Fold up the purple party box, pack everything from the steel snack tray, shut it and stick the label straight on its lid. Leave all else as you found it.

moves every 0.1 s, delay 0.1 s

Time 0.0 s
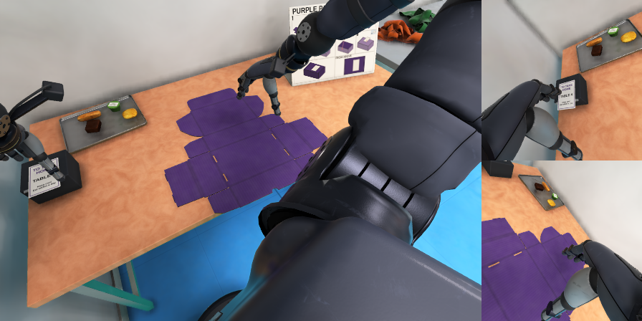C552 R511596373500600500420500560096t515488623i521606624m504606625r487607622l472604602e572493320 L393597325500600500580500439096t515512623i521394624m504394625r487393622l472396602e399581237 E447553

hold
R500497500 L500497500
R500491500e500492500 L500491500e500492500
R500483500e500483501 L500483500e500483500
R500477499e500477500 L500477499e500478500
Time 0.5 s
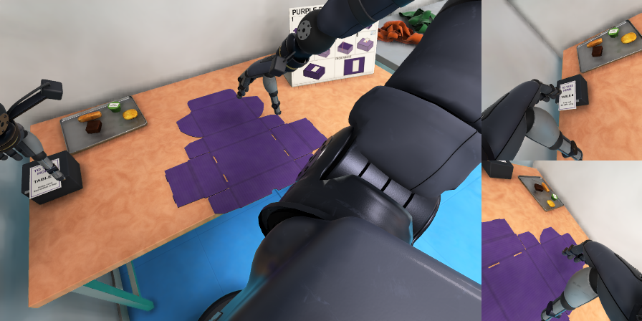C552 R511595373500600500420500560096t515488623i521606624m504606625r487607622l472604602e572494319 L393596325500600500580500439096t515512623i521394624m504394625r487393622l472396602e399582237 E447553

R500474499e500476497 L500474499e500476501
R500474500e501478497 L500475500e500477501
R500477500e501479499 L500477500e500478501
R500480500e500479501 L500480500e500479500
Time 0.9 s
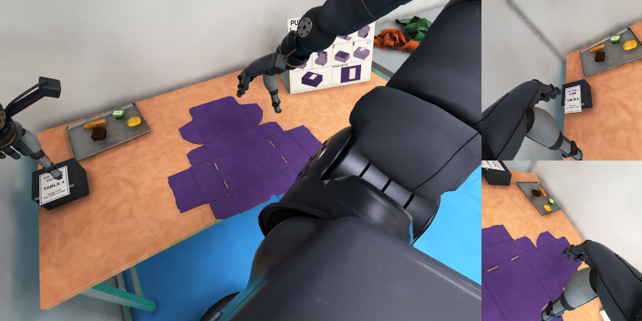C552 R511594373500600500420500560096t515488623i521606624m504606625r487607622l472604602e572493318 L393595325500600500580500439096t515512623i521394624m504394625r487393622l472396602e399581238 E447553

R500480500e499479501 L500479500e500479500
R500481499e500480501 L500481500e500480500
R500485499e499482504 L500485500e500482499
R500492499e499488505 L500492499e500489498
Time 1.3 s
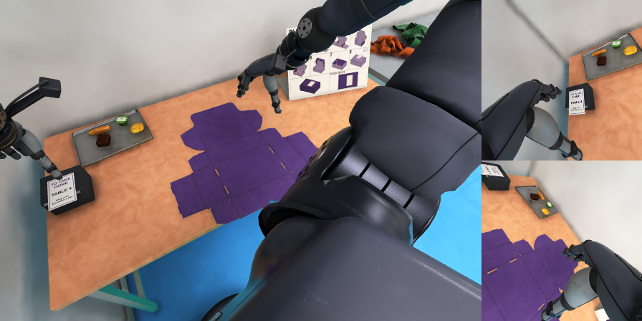C552 R511594373500600500420500560096t515488623i521606624m504606625r487607622l472604602e572492318 L393595325500600500580500439096t515512623i521394624m504394625r487393622l472396602e399580238 E447553

R500498500 L500498500
hold
L500500500
hold
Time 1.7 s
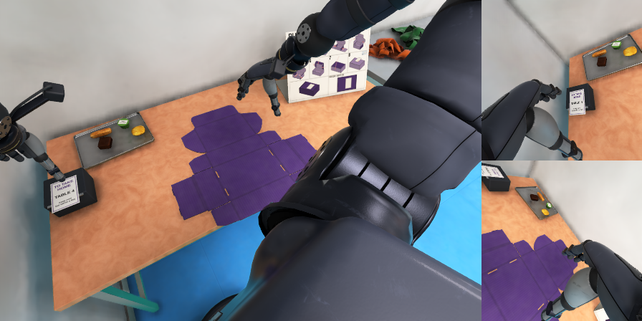C552 R511596373500600500420500560096t515488623i521606624m504606625r487607622l472604602e572493320 L393597325500600500580500439096t515512623i521394624m504394625r487393622l472396602e399581237 E447553

hold
E513501
E539502
E573503
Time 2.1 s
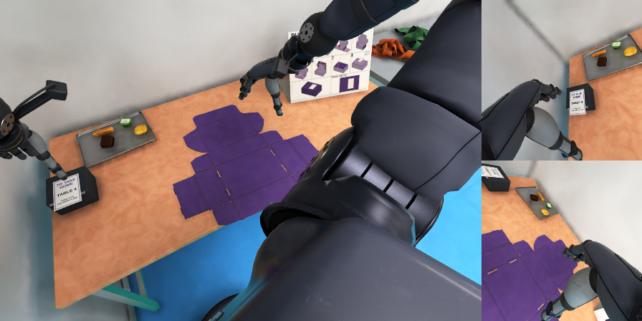C552 R515596373500600500422500562096t515488623i521606624m504606625r487607622l472604602e574493318 L396597328500600500578500437096t515512623i521394624m504394625r487393622l472396602e399581240 E448553

E605505
E627506
E635506
R500500500 E627506
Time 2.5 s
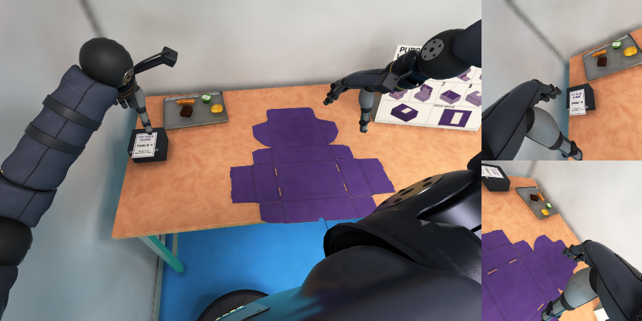C554 R573596352500600500456500590096t515488623i521606624m504606625r487607622l472604602e603492277 L447597363500600500544500410096t515512623i521394624m504394625r487393622l472396602e412581281 E473554

E605505
E571503
hold
hold
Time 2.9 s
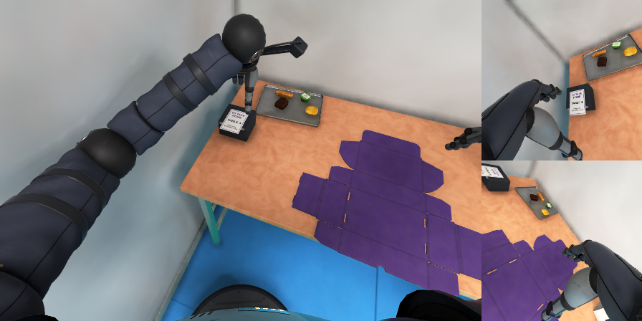C555 R617595310500600500498500600096t515488623i521606624m504606625r487607622l472604602e612492229 L506596372500600500502500400096t515512623i521394624m504394625r487393622l472396602e441580313 E498555

hold
hold
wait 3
B500500497
B501500489
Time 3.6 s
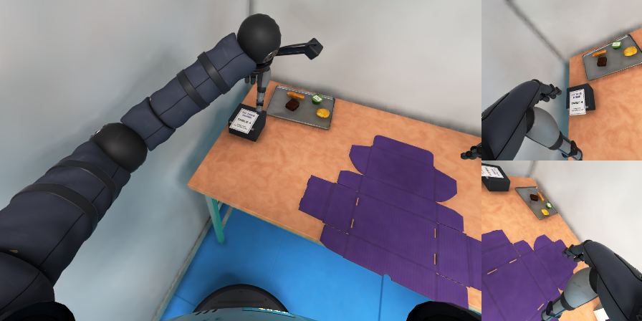C555 R619595306500600500501500600096t515488623i521606624m504606625r487607622l472604602e612492225 L510596372500600500499500400096t515512623i521394624m504394625r487393622l472396602e443580315 E500555

B503500477
R501500499 B504500465
L502500500 B505500454
B506500446
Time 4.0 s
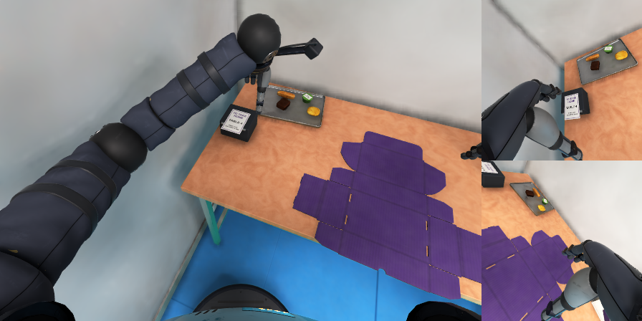C555 R619595306500600500501500600096t515488623i521606624m504606625r487607622l472604602e613492225 L511596372500600500499500400096t515512623i521394624m504394625r487393622l472396602e444580315 E500555

R501500499 L502499499 B507500438
B508500431
R500499499 B509499426
L501500500 B509499423
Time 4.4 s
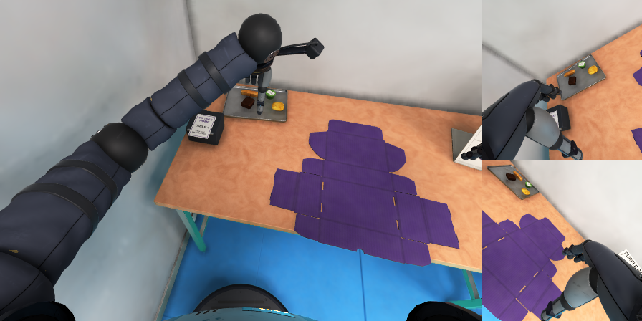C555 R619595306500600500501500600096t515488623i521606624m504606625r487607622l472604602e613492225 L511596372500600500499500400096t515512623i521394624m504394625r487393622l472396602e444580315 E500555

R501500499 B509499422
B509499422
B509499423
B508499426
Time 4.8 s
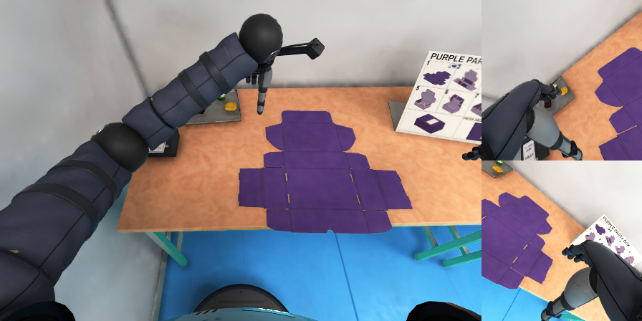C555 R619595305500600500501500600096t515488623i521606624m504606625r487607622l472604602e612492224 L511596372500600500499500400096t515512623i521394624m504394625r487393622l472396602e444580315 E500555

B508499432
R499500500 B507499439
B506500447
L498500500 B505500456
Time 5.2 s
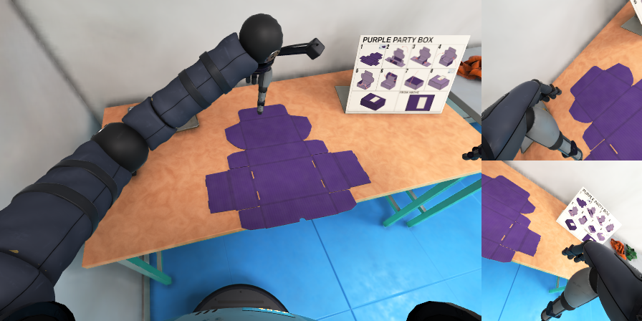C555 R619595305500600500501500600096t515488623i521606624m504606625r487607622l472604602e612492225 L511596372500600500499500400096t515512623i521394624m504394625r487393622l472396602e444580315 E500555

R498499500 B504500466
B503500476
R499499501 L498500500 B501500488
R499499501 B504500497
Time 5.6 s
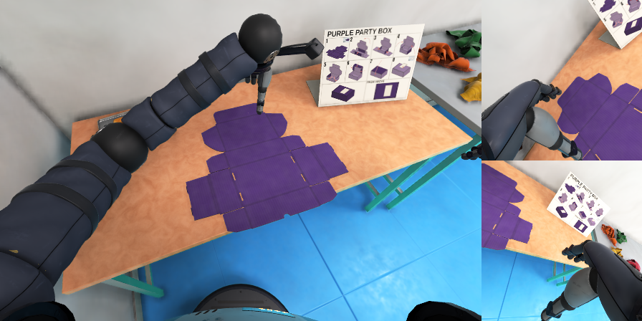C555 R619595306500600500501500600096t515488623i521606624m504606625r487607622l472604602e612492225 L511596372500600500499500400096t515512623i521394624m504394625r487393622l472396602e443580315 E500555

B515500501
L499500501 B530500501
B544500501
B553500501
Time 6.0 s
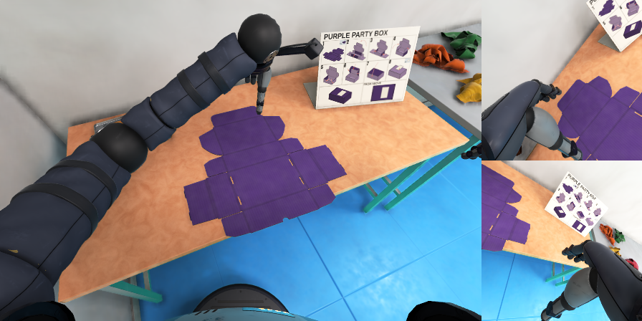C554 R619595306500600501501499600096t515488623i521606624m504606625r487607622l472604602e612492228 L511595373500600501499501400096t515512623i521394624m504394625r487393622l472396602e444581317 E500555

B558500501
B558500501
R499499498 B553500500
B544500500
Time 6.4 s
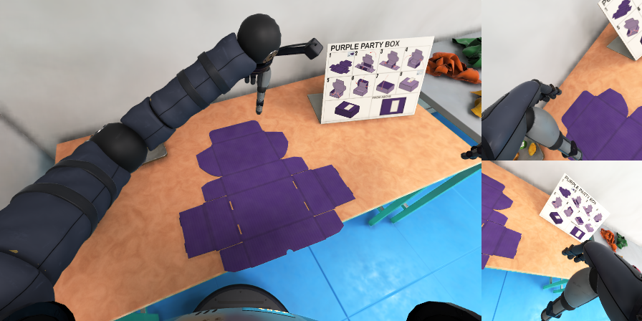C555 R619595306500600500501500600096t515488623i521606624m504606625r487607622l472604602e612492224 L510597372500600500499500400096t515512623i521394624m504394625r487393622l472396602e443580314 E500555

B532500500
B518500500
hold
hold
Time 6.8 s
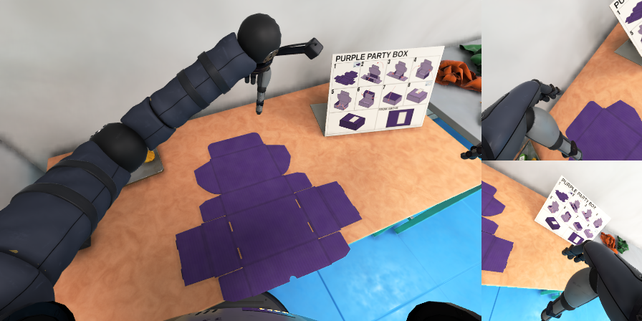C555 R619595305500600499501501600096t515488623i521606624m504606625r487607622l472604602e612492224 L510597372500600499499499400096t515512623i521394624m504394625r487393622l472396602e443580313 E500555

hold
hold
hold
hold
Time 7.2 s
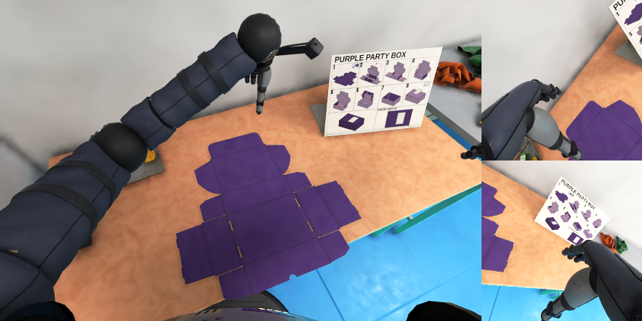C555 R619595306500600500501500600096t515488623i521606624m504606625r487607622l472604602e612492226 L511596372500600500499500400096t515512623i521394624m504394625r487393622l472396602e443580316 E500555

R500500500
hold
hold
hold
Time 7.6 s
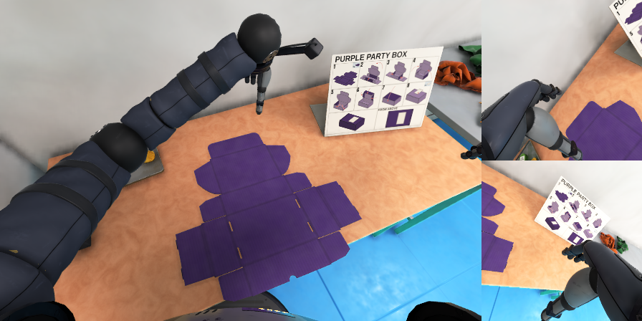C555 R619595306500600500501500600096t515488623i521606624m504606625r487607622l472604602e612492225 L511596372500600500499500400096t515512623i521394624m504394625r487393622l472396602e443580315 E500555

Lm500501500
Li498500500m500515500r500508501l500501501
Li496500500m500547485r500538496l502520507
Li495500500m501555465r502563471l505552498
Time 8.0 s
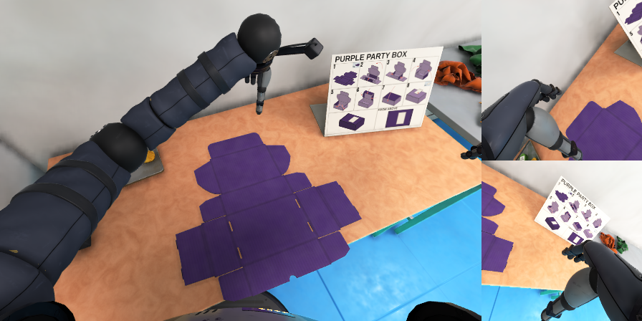C555 R619595306500600500501500600096t515488623i521606624m504606625r487607622l472604602e612492225 L511596372500600500499500400096t515512623i521394624m504398625r487395622l472396602e443580314 E500555

Lm502542453r502554450l507562471
Li498500500m502518464r502527451l505541452
Lr501505473l502514464
Ll500500482
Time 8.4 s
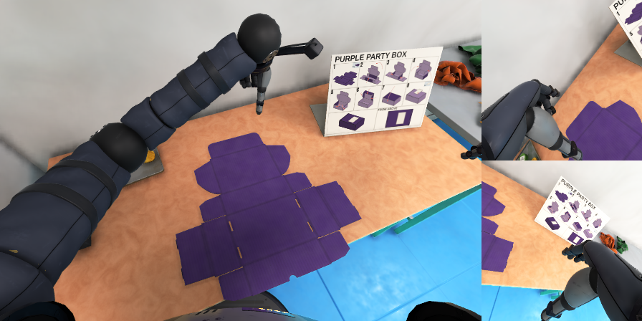C555 R619595306500600500501500600096t515488623i521606624m504606625r487607622l472604602e612492225 L511596372500600500499500400072t515512623i516396624m506455580r489460576l479461578e443580315 E500555

Lr500499497
Rm500499500 Lr500500498l500499497
Ri498500500m500485500r500492501l500499501 Lr500500499
Ri496500500m500453485r500462496l502480507 Ll501500499
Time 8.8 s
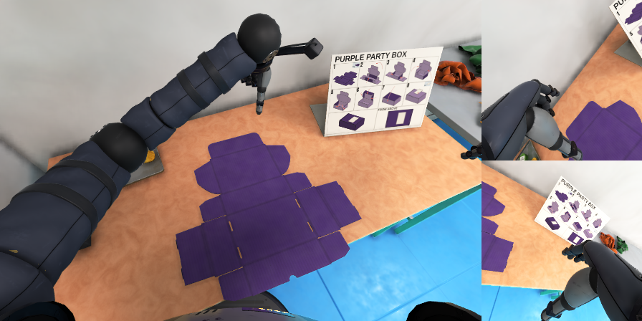C555 R619595306500600500501500600096t515488623i521606624m504606625r487607622l472604602e612492225 L511596372500600500499500400072t515512623i516395624m506457575r490460566l478461560e443580315 E500555

Ri495500500m501445465r502437471l505448498
Rm502458453r502446450l507438471
Ri498500500m502482464r502473451l505459452
Rr501495473l502486464
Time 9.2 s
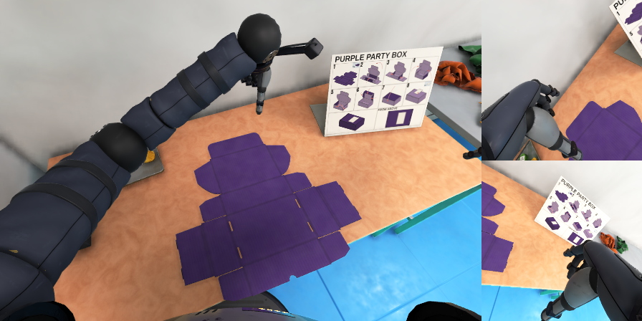C555 R619595306500600500501500600074t515488623i516605624m505549592r489544595l477552600e612492225 L511596372500600500499500400072t515512623i516395624m506457575r490460566l479461560e443580315 E500555

Rl500500482
Rr500501497
Rl500501497 L500501500
L498505498499502500500
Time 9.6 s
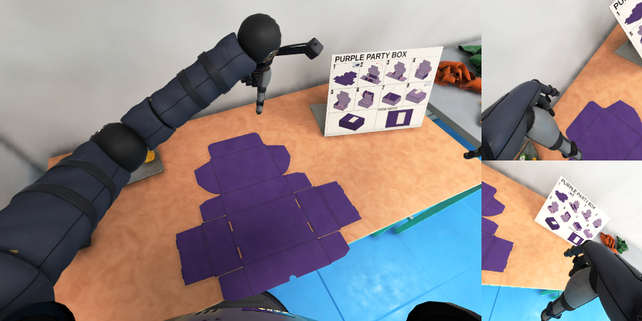C555 R619595306500600500501500600072t515488623i516605624m506543575r490540567l478539561e612492225 L511596372500600500499500400072t515512623i516395624m506457575r490460566l479461560e443580315 E500555

Rl501500499 L496513495497506500500
L492522492494510500500e490518492
L489530489493514499500e487526487
L486536484492517498500e482530483
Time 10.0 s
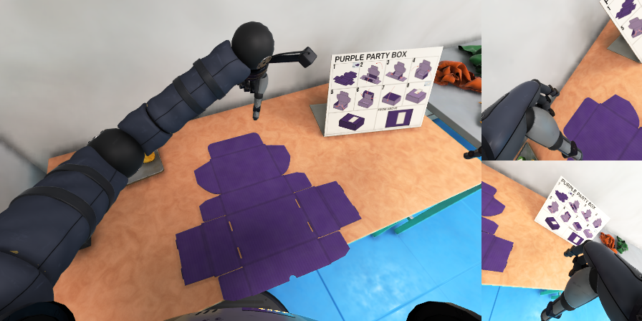C555 R619595306500600500501500600072t515488623i516605624m506543575r490540566l479539560e612492225 L509602370499600495490495401072t515512623i516394624m506457575r490460566l479461560e441584313 E500555

L483540480493520497500e477533478
L480544476493522497500e475535473
L477546472495524496500e473536467
L475545468497525494500e470536461
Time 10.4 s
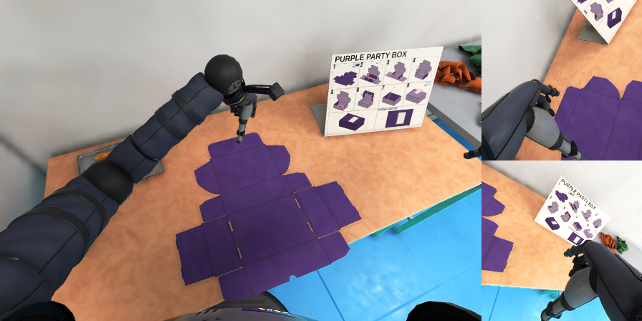C555 R619595306500600500501500600072t515488623i516605624m506543575r490540566l479539560e612492225 L502619361500599485462486409072t515512623i516394624m506457575r490460566l479461560e432598304 E500555

L473543465499524494500e469533457
L471541464501523494500e470529454
L471537463504522494500e470524451
L471532463506521494500e471519450
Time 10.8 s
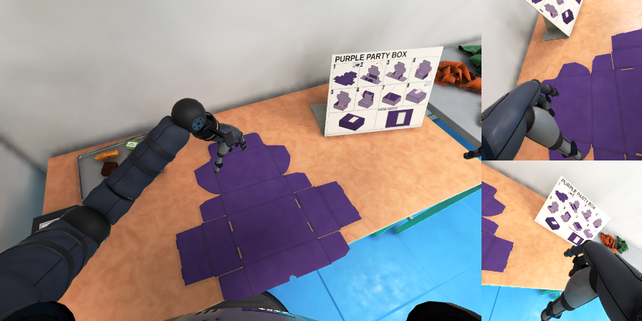C555 R619595306500600500501500600072t515488623i516605624m506543575r490540566l479539560e612492225 L490638347502598482431489428072t515512623i516394624m506457575r490460566l479461560e418613286 E500555

L472526465507519495500e473513452
L474521467508517496500e475508455
L477517470509515496500e477504460
L481513473508512497500e481501465
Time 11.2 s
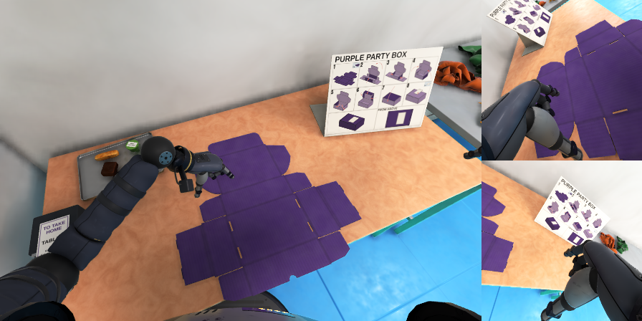C555 R619595306500600500501500600072t515488623i516605624m506543575r490540566l479539560e612492225 L478649332506599492413502450072t515512623i515394624m506457575r490460566l479461560e406619265 E500555

L484509478507510498500e485498472
L488506483506508499500e488497479
L491505489504505500500e492498486
L496502494502503500500e496499493
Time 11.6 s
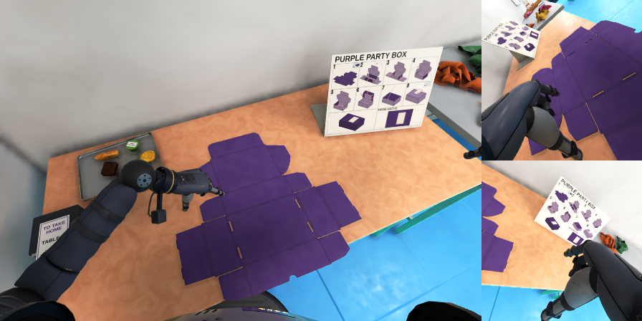C555 R619595306500600500501500600072t515488623i516605624m506543575r490540566l479539560e612492225 L471654323510600502407510465072t515512623i515394624m506457575r490460566l479461560e399619252 E500555

hold
hold
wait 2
R500500502501500500500
R500501505502500500500
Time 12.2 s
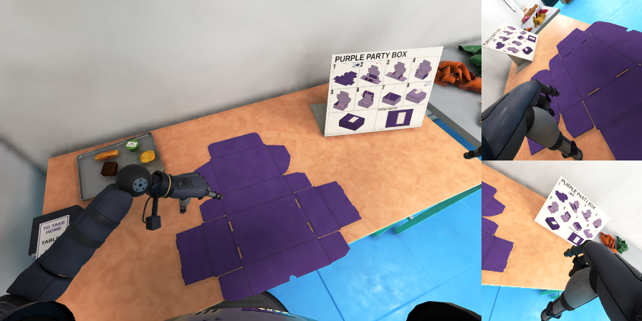C555 R619595306500600500501500600072t515488623i516605624m506543575r490540566l479539560e612492225 L470654321510599504406510468072t515512623i515394624m506457575r490460566l479461560e397618250 E500555

R500501509504500501500
R501502512505500501500
R502503515506500501500
R502504517508500501500
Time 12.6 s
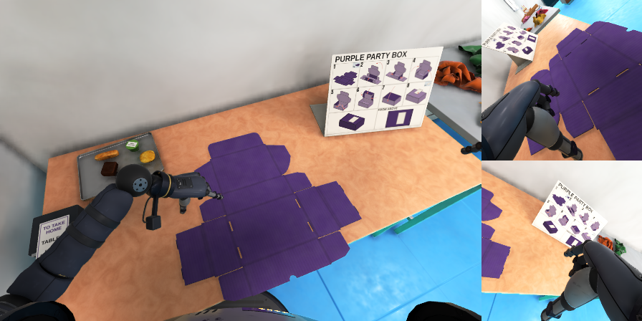C555 R619596310499600505501495600072t515488623i516605624m506543575r490540566l479539560e615495226 L470654321510599504406510468072t515512623i515394624m506457575r490460566l479461560e398618250 E500555

R503504521509500501500
R503505522509501501500
R505506524510503501500e517525504
R506508526510504501500e519530503
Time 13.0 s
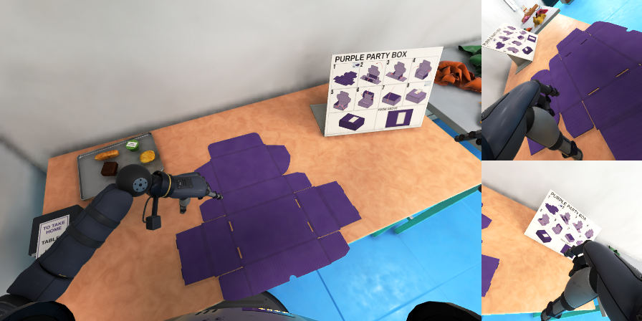C555 R620597319498598517502483598072t515488623i516606624m506543575r490540566l479539560e621502227 L470654321510599504406510468072t515512623i515394624m506457575r490460566l479461560e397618250 E500555

R508510526509505500500e519533505
R508513526509506499500e518535507
R508517525507507499500e517538509
R508521524505508499500e516542510
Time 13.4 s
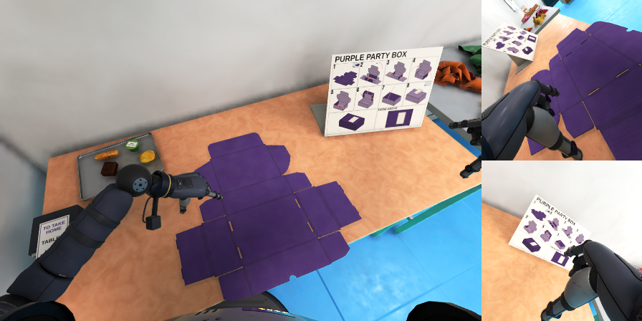C555 R624602331499595531509469595072t515488623i516606624m506543575r490540566l479539560e629516229 L470654321510599504406510468072t515512623i515394624m506457575r490460566l479461560e397618250 E500555

R506526523503509499500e514544512
R503532520499509499500e511548515
R501537517495508499500e508550516
R499539515492506498500e505549517
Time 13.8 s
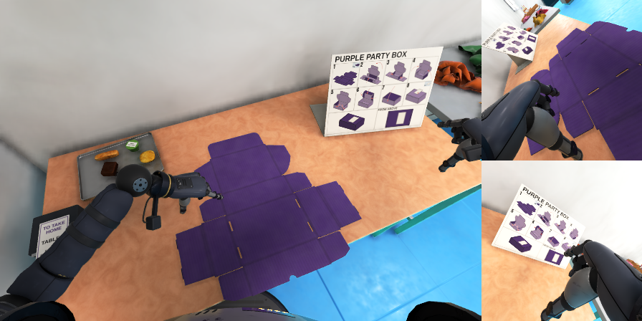C555 R627613340504594534521466592072t515488623i516606624m506543575r490540566l479539560e635535235 L470654321510599504406510468072t515512623i515394624m506457575r490460566l479461560e397618250 E500555

R498539512490503495500
R498537508487500493500
R498533505486497491500
R497530504485494491500
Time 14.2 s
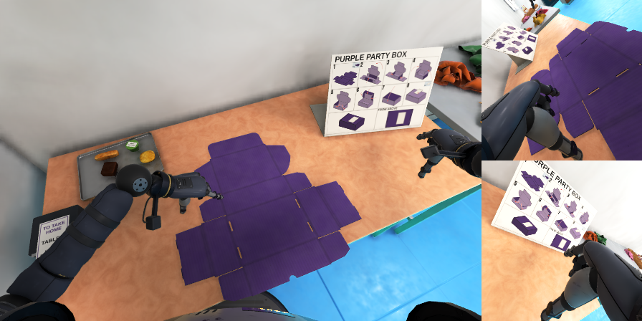C555 R626630345511598519524479595072t515488623i515606624m506543575r490540566l479539560e636555242 L470654321510599504406510468072t515512623i515394624m506457575r490460566l479461560e397618250 E500555

R495529502484491492500
R491528501483488493500
R487527501482485494500
R482525500482483497500e488527520
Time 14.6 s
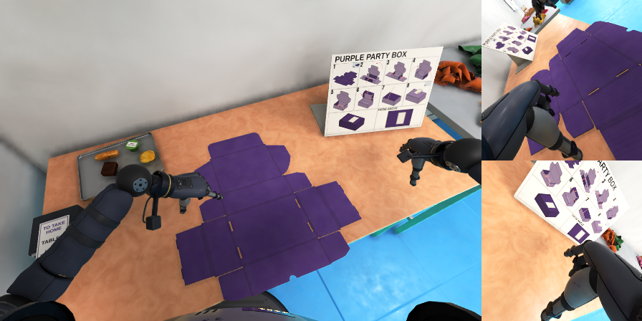C555 R625643345521598497511500599072t515488623i516606624m506543575r490540566l479539560e633568249 L470654321510599504406510468072t515512623i515394624m506457575r490460566l479461560e397618250 E500555

R477523499482480499500e487526519
R472522498483478501500e486523520
R468518500485476503500e484522521
R465516500486474505500e483522521
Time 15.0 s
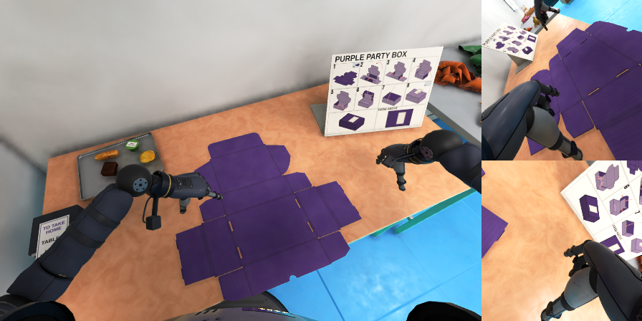C555 R615654344526594478482527595072t515488623i516606624m506543575r490540566l479539560e628579258 L470654321510599504406510468072t515512623i515394624m506457575r490460566l479461560e397618250 E500555

R463513500487473506500e482520521
R463510500489472508500e482517520
R463506501492471509500e482514519
R463504501494471510500e482513518
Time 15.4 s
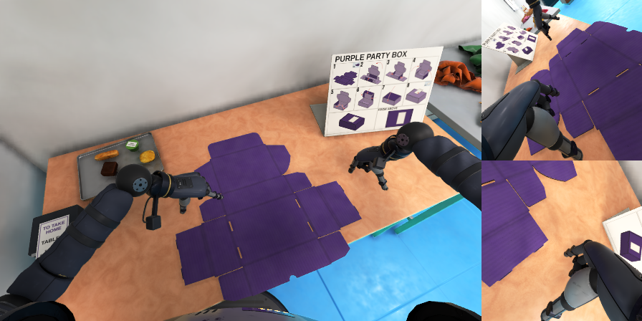C555 R599659344528592471445540573072t515488623i516606624m506543575r490540566l479539560e620588267 L470654321510599504406510468072t515512623i515394624m506457575r490460566l479461560e398618250 E500555

R464501502495472511500e482511518
R467500502497473512500e483510517
R469498503499474512500
R470497503501475512500
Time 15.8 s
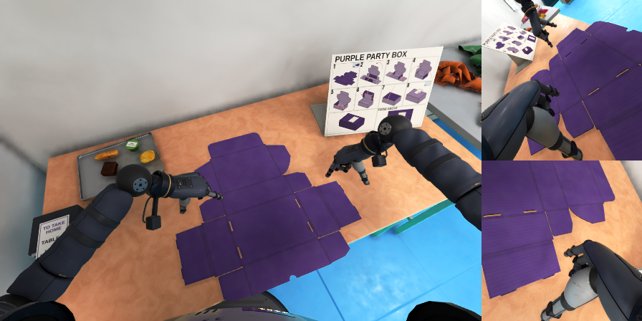C555 R584660345524594476414532540072t515488623i516606624m506543575r490540566l479539560e612593275 L470654321510599504406510468072t515512623i515394624m506457575r490460566l479461560e398618250 E500555

R471495503502477512500
R473495503502478512500
R475494503503480512500
R477494503504482511500
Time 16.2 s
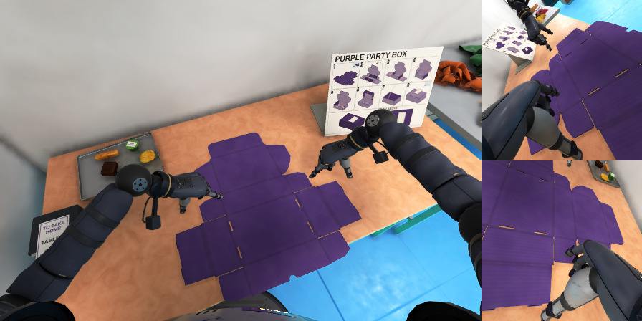C555 R571659347514598485401515507072t515488623i516606624m506543575r490540566l479539560e606595282 L470654321510599504406510468072t515512623i515394624m506457575r490460566l479461560e397618250 E500555

R479495503504484510500
R480494503503486510500
R483494502503488509500
R486495501503490508500
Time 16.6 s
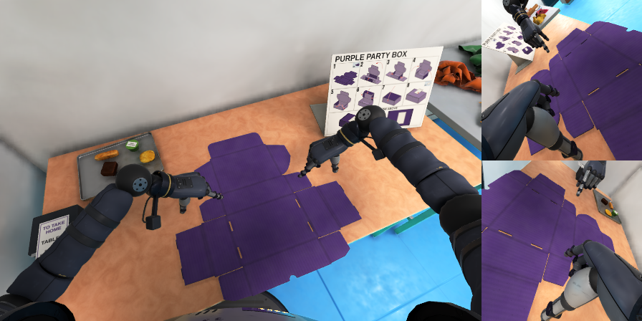C555 R561656349501600492401499483072t515488623i516606624m506543575r490540566l479539560e601597286 L470654321510599504406510468072t515512623i515394624m506457575r490460566l479461560e397618250 E500555

R488496501503492506500
R491497501502494504500
R494498500501495503500
R497499500501497502500
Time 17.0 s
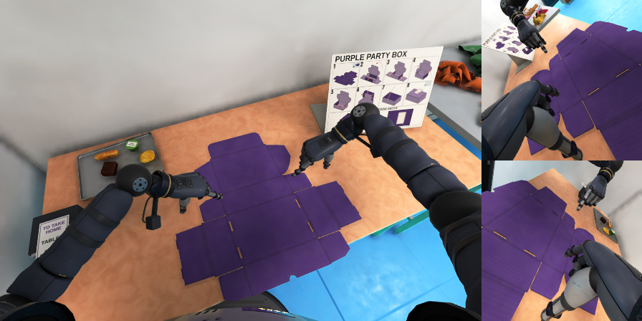C555 R555654350492600496405491470072t515488623i516606624m506543575r490540566l479539560e598597288 L470654321510599504406510468072t515512623i515394624m506457575r490460566l479461560e397618250 E500555

hold
R500500500
hold
hold
R500506500t500508501i500492501 L501507500t500492501i500508501
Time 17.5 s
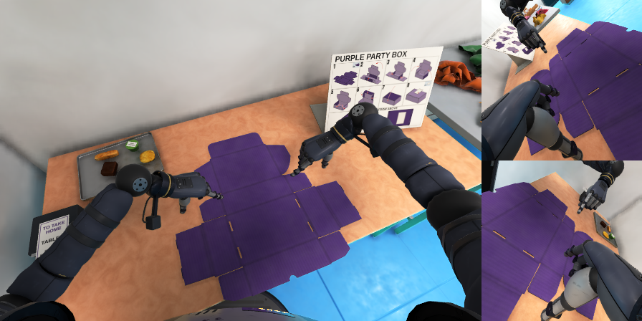C555 R554654350490599497406490468072t515488623i516606624m506543575r490540566l479539560e597597288 L470654321510599504406510468072t515512623i515394624m506457575r490460566l479461560e397618250 E500555

R500512499t500512501i500489501 L502513500t500488501i500511501
R500516499500501501500t500512501i500488501 L502516501499500500500t500488501i500512501
R500516500t500510498i499487492 L502515501t500490498i499513492
R499515499t500511491i500486486 L502515501t500489491i500514486
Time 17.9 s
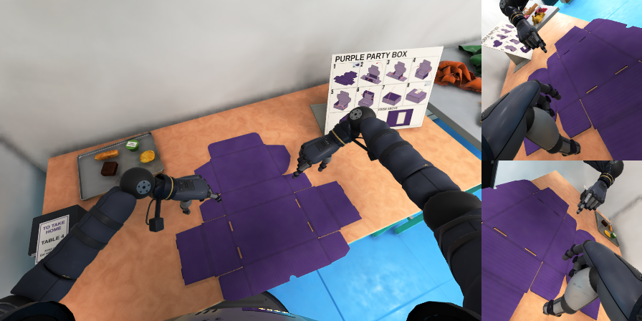C555 R554658350490599497406489468055t515499624i516594625m506543575r490540566l479539560e596599288 L471659321510599503406510468055t515501624i516406625m506457575r490460566l479461560e399619250 E500555

R499515499t501513483i501488483 L502515500t501487483i501512483
R500515500t500510485i500497492 L501515500t500490485i500503492
R500515500t499504492i500498496 L500515500t499496492i500502496
R500515500t499501500m500500499 L500515500t499499500
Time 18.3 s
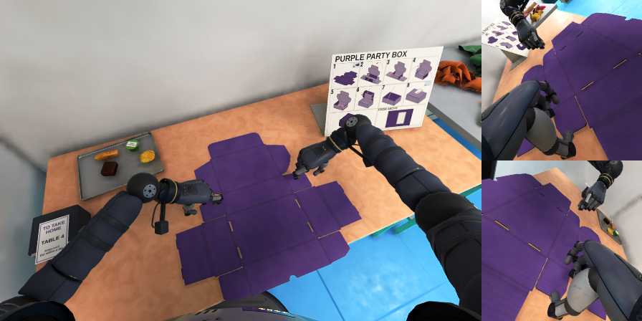C555 R554665350489599497406489468032t516514610i516578609m506543575r490540566l479539560e593600288 L471665322510599503406510468032t516486610i516422609m506457575r490460566l479461560e400620249 E500555

R501515500t500505500i501493497m500500497r500500498l500500498 L500515500t500495500i501507497m500500497r500499498l500500498
R500513500t500502499i500499500m500500499r501500500l500500499 L500514500t500498499i500501500m500500499r500499500l500500499
R499511500t501500498i500501500m500500501l500500501 L500512499t501500498i500499500l500500501
R500509500r500500501l500500501 L500509499m500500501r500500501l500500501
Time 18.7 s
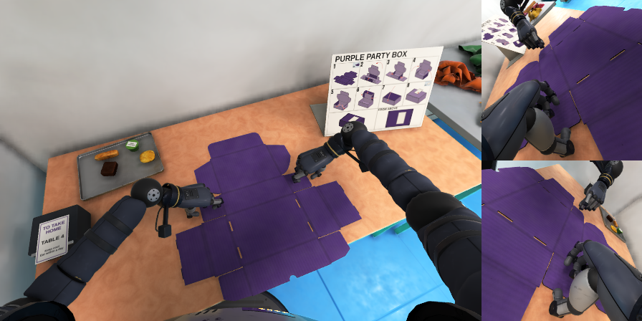C555 R554671350489599497406489468026t515518608i516575607m506543573r490540565l479539558e590602289 L471672322510599503406510468026t515482608i516425607m506457573r490460565l479461558e402621248 E500555

R500507500 L500507500
R500504500
L500501500
hold
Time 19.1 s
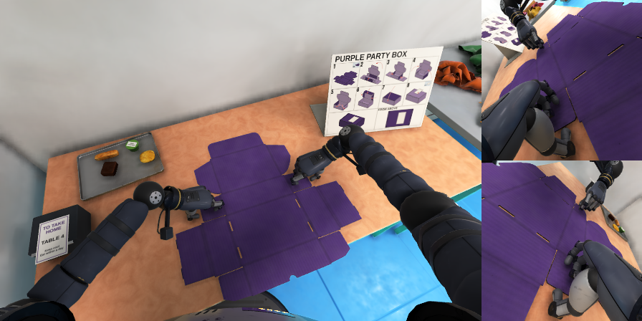C555 R554675350489599497406489468029t516516607i516577608m506543574r490540566l478539560e588602290 L471675322510599503406510468029t516484607i516423608m506457574r490459566l478461560e403621248 E500555

hold
R499501499499500499500 L502501501
R497502499t499500500 L504502501
R495502498 L505502502t499500500
R494502498e501499499 L506502502
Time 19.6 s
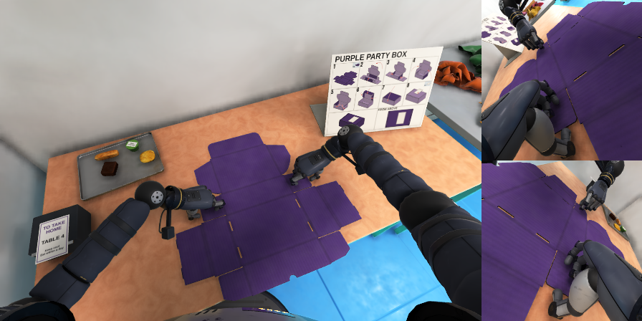C555 R553675350491599496406490469030t516516607i516578608m506543574r490540566l478539560e588602291 L472675322509600503406510468030t516484607i516422608m506457574r490459566l478461560e403622249 E500555

R496501498 L505502502
R497501500 L503502503500501499500
R494501503500503501500t501501499 L498502514500504499500
R490501507500507501500 L492502527500507499500t499498499
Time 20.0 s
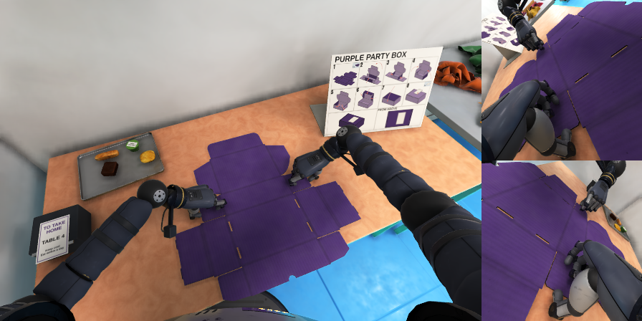C555 R552675349491600497406490469030t515515607i516578608m506543574r490540566l478539560e588602291 L473675323509600503406510468031t517485607i516422608m506457574r490459566l478461560e404622250 E500555

R488501509499508501500t500502499 L489502534500508499500
R487501510499508501500 L489502535500508499500t498497499
R487502509500508501500t499503499 L490502534500508499500t497497499
R486502509500508501500t498503499 L490502534500509499500
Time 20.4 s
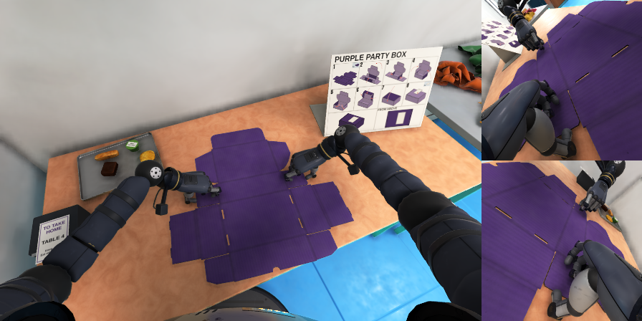C555 R549675353491600497402490481031t517514607i516578608m506543574r490540566l478539560e587603291 L468675337509600502403510480030t517485607i516422608m506457574r490459566l478461560e405620262 E500555

R486502509500508501500 L491502534500509499500
R486501510500508501500t498504499 L491502534500509499500
R486501509500508501500 L491502534500509499500
R486501508500508501500t498504498 L491502532500508499500t498497499
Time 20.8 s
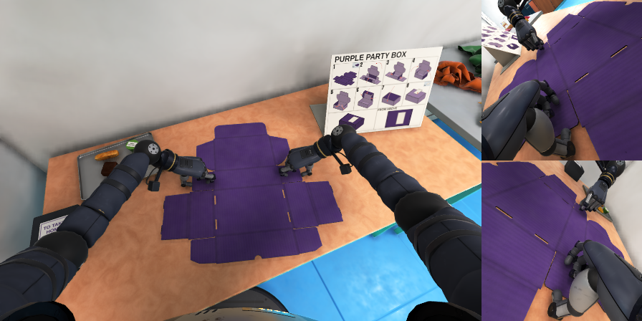C555 R546675357490600499401490493031t516515607i516578608m506543574r490540566l478539560e586603291 L462675351510600500401510492030t516484607i516422608m506457574r490459566l478461560e410615277 E500555

R488501506500506500500 L494502524500506499500
R491501504500503500500t499504498 L498502515500504499500
R493501502500501501500 L501502507
hold
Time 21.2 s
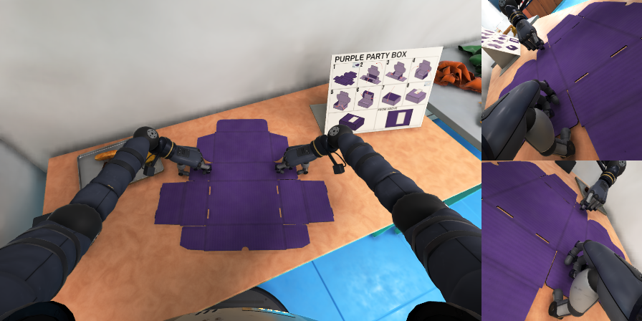C555 R543675359491600500400491500029t516516607i516578608m506543574r490540566l478539560e585604290 L459675359510599499401510499029t516484607i516422608m506457574r490459566l478461560e416610289 E500555

hold
R494497500 L503499500t498498499
R494493500500500502500 L503494499
R494486500500500508500 L503486499500500493500t498498499
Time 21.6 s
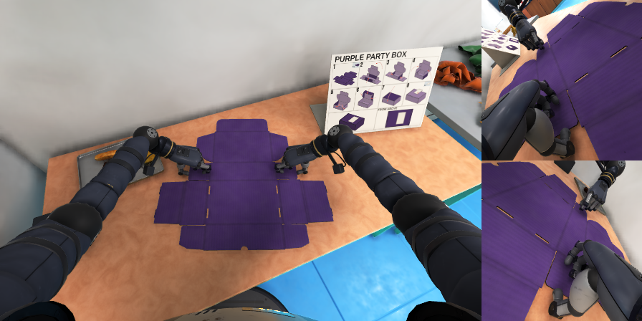C555 R543674359490600500400490501029t516516607i516578608m506543574r490540566l478539560e585604290 L459675359510600499400510499029t515484607i516422608m506457574r490459566l478461560e416609289 E500555

R494479499500499513500 L505479499501500486500
R492477499500499514500 L508477499500501486500t499498499
R488477500500500511500t499502498 L511477500500501490500
R483481500500500503500 L516480501500500497500t500497499
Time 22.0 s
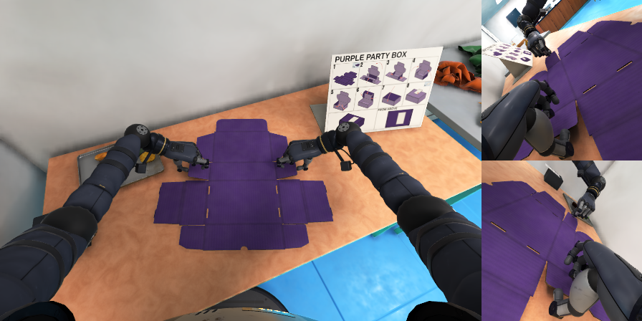C555 R541666359475597500403475501028t515518606i516578608m506543574r490540566l478539560e587604289 L461666359525597499403525500029t514484607i516422608m506457574r490459566l478461560e414610288 E500555

R482484500500500495500 L518484501500500505500t501498499
R479488499500499490500 L521488500500500510500
R478492500500499487500t500499500 L523491500500500512500
R478495500500500486500e497492510 L524495500499500513500t501500500
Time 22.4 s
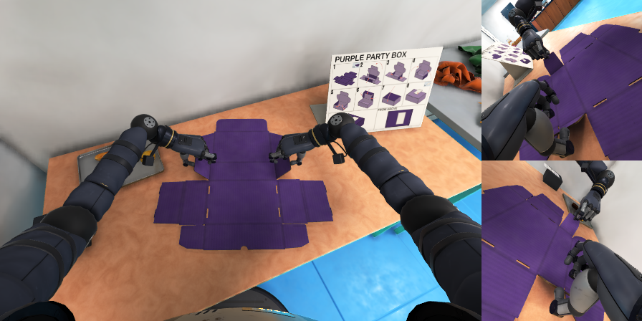C555 R534659359484599500401484500027t515519606i516578608m506543574r490540566l478539560e588604289 L467659359516599500401516499028t515482606i516422608m506457574r490459566l478461560e414609288 E500555

R479496500500500489500t501498500 L522497501499500511500
R483496500499500500500t501498500 L518497500500500500500t501501500
R487495500499500513500t501498500 L513496500500500488500t501501500
R492495500500500519500 L508496499500500482500t501502500
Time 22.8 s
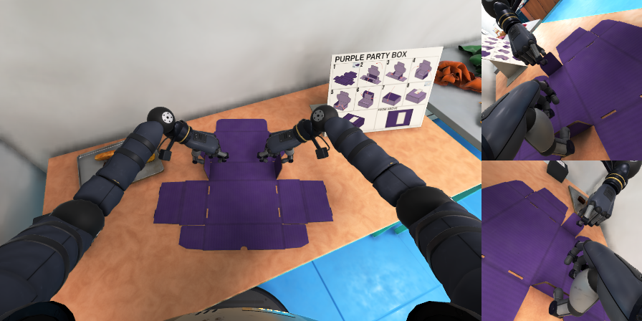C555 R527657359491600499400491500028t516517606i516578608m506543574r490540566l478539560e586601292 L475657359509600500400509500028t516482606i516422608m506457574r490459566l478461560e417609290 E500555

R495496499500500519500t500498500 L504496500500500480500
R497496500500500519500 L503496500500500480500t500502500
R498497500500500519500 L503497500500500481500t500501500
R499499500500501519500 L502499500501500482500
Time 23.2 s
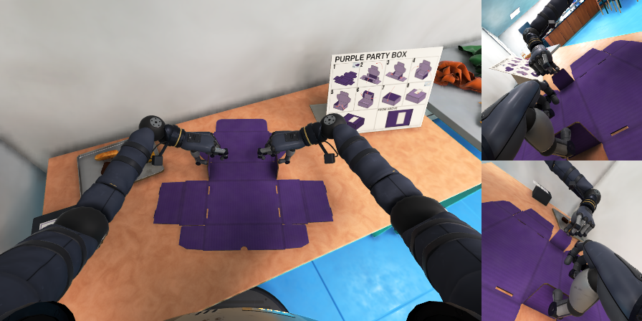C555 R523655359463593499407463500030t516515607i516578608m506543574r490540566l478539560e584605289 L478655359538593499407538499030t516484607i516422608m506457574r490459566l478461560e419611288 E500555

R499501500500500517500 L501501500501500484500
R499501500500500510500 L501501499500500490500
hold
hold
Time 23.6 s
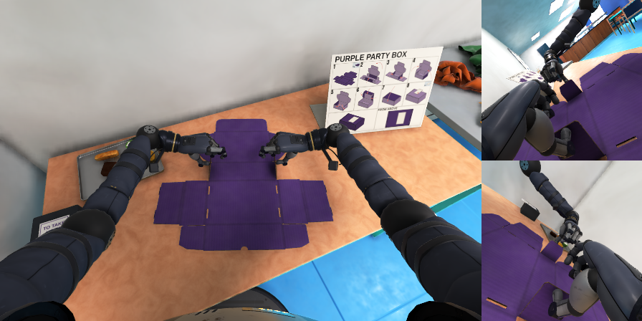C555 R522654359445584500416445500030t516515607i516578608m506543574r490540566l478539560e580608288 L479655359555584500416555500030t516484607i516422608m506457574r490459566l478461560e422613287 E500555

R491508500t500500499 L508507500t499500500
R482515500500499499500 L515514501500500501500
R479520500500499497500 L519520501500500503500
R481523500501500494500 L518522501500500506500
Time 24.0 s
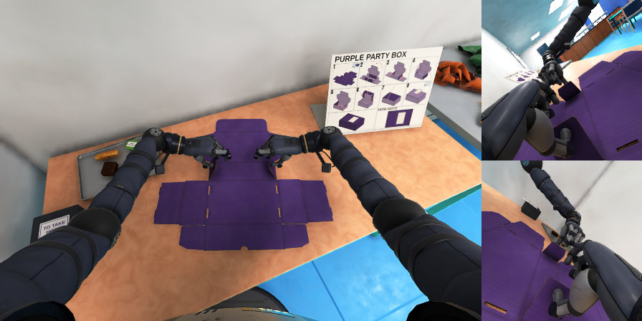C555 R518657359446584499416446500029t516516607i516578608m506543574r490540566l478539560e577608290 L482657359554584499416554500030t516484607i516422608m506457574r490459566l478461560e425613288 E500555

R486524500501500494500 L515524500501500506500
R491522499500500495500 L509522500501500505500
R495515500 L504515500
R500506500500500498500 L500505500500500502500
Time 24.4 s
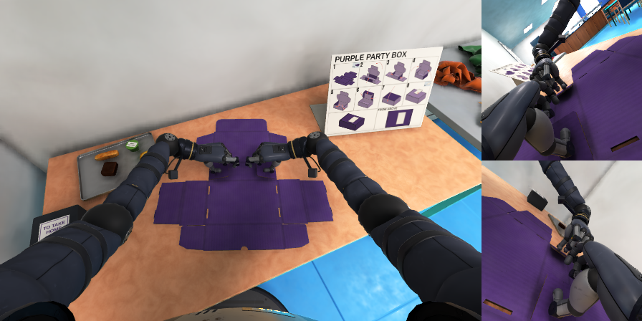C555 R512668359453588499412453500029t516516607i516578608m506543574r490540566l478539560e570609292 L488668359547588500412547500029t515484607i516422608m506457574r490459566l478461560e430612290 E500555

R509492501500500496500t500499500 L491493500500500504500t501501500
R518483500500500494500 L482483499500500506500
R522479500500500492500e530495494 L478479499500500507500
R523479499500500491500e529492496 L477479499500500509500
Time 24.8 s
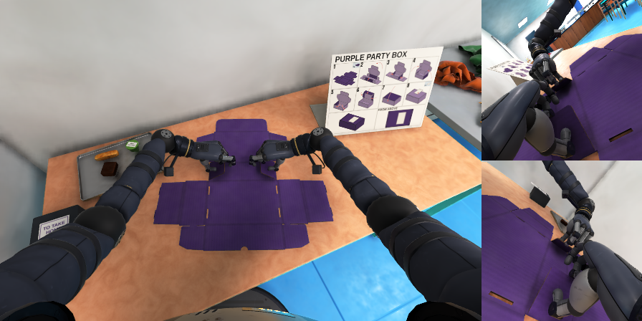C555 R517664359459591499409459500030t516516607i516578608m506543574r490540566l478539560e574608291 L483664359541591500409541500030t516484607i516422608m506457574r490459566l478461560e427613289 E500555

R528482501500500488500e528488497 L472482500499500513500
R531486500500500484500 L469485499499500516500
R529484494500500483500 L471484493500500516500t500499500
R524482485500500485500 L476483485500500515500
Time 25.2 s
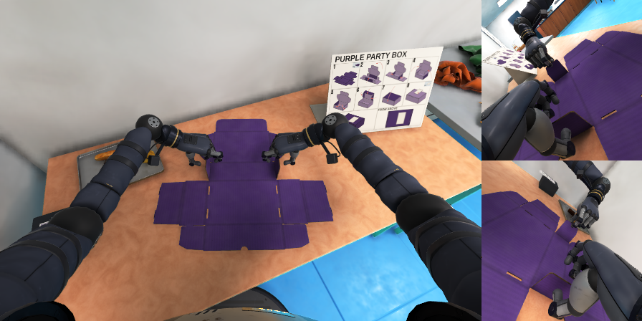C555 R530657359479598500402479500030t516516607i516578608m506543574r490540566l478539560e586604289 L470657359522598500402522500030t516484607i516422608m506457574r490459566l478461560e417611287 E500555

R520489470500500491500 L481489470500500510500
R518498456 L484497456
R517503450 L485503450
R516505450500499500500 L485506449
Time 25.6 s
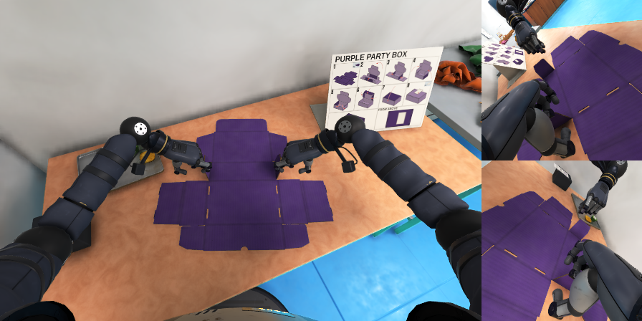C555 R539654344490600500400490500030t516516607i516578608m506543574r490540566l478539560e601602280 L461654344510600501400510500029t516483607i516422608m506457574r490459566l478461560e404611278 E500555

R514513453 L488513452
R511521455 L490521455
R510526456 L491526456
R510526456e517494468 L491527455
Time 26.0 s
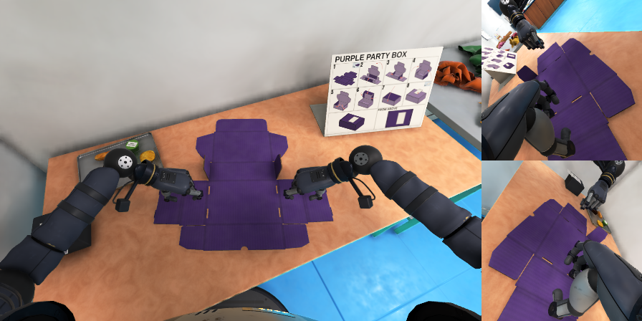C555 R545661324490600500400490499030t516516607i516578608m506543574r490540566l478539560e612601263 L456660324510599500401510500029t516483607i516422608m506457574r490459566l478461560e393613259 E500555

R510526456 L492526455
R509526459 L493525459
R503521474 L497521475
R497515491 L503516492
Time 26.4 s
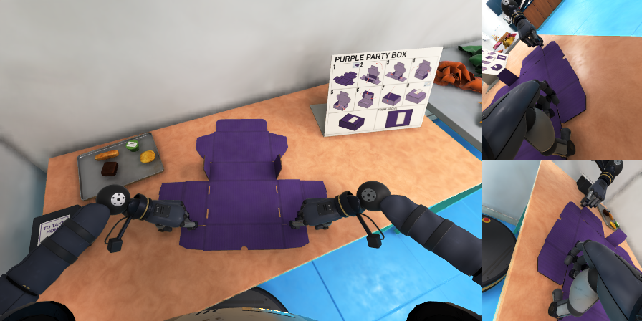C555 R549672306490600500400490499030t516516607i516578608m506543574r490540566l478539560e618599250 L453672306510599500401510500029t516483607i516422608m506457574r490459566l478461560e388612243 E500555

R493510501 L507510501
R493505502 L508505502
R491501501 L509501500
R489501499 L510501499t499501500
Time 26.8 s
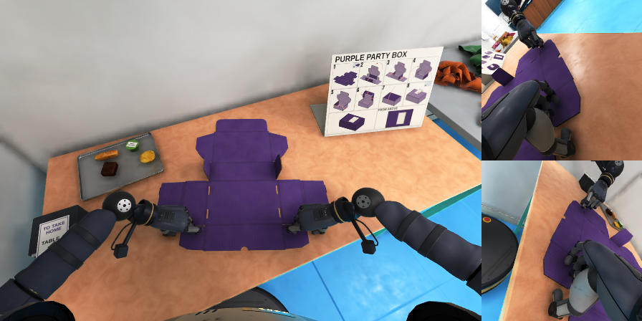C555 R546675305490600500400490499030t516516607i516578608m506543574r490540566l478539560e617601248 L455675305510599500401510500029t516483607i516422608m506457574r490459566l478461560e389613241 E500555

R490501499t500501500 L509501500
R493501500 L507501501
R495501501 L505501500
R497500500 L503500500
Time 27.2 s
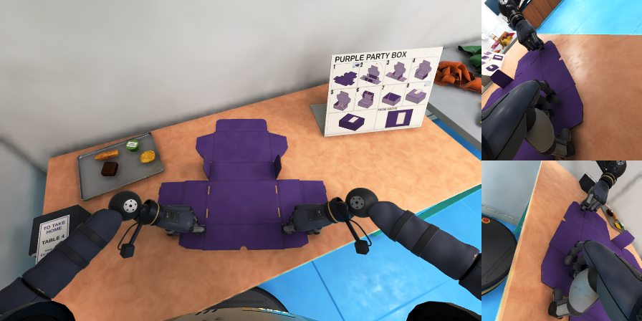C555 R542675305491600500400491499029t516516607i516578608m506543574r490540566l478539560e615603250 L459675305510600500400510500030t516485607i516422608m506457574r490459566l478461560e391615242 E500555

R497497500 L503497500
R497493500500500502500 L502493500499500498500t500498500
R497486500500500508500 L502486500500500493500t500497499
R497480500500500513500 L503480499500500487500
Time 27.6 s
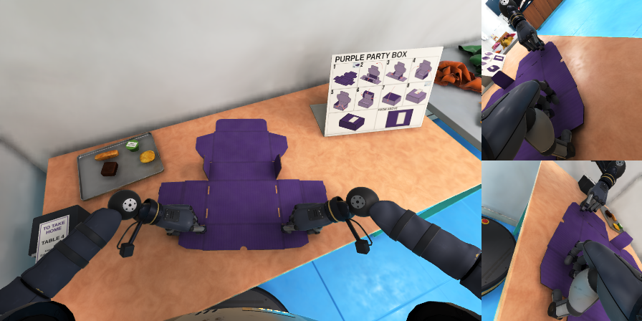C555 R542673305489599500401489499031t517515608i516578608m506543574r490540566l478539560e616602249 L459673305512599500401512500032t516486608i516422608m506457574r490459566l478461560e391614242 E500555

R495477500500500513500t499502498 L506477499500500486500
R491477500500500510500t499503498 L509477500500500490500t499496498
R485480500500500503500 L514480500500500498500t499496498
R482484500500500495500t499502499 L518484500500500505500
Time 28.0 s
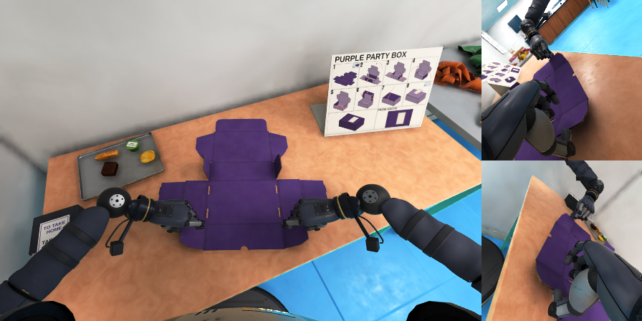C555 R539664306473596500404473499029t516516607i516578608m506543574r490540566l478539560e618601247 L462663305527596500404527500029t516484607i516422608m506457574r490459566l478461560e389613240 E500555

R480488499499500490500t499502499 L520488500499500510500
R479491499499500488500 L521492501499500512500
R478494500500500487500t499501499 L522495501500500513500
R479496500500500488500 L521496501500500511500
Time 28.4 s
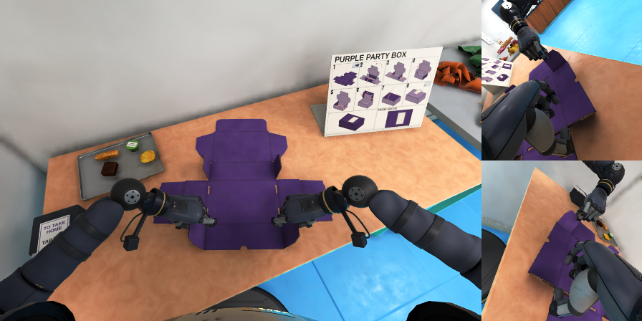C555 R532658305489599500401489500028t515518606i516578608m506543574r490540566l478539560e616601253 L469658305511599500401511500027t516482606i516422608m506457574r490459566l478461560e391614246 E500555

R483496501500500500500t500499500 L517496501500500500500t500501500
R488495501500500513500 L512495501500500488500
R493495499500500518500t500498500 L507494500500500482500
R496495498500500519500 L505495499500500480500t500501500
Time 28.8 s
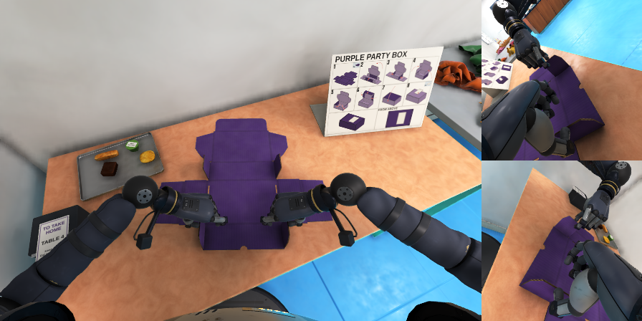C555 R525656305484599500401484499028t515517606i516578608m506543574r490540566l478539560e613603255 L476656305516599500401516500028t516483606i516422608m506457574r490459566l478461560e395617248 E500555

R497496500500500519500 L503496499501500480500t500501500
R498497501500500519500t501499500 L502498500501500481500t500502500
R498499501499500519500 L501500501500500482500
R499501500499500517500 L501501500500500484500
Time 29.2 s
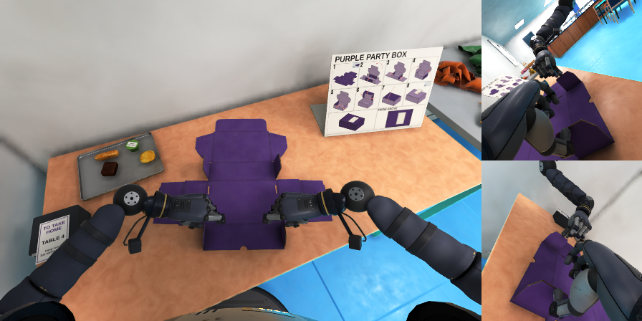C555 R523654305457590500410457499029t516516607i516578608m506543574r490540566l478539560e613605249 L478654305544590500410544500029t516484607i516422608m506457574r490459566l478461560e395617242 E500555

R499501500500500510500 L501501500500500490500
hold
L500500500
hold
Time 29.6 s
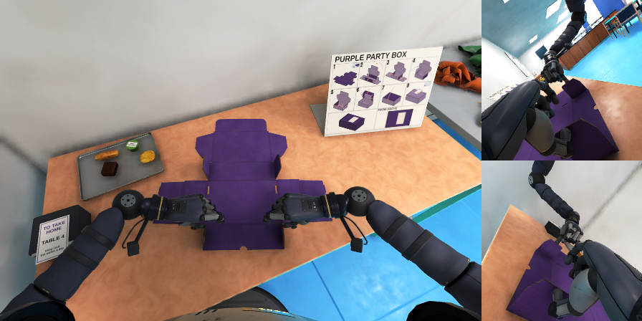C555 R522654305446584499416446500030t516516607i516578608m506543574r490540566l478539560e611608246 L479654305555584500416555500030t516484607i516422608m506457574r490459566l478461560e397619239 E500555

R499501500 L501501500
R491507500 L507507500
R482514501 L514515500500500501500
R478520501500501498500 L518521500500500503500
R480523500500501495500t499500500e488509509 L519523501500500505500
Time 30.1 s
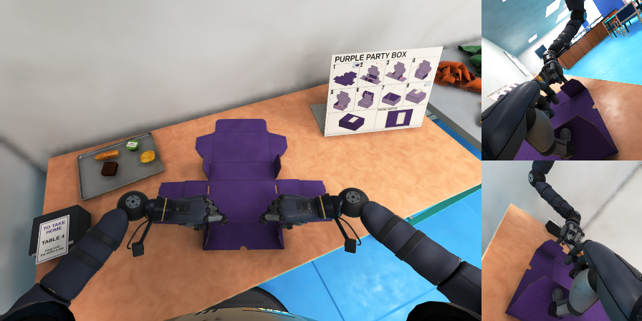C555 R518657306446584499416446500030t516516607i516578608m506543574r490540566l478539560e608611247 L482657305554584500416554500030t516484607i516422608m506457574r490459566l478461560e399620240 E500555

R486524499500500494500 L515523501500500506500
R491522500501500495500 L509522500500500505500
R495514500501500497500 L505514500500500503500t500500499
R500505500 L500505500
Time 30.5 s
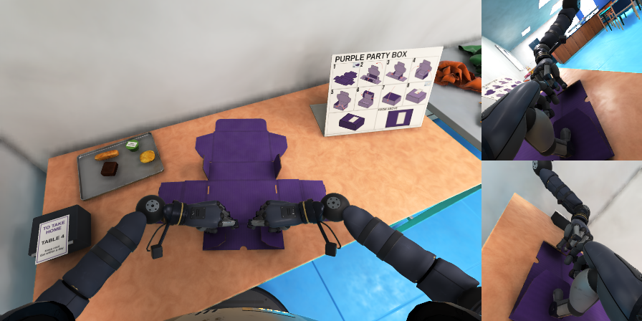C555 R512667305452588500412452500029t515516607i516578608m506543574r490540566l478539560e603614250 L488667305547588500412547500030t516484607i516422608m506457574r490459566l478461560e405623242 E500555

R509493500500500497500 L491493500500499503500
R518483500500500493500 L482483499500500507500t500501500
R522479500500500492500t501499500 L478478499500500508500
R523479500500500491500 L477479500500500509500
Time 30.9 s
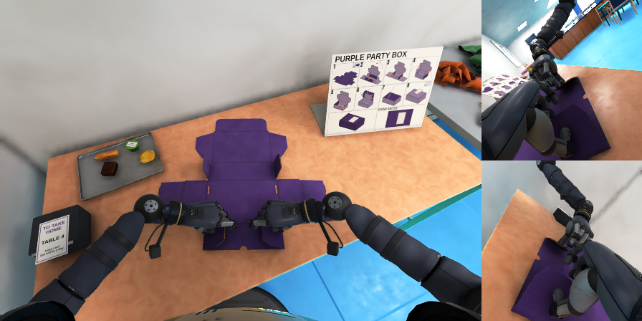C555 R516665306458591500409458500029t515516607i516578608m506543574r490540566l478539560e606611250 L484665305542591500409542500029t516483607i516422608m506457574r490459566l478461560e401621243 E500555

R527482501500500488500t501500500 L472483500500500512500
R531486501500500484500 L468486500500500516500
R531486502500500483500 L470485501499500517500
R529484505500500485500 L472484504499500515500
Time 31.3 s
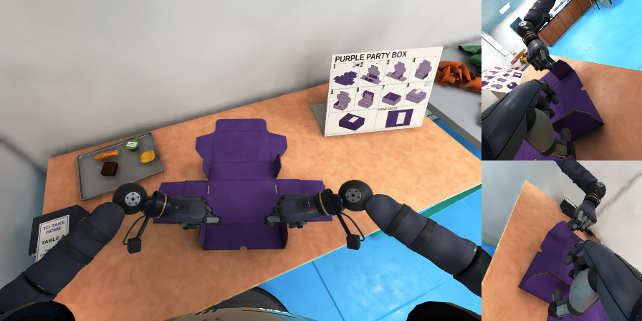C555 R528658306475597500403475500030t516516607i516578608m506543574r490540566l478539560e616602252 L472658305525597500403525499030t516484607i516422608m506457574r490459566l478461560e391614244 E500555

R532489511500500491500 L467490511500500509500
R538497517500500496500 L461497517500500504500
R541503521 L458503520
R540507523 L460506521
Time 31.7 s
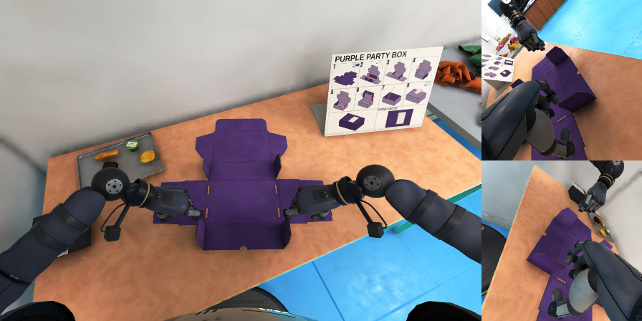C555 R543654310490599500401490500030t516516607i516578608m506543574r490540566l478539560e622593254 L457654310510600500401510499030t516484607i516422608m506457574r490459566l478461560e383607248 E500555

R535514526 L465513524
R530521529 L469521528
R526525530 L473525530
R524526531 L475526530
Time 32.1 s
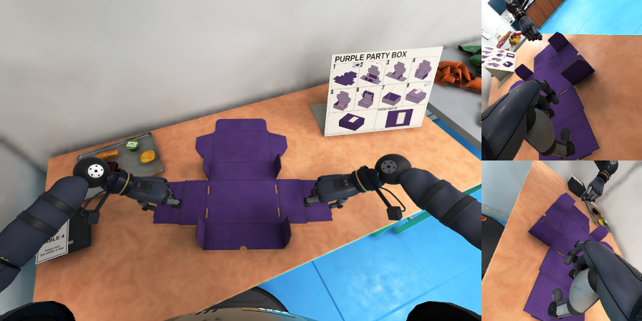C555 R559659321489599500401489500030t516516607i516578608m506543574r490540566l478539560e621594256 L441659321510599500401510499030t516484607i516422608m506457574r490459566l478461560e382605252 E500555

R523526530 L475526529
R522525528 L477525526
R512521517 L488521517
R500515505 L500515506
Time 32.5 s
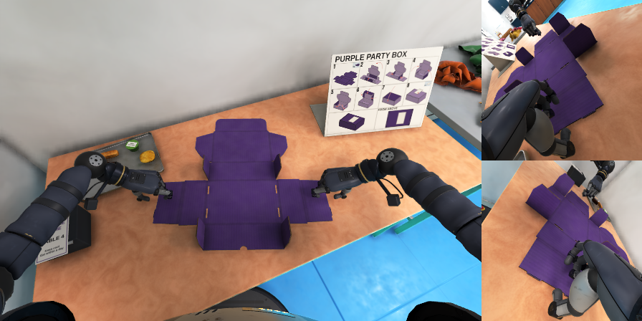C555 R569670334489599500401489500030t516516607i516578608m506543574r490540566l478539560e613600265 L430670333511599500401511499030t516484607i516422608m506457574r490459566l478461560e388608262 E500555

R494508499 L506508500
R493504499 L507504498
R491502500500500500500 L509502499
R489501500 L511501500
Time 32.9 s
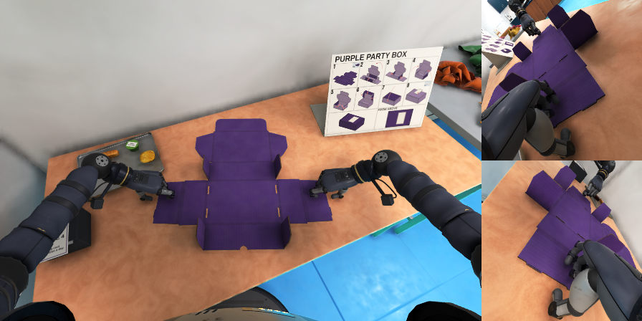C555 R568675335490599500401490500030t516516607i516578608m506543574r490540566l478539560e610602267 L432675335510599500401510499030t516484607i516422608m506457574r490459566l478461560e391610264 E500555

R490501500t499500500 L510501501
R492501499 L507501500
R495501499 L504500500
L503500500
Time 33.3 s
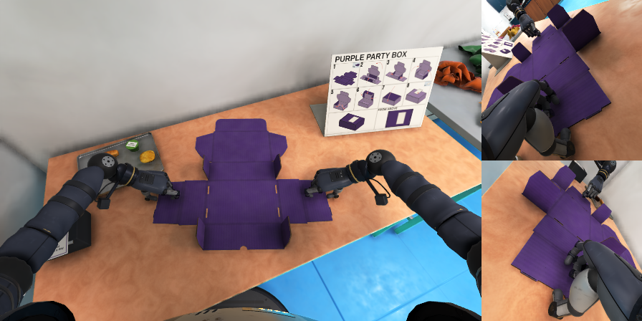C555 R564675335490599500401490500030t516516607i516578608m506543574r490540566l478539560e609603267 L435675335510600500400510499030t516484607i516422608m506457574r490459566l478461560e392610264 E500555

R497497500t500501500 L503497500t500499500
R497493500500500501500 L503492500500500498500
R497486500500500507500 L503485500500500493500
R496479499500500513500e504497498 L504479500500500487500
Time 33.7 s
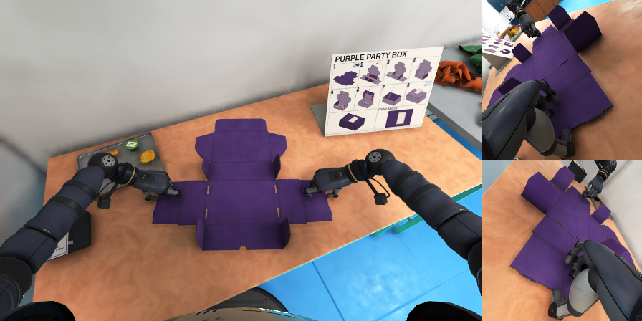C555 R564673335490599500401490500031t516514608i516578608m506543574r490540566l478539560e609602267 L436673334510599500401510499031t516485608i516422608m506457574r490459566l478461560e392610263 E500555

R493476499500500514500t500503498 L506477500500501486500t500497498
R489476499500499511500t500504498 L510477500500501490500
R484480499499499503500 L516479500500500497500t499496498
R480484499499500495500t499504498 L520483500500500505500t499496498
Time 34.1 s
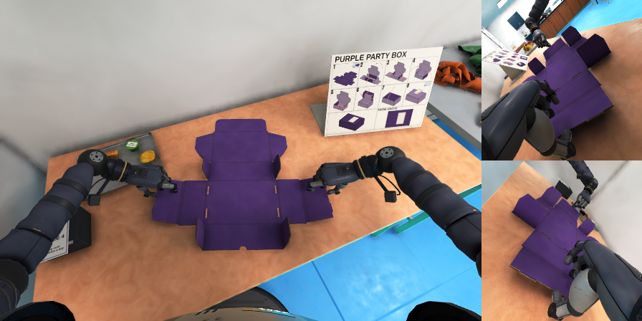C555 R562664335473596501404473500031t517514607i516578608m506543574r490540566l478539560e611601266 L438664335526597500403526500031t517486607i516422608m506457574r490459566l478461560e391610263 E500555

R478487500500500490500 L522488501500500510500
R476491500500500488500 L523491501500500512500
R476495500500500487500t499502499 L524494501500500513500
R477497500500500489500 L523497501499500511500
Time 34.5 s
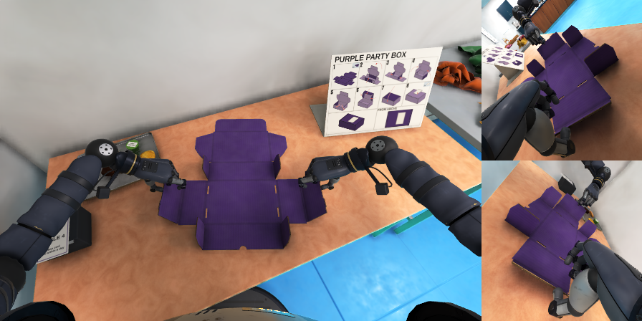C555 R554658336486599500401486500028t516518606i516578608m506543574r490540566l478539560e613599268 L445658335513599500401513499028t516482606i516422608m506457574r490459566l478461560e390609265 E500555

R481496500500500500500t499500500 L519497501499500500500t499500500
R486495500499500513500t499499500 L513495501500500487500t499501500
R492495500499500519500 L508495500501500481500
R495496499500500519500t500499500 L505496500501500480500t499501500
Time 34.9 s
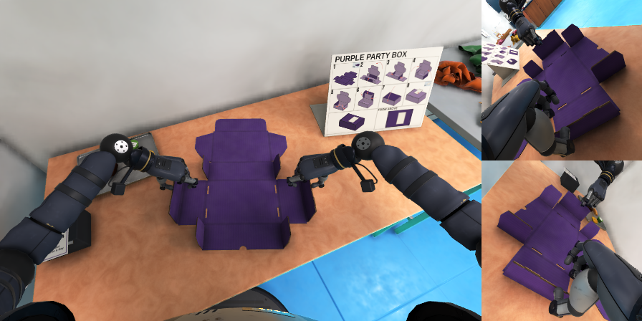C555 R547656335487599500401487500027t516518606i516578608m506543574r490540566l478539560e611599269 L453656335512599500401512499028t516482606i516422608m506457574r490459566l478461560e392610266 E500555

R497497499500500519500t500499500 L504497500500500480500t500502500
R497497500500500520500t500498500 L502497500500500481500
R498499500500500519500 L502499500500500482500
R499501500500500516500t500499500 L501501500501500484500t500501500
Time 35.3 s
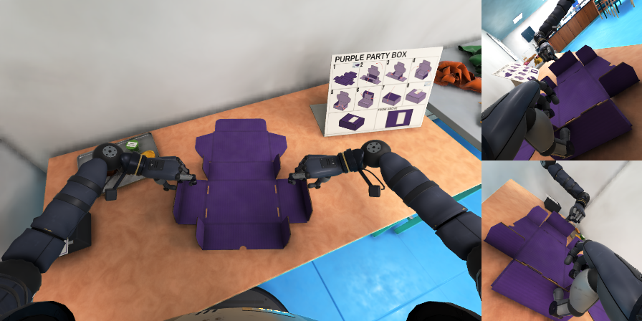C555 R544654335459591500409459500029t515517607i516578608m506543574r490540566l478539560e608604266 L456654335540592500408540500029t515484607i516422608m506457574r490459566l478461560e395613263 E500555

R499502500500500510500e495505500 L501501500500500490500
L501501501500500496500
hold
L500500500t501500500
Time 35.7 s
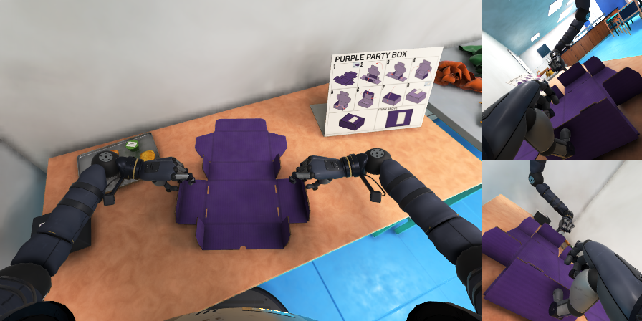C555 R543654335445584500416445500029t515516607i516578608m506543574r490540566l478539560e606607265 L457653335554584500416554500030t515484607i516422608m506457574r490459566l478461560e398615262 E500555

Rt501499500
Re505493504
Re511485508
Re512483509
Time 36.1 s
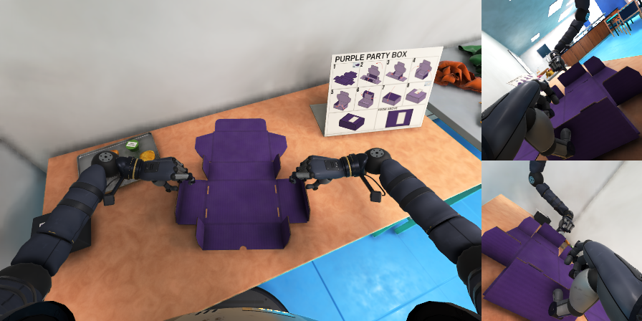C555 R543654335445584500416445500030t516516607i516578608m506543574r490540566l478539560e607605266 L457653335554584500416554500030t516485607i516422608m506457574r490459566l478461560e398615262 E500555

Re511483509
Re509483510
Rt500501500e508484510
Re507484510 Lt500499500
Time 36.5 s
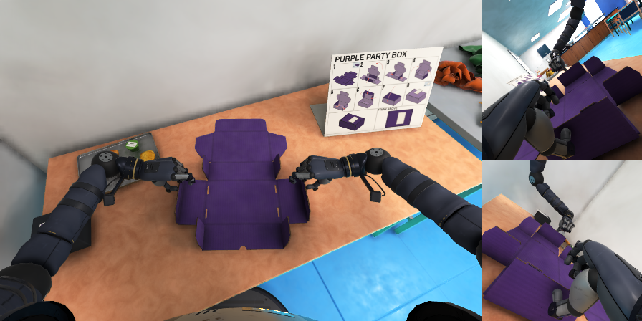C555 R543654335446584500416446500030t516515607i516578608m506543574r490540566l478539560e612598270 L456654335554584500416554500030t516484607i516422608m506457574r490459566l478461560e398615262 E500555

Re506484510
R500500500e504486510
R502502500e502494504 L497503500
R504505500500500499500e499502500 L493505501500500501500
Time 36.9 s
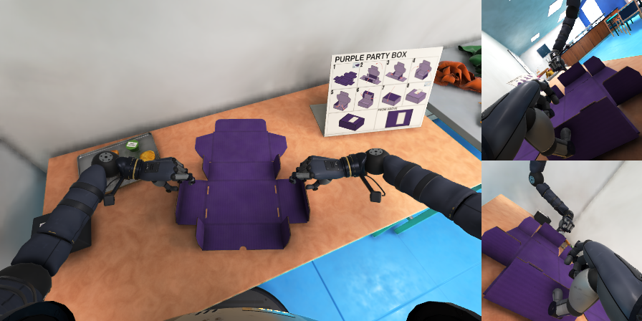C555 R543654335446584500416446500029t516516607i516578608m506543574r490540566l478539560e614591274 L456654335554584500416554500029t516484607i516422608m506457574r490459566l478461560e398615262 E500555

R509508500499500494500e501501498 L487507501500500506500
R513510500500500489500 L485510500500500511500
R508516500500500486500t499500500 L491516500500500515500
R499522500500500485500 L500522500500500515500
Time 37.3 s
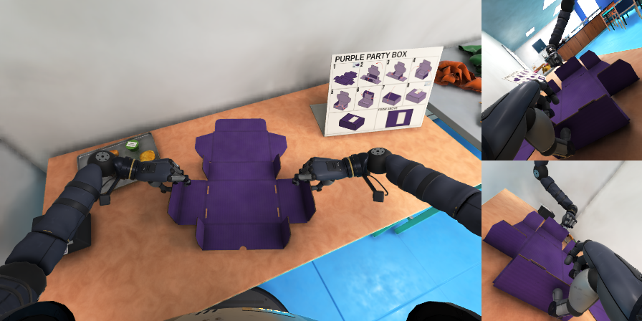C555 R547657335453588500412453500029t516516607i516578608m506543574r490540566l478539560e615590274 L451657335547588500412547500029t516484607i516422608m506457574r490459566l478461560e396614262 E500555

R494526501500500487500t499500499 L505526500499500512500
R493523500500500491500 L507524500499500509500
R494503500500500495500 L507504500500500506500t499500499
R494482500501500497500 L507482500501500503500
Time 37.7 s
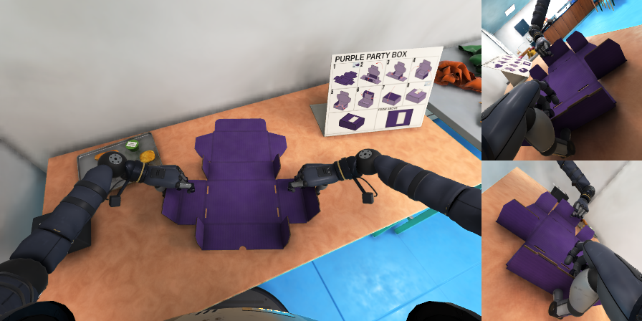C555 R547667335470595500405470500029t516516607i516578608m506543574r490540566l478539560e613591276 L452667335530595499405530499029t516484607i516422608m506457574r490459566l478461560e397614264 E500555

R490471499501500496500 L510471500501500504500
R485469499500500493500e508478508 L515469499500500506500
R478471500500500491500e503478514 L522471500499500508500
R472474500500500490500t500500499l501500500e497481518 L528475501499500510500
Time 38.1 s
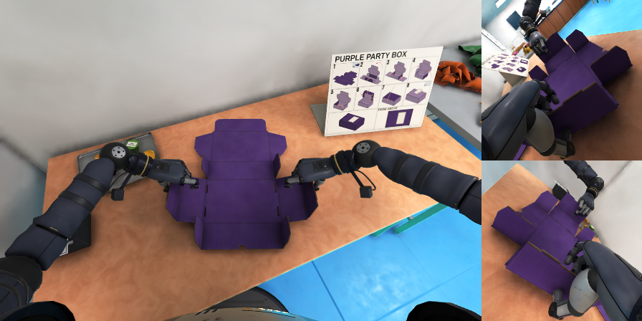C555 R543658335477597500403477500030t516515607i516578608m506543574r490540566l478539560e616584278 L456657335523597500403523500030t516484607i516422608m506457574r490459566l478461559e395612265 E500555

R465478500500500489500e490484523 L535479501500500511500l501500500
R459483500500500489500e482487529 L541483500500500511500
R455491499500500489500t500501499e474491533 L545491500500500511500
R458498499500500490500 L542498501500500510500t500499499
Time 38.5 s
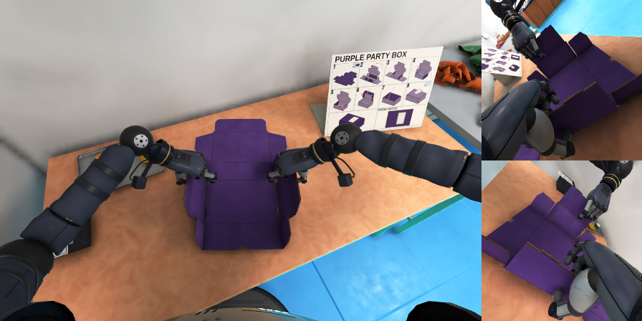C555 R529649335493600500400493500030t516515607i516578608m506543574r490540566l479539560e612578288 L469649335506600500400506500030t516484607i516422608m506457574r490459566l479461559e399611273 E500555

R483500500500501496500 L516500501500500504500
R513499500500501504500 L487498500500500497500l500501501
R528497499500501507500t500501499 L472497498500499493500
R531499499500500508500 L470499497501500491500
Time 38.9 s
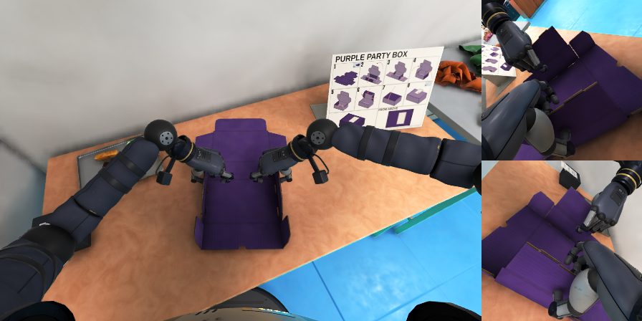C555 R523648335500600500400500500029t516516607i516578608m506543574r490540566l479539559e608576293 L476648335499600500400499500029t516484607i516422608m506457574r490459566l479461559e404611277 E500555

R538508500500500512500 L462508499501500487500
R544516501500500516500 L456516500500500484500
R536509500499500517500t500499500 L463509500500500484500t500501500l500500499
R525494500500500514500 L476494500500500487500
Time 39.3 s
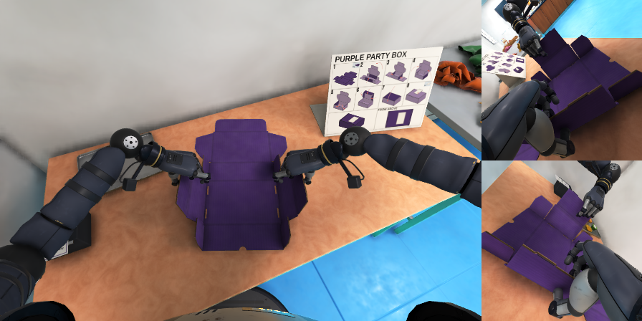C555 R538651335482598500402482500028t516517606i516578608m506543574r490540566l479539560e616580281 L461651335518598500402518500028t516483606i516422608m506457574r490460566l479462560e395610268 E500555

R520474499e513488488 L481476499
R518462495500500499500e517475490 L483465496500500500500
R509468478500500497500e519475484 L490469482500500503500
R499483460500500497500 L499480466499500503500
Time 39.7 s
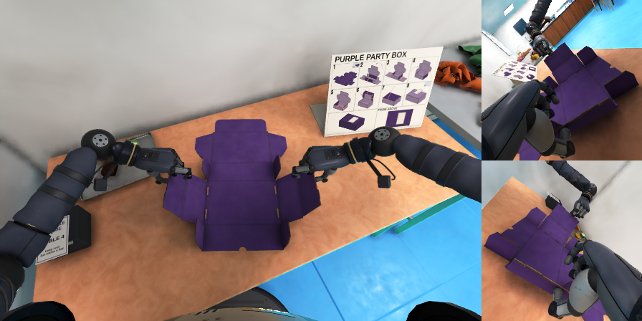C555 R547642334471596500404471500029t516516607i516578608m506543574r490540566l479539560e622577274 L452642334529596501404529500029t516484607i516422608m506457574r490460566l478461559e389607264 E500555

R493492450 L506490456499500502500
R491496448499500498500 L509496454500500501500
R489501451500504499500 L511500455501500501500
R488504457500508500500 L512503457502500502500
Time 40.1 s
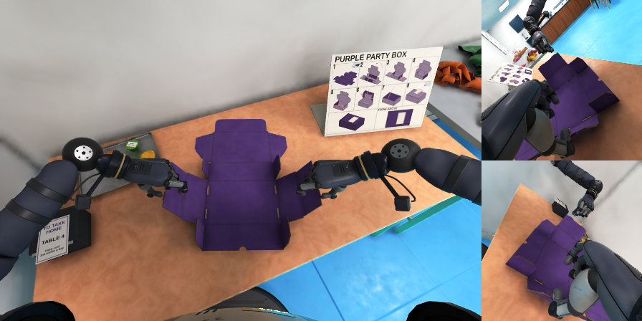C555 R545637315475597500403475500029t516516607i516578608m506543574r490540566l479539560e630570263 L453637318525597500403525500029t516484607i516422608m506457574r490460566l478461559e381604252 E500555

R488508467500513500500 L518514465506500503500
R488509477501516501500 L523525474511500504500
R489509484501515501500 L523527483512500504500
R492508488501512501500 L519523488511500503500
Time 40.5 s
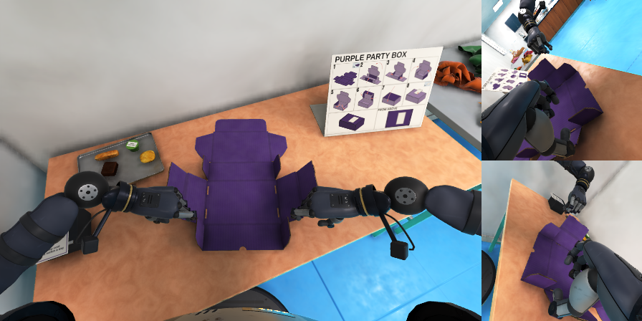C555 R540639300476597506405475518029t516516607i516578608m506543574r490540566l479539560e633566254 L460642303521597510402521502029t516484607i516422608m506457574r490460566l478461559e378603240 E500555

R492507490501511501500 L516521491510500502500
R492506490501510501500 L511514494507500502500
R492505490501510501500 L504506497
R493506490500509501500
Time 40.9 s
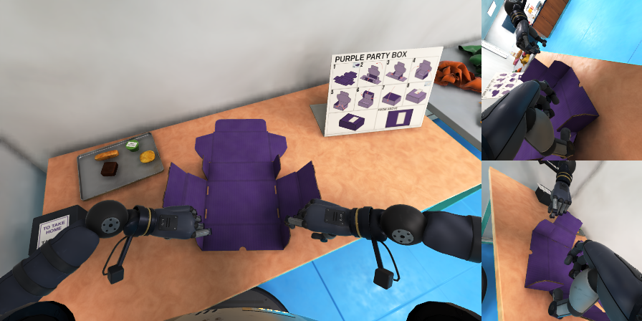C555 R536643296475596511410473533029t516516607i516578608m506543574r490540566l479539560e633567251 L467651299517596523401517504029t516484607i516422608m506457574r490460566l478461559e382607233 E500555

R493506491500509501500
R491507491501512501500 L500500500
R488508490502515501500e491531473
R485508491502517501500e486538469
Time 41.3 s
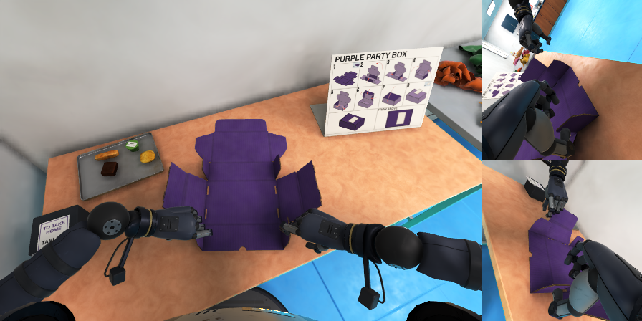C555 R532645291476596515416471546029t516516607i516578608m506543574r490540566l479539560e632575243 L467651299517596524401516504029t516484607i516422608m506457574r490460566l478461559e382607233 E500555

R482508496502518501500e479544465
R480508500501519501500e472547465
R479508503501519501500
R478507505502518501500
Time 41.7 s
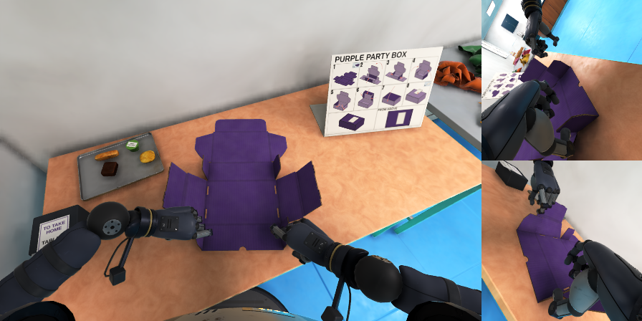C555 R525649290479595523432469566029t516516607i516578608m506543574r490540566l479539560e623593230 L467651299517596524401516504029t516484607i516422608m506457574r490460566l478461559e382607233 E500555

R477507505502518501500
R477507505502518501500
R477507505502518501500
R477506505501517501500
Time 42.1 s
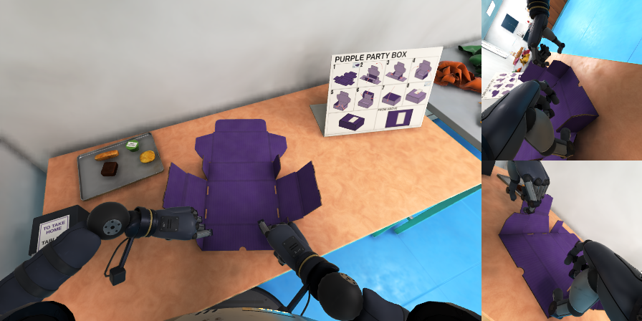C555 R516652293485594530453466581029t516516607i516578608m506543574r490540566l479539560e603612216 L467651299517596524401516504029t516484607i516422608m506457574r490460566l478461559e382607233 E500555

R477506505501517502500
R478507505502518502500e442515476
R478507505502518501500
R484504503501512501500
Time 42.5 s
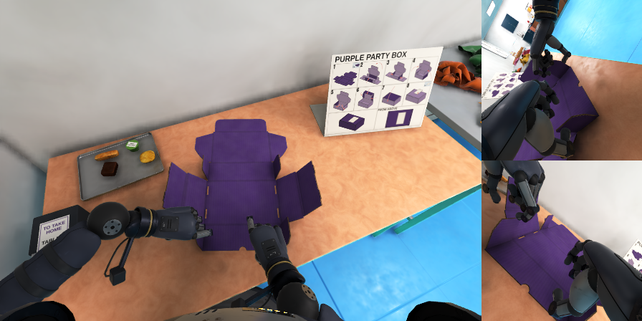C555 R506655295491593535477464590029t516516607i516578608m506543574r490540566l479539560e579621204 L467651299517596524401516504029t516484607i516422608m506457574r490460566l478461559e382607233 E500555

R493501501500505500500
hold
hold
R498502500 L500505500500500499500t500499500i500502500
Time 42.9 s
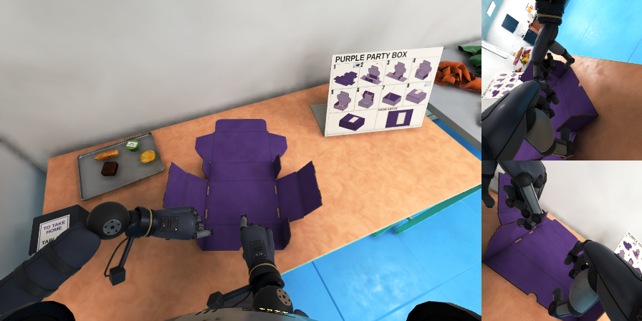C555 R502656296495593537487463592029t516516607i516578608m506543574r490540566l479539560e568622201 L467651299517596524401516504029t516484607i516422608m506457574r490460566l478461559e383607233 E500555

R494504500 L499512501500500498500t501495500i501505500e505504497
R493505500e498502503 L502523505e511510499
R494505500e502503506 L505529508t501495500i501505500e514513502
R496506500e503503508 L505520506i500505500
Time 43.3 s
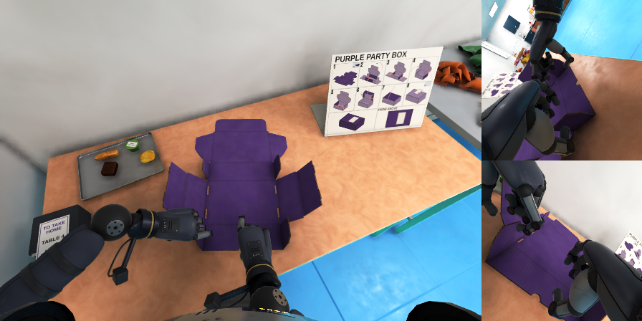C555 R501657296495593537487463592029t516516607i516578608m506543574r490540566l479539560e567623202 L468657300519595524402518504024t516480607i517426608m506457574r490460566l478461559e385609232 E500555

R496506500e502503508 L502507502i500505500
R494505499e500502505 Lt500499500i500505500
R494505500 Lt500497500i500505500
R494505500501500501500 Lt500496500i500505500
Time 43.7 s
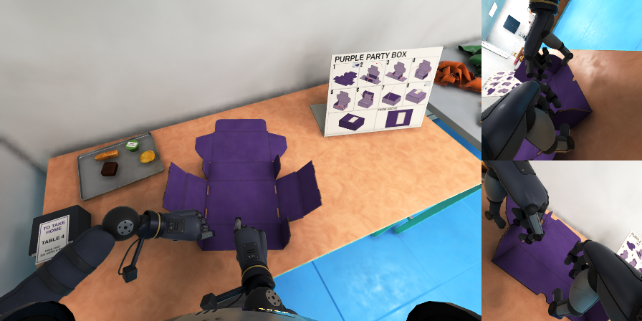C555 R498660296495593537487463592029t516516607i516578608m506543574r490540566l479539560e567624204 L468662301519595524402518504018t517477607i517432608m506457573r490460566l478461559e387611233 E500555

R495506500 Lt501496500i501505500
R495506499 Lt501496500i501505500
R496506500 L500501499t501497500i501505500
R496507500 Lt500497500i500505500
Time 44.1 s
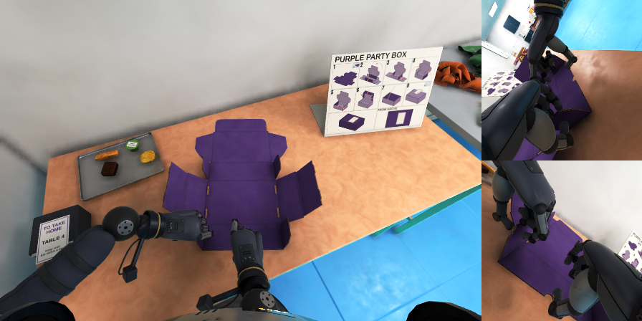C555 R496662296494592538487462592029t516516607i516578608m506543574r490540566l479539560e565624205 L469662301519595524402518504010t517473607i518438608m506457572r490460566l478461559e387611233 E500555

R497507501 Lt500496500i500505500
R498507501 Lt500496500i501505500
R499507501 Lt500496500i501505500
R500508500 Lt500496499i501505499
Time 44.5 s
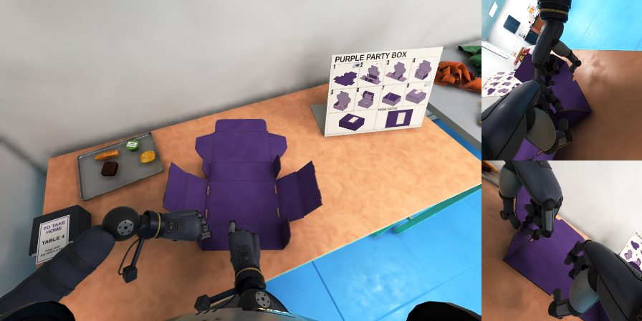C555 R495665296494592538487462592029t516516607i516578608m506543574r490540566l479539560e564625205 L469662301519595524402518504004t518469607i518443608m506457572r490460566l478461559e387611233 E500555

R500508500 Lt500496499
R500508501 Lt500496500i499500500
R500508501 Lt500500499i500501499
R500508501 Lt501496497i501505497m500500499r500500498l500499499
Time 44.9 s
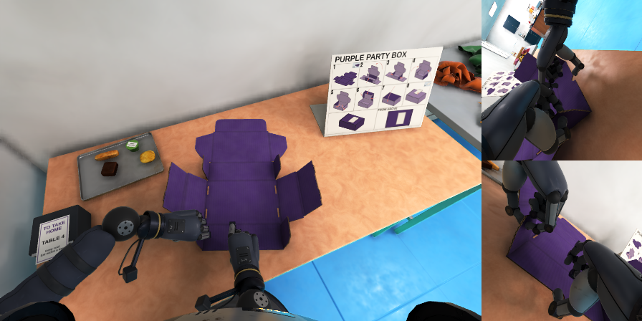C555 R494669296494592538487462592029t516516607i516578608m506543574r490540566l479539560e564625206 L469662301519595524402518504000t518464607i519448608m506457573r490460566l478461559e387611233 E500555

R500507501 Lt501492495i502509495m500500497r500500497l501500497
Lt501490494i502509494m500500497r500500497l501499497
Lt501490495i502509495m500500497r500500497
Lt500493497i501507497m500500497r500500497l501499497
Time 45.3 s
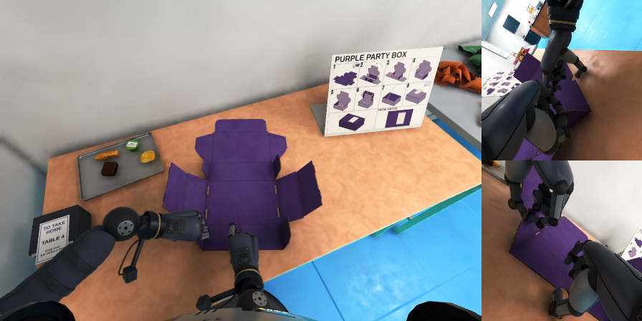C555 R494672296494592538487462592029t516516607i516578608m506543574r490540566l479539560e564625206 L469662301518595524402518504000t518464606i519449607m506457571r490460563l479461557e387611233 E500555

Lt500496498i501504498m500500497r500500497
L500499500m500500497r500500497l500500498
L500494500i500505497m500500497r500499497l500500498
L500487500i500504498m500500497l500500498
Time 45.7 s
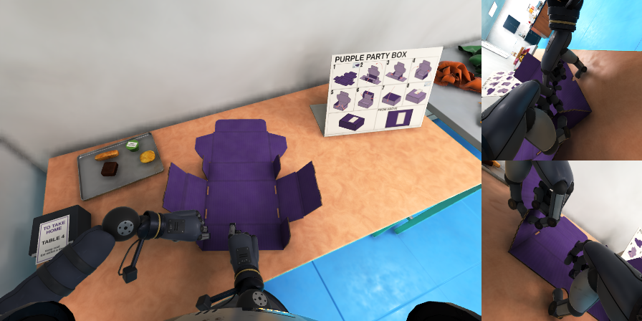C555 R494671297494592538487462592029t516516607i516578608m506543574r490540566l479539560e564625206 L469662301518595524402518504000t518464606i520450607m506457567r490460560l479460554e387611233 E500555

L500483501m500500497r500499498l500499498
R501500501 L500483501m500499498r500499498
R500501507 L500489500
R500502514499501499500 L500496500t501494498i501505497m500499499r499499499l500499499
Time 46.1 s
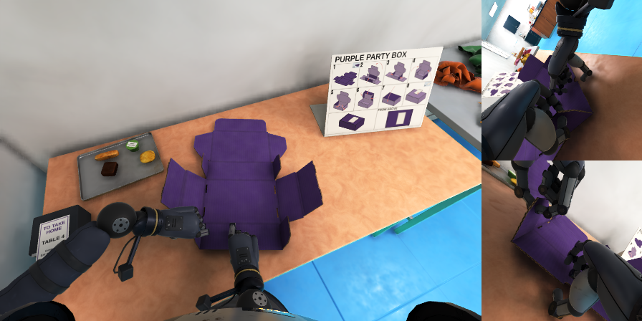C555 R494671297494592538487462592029t516516607i516578608m506543574r490540566l479539560e564625206 L469656301518595524402518504000t517464606i519450608m507456564r490459557l479459552e385610234 E500555

R500502517 Lt501493497i501506496r499499499
R500501516 Lt501492496i501507495
R500500510 L500504500t501491495i502508494
L500508499t501490495i501509494
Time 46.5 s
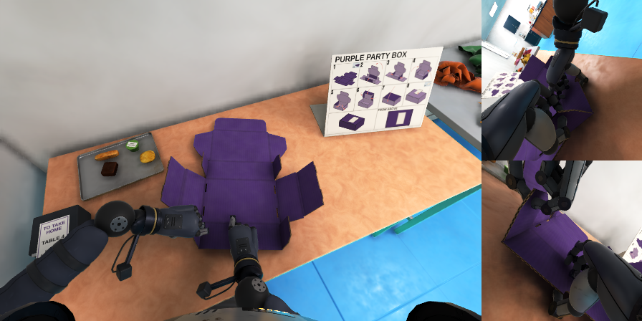C555 R495672303496593537488463592029t516516607i516578608m506543574r490540566l479539560e562627211 L469655301518595524402518504000t518464606i520450608m507455563r490457556l478458551e385609234 E500555

L501506499500501500500t501490494i500510493
hold
hold
hold
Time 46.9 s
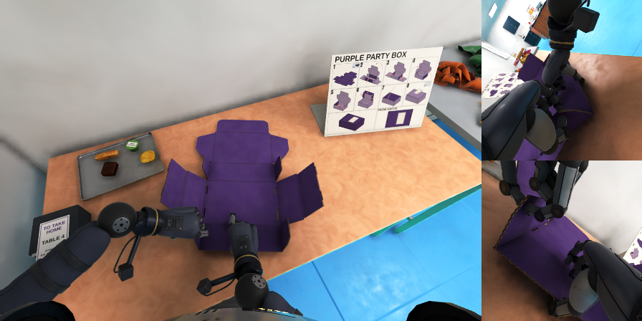C555 R495672304495593537488463592029t516516607i516578608m506543574r490540566l479539560e561627211 L469657301519595524402518505000t518464606i520450607m507455563r490457556l478458551e385610234 E500555

Ri503497502
hold
Ri502497502
Ri502497502
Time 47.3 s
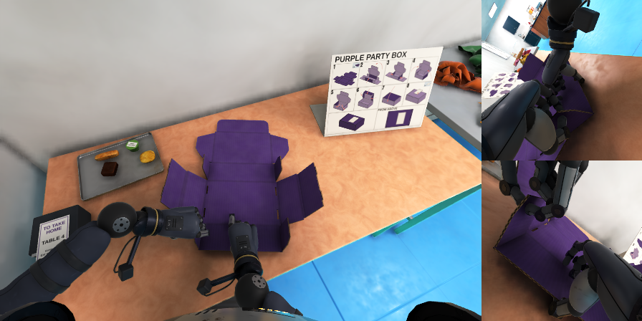C555 R495672304495593537488463592028t516516607i518575609m506543574r490540566l479539560e561627211 L469657301519595524402518505000t518464606i520450607m507455563r490457556l478458551e385610234 E500555

Ri502497502
Ri502497502
Ri501496501
Ri500496501
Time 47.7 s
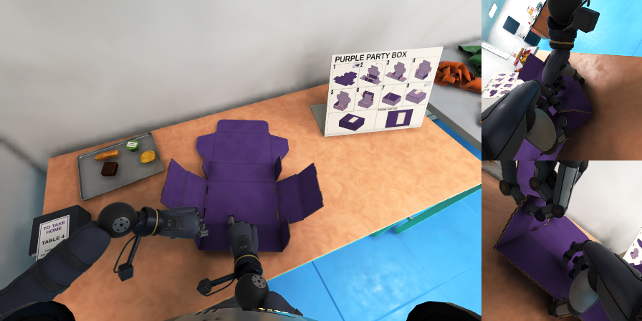C555 R495672304495593537488463592026t516516607i521572612m506543574r490540566l479539560e561627211 L469657301519595524402518505000t518464606i520450607m507455563r490457556l478458551e385610234 E500555

Ri500496501
Ri500496501
Ri500496501
Ri500496501
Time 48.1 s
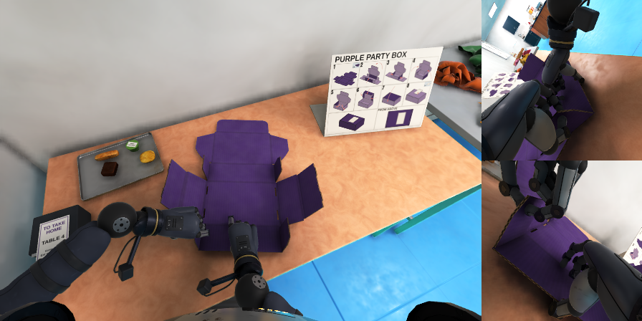C555 R495672304495593537488463592026t516516607i521569613m506543574r490540566l479539560e561627211 L469657301519595524402518505000t518464606i520450607m507455563r490457556l478458551e385610234 E500555

hold
Lt502490495i501507495
Lt502493501i500504502m500501504
Lt501505511i498485515m499503521r500500501
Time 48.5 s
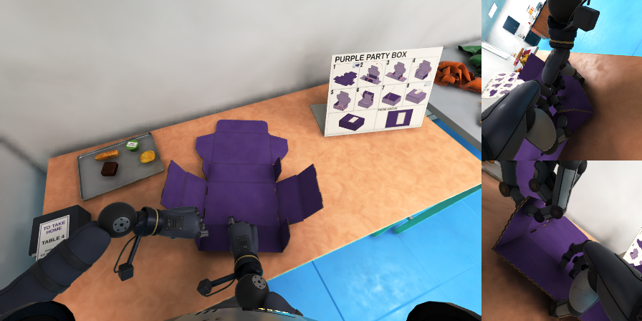C555 R495672304495593537488462592025t516515607i521568614m506543574r490540566l479539560e562627211 L469657301519595524402518505000t518464606i520450608m507455563r490457556l478458551e385610234 E500555

Lt499529519i500459519m498485550r500501502l501501502
Ri499496501 Lt496544514i503451512m499453556r500501505l501502505
Lt498537506i505464502m501443539r500502508l500501505
Ri499496501 Lt498521499m501451515l500501504
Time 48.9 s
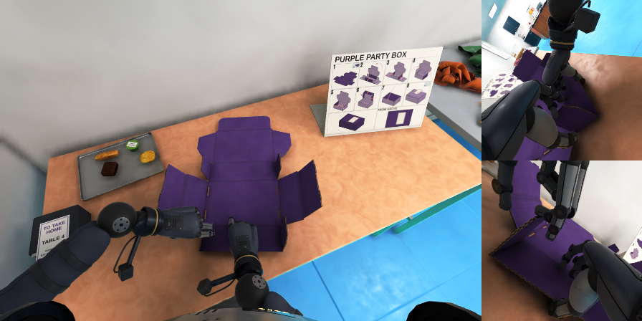C555 R495672304495593537488463592024t516516607i520566615m506543574r490540566l479539560e561627211 L469657301519595524402518505063t516496626i521405627m505431620r490459560l479460554e385610234 E500555

Ri500497501 Lt499510498i502493498m502471501r500501505
Ri500498501 Lt499506499i501496499m501479498l500500502
Ri501500502 Lm500493499
Ri501507503 L500499500t500495501i500503501m500504500l501501502
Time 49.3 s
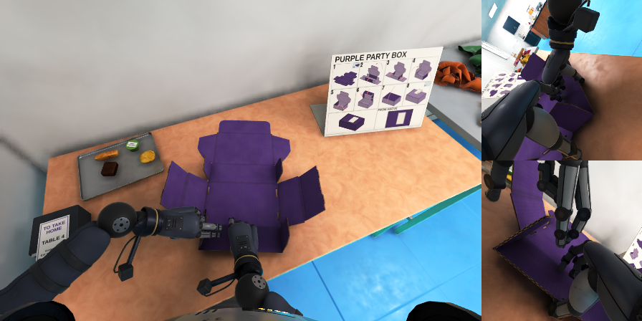C555 R495672304495593537488462592023t516515607i520564616m506543574r490540566l479539560e561627211 L469657301519595524402518505096t515511623i523395625m507391625r490460566l478460557e385610234 E500555

Ri501510503 L497488497t500485501i500511501m500516501l501501502
Ri501512503 L495474494t500485501i500512501m500515500
Ri500510503 L498467498499500501500t500488500i500510500m500512500
Ri499505502 L504469505498501503500t500489500i500509499m500512500e500502516
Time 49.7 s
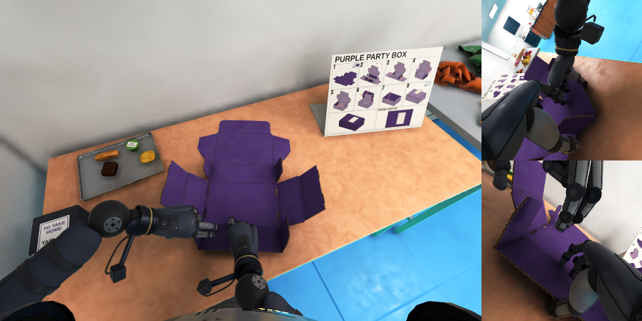C555 R495672304495593537488463592028t516516607i521575620m506543574r490540566l479539560e561627211 L467650299518595523402518505077t515497625i523407626m506404625r490460566l479461560e383607234 E500555

Ri498500502 L512479516497501504500t500487500i500510500m500512500
L519489526496501506500t500493500i500510500m500512500
L522495532495502507500t500496500i500510500m500511500
Ri501499502 L521497533495503507500t500497500i500504500m500505500
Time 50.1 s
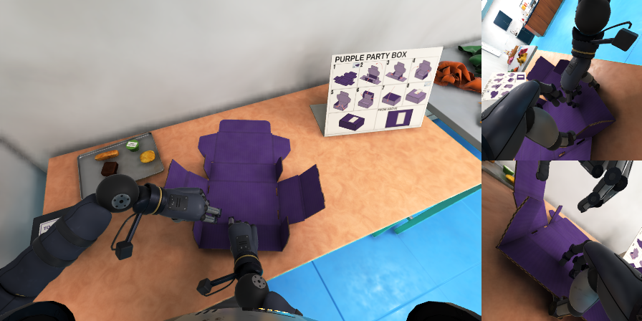C555 R495672304495593537488463592029t516516607i520578622m506543574r490540566l479539560e561627211 L472642306513597520401512506054t515486625i523417626m506416625r490460566l479461560e387611246 E500555

R500500500i501498502 L517501534495502506500i500504500m500504500
Ri502497502 L512504535495502506500t500500499
Ri502500502 L508507536495502507500t500491499i500507499m500507499r500500498l500500499
Ri501504502 L506508537496502507500t500498500i500502500m500501500r500499500l501500500
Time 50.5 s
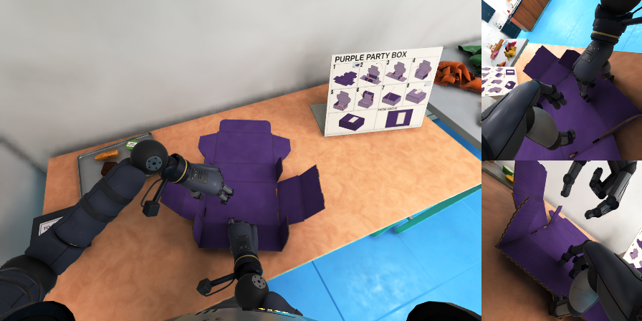C555 R495672304495593537488462592029t516516607i521576625m506543574r490540566l479539560e561627211 L479643322502599511400501509045t515484624i523424626m506423625r490460566l479461560e400615266 E500555

Ri500509501 L506509536496502506500t500500501i500499500r500499500
L506509536496502506500r500500501l500500501
Ri498513500 L505513533496502506500t500502500
Ri496512499 L504518529497502505500
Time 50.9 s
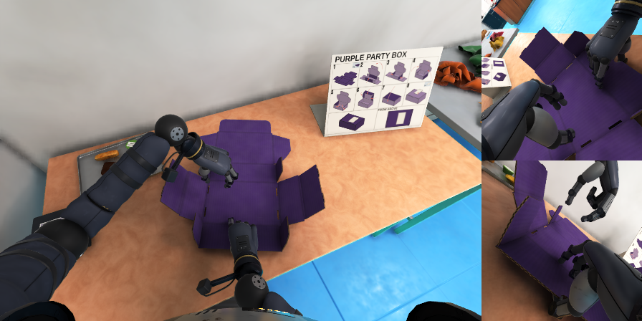C555 R495672304495593537488463592033t516516607i521584626m506543574r490540566l479539560e561627211 L482647337493600504401492512043t515482625i523424626m506424625r490460566l479461560e410612282 E500555

Ri496512499 L503527519498501504500
Ri500505500 L501533508
L500537501
Ri503501501 L500525499
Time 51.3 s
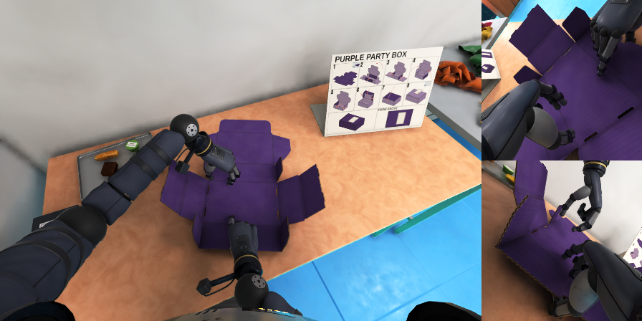C555 R494672304495593537488463592039t516516607i519597626m506543574r490540566l479539560e561627211 L482659344488599501402488514043t515482624i523424626m506424625r490460566l478461560e418611288 E500555

Ri502503500 L500510499
Ri501504499 L500501500
Ri500506498
hold
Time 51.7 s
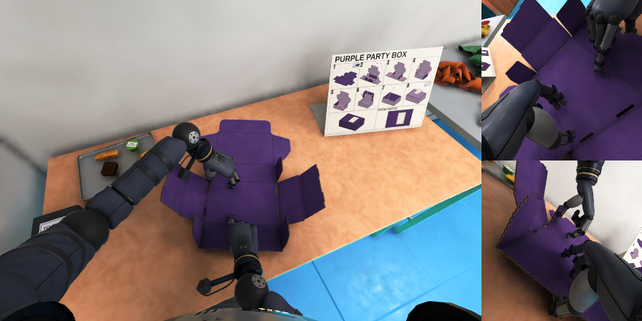C555 R494672304495593537488463592041t516516607i521600626m506543574r490540566l479539560e561627211 L482664344488599501402488514043t515482624i523424626m506424625r490460566l478461560e419612286 E500555

Ri500502500 L500504500
L500510500
Ri500501500 L500515499
L500516500
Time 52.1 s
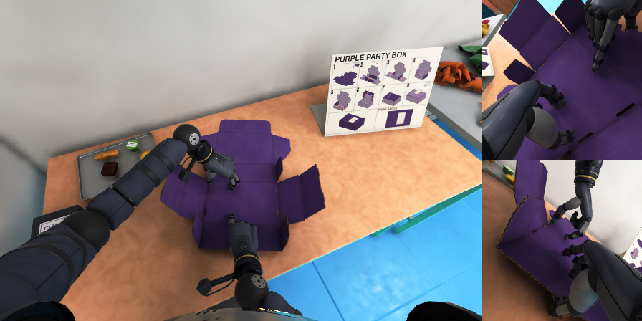C555 R495672304495593537488463592043t516516607i521604625m506543574r490540566l479539560e561627211 L482667344488599501402488514043t515482624i523424626m506424625r490460566l478461560e420613286 E500555

L500514500
L499513500i500499500
R500496501 L498514500i500497501
R499490503
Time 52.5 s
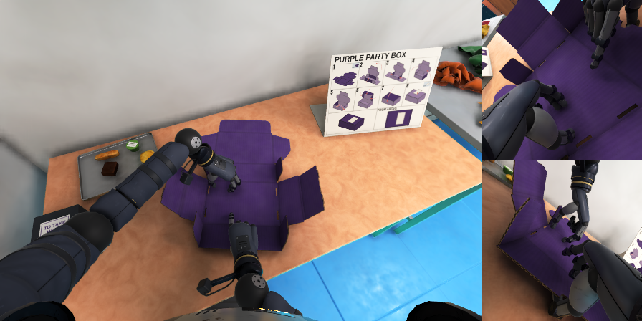C555 R495672304496593537488463592043t516516607i521605624m506543574r490540566l479539560e561627212 L483670345490599501402490514041t515482624i524428624m506426624r490460566l478461560e421614287 E500555

R499485506498500500500 Li500494502m500497501
R499483510494500500500 Li500493502m500496501
R500484515490500499500e497507522 Li500492502
R499487518486500498500e498509535 Li500491502m500496501
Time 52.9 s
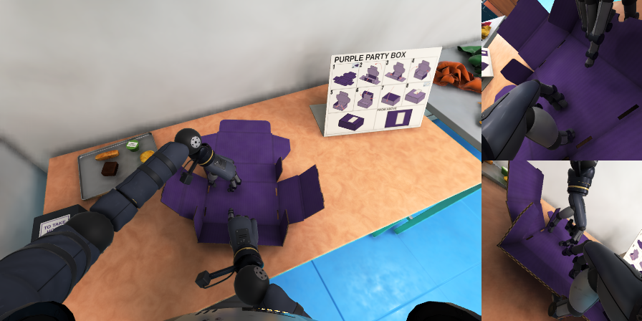C555 R494667307496595532488467594045t516515608i521605624m506543574r490540566l479539560e560628214 L483670345490600501401490514040t515482624i524429624m506425625r490460566l478461560e421614287 E500555

R499490521483500497500e496509545 Li500490502
R499493521481500497500e494507549 Li500489502
R499496520480499497500e493504550 Li500489502m500496502
R499499518480499498500e493501549 Li500488502
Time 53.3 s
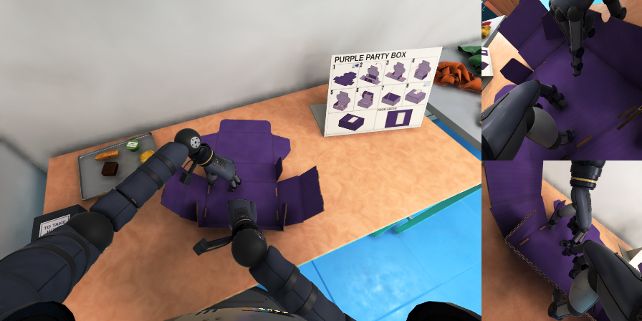C555 R495664313499600509487491599045t516515608i521605624m506543574r490540566l479539560e560631230 L483670345490600502401490514042t515482624i523427625m506424624r490460566l478461560e421614287 E500555

R499500514485500498500e494499538 Li500487502
Re496499520
R499500505497500500500 L497512499500500503500i500486502
R500500503 Li500486501
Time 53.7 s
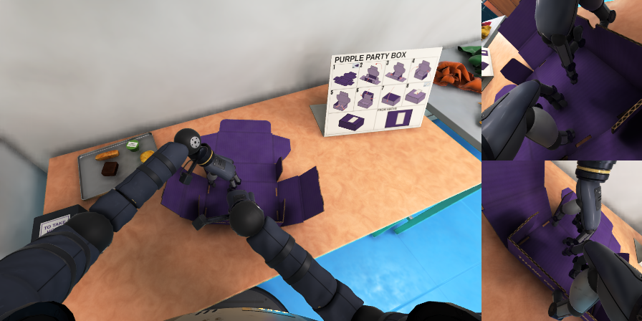C555 R495664316501600492486508599045t516515607i521605624m506543574r490540566l479539560e558631245 L483670345490600502401490514042t515482624i523427625m506423625r490460566l478461560e421614287 E500555

Li501485501
hold
R500502505496502501500e498499508 Lm501498501
R499504507489503503500e498498519 Li501484500
R499505508484503504500e499496527 Lm500499501
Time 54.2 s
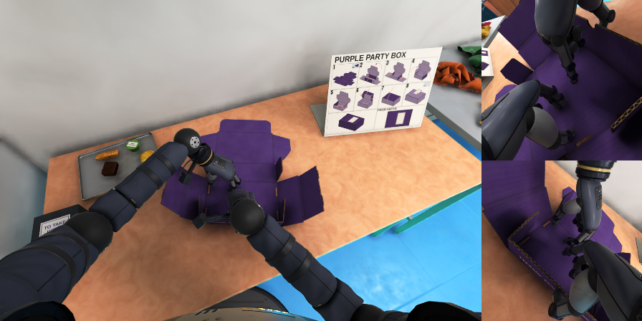C555 R495664316500599490486510599045t516515607i521605624m506543574r490540566l479539560e558631246 L483670345490600502402490514043t515482624i523426626m506423625r490460566l478461560e421614287 E500555

R498505508482503504500e500495530 Li501484500
R499505507483503503500e501494529 Li501484500
R499504505486501502500e503493526 Li501483501m500500502
R500503504489500500500e505493524
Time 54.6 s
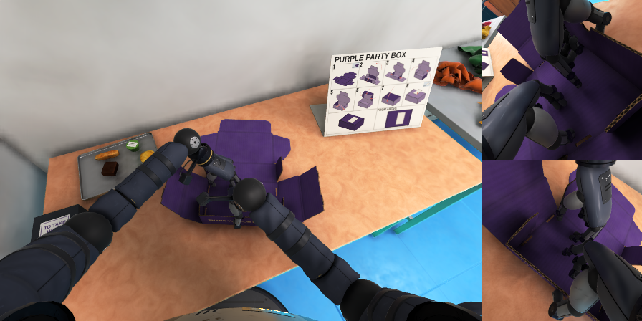C555 R494665317494594467489532594044t515515607i521605624m506543574r490540566l479539560e559629258 L483670345490599502402490514043t515482624i523425625m506423625r490460566l478461560e421614287 E500555

R500504503490499499500e504492524
R500504503488499499500e503491524
R501506502485499498500i501500500e500490525 Li501485500
R501509500486499498500i503500500e499492520 L498508499
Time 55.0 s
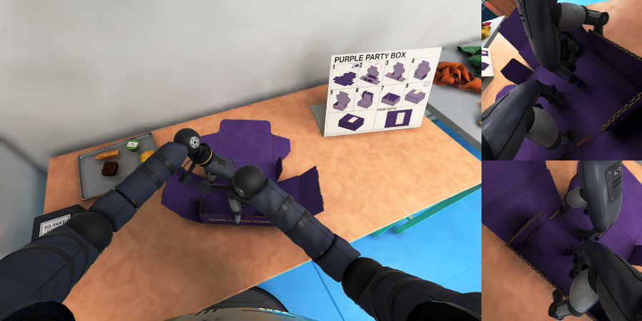C554 R493665317494589454487545589045t516515608i519606624m506543574r490540566l479539560e561626268 L483670345490599503402490514044t515482624i524423626m506423626r490460566l478461560e421614287 E500555

R501511499490500498500i505498501 L498497499m501500500
R502512498i508497501 L499484509
Ri509496502 L501470527i500502500m500501499
Ri508495502 L498464535501499497500i499512500
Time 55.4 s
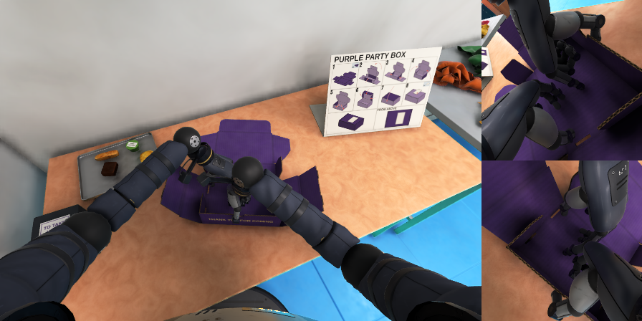C555 R493664317494586449488551585046t517514608i520607624m506543574r490540566l479539560e561624272 L482667346488599502402488514051t515482624i524409626m507423626r490460566l478461560e420613288 E500555

R501512497492499499500 L492465532503496492500i499513500
L481473525505495489500i500509500
L468484520505496489500i500504500
L466505515503497492500
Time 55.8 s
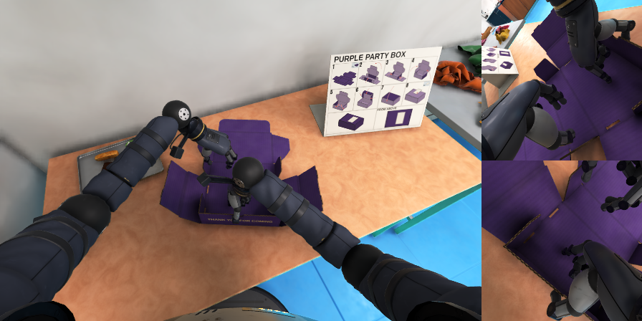C555 R493664317494586449488550586046t518514608i522606624m506543574r490540566l479539560e561624272 L479652358498600506400497509045t515482624i524422626m506424626r490460566l478461560e419607293 E500555

L476531510
L489536505
L497520502
hold
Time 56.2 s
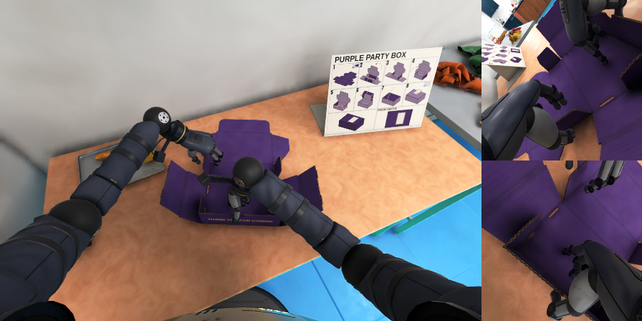C555 R493664317494586449488551586046t518514608i523606624m506543574r490540566l479539560e561624272 L470660362505600508400504507044t515482624i524423626m506424626r490460566l478461560e416608291 E500555

hold
hold
hold
L499502502
L499502503
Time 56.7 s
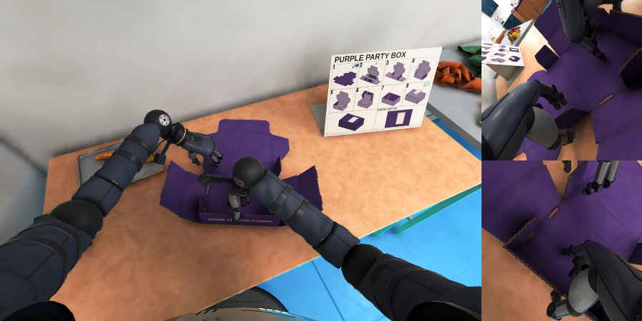C555 R493664317494586449488551586046t518514608i523606624m506543574r490540566l479539560e561624272 L470661363505600509400504507044t515482624i524423626m506424626r490460566l478461560e416609291 E500555

hold
L500502503
hold
hold
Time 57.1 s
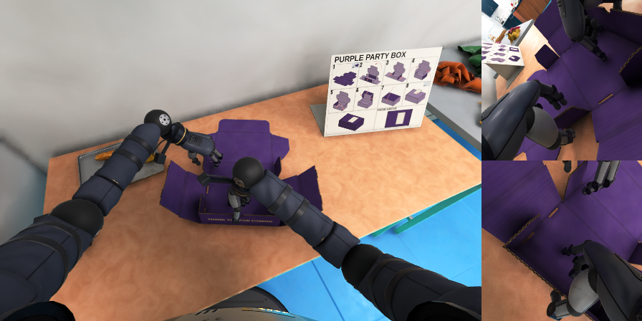C555 R493664317494586449488551586046t518514608i523606624m506543574r490540566l479539560e561624272 L469661363505600509400504507044t515482624i524423626m506424626r490460566l478461560e417608291 E500555

L499501501t500496500i500505500m500505500
Li500506500m500506500
Lt500496500i500506500m500506500
L500501502500500501500t500496500i500506500m500506500
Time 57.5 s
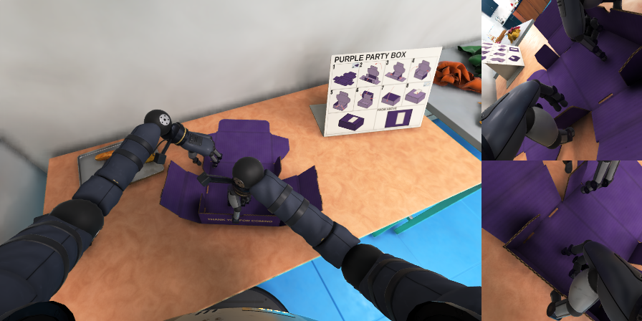C555 R493664317494586449488551586046t518514608i523606624m506543574r490540566l479539560e561624272 L469661363505600509400504507036t515479624i524428626m506429626r490460566l478461560e417608291 E500555

Lt500496500i500506500m500506500
L501501501t500496500i500507500m500506500
Lt500496500i500507500m500506500
Lt500496500i500507500m500506500
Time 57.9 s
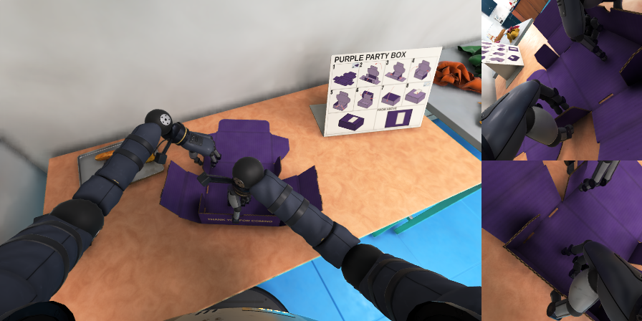C555 R493664317494586449488551586046t518514608i523606624m506543574r490540566l479539560e561624272 L470661363504600509400503507024t515475624i524436626m506436626r490460566l478461560e417608291 E500555

L500501502500500501500t500495500i500507500m500506500
Lt500495500i500507500m500506500
Lt500495500i500507500m500506500
Lt500495500i500507499m500506499
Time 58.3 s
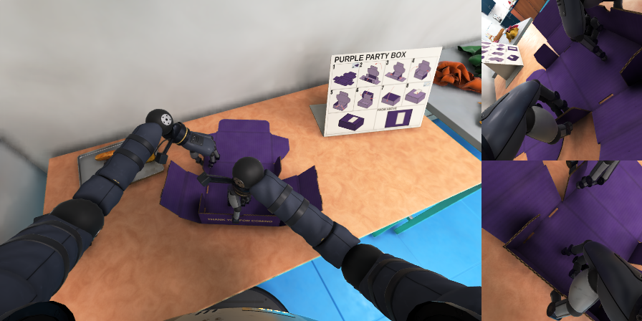C555 R493664317494586449488551586046t518514608i523606624m506543574r490540566l479539560e561624272 L470661363503600509400502507011t515469624i524444626m506443626r490460566l478461560e417608291 E500555

L500502501t500495500m500506499
L500502501499499501500t500495500
L501501502t500499500m500501500
Lt501488496i498506498m499504498r500500498l501500498
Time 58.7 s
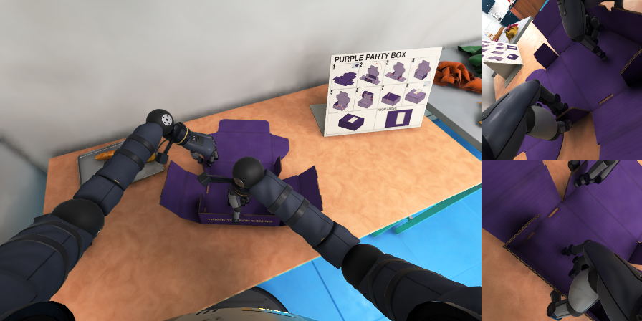C555 R493664317494586449488551586046t518514608i523606624m506543574r490540566l479539560e561624272 L470661363502600509400501506001t515465625i524449625m506449625r490460566l478461560e417608291 E500555

Lt502477490i496511495m499509494r500500497l501500497
Lt503470486i495515493m499513492
L500501501500500501500t503472487r500500497l501500497
Lt503472487i495516493m499513493r500500497
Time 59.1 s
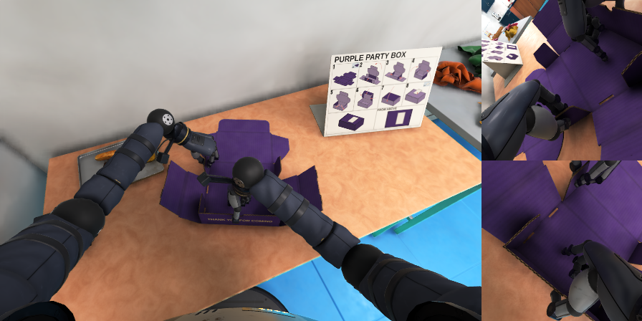C555 R493664317494586449488551586046t518514608i523606624m506543574r490540566l479539560e561624272 L470661363502600509400501506000t516463624i526451625m505450624r490460564l479461557e417608292 E500555

L500501501i492514493l501499497
L499501500501500500500r500500497
L499499496507500500500
L499497491514499499500i495516493r500499497l500500498
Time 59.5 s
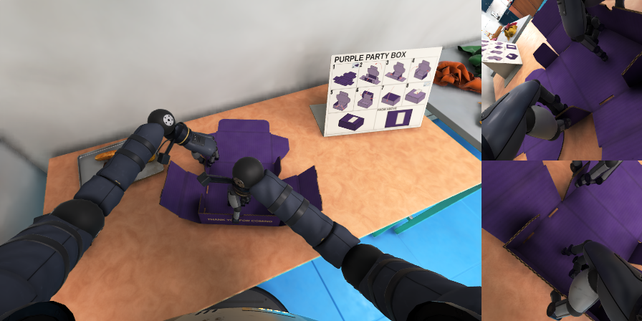C555 R493664317494586449488551585046t518514608i523606624m506543574r490540566l479539560e561624272 L470661363501599511400500506000t515463624i523451625m506451624r490460560l479460554e417608291 E500555

L499495485517499499500
L498495480517499499500
L499498478517498498500r500499498l500499499
L500500476518498498500
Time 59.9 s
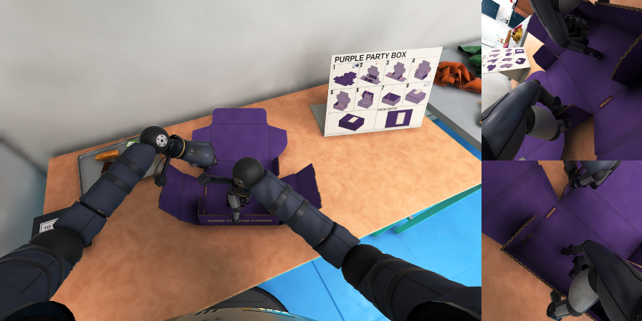C555 R493664317494585448488551585046t518513609i525605625m506543574r490540566l479539560e561624271 L470659357501594535400500504000t516464624i526452625m506452624r490459558l479460552e408614278 E500555

Ri494502499 L501504475517499498500
Ri491503499 L501508475516499498500t503470486m499510494r499499499l500499499
Ri491503498 L500513476516499498500
Ri491503498 L500517477516500498500
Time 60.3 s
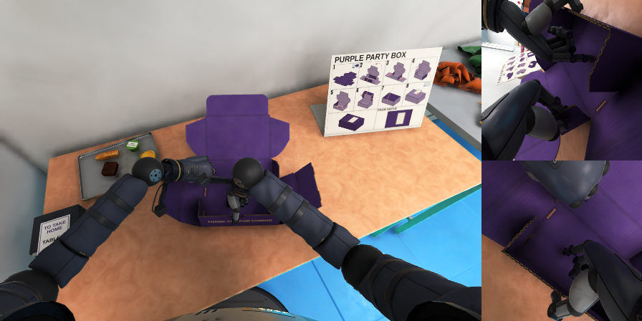C555 R492664317494585448486551585046t517513608i522606624m506543574r490540566l479539560e561624272 L470658349503580560400503501000t514464624i525452625m505452624r490458556l478459551e401618261 E500555

Ri491502498 L500521479516500498500
Ri492499500 L500523482515499498500t508470486r500499500
L500525485515500499500t507470486i494513494m500511493
L500526489514500499500
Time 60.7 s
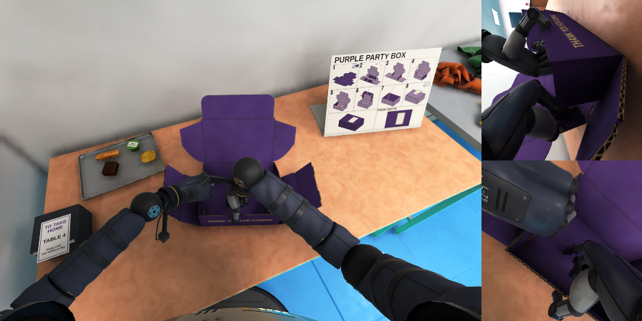C554 R492664317494585448485551585046t516514608i519607623m506543574r490540566l479539560e561624272 L470662343505561579400507501000t511463624i525452625m504451624r490458556l478458551e398619246 E500555

L499521495507500500500
L499515500
hold
hold
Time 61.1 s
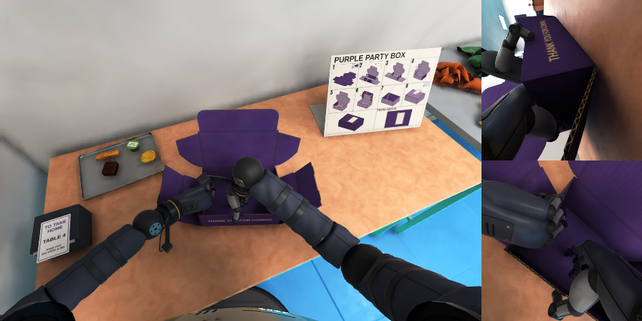C554 R492664317494585448485551585045t516514608i516606624m506543574r490540566l479539560e561624273 L469664340505552585400508501000t510462623i523451625m508451624r490457556l478458551e396618242 E500555

L499515500496500500500
L499517498494500500500
L500517498495501501500
hold
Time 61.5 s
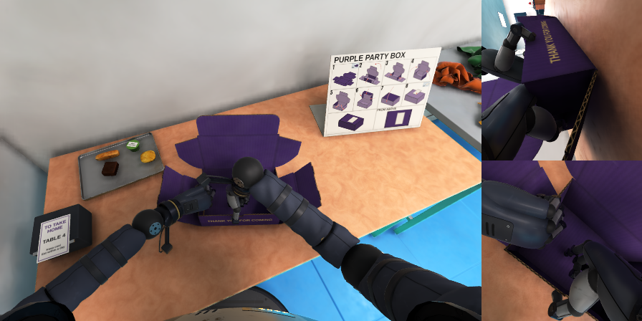C554 R492664317494585448485551585045t516514608i516606624m506543574r490540566l479539560e561624273 L469665339505555583400509500000t510462623i523451625m508451624r490457556l478458551e396619241 E500555

hold
hold
hold
Ri504500500
Rt500500502m500500504
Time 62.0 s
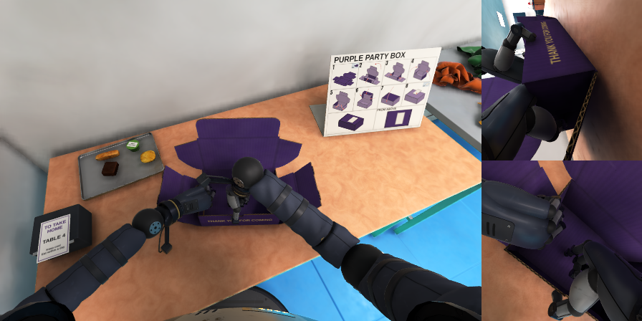C554 R492664317494585448485551585045t516514608i516606624m506543574r490540566l479539560e561624273 L469666339505557582400508500000t510462623i523451625m508451624r490457556l478458551e397619241 E500555

Rt501494510m499505522
Rt497484515m498528543
Rt496477512i502501500m499552544
Rt498482505i502502500m500555527
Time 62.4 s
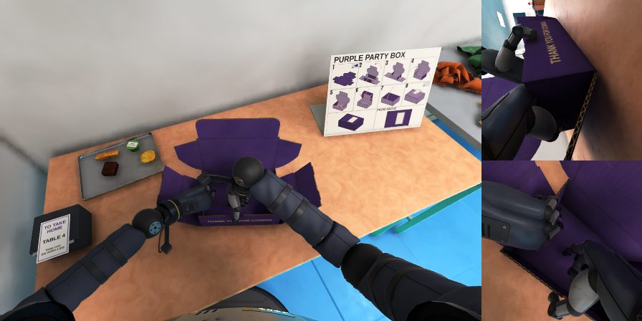C554 R493664318494585448486551585054t517508618i520604624m505549599r490540566l479539560e561624273 L469666339505557582400508500000t510462623i523451625m508451624r490457556l478458551e396619241 E500555

Rt502489500m502538508
Rt501496499i503502499m502517500
Ri504503499m501510499
Rm501512499
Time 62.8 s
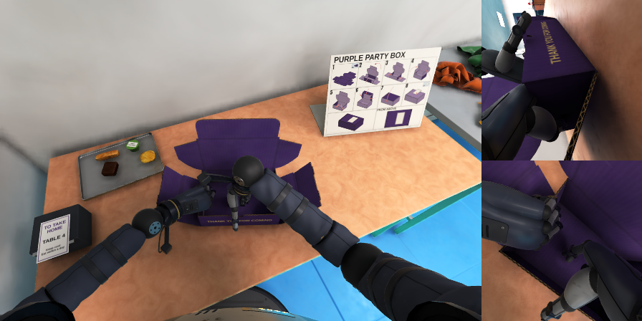C554 R493664318494585447487552585096t516488623i521604625m505598626r490540566l479539560e561624273 L469666339505557582400508500000t510462623i523451625m508451624r490457556l478458551e396619241 E500555

Rt500504501i504499501m501503499
R501504496t500515501i503487501m500492499e503497506
R501491494t500517501i502486501m500489499e510492515 L499513501
R501472494t500513500i500487500m500488500e515485524
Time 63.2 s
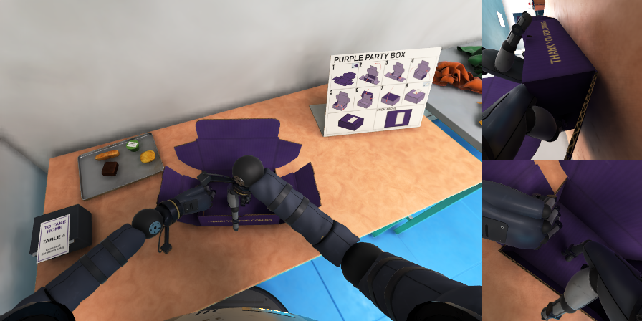C554 R493664316495584446488553584092t515493624i524602625m507598625r490540566l479539560e562623274 L469666339505557582400508500000t510462623i523451625m508451624r490457556l478458551e396619241 E500555

R501455494t500513500i500490499m500488500e517478532
R505449495t500514500i500489500m500488500e517475533
R511449498499499500500t500513500i500488500m500488500e517476528
R518460503502496502500t500504500i500489500m500495500e522482515
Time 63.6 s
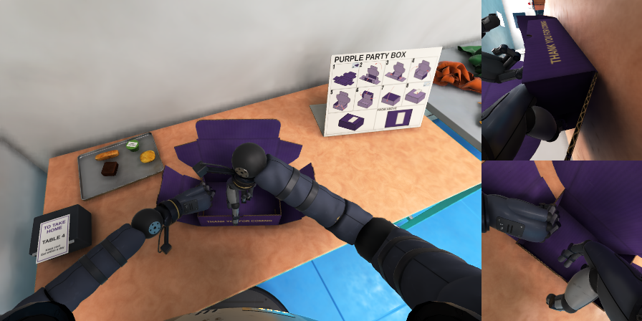C555 R494647313495583444488555583055t515512624i524584625m506581625r490540566l479539560e569615285 L469666339505557582400508500000t510462623i523451625m508450624r490457556l478458551e396619240 E500555

R525474507507492506500t500502500i500495500m500496500
R529486509510489508500t500502500i500496500
R529492509510487508500t500499500i500499500m500499500
R528494509511487508500t500510498i499494499m500495499r500500499l500500499
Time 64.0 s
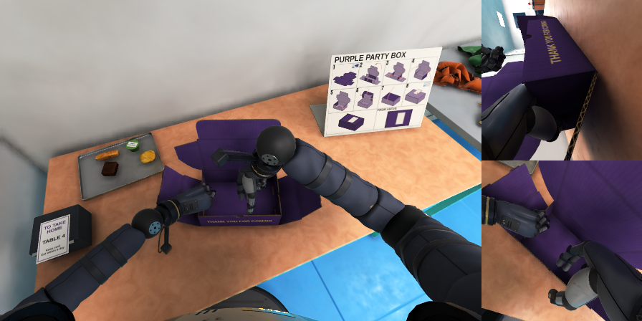C555 R504634314495588452475545586041t515518624i524575625m506574625r490540566l479539560e582610286 L469666339505557582400508500000t510462623i523451625m508450624r490457556l478458551e396619240 E500555

R527495509511488509500t500501500i500499500m500499500r500499500l499500500
R527495509511488509500t500511498i499495499m500495499r500500498l500500499
R527495509511488509500t500497501i500502501m500502501r500500501l500500501
R527496509511488509500
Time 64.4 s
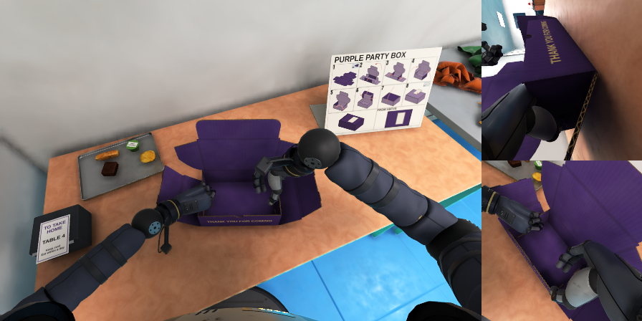C555 R516631318491594467454526585033t515523624i523571625m506571625r490540565l478539559e599606278 L469666339505557582400508500000t510462623i523451625m508450624r490457556l478458551e396619240 E500555

R527496509511488508500r500500501
R528497509511488508500
R528500508511488509500
R528504507511488509500
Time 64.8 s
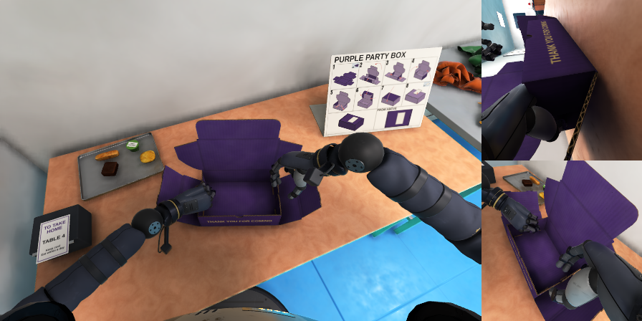C555 R526629320485597479439508579037t515521624i523573626m506573626r490540566l478539560e614598266 L469666339505557582400508500000t510462623i523451625m508450624r490457556l478458551e396619240 E500555

R528507506511487509500
R528508506511487509500
R528508507511488509500
R529508507511488508500
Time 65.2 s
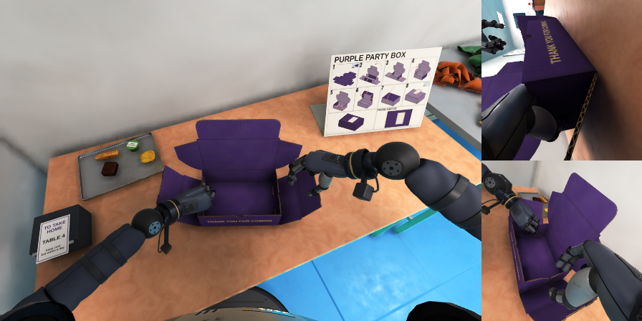C555 R540631323474596494424483563037t515521624i523573626m506573626r490540566l478539560e624589254 L469666339505557582400508500000t510462623i523451625m508450624r490457556l478458551e396619240 E500555

R529508507512488508500
R528509506512487509500
R527509506511487509500
R527509506511487509500
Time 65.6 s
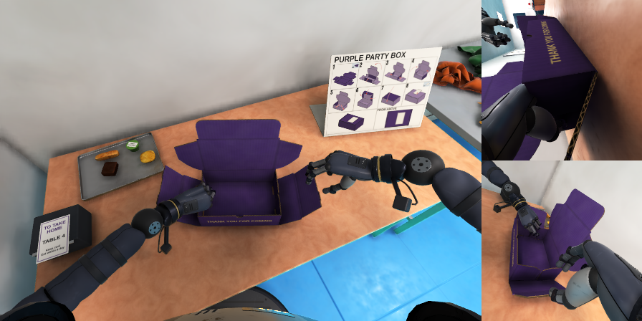C555 R552634325462592505418464544037t515521624i523573626m506573626r490540566l478539560e627586246 L469666339505557582400508500000t510462623i523451625m508450624r490457556l478458551e396619240 E500555

R528510506512488509500
R523522506510490509500
R517538505507493509500
R500541504504496508500
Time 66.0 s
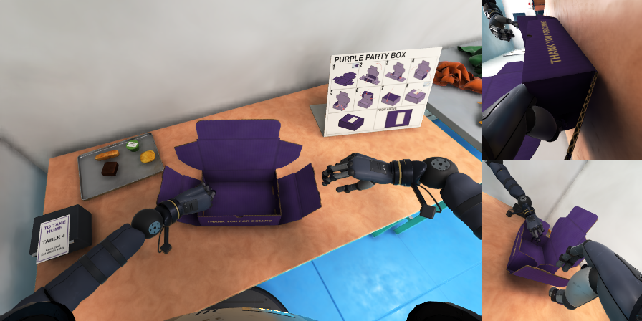C555 R564639327448585512419447523037t515521624i523573626m506573626r490540566l478539560e622595244 L469666339505557582400508500000t510462623i523451625m508450624r490457556l478458551e396619240 E500555

R483535502502497506500
R472517502501496503500
R467496503500495500500
R467484504500494499500e499499511
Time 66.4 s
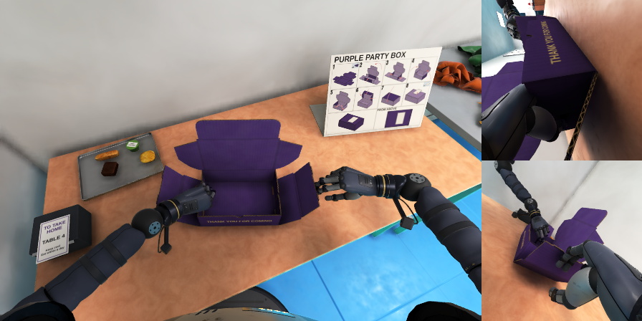C555 R559652327439578512423438516037t515521624i523573626m506573626r490540566l478539560e612606248 L469666339505557582400508500000t510462623i523451625m508450624r490457556l478458551e396618240 E500555

R467482503500493499500e499498513
R467487503499493500500e495502514
R466495503499494500500
R465499503500494500500
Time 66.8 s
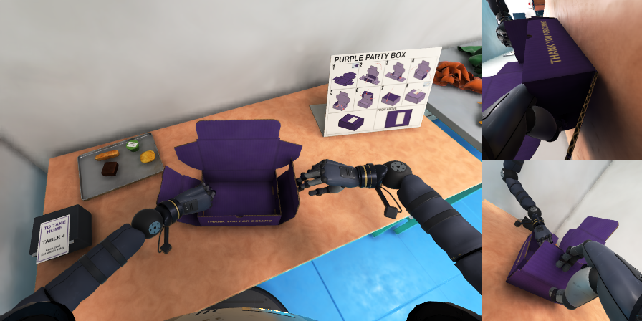C555 R544645328439579506422438508037t515521624i523573626m506573626r490540566l478539560e611607253 L469666339505557582400508500000t510462623i523451625m508450624r490457556l478458551e396619240 E500555

R465499503500494500500
R470505503500495499500
R476512503500496498500
R483518503500497496500
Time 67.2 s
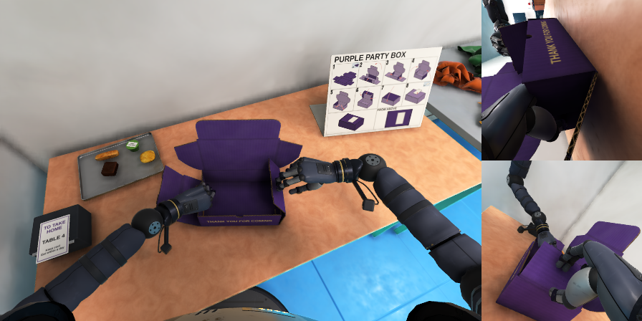C555 R530645328439579501421439501037t515521624i523573626m506573626r490540566l478539560e605610259 L469666339505557582400508500000t510462623i523451625m508450624r490457556l478458551e396619240 E500555

R489521502500499493500i501500499
R493521502500500490500
R494519502500500487500
R495514502500500490500m500498499
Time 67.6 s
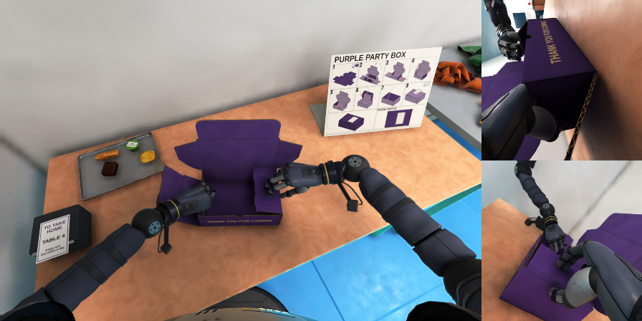C555 R525652328445583500417445499038t515520624i524573625m506575626r490540566l478539560e602612262 L469666339505557582400508500000t510462623i523451625m508450624r490457556l478458551e396619240 E500555

Rt500501500i499500501
Rm500499500
hold
Rt500503499i500499499
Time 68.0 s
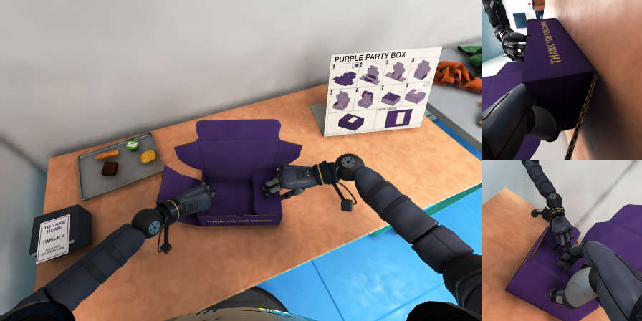C555 R524656329454589500411454499039t515519625i524573626m506573625r490540566l478539560e602611264 L469666339505557582400508500000t510462623i523451625m508450624r490457556l478458551e396619240 E500555

R498504503502500495500t500509498i500496499m500497499r500500499l501500499
R496505504506501490500t500509499i500496499r500500498l501500498e506493504
R496506503509501487500t500507499
R497507502509501485500r500501498l500500498
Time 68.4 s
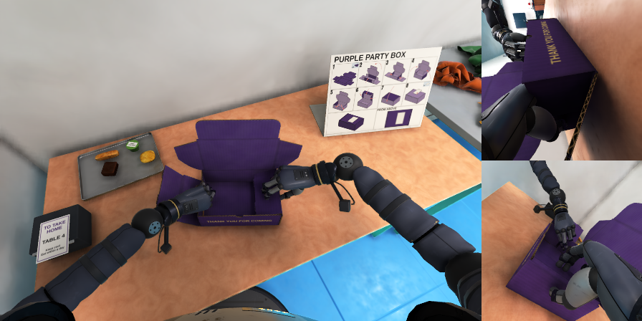C555 R524657329461592504408461497035t516522624i524571625m507572625r490540565l479539559e603610264 L469666339505557582400508500000t510462623i523451625m508450624r490457556l478458551e396619241 E500555

R497508501509502485500
R498508501510503486500i500498500
R499508500510503488500
R500507500509502490500
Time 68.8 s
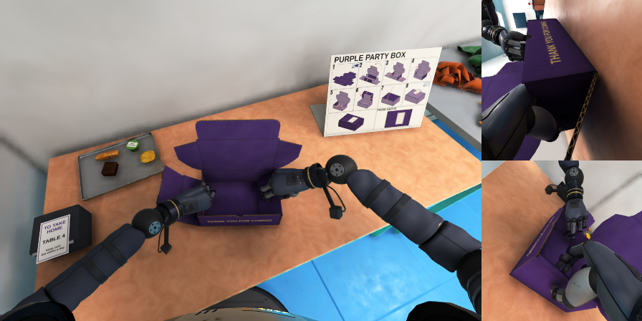C555 R525659329482597518402483496031t516525623i524570625m506571624r490541563l479539557e606607265 L469666339505557582400508500000t510462623i523451625m508450624r490457556l478458551e396619240 E500555

R500507500507502491500t500504500i500497500m500498500r500500499
R501506501506502492500t500504500i500496500
R502505502504502494500t500505500m500497500l500501499
R502504502t500506499i499495500m500497500r500500499
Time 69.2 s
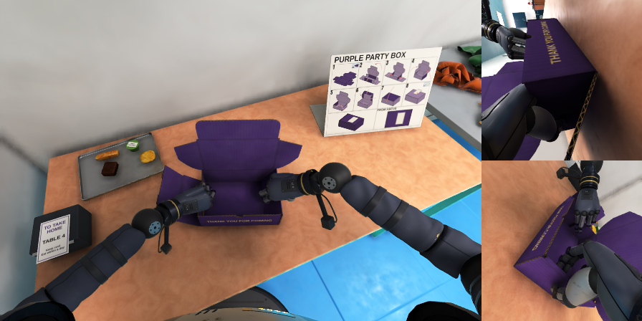C555 R525661329496595530400497498026t515527623i524568625m506569624r490541563l479539557e607607263 L469666339505557582400508500000t510462623i523451625m508450624r490457556l478458551e396619240 E500555

R502503502500500498500t500507499i499494499m500496500
R503503502t501507498i499493498m500496499r500500499
R503503503t501508498i499492498m500495499l501500499
R503504503t501509498i499490498m500495499r500500499
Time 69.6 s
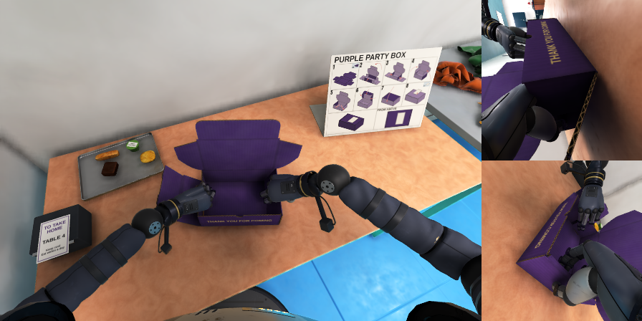C555 R526662329499595531400500499019t515532623i523566625m506565624r490541562l478540556e607607263 L469666339505557582400508500000t510462623i523451625m508450624r490457556l478458551e397619240 E500555

Rm499495499
R502504502t501510498i499489497m499494498l500500499
Rt502510497i499488496m499493497r500501499
R502505502t502511496
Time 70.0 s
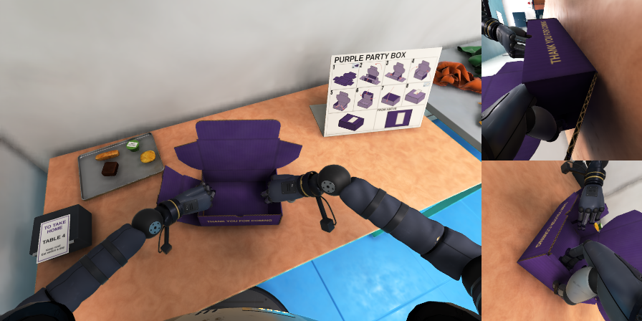C555 R527662329499595531400500499016t514534623i523566625m506564624r490541561l479540555e607607263 L469666339505557582400508500000t510462623i523451625m508450624r490457556l478458551e397619240 E500555

Rt503512496i499488496m500493497
Rt503513496m500493497r500500499
R501504502t503514496i498486496m500491497l500500499
hold
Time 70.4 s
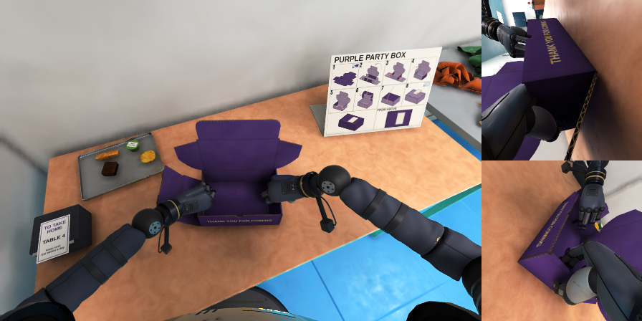C555 R527662329499595532400500499014t514535622i524564625m506563624r490542560l479540555e607607263 L469666339505557582400508500000t510462623i523451625m508450624r490457556l478458551e397619240 E500555

R501504502t503516495i498485496m500490497r499501499
Rt503517494i498485495m499490496l500501499
Rt504519493i498484495m499489495
Rt504520493m499488495r500500499
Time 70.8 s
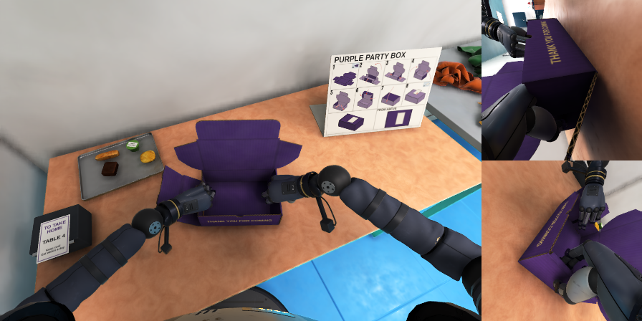C555 R527662329500595532400500499011t514536622i524563625m506562624r490542559l478540554e607607263 L469666339505557582400508500000t510462623i523451625m508450624r490457556l478458551e397619240 E500555

R501505502498499503500t504521492i497484494
R502507501496497510500t505522491i497483493m500487494r500500499
R502509502494496512500
R501510502491497510500t506523490i497483493m499487493l500500499
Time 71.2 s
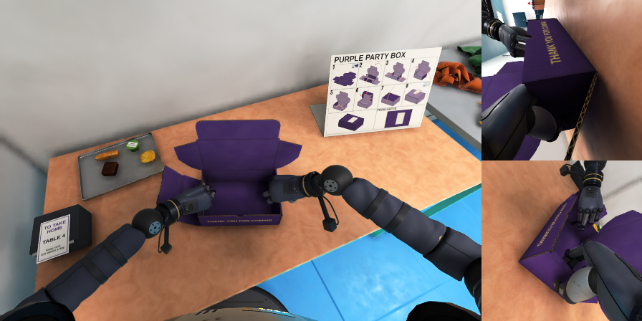C555 R527663329493595530400494497008t514537622i524561625m506560624r490542558l478541553e608607262 L469666339505557582400508500000t510462623i523451625m508450624r490457556l478458551e397619240 E500555

R499512501490499505500
R499515502489500499500t505526488i497486495m499489495r500500499
R498517502488501494500t505528487i498486494m500489494
R497520503487502490500
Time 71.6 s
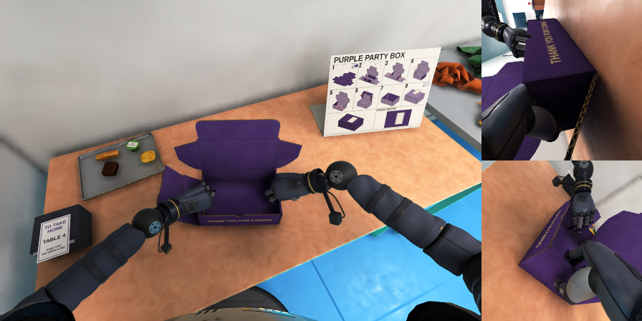C554 R527663330485597520401486496005t513537622i523558624m506558623r490544557l478541552e607607265 L469666339505557582400508500000t510462623i523451625m508450624r490457556l478458551e397619242 E500555

R497521503488502490500t507530486m499490495r500499500l501501499
R498521503491501493500t507531485i498488495
R499521502493500495500
R499521502494500497500
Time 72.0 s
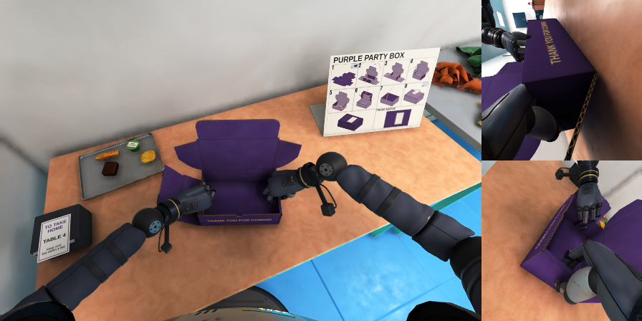C554 R527663330498599512400498499003t512537622i522555623m506555622r490543554l478542551e604606272 L469666340505557582400508500000t510462623i523451625m508450624r490457556l478458551e396619242 E500555

R500516502496500500500
R501506503498500505500
R500502503498500506500
R499502503
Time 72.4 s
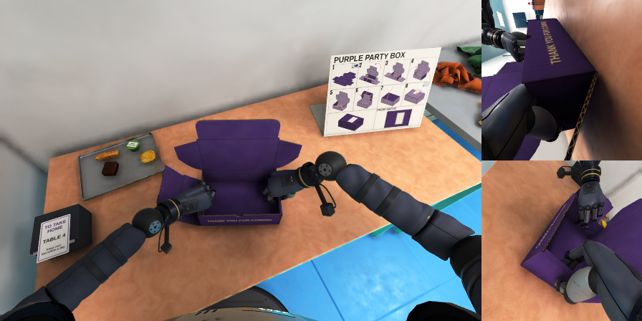C554 R527663329498599512400498498003t513538622i522556624m505556622r490543555l478542551e605606270 L469666339505557582400508500000t510462623i523451625m508450624r490457556l478458551e397619241 E500555

hold
hold
R500507503500500505500
R502511502501500508500
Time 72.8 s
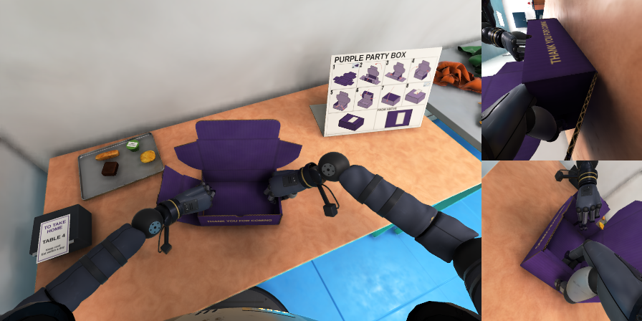C555 R527663329496599512400496498003t513538622i522556624m505556623r490543556l478542551e605606269 L469666339505557582400508500000t510462623i523451625m508450624r490457556l478458551e396619240 E500555

R502516501499500505500
R501521500495500501500
R500524501493501496500
R500526501492502493500
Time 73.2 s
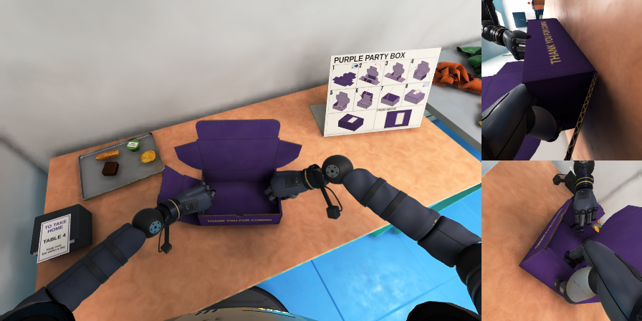C554 R527663330489598514401490497003t513538622i522556624m505556623r489544556l478542551e606606268 L469666340505557582400508500000t510462623i523451625m508450624r490457556l478458551e397619242 E500555

R501526501493502493500
R501526501494501494500
R501526500494501496500
hold
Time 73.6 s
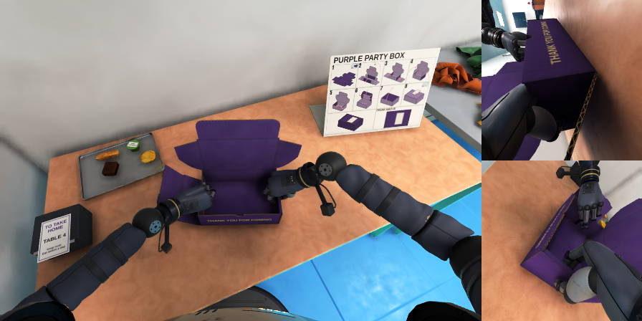C554 R527664330499599512400500499003t513537622i522556624m505556622r490543554l478542550e604606272 L469666340505557582400508500000t510462623i523451625m508450624r490457556l478458551e397619242 E500555

R501524500494500499500
hold
hold
R502514501495501502500 L500506501501501500500t506478492i497511495m497510495
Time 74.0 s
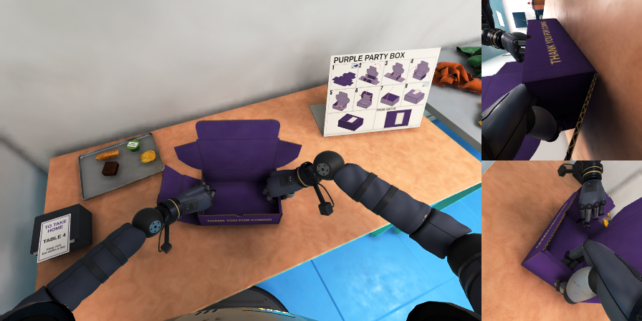C554 R527664330501599512400501499003t513537622i522555624m505555622r490543554l478542550e604606272 L469666340505557582400508500000t510462623i523451625m508450624r490457556l478458551e397619242 E500555

R502505502496500503500 L500500501500500500500t502492498i499504499m499503499
R501504503497500503500 L500496502t500501500i500499500m500499500
R501504502 L500492501t500502499i500498500m501498499e501500496
L500486499t500503499i500496500m501497499e501500494
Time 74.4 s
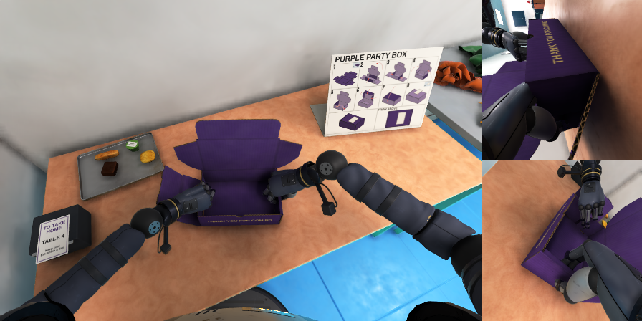C555 R527663329499599511400499498004t513538622i522556624m505556623r490543555l478542551e605605270 L469665338504559581400508499000t510464624i523450626m508449625r490457556l478458551e398619238 E500555

L501480496t500503499i500496500m501496499
L500467494500500499500t502511501i500486500m500486501r500501502l500501504
L498457491498500498500t504516502i501483501m500483501r500502506l500501503
L493459488493501496500t504512501i501487500m499485501r500501504l501502506
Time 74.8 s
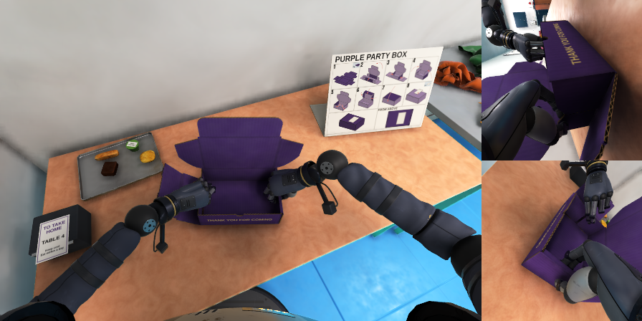C555 R528663329498599510400498498004t512538622i522557624m505557623r490543555l478542551e605605270 L469655336505558582400509500010t510469623i523444625m509443624r490457557l478459552e398619234 E500555

L487466486488501492500t503505501i501490500m498491501l500501503e478484500
Rt507529485i498486493m500488494 L485472486485501490500r500500502l500500503e475481502
L485475486484501490500l500500502e473478503
L483480489485502490500r500500502e472475504
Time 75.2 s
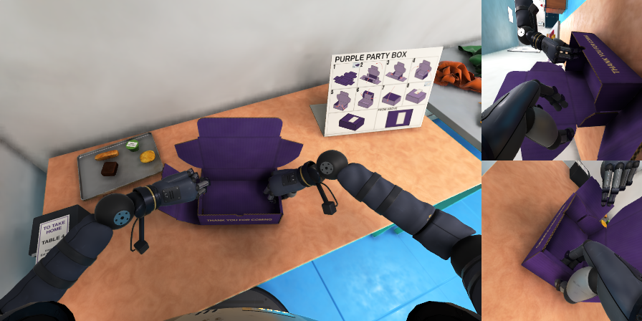C555 R528663329498599510400498498004t512538622i522557624m506557623r490543555l478542551e605605270 L464639330512569572402519499037t514480625i524429626m507427625r490459561l478460557e389613233 E500555

L480485491485502489500m499500500r500500502e474474503
L474494496484501490500r500500502l501500501e478477502
L470501500484501490500r500500502e485483502
L468504502485501490500
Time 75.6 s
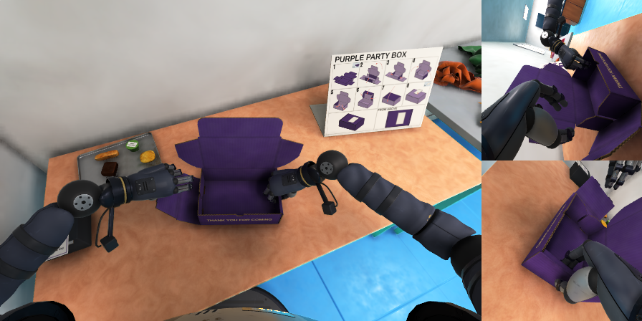C555 R528663329498599510400498498004t513538622i522557624m506557623r490543555l478542551e605605270 L456633325525581553405532495038t515480625i524427626m506427625r490459564l478461558e378602235 E500555

L467505503485501489500r500501501l500500501
L467505503484501489500r500501501
L467506503484502490500
L468507503485502490500
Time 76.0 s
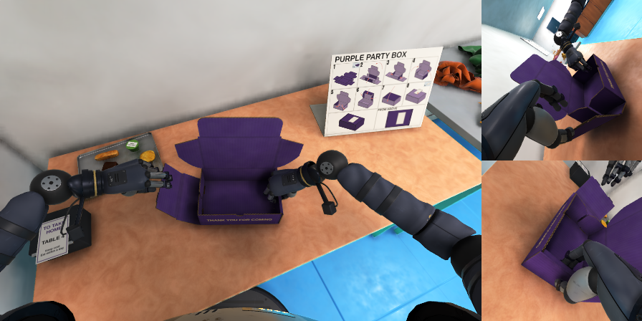C555 R528663329498599510400498498004t513538622i522557624m506557623r490543555l478542551e605605270 L442635326539586533412545488038t515480625i524427626m506427625r490460566l479461560e376599236 E500555

L469511503486501490500
L476525502491501490500
L486540501496501490500
L505540500499501492500
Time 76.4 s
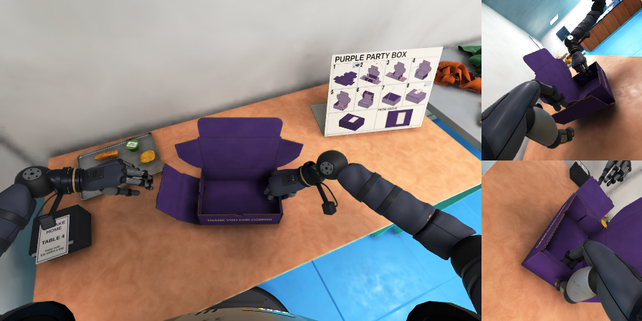C555 R528663329498599510400498498004t513538622i522557624m506557623r490543555l478542551e605605270 L430639326551584517418553481038t515480625i524427626m506427625r490460566l478461560e378602240 E500555

L522528501500502495500
L531507503500504498500e510509509
L533490503500506500500e503501510
L532482503500507501500
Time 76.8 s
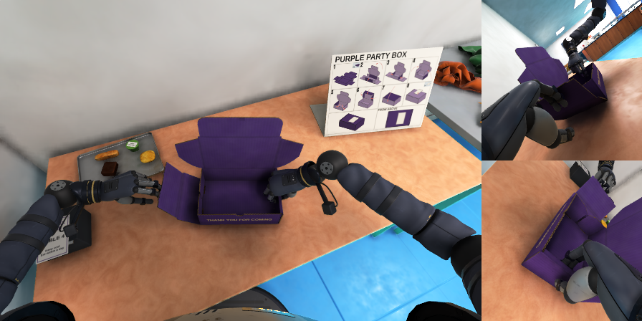C555 R528663329498599510400498498004t513538622i522557624m506557623r490543555l478542551e605605270 L437652326561578513424562483038t515480625i524427626m506427625r490460566l478461560e386610244 E500555

L532482503500507501500
L533488503500506500500
L534495503500506500500
L534498503500506500500
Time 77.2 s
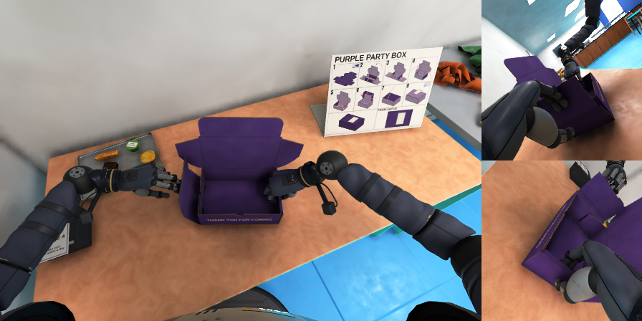C555 R528663329498599510400498499004t513538622i522557624m506557623r490543555l478542551e605605270 L451645327561579507422562491037t515480625i524427626m506427625r490460566l478461560e388611249 E500555

L533499503500505500500
L530506503500505501500i500499500
L524514503500505502500
L516519502500503505500
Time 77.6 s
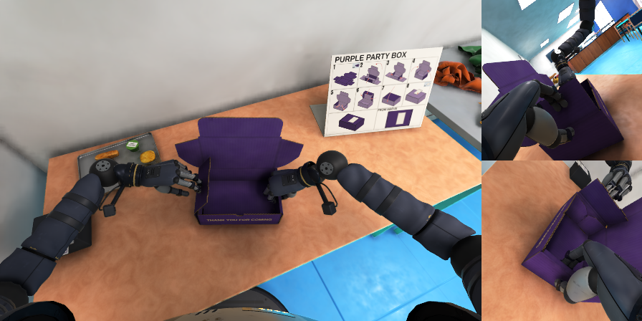C555 R528663329498599510400498499004t513538622i522557624m506557623r490543555l478542551e605606270 L465646328561579502421561497037t515480625i524428626m506427625r490460566l478461560e394614255 E500555

L510520501500500508500
L507519500500499511500
Ri499487494m499488493 L506517500500500512500e496496507
L503511500500500509500m501499501
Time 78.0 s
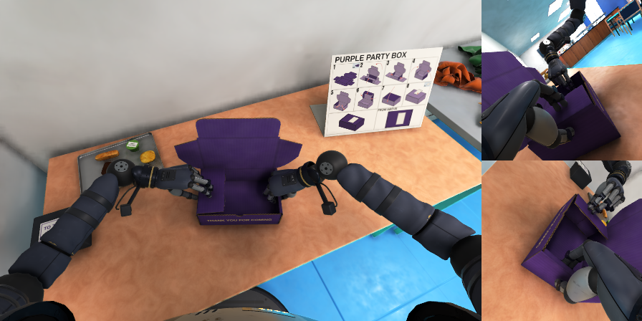C555 R528663329499599511400499498004t513538622i522557624m506557623r490544555l478542551e605606270 L470654328552585501415552499038t515480625i524427625m506428625r490460566l478461560e397616258 E500555

hold
hold
hold
L501503505503500506500t501491498i499504499m499505498r500500499l500500499
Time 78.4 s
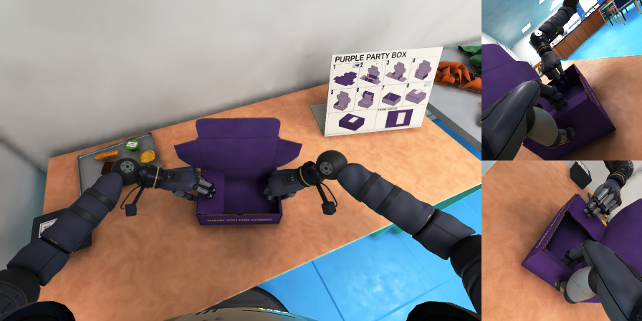C555 R528663329499599511400499498004t513538622i522557624m506557623r490544555l478542551e605605270 L470656328545589501411545499039t515480625i524427625m507426626r490460566l478461560e395614260 E500555

L501505508507500512500r500500498l500500498
L501506506509499515500
L501506502509498516500i500503500m500502500
L500507499509498515500t500496500r500499499l501500499
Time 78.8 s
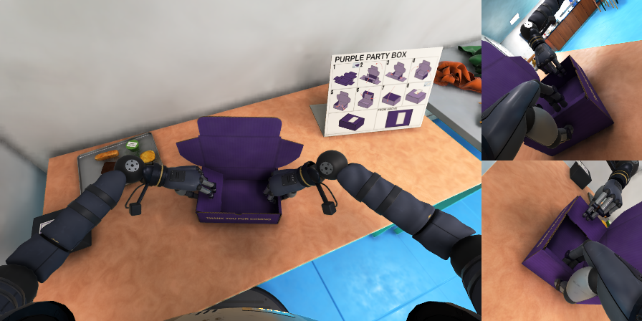C555 R528663329498599510400499498004t513538622i522557624m506557623r490543555l478542551e605605270 L470657330535593507406535502032t515476624i523429625m506429624r490460565l478461558e394613261 E500555

L500507499509498514500i500503500m500501500
L500507499508498512500m500502500
L499506499508497510500t500498500i500504500
L499505499507497509500t500497500m500502500
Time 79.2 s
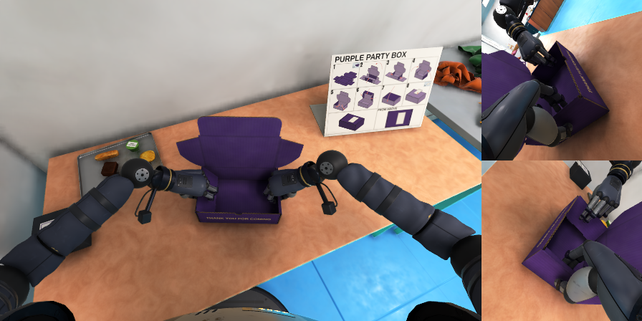C555 R528663329498599510400498499004t513538622i522557624m506557623r490543555l478542551e605605270 L469660330512597523401512502027t515472624i523431625m506431624r490459563l479460557e392611261 E500555

L498504499505498507500t501495499m500502500r500500499
L498504500503499505500i500503499m500503499l500500499
L497503501t500496499i500503499
Rt505529486 L497503501500500502500t500497499i500504499m500503499
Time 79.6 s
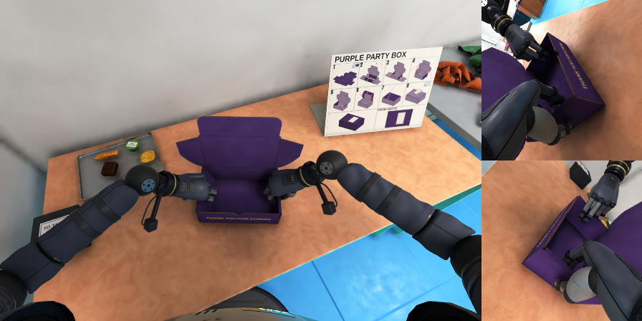C555 R527663329498599510400498498004t513538622i522557624m506557623r490543555l478542551e605605270 L468661330501595531400502499020t516468623i523432625m506433624r490459563l479460557e391612259 E500555

Lt500496500i500505500m500503500
L498502501t500496499m500504499r500500499
R500500501500500500500 L500500501500500500500t500495499i499506499l500500499
Lt501494498m500505499
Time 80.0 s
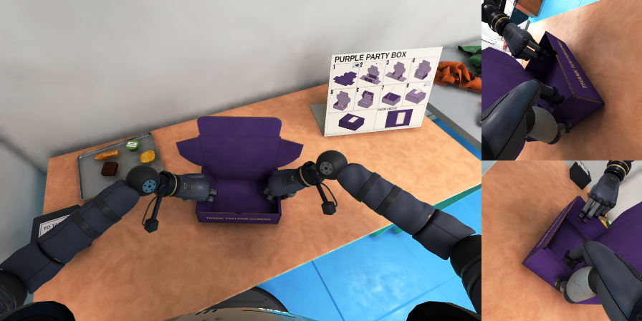C555 R527663329498599510400498498004t513538622i522557624m506557623r490544555l478542551e605605270 L468661330500595531400500499018t516466623i524433625m506434624r490459562l479460556e391612259 E500555

Lt501491497i499508498m500506498
L499501500t501490497r500499499
Lt501489496i499508498m500506498
Lt501488496i499508498m500507498l500499499
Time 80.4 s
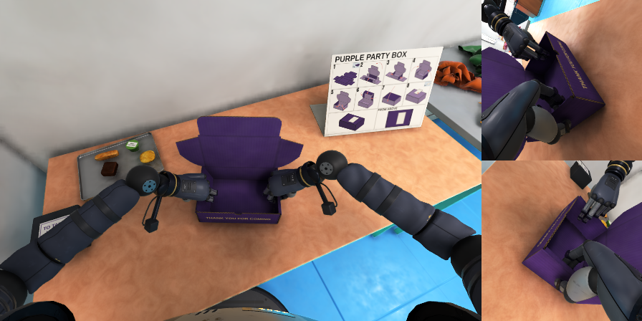C555 R527663329499599511400499498004t513539622i522558624m506557623r490543556l478542551e605605270 L468661330500595531400500499016t515466623i523434625m506435624r490459561l479460556e391612259 E500555

R500501500 L499501500t501487496i499509498
R500503499498500501500 L498502499t501486495m499508497r500500499
R501505499497501501500 L497503499t502484495i499510497m499509497
R501505499 L497503499
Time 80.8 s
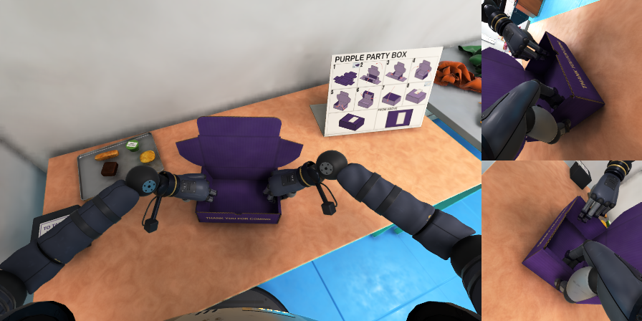C555 R527663329498599511400498498004t513539622i522558624m506557623r490543556l478542551e605605270 L468662330500595531400500499015t515464622i523435625m506435624r490459560l478459555e391612258 E500555

L498503500t503484494i499512496m500510496r500500499l501500499
L499503500
L499504500t503483493i498514496m500512495
hold
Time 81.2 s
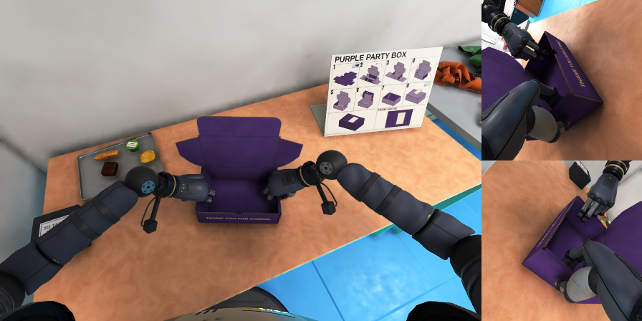C555 R527663329498599510400498499004t513539622i522558624m506557623r490544555l478542551e605606270 L467662330500595532400500499011t515462622i524435625m506436624r490459559l479459554e391612258 E500555

L500504499t503482493i498514496m499513495r499499499l500500499
hold
Lt504480492i498514495m499514494
L500504500t505479491i498515495r500500499
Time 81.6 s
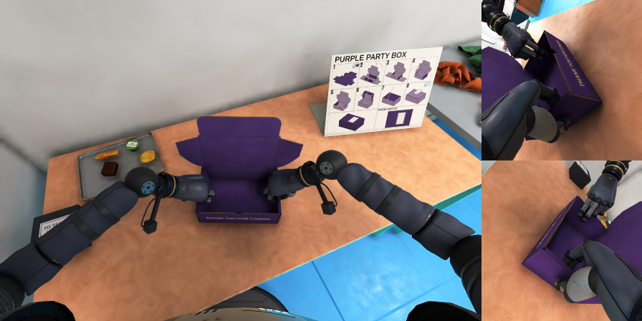C555 R527663329498599510400498499004t513539622i522558624m506557623r490544555l478542551e605606270 L467662330500595532400500499008t514461621i523437625m506438624r490458559l479459553e391612258 E500555

Lt505478490m500515494l500499499
hold
Lt505477489i498515494m499515493r500499499
L501503499499500500500
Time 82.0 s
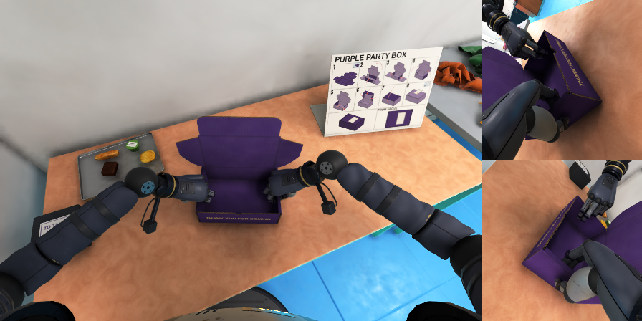C555 R527663329498599510400498499004t513539622i522558624m506557623r490544555l478542551e605606270 L467663330500595532400500499005t514459621i523439625m507439624r490458558l478459552e391612258 E500555

Lt506476489i498515494m499516492r500499499
Rt505528486i499486494m499487492 L499505499498502495500
L496507499496504489500t507475487i498516493m499517491r500500499l500500499
L495509499493503488500
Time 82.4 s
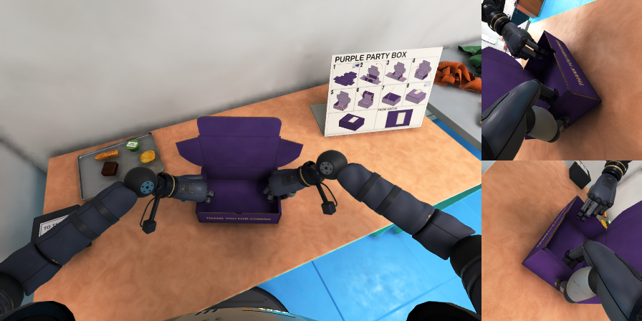C555 R527663329498599510400498499004t513538622i522557624m505557623r490544555l478542551e605606270 L466663330503595531400503500003t515458621i523440625m507439624r490457557l478458552e390611258 E500555

L496512500491502491500
L497515500489501496500t505475487m499515492
L498518501488499501500
L498521501488498505500
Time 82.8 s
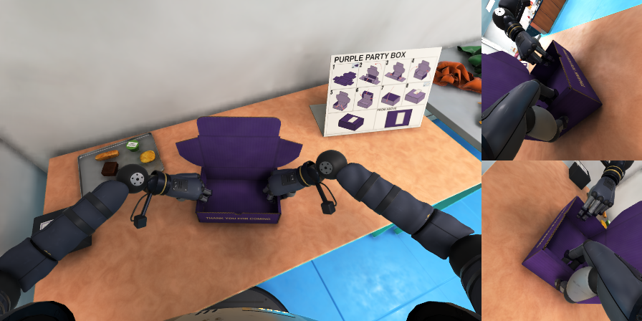C554 R527663330498599510400498499004t513538622i524557624m503557623r490544556l478542551e604606271 L466663330516596523401516504003t513458621i523441624m505440624r490456557l478458551e390610260 E500555

L498524501489498507500
L498526501489498508500
L498528501488498508500
L498528501489498507500
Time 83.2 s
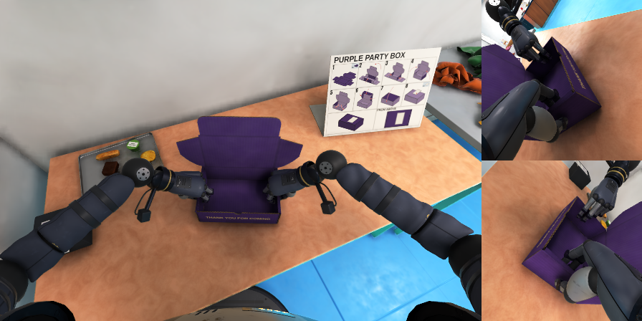C554 R527663330498599510400498499004t513539622i524557624m503557623r490544556l478542551e604606272 L466663331508598517400508501003t512459621i523442624m504441624r490456555l478459551e391610265 E500555

L497527501490499506500
L497527501491499505500
L497526501
L496517501493499499500
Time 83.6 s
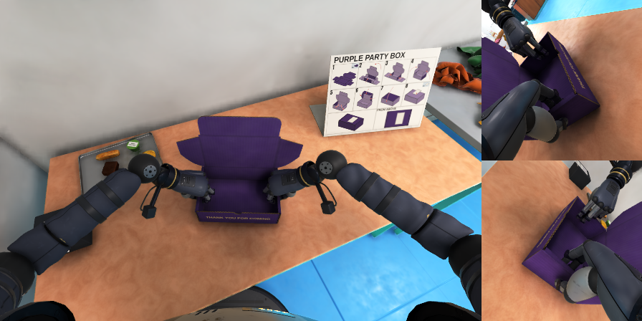C554 R527663330498599510400498499004t513538622i524557624m503557623r490544555l478542551e604606272 L467663331501599514400501500003t512460621i523442624m504441624r490457554l478459551e393610268 E500555

L495506502495500495500
R501505502498500500500 L495503503496500495500
L497503502497499498500
Rt504528486
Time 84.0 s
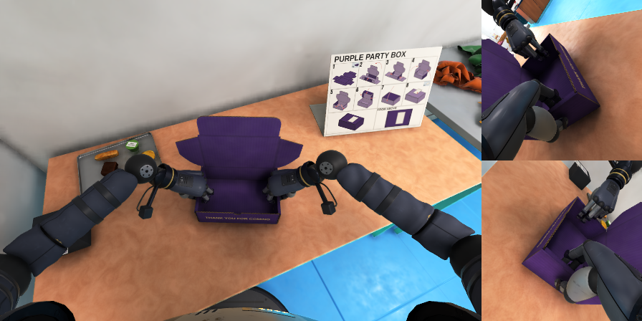C555 R527663329498599510400498499004t513538622i524557624m503557622r490544555l478542551e604606270 L466663330505599513400505501004t512459621i523441624m504440624r490456556l478458551e392610265 E500555

hold
Rt503524489i497488495m502488494 Lt506477489i498513495m501513493
R501503500t501511496i499495498m501495498 L499502500498500499500t502490496i499505498m501505497
R500500500499500500500t500499500i501500500m499500500r500500501 L499500500500500500500t500501500i500499500m500499500
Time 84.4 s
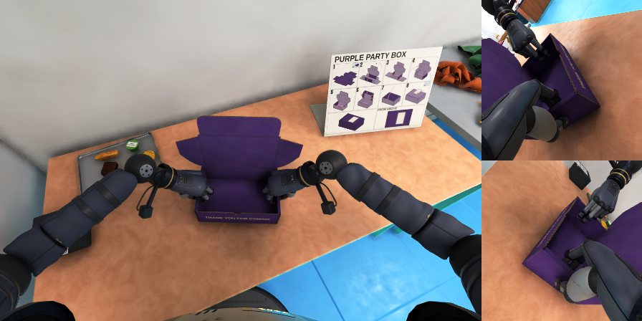C555 R527663329498600510400498499004t513538622i523558624m504557623r490544555l478542551e604606270 L466663330505599513400505500004t512459621i523441624m505440624r490457556l478458551e392610265 E500555

R500499500t500498500i501502500m499502500 L499499500t500502500i500498500m499498500
R500497500t500497500i500503500m499503500 L500497500t500503500i500498500m499498500
R500491500t500497500i500504500m500503500 L500491500t500504500i500497500m499497500r500499500
R500484500t501488501i500511500m500512501r500499502l500498503 L501484500t501514501i500488500m500489500r500502502l501501503
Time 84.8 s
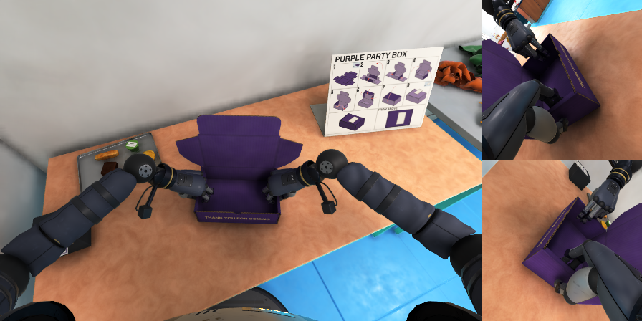C555 R527662328498600509400498499010t512536622i524561625m502560623r490543556l478542551e605605270 L466662329504599513400504500010t512462621i523438624m504437625r490457556l478458551e391609264 E500555

R500473500t502479502i500519501m502521502r500497504l500499503 L500471500t502523503i501480501m501481501r500503504
R501461500t502475502i500522501m502524502r500499503l501498506 L499458500t502529503i501474501m502476501r500501505l501502506
R506456501500500502500m503515501r500499506l500500504 L491457503500495500500t502530501i501473500m502474500r500501503
R513458502499500504500m502507500r500499505l500500503 L481465507499490499500t502523501i500479500m501478500r500500502l500500503
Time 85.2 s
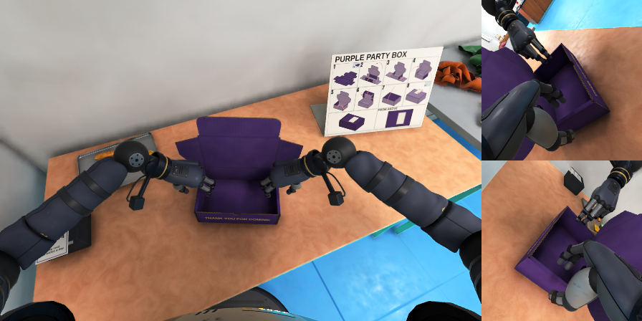C555 R527648329498600509400498499054t514513625i524582626m504583625r490541560l478540555e607602271 L465648329504599513400505500059t514488625i524414626m505415626r490459561l478460556e388606266 E500555

R526466503498499507500r500499504l500500502 L473479511499486499500t501516499m501487499r500500502l500500502
R538476504497498510500m501501500r500500502 L468493513498484499500r500500502
R544483505496498512500r500500502 L466501514498483499500r500500502
R546485506496499513500l501500501 L465503513498482500500r500500502l501500501
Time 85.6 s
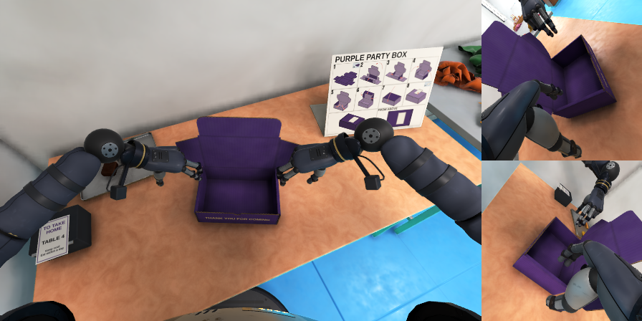C555 R540635330486599506401486497064t515507625i524586626m506586625r490541565l478540558e615594268 L453640335503599512403506478096t515508624i524397625m506398625r490459563l478461558e382600264 E500555

R546486506496499513500 L465503514499482500500r500500502
R546485505496498513500l501499501 L465503514499482499500
R545485505496498513500 L465503513499482499500
R544486505496498512500 L465503513499482500500
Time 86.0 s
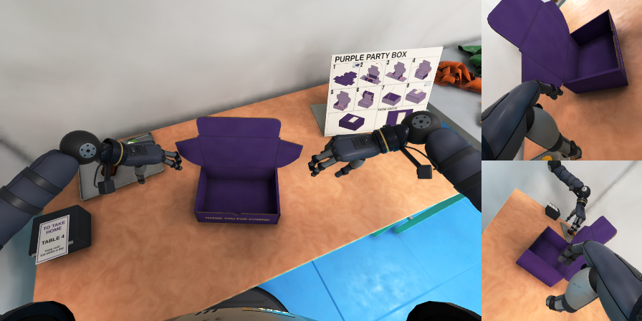C555 R559628332466594501406466496064t515507625i524586626m506586625r490540566l479539559e621590262 L438641341501599510412506452096t515509624i524397625m506398625r490459565l479461559e377597258 E500555

R530491504498499508500 L466503514498483500500
R512497502 L465502514498483499500
L465503513499482499500
L465503513499482500500
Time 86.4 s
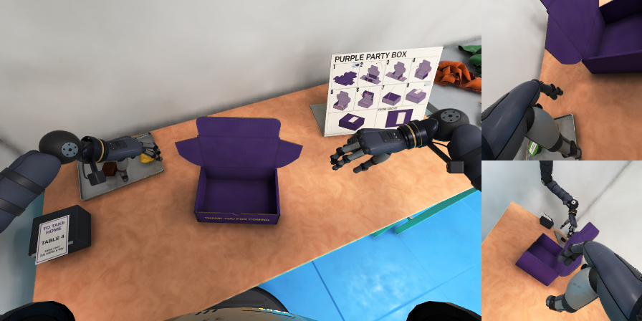C555 R569624333457590498410457496064t515507625i524586626m506586625r490540566l479539559e622589261 L422642347500600507428505431096t515509624i524397625m506398625r490459565l479461559e374594255 E500555

L465503513498482500500
L465502514499482500500
L466502514499483500500
L466502514499483499500
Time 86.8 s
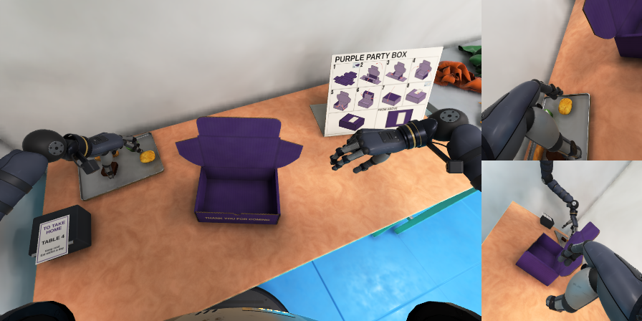C555 R569624333457590498410457496064t515507625i524586626m506586625r490540566l479539559e622589261 L407644353499600505449504414096t515509624i524397625m506398625r490459565l479461559e373593254 E500555

L466503514499482499500
L466504513498482500500
L467507513498483500500
L468511512499483500500
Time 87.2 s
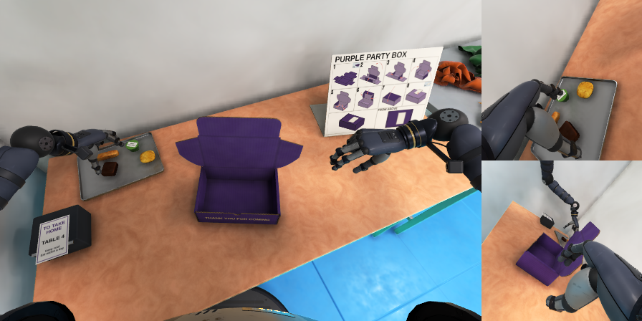C555 R569624333457590498410457496064t515507625i524586626m506586625r490540566l479539559e622589261 L393645359499600502474502404096t515509624i524397625m506398625r490459565l479461559e374593256 E500555

L471517511499482500500
L473520510499482500500
L482515507499488500500
L493506503
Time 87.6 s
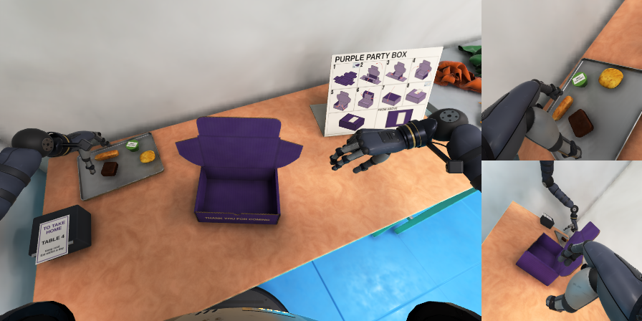C555 R569624333457590498410457496064t515507625i524586626m506586625r490540566l479539559e622589261 L380652363500600500499500400096t515509624i524397625m506398625r490459565l479461559e377596259 E500555

hold
hold
hold
hold
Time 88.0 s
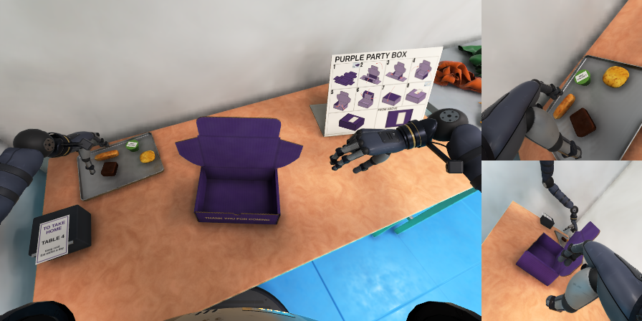C555 R569624333457590498410457496064t515507625i524586626m506586625r490540566l479539559e622589261 L380653364500600500501500400096t515509624i524397625m506398625r490459565l479461559e378597260 E500555

hold
L500499499
hold
L500499499
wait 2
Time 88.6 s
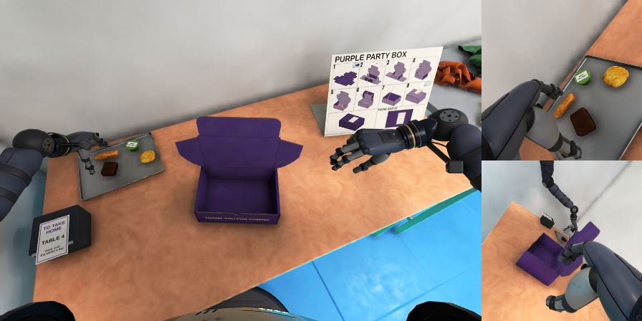C555 R569624333457590498410457496064t515507625i524586626m506586625r490540566l479539559e622589261 L380653363500600500501500400096t515509624i524397625m506398625r490459565l479461559e377597260 E500555

L503515499t500491500i500506500m500508500
L506529499t500486500i500512500m500513500
L505536499t500487500i500511499m500513500
L502533500t500487500i500510499m500512500
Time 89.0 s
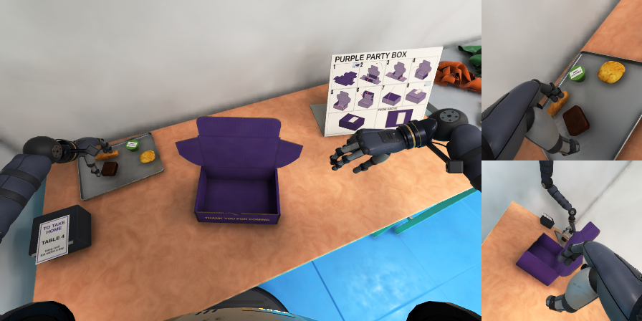C555 R569624333457590498410457496064t515507625i524586626m506586625r490540566l479539559e622589262 L381661363500600500501500400076t515498624i524407626m506407625r490459565l479461559e379599260 E500555

L501525500t500487500i500512500m500512500
L500514500t500489500i500513500m500512500
L500505500t500497500i500503500m500501500
Lt500496500i500502500m500501500r500500498l500500498
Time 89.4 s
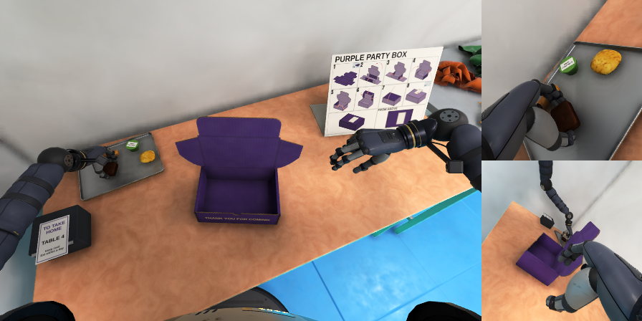C555 R569624333457590498410457496064t515507625i524586626m506586625r490540566l479539559e622589261 L381670363500600500501500400048t515484624i523421625m506421625r490459565l479461559e383603262 E500555

Lt500495500i500501500m500501500r500500497
Ll500500497
Li500503500r500500497
Lt501496500m500503500l500499498
Li500503500r500499498l500499498
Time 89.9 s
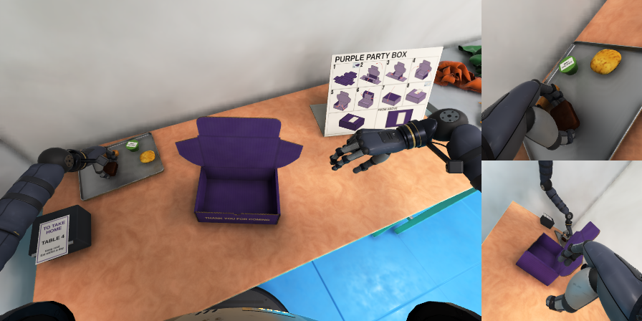C555 R569624333457590498410457496064t515507625i524586626m506586625r490540566l479539559e622589261 L381670363500600500501500400047t515483624i524421625m506421625r490459562l479461556e383603262 E500555

Li500503500
Lt500495499i500504500m500503499
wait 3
L500495500
L500488500
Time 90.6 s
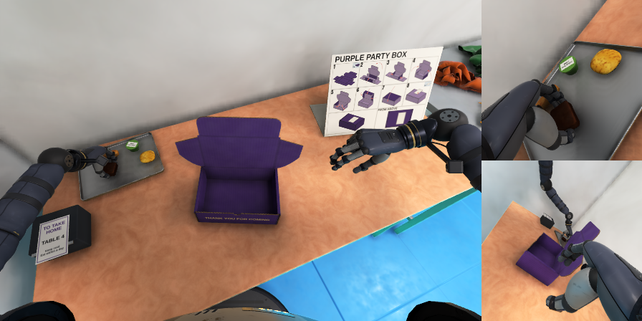C555 R569624333457590498410457496064t515507625i524586626m506586625r490540566l479539559e622589261 L381670363500600500501500400044t515482624i524423625m506423625r490458560l478460555e383603262 E500555

L500476500
L500465500
L500456500
L500454500
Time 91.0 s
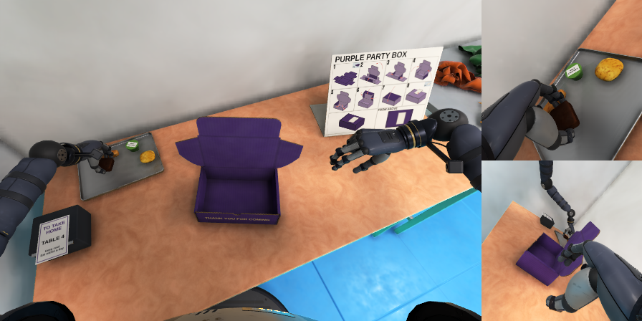C555 R569624333457590498410457496064t515507625i524586626m506586625r490540566l479539559e622589261 L381660363500600500501500400044t515481624i524423625m506423625r490458560l478460555e380600260 E500555

L500469500
L500489500500500499500
hold
hold
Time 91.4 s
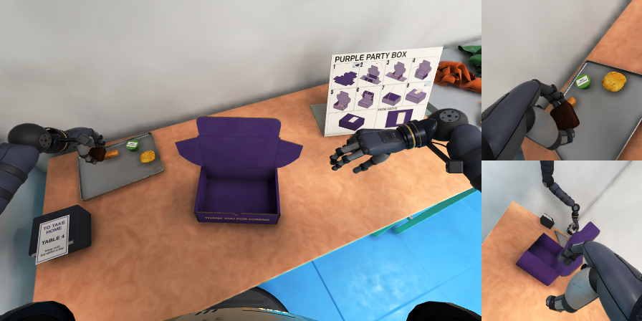C555 R569624333457590498410457496064t515507625i524586626m506586625r490540566l479539559e622589262 L381647363500600500501500400043t515481624i524423625m506423625r490458560l478460555e376595259 E500555

L517500490500508500500
L535498481500516500500
L542497477500518500500
L542497478500518500500
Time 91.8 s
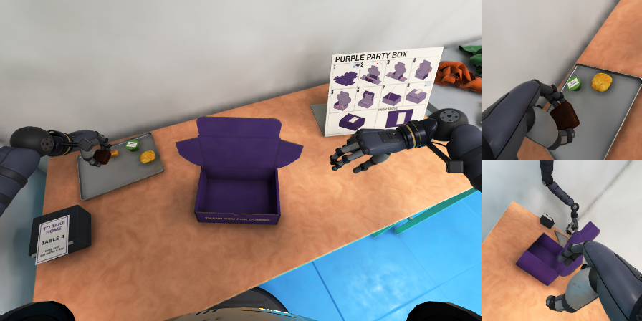C555 R569624333457590498410457496064t515507625i524586626m506586625r490540566l479539559e622589261 L389647359500600500489500401043t515481624i524423625m506423625r490458560l478460555e375595256 E500555

L542499478500519500500
L542499478500519499500
L542498478499518499500
L541497478500518499500
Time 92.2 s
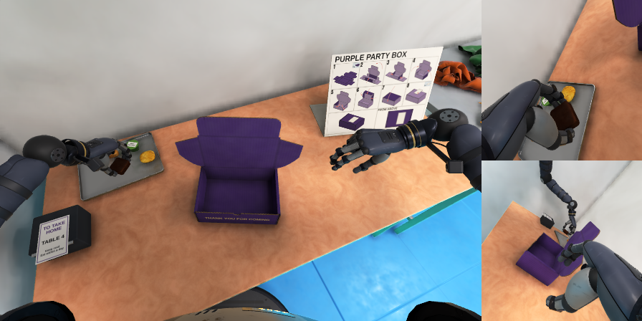C555 R569624333457590498410457496064t515507625i524586626m506586625r490540566l479539559e622589261 L407647349500600500462500407043t515481624i524423625m506423625r490458560l478460555e373593251 E500555

L541498478500518500500
L542498478500518500500
L542498479500518499500
L541498478499518499500
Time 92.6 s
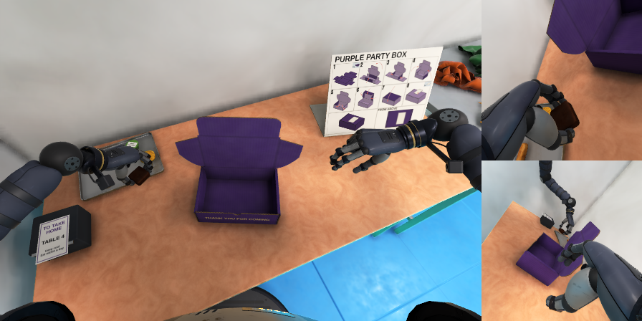C555 R569624333457590498410457496064t515507625i524586626m506586625r490540566l479539559e622589262 L422646341500600500442500419043t515481624i524423625m506423625r490458560l478460555e373594251 E500555

L541498478499518500500
L541498478500518500500
L542498480500518500500
L543499483500518500500t501496500
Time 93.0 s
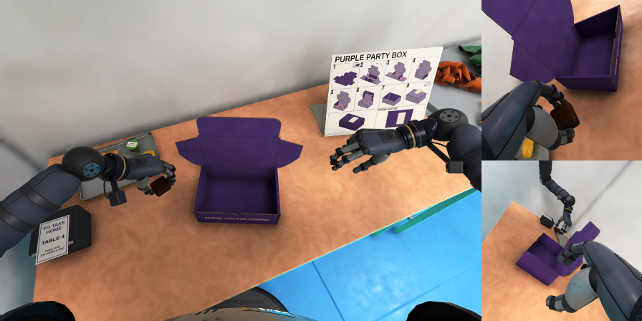C555 R569624333457590498410457496064t515507625i524586626m506586625r490540566l479539559e622589261 L440645331500600500422500438043t515481624i524423625m506423625r490458560l478460555e375597253 E500555

L544499489500518499500
L545499493500518499500
L546500496500518500500
L547501498500518500500
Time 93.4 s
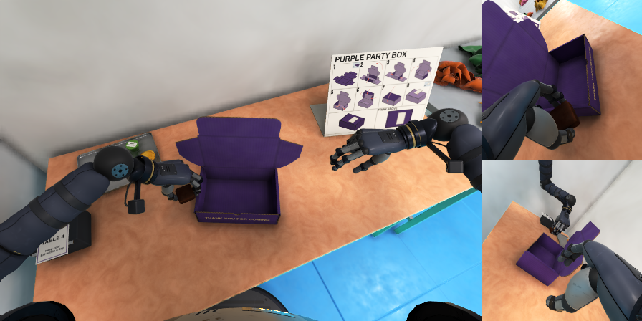C555 R569624333457590498410457496064t515507625i524586626m506586625r490540566l479539559e622589261 L462644324500600500407500464043t515481624i524423625m506423625r490458560l478460555e383603261 E500555

L547502499500518500500i499503500
L545506499500518500500m500502501
L535521499500514500500t501497500i500502500l501500501
L523537499500509499500t501498500r500500501
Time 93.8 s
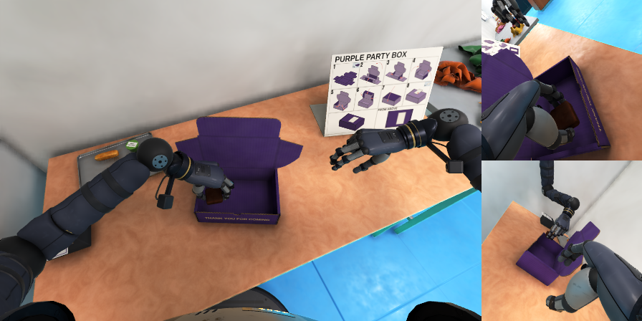C555 R569624333457590498410457496064t515507625i524586626m506586625r490540566l479539559e622589261 L482646323500600500400500491043t515481624i523423626m506423625r490458560l478460555e397609274 E500555

L511547499500504499500t500498500m500501500
L503548499t500498500i500501500r500501502l500501501
L499536499500500500500t500499500l500501502
L499520500m500500499r500501502
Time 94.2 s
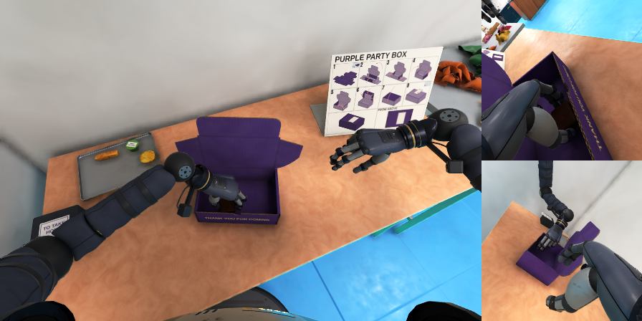C555 R569624333457590498410457496064t515507625i524586626m506586625r490540566l479539559e622589261 L488664323500600500400500500043t516481625i524423626m506424626r490459561l479460556e405614273 E500555

L500508500
Lt499499500l500500501
Lr500500501
hold
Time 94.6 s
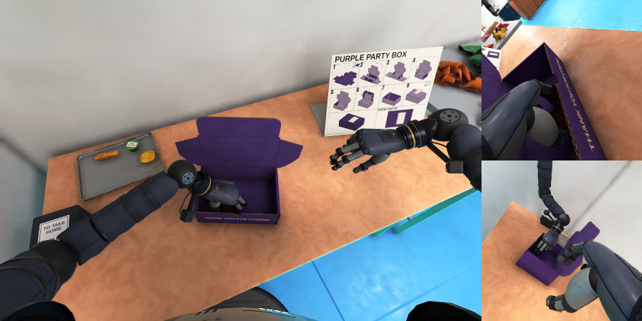C555 R569624333457590498410457496064t515507625i524586626m506586625r490540566l479539559e622589261 L488670323500600500400500500044t515482625i524423626m506423625r490460563l479461557e406616272 E500555

hold
Lt500499500i500501500
L500498500t500501500i500499500m500499500r500500499
L500495500t500502500i500497500m500498500
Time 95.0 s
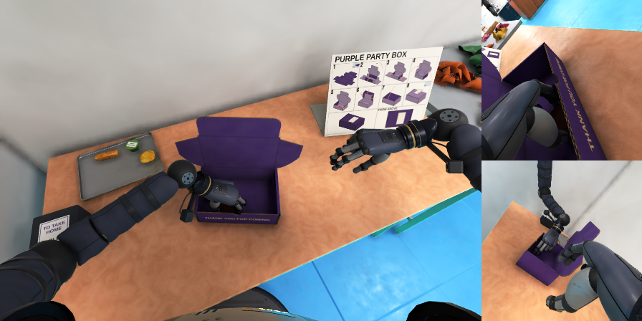C555 R569624333457590498410457496064t515507625i524586626m506586625r490540566l479539559e622589261 L488670323500600500400500500045t515483625i524423626m506423625r490460564l479461558e406616272 E500555

L500490500t500504500i500496500m500496500
L500473500t501505500i500495500m500495500
L499455500t500512500i500489500m500488500r500500501l500500501
L492449500500497500500m500491500r500500502
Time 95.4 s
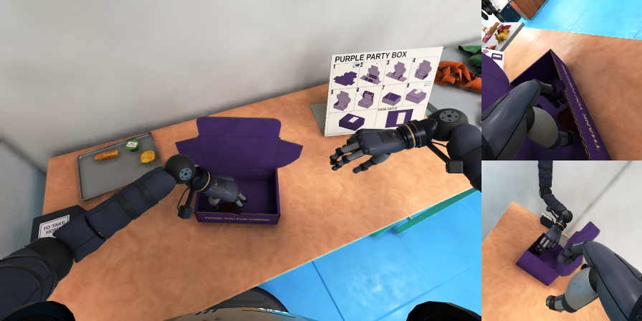C555 R569624333457590498410457496064t515507625i524586626m506586625r490540566l479539559e622589261 L488661323500600500400500500054t515487625i524418626m506418625r490460563l479461558e405614273 E500555

L483455501500493500500
L470471501500488500500r500500502
L459487501499483500500l501500501e471491476
L454496500499481500500
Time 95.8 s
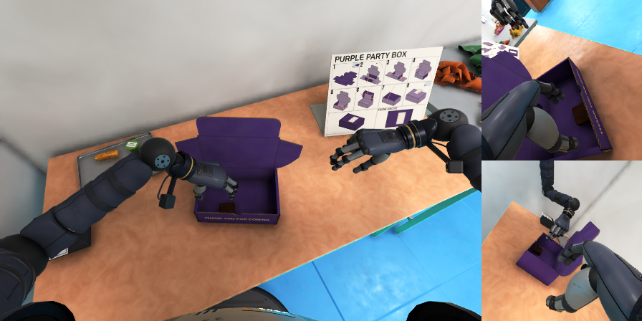C555 R569625333457590498410457496064t515507625i524586626m506586625r490540566l479539559e622589261 L478645323500600501401500486071t515496625i524410626m506410625r490460566l478461559e396609273 E500555

L454499501500482500500
L455500503500482500500
L456500505500481500500
L457500510500481500500
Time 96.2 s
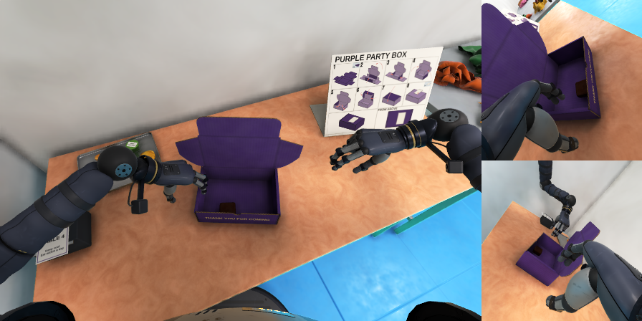C555 R569624333457590498410457496064t515507625i524586626m506586625r490540566l479539559e622589261 L459644324501600500409500459071t515496625i524410626m506410625r490460566l479461560e383603261 E500555

L459501516500482500500
L460501521500482501500
R500500500 L461501524500481501500
L462500526500481500500
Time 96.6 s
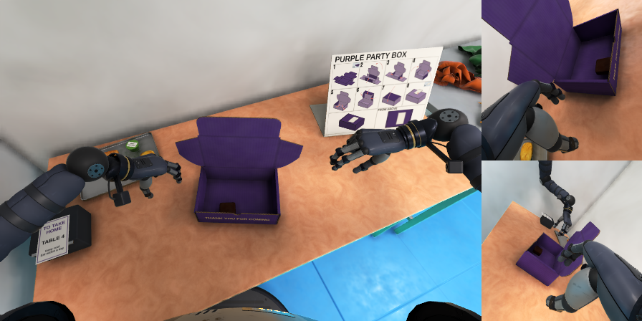C555 R569624333457590498410457496064t515507625i524586626m506586625r490540566l479539559e622589261 L441645332500600500424500435071t515496625i524410626m506410625r490460566l479461560e376597253 E500555

L462500525500481500500
L462500525500481500500
L463501525500482501500
L463500526500482501500
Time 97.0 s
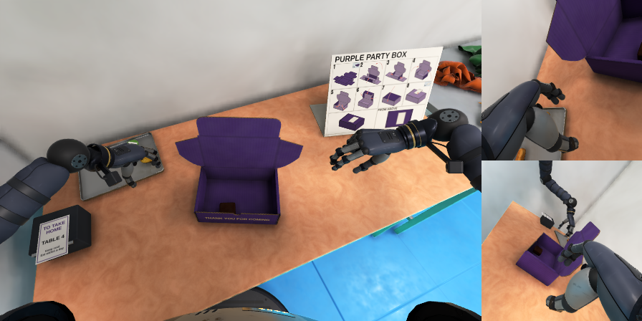C555 R569624333457590498410457496064t515507625i524586626m506586625r490540566l479539559e622589261 L424645343501600500445500416071t515496625i524410626m506410625r490460566l479461560e374595253 E500555

L463500525500481500500
L462500525501481500500
L462501525500481501500
L462500526500481501500
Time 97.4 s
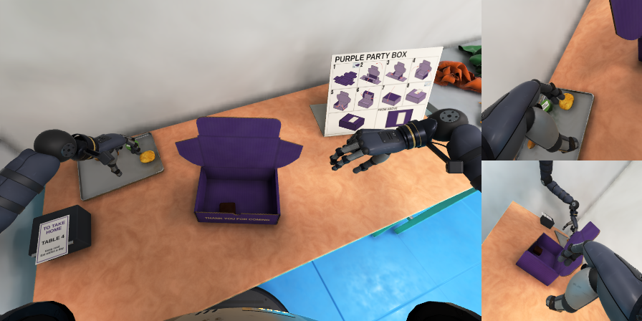C555 R569624333457590498410457496064t515507625i524586626m506586625r490540566l479539559e622589261 L408645354501600500471500404071t515496625i524410626m506410625r490460566l479461560e375596255 E500555

L462500526500482501500
L462500525501482500500
L463501525501481500500
L463504524500481501500
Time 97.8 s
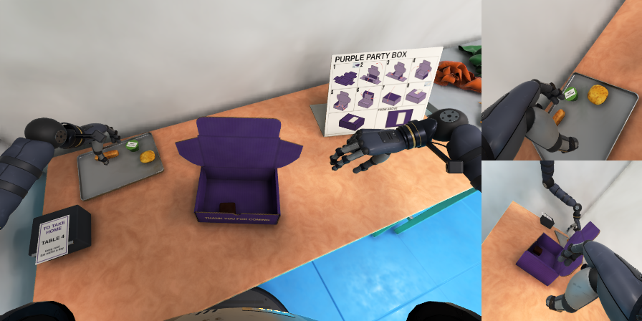C555 R569624333457590498410457496064t515507625i524586626m506586625r490540566l479539559e622589261 L392645366501600500498500400071t515496625i524410626m506410625r490460566l479461560e378597262 E500555

L465508524500481501500
L467516523500481501500
L471521520500483501500
L483515511501490501500
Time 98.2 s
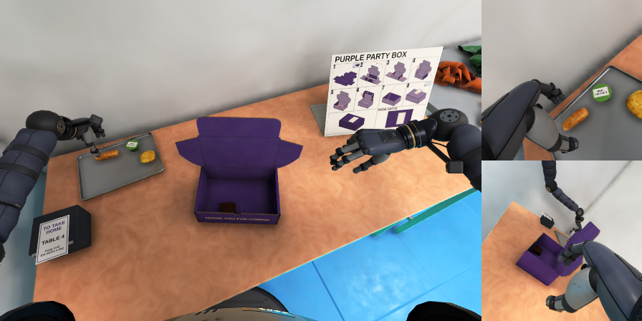C555 R569624333457590498410457496064t515507625i524586626m506586625r490540566l479539559e622589261 L377650376501600499527499404071t515496625i524410626m506410625r490460566l479461560e384599271 E500555

L494505503501496501500
hold
hold
L501500500
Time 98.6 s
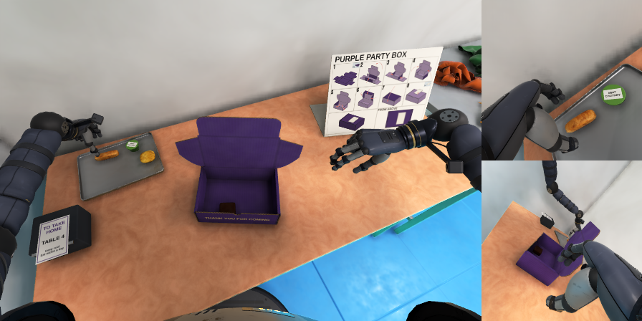C555 R569624333457590498410457496064t515507625i524586626m506586625r490540566l479539559e622589262 L374653378500600500533500406071t515496625i524410626m506410625r490460566l479461560e387600275 E500555

hold
hold
L500500501
hold
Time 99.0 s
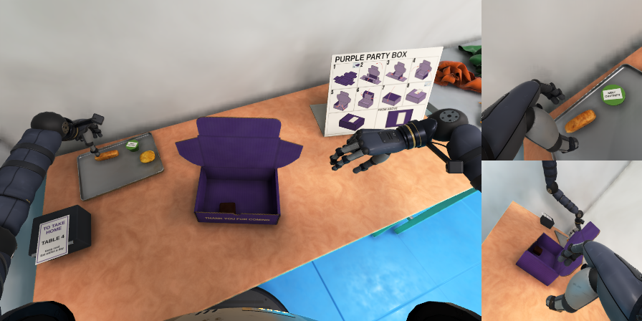C555 R569624333457590498410457496064t515507625i524586626m506586625r490540566l479539559e622589261 L374653378500600500533500405071t515496625i524410626m506410625r490460566l479461560e387600275 E500555

hold
hold
L501515500t500494499i500507499m500508500
L502529501500501500500t500491499i500510499m500512500
L502536501t500490500i500511500m500512500
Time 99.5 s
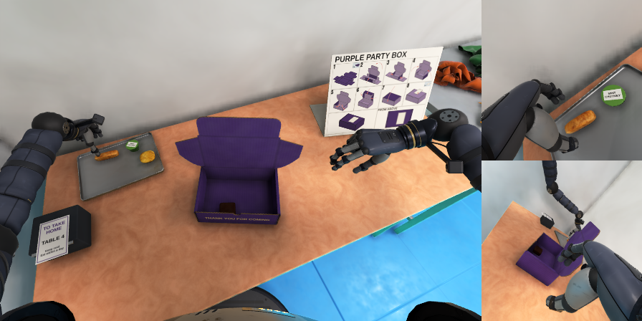C555 R569624333457590498410457496064t515507625i524586626m506586625r490540566l479539559e622589261 L374655379500600500533500405069t515495625i524411626m506412625r490460566l479461560e388600276 E500555

L500533501t500489500i500513500m500512500
L500524500500500500500t500489500i500512500m500512500
L500513499t500490500i500512500m500512500
L500505499t500490500i500510500m500505500
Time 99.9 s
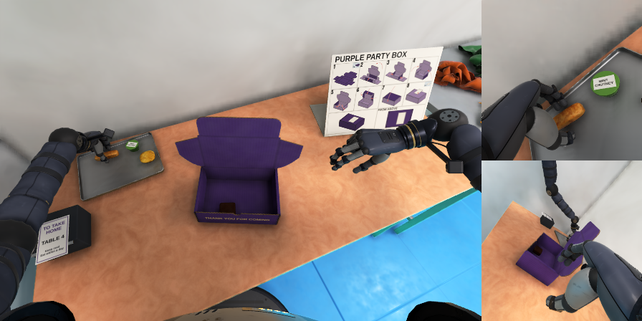C555 R569624333457590498410457496064t515507625i524586626m506586625r490540566l479539559e622589261 L374669379500600500532500405039t515482624i524427625m506428625r490460566l479461560e393603278 E500555

Lt500491500i500504500m500505500
L500500500t500496500i500503500
Li499500500m500501500
Lt501497499i499503500m500501499r500500499l500500499
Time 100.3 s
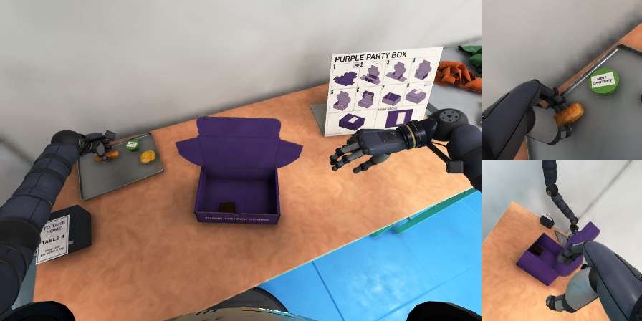C555 R569624333457590498410457496064t515507625i524586626m506586625r490540566l479539559e622589261 L374670379500600500532500405022t515472625i524435625m506436626r490460566l479461560e394603279 E500555

Lt501496499r500500497l500500497
Lt501495499i500504499m500503499
Lt500496499r500500497
Lr500500497l500500498
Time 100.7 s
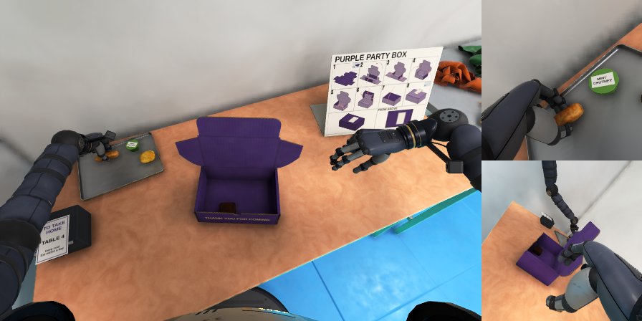C555 R569624333457590498410457496064t515507625i524586626m506586625r490540566l479539559e622589261 L374670379500600500532500405020t515471624i523437626m507436625r491460564l479461557e394603279 E500555

hold
Lr499499498l500499498
L500499500
L500495500
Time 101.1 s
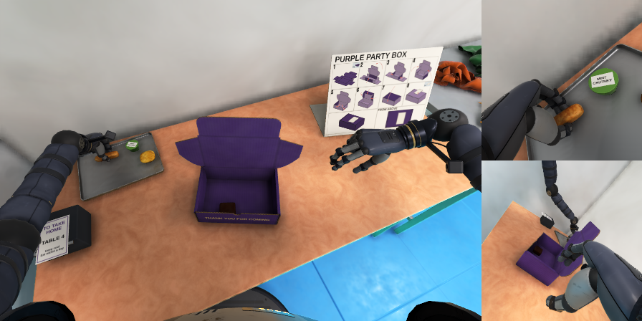C555 R569624333457590498410457496064t515507625i524586626m506586625r490540566l479539559e622589261 L374670379500600500532500405019t515471624i524438625m507437625r490460561l479460555e394603278 E500555

L500488500
L499476500
L499465500
L500455500
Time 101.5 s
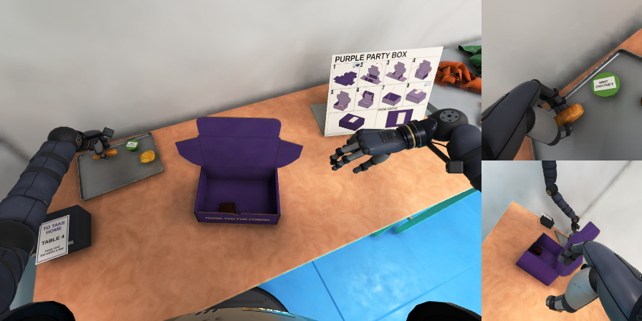C555 R569624333457590498410457496064t515507625i524586626m506586625r490540566l479539559e622589261 L374665379500600500532500405019t515471624i524438625m507437625r490459560l479460555e392602277 E500555

L501454500
L500470500
hold
L500499500
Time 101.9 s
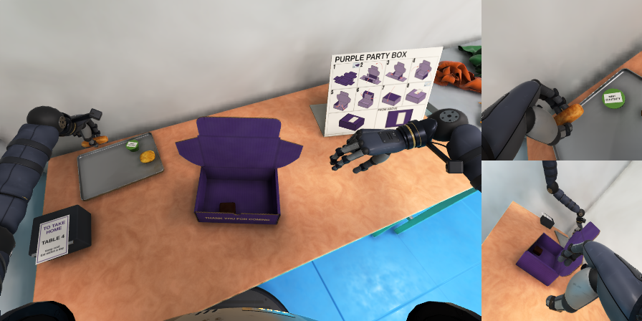C555 R569624333457590498410457496064t515507625i524586626m506586625r490540566l479539559e622589262 L374648379500600500532500405019t515471624i524438625m507437625r490459560l478460555e387599275 E500555

hold
L503500498500501500500
L518499487500507500500
L534498476500513500500
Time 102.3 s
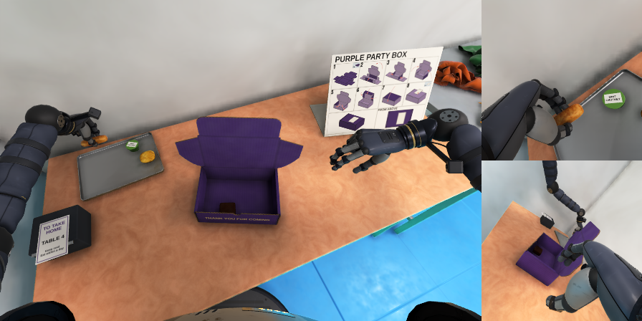C555 R569624333457590498410457496064t515507625i524586626m506586625r490540566l479539559e622589261 L375648378500600500531500405019t515471624i524438625m507437625r490459560l478460555e386599275 E500555

L541498470500516500500
L543497469500517500500
L543497470499518499500
L543498470499518499500
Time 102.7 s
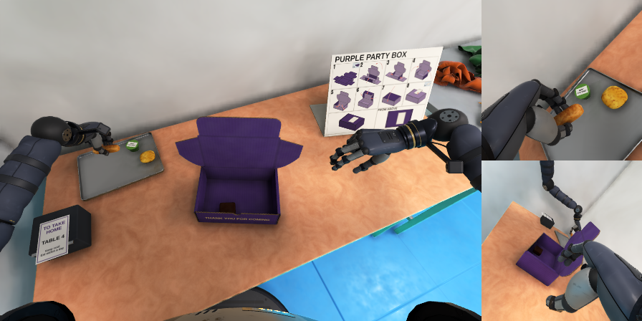C555 R569624333457590498410457496064t515507625i524586626m506586625r490540566l479539559e622589262 L391647367499600500510500401019t515471624i524438625m507437625r490459560l478460555e382600263 E500555

L543498470500517500500
L543498470500517500500
L543498470499517499500
L543498470499517499500
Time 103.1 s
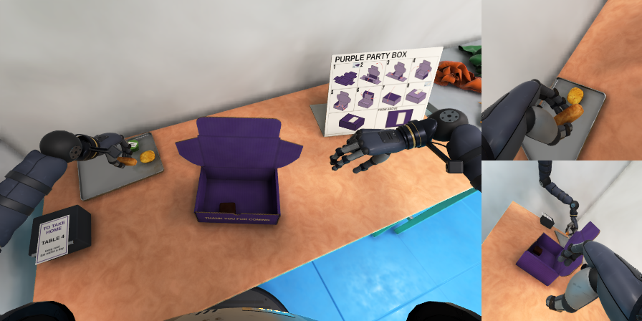C555 R569624333457590498410457496064t515507625i524586626m506586625r490540566l479539559e622589261 L409646354499600500484500401019t515471624i524438625m507437625r490459560l478460555e378600254 E500555

L544498472500517499500
L545498475500517499500
L547498481500517500500
L550499487500517500500
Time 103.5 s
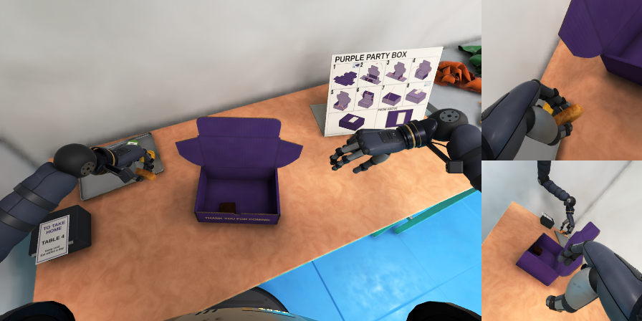C555 R569624333457590498410457496064t515507625i524586626m506586625r490540566l479539559e622589261 L428645341500600500460500408019t515471624i524438625m507437625r490459560l478460555e377599251 E500555

L551499492499517500500
L551499494499517499500
L552499496500517499500
L552500497500517500500
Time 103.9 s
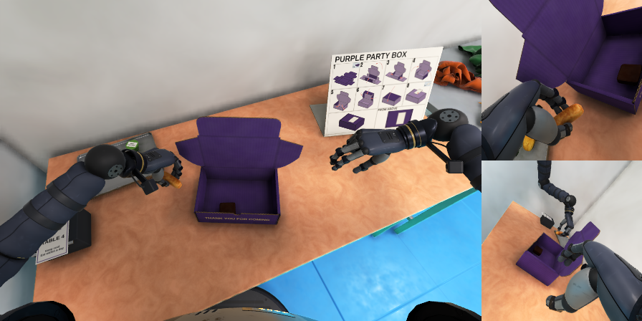C555 R569624333457590498410457496064t515507625i524586626m506586625r490540566l479539559e622589261 L447645337500600500440499420019t515471624i524438625m507437625r490459560l478460555e383605258 E500555

L552500498500517500500
L551500498500516499500
L551501498500516499500
L552501498500517500500
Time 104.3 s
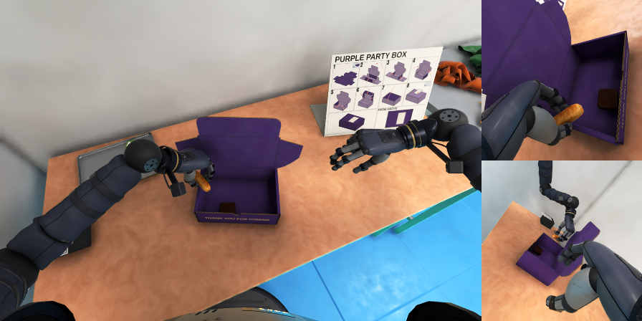C555 R569624333457590498410457496064t515507625i524586626m506586625r490540566l479539559e622589261 L472645335500600500420500440019t515471624i524438625m507437625r490459560l478460555e395610269 E500555

L552502498500517500500
L549506498500516499500
L537521499500512499500
L523537499500507500500
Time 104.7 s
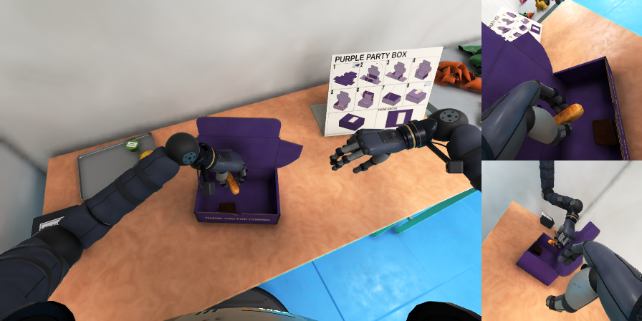C555 R569624333457590498410457496064t515507625i524586626m506586625r490540566l479539559e622589261 L495646334500600500408500462019t515471624i524438625m507437625r490459560l478460555e410613280 E500555

L510547499500503500500
L502548499
L499536499
L499521500
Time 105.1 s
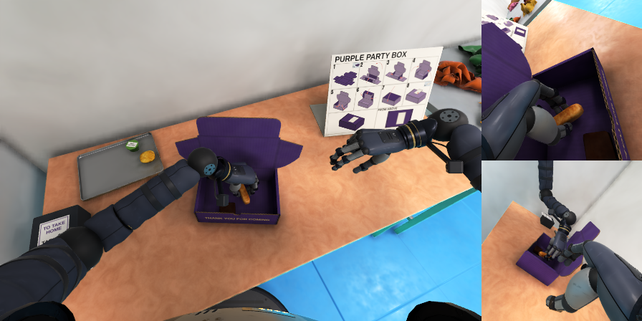C555 R569624333457590498410457496064t515507625i524586626m506586625r490540566l479539559e622589261 L501664334500600499405499468019t515471624i524438625m507437625r490459560l478460555e417617278 E500555

L500508500
hold
hold
hold
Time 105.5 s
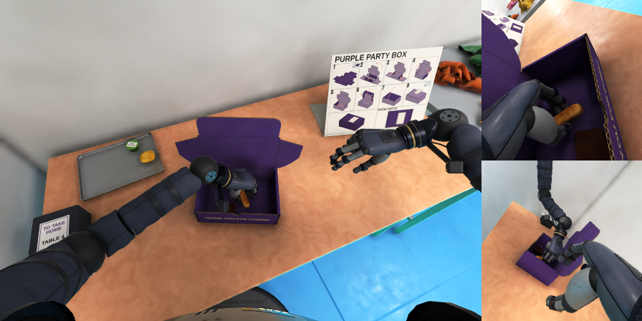C555 R569624333457590498410457496064t515507625i524586626m506586625r490540566l479539559e622589261 L501670334500600499405500468019t515471624i524438625m507437625r490459560l478460555e418618277 E500555

hold
L500500500
Lt501498500i500501500m500501500
L500499500t501500500i500501500m500501500
L500497500t500502500i500498500m500498500
L500494500t500503500i500497500m500497500
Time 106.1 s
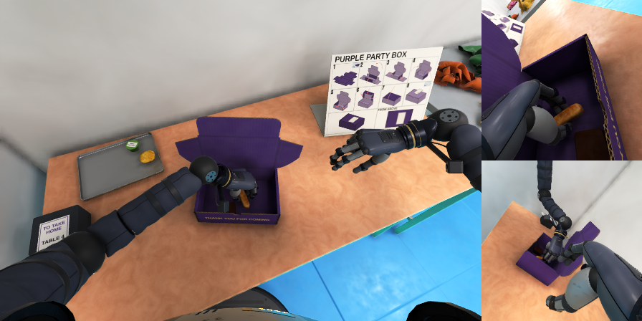C555 R569624333457590498410457496064t515507625i524586626m506586625r490540566l479539559e622589261 L501670334500600499405500468020t515472624i524437625m507437625r490459560l478460555e418618277 E500555

L500482500t500504500i500496500m500495500
L500463500t500507500i500491500m500491500r500500501l500500501
L495451500t500515500i500484500m500484500r500500502l500501502
L488450501500498500500t500522500i500477500m500478500l501502503
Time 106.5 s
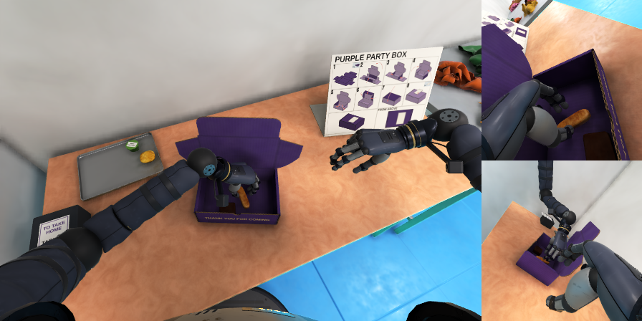C555 R569624333457590498410457496064t515507625i524586626m506586625r490540566l479539559e622589261 L501658334500600500405500468033t515478624i524430625m507429625r490459561l478460555e416617279 E500555

L475462501500494500500t500526500i500474500m500475500r500500502l501501503
L459479502500491500500i500479500m500479500r500500502
L449493501499489500500t500512500r500500502l500500502
L445498501500488500500r500500502
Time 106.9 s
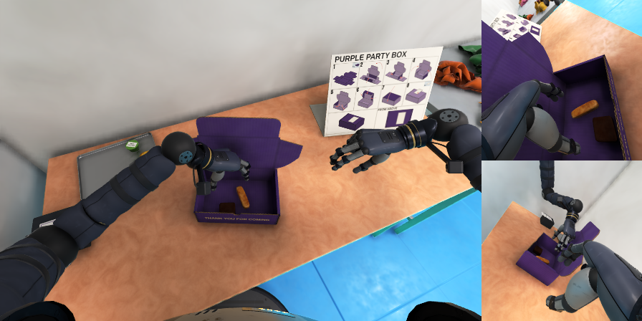C555 R569625333457590498410457496064t515507625i524586626m506586625r490540566l479539559e622589261 L487645335500600500409500459090t515505624i524400626m507401625r490459564l479461558e406612279 E500555

L445500501500488500500t500503500
L446500502500489500500r500500501
L447500503499489500500
L446500505499488501500
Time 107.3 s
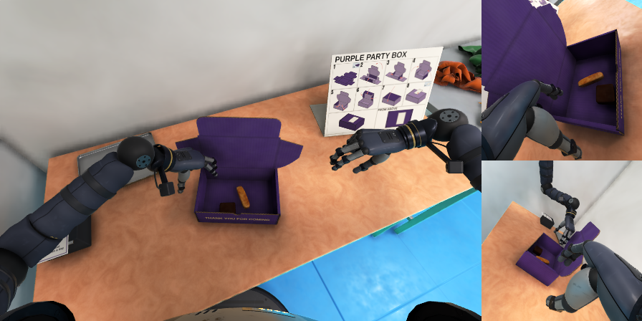C555 R569624333457590498410457496064t515507625i524586626m506586625r490540566l479539559e622589261 L467645335501600500416501445096t515509624i524398626m507398625r490459565l478461559e390607268 E500555

L446500508500488501500
L447499510500488500500
L448499512500488500500
L448500514500488500500
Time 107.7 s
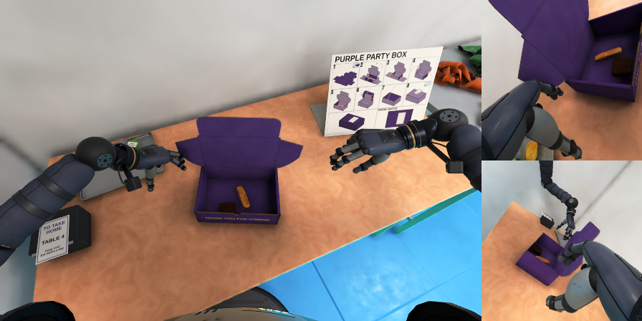C555 R569624333457590498410457496064t515507625i524586626m506586625r490540566l479539559e622589261 L444644339500600500428500431096t515509624i524398626m507398625r490459565l478461559e379599259 E500555

L448500515500488500500
L449500516500488501500
L453500522500488501500
L459500531500488500500
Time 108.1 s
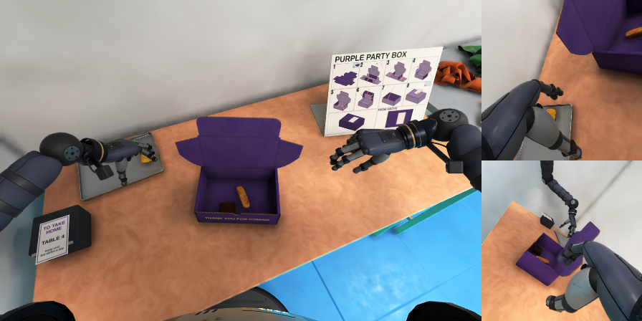C555 R569624333457590498410457496064t515507625i524586626m506586625r490540566l479539559e622589261 L419644347500600500443500418096t515509624i524398626m507398625r490459565l478461559e373592255 E500555

L466500540500488500500
L473500546500488501500
L477501548500488501500
L478504548500488501500
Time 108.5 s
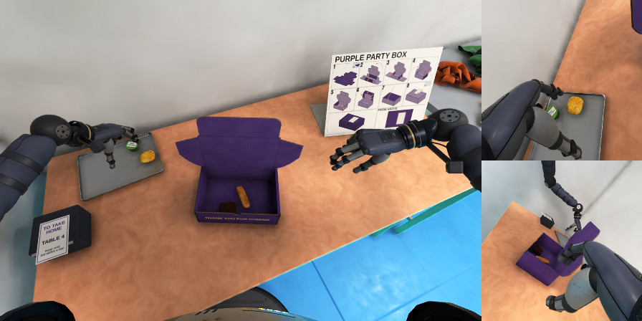C555 R569624333457590498410457496064t515507625i524586626m506586625r490540566l479539559e622589261 L405644364501600499459500409096t515509624i524398626m507398625r490459565l478461559e377594264 E500555

L479510548501488501500
L481519546501488501500
L487520534501491501500
L495511516
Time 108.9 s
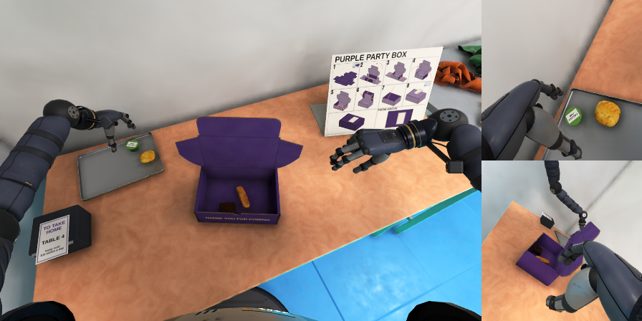C555 R569624333457590498410457496064t515507625i524586626m506586625r490540566l479539559e622589261 L396650384501600499476499403096t515509624i524398626m507398625r490459565l478461559e388596281 E500555

L499502503501499501500
L500499499
hold
hold
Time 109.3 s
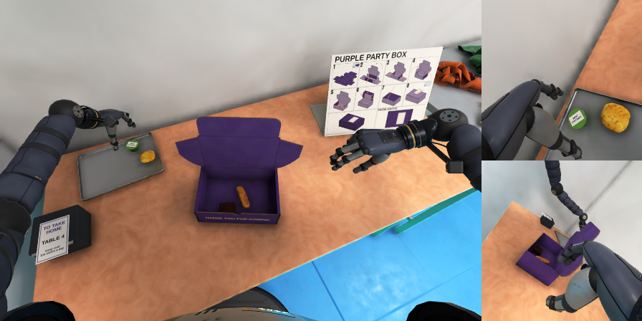C555 R569624333457590498410457496064t515507625i524586626m506586625r490540566l479539559e622589262 L395651387500600500478500403096t515509624i524398626m507398625r490459565l478461559e392596285 E500555

L500515502t500495500i500503500m500504500
L500529504500499500500t500487500i500511500m500512500
L501536504t500488500i500511500m500512500
L501533504t500489500i500510499m500512500
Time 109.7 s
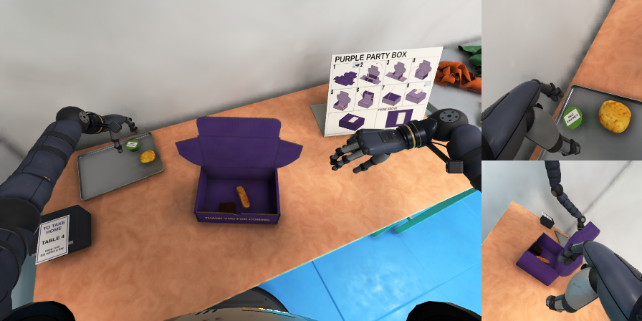C555 R569624333457590498410457496064t515507625i524586626m506586625r490540566l479539559e622589261 L395660387500600500478500402079t515500624i524406626m507406625r490459565l478461559e394597286 E500555

L501524503t500487500i500510500m500512500
L501514501t500486500i500511500m500512500
L500506500t500488500i500512500m500512500
Lt500496500i500510500m500505500
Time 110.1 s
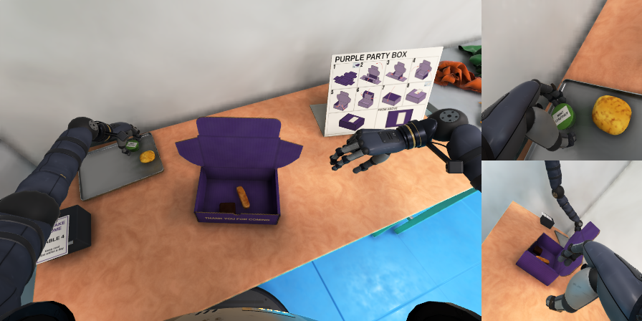C555 R569625333457590498410457496064t515507625i524586626m506586625r490540566l479539559e622589261 L396669388500600500478500402050t515485624i524419626m507420625r490459565l478461559e400599290 E500555

Lt500498500i500505500m500505500
Lt500498500i500503500
Lt500498500
Lt500496499i500503499m500503499r500500498l500499498
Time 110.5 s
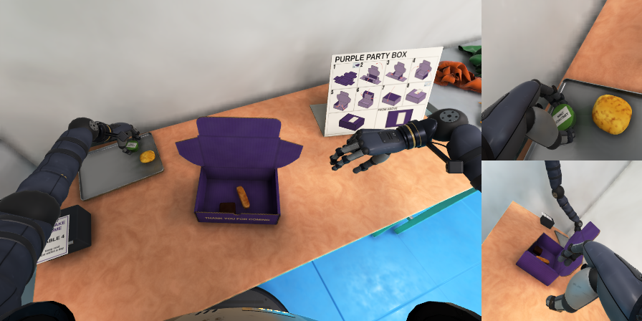C555 R569624333457590498410457496064t515507625i524586626m506586625r490540566l479539559e622589261 L396669388500600500478500402040t515482625i524427626m507426626r490459565l478461559e401599290 E500555

Lr500500497l501500497
Lt500495499i500504499m500503499l501500497
Li500503500r500500497l501499498
Ll500499498
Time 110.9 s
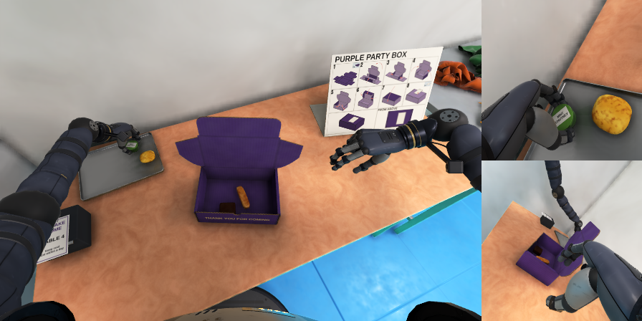C555 R569624333457590498410457496064t515507625i524586626m506586625r490540566l479539559e622589261 L396669388500600500478500402038t515481624i524428625m507427625r490459563l479461557e401599290 E500555

Lr500499498
L500498500
L500494500
L500489499
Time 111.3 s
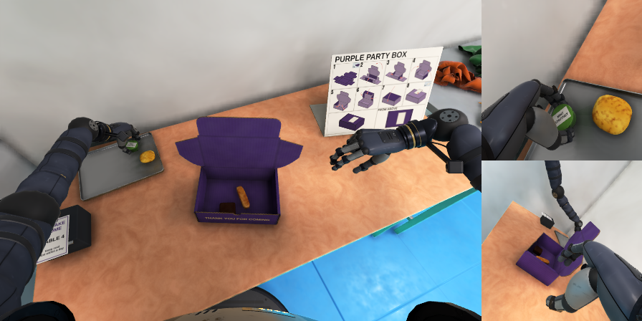C555 R569624333457590498410457496064t515507625i524586626m506586625r490540566l479539559e622589261 L396668388500600500478500402038t515481624i524428625m507427625r490459560l479460555e401599290 E500555

L499477497
L499465495
L499455494
L499454494
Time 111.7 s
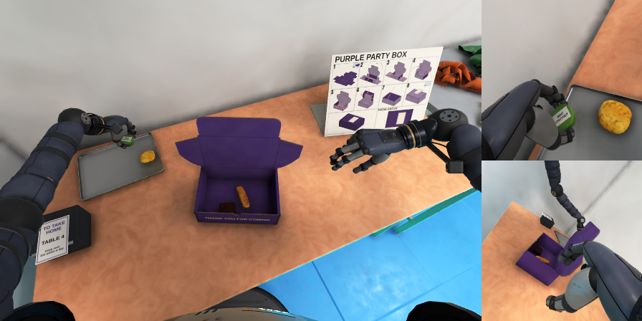C555 R569624333457590498410457496064t515507625i524586626m506586625r490540566l479539559e622589261 L395657387500600500478500402038t515481624i524429625m507427625r490458560l479460555e395598286 E500555

L499470496
L500490499
hold
hold
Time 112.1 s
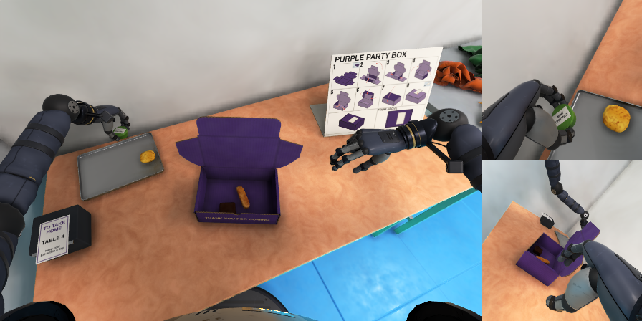C555 R569624333457590498410457496064t515507625i524586626m506586625r490540566l479539559e622589261 L395646386500600500478500402038t515480624i524429625m507427625r490458560l479460555e390595284 E500555

L513499484
L527497466
L534497458
L534497459
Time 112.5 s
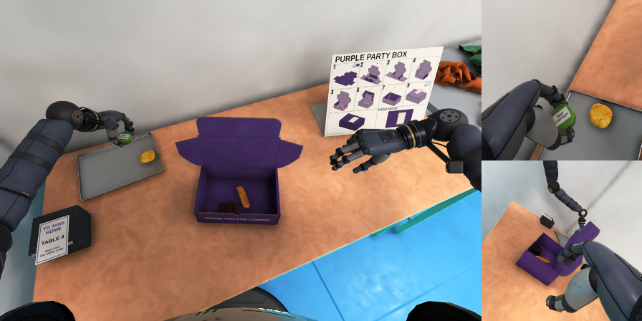C555 R569625333457590498410457496064t515507625i524586626m506586625r490540566l479539559e622589261 L401646379500600500478500402038t515480624i524429625m507427625r490458560l479460555e386597276 E500555

L534498460
L533499461t502496500r500500499l500500499
L534499462
L537498463
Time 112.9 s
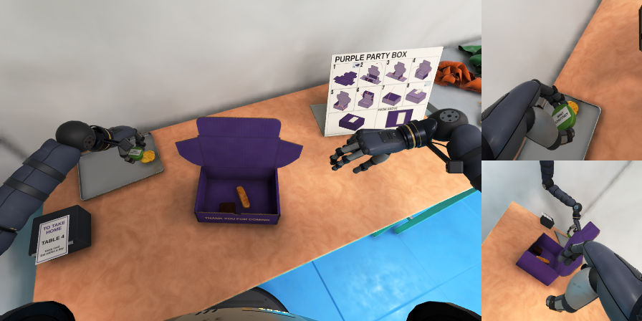C555 R569625333457590498410457496064t515507625i524586626m506586625r490540566l479539559e622589261 L417645359500600500479500402038t516481624i524428625m507427625r490459560l478460554e381600263 E500555

L539498466
L542499470
L545500474t499496500
L547500478
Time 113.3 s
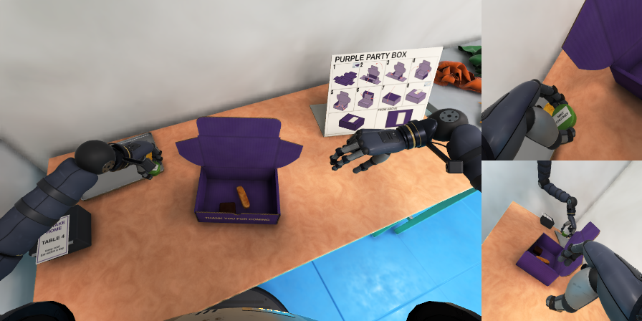C555 R569624333457590498410457496064t515507625i524586626m506586625r490540566l479539559e622589262 L434644345500600500479500402038t516481624i524428625m507427625r490459560l478460554e381603256 E500555

L548500481
L549500483t500497499i499502500r500500501l501500501
L550500488t500498499i499501500m500501500
L551500492r500500502l501500502e534519516
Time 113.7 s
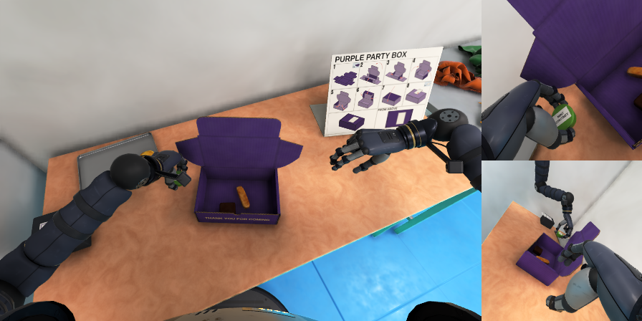C555 R569624333457590498410457496064t515507625i524586626m506586625r490540566l479539559e622589261 L455645337500600500478500402038t515481624i524428626m507427625r490459560l479460554e391612257 E500555

L551499496t500497500
L551499498t500496500i500502500m500502500
L552499498t500495500r500500499l500500499
L552500498i500503499m500503499
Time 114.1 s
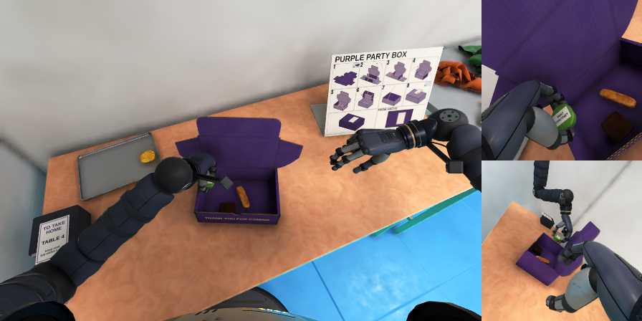C555 R569624333457590498410457496064t515507625i524586626m506586625r490540566l479539559e622589261 L477644334500600500478500402038t515481624i523428626m507427625r490459562l479460556e407620264 E500555

L552499498t500496499
L551500498t500497500m500502500
L551502499t500498500i500502500r500500501l500500501e541502513
L549507499t500496500e538500510
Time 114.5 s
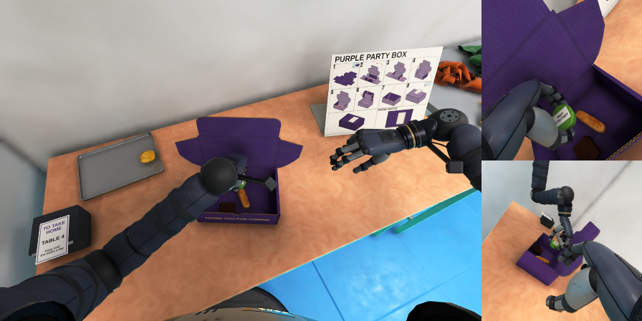C555 R569624333457590498410457496064t515507625i524586626m506586625r490540566l479539559e622589261 L500644334500600500478500402038t515481624i524429625m507428625r490459561l479460555e427624270 E500555

L539521499e529502502
L527536498t500497499e517504494
L513546499
L503548499t500498500i500501500r500501501l501500501
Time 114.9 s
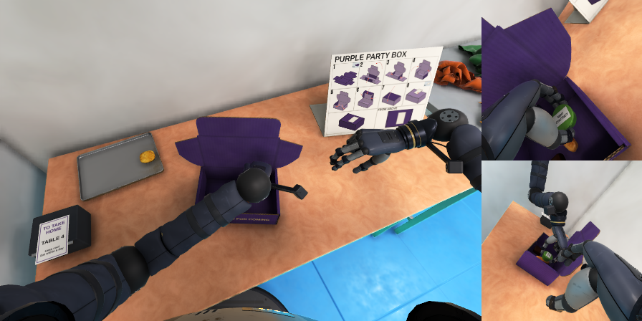C555 R569625333457590498410457496064t515507625i524586626m506586625r490540566l479539559e622589261 L515656333499600500478500402038t515481624i524429626m507428626r490459562l478460556e440625271 E500555

L498536499m500501499
L498521499t500498500r500501502l500500501
L499509500t500498500l500500501
hold
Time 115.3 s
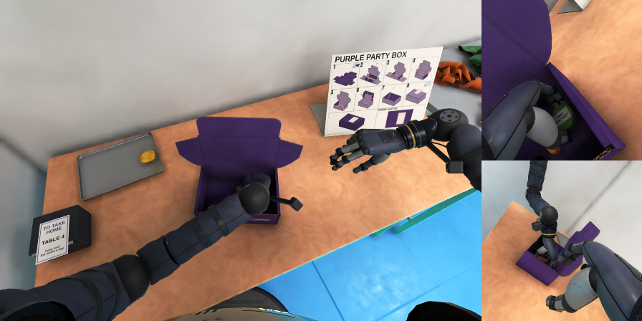C555 R569624333457590498410457496064t515507625i524586626m506586625r490540566l479539559e622589261 L515669333500600500478500402039t515481625i524428626m507427625r490460563l479460557e440626268 E500555

hold
Lr500500501l500500501
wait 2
L500499500
L500499499
hold
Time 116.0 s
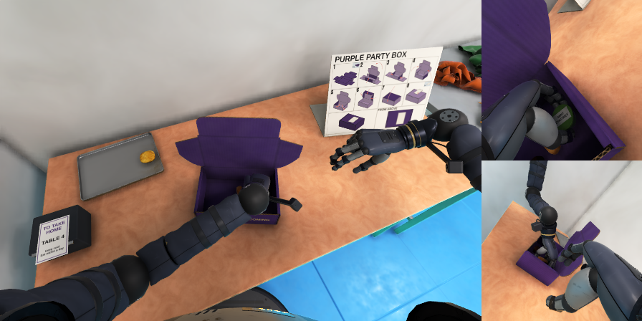C555 R569625333457590498410457496064t515507625i524586626m506586625r490540566l479539559e622589261 L515669333500600500478500402039t515482625i524428626m507427625r490460565l478460558e440626267 E500555

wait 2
L499499500t500499500
L499498500t500499500i500501500m500501500
L500496500t500502500i500498500m500498500
L500490500t500503500i500497500m500497500
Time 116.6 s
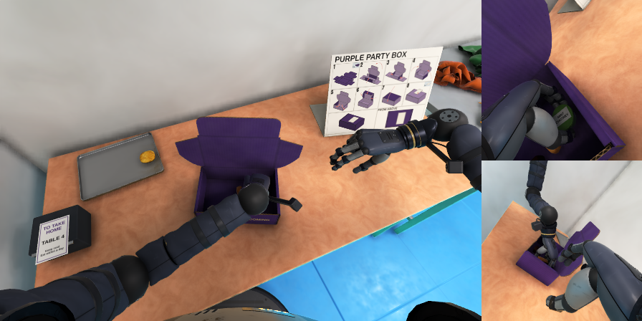C555 R569625333457590498410457496064t515507625i524586626m506586625r490540566l479539559e622589261 L515668333500600500478500402039t515482625i524428626m507427625r490460565l478460558e440626267 E500555

L500473500t500504500i500495500m500495500
L499457500t500507500i500490500m500492500e500496511
L492451500500499500500t500514500i500484500m500485500r500500501l500500501e497495513
L481456500500498500500t500520500i500478500m500479500
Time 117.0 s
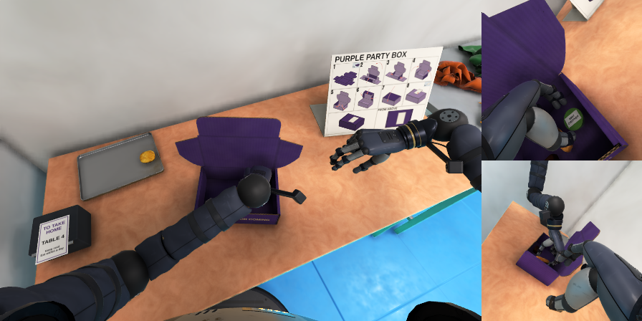C555 R569624333457590498410457496064t515507625i524586626m506586625r490540566l479539559e622589261 L514655333500600500478500402053t515488625i524420626m507420625r490460565l478460558e440625270 E500555

L467470500500497500500t500518499i500481499m500480500
L455485499499495501500t500511499
L448496499499494501500r500500501l501501500
L447500499500495500500
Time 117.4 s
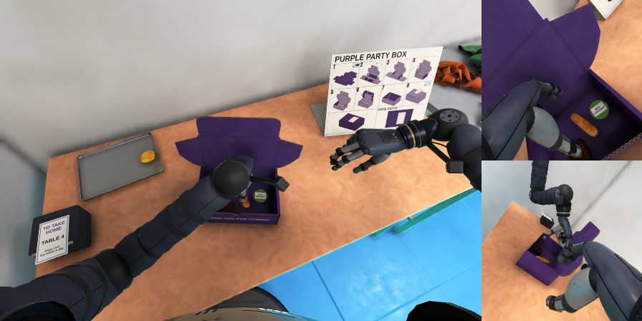C555 R569624333457590498410457496064t515507625i524586626m506586625r490540566l479539559e622589261 L499644333500600500484500401095t515508624i524399625m507398626r490460565l478460559e432625270 E500555

L448501499500495500500e459495485
L448500499500494500500
L448500499500494500500
L448501499500495500500
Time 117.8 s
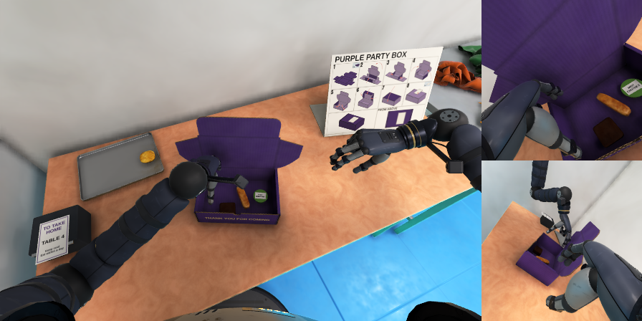C555 R569624333457590498410457496064t515507625i524586626m506586625r490540566l479539559e622589261 L476644332500600500493500400096t515509624i524398625m507398625r490460566l479461559e415623263 E500555

L448501501500495500500
L448500503500494500500
L449500508500494501500e468483488
L449500512500494501500e471482492
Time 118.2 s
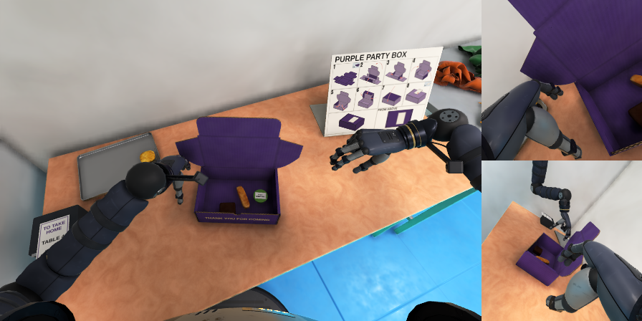C555 R569624333457590498410457496064t515507625i524586626m506586625r490540566l479539559e622589261 L454644334500600500501500400096t515509624i524398625m507398625r490460566l479461559e399618255 E500555

L450500516500494500500e475482494
L452500519500494500500
L454500523500494500500
L457501528500494500500
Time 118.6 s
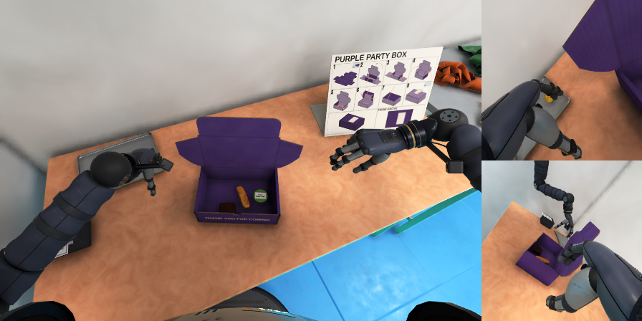C555 R569624333457590498410457496064t515507625i524586626m506586625r490540566l479539559e622589261 L432644341500600500510500400096t515509624i524398625m507398625r490460566l479461559e388610252 E500555

L464501535500494501500
L472502542500494501500
L479504547500494500500
L483507548501495500500
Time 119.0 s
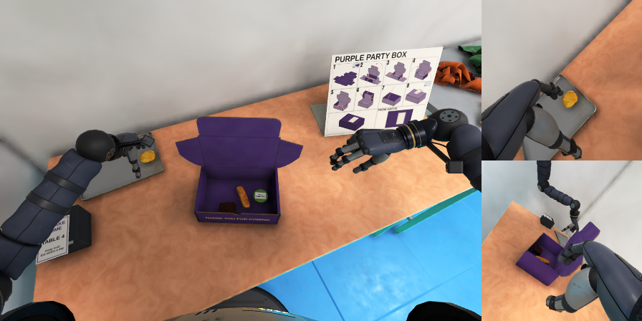C555 R569624333457590498410457496064t515507625i524586626m506586625r490540566l479539559e622589261 L418645358500600499519499402096t515509624i524398625m507398625r490460566l479461559e387608260 E500555

L485516545501495500500
L487522539500495501500
L493516523500496501500
hold
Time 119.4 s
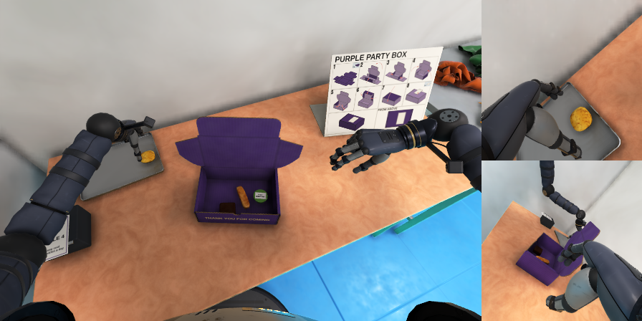C555 R569624333457590498410457496064t515507625i524586626m506586625r490540566l479539559e622589261 L412652376500600499526499403096t515509624i524398625m507398625r490460566l479461559e396608273 E500555

hold
L501500499
hold
L500503500t500495501i500506501m499504500
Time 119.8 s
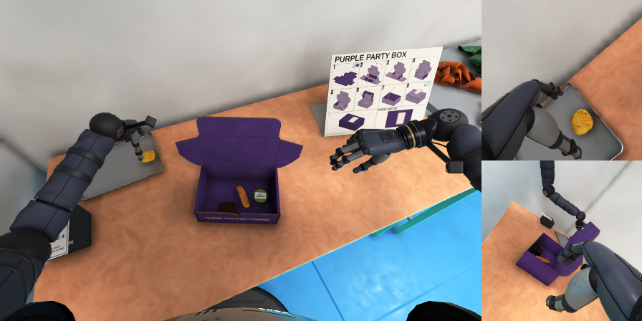C555 R569624333457590498410457496064t515507625i524586626m506586625r490540566l479539559e622589262 L412653377500600500527500404096t515509624i524398625m507398625r490460566l479461559e397608275 E500555

L502514500501495500500t500488501i500513501m499512500
L503527500501490500500t500488500i500513500
L503536500500491500500t500491500i500510500m500512500
L502536501500495500500t500493499i500510500m500512500
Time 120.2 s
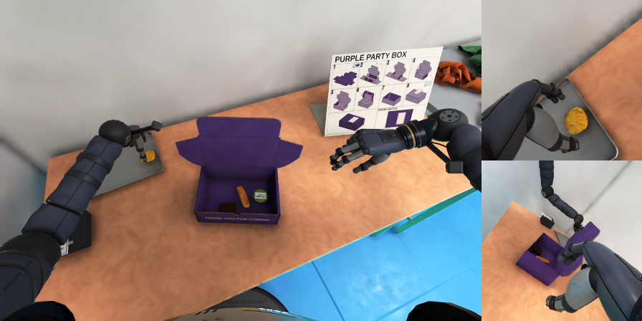C555 R569624333457590498410457496064t515507625i524586626m506586625r490540566l479539559e622589261 L412660377500600500535500406072t515497625i524411626m506409625r490460566l479461559e400611275 E500555

L501526500t500490500i500511500m500512500
L500514500t500491500i500504500m500505500
L499506500t500492500i500504500m500505500
Lt500498499i500503499m500503499r500500499
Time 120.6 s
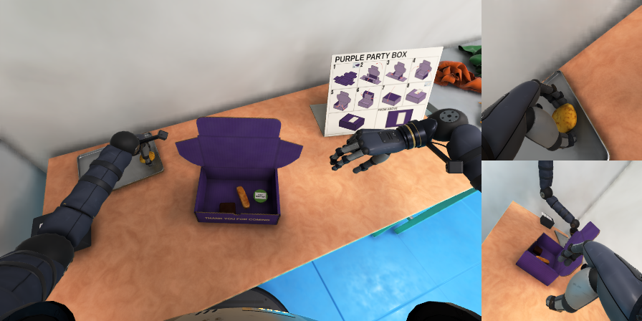C555 R569625333457590498410457496064t515507625i524586626m506586625r490540566l479539559e622589261 L413670377500600500538500407052t515488625i524421626m506420626r490460566l479461559e405613275 E500555

L500501499t500498499i499504499m500504499r500500497l500499498
Lt500497499i499504499m500504499l500500497
Li500503500r500500497
Lt500496500i500503500m500503500r500500497l500500498
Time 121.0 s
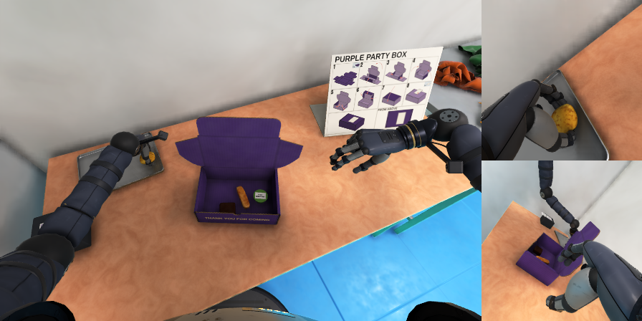C555 R569625333457590498410457496064t515507625i524586626m506586625r490540566l479539559e622589261 L413670377500600500538500407046t515485624i523425625m506424625r491460564l479461557e405614275 E500555

Li500503500m500503500l500499498
Lt500496500i500503500r499499498
Lt500497500
Lt500498500
Lr500499501l500500501
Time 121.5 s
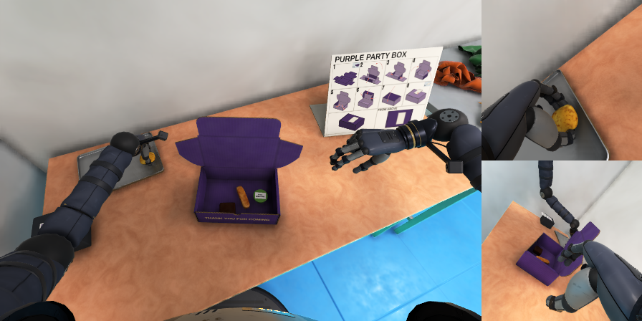C555 R569624333457590498410457496064t515507625i524586626m506586625r490540566l479539559e622589261 L413670377500600500538500407042t515484624i524428625m506427625r490459561l479460555e405614275 E500555

L500499500r500500501
L500495500t500499500r500500502l501500502
L500489500r500500502
L499477500r500500502l501501502e491494500
L500464500r500500502e488492501
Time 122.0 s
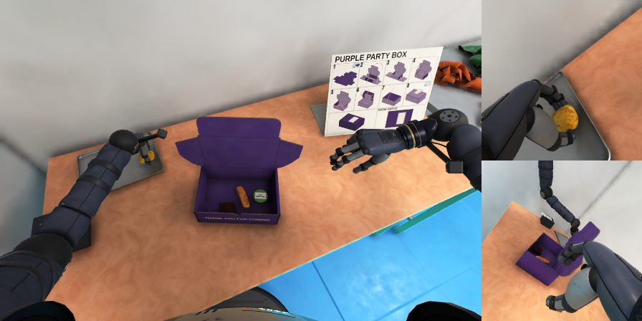C555 R569625333457590498410457496064t515507625i524586626m506586625r490540566l479539559e622589261 L413667376500600500538500407042t515484624i524428625m506427625r490459563l479460557e404613275 E500555

L500455500e488491503
L500454500l500500501e489490505
L500470500500500500500
L500489500
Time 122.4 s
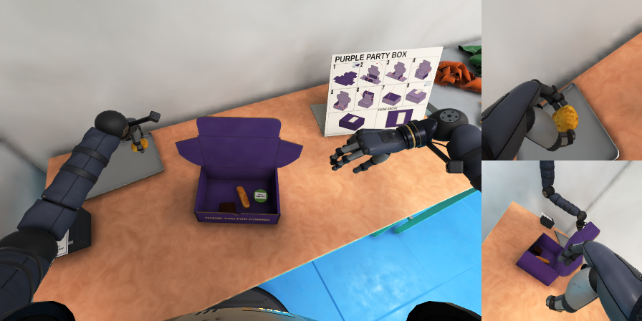C555 R569624333457590498410457496064t515507625i524586626m506586625r490540566l479539559e622589261 L413651376500600501538501407042t515484624i524428625m506427625r490459564l479461558e399609276 E500555

hold
hold
L507499481500508500500
L515496461500516500500
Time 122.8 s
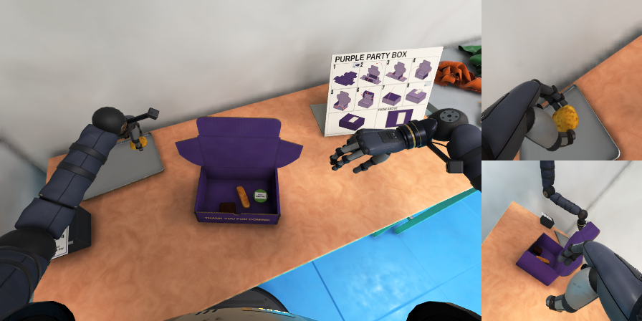C555 R569624333457590498410457496064t515507625i524586626m506586625r490540566l479539559e622589261 L413648376500600500537500407042t515484624i524428625m506427625r490459565l479461558e398609276 E500555

L517495451500519500500
L518494452500519500500
L520496455499519499500
L523497459499519499500
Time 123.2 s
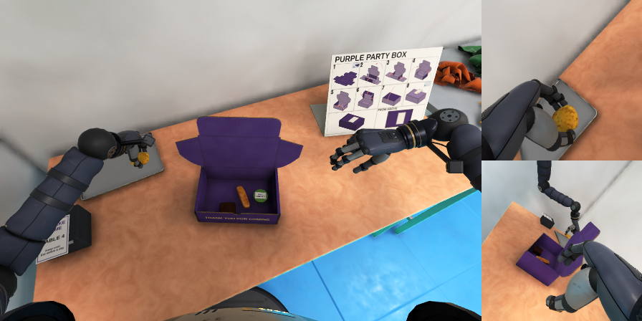C555 R569624333457590498410457496064t515507625i524586626m506586625r490540566l479539559e622589262 L420645356499600501510501400042t515484624i524428625m506427625r490459565l479461559e388608261 E500555

L530497464499519500500
L536498470500520500500
L542499476500520499500
L545500481499519499500
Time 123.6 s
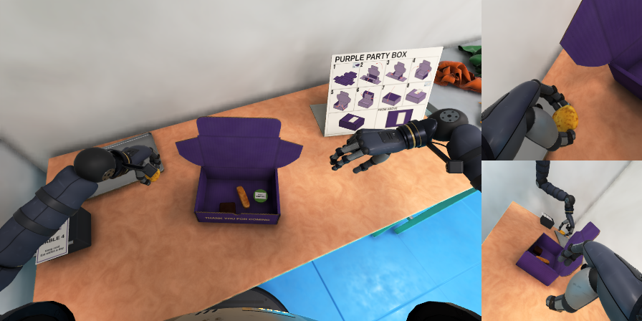C555 R569624333457590498410457496064t515507625i524586626m506586625r490540566l479539559e622589262 L434645341500600501481501402042t515484624i524428625m506427625r490459565l479461559e382605252 E500555

L547500485499519500500
L548500489500519500500
L548500494500519500500
L548501499499519499500
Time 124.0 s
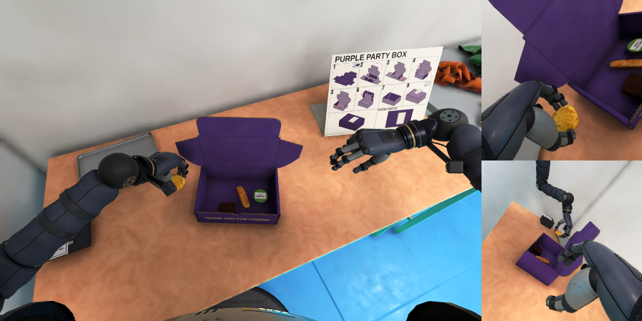C555 R569624333457590498410457496064t515507625i524586626m506586625r490540566l479539559e622589261 L451645335500600500457500410042t515484624i524428625m506427625r490459565l479461559e386608256 E500555

L549502503499518499500
L548506505500518500500
L539521505500515500500
L528536504500511499500
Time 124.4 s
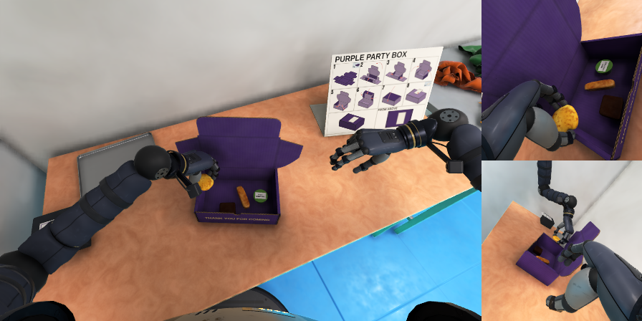C555 R569624333457590498410457496064t515507625i524586626m506586625r490540566l479539559e622589261 L475647336500600500431500427042t515484624i524428625m506427625r490459565l479461559e397612267 E500555

L514547501
L504550500
L499538499501500500500
L499522499
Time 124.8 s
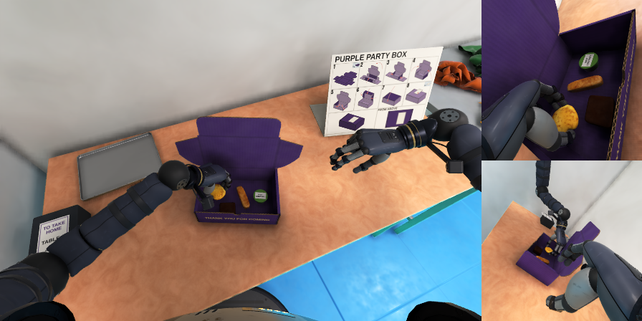C555 R569624333457590498410457496064t515507625i524586626m506586625r490540566l479539559e622589261 L481667337500600499426500432042t515484624i524428625m506427625r490459565l479461559e404617267 E500555

L500509500
L500502500
hold
hold
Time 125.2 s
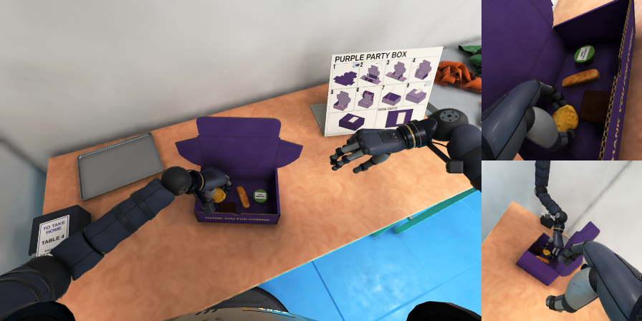C555 R569624333457590498410457496064t515507625i524586626m506586625r490540566l479539559e622589261 L480670336500600500426500433042t515484624i524428625m506427625r490459565l479461559e405618266 E500555

Lt500501500i500499500m500499500
L500498500t500504501i500494501m500494501r500500501
L500495500t500507501i500488501m500489501l500500501
L500490500t500507500i500487500m500488500
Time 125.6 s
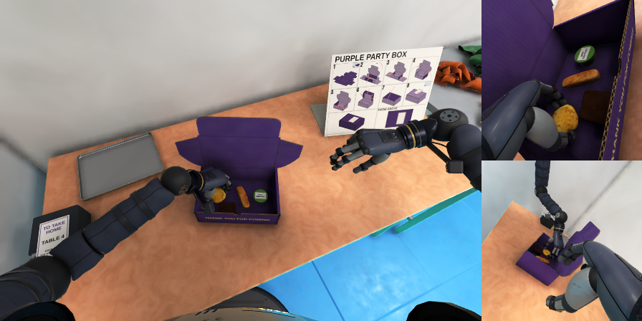C555 R569624333457590498410457496064t515507625i524586626m506586625r490540566l479539559e622589261 L480670336500600500426500432048t515487625i524424626m506423625r490459565l479461559e405618266 E500555

L500474500
L499458500
L496450500500503499500i500499500
R499499500 L492451499501506498500
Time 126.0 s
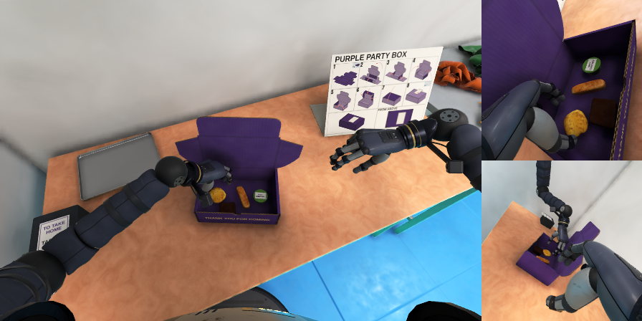C555 R569624333457590498410457496064t515507625i524586626m506586625r490540566l479539559e622589261 L480656336500600501426500433064t515492624i524413625m506413625r490459566l478461559e403616268 E500555

R495498503501498501500 L487461498503511496500
R490496506503495501500 L483472496504515494500
R487495507504494501500 L480481496504516494500
R487495507504494502500 L479485497504516494500
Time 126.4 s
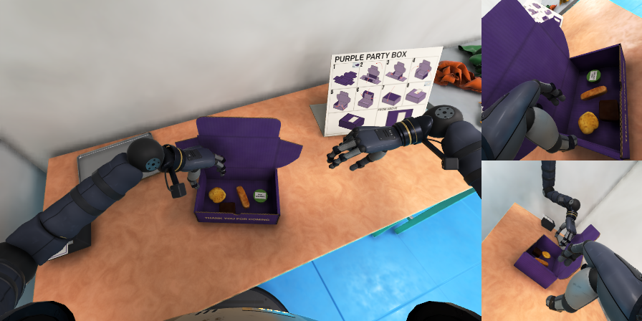C555 R566623334456590498411456491064t515507625i524586626m506586625r490540566l479539559e621590264 L474641335507600505415508447065t515493624i524413626m506413625r490459566l478461559e393608270 E500555

R488495507504494502500 L480486496504516494500
R488495507503495502500 L481486496505516494500
R488495507504495502500 L481487496505516493500
R488495506504494502500 L481487497504516493500
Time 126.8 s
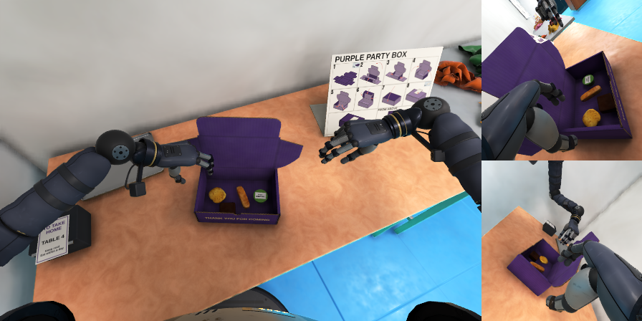C555 R561621338454589499413454481064t515507625i524586626m506586625r490540566l479539559e617592269 L466635334517598509407519470065t515493624i524413626m506413625r490459566l478461559e383600267 E500555

R487495507504494502500 L481487498504516494500
R488495507504495502500 L482487500505516494500
R488495507504495502500 L486488502505516494500
R488495507504494502500e492499513 L488487505504516494500
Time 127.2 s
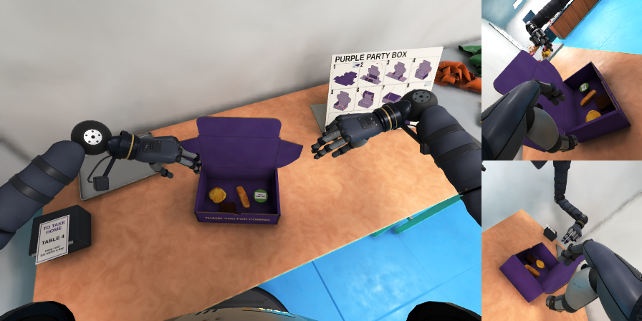C555 R555619341451587501416453471064t515507625i524586626m506586625r490540566l479539559e613593274 L459629334529595510405530494065t515493624i524413626m506413625r490459566l478461559e379596265 E500555

R488495507504494502500 L491487509504516494500
R488496507503495502500 L493488512505516494500
R488496507503495502500 L495488515505516494500
R488495507504494502500 L497488518505516494500
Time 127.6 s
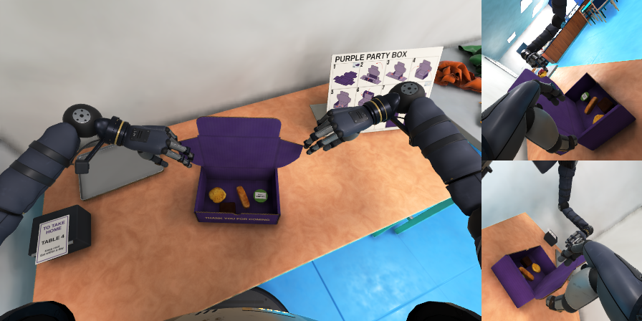C555 R550617344448586501421453462064t515507625i524586626m506586625r490540566l479539559e609593280 L455623338540591509410538519065t515493624i524413626m506413625r490459566l478461559e382597270 E500555

R488495507504494502500 L498488519505516495500
R488495507504495502500 L499489520504516495500
R488495507504495502500 L499488520504516494500
R488495507504494502500 L499488520505516494500
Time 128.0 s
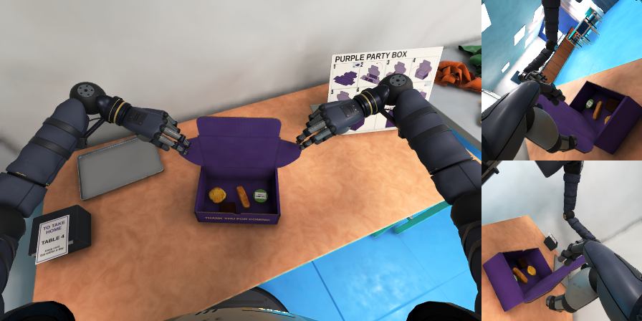C555 R545615347446584502426453452064t515507625i524586626m506586625r490540566l479539559e604593285 L455618346550587503421544543065t515493624i524413626m506413625r490459566l478461559e390596283 E500555

R488495507504494502500 L499488520505516495500
R489495506504495502500 L500489518505514495500
R493498503502497501500 L500493511503509497500
R498499501
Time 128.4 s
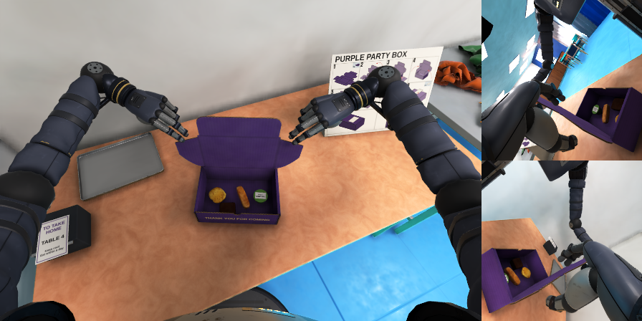C555 R540613350443582502431454444064t515507625i524586626m506586625r490540566l479539559e599592290 L455613354558582498437547562065t515493624i524413626m506413625r490459566l478461559e400591296 E500555

hold
L500500499
R498502500t500503500i500496500m500496500 L501502500t500496500i500504500m500504500
R492511501t500511500i500489500m500488500 L508511500t500488500i500512500m500512500
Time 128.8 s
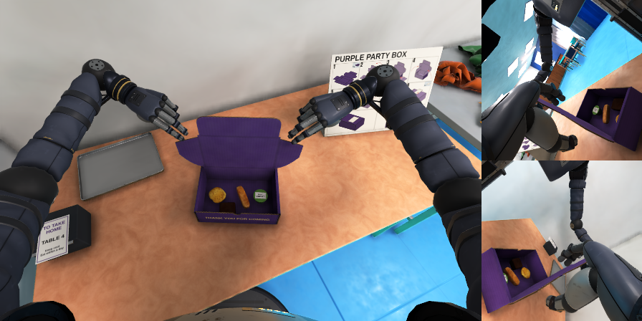C555 R539612350443582502431454444064t515507625i524586626m506586625r490540566l479539559e599592291 L455612354557582497437546563064t515493624i524413626m506413625r490459566l478461559e402590298 E500555

R486520501501500500500i500488500m500488500 L514520499500499501500t500488500
R486522501501501500500t500510500i500488500m500488500 L514522499501497501500t500489500i500512500m500512500e502508495
R491518501501504500500t500510500i500492500m500493500 L509519499501496500500t500490500i500511500m500511500
R496511500502507500500t500510500i500494500m500495500 L504511499502494500500t500492500i500506500m500505500
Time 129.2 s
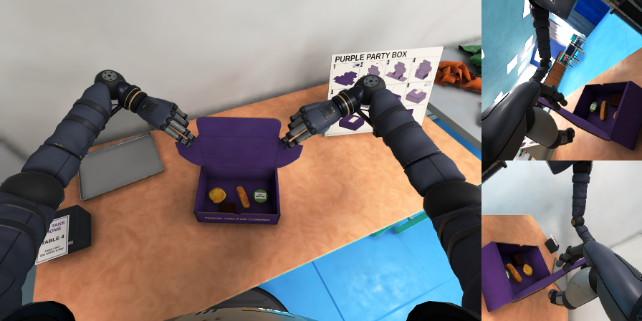C555 R534621351443582503431455444038t515519625i524572626m506572626r490540566l479539559e596595291 L460621354557582499435545561038t515480624i524427626m506427625r490459566l478461559e403593297 E500555

R500504499503509500500t500504500i500495500m500495500 L501505499502491500500t500497500i500505500m500505500
R502501499502509500500t500501499i500498499m500498499 L499501499502490500500t500501500i500502500m500501500
R502502499502509500500t501507498i499495499m500495499r500500499l500500499 L498501499502490500500t501493498i499505499m500505499l500500499
R501502499502510500500t501503500i500499500m500498500r500500499l500500501e513503485 L498502500503490500500t502483495i499509497m500508497r500500497l501500497
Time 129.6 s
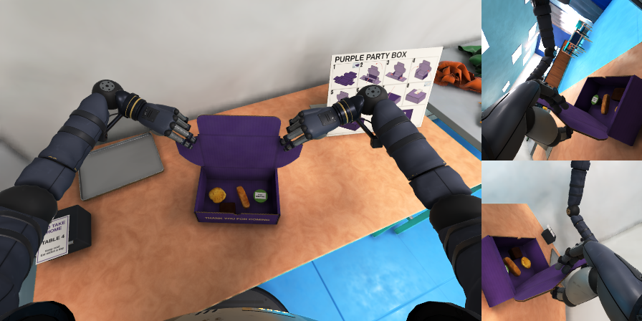C555 R534623351444582512425456451027t514525625i524567625m506568626r490540566l479539559e598598286 L460623354556582507429544555028t514475625i524433626m506432625r490459566l478461559e400596292 E500555

R501502499502510500500t501505499i500498500m500496499l500501500 L498502500503490500500t503479494i499510497m500511496
R501501498502510500500t502511497i500496499m500493497r500500497l500501498 L499501499502490500500t502486496i499506498m500509496r500500497
R501501499502509500500t502513496i499494498l501500497 L499501499502491500500t502493498i500502500m499510497r500500497l501500498
R501501499502506500500t502507498i499497499m499495498r500500497l501500497 L499500499501494500500t502499500i500499501m499508498l501500498
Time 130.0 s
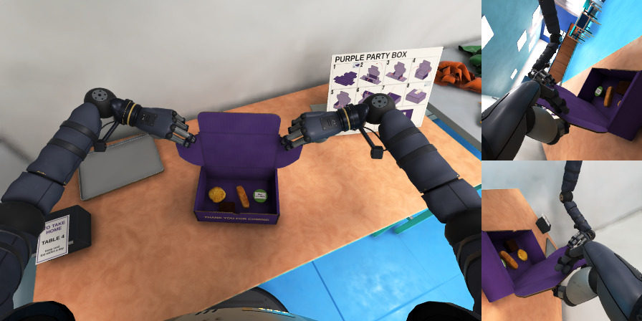C555 R535623351448582524418458462019t514531623i523563624m507567625r490540564l479540558e603600279 L460624354554582519421542544012t514465622i522443623m507433625r490459562l479461556e395599285 E500555

R501500500t502503500m499495499r500500497l501501498 Lt503501501i501497502m499506499r500500497l500500498
Rt502500501i500502501m499496499l500500498 Lt504502501i501497501m499505499r500500497l500500498
Rt503499501r500500497l500500498 Lt504502501i501497501m499504499r500499498l500499498
Rt503499500i501502501m500497499r500501498l500500498 Lt504502501i500497501m499503499l500499499
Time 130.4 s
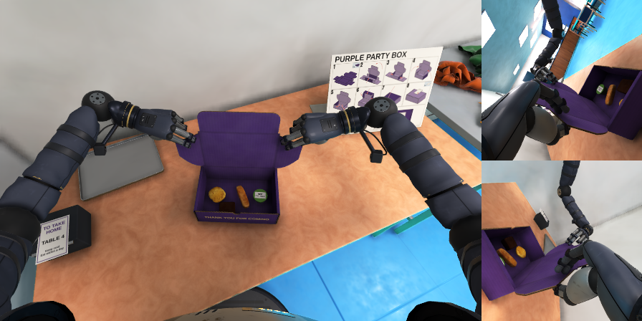C555 R535624351448581527416458464018t513531624i523561624m506567625r490540561l479540555e605600277 L460623354553582522419541542016t513468623i523440624m506434626r490460559l479461554e394600283 E500555

Rt503499500m500496499 Lt504502501r500499501l500499501
R501500498500504500500t504504499i500499500m499493498r500501501l500500501 L499501498501496500500t505496499i500501499m500506497r500500502l500500502
R501501495502509499500t504512497i499495499m499491497r500501500l500501500 L498502496502491500500t505488496i499506498m500509496r500500501l500500501
R502502493503512499500t505516495i499493497m499488495r500501498l500501499 L498502493503488500500t505484495i499508497m499512495r499499498l500499499
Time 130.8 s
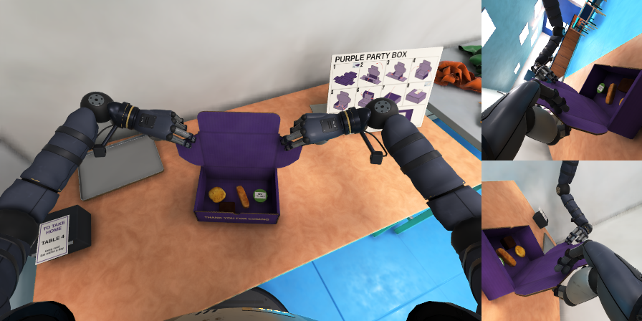C555 R535624350449581529415459467019t513531623i523562625m507567625r490541560l478540554e605601276 L459624354552582525418541539018t513469624i523439624m507433625r490459560l479460554e393600282 E500555

R502502492503513500500t504514496i499495498l500501498 L497502492503488500500t505487496m499513495l500499498
R501502491502513500500i500496499m499485495r500501497l500501498 L498502491503487500500i500504499m499515494r500499497l500499498
R501502489502513499500m499485494 L498502489503487500500m499516494r500499498l500499498e483500472
R501502488502511499500t506508498i500498500m499484494l500500499 L500502487502488500500r500499498
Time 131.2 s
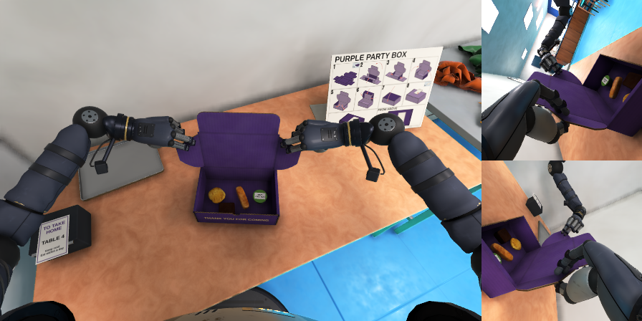C555 R535624347456580540410460481009t513537622i522555623m507567626r490542557l478542552e610602267 L459624351547580537412539527008t513463622i522447622m507433625r490458557l478459552e388603272 E500555

R499502487502509500500 L501502487501490501500t506492498m498517494
R496501487501507500500t507509497i500498499m498482493 L503502487501494501500
R494501487 L506501487500497500500
R491501489 L509501488t507488497i500502500m498516494
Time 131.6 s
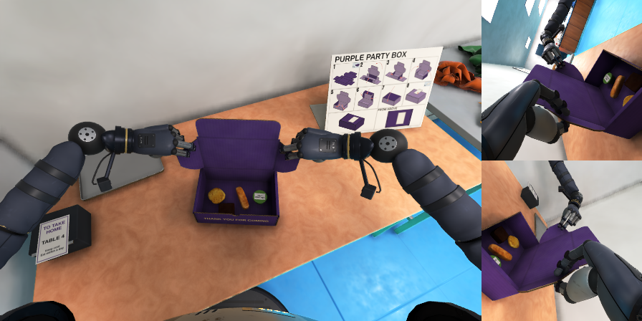C555 R533624342461579547408461490007t513537623i522553622m507564625r490543556l478542551e614602259 L460625346542579544409538518007t513464623i523447622m507436625r490457556l478458551e383602263 E500555

R488501490t506511496i500499500l501500499 L512501489
R485500491 L514501490t505487496
R484500493t502511497m499490496 L515500492t503488496i499502500m500512495
R485500496i499498500 L515500495t501488496i499504499
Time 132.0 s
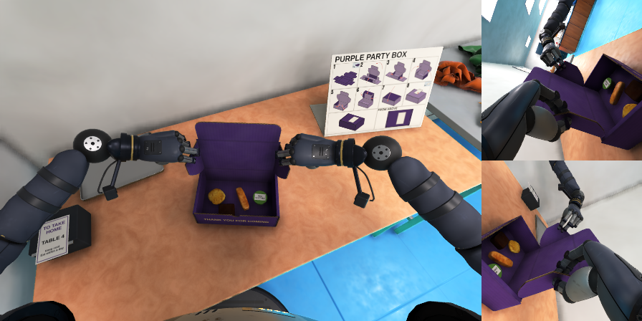C555 R528625338462580547408461491002t518538622i523553622m506558623r490543556l478542551e614602257 L465625341542580544409538517002t518462623i523448623m505442624r490457556l478458551e382602261 E500555

R487500498t499511497i499497500 L513500497i499506498
R489500499i499494498m500494498e497501505 L511500499t500488496i499507497m499506497
R491499500t498511496i499492497 L509500500t499488496i499508497m499505498
R495500500i499491496m500496499 Li498508497
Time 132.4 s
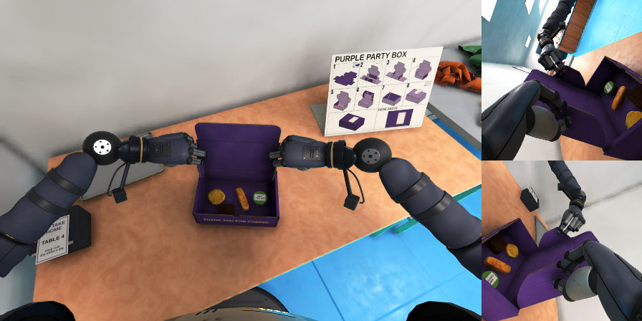C555 R523625337462580547408461491000t518539623i523554624m506554622r490543556l478542551e613603258 L470625340542580544409539517000t519461623i523447624m506447622r490457556l478458551e384604261 E500555

Rm500498499 L502500500i498509496m500503499
Rt497512496
Rm500499500 Lt497488496m500502500
hold
R497504490505500500500 L499504491505501500500
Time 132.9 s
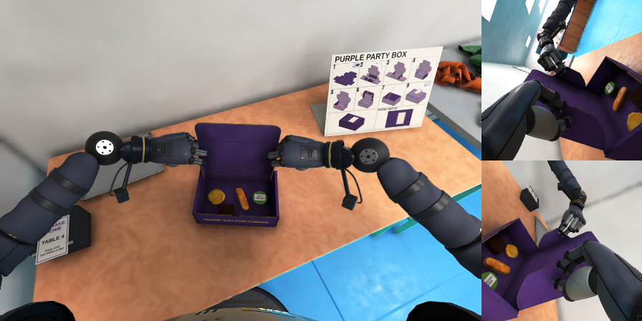C555 R522625337462580547408461491000t518539623i523554624m506553623r490543556l478542551e612603259 L471625340542580544409539517000t519462623i523447624m506447623r490457556l478458551e384604262 E500555

R495511477512501500500t496512496i498490496 L497510479512502499500
R496515470516501499500 L497515473516502499500t496488495i498510495m500501499
R497517472517500499500 L499517474517501499500
R498520478517499500500 L500520478517500499500
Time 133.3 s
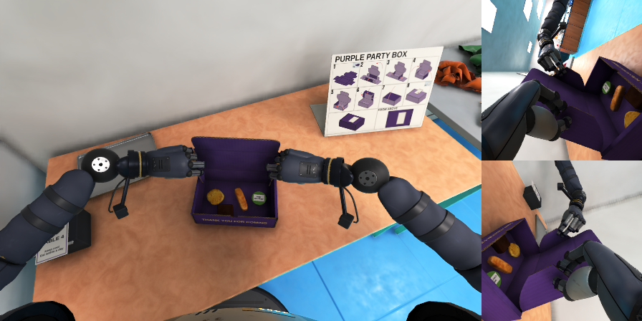C555 R521628330463572558408464487000t517539623i523554624m506553623r490543556l478542551e614604250 L470628333543572554410536523000t518462623i523447624m505448623r490457556l478458551e382605252 E500555

R499523482517499500500t496511495i498490495 L500522481517500499500
R500525484517500499500 L499524484517501500500
R501526485517500498500 L497525485517501500500
R505525488515499497500 L494524487515501501500t496489496i498511495m501500500
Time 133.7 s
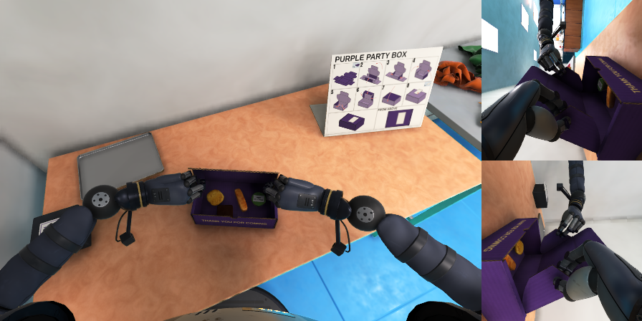C555 R521636322463556575408469478000t516539623i522554624m506554623r490543556l478542551e614605237 L469636326544556570410531532000t517461623i523447624m505447623r490457556l478458551e384609236 E500555

R509522491513498496500t497510497i499489495m500499500 L491522490514502503500
R508515494509498496500 L492515495509502503500
R504508498504499498500 L497507499504501501500
Rt500510497m500496499 Lt499489497i498511495m499504499
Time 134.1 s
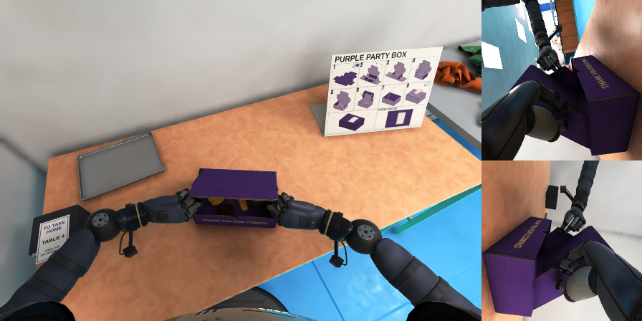C555 R523643319464543583407477472000t514540622i522553623m506555624r490543556l478542551e607611224 L466643322544543579410522538000t515461622i523448624m507446624r490457556l478458551e391613225 E500555

hold
Rt500509497i498490496
Rt500504499i499495498m500499499
R501501500t500499500i500500499m500501500
R501501499t500498500i500502500m500502500
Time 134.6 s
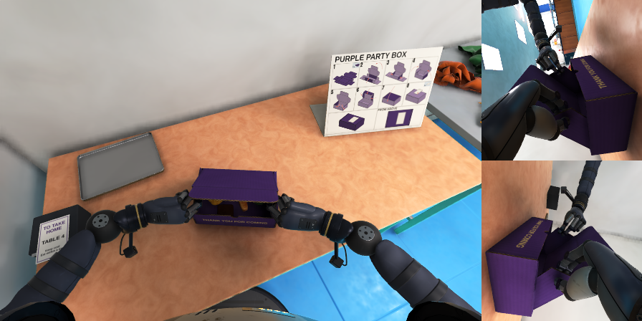C555 R523644318464542584407479471000t514540623i523554624m506555625r490543556l478542551e607611223 L466644322545541579410521539000t515461623i524448624m506446624r490457556l478458551e391613225 E500555

Rt500497500i500503500m500503500
R500501499t500496500i500503500m500504500
R500500498t500489501i500511501m500511500r500498502l500498502
R500500497t501481501i501519501m500518500r500499504l500498505
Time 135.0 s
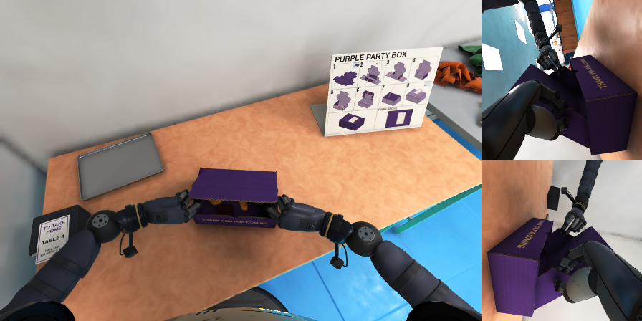C555 R523644318464542584407479471008t514536623i523558624m506560625r490543556l478541551e607611223 L466644322544542579410521539000t515461623i524448624m506446624r490457556l478458551e391613225 E500555

R500500496t501474501i501525501m500522500l500499504
R499500489t501471501i500528501m500526501r500499506l500500503
R499500481t501476500i500521500m500523500l501500504e503493485
R498500470t501485500i500514500r500499505l501499504e503489476
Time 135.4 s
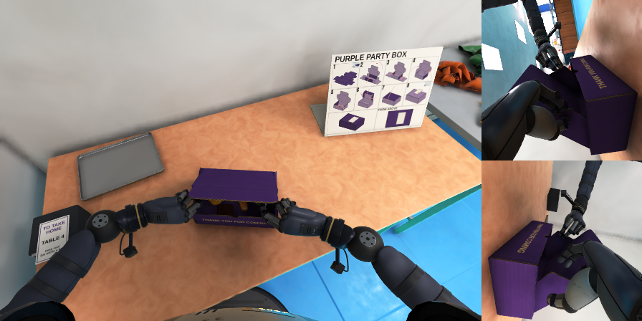C555 R523644314464542583407479471067t514506625i524589626m506588626r490541562l478540555e607610220 L466644322544542579410521539000t515461623i524448624m506446624r490457556l478458551e391613224 E500555

R498500461r500500502e501487467
R514499467495500501500i500503500r500500502l500500502 Lt500490497i496512495m500503499
R536496482489501502500t500499500m500501500
R545491501485502501500
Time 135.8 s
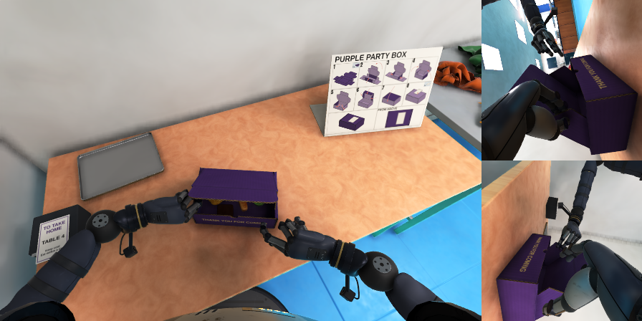C555 R527644300464546581407476472088t515496625i524598626m506598625r491540566l479539559e609604209 L466644322544541579410521539000t514461623i523448624m506446625r490457556l478458551e391613225 E500555

R541486515485504499500e538461525 Lt501487496i498514494m500504499
R525483525488505497500e538463542
R508482531492504495500e529472550
R498482533494504494500e521478552 L499501500
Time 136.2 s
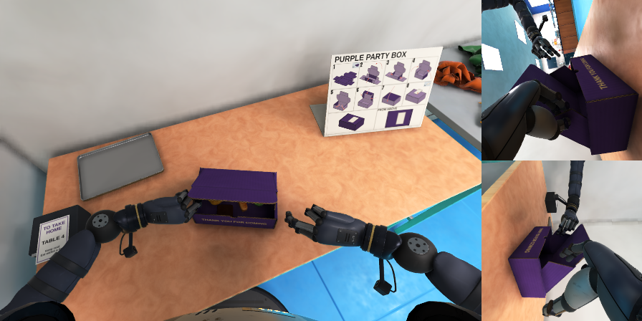C555 R541639306469562572405474482088t515495624i524598626m506598625r491540566l479539560e623588217 L466644322544541579410521539000t515462624i527450624m506447625r490457556l478458551e391613225 E500555

R497482531495504495500e512485544
R497482529496504496500e502499529
R497484528496504496500e493515519
R489485529495505494500e482533520 Lt501485495m500502499
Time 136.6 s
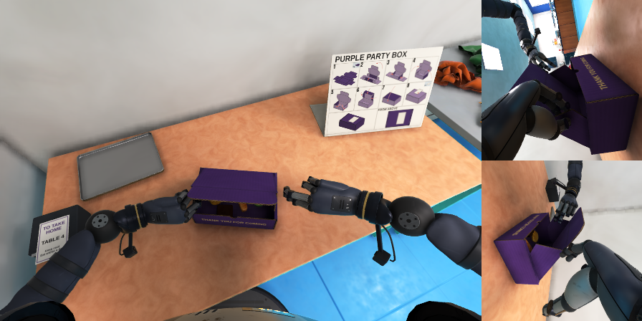C555 R541631320478568570403480489088t515495625i524598626m506598625r491540566l479539560e629583235 L466644322544541579410521539000t515462624i528450624m506447625r490457556l478458551e391613224 E500555

R476485530493506492500e468550530
R463489525492507491500e455557539
R453495514492507491500
R447500505493507492500
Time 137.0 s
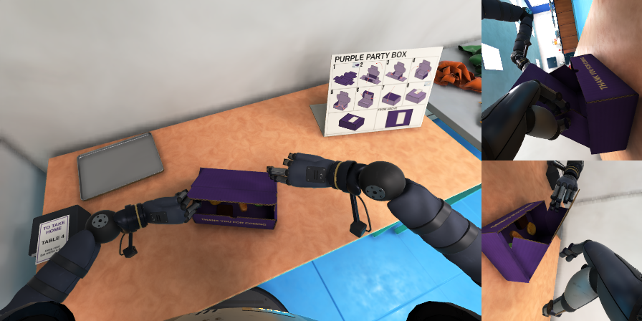C555 R529626331492577563400491499088t515495625i524598626m506598625r491540566l479539560e617601248 L466644322544541579410521539000t516462624i527450624m506447625r490457556l478458551e391613224 E500555

R445501501493507492500
R449506497494506492500
R457513491495505493500
R471514489496503496500 Lt502485494
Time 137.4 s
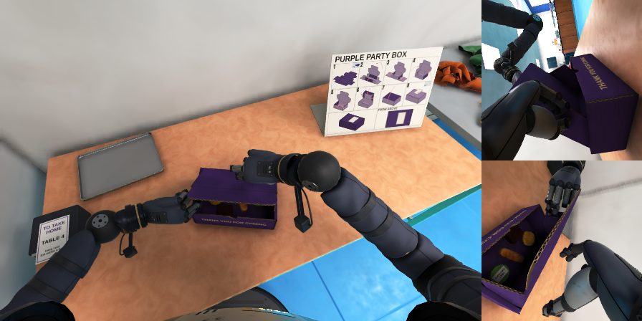C555 R508628330508583556400503509088t515495625i524598626m506598625r491540566l479539560e591617265 L466644322544541579410522539000t516462624i527450624m506447625r490457556l478458551e391613224 E500555

R487508493
hold
hold
hold
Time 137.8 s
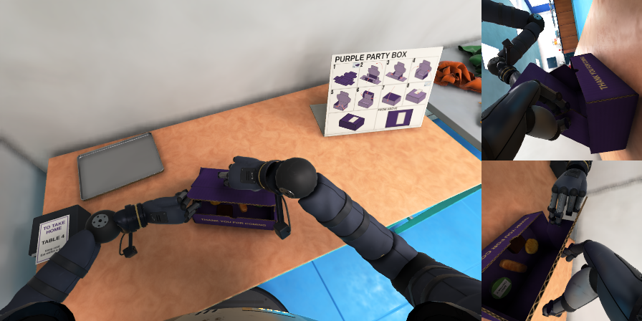C555 R502631328510584553401506510088t515495625i524598626m506598625r491540566l479539560e583621266 L466644322544541579410521539000t516462624i527450624m506447625r490457556l478458551e391613225 E500555

hold
Rt498492498m498508500r500496502l501498502
Rt497483494i499497501r499501508l500501507
Rt497479492i499494502r498502509l499501507
Ri499496502r498502509l498501508
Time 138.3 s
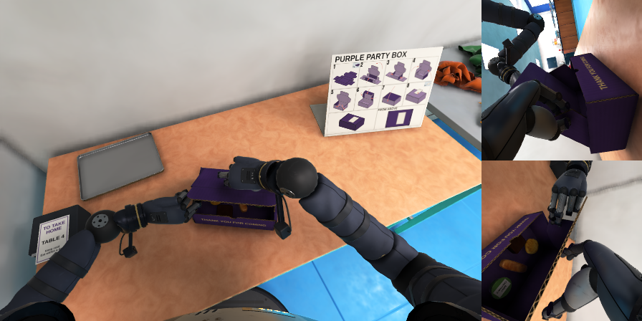C555 R502631328510584553401506510096t514487623i523598626m505605625r490538569l479538562e583621266 L466644322544541579410521539000t516462624i527450624m506447625r490457556l478458551e391613224 E500555

Ri500503500r499503509l498502508
Ri501510498r500504509l499503508
Rr500505509l499504508
Rr500506509l500505507 Lt503485495i492513493
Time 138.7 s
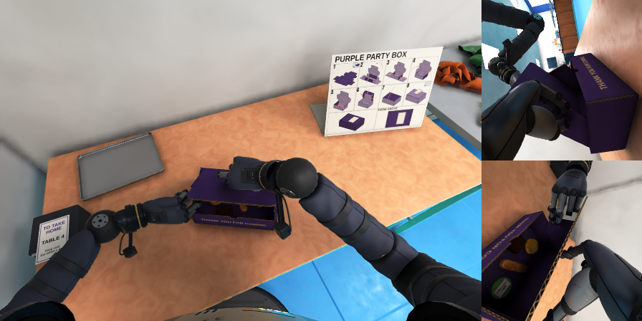C555 R502631328510584553401506510096t512477618i523599627m504606625r489542582l477541573e583621266 L466644322544541579410521539000t516462624i527450624m506447625r490457556l478458551e391613224 E500555

Rr500507509l500506507
Rr500507508l500506507
Rr500508508l500507506
Rr500509507l500508506
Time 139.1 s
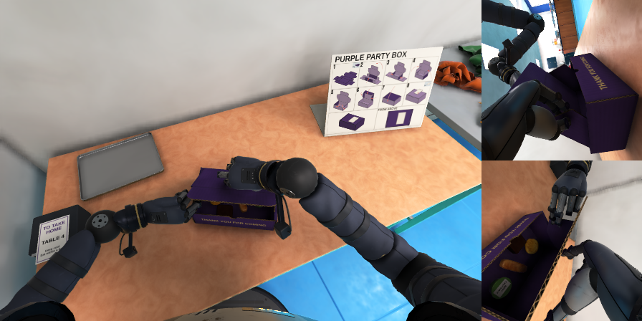C555 R502631328510584553401506510096t512475618i523602626m504606625r488550593l477547582e583621266 L466644322544541579410521539000t516462624i526450624m506447625r490457556l478458551e391613224 E500555

Rr500510507l500508506 Lt502488496i494510495m500501499
Rr500510506l500507505 Lt501496499i498503499m500501500
Ri501503499r500511506l500506504 L500500499t500501500i501500500m500499500
Ri501507497r500511505l500504504 Lt501502500i502498500m500498500
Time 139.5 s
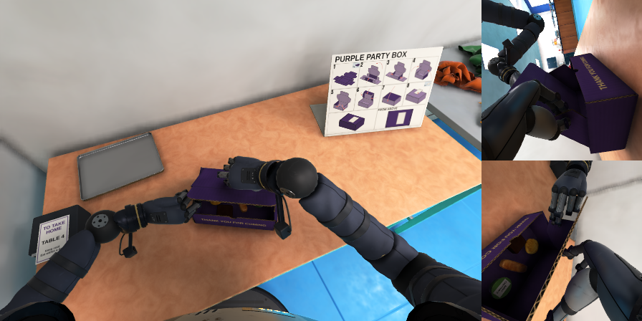C555 R502631328510584553401506510096t512475617i523602626m504606625r489562602l477557590e583621266 L466644322544542579410521539000t515462624i524449624m507446625r490457556l478458551e391613224 E500555

Ri502507497r500509504l500503503 L500500499t501503500i502497500m500497500
Ri502507497r500506504l500503503 L500500498t501504500i501496499m500495500
Ri502507497r500504504l500503503 L500500498t500513500i501486500m500487500r500502503l501502503
Rr500504503l500503503 L500500497t499520500i500479501m500480500r500503504l500501503
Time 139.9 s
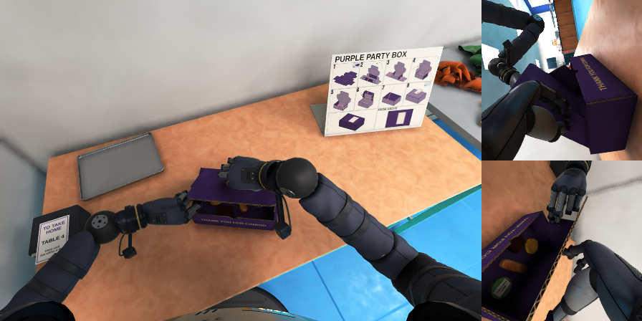C555 R502631328510584553401506510096t512475617i524604625m504606625r489574608l476562594e583621266 L466644321545542579410521539006t516466624i527446624m507443625r490457556l478458551e391613224 E500555

Ri501507497r500504503l500503503 L500500494t499522500i498475501m500478500r500502506l500501504
Ri500507497r500504503l500503503 L499500486t499514500i498482501m500484500e495493490
Ri500507497r500504503l500503503 L498500478i497490500l501502504e494489482
Ri499506497r500504503l500503502 L497500466t500502500r500500502
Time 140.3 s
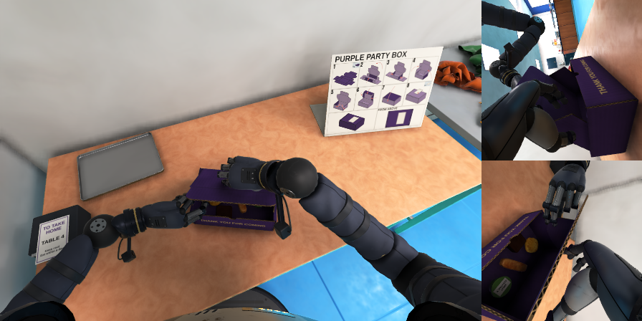C555 R502631328510584553401506510096t512474617i525608623m504606625r489579613l476566599e583621266 L466644318545542579410521539053t515488624i526420625m507420625r490460562l478459555e390612221 E500555

Ri500504498r499504503l500503502 L494499461499501500500r500500502l501501503
Ri500501499r499504503l500503502 L479497474492501500500r500500502
R500501499i502500500r500504502l500503502 L464495495486501500500r500500502
R499506497496501500500i502499501r500505502l500503502e496503497 L463494512483501501500l500500501e468476523
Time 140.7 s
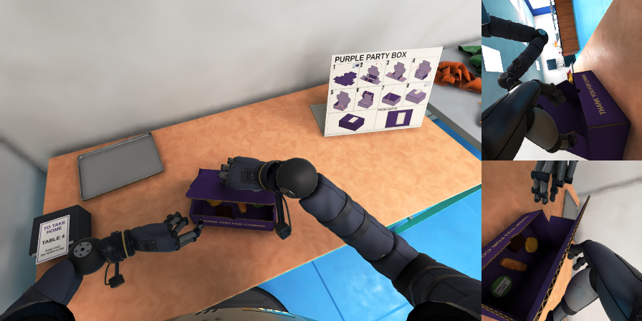C555 R502631328510584553401505510096t512474617i523609623m504606625r488584617l476570602e583621267 L461644305545546577411523539058t515490624i524417625m507417625r490460564l479461559e386604211 E500555

R499510494492501500500i503499500r500505502l500504502e494504497 L472493523482500502500r500500501e470479535
R499513492490501500500i504497501r500505502l500504502 L485491534482498503500e475485547
R500513491489502500500i504492502r500505502l500504501 L496489543483497505500
R500515492486501500500i503491503r500505501l500504501 L501489548484496506500
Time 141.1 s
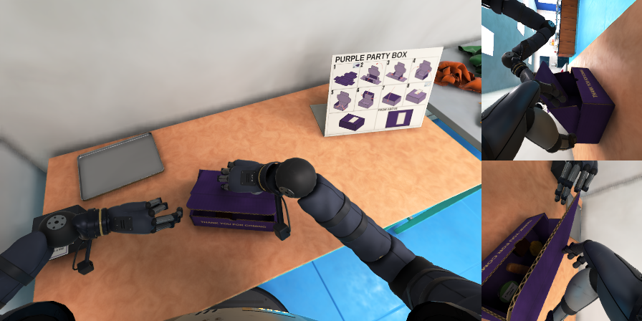C555 R502635325510589545401506511096t512474617i524608623m504606625r488591619l476575604e582622265 L449641313543565562410530532058t515490624i524417625m507417625r490460566l478461560e375596225 E500555

R500516495483501501500i501493503r500505501l500504501 L503489549484496506500
R500516496483504502500i498493502r500505501l500504501 L509491546484496506500
R500515495484507502500i496494502r500505501l500504501 L516494543484496506500
R500512495488508502500i495499500r500505501l500504501 L526498537484495506500
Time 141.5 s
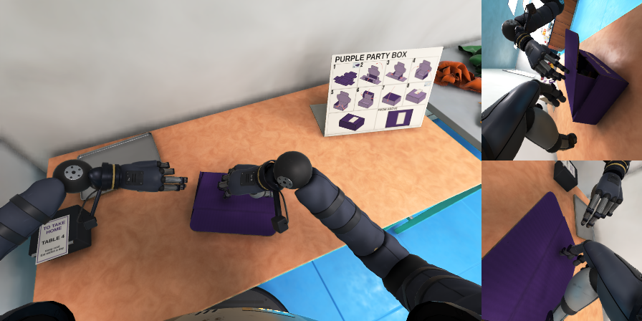C555 R501641321509597523401506513096t512474617i526601626m504606625r488597621l476580606e579622266 L451638332534582546406527520058t515490624i524417625m507417625r490460566l478461560e374596250 E500555

R500508496492507502500i495508497r500505500l500504501 L535502532484495506500
R500508497493507501500i497507498r500506500l499504500 L539504530484496506500
R500508497493508500500i500507498l499505500 L540505530484496506500
R499508497492511500500i505507498l499505500 L540506530484496506500
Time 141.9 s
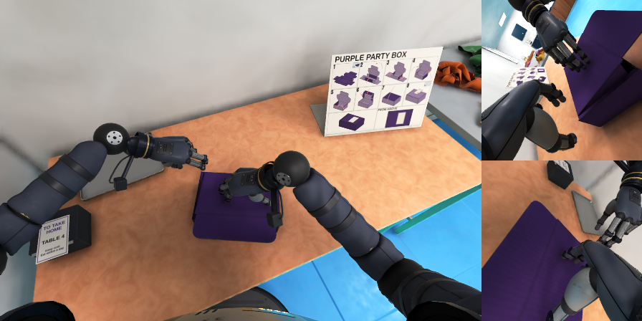C555 R501646319507599507403505523096t512474617i519599626m504606625r488604622l476585607e577624264 L464640346523594526403521508058t515490624i524417625m507417625r490460566l478461560e387601273 E500555

R497508495492514501500i509506498 L541507528484496505500
R495506495495516502500i510506497l500504500 L543510522487497504500
R494504496499517502500i505502499l499504499 L545515514490498504500
R494502497501518502500i498499500m499501501l499505499 L544521503495498502500
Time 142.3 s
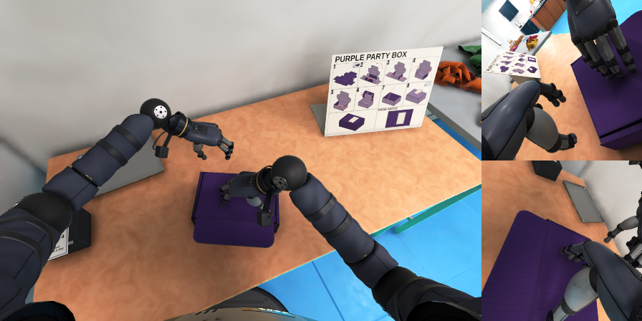C555 R500649316505600496409507541096t512474617i528606624m504606625r488607622l475591607e574626260 L482643357514599505401514499058t515490624i524417625m507417625r490460566l478461560e407601292 E500555

R493502498501518502500i495499500m498502501l499505499 L539527494
R493502498501518502500m498502501 L528537489
R493502497501518502500l499504498e490505484 L517540489
R493502497501518502500l499506497e496503490 L508527492
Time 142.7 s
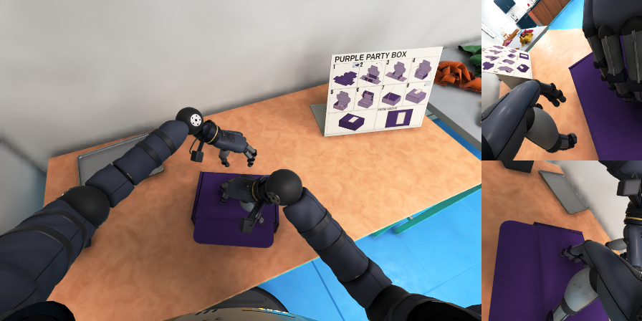C555 R497649316500600496423503564096t512474617i524601626m503607626r488607622l473598606e569629252 L498655356512599500401512496058t515490624i524417625m507417625r490460566l478461560e421605295 E500555

R493502498501518502500m500500499l499505498e498501494 L503509497
R493502498501517502500m501499498l500502499e497500495
R493502497500517502500m502498498l500502499e496501495
R493502497500518502500m502497499e495501496
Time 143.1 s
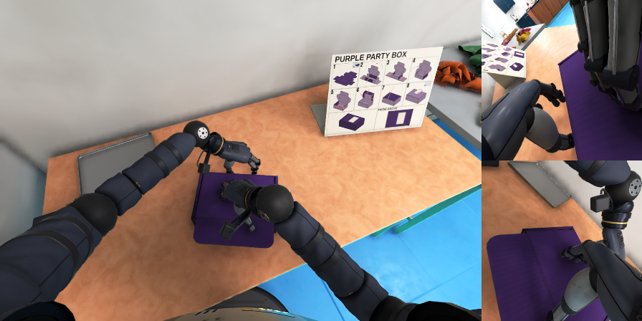C555 R494650315496600498440500580096t512474617i524600626m503608625r488607622l472603603e568630248 L500662354512599501401512496058t515490624i524417625m507417625r490460566l478461560e423608293 E500555

R493502497501518502500i500507497m502497500e495501497
R493502497501517502500m500498502e494502498
R494502497501516502500t500498499i499507498m499499503e493502499
R496502499500510502500t501497498i500506498m497498503e495501499
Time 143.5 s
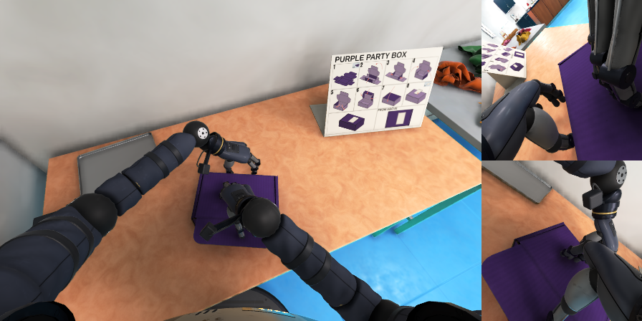C555 R491651313492600500466497594096t512473616i524602625m506605624r488607622l472605602e566630247 L500662354512599501401512496058t515490624i524417625m507417625r490460566l478461560e423608293 E500555

Rt501498499i500502500m495499503e498500500
Rm495500501
Rt500501501i500498501m496501500
R501502500499500499500m499501497
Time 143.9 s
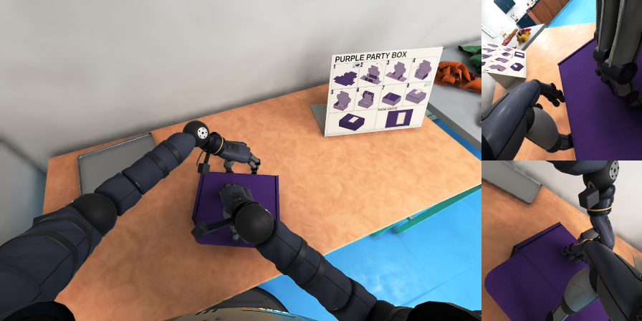C555 R490651313490599502475496597096t512472616i523605624m502606627r488607622l472605602e564631246 L500662354512599501401512496058t515490624i524417625m507417625r490460566l478461560e423608294 E500555

Rm501505496
Rm504505496
R501500501m506502497 L504500501
R502501504t499494497m504498500 L510500502
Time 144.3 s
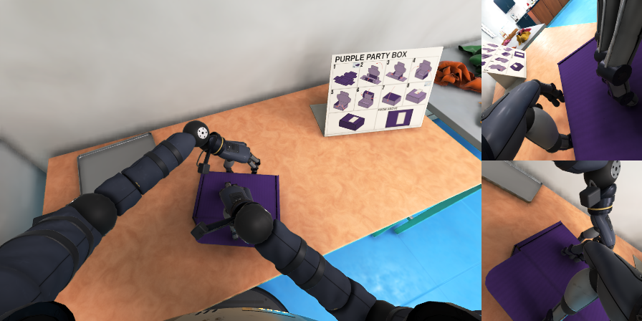C555 R490651313491600501475496597096t513476618i523605625m503610623r488607622l472605602e564631246 L500662354512599501401512496058t515490624i524417625m507417625r490460566l478461560e423608293 E500555

R503501507t499494496m500496502 L511500502
R505500511t499492495m498497503
R505500510m496496503
R502501505t500499500m495495504
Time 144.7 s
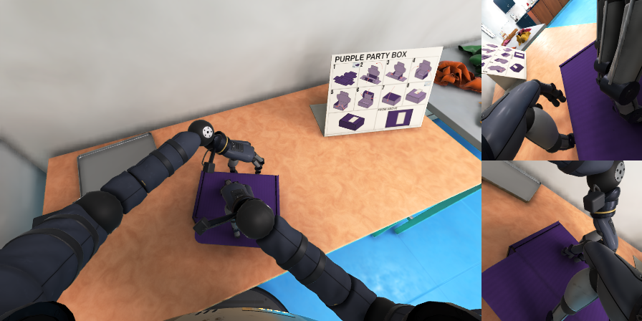C555 R490651315491600501475497597096t512473616i523605625m506608624r488607622l472605602e564630248 L503662354512599501401512496058t515490624i524417625m507417625r490460566l478461560e426608295 E500555

Rt500502501m494495503
Rt500501501
Rm498497501 L501500500499500500500
Rt500499499m501499499
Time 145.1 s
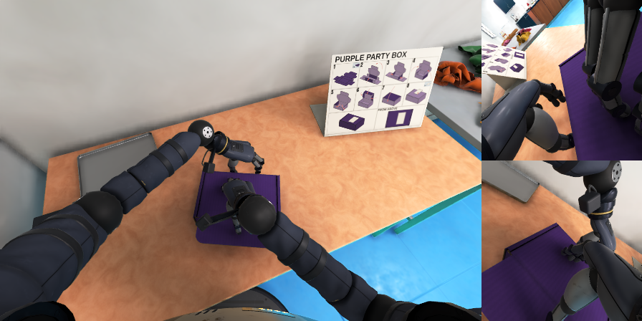C555 R491651317491600502475496597096t512474617i523605625m501605627r488607622l472605602e565630249 L504662354512599501401512496058t515490624i524417625m507417625r490460566l478461560e426608295 E500555

Rm504501497
Rm506505496
R500501497m507504496 L499500499
R500499486m505504498 L497499491
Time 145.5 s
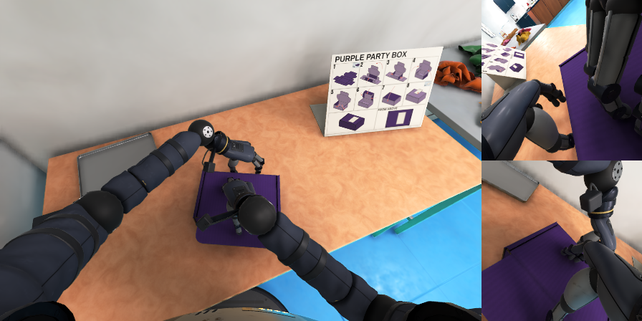C555 R492651317491600502475496597096t512473616i523605625m504607624r488607622l472605602e565630249 L504662354512599500401512496058t515490624i524417625m507417625r490460566l478461560e426608295 E500555

R501498477500499500500t500500501m501500501 L495499484501500500500e484502493
R501498481t502501501m497498502 L497500487e488501494
Rt504501501m495497502 L499500495
Rt506496498m496497502
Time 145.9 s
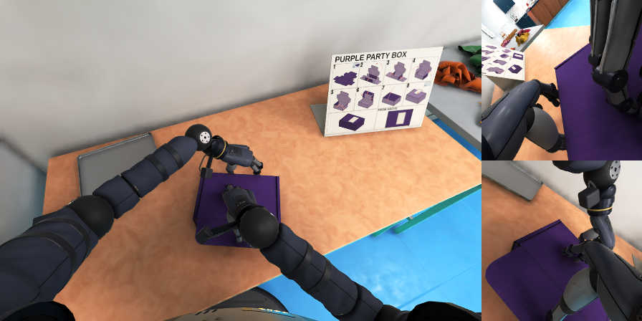C555 R492651310491600502474496596096t513476618i523605625m508609624r488607622l472605602e567630244 L502662350512599501401512497058t515490624i524417625m507417625r490460566l478461560e422608293 E500555

Rt505495497
Rt502497498
Rt496499499
R500505498504501501500t494501501m498500501 L500499498500501500500
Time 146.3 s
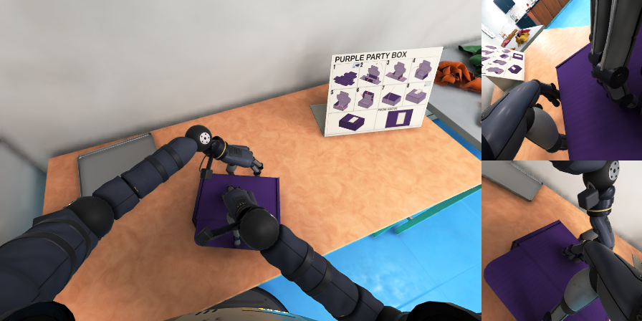C555 R492651310491600502474496596096t519471615i523605625m505606625r488607622l472605602e567630244 L502662350512599501401512496058t515490624i524417625m507417625r490460566l478461560e422609292 E500555

R500511494511502503500 L499500495
R500514492515503505500t496501500m499499500 L499500494500501500500
R501513493517503505500t494497497
R502513495518502505500t495495496m501496499e516496473
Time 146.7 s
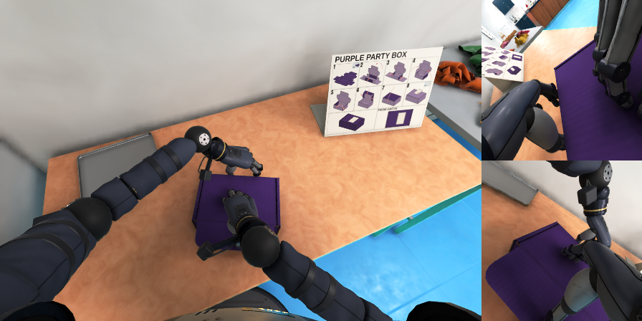C555 R492653309487598516477482596096t512475617i523605625m503608626r488607622l472605602e570630236 L502662348512599501401512498058t514490624i524416625m507417625r490460566l478461560e421609291 E500555

R504514497517501504500t498498498m501496499
R504514497516501504500t501500500m501495500 Lt501500500
R504513496516502504500m500494501 L500500501
R502511495512501504500m499494503
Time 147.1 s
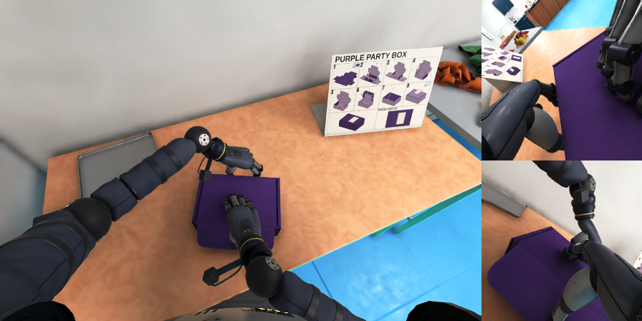C555 R492657309482590540481457588096t510471614i523605625m505607624r488607622l472605602e575628226 L502662348512599501401512498058t515490624i524416625m507417625r490460566l478461560e421609291 E500555

R500507498506500502500
R500503501i501499500m499499501
hold
Rt500499500m499498500
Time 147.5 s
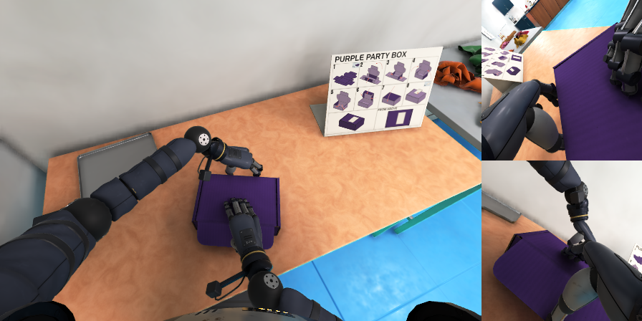C555 R493658308480585549483447583096t512471614i524605625m504607626r488607622l472605602e575627220 L502662348512599501401512498058t514490624i524417625m507417625r490460566l478461560e421609292 E500555

R501501503i500498501m499496500 L501499502
R502501508i499493502m499494500 L502500506
R503501513t501499499m500493500 L502500511
R503502516 L503500515
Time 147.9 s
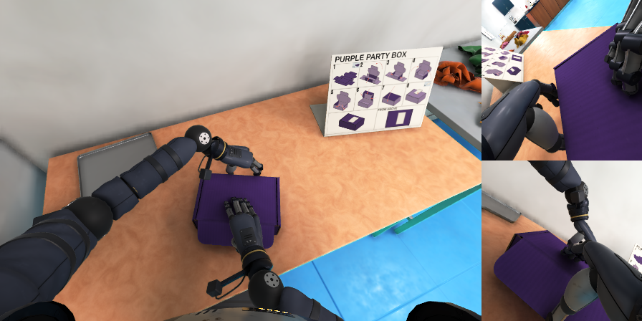C555 R493659309480585549483447583096t513471615i524604625m503607625r488607622l472605602e576627221 L502662349512599501401512498058t514490624i524417625m507417625r490460566l478461560e422609293 E500555

R503502517 L503500516
R503502516i500503500m501504501 L503500516
R503502514t500502501i500501500 L502500511
R502501511499500500500t500501500i499499500m502504501 L501500506
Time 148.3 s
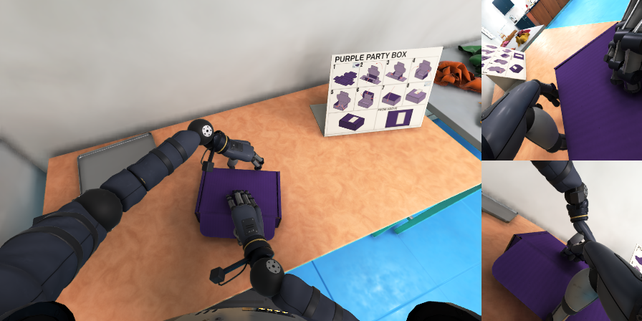C555 R494658315480584550483447583096t514467612i524602625m504605625r488607622l472605602e575628226 L504662356512599500401512498058t515490624i524416625m507417625r490460566l478461560e427606296 E500555

R501499510500500500500m501503501
R502498510503500500500i499496502m501501501
R502496511505500501500t499500500i499493502m499498500
R502492513505501501500e501500508
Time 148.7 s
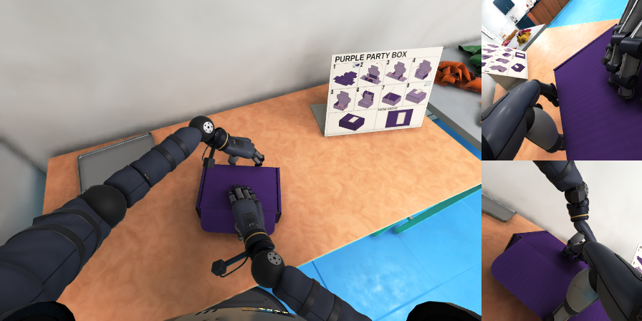C555 R495658318480584550483447583096t517467612i524602625m505610626r488607622l472605602e576628228 L504662358512599501401512498058t513490624i523416625m507417625r490460566l478461560e428606297 E500555

R502489516502501500500e502500514
R502489518497500499500i500506498m500499499 Lt505501501
R501489518494500499500i500507498
R500488516493499498500i500507498 Lt505501500
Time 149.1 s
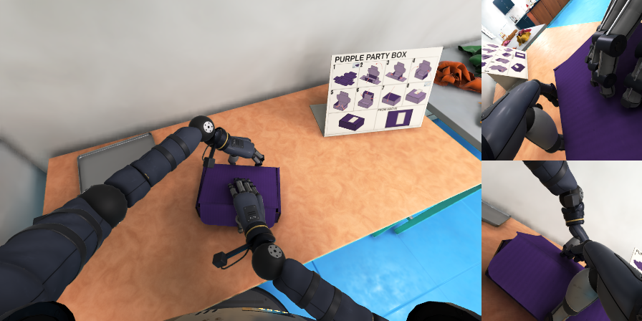C555 R495655323480583552484445582096t518466611i524600626m504607626r488607622l472605602e576629232 L504662358512599500401512498058t512490624i523416625m507417625r490460566l478461560e428606297 E500555

R500485513494499498500t498500500i500503499 Lt504500500
R500484509495499498500i500499500 Lt504500500
R500486506t499500499i500498501 Li501501500
hold
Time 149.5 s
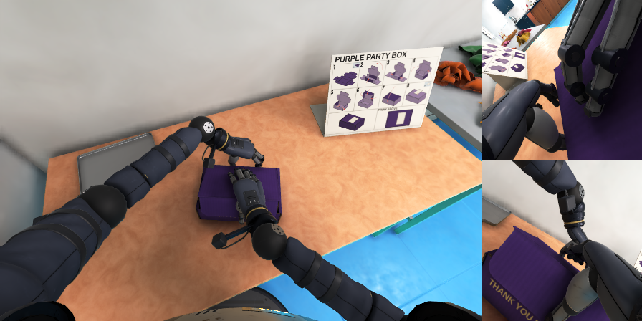C555 R496650328481588543482454587096t517466611i524606624m504606625r488607622l472605602e576629241 L504662357512599500401512498059t515490624i524416625m507417625r490460566l478461560e428606297 E500555

R500497502500500500500t499500499 Lt503499500
Rt499500500
Rt500500499 Lt502499500
R500500500500500500500t502500499 L500500500
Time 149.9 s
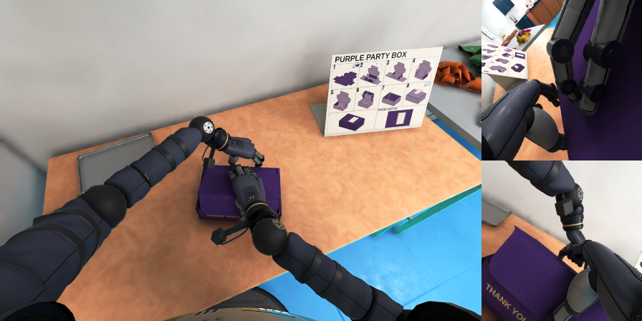C555 R496648328482589542481455587096t518466610i524605625m504606625r488607622l472605602e576628242 L504662357512599501401512498059t516490624i524417625m507417625r490460566l478461560e428606297 E500555

Rt502500499
hold
Rt502501500 Lt501499500
Li500500501
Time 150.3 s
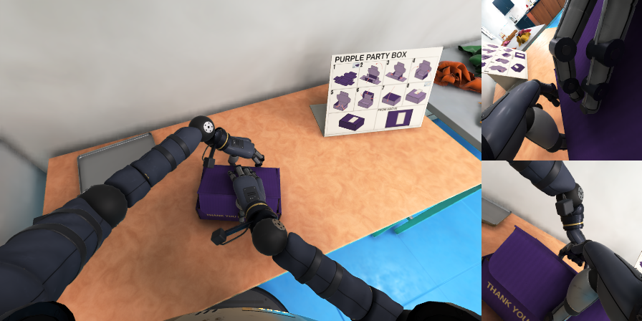C555 R496648328482589542481455587096t520464608i524605625m504606625r488607622l472605602e576628242 L504662358512599500401512498058t516490624i524417625m507417625r490460566l478461560e428606297 E500555

R500497502t502500499 L500500498
R499491506502500501500t502501500 L500501497i499500500
R500487511504500502500t502501501 L500501496t501500501i499500500
R501488513507501503500
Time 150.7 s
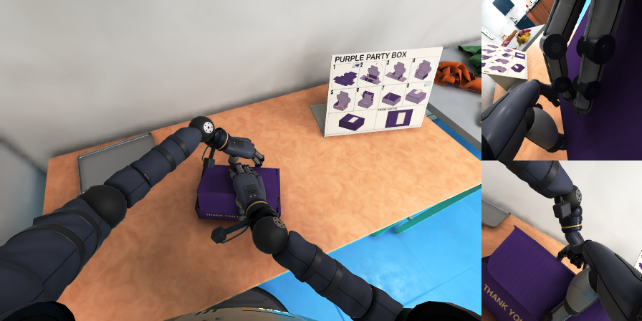C555 R496646329481588543482454587096t522462605i524605625m504606625r488607622l472605602e576628243 L504662357513599501401513498058t515490624i524417626m507417625r490460566l478461560e428606297 E500555

R502491512510501503500
R502493509512501503500 L500501498t503499500
R502495504509501503500 Li500500499
R499499498500500500500t499503501
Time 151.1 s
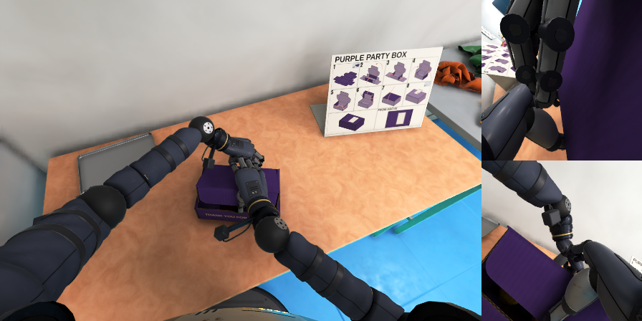C555 R496643334479581555485442580096t524462605i524605625m504606625r488607622l472605602e576629241 L504662357512599500401512498059t514490625i523417626m507417625r490460566l478461560e428606297 E500555

R497503492492500498500t498503502
R496505485490499497500 Lt503499500
R496503478491499498500e501500499
R496496474493499499500
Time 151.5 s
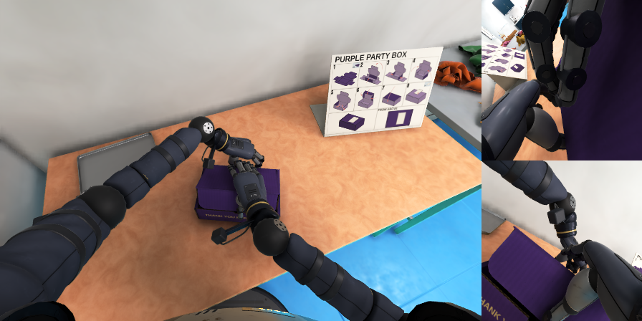C555 R496644328481587546482451585096t522463606i524605625m504606625r488607622l472605602e576629240 L504662357512599500401512498058t515489625i523417625m507417625r490460566l478461560e428606297 E500555

R496489473495499499500
R497480477497500499500t500501501
R498472483498500499500t500501501 Lt501500499
R499465493i499500500
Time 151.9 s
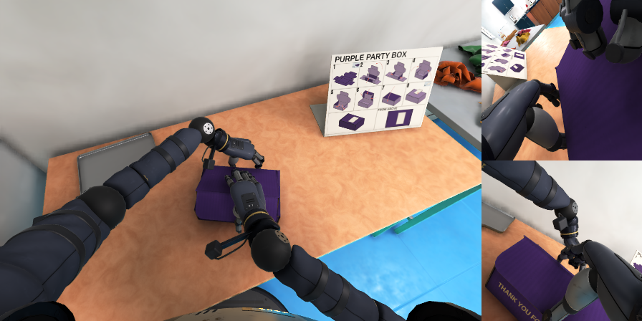C555 R494638318481590540482457588096t521465608i524605625m504606625r488607622l472605602e575629237 L504662357512599500401512498058t516489625i523417625m507417625r490460566l478461560e428606297 E500555

R500466500e490501515
R500479502i498501499 Lt500501500
Lt499501500
hold
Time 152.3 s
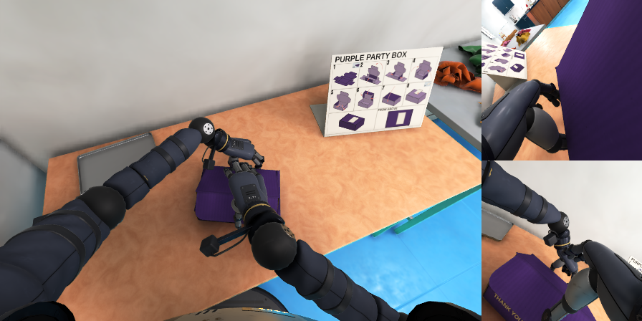C555 R494627317482590540481457588096t522465608i522605624m504606625r488607622l472605602e572630241 L504662356512599500401512498058t517489624i523417625m507417625r490460566l478461560e428606296 E500555

Ri499499501 Lt498500500
R501502498t496514511i502490501m502493500r500466498l502475507 L500500499
R503510490500501500500t493534516i502484501m502487500r501435471l506444496 L499500496500501500500
R504516481m501487501r502441443l507437468 L499500494
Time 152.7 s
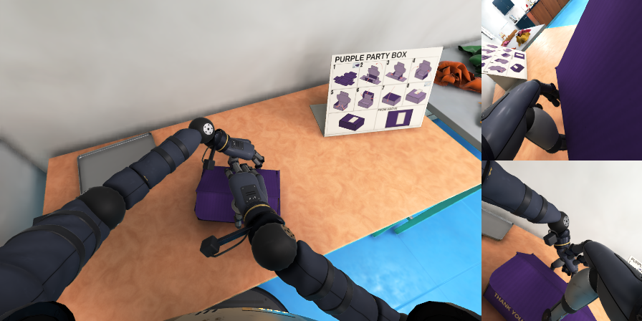C555 R494628316482590540481457588096t520472616i522599625m506603625r488586622l473590608e572630241 L504662356512599501401512498058t515489624i523417625m507417625r490460566l478461560e428606296 E500555

R504519476t497521505i501495500m500487500l504462451
R504515482501501500500t499514501i500496500m500495500 L500499498t501501501
R504503504t500505500m500495499
R503495520t500504500i500497500m500498500
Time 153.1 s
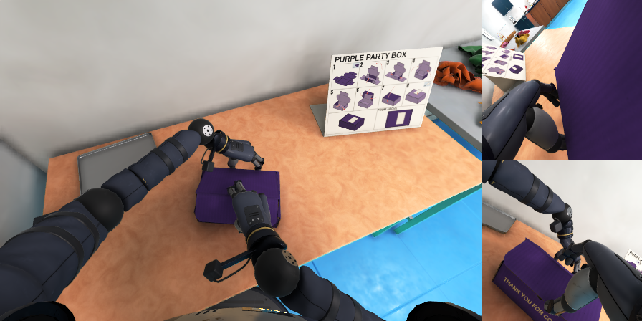C555 R496634309482590541483457588071t515503624i523588625m506589625r490540566l478539561e576628231 L503662355512599501401512499059t515490624i523417625m507417625r490460566l478461560e426607296 E500555

R502502520i500498500m500499500
R501510513t500509500i500495500m500496500r500500499l501500499e505499509
R502508510502500501500t501517500i500492500m500492499r500500497l501500497
R502503512504500501500t500502500i500501500m501500500r500500499l501500499
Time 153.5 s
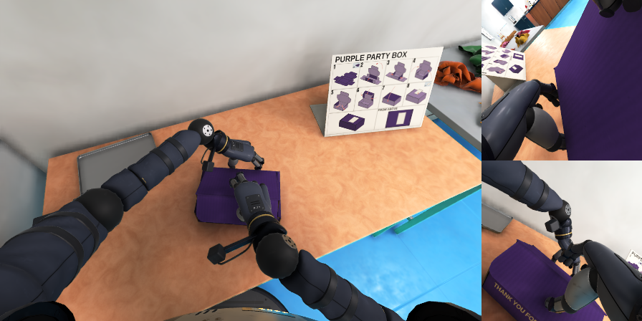C555 R497636316482590541483457588063t515507624i523584625m506586625r490540565l479539559e577629236 L503662355512599500401512499059t515490625i523417625m507417625r490460566l478461560e427607295 E500555

R502501515504500501500m500503501r500500501l500500501 Lt500499499
R501501517
R501506515499500500500t498499500
R501508513498500499500t498503500 Lt502500500
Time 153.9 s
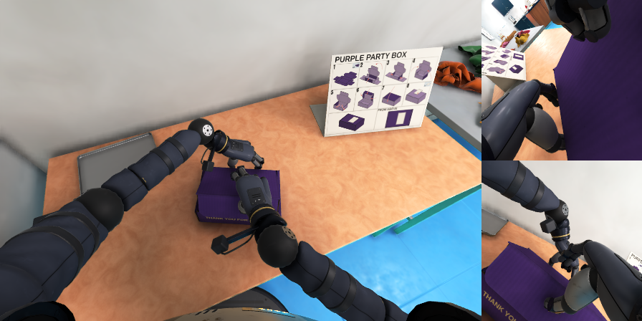C555 R497636322481588544483453587068t517503624i523586625m506586626r490540565l479539560e578628238 L503662355512599500401512499057t514489624i523417625m507417625r490460566l478461560e427607296 E500555

R501506508t497505500
Rt497508500 Lt502501501i501500501
R501501502t496509500 Lt503502501i502500501
Rt496510500
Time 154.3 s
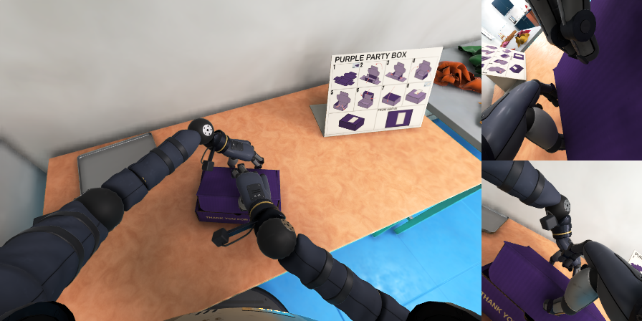C555 R498638324481589542483455588070t517501624i523586625m506587626r490540566l479539560e577628241 L503662355512599500401512499058t514489624i523416626m507417625r490460566l478461560e427607296 E500555

R501503502500500500500t496511500
R501510501496499499500 Li501500500
R501516500494498498500t496511500 Lt501495500i500502500m500503500l500500499
R501517500494498498500 Lt501488499i500505499m500506499r500500497l501500497
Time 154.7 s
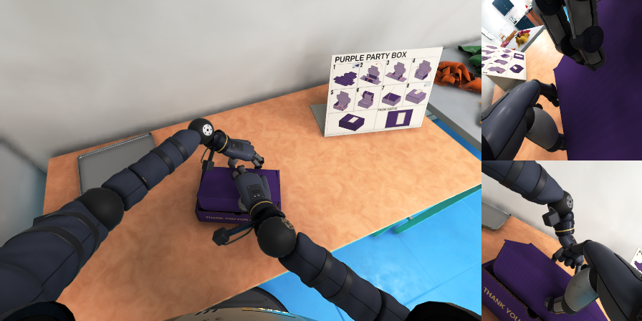C555 R498641324482591537482460590067t516505624i523586625m506587626r490540566l479539560e577628241 L503662355512599500401512498059t514491625i523416626m507417625r490460566l478461560e427607296 E500555

R501515499495499498500t496510500 Lt502483498i500507499m499508499
R500513498494499497500e501499507 Lt502489499i500507500m500504500r500500497
R499511495493499497500t495509500e500500508 Lt501499500i501503500m500499500r500500497l501499497
R499509493493499498500 Lt500506501i501500501m500496501
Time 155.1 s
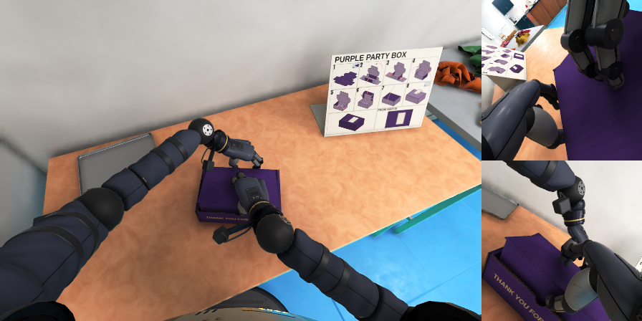C555 R497647322484595528479469593063t515508624i523586625m506587626r490540566l479539560e577628243 L503662355512599500401512498040t515476623i522420625m506424625r490460563l479461557e427607296 E500555

R499508492493499498500t496507501 Lt500507501i501499500m500496500r500500497
R499511492494499498500t497505501 Lt501507500i501498500m500497500r500499498l500499498
R499515493496499499500t499503500 Lm500498500l499500500
R499517495499500500500t500502500m501496499 Lt500504500r500499501l500500501
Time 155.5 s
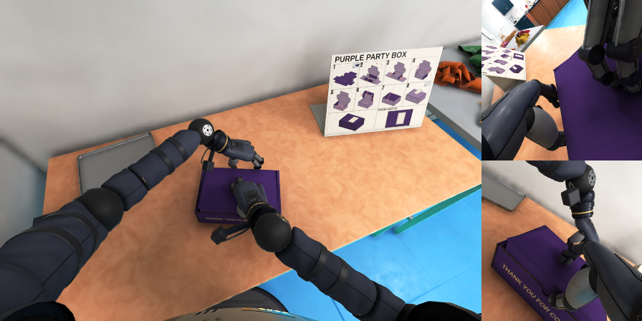C555 R497650319486597520478477595061t512512625i523586625m506590626r490540566l479539560e577628245 L503662355512599500401512498050t515484624i523419625m506419625r490459560l479459554e426607296 E500555

R500519496501500500500t501500500m501494499 Lm500499500r500500502l500501502
R500515498t501500500m501492499 Lt500502500i501499500m500499500r500500503l501501502
R500511498t501499500m500493500 Lt500502500l500501502
Rm500492501 Lr500500502l500500502
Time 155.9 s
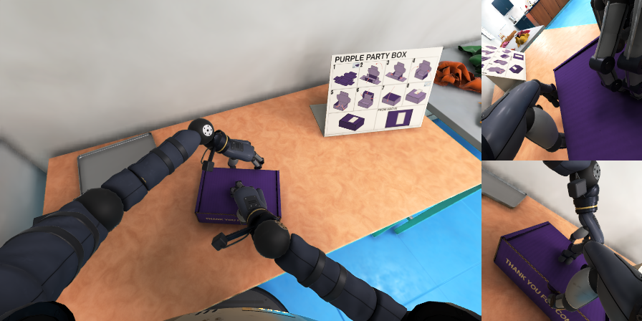C555 R497655318485596523478474594063t513510625i523586625m507590624r490540566l479539560e577628242 L503662355512599500401512499054t515487624i523419625m506418625r490459562l479461556e426607296 E500555

Rt501499500 Li500499500
Rt501499500m500491502 Lr500500502
Rt501498499m500491502 Lm500499500
R500503497t501504499i500493500 L500494501t501489500i500507500m500509500l501500501
R501484497496498499500t501510500i500487500m500487501 L500473503t502476497i500513499m500516498r500500499l501500499
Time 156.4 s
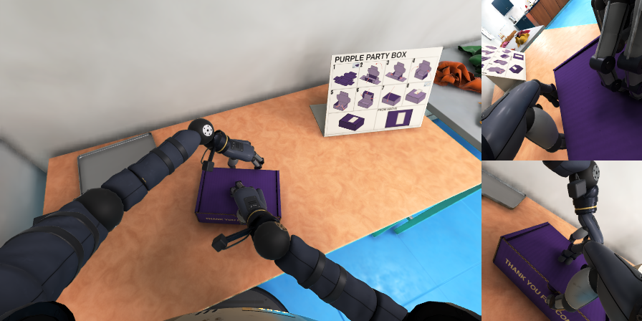C555 R497655319485596524478473594064t514509625i523586625m507589624r490540566l479539560e577628241 L503662355512599500401512499055t514488624i523418625m506418625r490459564l478460558e426607296 E500555

R503467499497495499500t500512500i500487500 L496455504502498499500t503464491i499519497m499521495r500500497l500500498
R507465505498489498500t500502500i500490500m500488499 L487453499505493498500t503464487i499519496m499519494l500500498
R509478508498486497500t500495500i500496500m500494500e523487531 L481465494507490497500t499509503i501500501m500499502r500501503l500501503
R506491505499490498500i500498500m500495500 L487482495505494497500i501494503r500500502l500500502
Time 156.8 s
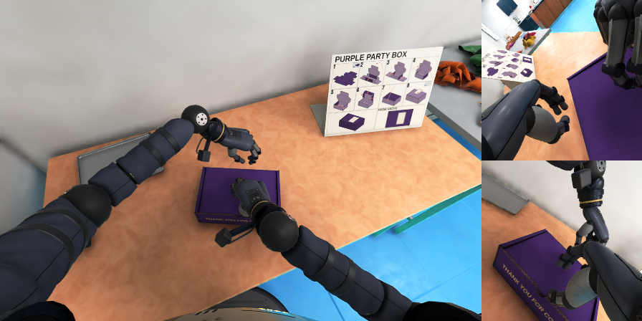C555 R498646318485597521473476593042t515518624i523574625m507577625r490540566l479539560e580627247 L502649356513599503401513497010t517460619i522434624m506436622r490459563l479460556e419604295 E500555

R502498502t500507500i500498500m500499500 Lr500500502l500500502
Rt501524496i499491498m499492497r500501498l500500498 Lt499509502r500500501l500500501
R500500500t500506500i500499500m500499500r500500501l501500500
Rt500501500i500501500m500499500r500500501
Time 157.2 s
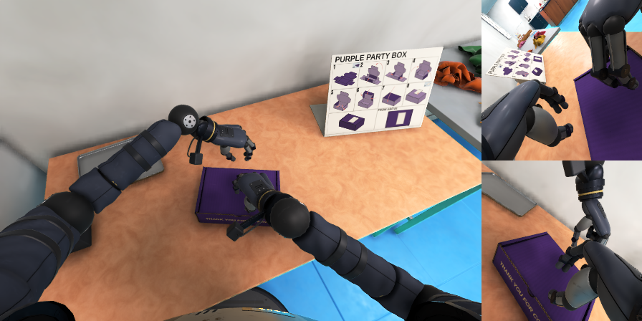C555 R500642320485597518461478590032t515522624i523568625m506570625r490540565l478539559e585624252 L498642354516598510402517490027t515474624i523432626m506432625r491460565l479461559e413605293 E500555

Ri501505501m500503501l500500501
R502499502500497499500t500499501 L494498497502497499500
R506497507499490498500 L484493493506492497500
R510496511499484497500 L475491488509488495500
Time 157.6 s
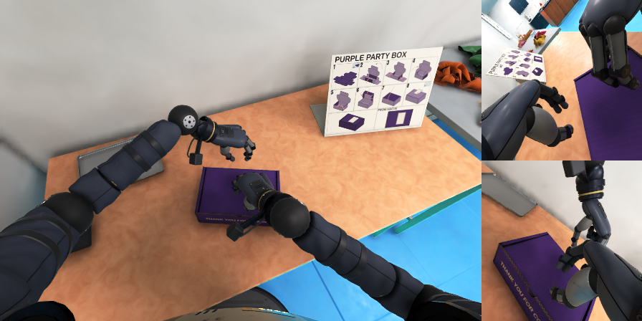C555 R500642320485597517460478589032t515523624i524570625m506570625r490540566l478539560e585624253 L497642354516598511402517489028t515475625i523431626m506432625r491460566l479461559e412605292 E500555

R512496512499482496500 L472493485511486494500
R512497513499482496500 L472494485512485494500
R512498513499482497500 L473494485512486494500
R513497513499482497500 L473495485511486494500
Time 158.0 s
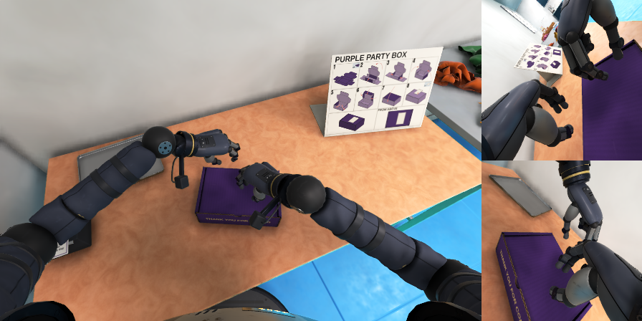C555 R505641325487598512438482576032t515523625i524570625m506570625r490540566l478539560e596615263 L486638349520593530408528473028t515475625i523431626m506432625r491460566l479461559e397608276 E500555

R513497513498482497500 L473496485511486494500
R512498512498482496500 L472497484511485494500
R511498512499482496500 L471498482511485494500
R511497512499482497500 L471499480510485494500
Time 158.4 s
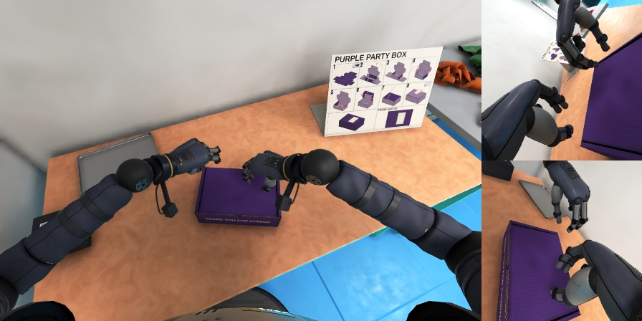C555 R510640330489599508421487560032t515523625i524570625m506570625r490540566l478539560e603605273 L475636344520586547417540462028t515475625i523431626m506432625r491460566l479461559e389611255 E500555

R512497513498483497500 L469502477510485494500
R513498513498483497500 L467505473509485493500
R512498513499482497500 L464509469508484493500
R511497512499482496500 L462511467508484493500
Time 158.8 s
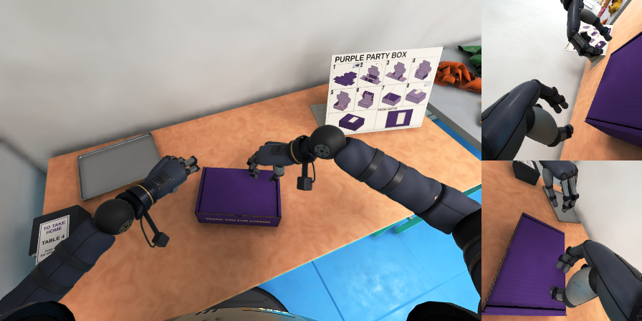C555 R516639336493600503406493534032t515523625i524570625m506570625r490540566l478539560e605597280 L460636334516575564434557451028t515475625i523431626m506432625r491460566l479461559e390613227 E500555

R511497512499482496500 L461512465508484493500
R509498510499485497500 L461512465508483493500
R504499505499492499500 L461513465508483493500
L461513465507483493500
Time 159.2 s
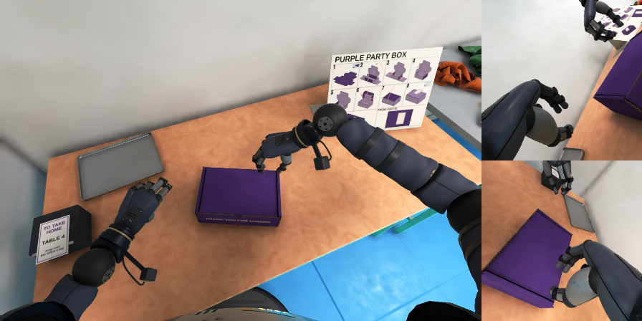C555 R521638341498600500400498509032t515523625i524570625m506570625r490540566l478539560e603593287 L443639320507565576453569445028t515475625i523431626m506432625r491460566l479461559e400608198 E500555

L461513465507483492500e524484465
R500500500 L461513465508483492500e522486472
L461513465508483492500e523489477
L461513466507483492500
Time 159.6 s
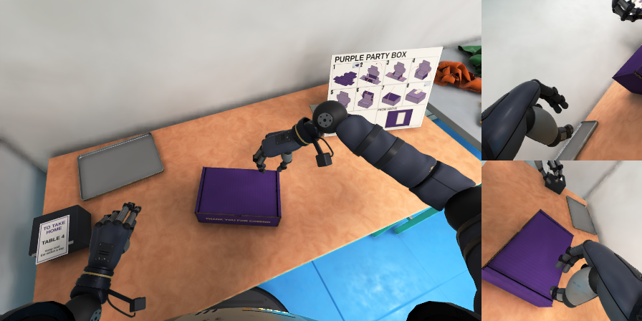C555 R521637341498600500400498507032t515523625i524570625m506570625r490540566l478539560e602593287 L426643305495556583475580445028t515475625i523431626m506432625r491460566l479461559e410601182 E500555

L461513466507483492500
L461513466507483492500
L461513466507484492500
L459513467507485493500
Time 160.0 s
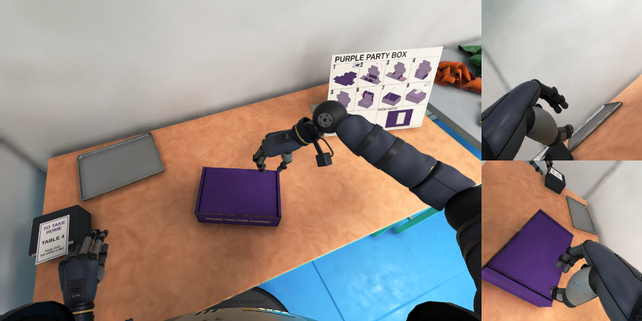C555 R521637341498600500400498507032t515523625i524570625m506570625r490540566l478539560e602593287 L410647293483549586495586450028t515475625i523431626m506432625r491460566l479461559e418598176 E500555

L455514471506487494500
L452514475504490495500
R500500500 L450514480
L458511486
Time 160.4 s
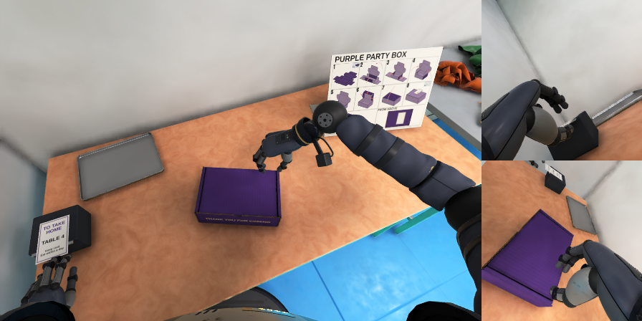C555 R521637341498600500400498507032t515523625i524570625m506570625r490540566l478539560e602593287 L391652279471542586512591459028t515475625i523431626m506432625r491460566l479461559e419598175 E500555

L478506494
hold
hold
L501500500500499500500
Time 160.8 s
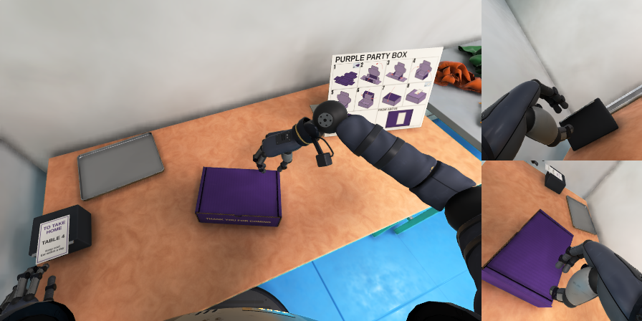C555 R521637341498600500400498507032t515523625i524570625m506570625r490540566l478539560e603593287 L378655274470542585514591460028t515475625i523431626m506432625r491460566l479461559e414598177 E500555

L500501504t500494500i500507500m500504501
L499501513500499500500
L498501519t500494500i500507499m500505500
L496500521t500495500i500507500m500506500
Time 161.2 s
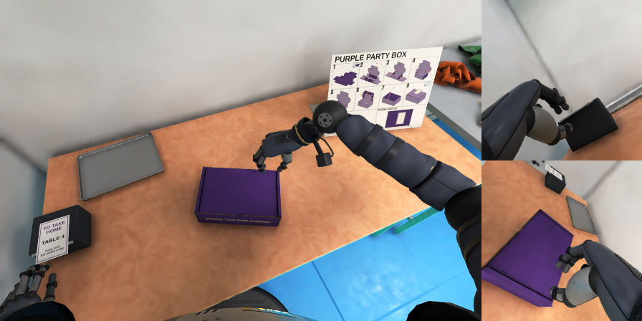C555 R521637341498600500400498507032t515523625i524570625m506570625r490540566l478539560e602593287 L378655276469542585515591460023t515472625i523435626m506434625r491460566l479461559e415599178 E500555

L495500518t500495500i500506500m500506500
L495500513t500495500i500505500m500505500
L496500508t500495500i500507500m500506500
Lt500495500i500506500m500506500
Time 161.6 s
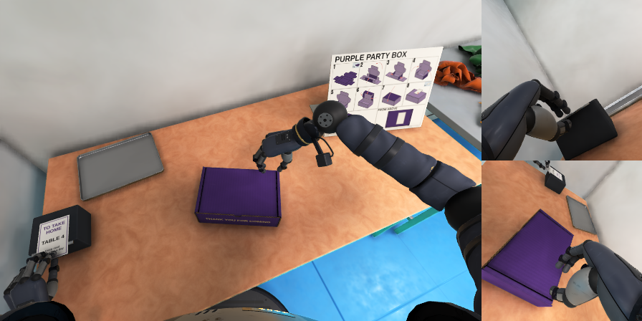C555 R521637341498600500400498507032t515523625i524570625m506570625r490540566l478539560e602593287 L376655284468542585515591461009t515466625i523443626m506441626r491460566l479461559e413603182 E500555

Lt500495500i500505499m500506500
Li500502499m500505500
Lt500494498i499507498m500503498
Lt501488495i498509497m500504496r499500498l501499498
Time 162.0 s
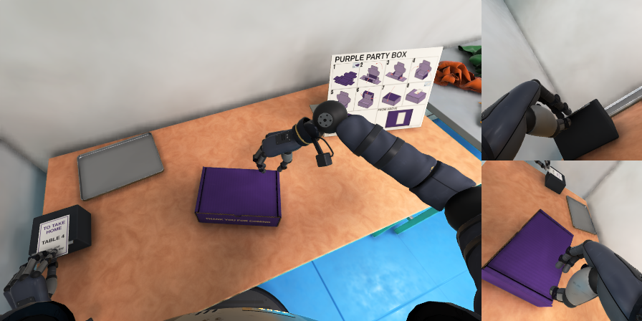C555 R521637341498600500400498507032t515523625i524570625m506570625r490540566l478539560e602593287 L375655285468542585515591461001t515463625i524447626m506446627r491460566l479461559e413603183 E500555

Lt502484494i497511496m499506495r500500497
Lt502485494l501500497
Lt502487495i497511496r500500497l500500498
Lm500505498r500500497l500500498
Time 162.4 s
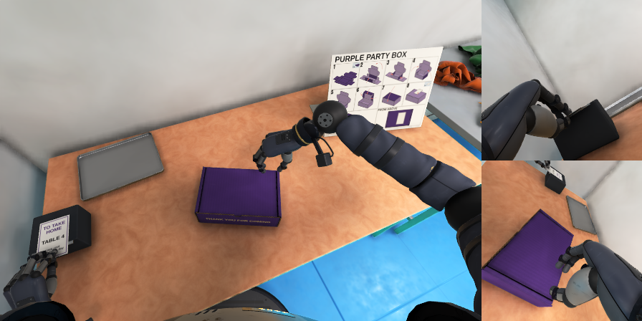C555 R521637341498600500400498507032t515523625i524570625m506570625r490540566l478539560e602593287 L375655285468542585515591461000t515460624i524448626m506447624r490460563l479460557e413603183 E500555

L501499499l500500498
L501495498r500500497l501499498
L502488497l500499498
L503478493
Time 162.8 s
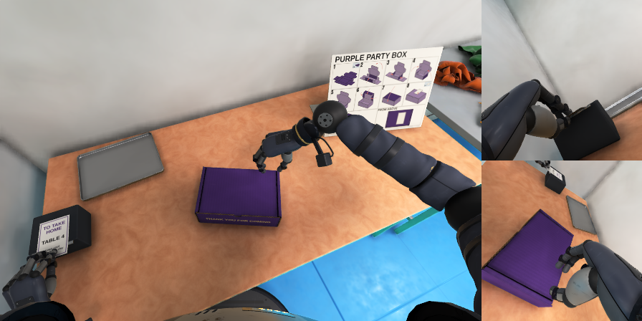C555 R521637341498600500400498507032t515523625i524570625m506570625r490540566l478539560e603593287 L375654285468542585515591461000t515460624i525448626m506448624r490460560l479460554e413603182 E500555

L504469491r500499498l500500498e502479482
L504464491e502475480
L509462496500501500500e503475482
L519462504500504500500r499499499l500499499
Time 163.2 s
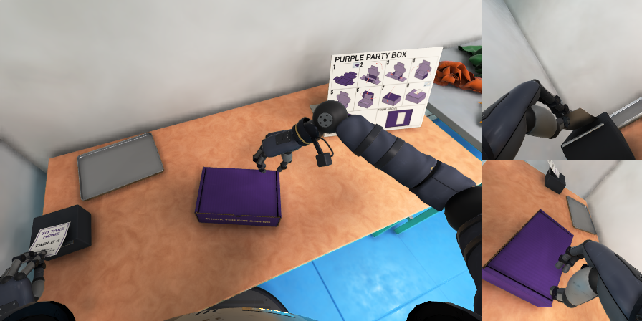C555 R521637341498600500400498507032t515523625i524570625m506570625r490540566l478539560e602593287 L377642282468542585515591460000t515459624i524450626m506447625r491459558l479460552e414594175 E500555

L531469513500507500500
L540483521501507500500
L544494526501507500500r500499499
L545499528501507500500
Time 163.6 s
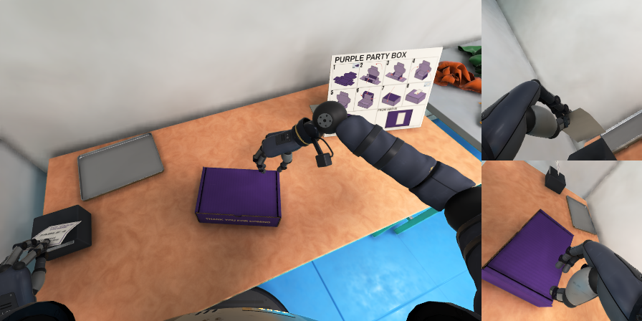C555 R521638341498600500400498507032t515523625i524570625m506570625r490540566l478539560e602593287 L389630287475543587512590459000t515459624i524450626m506447625r490458557l478459551e416589171 E500555

L545500527500508500500
L545499527500508500500
L546499527500507500500
L546499527500507500500
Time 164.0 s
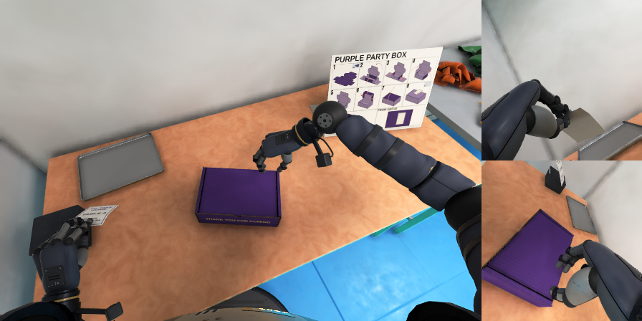C555 R521638341498600500400498507032t515523625i524570625m506570625r490540566l478539560e602593287 L409630299484542589507591458000t515459624i524450626m506447625r490458556l478459551e420597175 E500555

L545499527500508500500
L545499527500508500500
L545499527500507500500
L545499527500507500500
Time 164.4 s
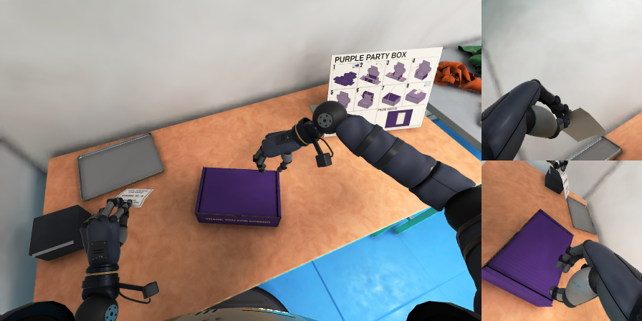C555 R521638341498600500400498507032t515523625i524570625m506570625r490540566l478539560e602593287 L430629310494542591503591458000t515459624i524450626m506447625r490458556l478459551e425607182 E500555

L545499527500508500500
L545500527500508500500
L537500522499506500500
L519499511
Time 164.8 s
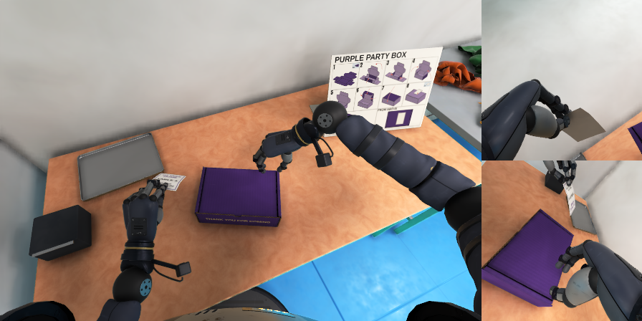C555 R521638341498600500400498507032t515523625i524570625m506570625r490540566l478539560e602593287 L450629322503542591498591458000t515459624i524450626m506447625r490458556l478459551e431617192 E500555

hold
hold
hold
hold
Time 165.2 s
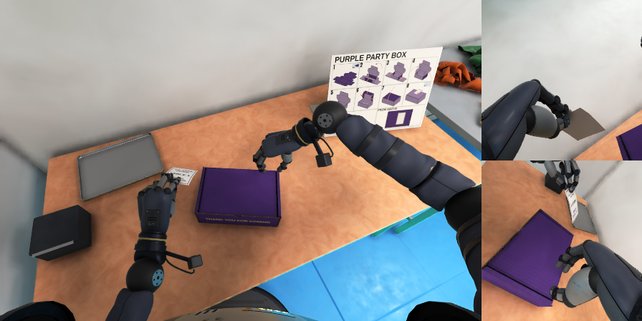C555 R521638341498600500400498507032t515523625i524570625m506570625r490540566l478539560e602593287 L455628325505543590497590457000t515459624i524450626m506447625r490458556l478459551e434619195 E500555

hold
L500501500
hold
L499501500
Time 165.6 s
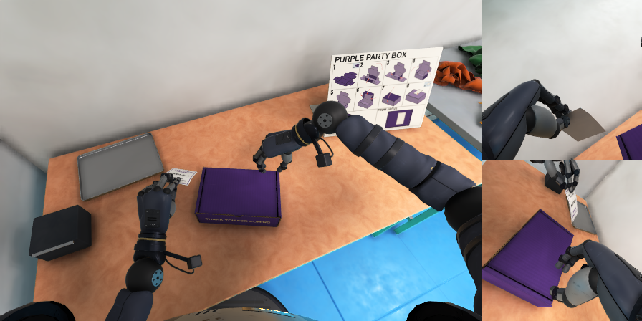C555 R521638341498600500400498507032t515523625i524570625m506570625r490540566l478539560e602593287 L455628325505543590497590457000t515459624i524450626m506447625r490458556l478459551e433619194 E500555

hold
L500500500
hold
Le489501502
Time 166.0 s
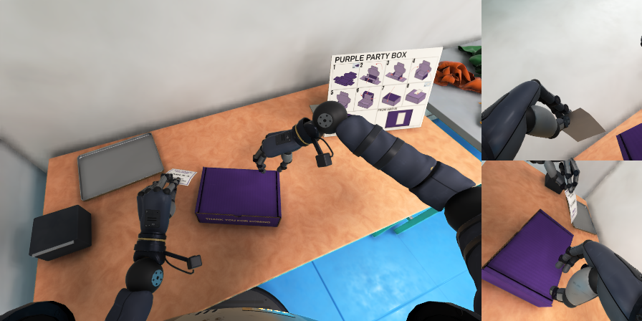C555 R521638341498600500400498507032t515523625i524570625m506570625r490540566l478539560e602593287 L455629325505543590497590457000t515459624i524450626m506447625r490458556l478459551e433619195 E500555

Le480501504
Le477500506
Le477499507
Le476498509
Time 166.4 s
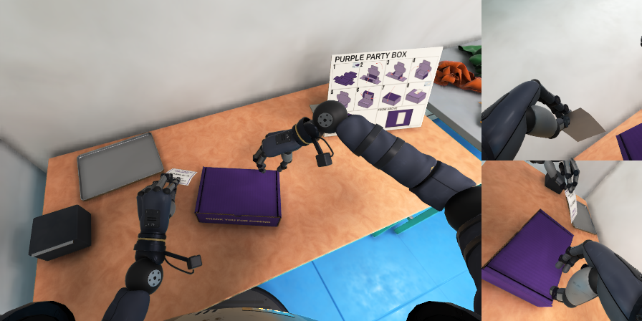C555 R521637341498600500400498507032t515523625i524570625m506570625r490540566l478539560e602593287 L455628325505543590497590457000t515459624i524450626m506447625r490458556l478459551e427619196 E500555

Le474498510
Le471497512
Li497510496r500499500e469497515
Le468496518
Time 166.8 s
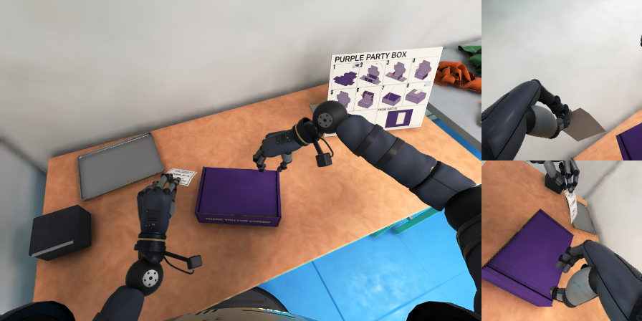C555 R521637341498600500400498507032t515523625i524570625m506570625r490540566l478539560e602593287 L455629325505543590497590457000t515459624i524450626m506447625r490458556l478459551e415618201 E500555

Le467494521
Le467493525
Le468492527
Le470491529
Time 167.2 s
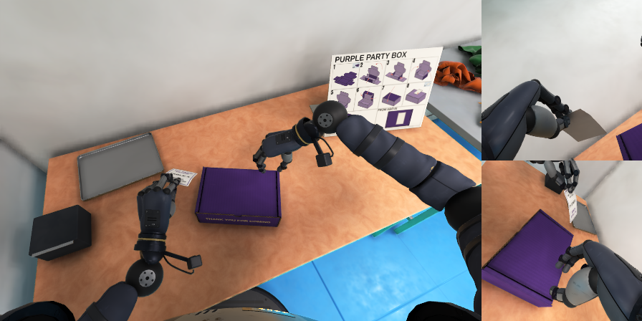C555 R521637341498600500400498507032t515523625i524570625m506570625r490540566l478539560e602593287 L455629325505543590497590457000t515460624i525451625m506447625r490457556l478459551e401616210 E500555

Le472490531
Le474490532
Le478489533
Le481489533
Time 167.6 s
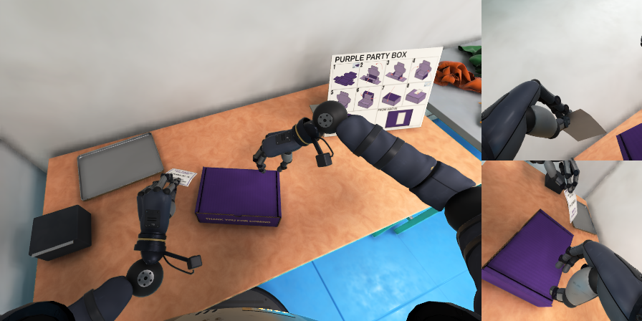C555 R521637341498600500400498507032t515523625i524570625m506570625r490540566l478539560e602593287 L455629325505543590497590457000t515460624i525451625m506447625r490457556l478459551e389611223 E500555

L502499501e486491531
L518500501500500499500e505507521
L536500502500499497500e527524510
L546500503500498497500e540532505
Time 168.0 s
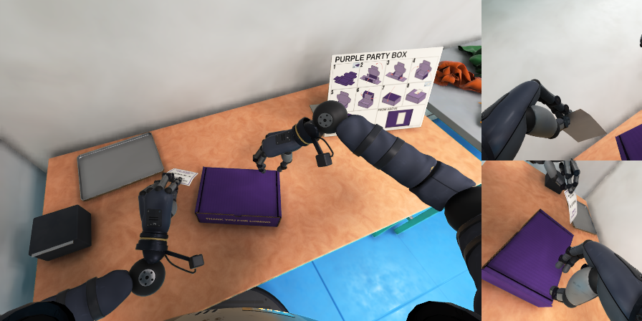C555 R521637341498600500400498507032t515523625i524570625m506570625r490540566l478539560e603593287 L456628325505543590497590458000t515460624i525451625m506447625r490457556l478459551e385609235 E500555

L548499503500498497500e543530505
L547500503500498497500e544526505
L546500503500498497500e545523506
L546501503500499498500t503488496i496510496
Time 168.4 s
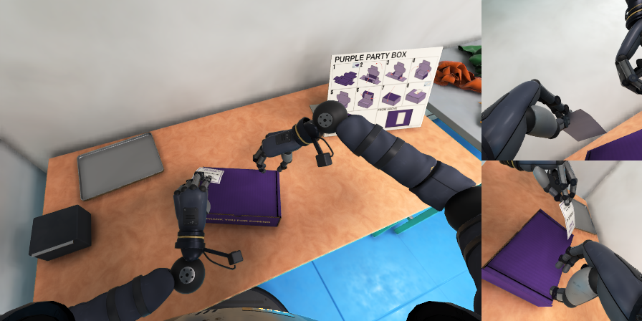C555 R521637341498600500400498507032t515523625i524570625m506570625r490540566l478539560e602593287 L478629326504542591503591458000t515460624i525451625m506447625r490457556l478459551e403622237 E500555

L546501503500499498500
L540509502500499497500
L531518501499499498500
L517520498
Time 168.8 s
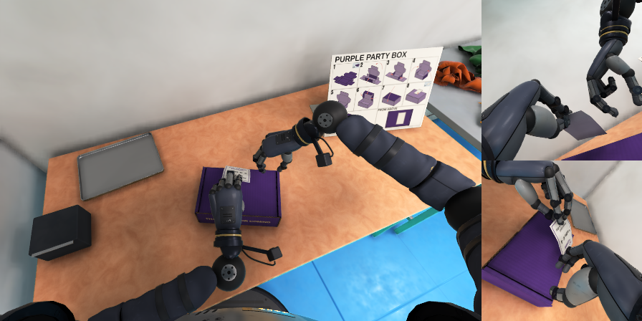C555 R521637341498600500400498507032t515523625i524570625m506570625r490540566l478539560e602593287 L497630327504542591508590458000t515460624i525452625m506447625r490457556l478459551e423630240 E500555

R498500500 L505517494500500499500
R485504499 L499516490
R471508498 L499516489e498500498
R464510498 L499517490
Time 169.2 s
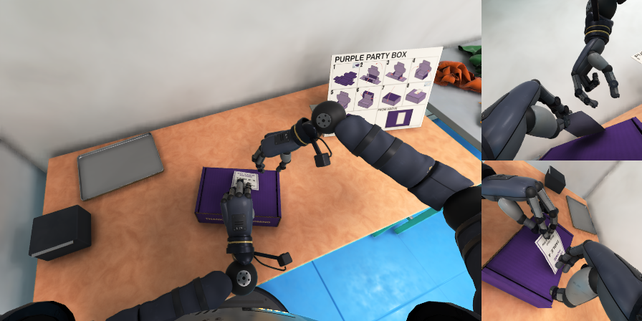C555 R519638341498600500400498507032t515523625i524570625m506570625r490540566l478539560e601594288 L501638325504542591509590458000t515460624i525452625m506447625r490457556l478459551e428631239 E500555

R464512498 L499518492
R473519496501500500500 L499518492
R484527494 L500517494
R493524495 L501511496
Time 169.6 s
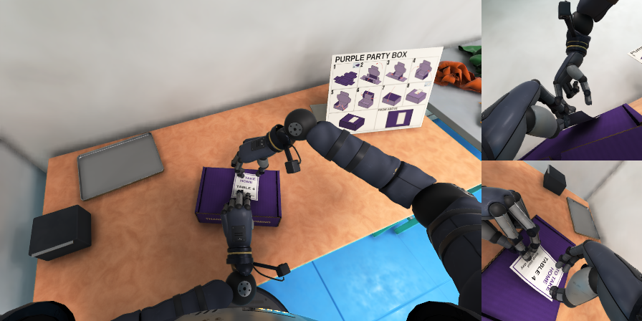C555 R505644340498600500400499507032t515523625i524570625m506570625r490540566l478539560e591598291 L501646321504542591509590458000t515460624i525452625m506447625r490457556l478459551e428631238 E500555

R498517497 Lt504487495
R500511498
R500508499 L499500500
hold
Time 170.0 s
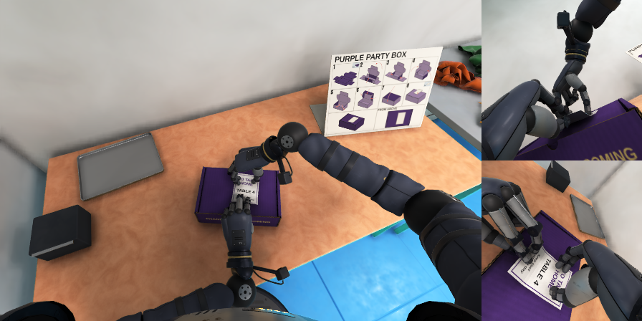C555 R503651339498600501400498508032t515523625i524570625m506570625r490540566l478539560e589601290 L501649320504542591509590458000t515460624i525452625m506447625r490457556l478459551e428631238 E500555

Rt500502500
hold
Ri500501501
Lt503489496i496507497m500504498
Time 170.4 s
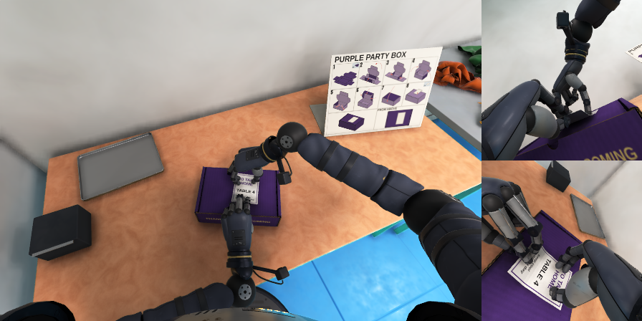C555 R502651339498600501400498508032t515522625i524569625m506570625r490540566l478539560e589601291 L501649320504542591509590458000t515460624i525452625m506447625r490457556l478459551e428631238 E500555

Rt500503499 Lt501496499i498502499m500502499
L500499501t500501500i500499500m500499500
Ri500502500 Lt500502500i501498501m500497500
Lt501502499i501496501m500496500
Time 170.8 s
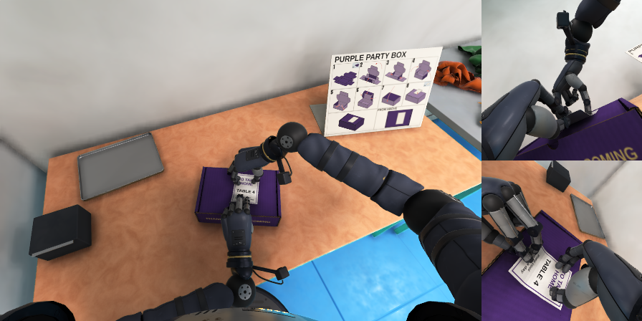C555 R502651339498600501400498507032t515522624i524569626m506570625r490540566l478539560e589601291 L501649320504542591509590458000t515462624i524452625m506448625r490457556l478459551e428631238 E500555

R501508500t500504500 Lt501503499i502491502m500495500
Ri500499500m500499500 Lt501508500i501487501m500493500r500502504l500501503
Rt501509498i500496499m500497499r500500498l501500498 Lt501508500i501486501r500501503
Rt501515497i499493498m500494498r500500497 Lt501507501i499491499m500496501r500503504l501503504
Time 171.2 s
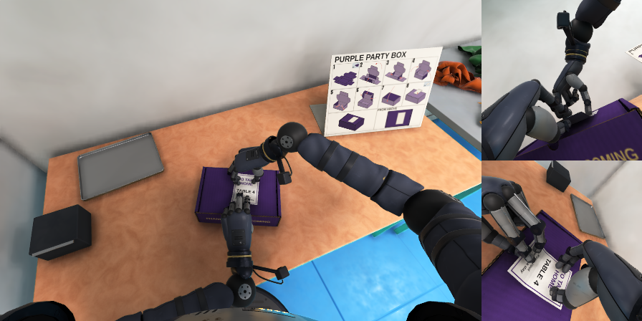C555 R503651339498600501400498507032t515523624i524570625m506570625r490540566l478539560e589601291 L501648321504542591509590458008t514467624i525446627m506442625r490458557l478459552e428631238 E500555

Rl501501497 Lt502505500i499496499r500501505l501501505
Rt501511498r500500497
Rt499493502i501506502m500505502r500500502l500500502 L500500501r500500504
Rt499489503i501508502r500500502l500500502 L500499501t502503501l500500502
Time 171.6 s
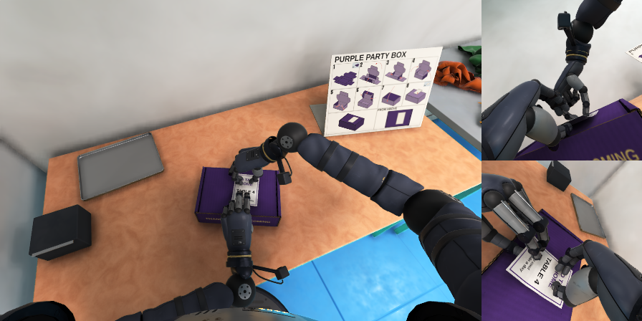C555 R503652339499600501400499508016t516532622i523563623m506564623r490540563l479540557e589602291 L501648321504542591509590458019t514472624i524438626m506438626r490460563l479461558e428631238 E500555

Rt499487503i501509503 Lr500500502
Rt499487503i501508502m500503501r500500501l500500501
Rt499486502i501507501r500500501
Rt499486502 L501499501t501500500
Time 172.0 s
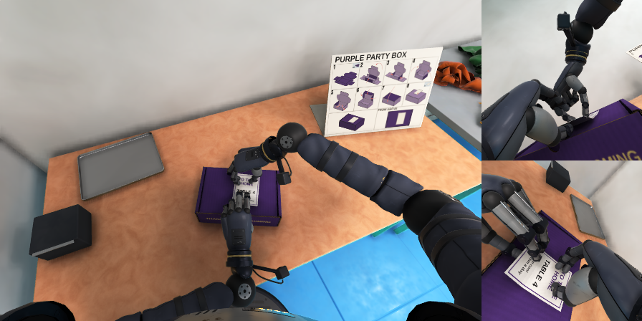C555 R502651339498600501400498507025t516529623i523568625m506570625r490540565l479540559e589602291 L501648321504542591509590457021t515474624i524438625m506438626r490460566l479461560e428631238 E500555

Lt501499500
Rt499487502m500499500
Ri500499500 Lt501498500
Ri500496500 L501500496
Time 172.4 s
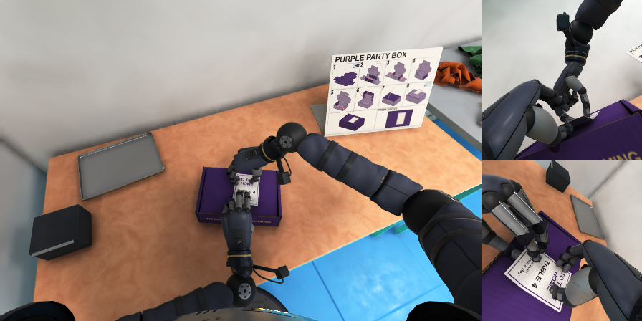C555 R502651339498600501400498507032t515525624i524574626m506570625r490540566l479539560e589602291 L501648321504542591509590458021t516473625i524438625m506438626r490460566l479461560e428631238 E500555

Rt499488501 L501499492500501500500t500498500
L501499490
L500499490
Rt494493500 L499500488t498496499
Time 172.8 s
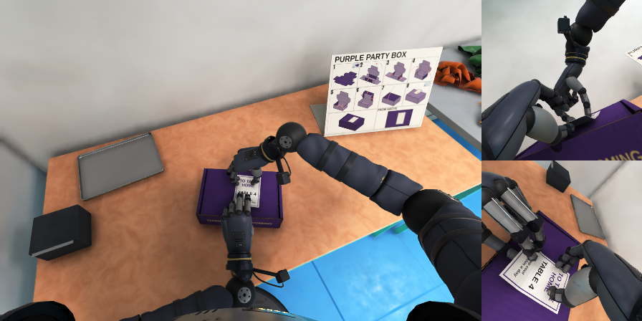C555 R502651339498600501400498507034t519521625i524570626m506570625r490540566l479539560e589602291 L501647318505542591509590458021t517474625i524438625m506438626r490460566l479461560e428631237 E500555

L499500485t497495499
Rt493496500 L499500484t499497500e495498493
Rt493497500 L500500484e495498493
Rt493498500 L500501490t500499500
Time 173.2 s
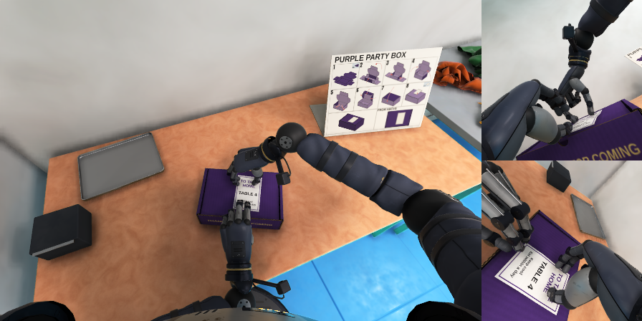C555 R502651339499600501400499508036t518519625i524570626m506570625r490540566l479539560e589602291 L501647312505542591509590458017t515470624i524438625m506438626r490460566l479461560e426630234 E500555

Rt492499500 L500501497
hold
R503508502t492500500
Rt494501500
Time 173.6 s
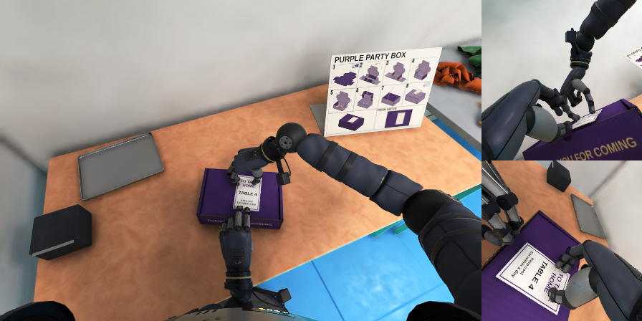C555 R502651339499600501400499508035t514520624i524570626m506570625r490540566l479539560e589602291 L501647309505542591509590458016t515469624i524438625m506438626r490460566l479461560e425630232 E500555

Rt496501501i499500500
hold
Rt497502500 L501500503
hold
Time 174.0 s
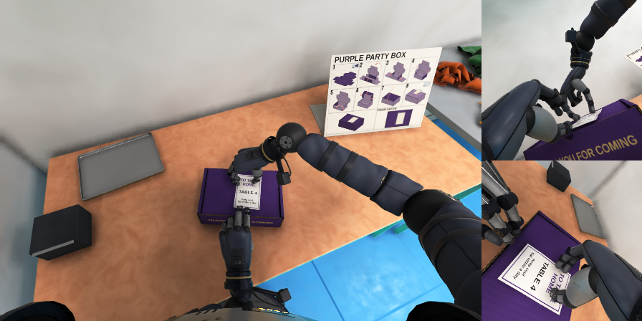C555 R502651339499600501400499508034t513521625i524570626m506570625r490540566l479539560e589602291 L501647309505542591509590458016t515469624i524438625m506438626r490460566l479461560e425630232 E500555

Rt498503500 L500501502
Rt498503500
Rt498503500
R503505499t499503499 L492496501
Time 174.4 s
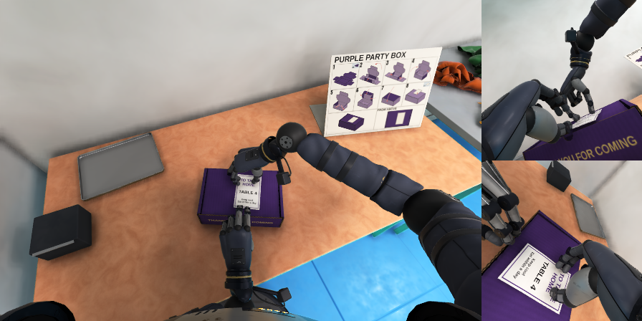C555 R502651339499600501400499508033t513522625i523570626m506570625r490540566l479539560e589601291 L501647309505542591509590458016t515469624i524438625m506438626r490460566l479461560e425630232 E500555

R505499494499498500500t499504499 L478487499
R505495489499498499500e510495498 L463482499
R502495484t502500500 L453485502
R500501483 L448488505500500500500e453481501
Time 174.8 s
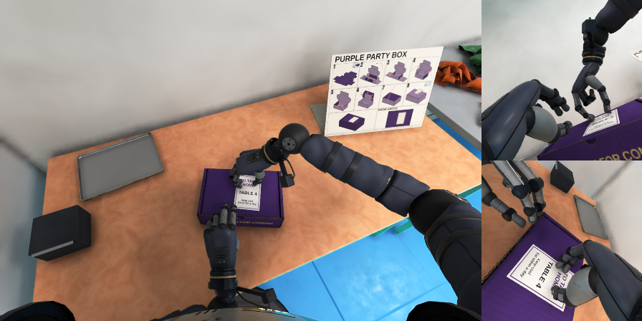C555 R504650335500600500400500506030t512525624i523570626m506570625r490540566l479539560e591600289 L489642308505543590509590457016t515469624i524438625m506438626r490460566l479461560e416627229 E500555

R499508488t502499500 L448490506e453477503
R500509496 L448491507e455474502
R500506500t501499500 L448491507e458472501
R501503498i501501500m500501500 L458493506e467476501
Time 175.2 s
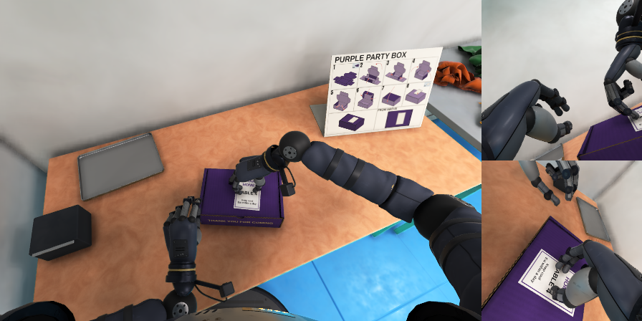C555 R504652331500600500400500506030t514524624i523569626m506569625r490540566l479539560e593601288 L467637312505543590508590457016t515469624i524438625m506438626r490460566l479461560e396618230 E500555

R501497496 L479497504
R501493491 L495499502
R500495486
R500502485
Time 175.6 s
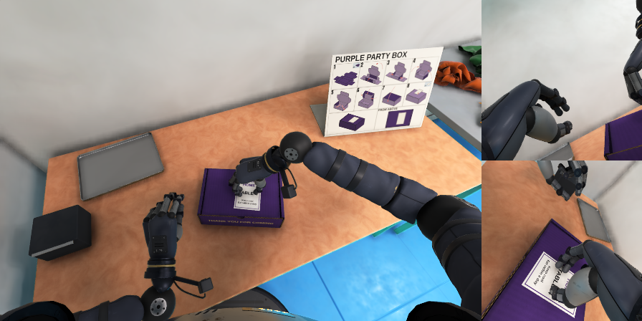C555 R504650328500600500400500506031t515524624i524570626m506570625r490540566l479539560e594601287 L458636313505543590509590457016t515469624i524438625m506438626r490460566l479461560e387611231 E500555

R499508490
R499509495
R499506499
R500502498
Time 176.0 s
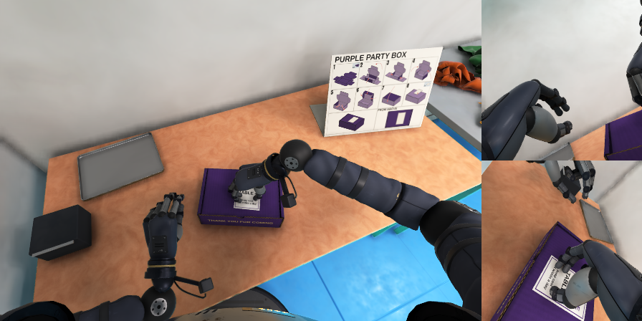C555 R503652325500600500400500506032t515523624i524570625m506570625r490540566l479539560e595602285 L458636313505543590509590457016t515469624i524438625m506438626r490460566l479461560e387611231 E500555

R501496495
R500493491i499500500
R499495488
R499502487
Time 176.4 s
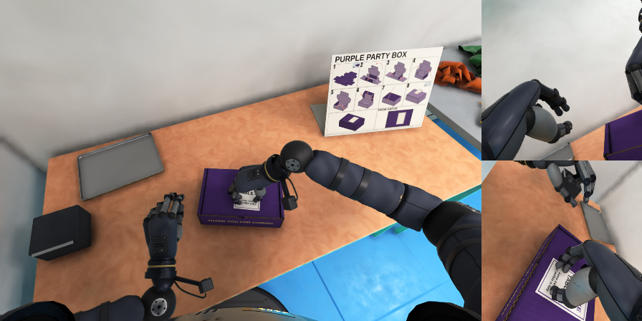C555 R503650322500600500400500506031t515524624i524570625m506570625r490540566l479539560e596602284 L458636313505543590509590457016t515469624i524438625m506438626r490460566l479461560e387611231 E500555

R500508490
R500510495i501500500
hold
R500501500
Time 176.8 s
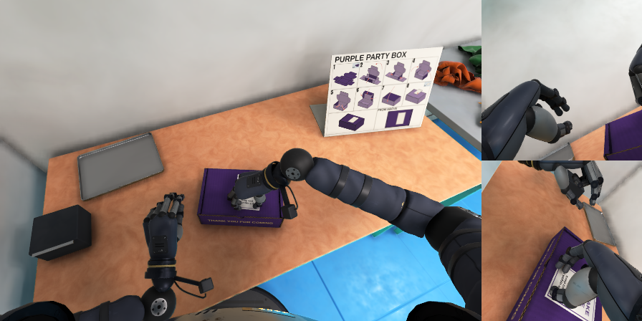C555 R503652319500600500400500506031t515523624i524570625m506570625r490540566l479539560e597603282 L458636313505543590509590457016t515469624i524438625m506438626r490460566l479461560e387611231 E500555

R500495500
R500491500
hold
hold
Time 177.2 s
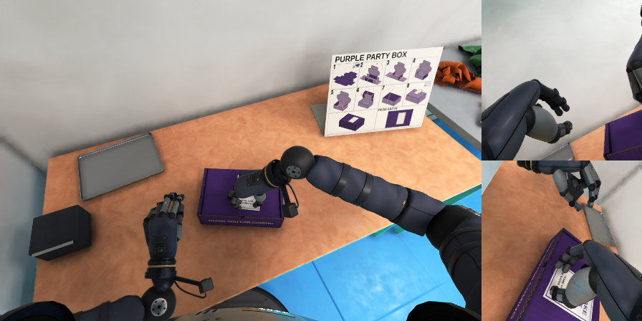C555 R503650318500600500400500506031t515524624i524570625m506570625r490540566l479539560e597603283 L458636313505543590509590457016t515469624i524438625m506438626r490460566l479461560e387611231 E500555

R500499500
hold
R500500500
hold
L500500498
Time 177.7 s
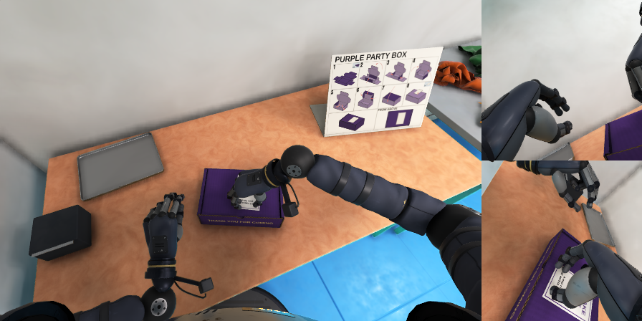C555 R503649318500600500400500506031t515524624i524570625m506570625r490540566l479539560e597602283 L458636313505543590509590457016t515469624i524438625m506438626r490460566l479461560e387611231 E500555

hold
hold
hold
Rt500504500i500495500m500493500
Rm500491500
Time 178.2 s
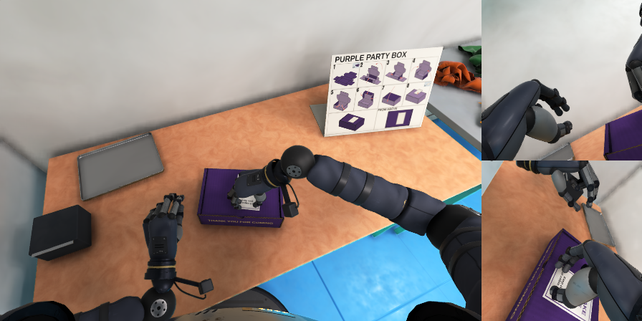C555 R503650318500600500400500506031t515524624i524570625m506570625r490540566l479539560e597602283 L458636313505543590509590457016t515469624i524438625m506438626r490460566l479461560e387611230 E500555

Rt500504500i500495500m500495500
R499501500t500504500i500495500m500496500
R499503500t500504500i500495500
R500504500t500504500
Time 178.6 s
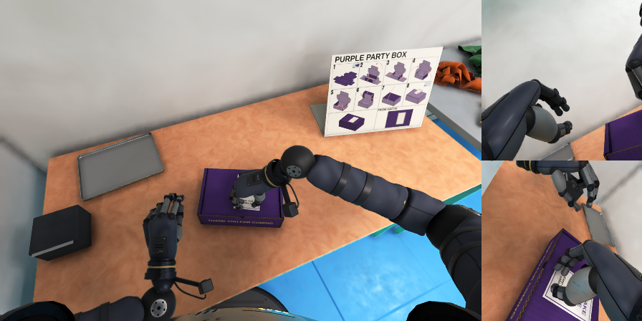C555 R503650318500600500400500506021t515528624i524565625m506563625r490540566l479539560e597602283 L458636313505543590509590457016t515469624i524438625m506438626r490460566l479461560e387611230 E500555

R500505501t500501500i499499500
R500505503t500507498i499496499m500496499r500500499l500500499
R501504512t500502500i499500500m501500500r500500501l501500500
R501502521t500505499i500497499m500498499r500500499l500500499
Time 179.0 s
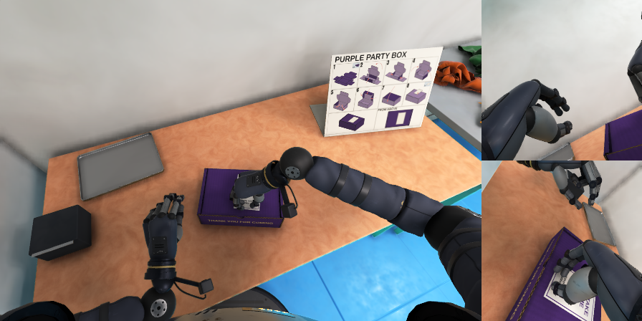C555 R503652319500600500400500506013t515532624i523560625m506560625r490540566l479539559e596603283 L458636313505543590509590457016t515469624i524438625m506438626r490460566l479461560e387611231 E500555

R502501527t500498501i501502501m500502501r500500501l500500501
R502501528m500502501
R502501529t499496501i500504501
R502502529m500502501
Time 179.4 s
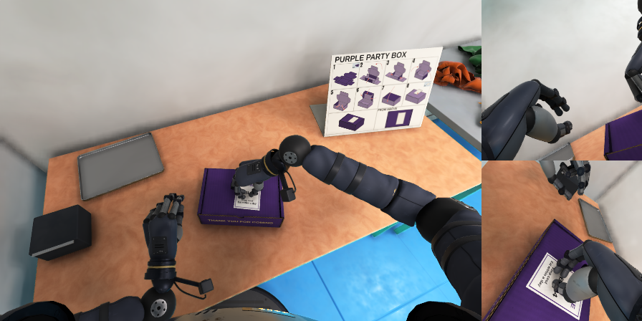C555 R503652329500600500400500506010t516534624i524559625m506559625r490540566l478539560e593602287 L458636313505543590509590457016t515469624i524438625m506438626r490460566l479461560e387611231 E500555

R502502529t499498501i500503500m500502501
R502502526
R501503517
R501504506i500499500
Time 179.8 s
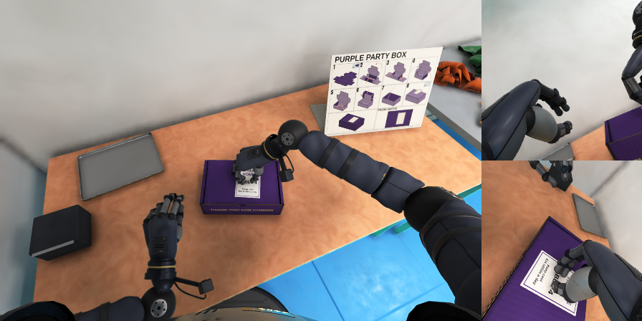C555 R504651341500600500400500506013t515533625i524562625m506560625r490540566l478539560e589600292 L458636313505543590509590457016t515469624i524438625m506438626r490460566l479461560e387611231 E500555

R501505501 L500500500
hold
Ri500499500
hold
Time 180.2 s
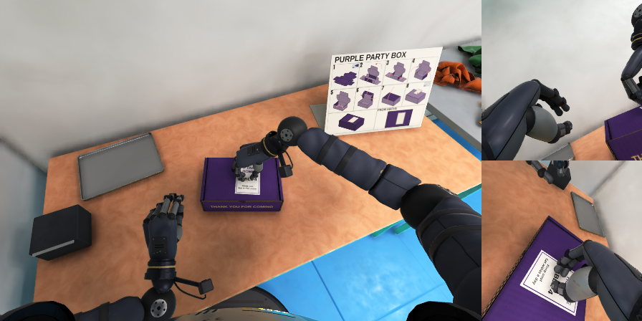C555 R504652343500600500400500506013t516533625i524561625m506561625r490540566l478539560e588600293 L458636313505543590509590457016t515469624i524438625m506438626r490460566l479461560e387611231 E500555

Rt498499500
hold
R501501500t498495500i500504500m500505501
R503483499t498485499i500512500m499515500
R507463497t499474499i500520500m499526499
R519459492t500478499i500521500m500522499
R533469485t501488500m500511500e534483489
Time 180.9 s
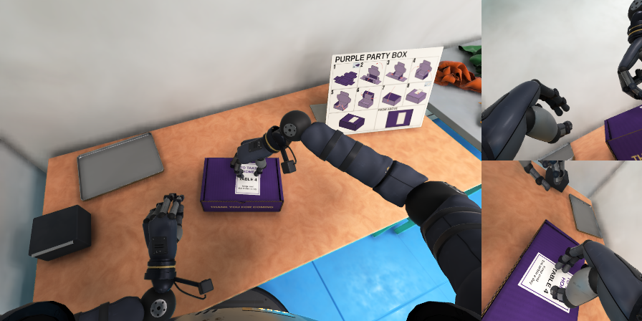C555 R506644342500600500400500506039t514520624i524572626m506575625r490540566l478539560e590597293 L458636312505543590509590457016t515469624i524438625m506438626r490460566l479461560e387611230 E500555

R542478481m501502500
R545484480
R546486480
R546486481
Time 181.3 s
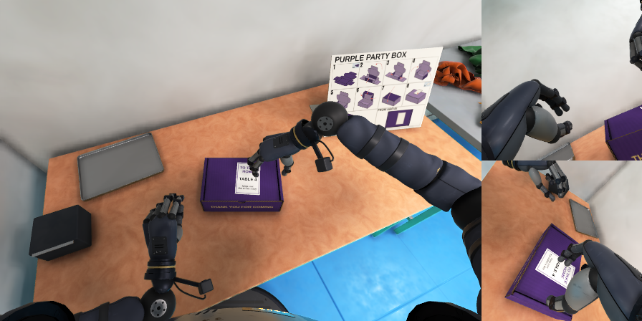C555 R522633335500600500400500506063t515508624i524586626m506586625r490540566l478539560e606591285 L458636313505543590508590457016t515469624i524438625m506438626r490460566l479461560e387611230 E500555

R545486481
R542487482
R527492488
hold
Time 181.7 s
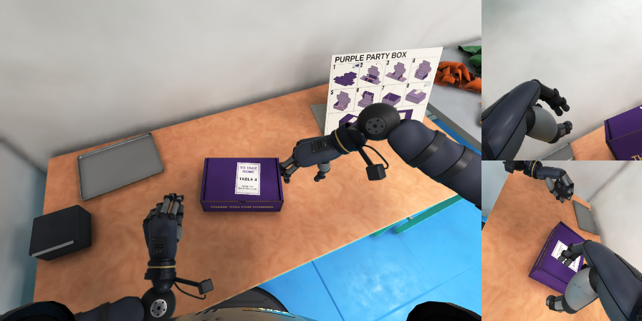C555 R541627326500600501400500506063t515508624i524586626m507586625r490540566l478539560e621583272 L458636313505543590509590457016t515469624i524438625m506438626r490460566l479461560e387611231 E500555

hold
hold
hold
hold
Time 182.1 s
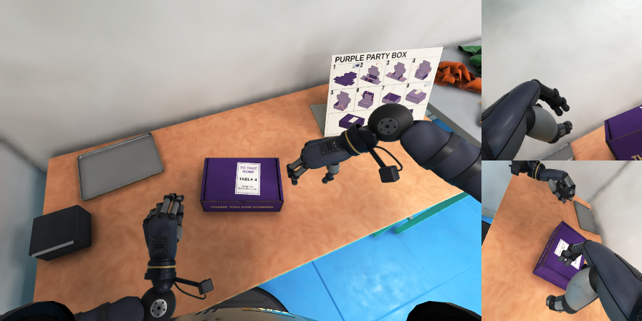C555 R544626325500600500400500506063t515508624i524586626m507586625r490540566l478539560e622581270 L458636312505543590509590457016t515469624i524438625m506438626r490460566l479461560e387611230 E500555

R483506512500499500500t500510500i500492500m500492500
R465512526t500513500i500488500m500488500
R457515532500499500500t500513500i500489500m500488500
R457515531500498500500t500502500i500499500m500499500
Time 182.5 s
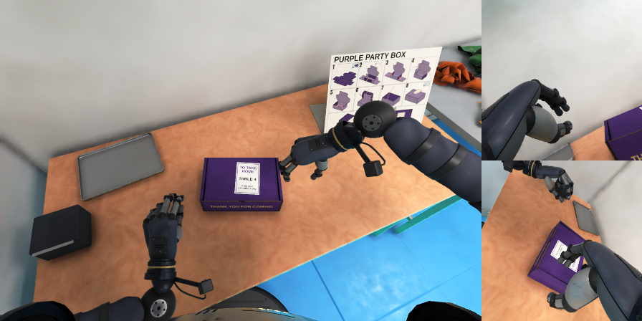C555 R536629331500600500400500505049t515515624i524579626m507579625r490540566l478539560e615586278 L458636313505543590508590457016t515469624i524438625m506438626r490460566l479461560e387611231 E500555

R458514529t501514497i499493498m499494498r500500498l501500498
R459513528501499500500t500502500i500495500m500496500r500500499l501500500e460508531
R459514529501499500500t500502500
R460517529501499500500t500502500i500499500m500499500l500500501
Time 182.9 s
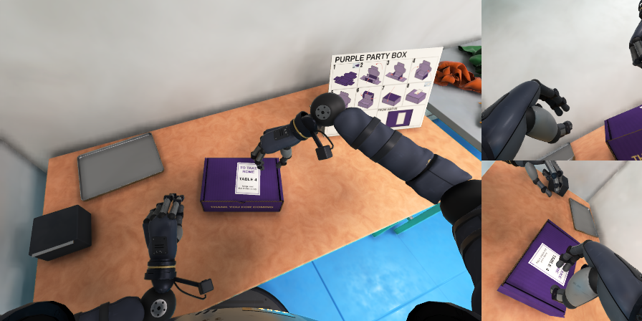C555 R518635343500600499400500503030t515526623i523571625m506571624r490540565l479539559e599592292 L458636313505543590509590457016t515469624i524438625m506438626r490460566l479461560e387611231 E500555

R470528522501499500500t502519495i499491498m500492497r500501498l500500498
R482537513t500503500i500497500m500498500r500500501l500500499
R493532505t499494502i500502501m500501502r500500501l500499500
R499518501t499488503m500504502l500500501
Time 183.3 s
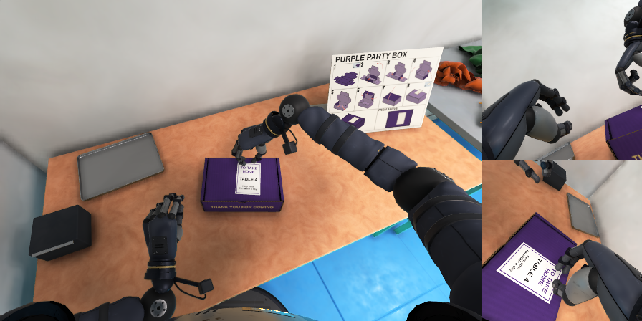C555 R505647353500600499400500501015t516536621i523565624m506566623r490540565l479539558e583596298 L459636312505543590509590457016t515469624i524438625m506438626r490460566l479461560e388611230 E500555

R501509500
R500506500
hold
Rm500502501
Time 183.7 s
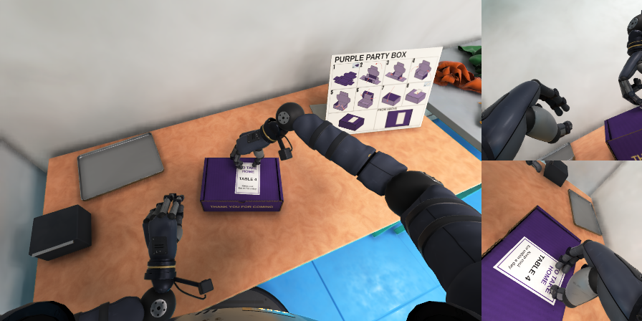C555 R504651354500600500400500501029t515525624i523569625m506569625r490540566l479539559e581597299 L458636313505543590509590457016t515469624i524438625m506438626r490460566l479461560e387611231 E500555

Rt500498500
Ri501502500
hold
hold
R502485499t500489501i500511500m500512501 Lt500508500i500492500m500492500
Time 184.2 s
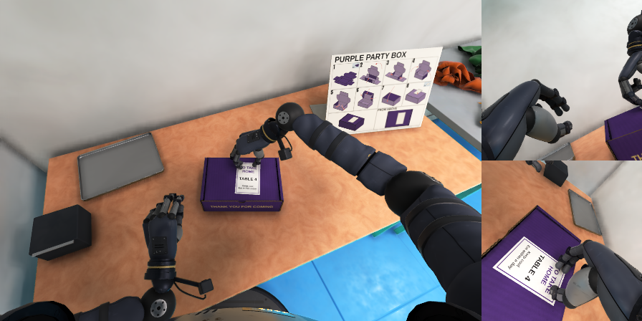C555 R504651354500600501400500501030t515524624i524570625m506569625r490540566l479539559e581597299 L458636313505543590509590457016t515469624i524438625m506438626r490460566l479461560e387611231 E500555

R505467497t500478500i500522499m500524500 Lt500516500i500484500m500483500
R515460493t500479500i500520500m500521500 Lt500523500i500477500m500478500
R527467486t500488499i500511500m500511499e532486492 Lt500522500i500479500m500479500
R536476481t500497500m500502500e538488485
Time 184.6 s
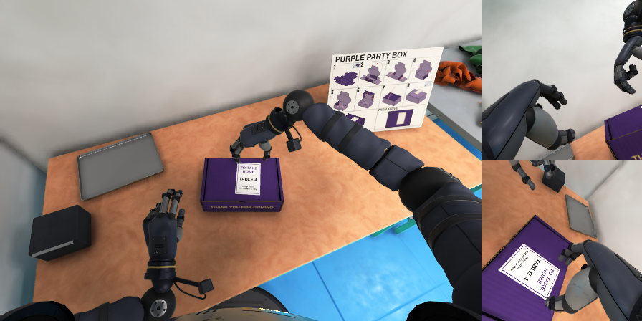C555 R509639351500600501400500501072t515504624i524590625m506591626r490540566l479539559e586594298 L459636312505543590509590457053t515487625i524419626m506419626r490460566l479461560e387611230 E500555

R540483479
R541487479
R540487480
R540486479
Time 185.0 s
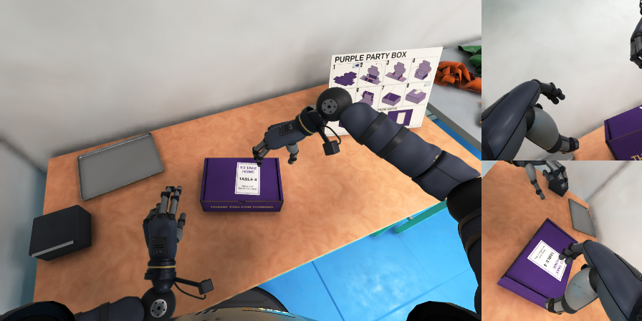C555 R526631343500600501400500501073t515503625i524591625m506591625r490540566l479539559e602590290 L458636312505543590509590457073t515497625i524410626m506409626r490460566l479461560e387611230 E500555

R540486479
R541486479
R538487481
R523493488
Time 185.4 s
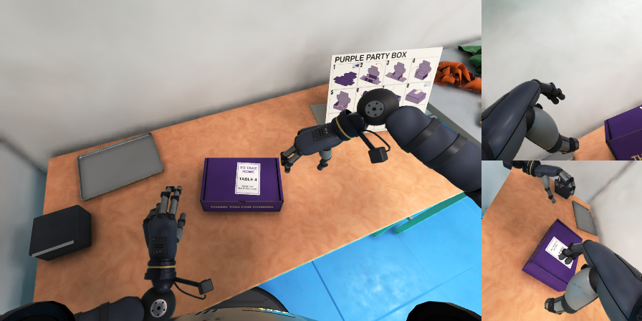C555 R543625333500600501400500501073t515503625i524591625m506591625r490540566l479539559e616584278 L458636313505543590509590457073t515498625i524410626m506409626r490460566l479461560e387611231 E500555

R507498496
hold
hold
hold
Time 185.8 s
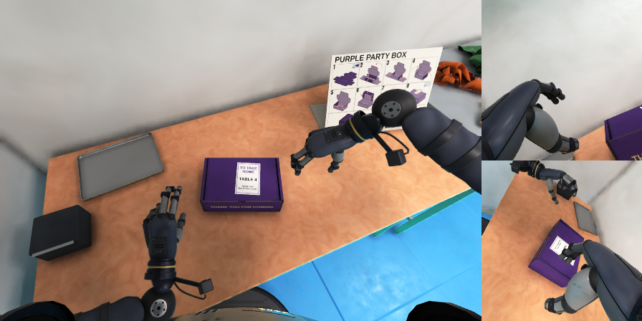C555 R547624331500600500400500501073t515503625i524591625m506591625r490540566l479539559e621581273 L458636312505543590509590457073t515498625i524410626m506409626r490460566l479461560e387611230 E500555

hold
hold
hold
L500500500
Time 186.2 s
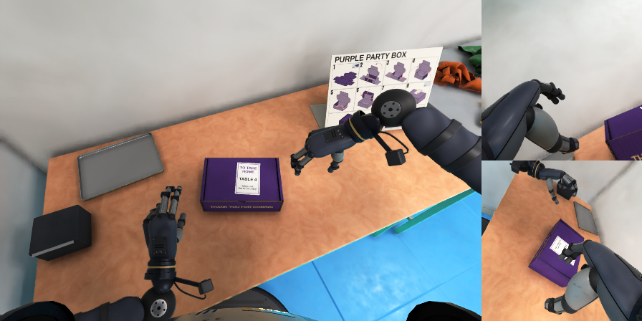C555 R547624331500600500400500501073t515503625i524591625m506591625r490540566l479539559e620581273 L458636313505543590509590457073t515498625i524410626m506409626r490460566l479461560e387611231 E500555

hold
hold
hold
hold
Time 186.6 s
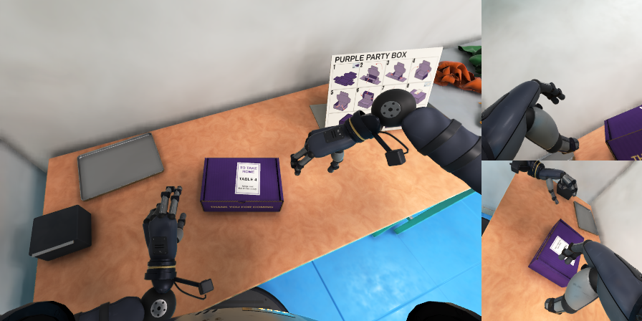C555 R547624331500600500400500501073t515503625i524591625m506591625r490540566l479539559e620581273 L458636312505543590509590457073t515498625i524410626m506409626r490460566l479461560e387611230 E500555

hold
hold
hold
hold
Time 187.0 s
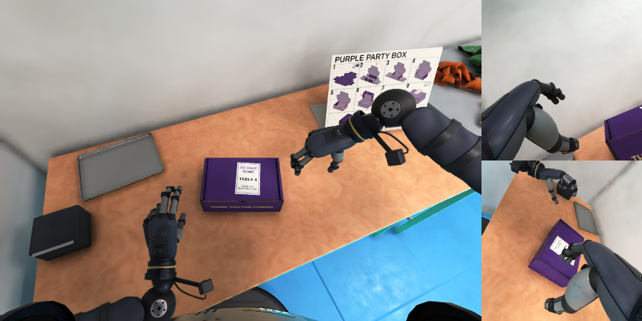C555 R547624331500600500400500501073t515503625i524591625m506591625r490540566l479539559e620581273 L458636312505543590509590457073t515498625i524410626m506409626r490460566l479461560e387611230 E500555

done
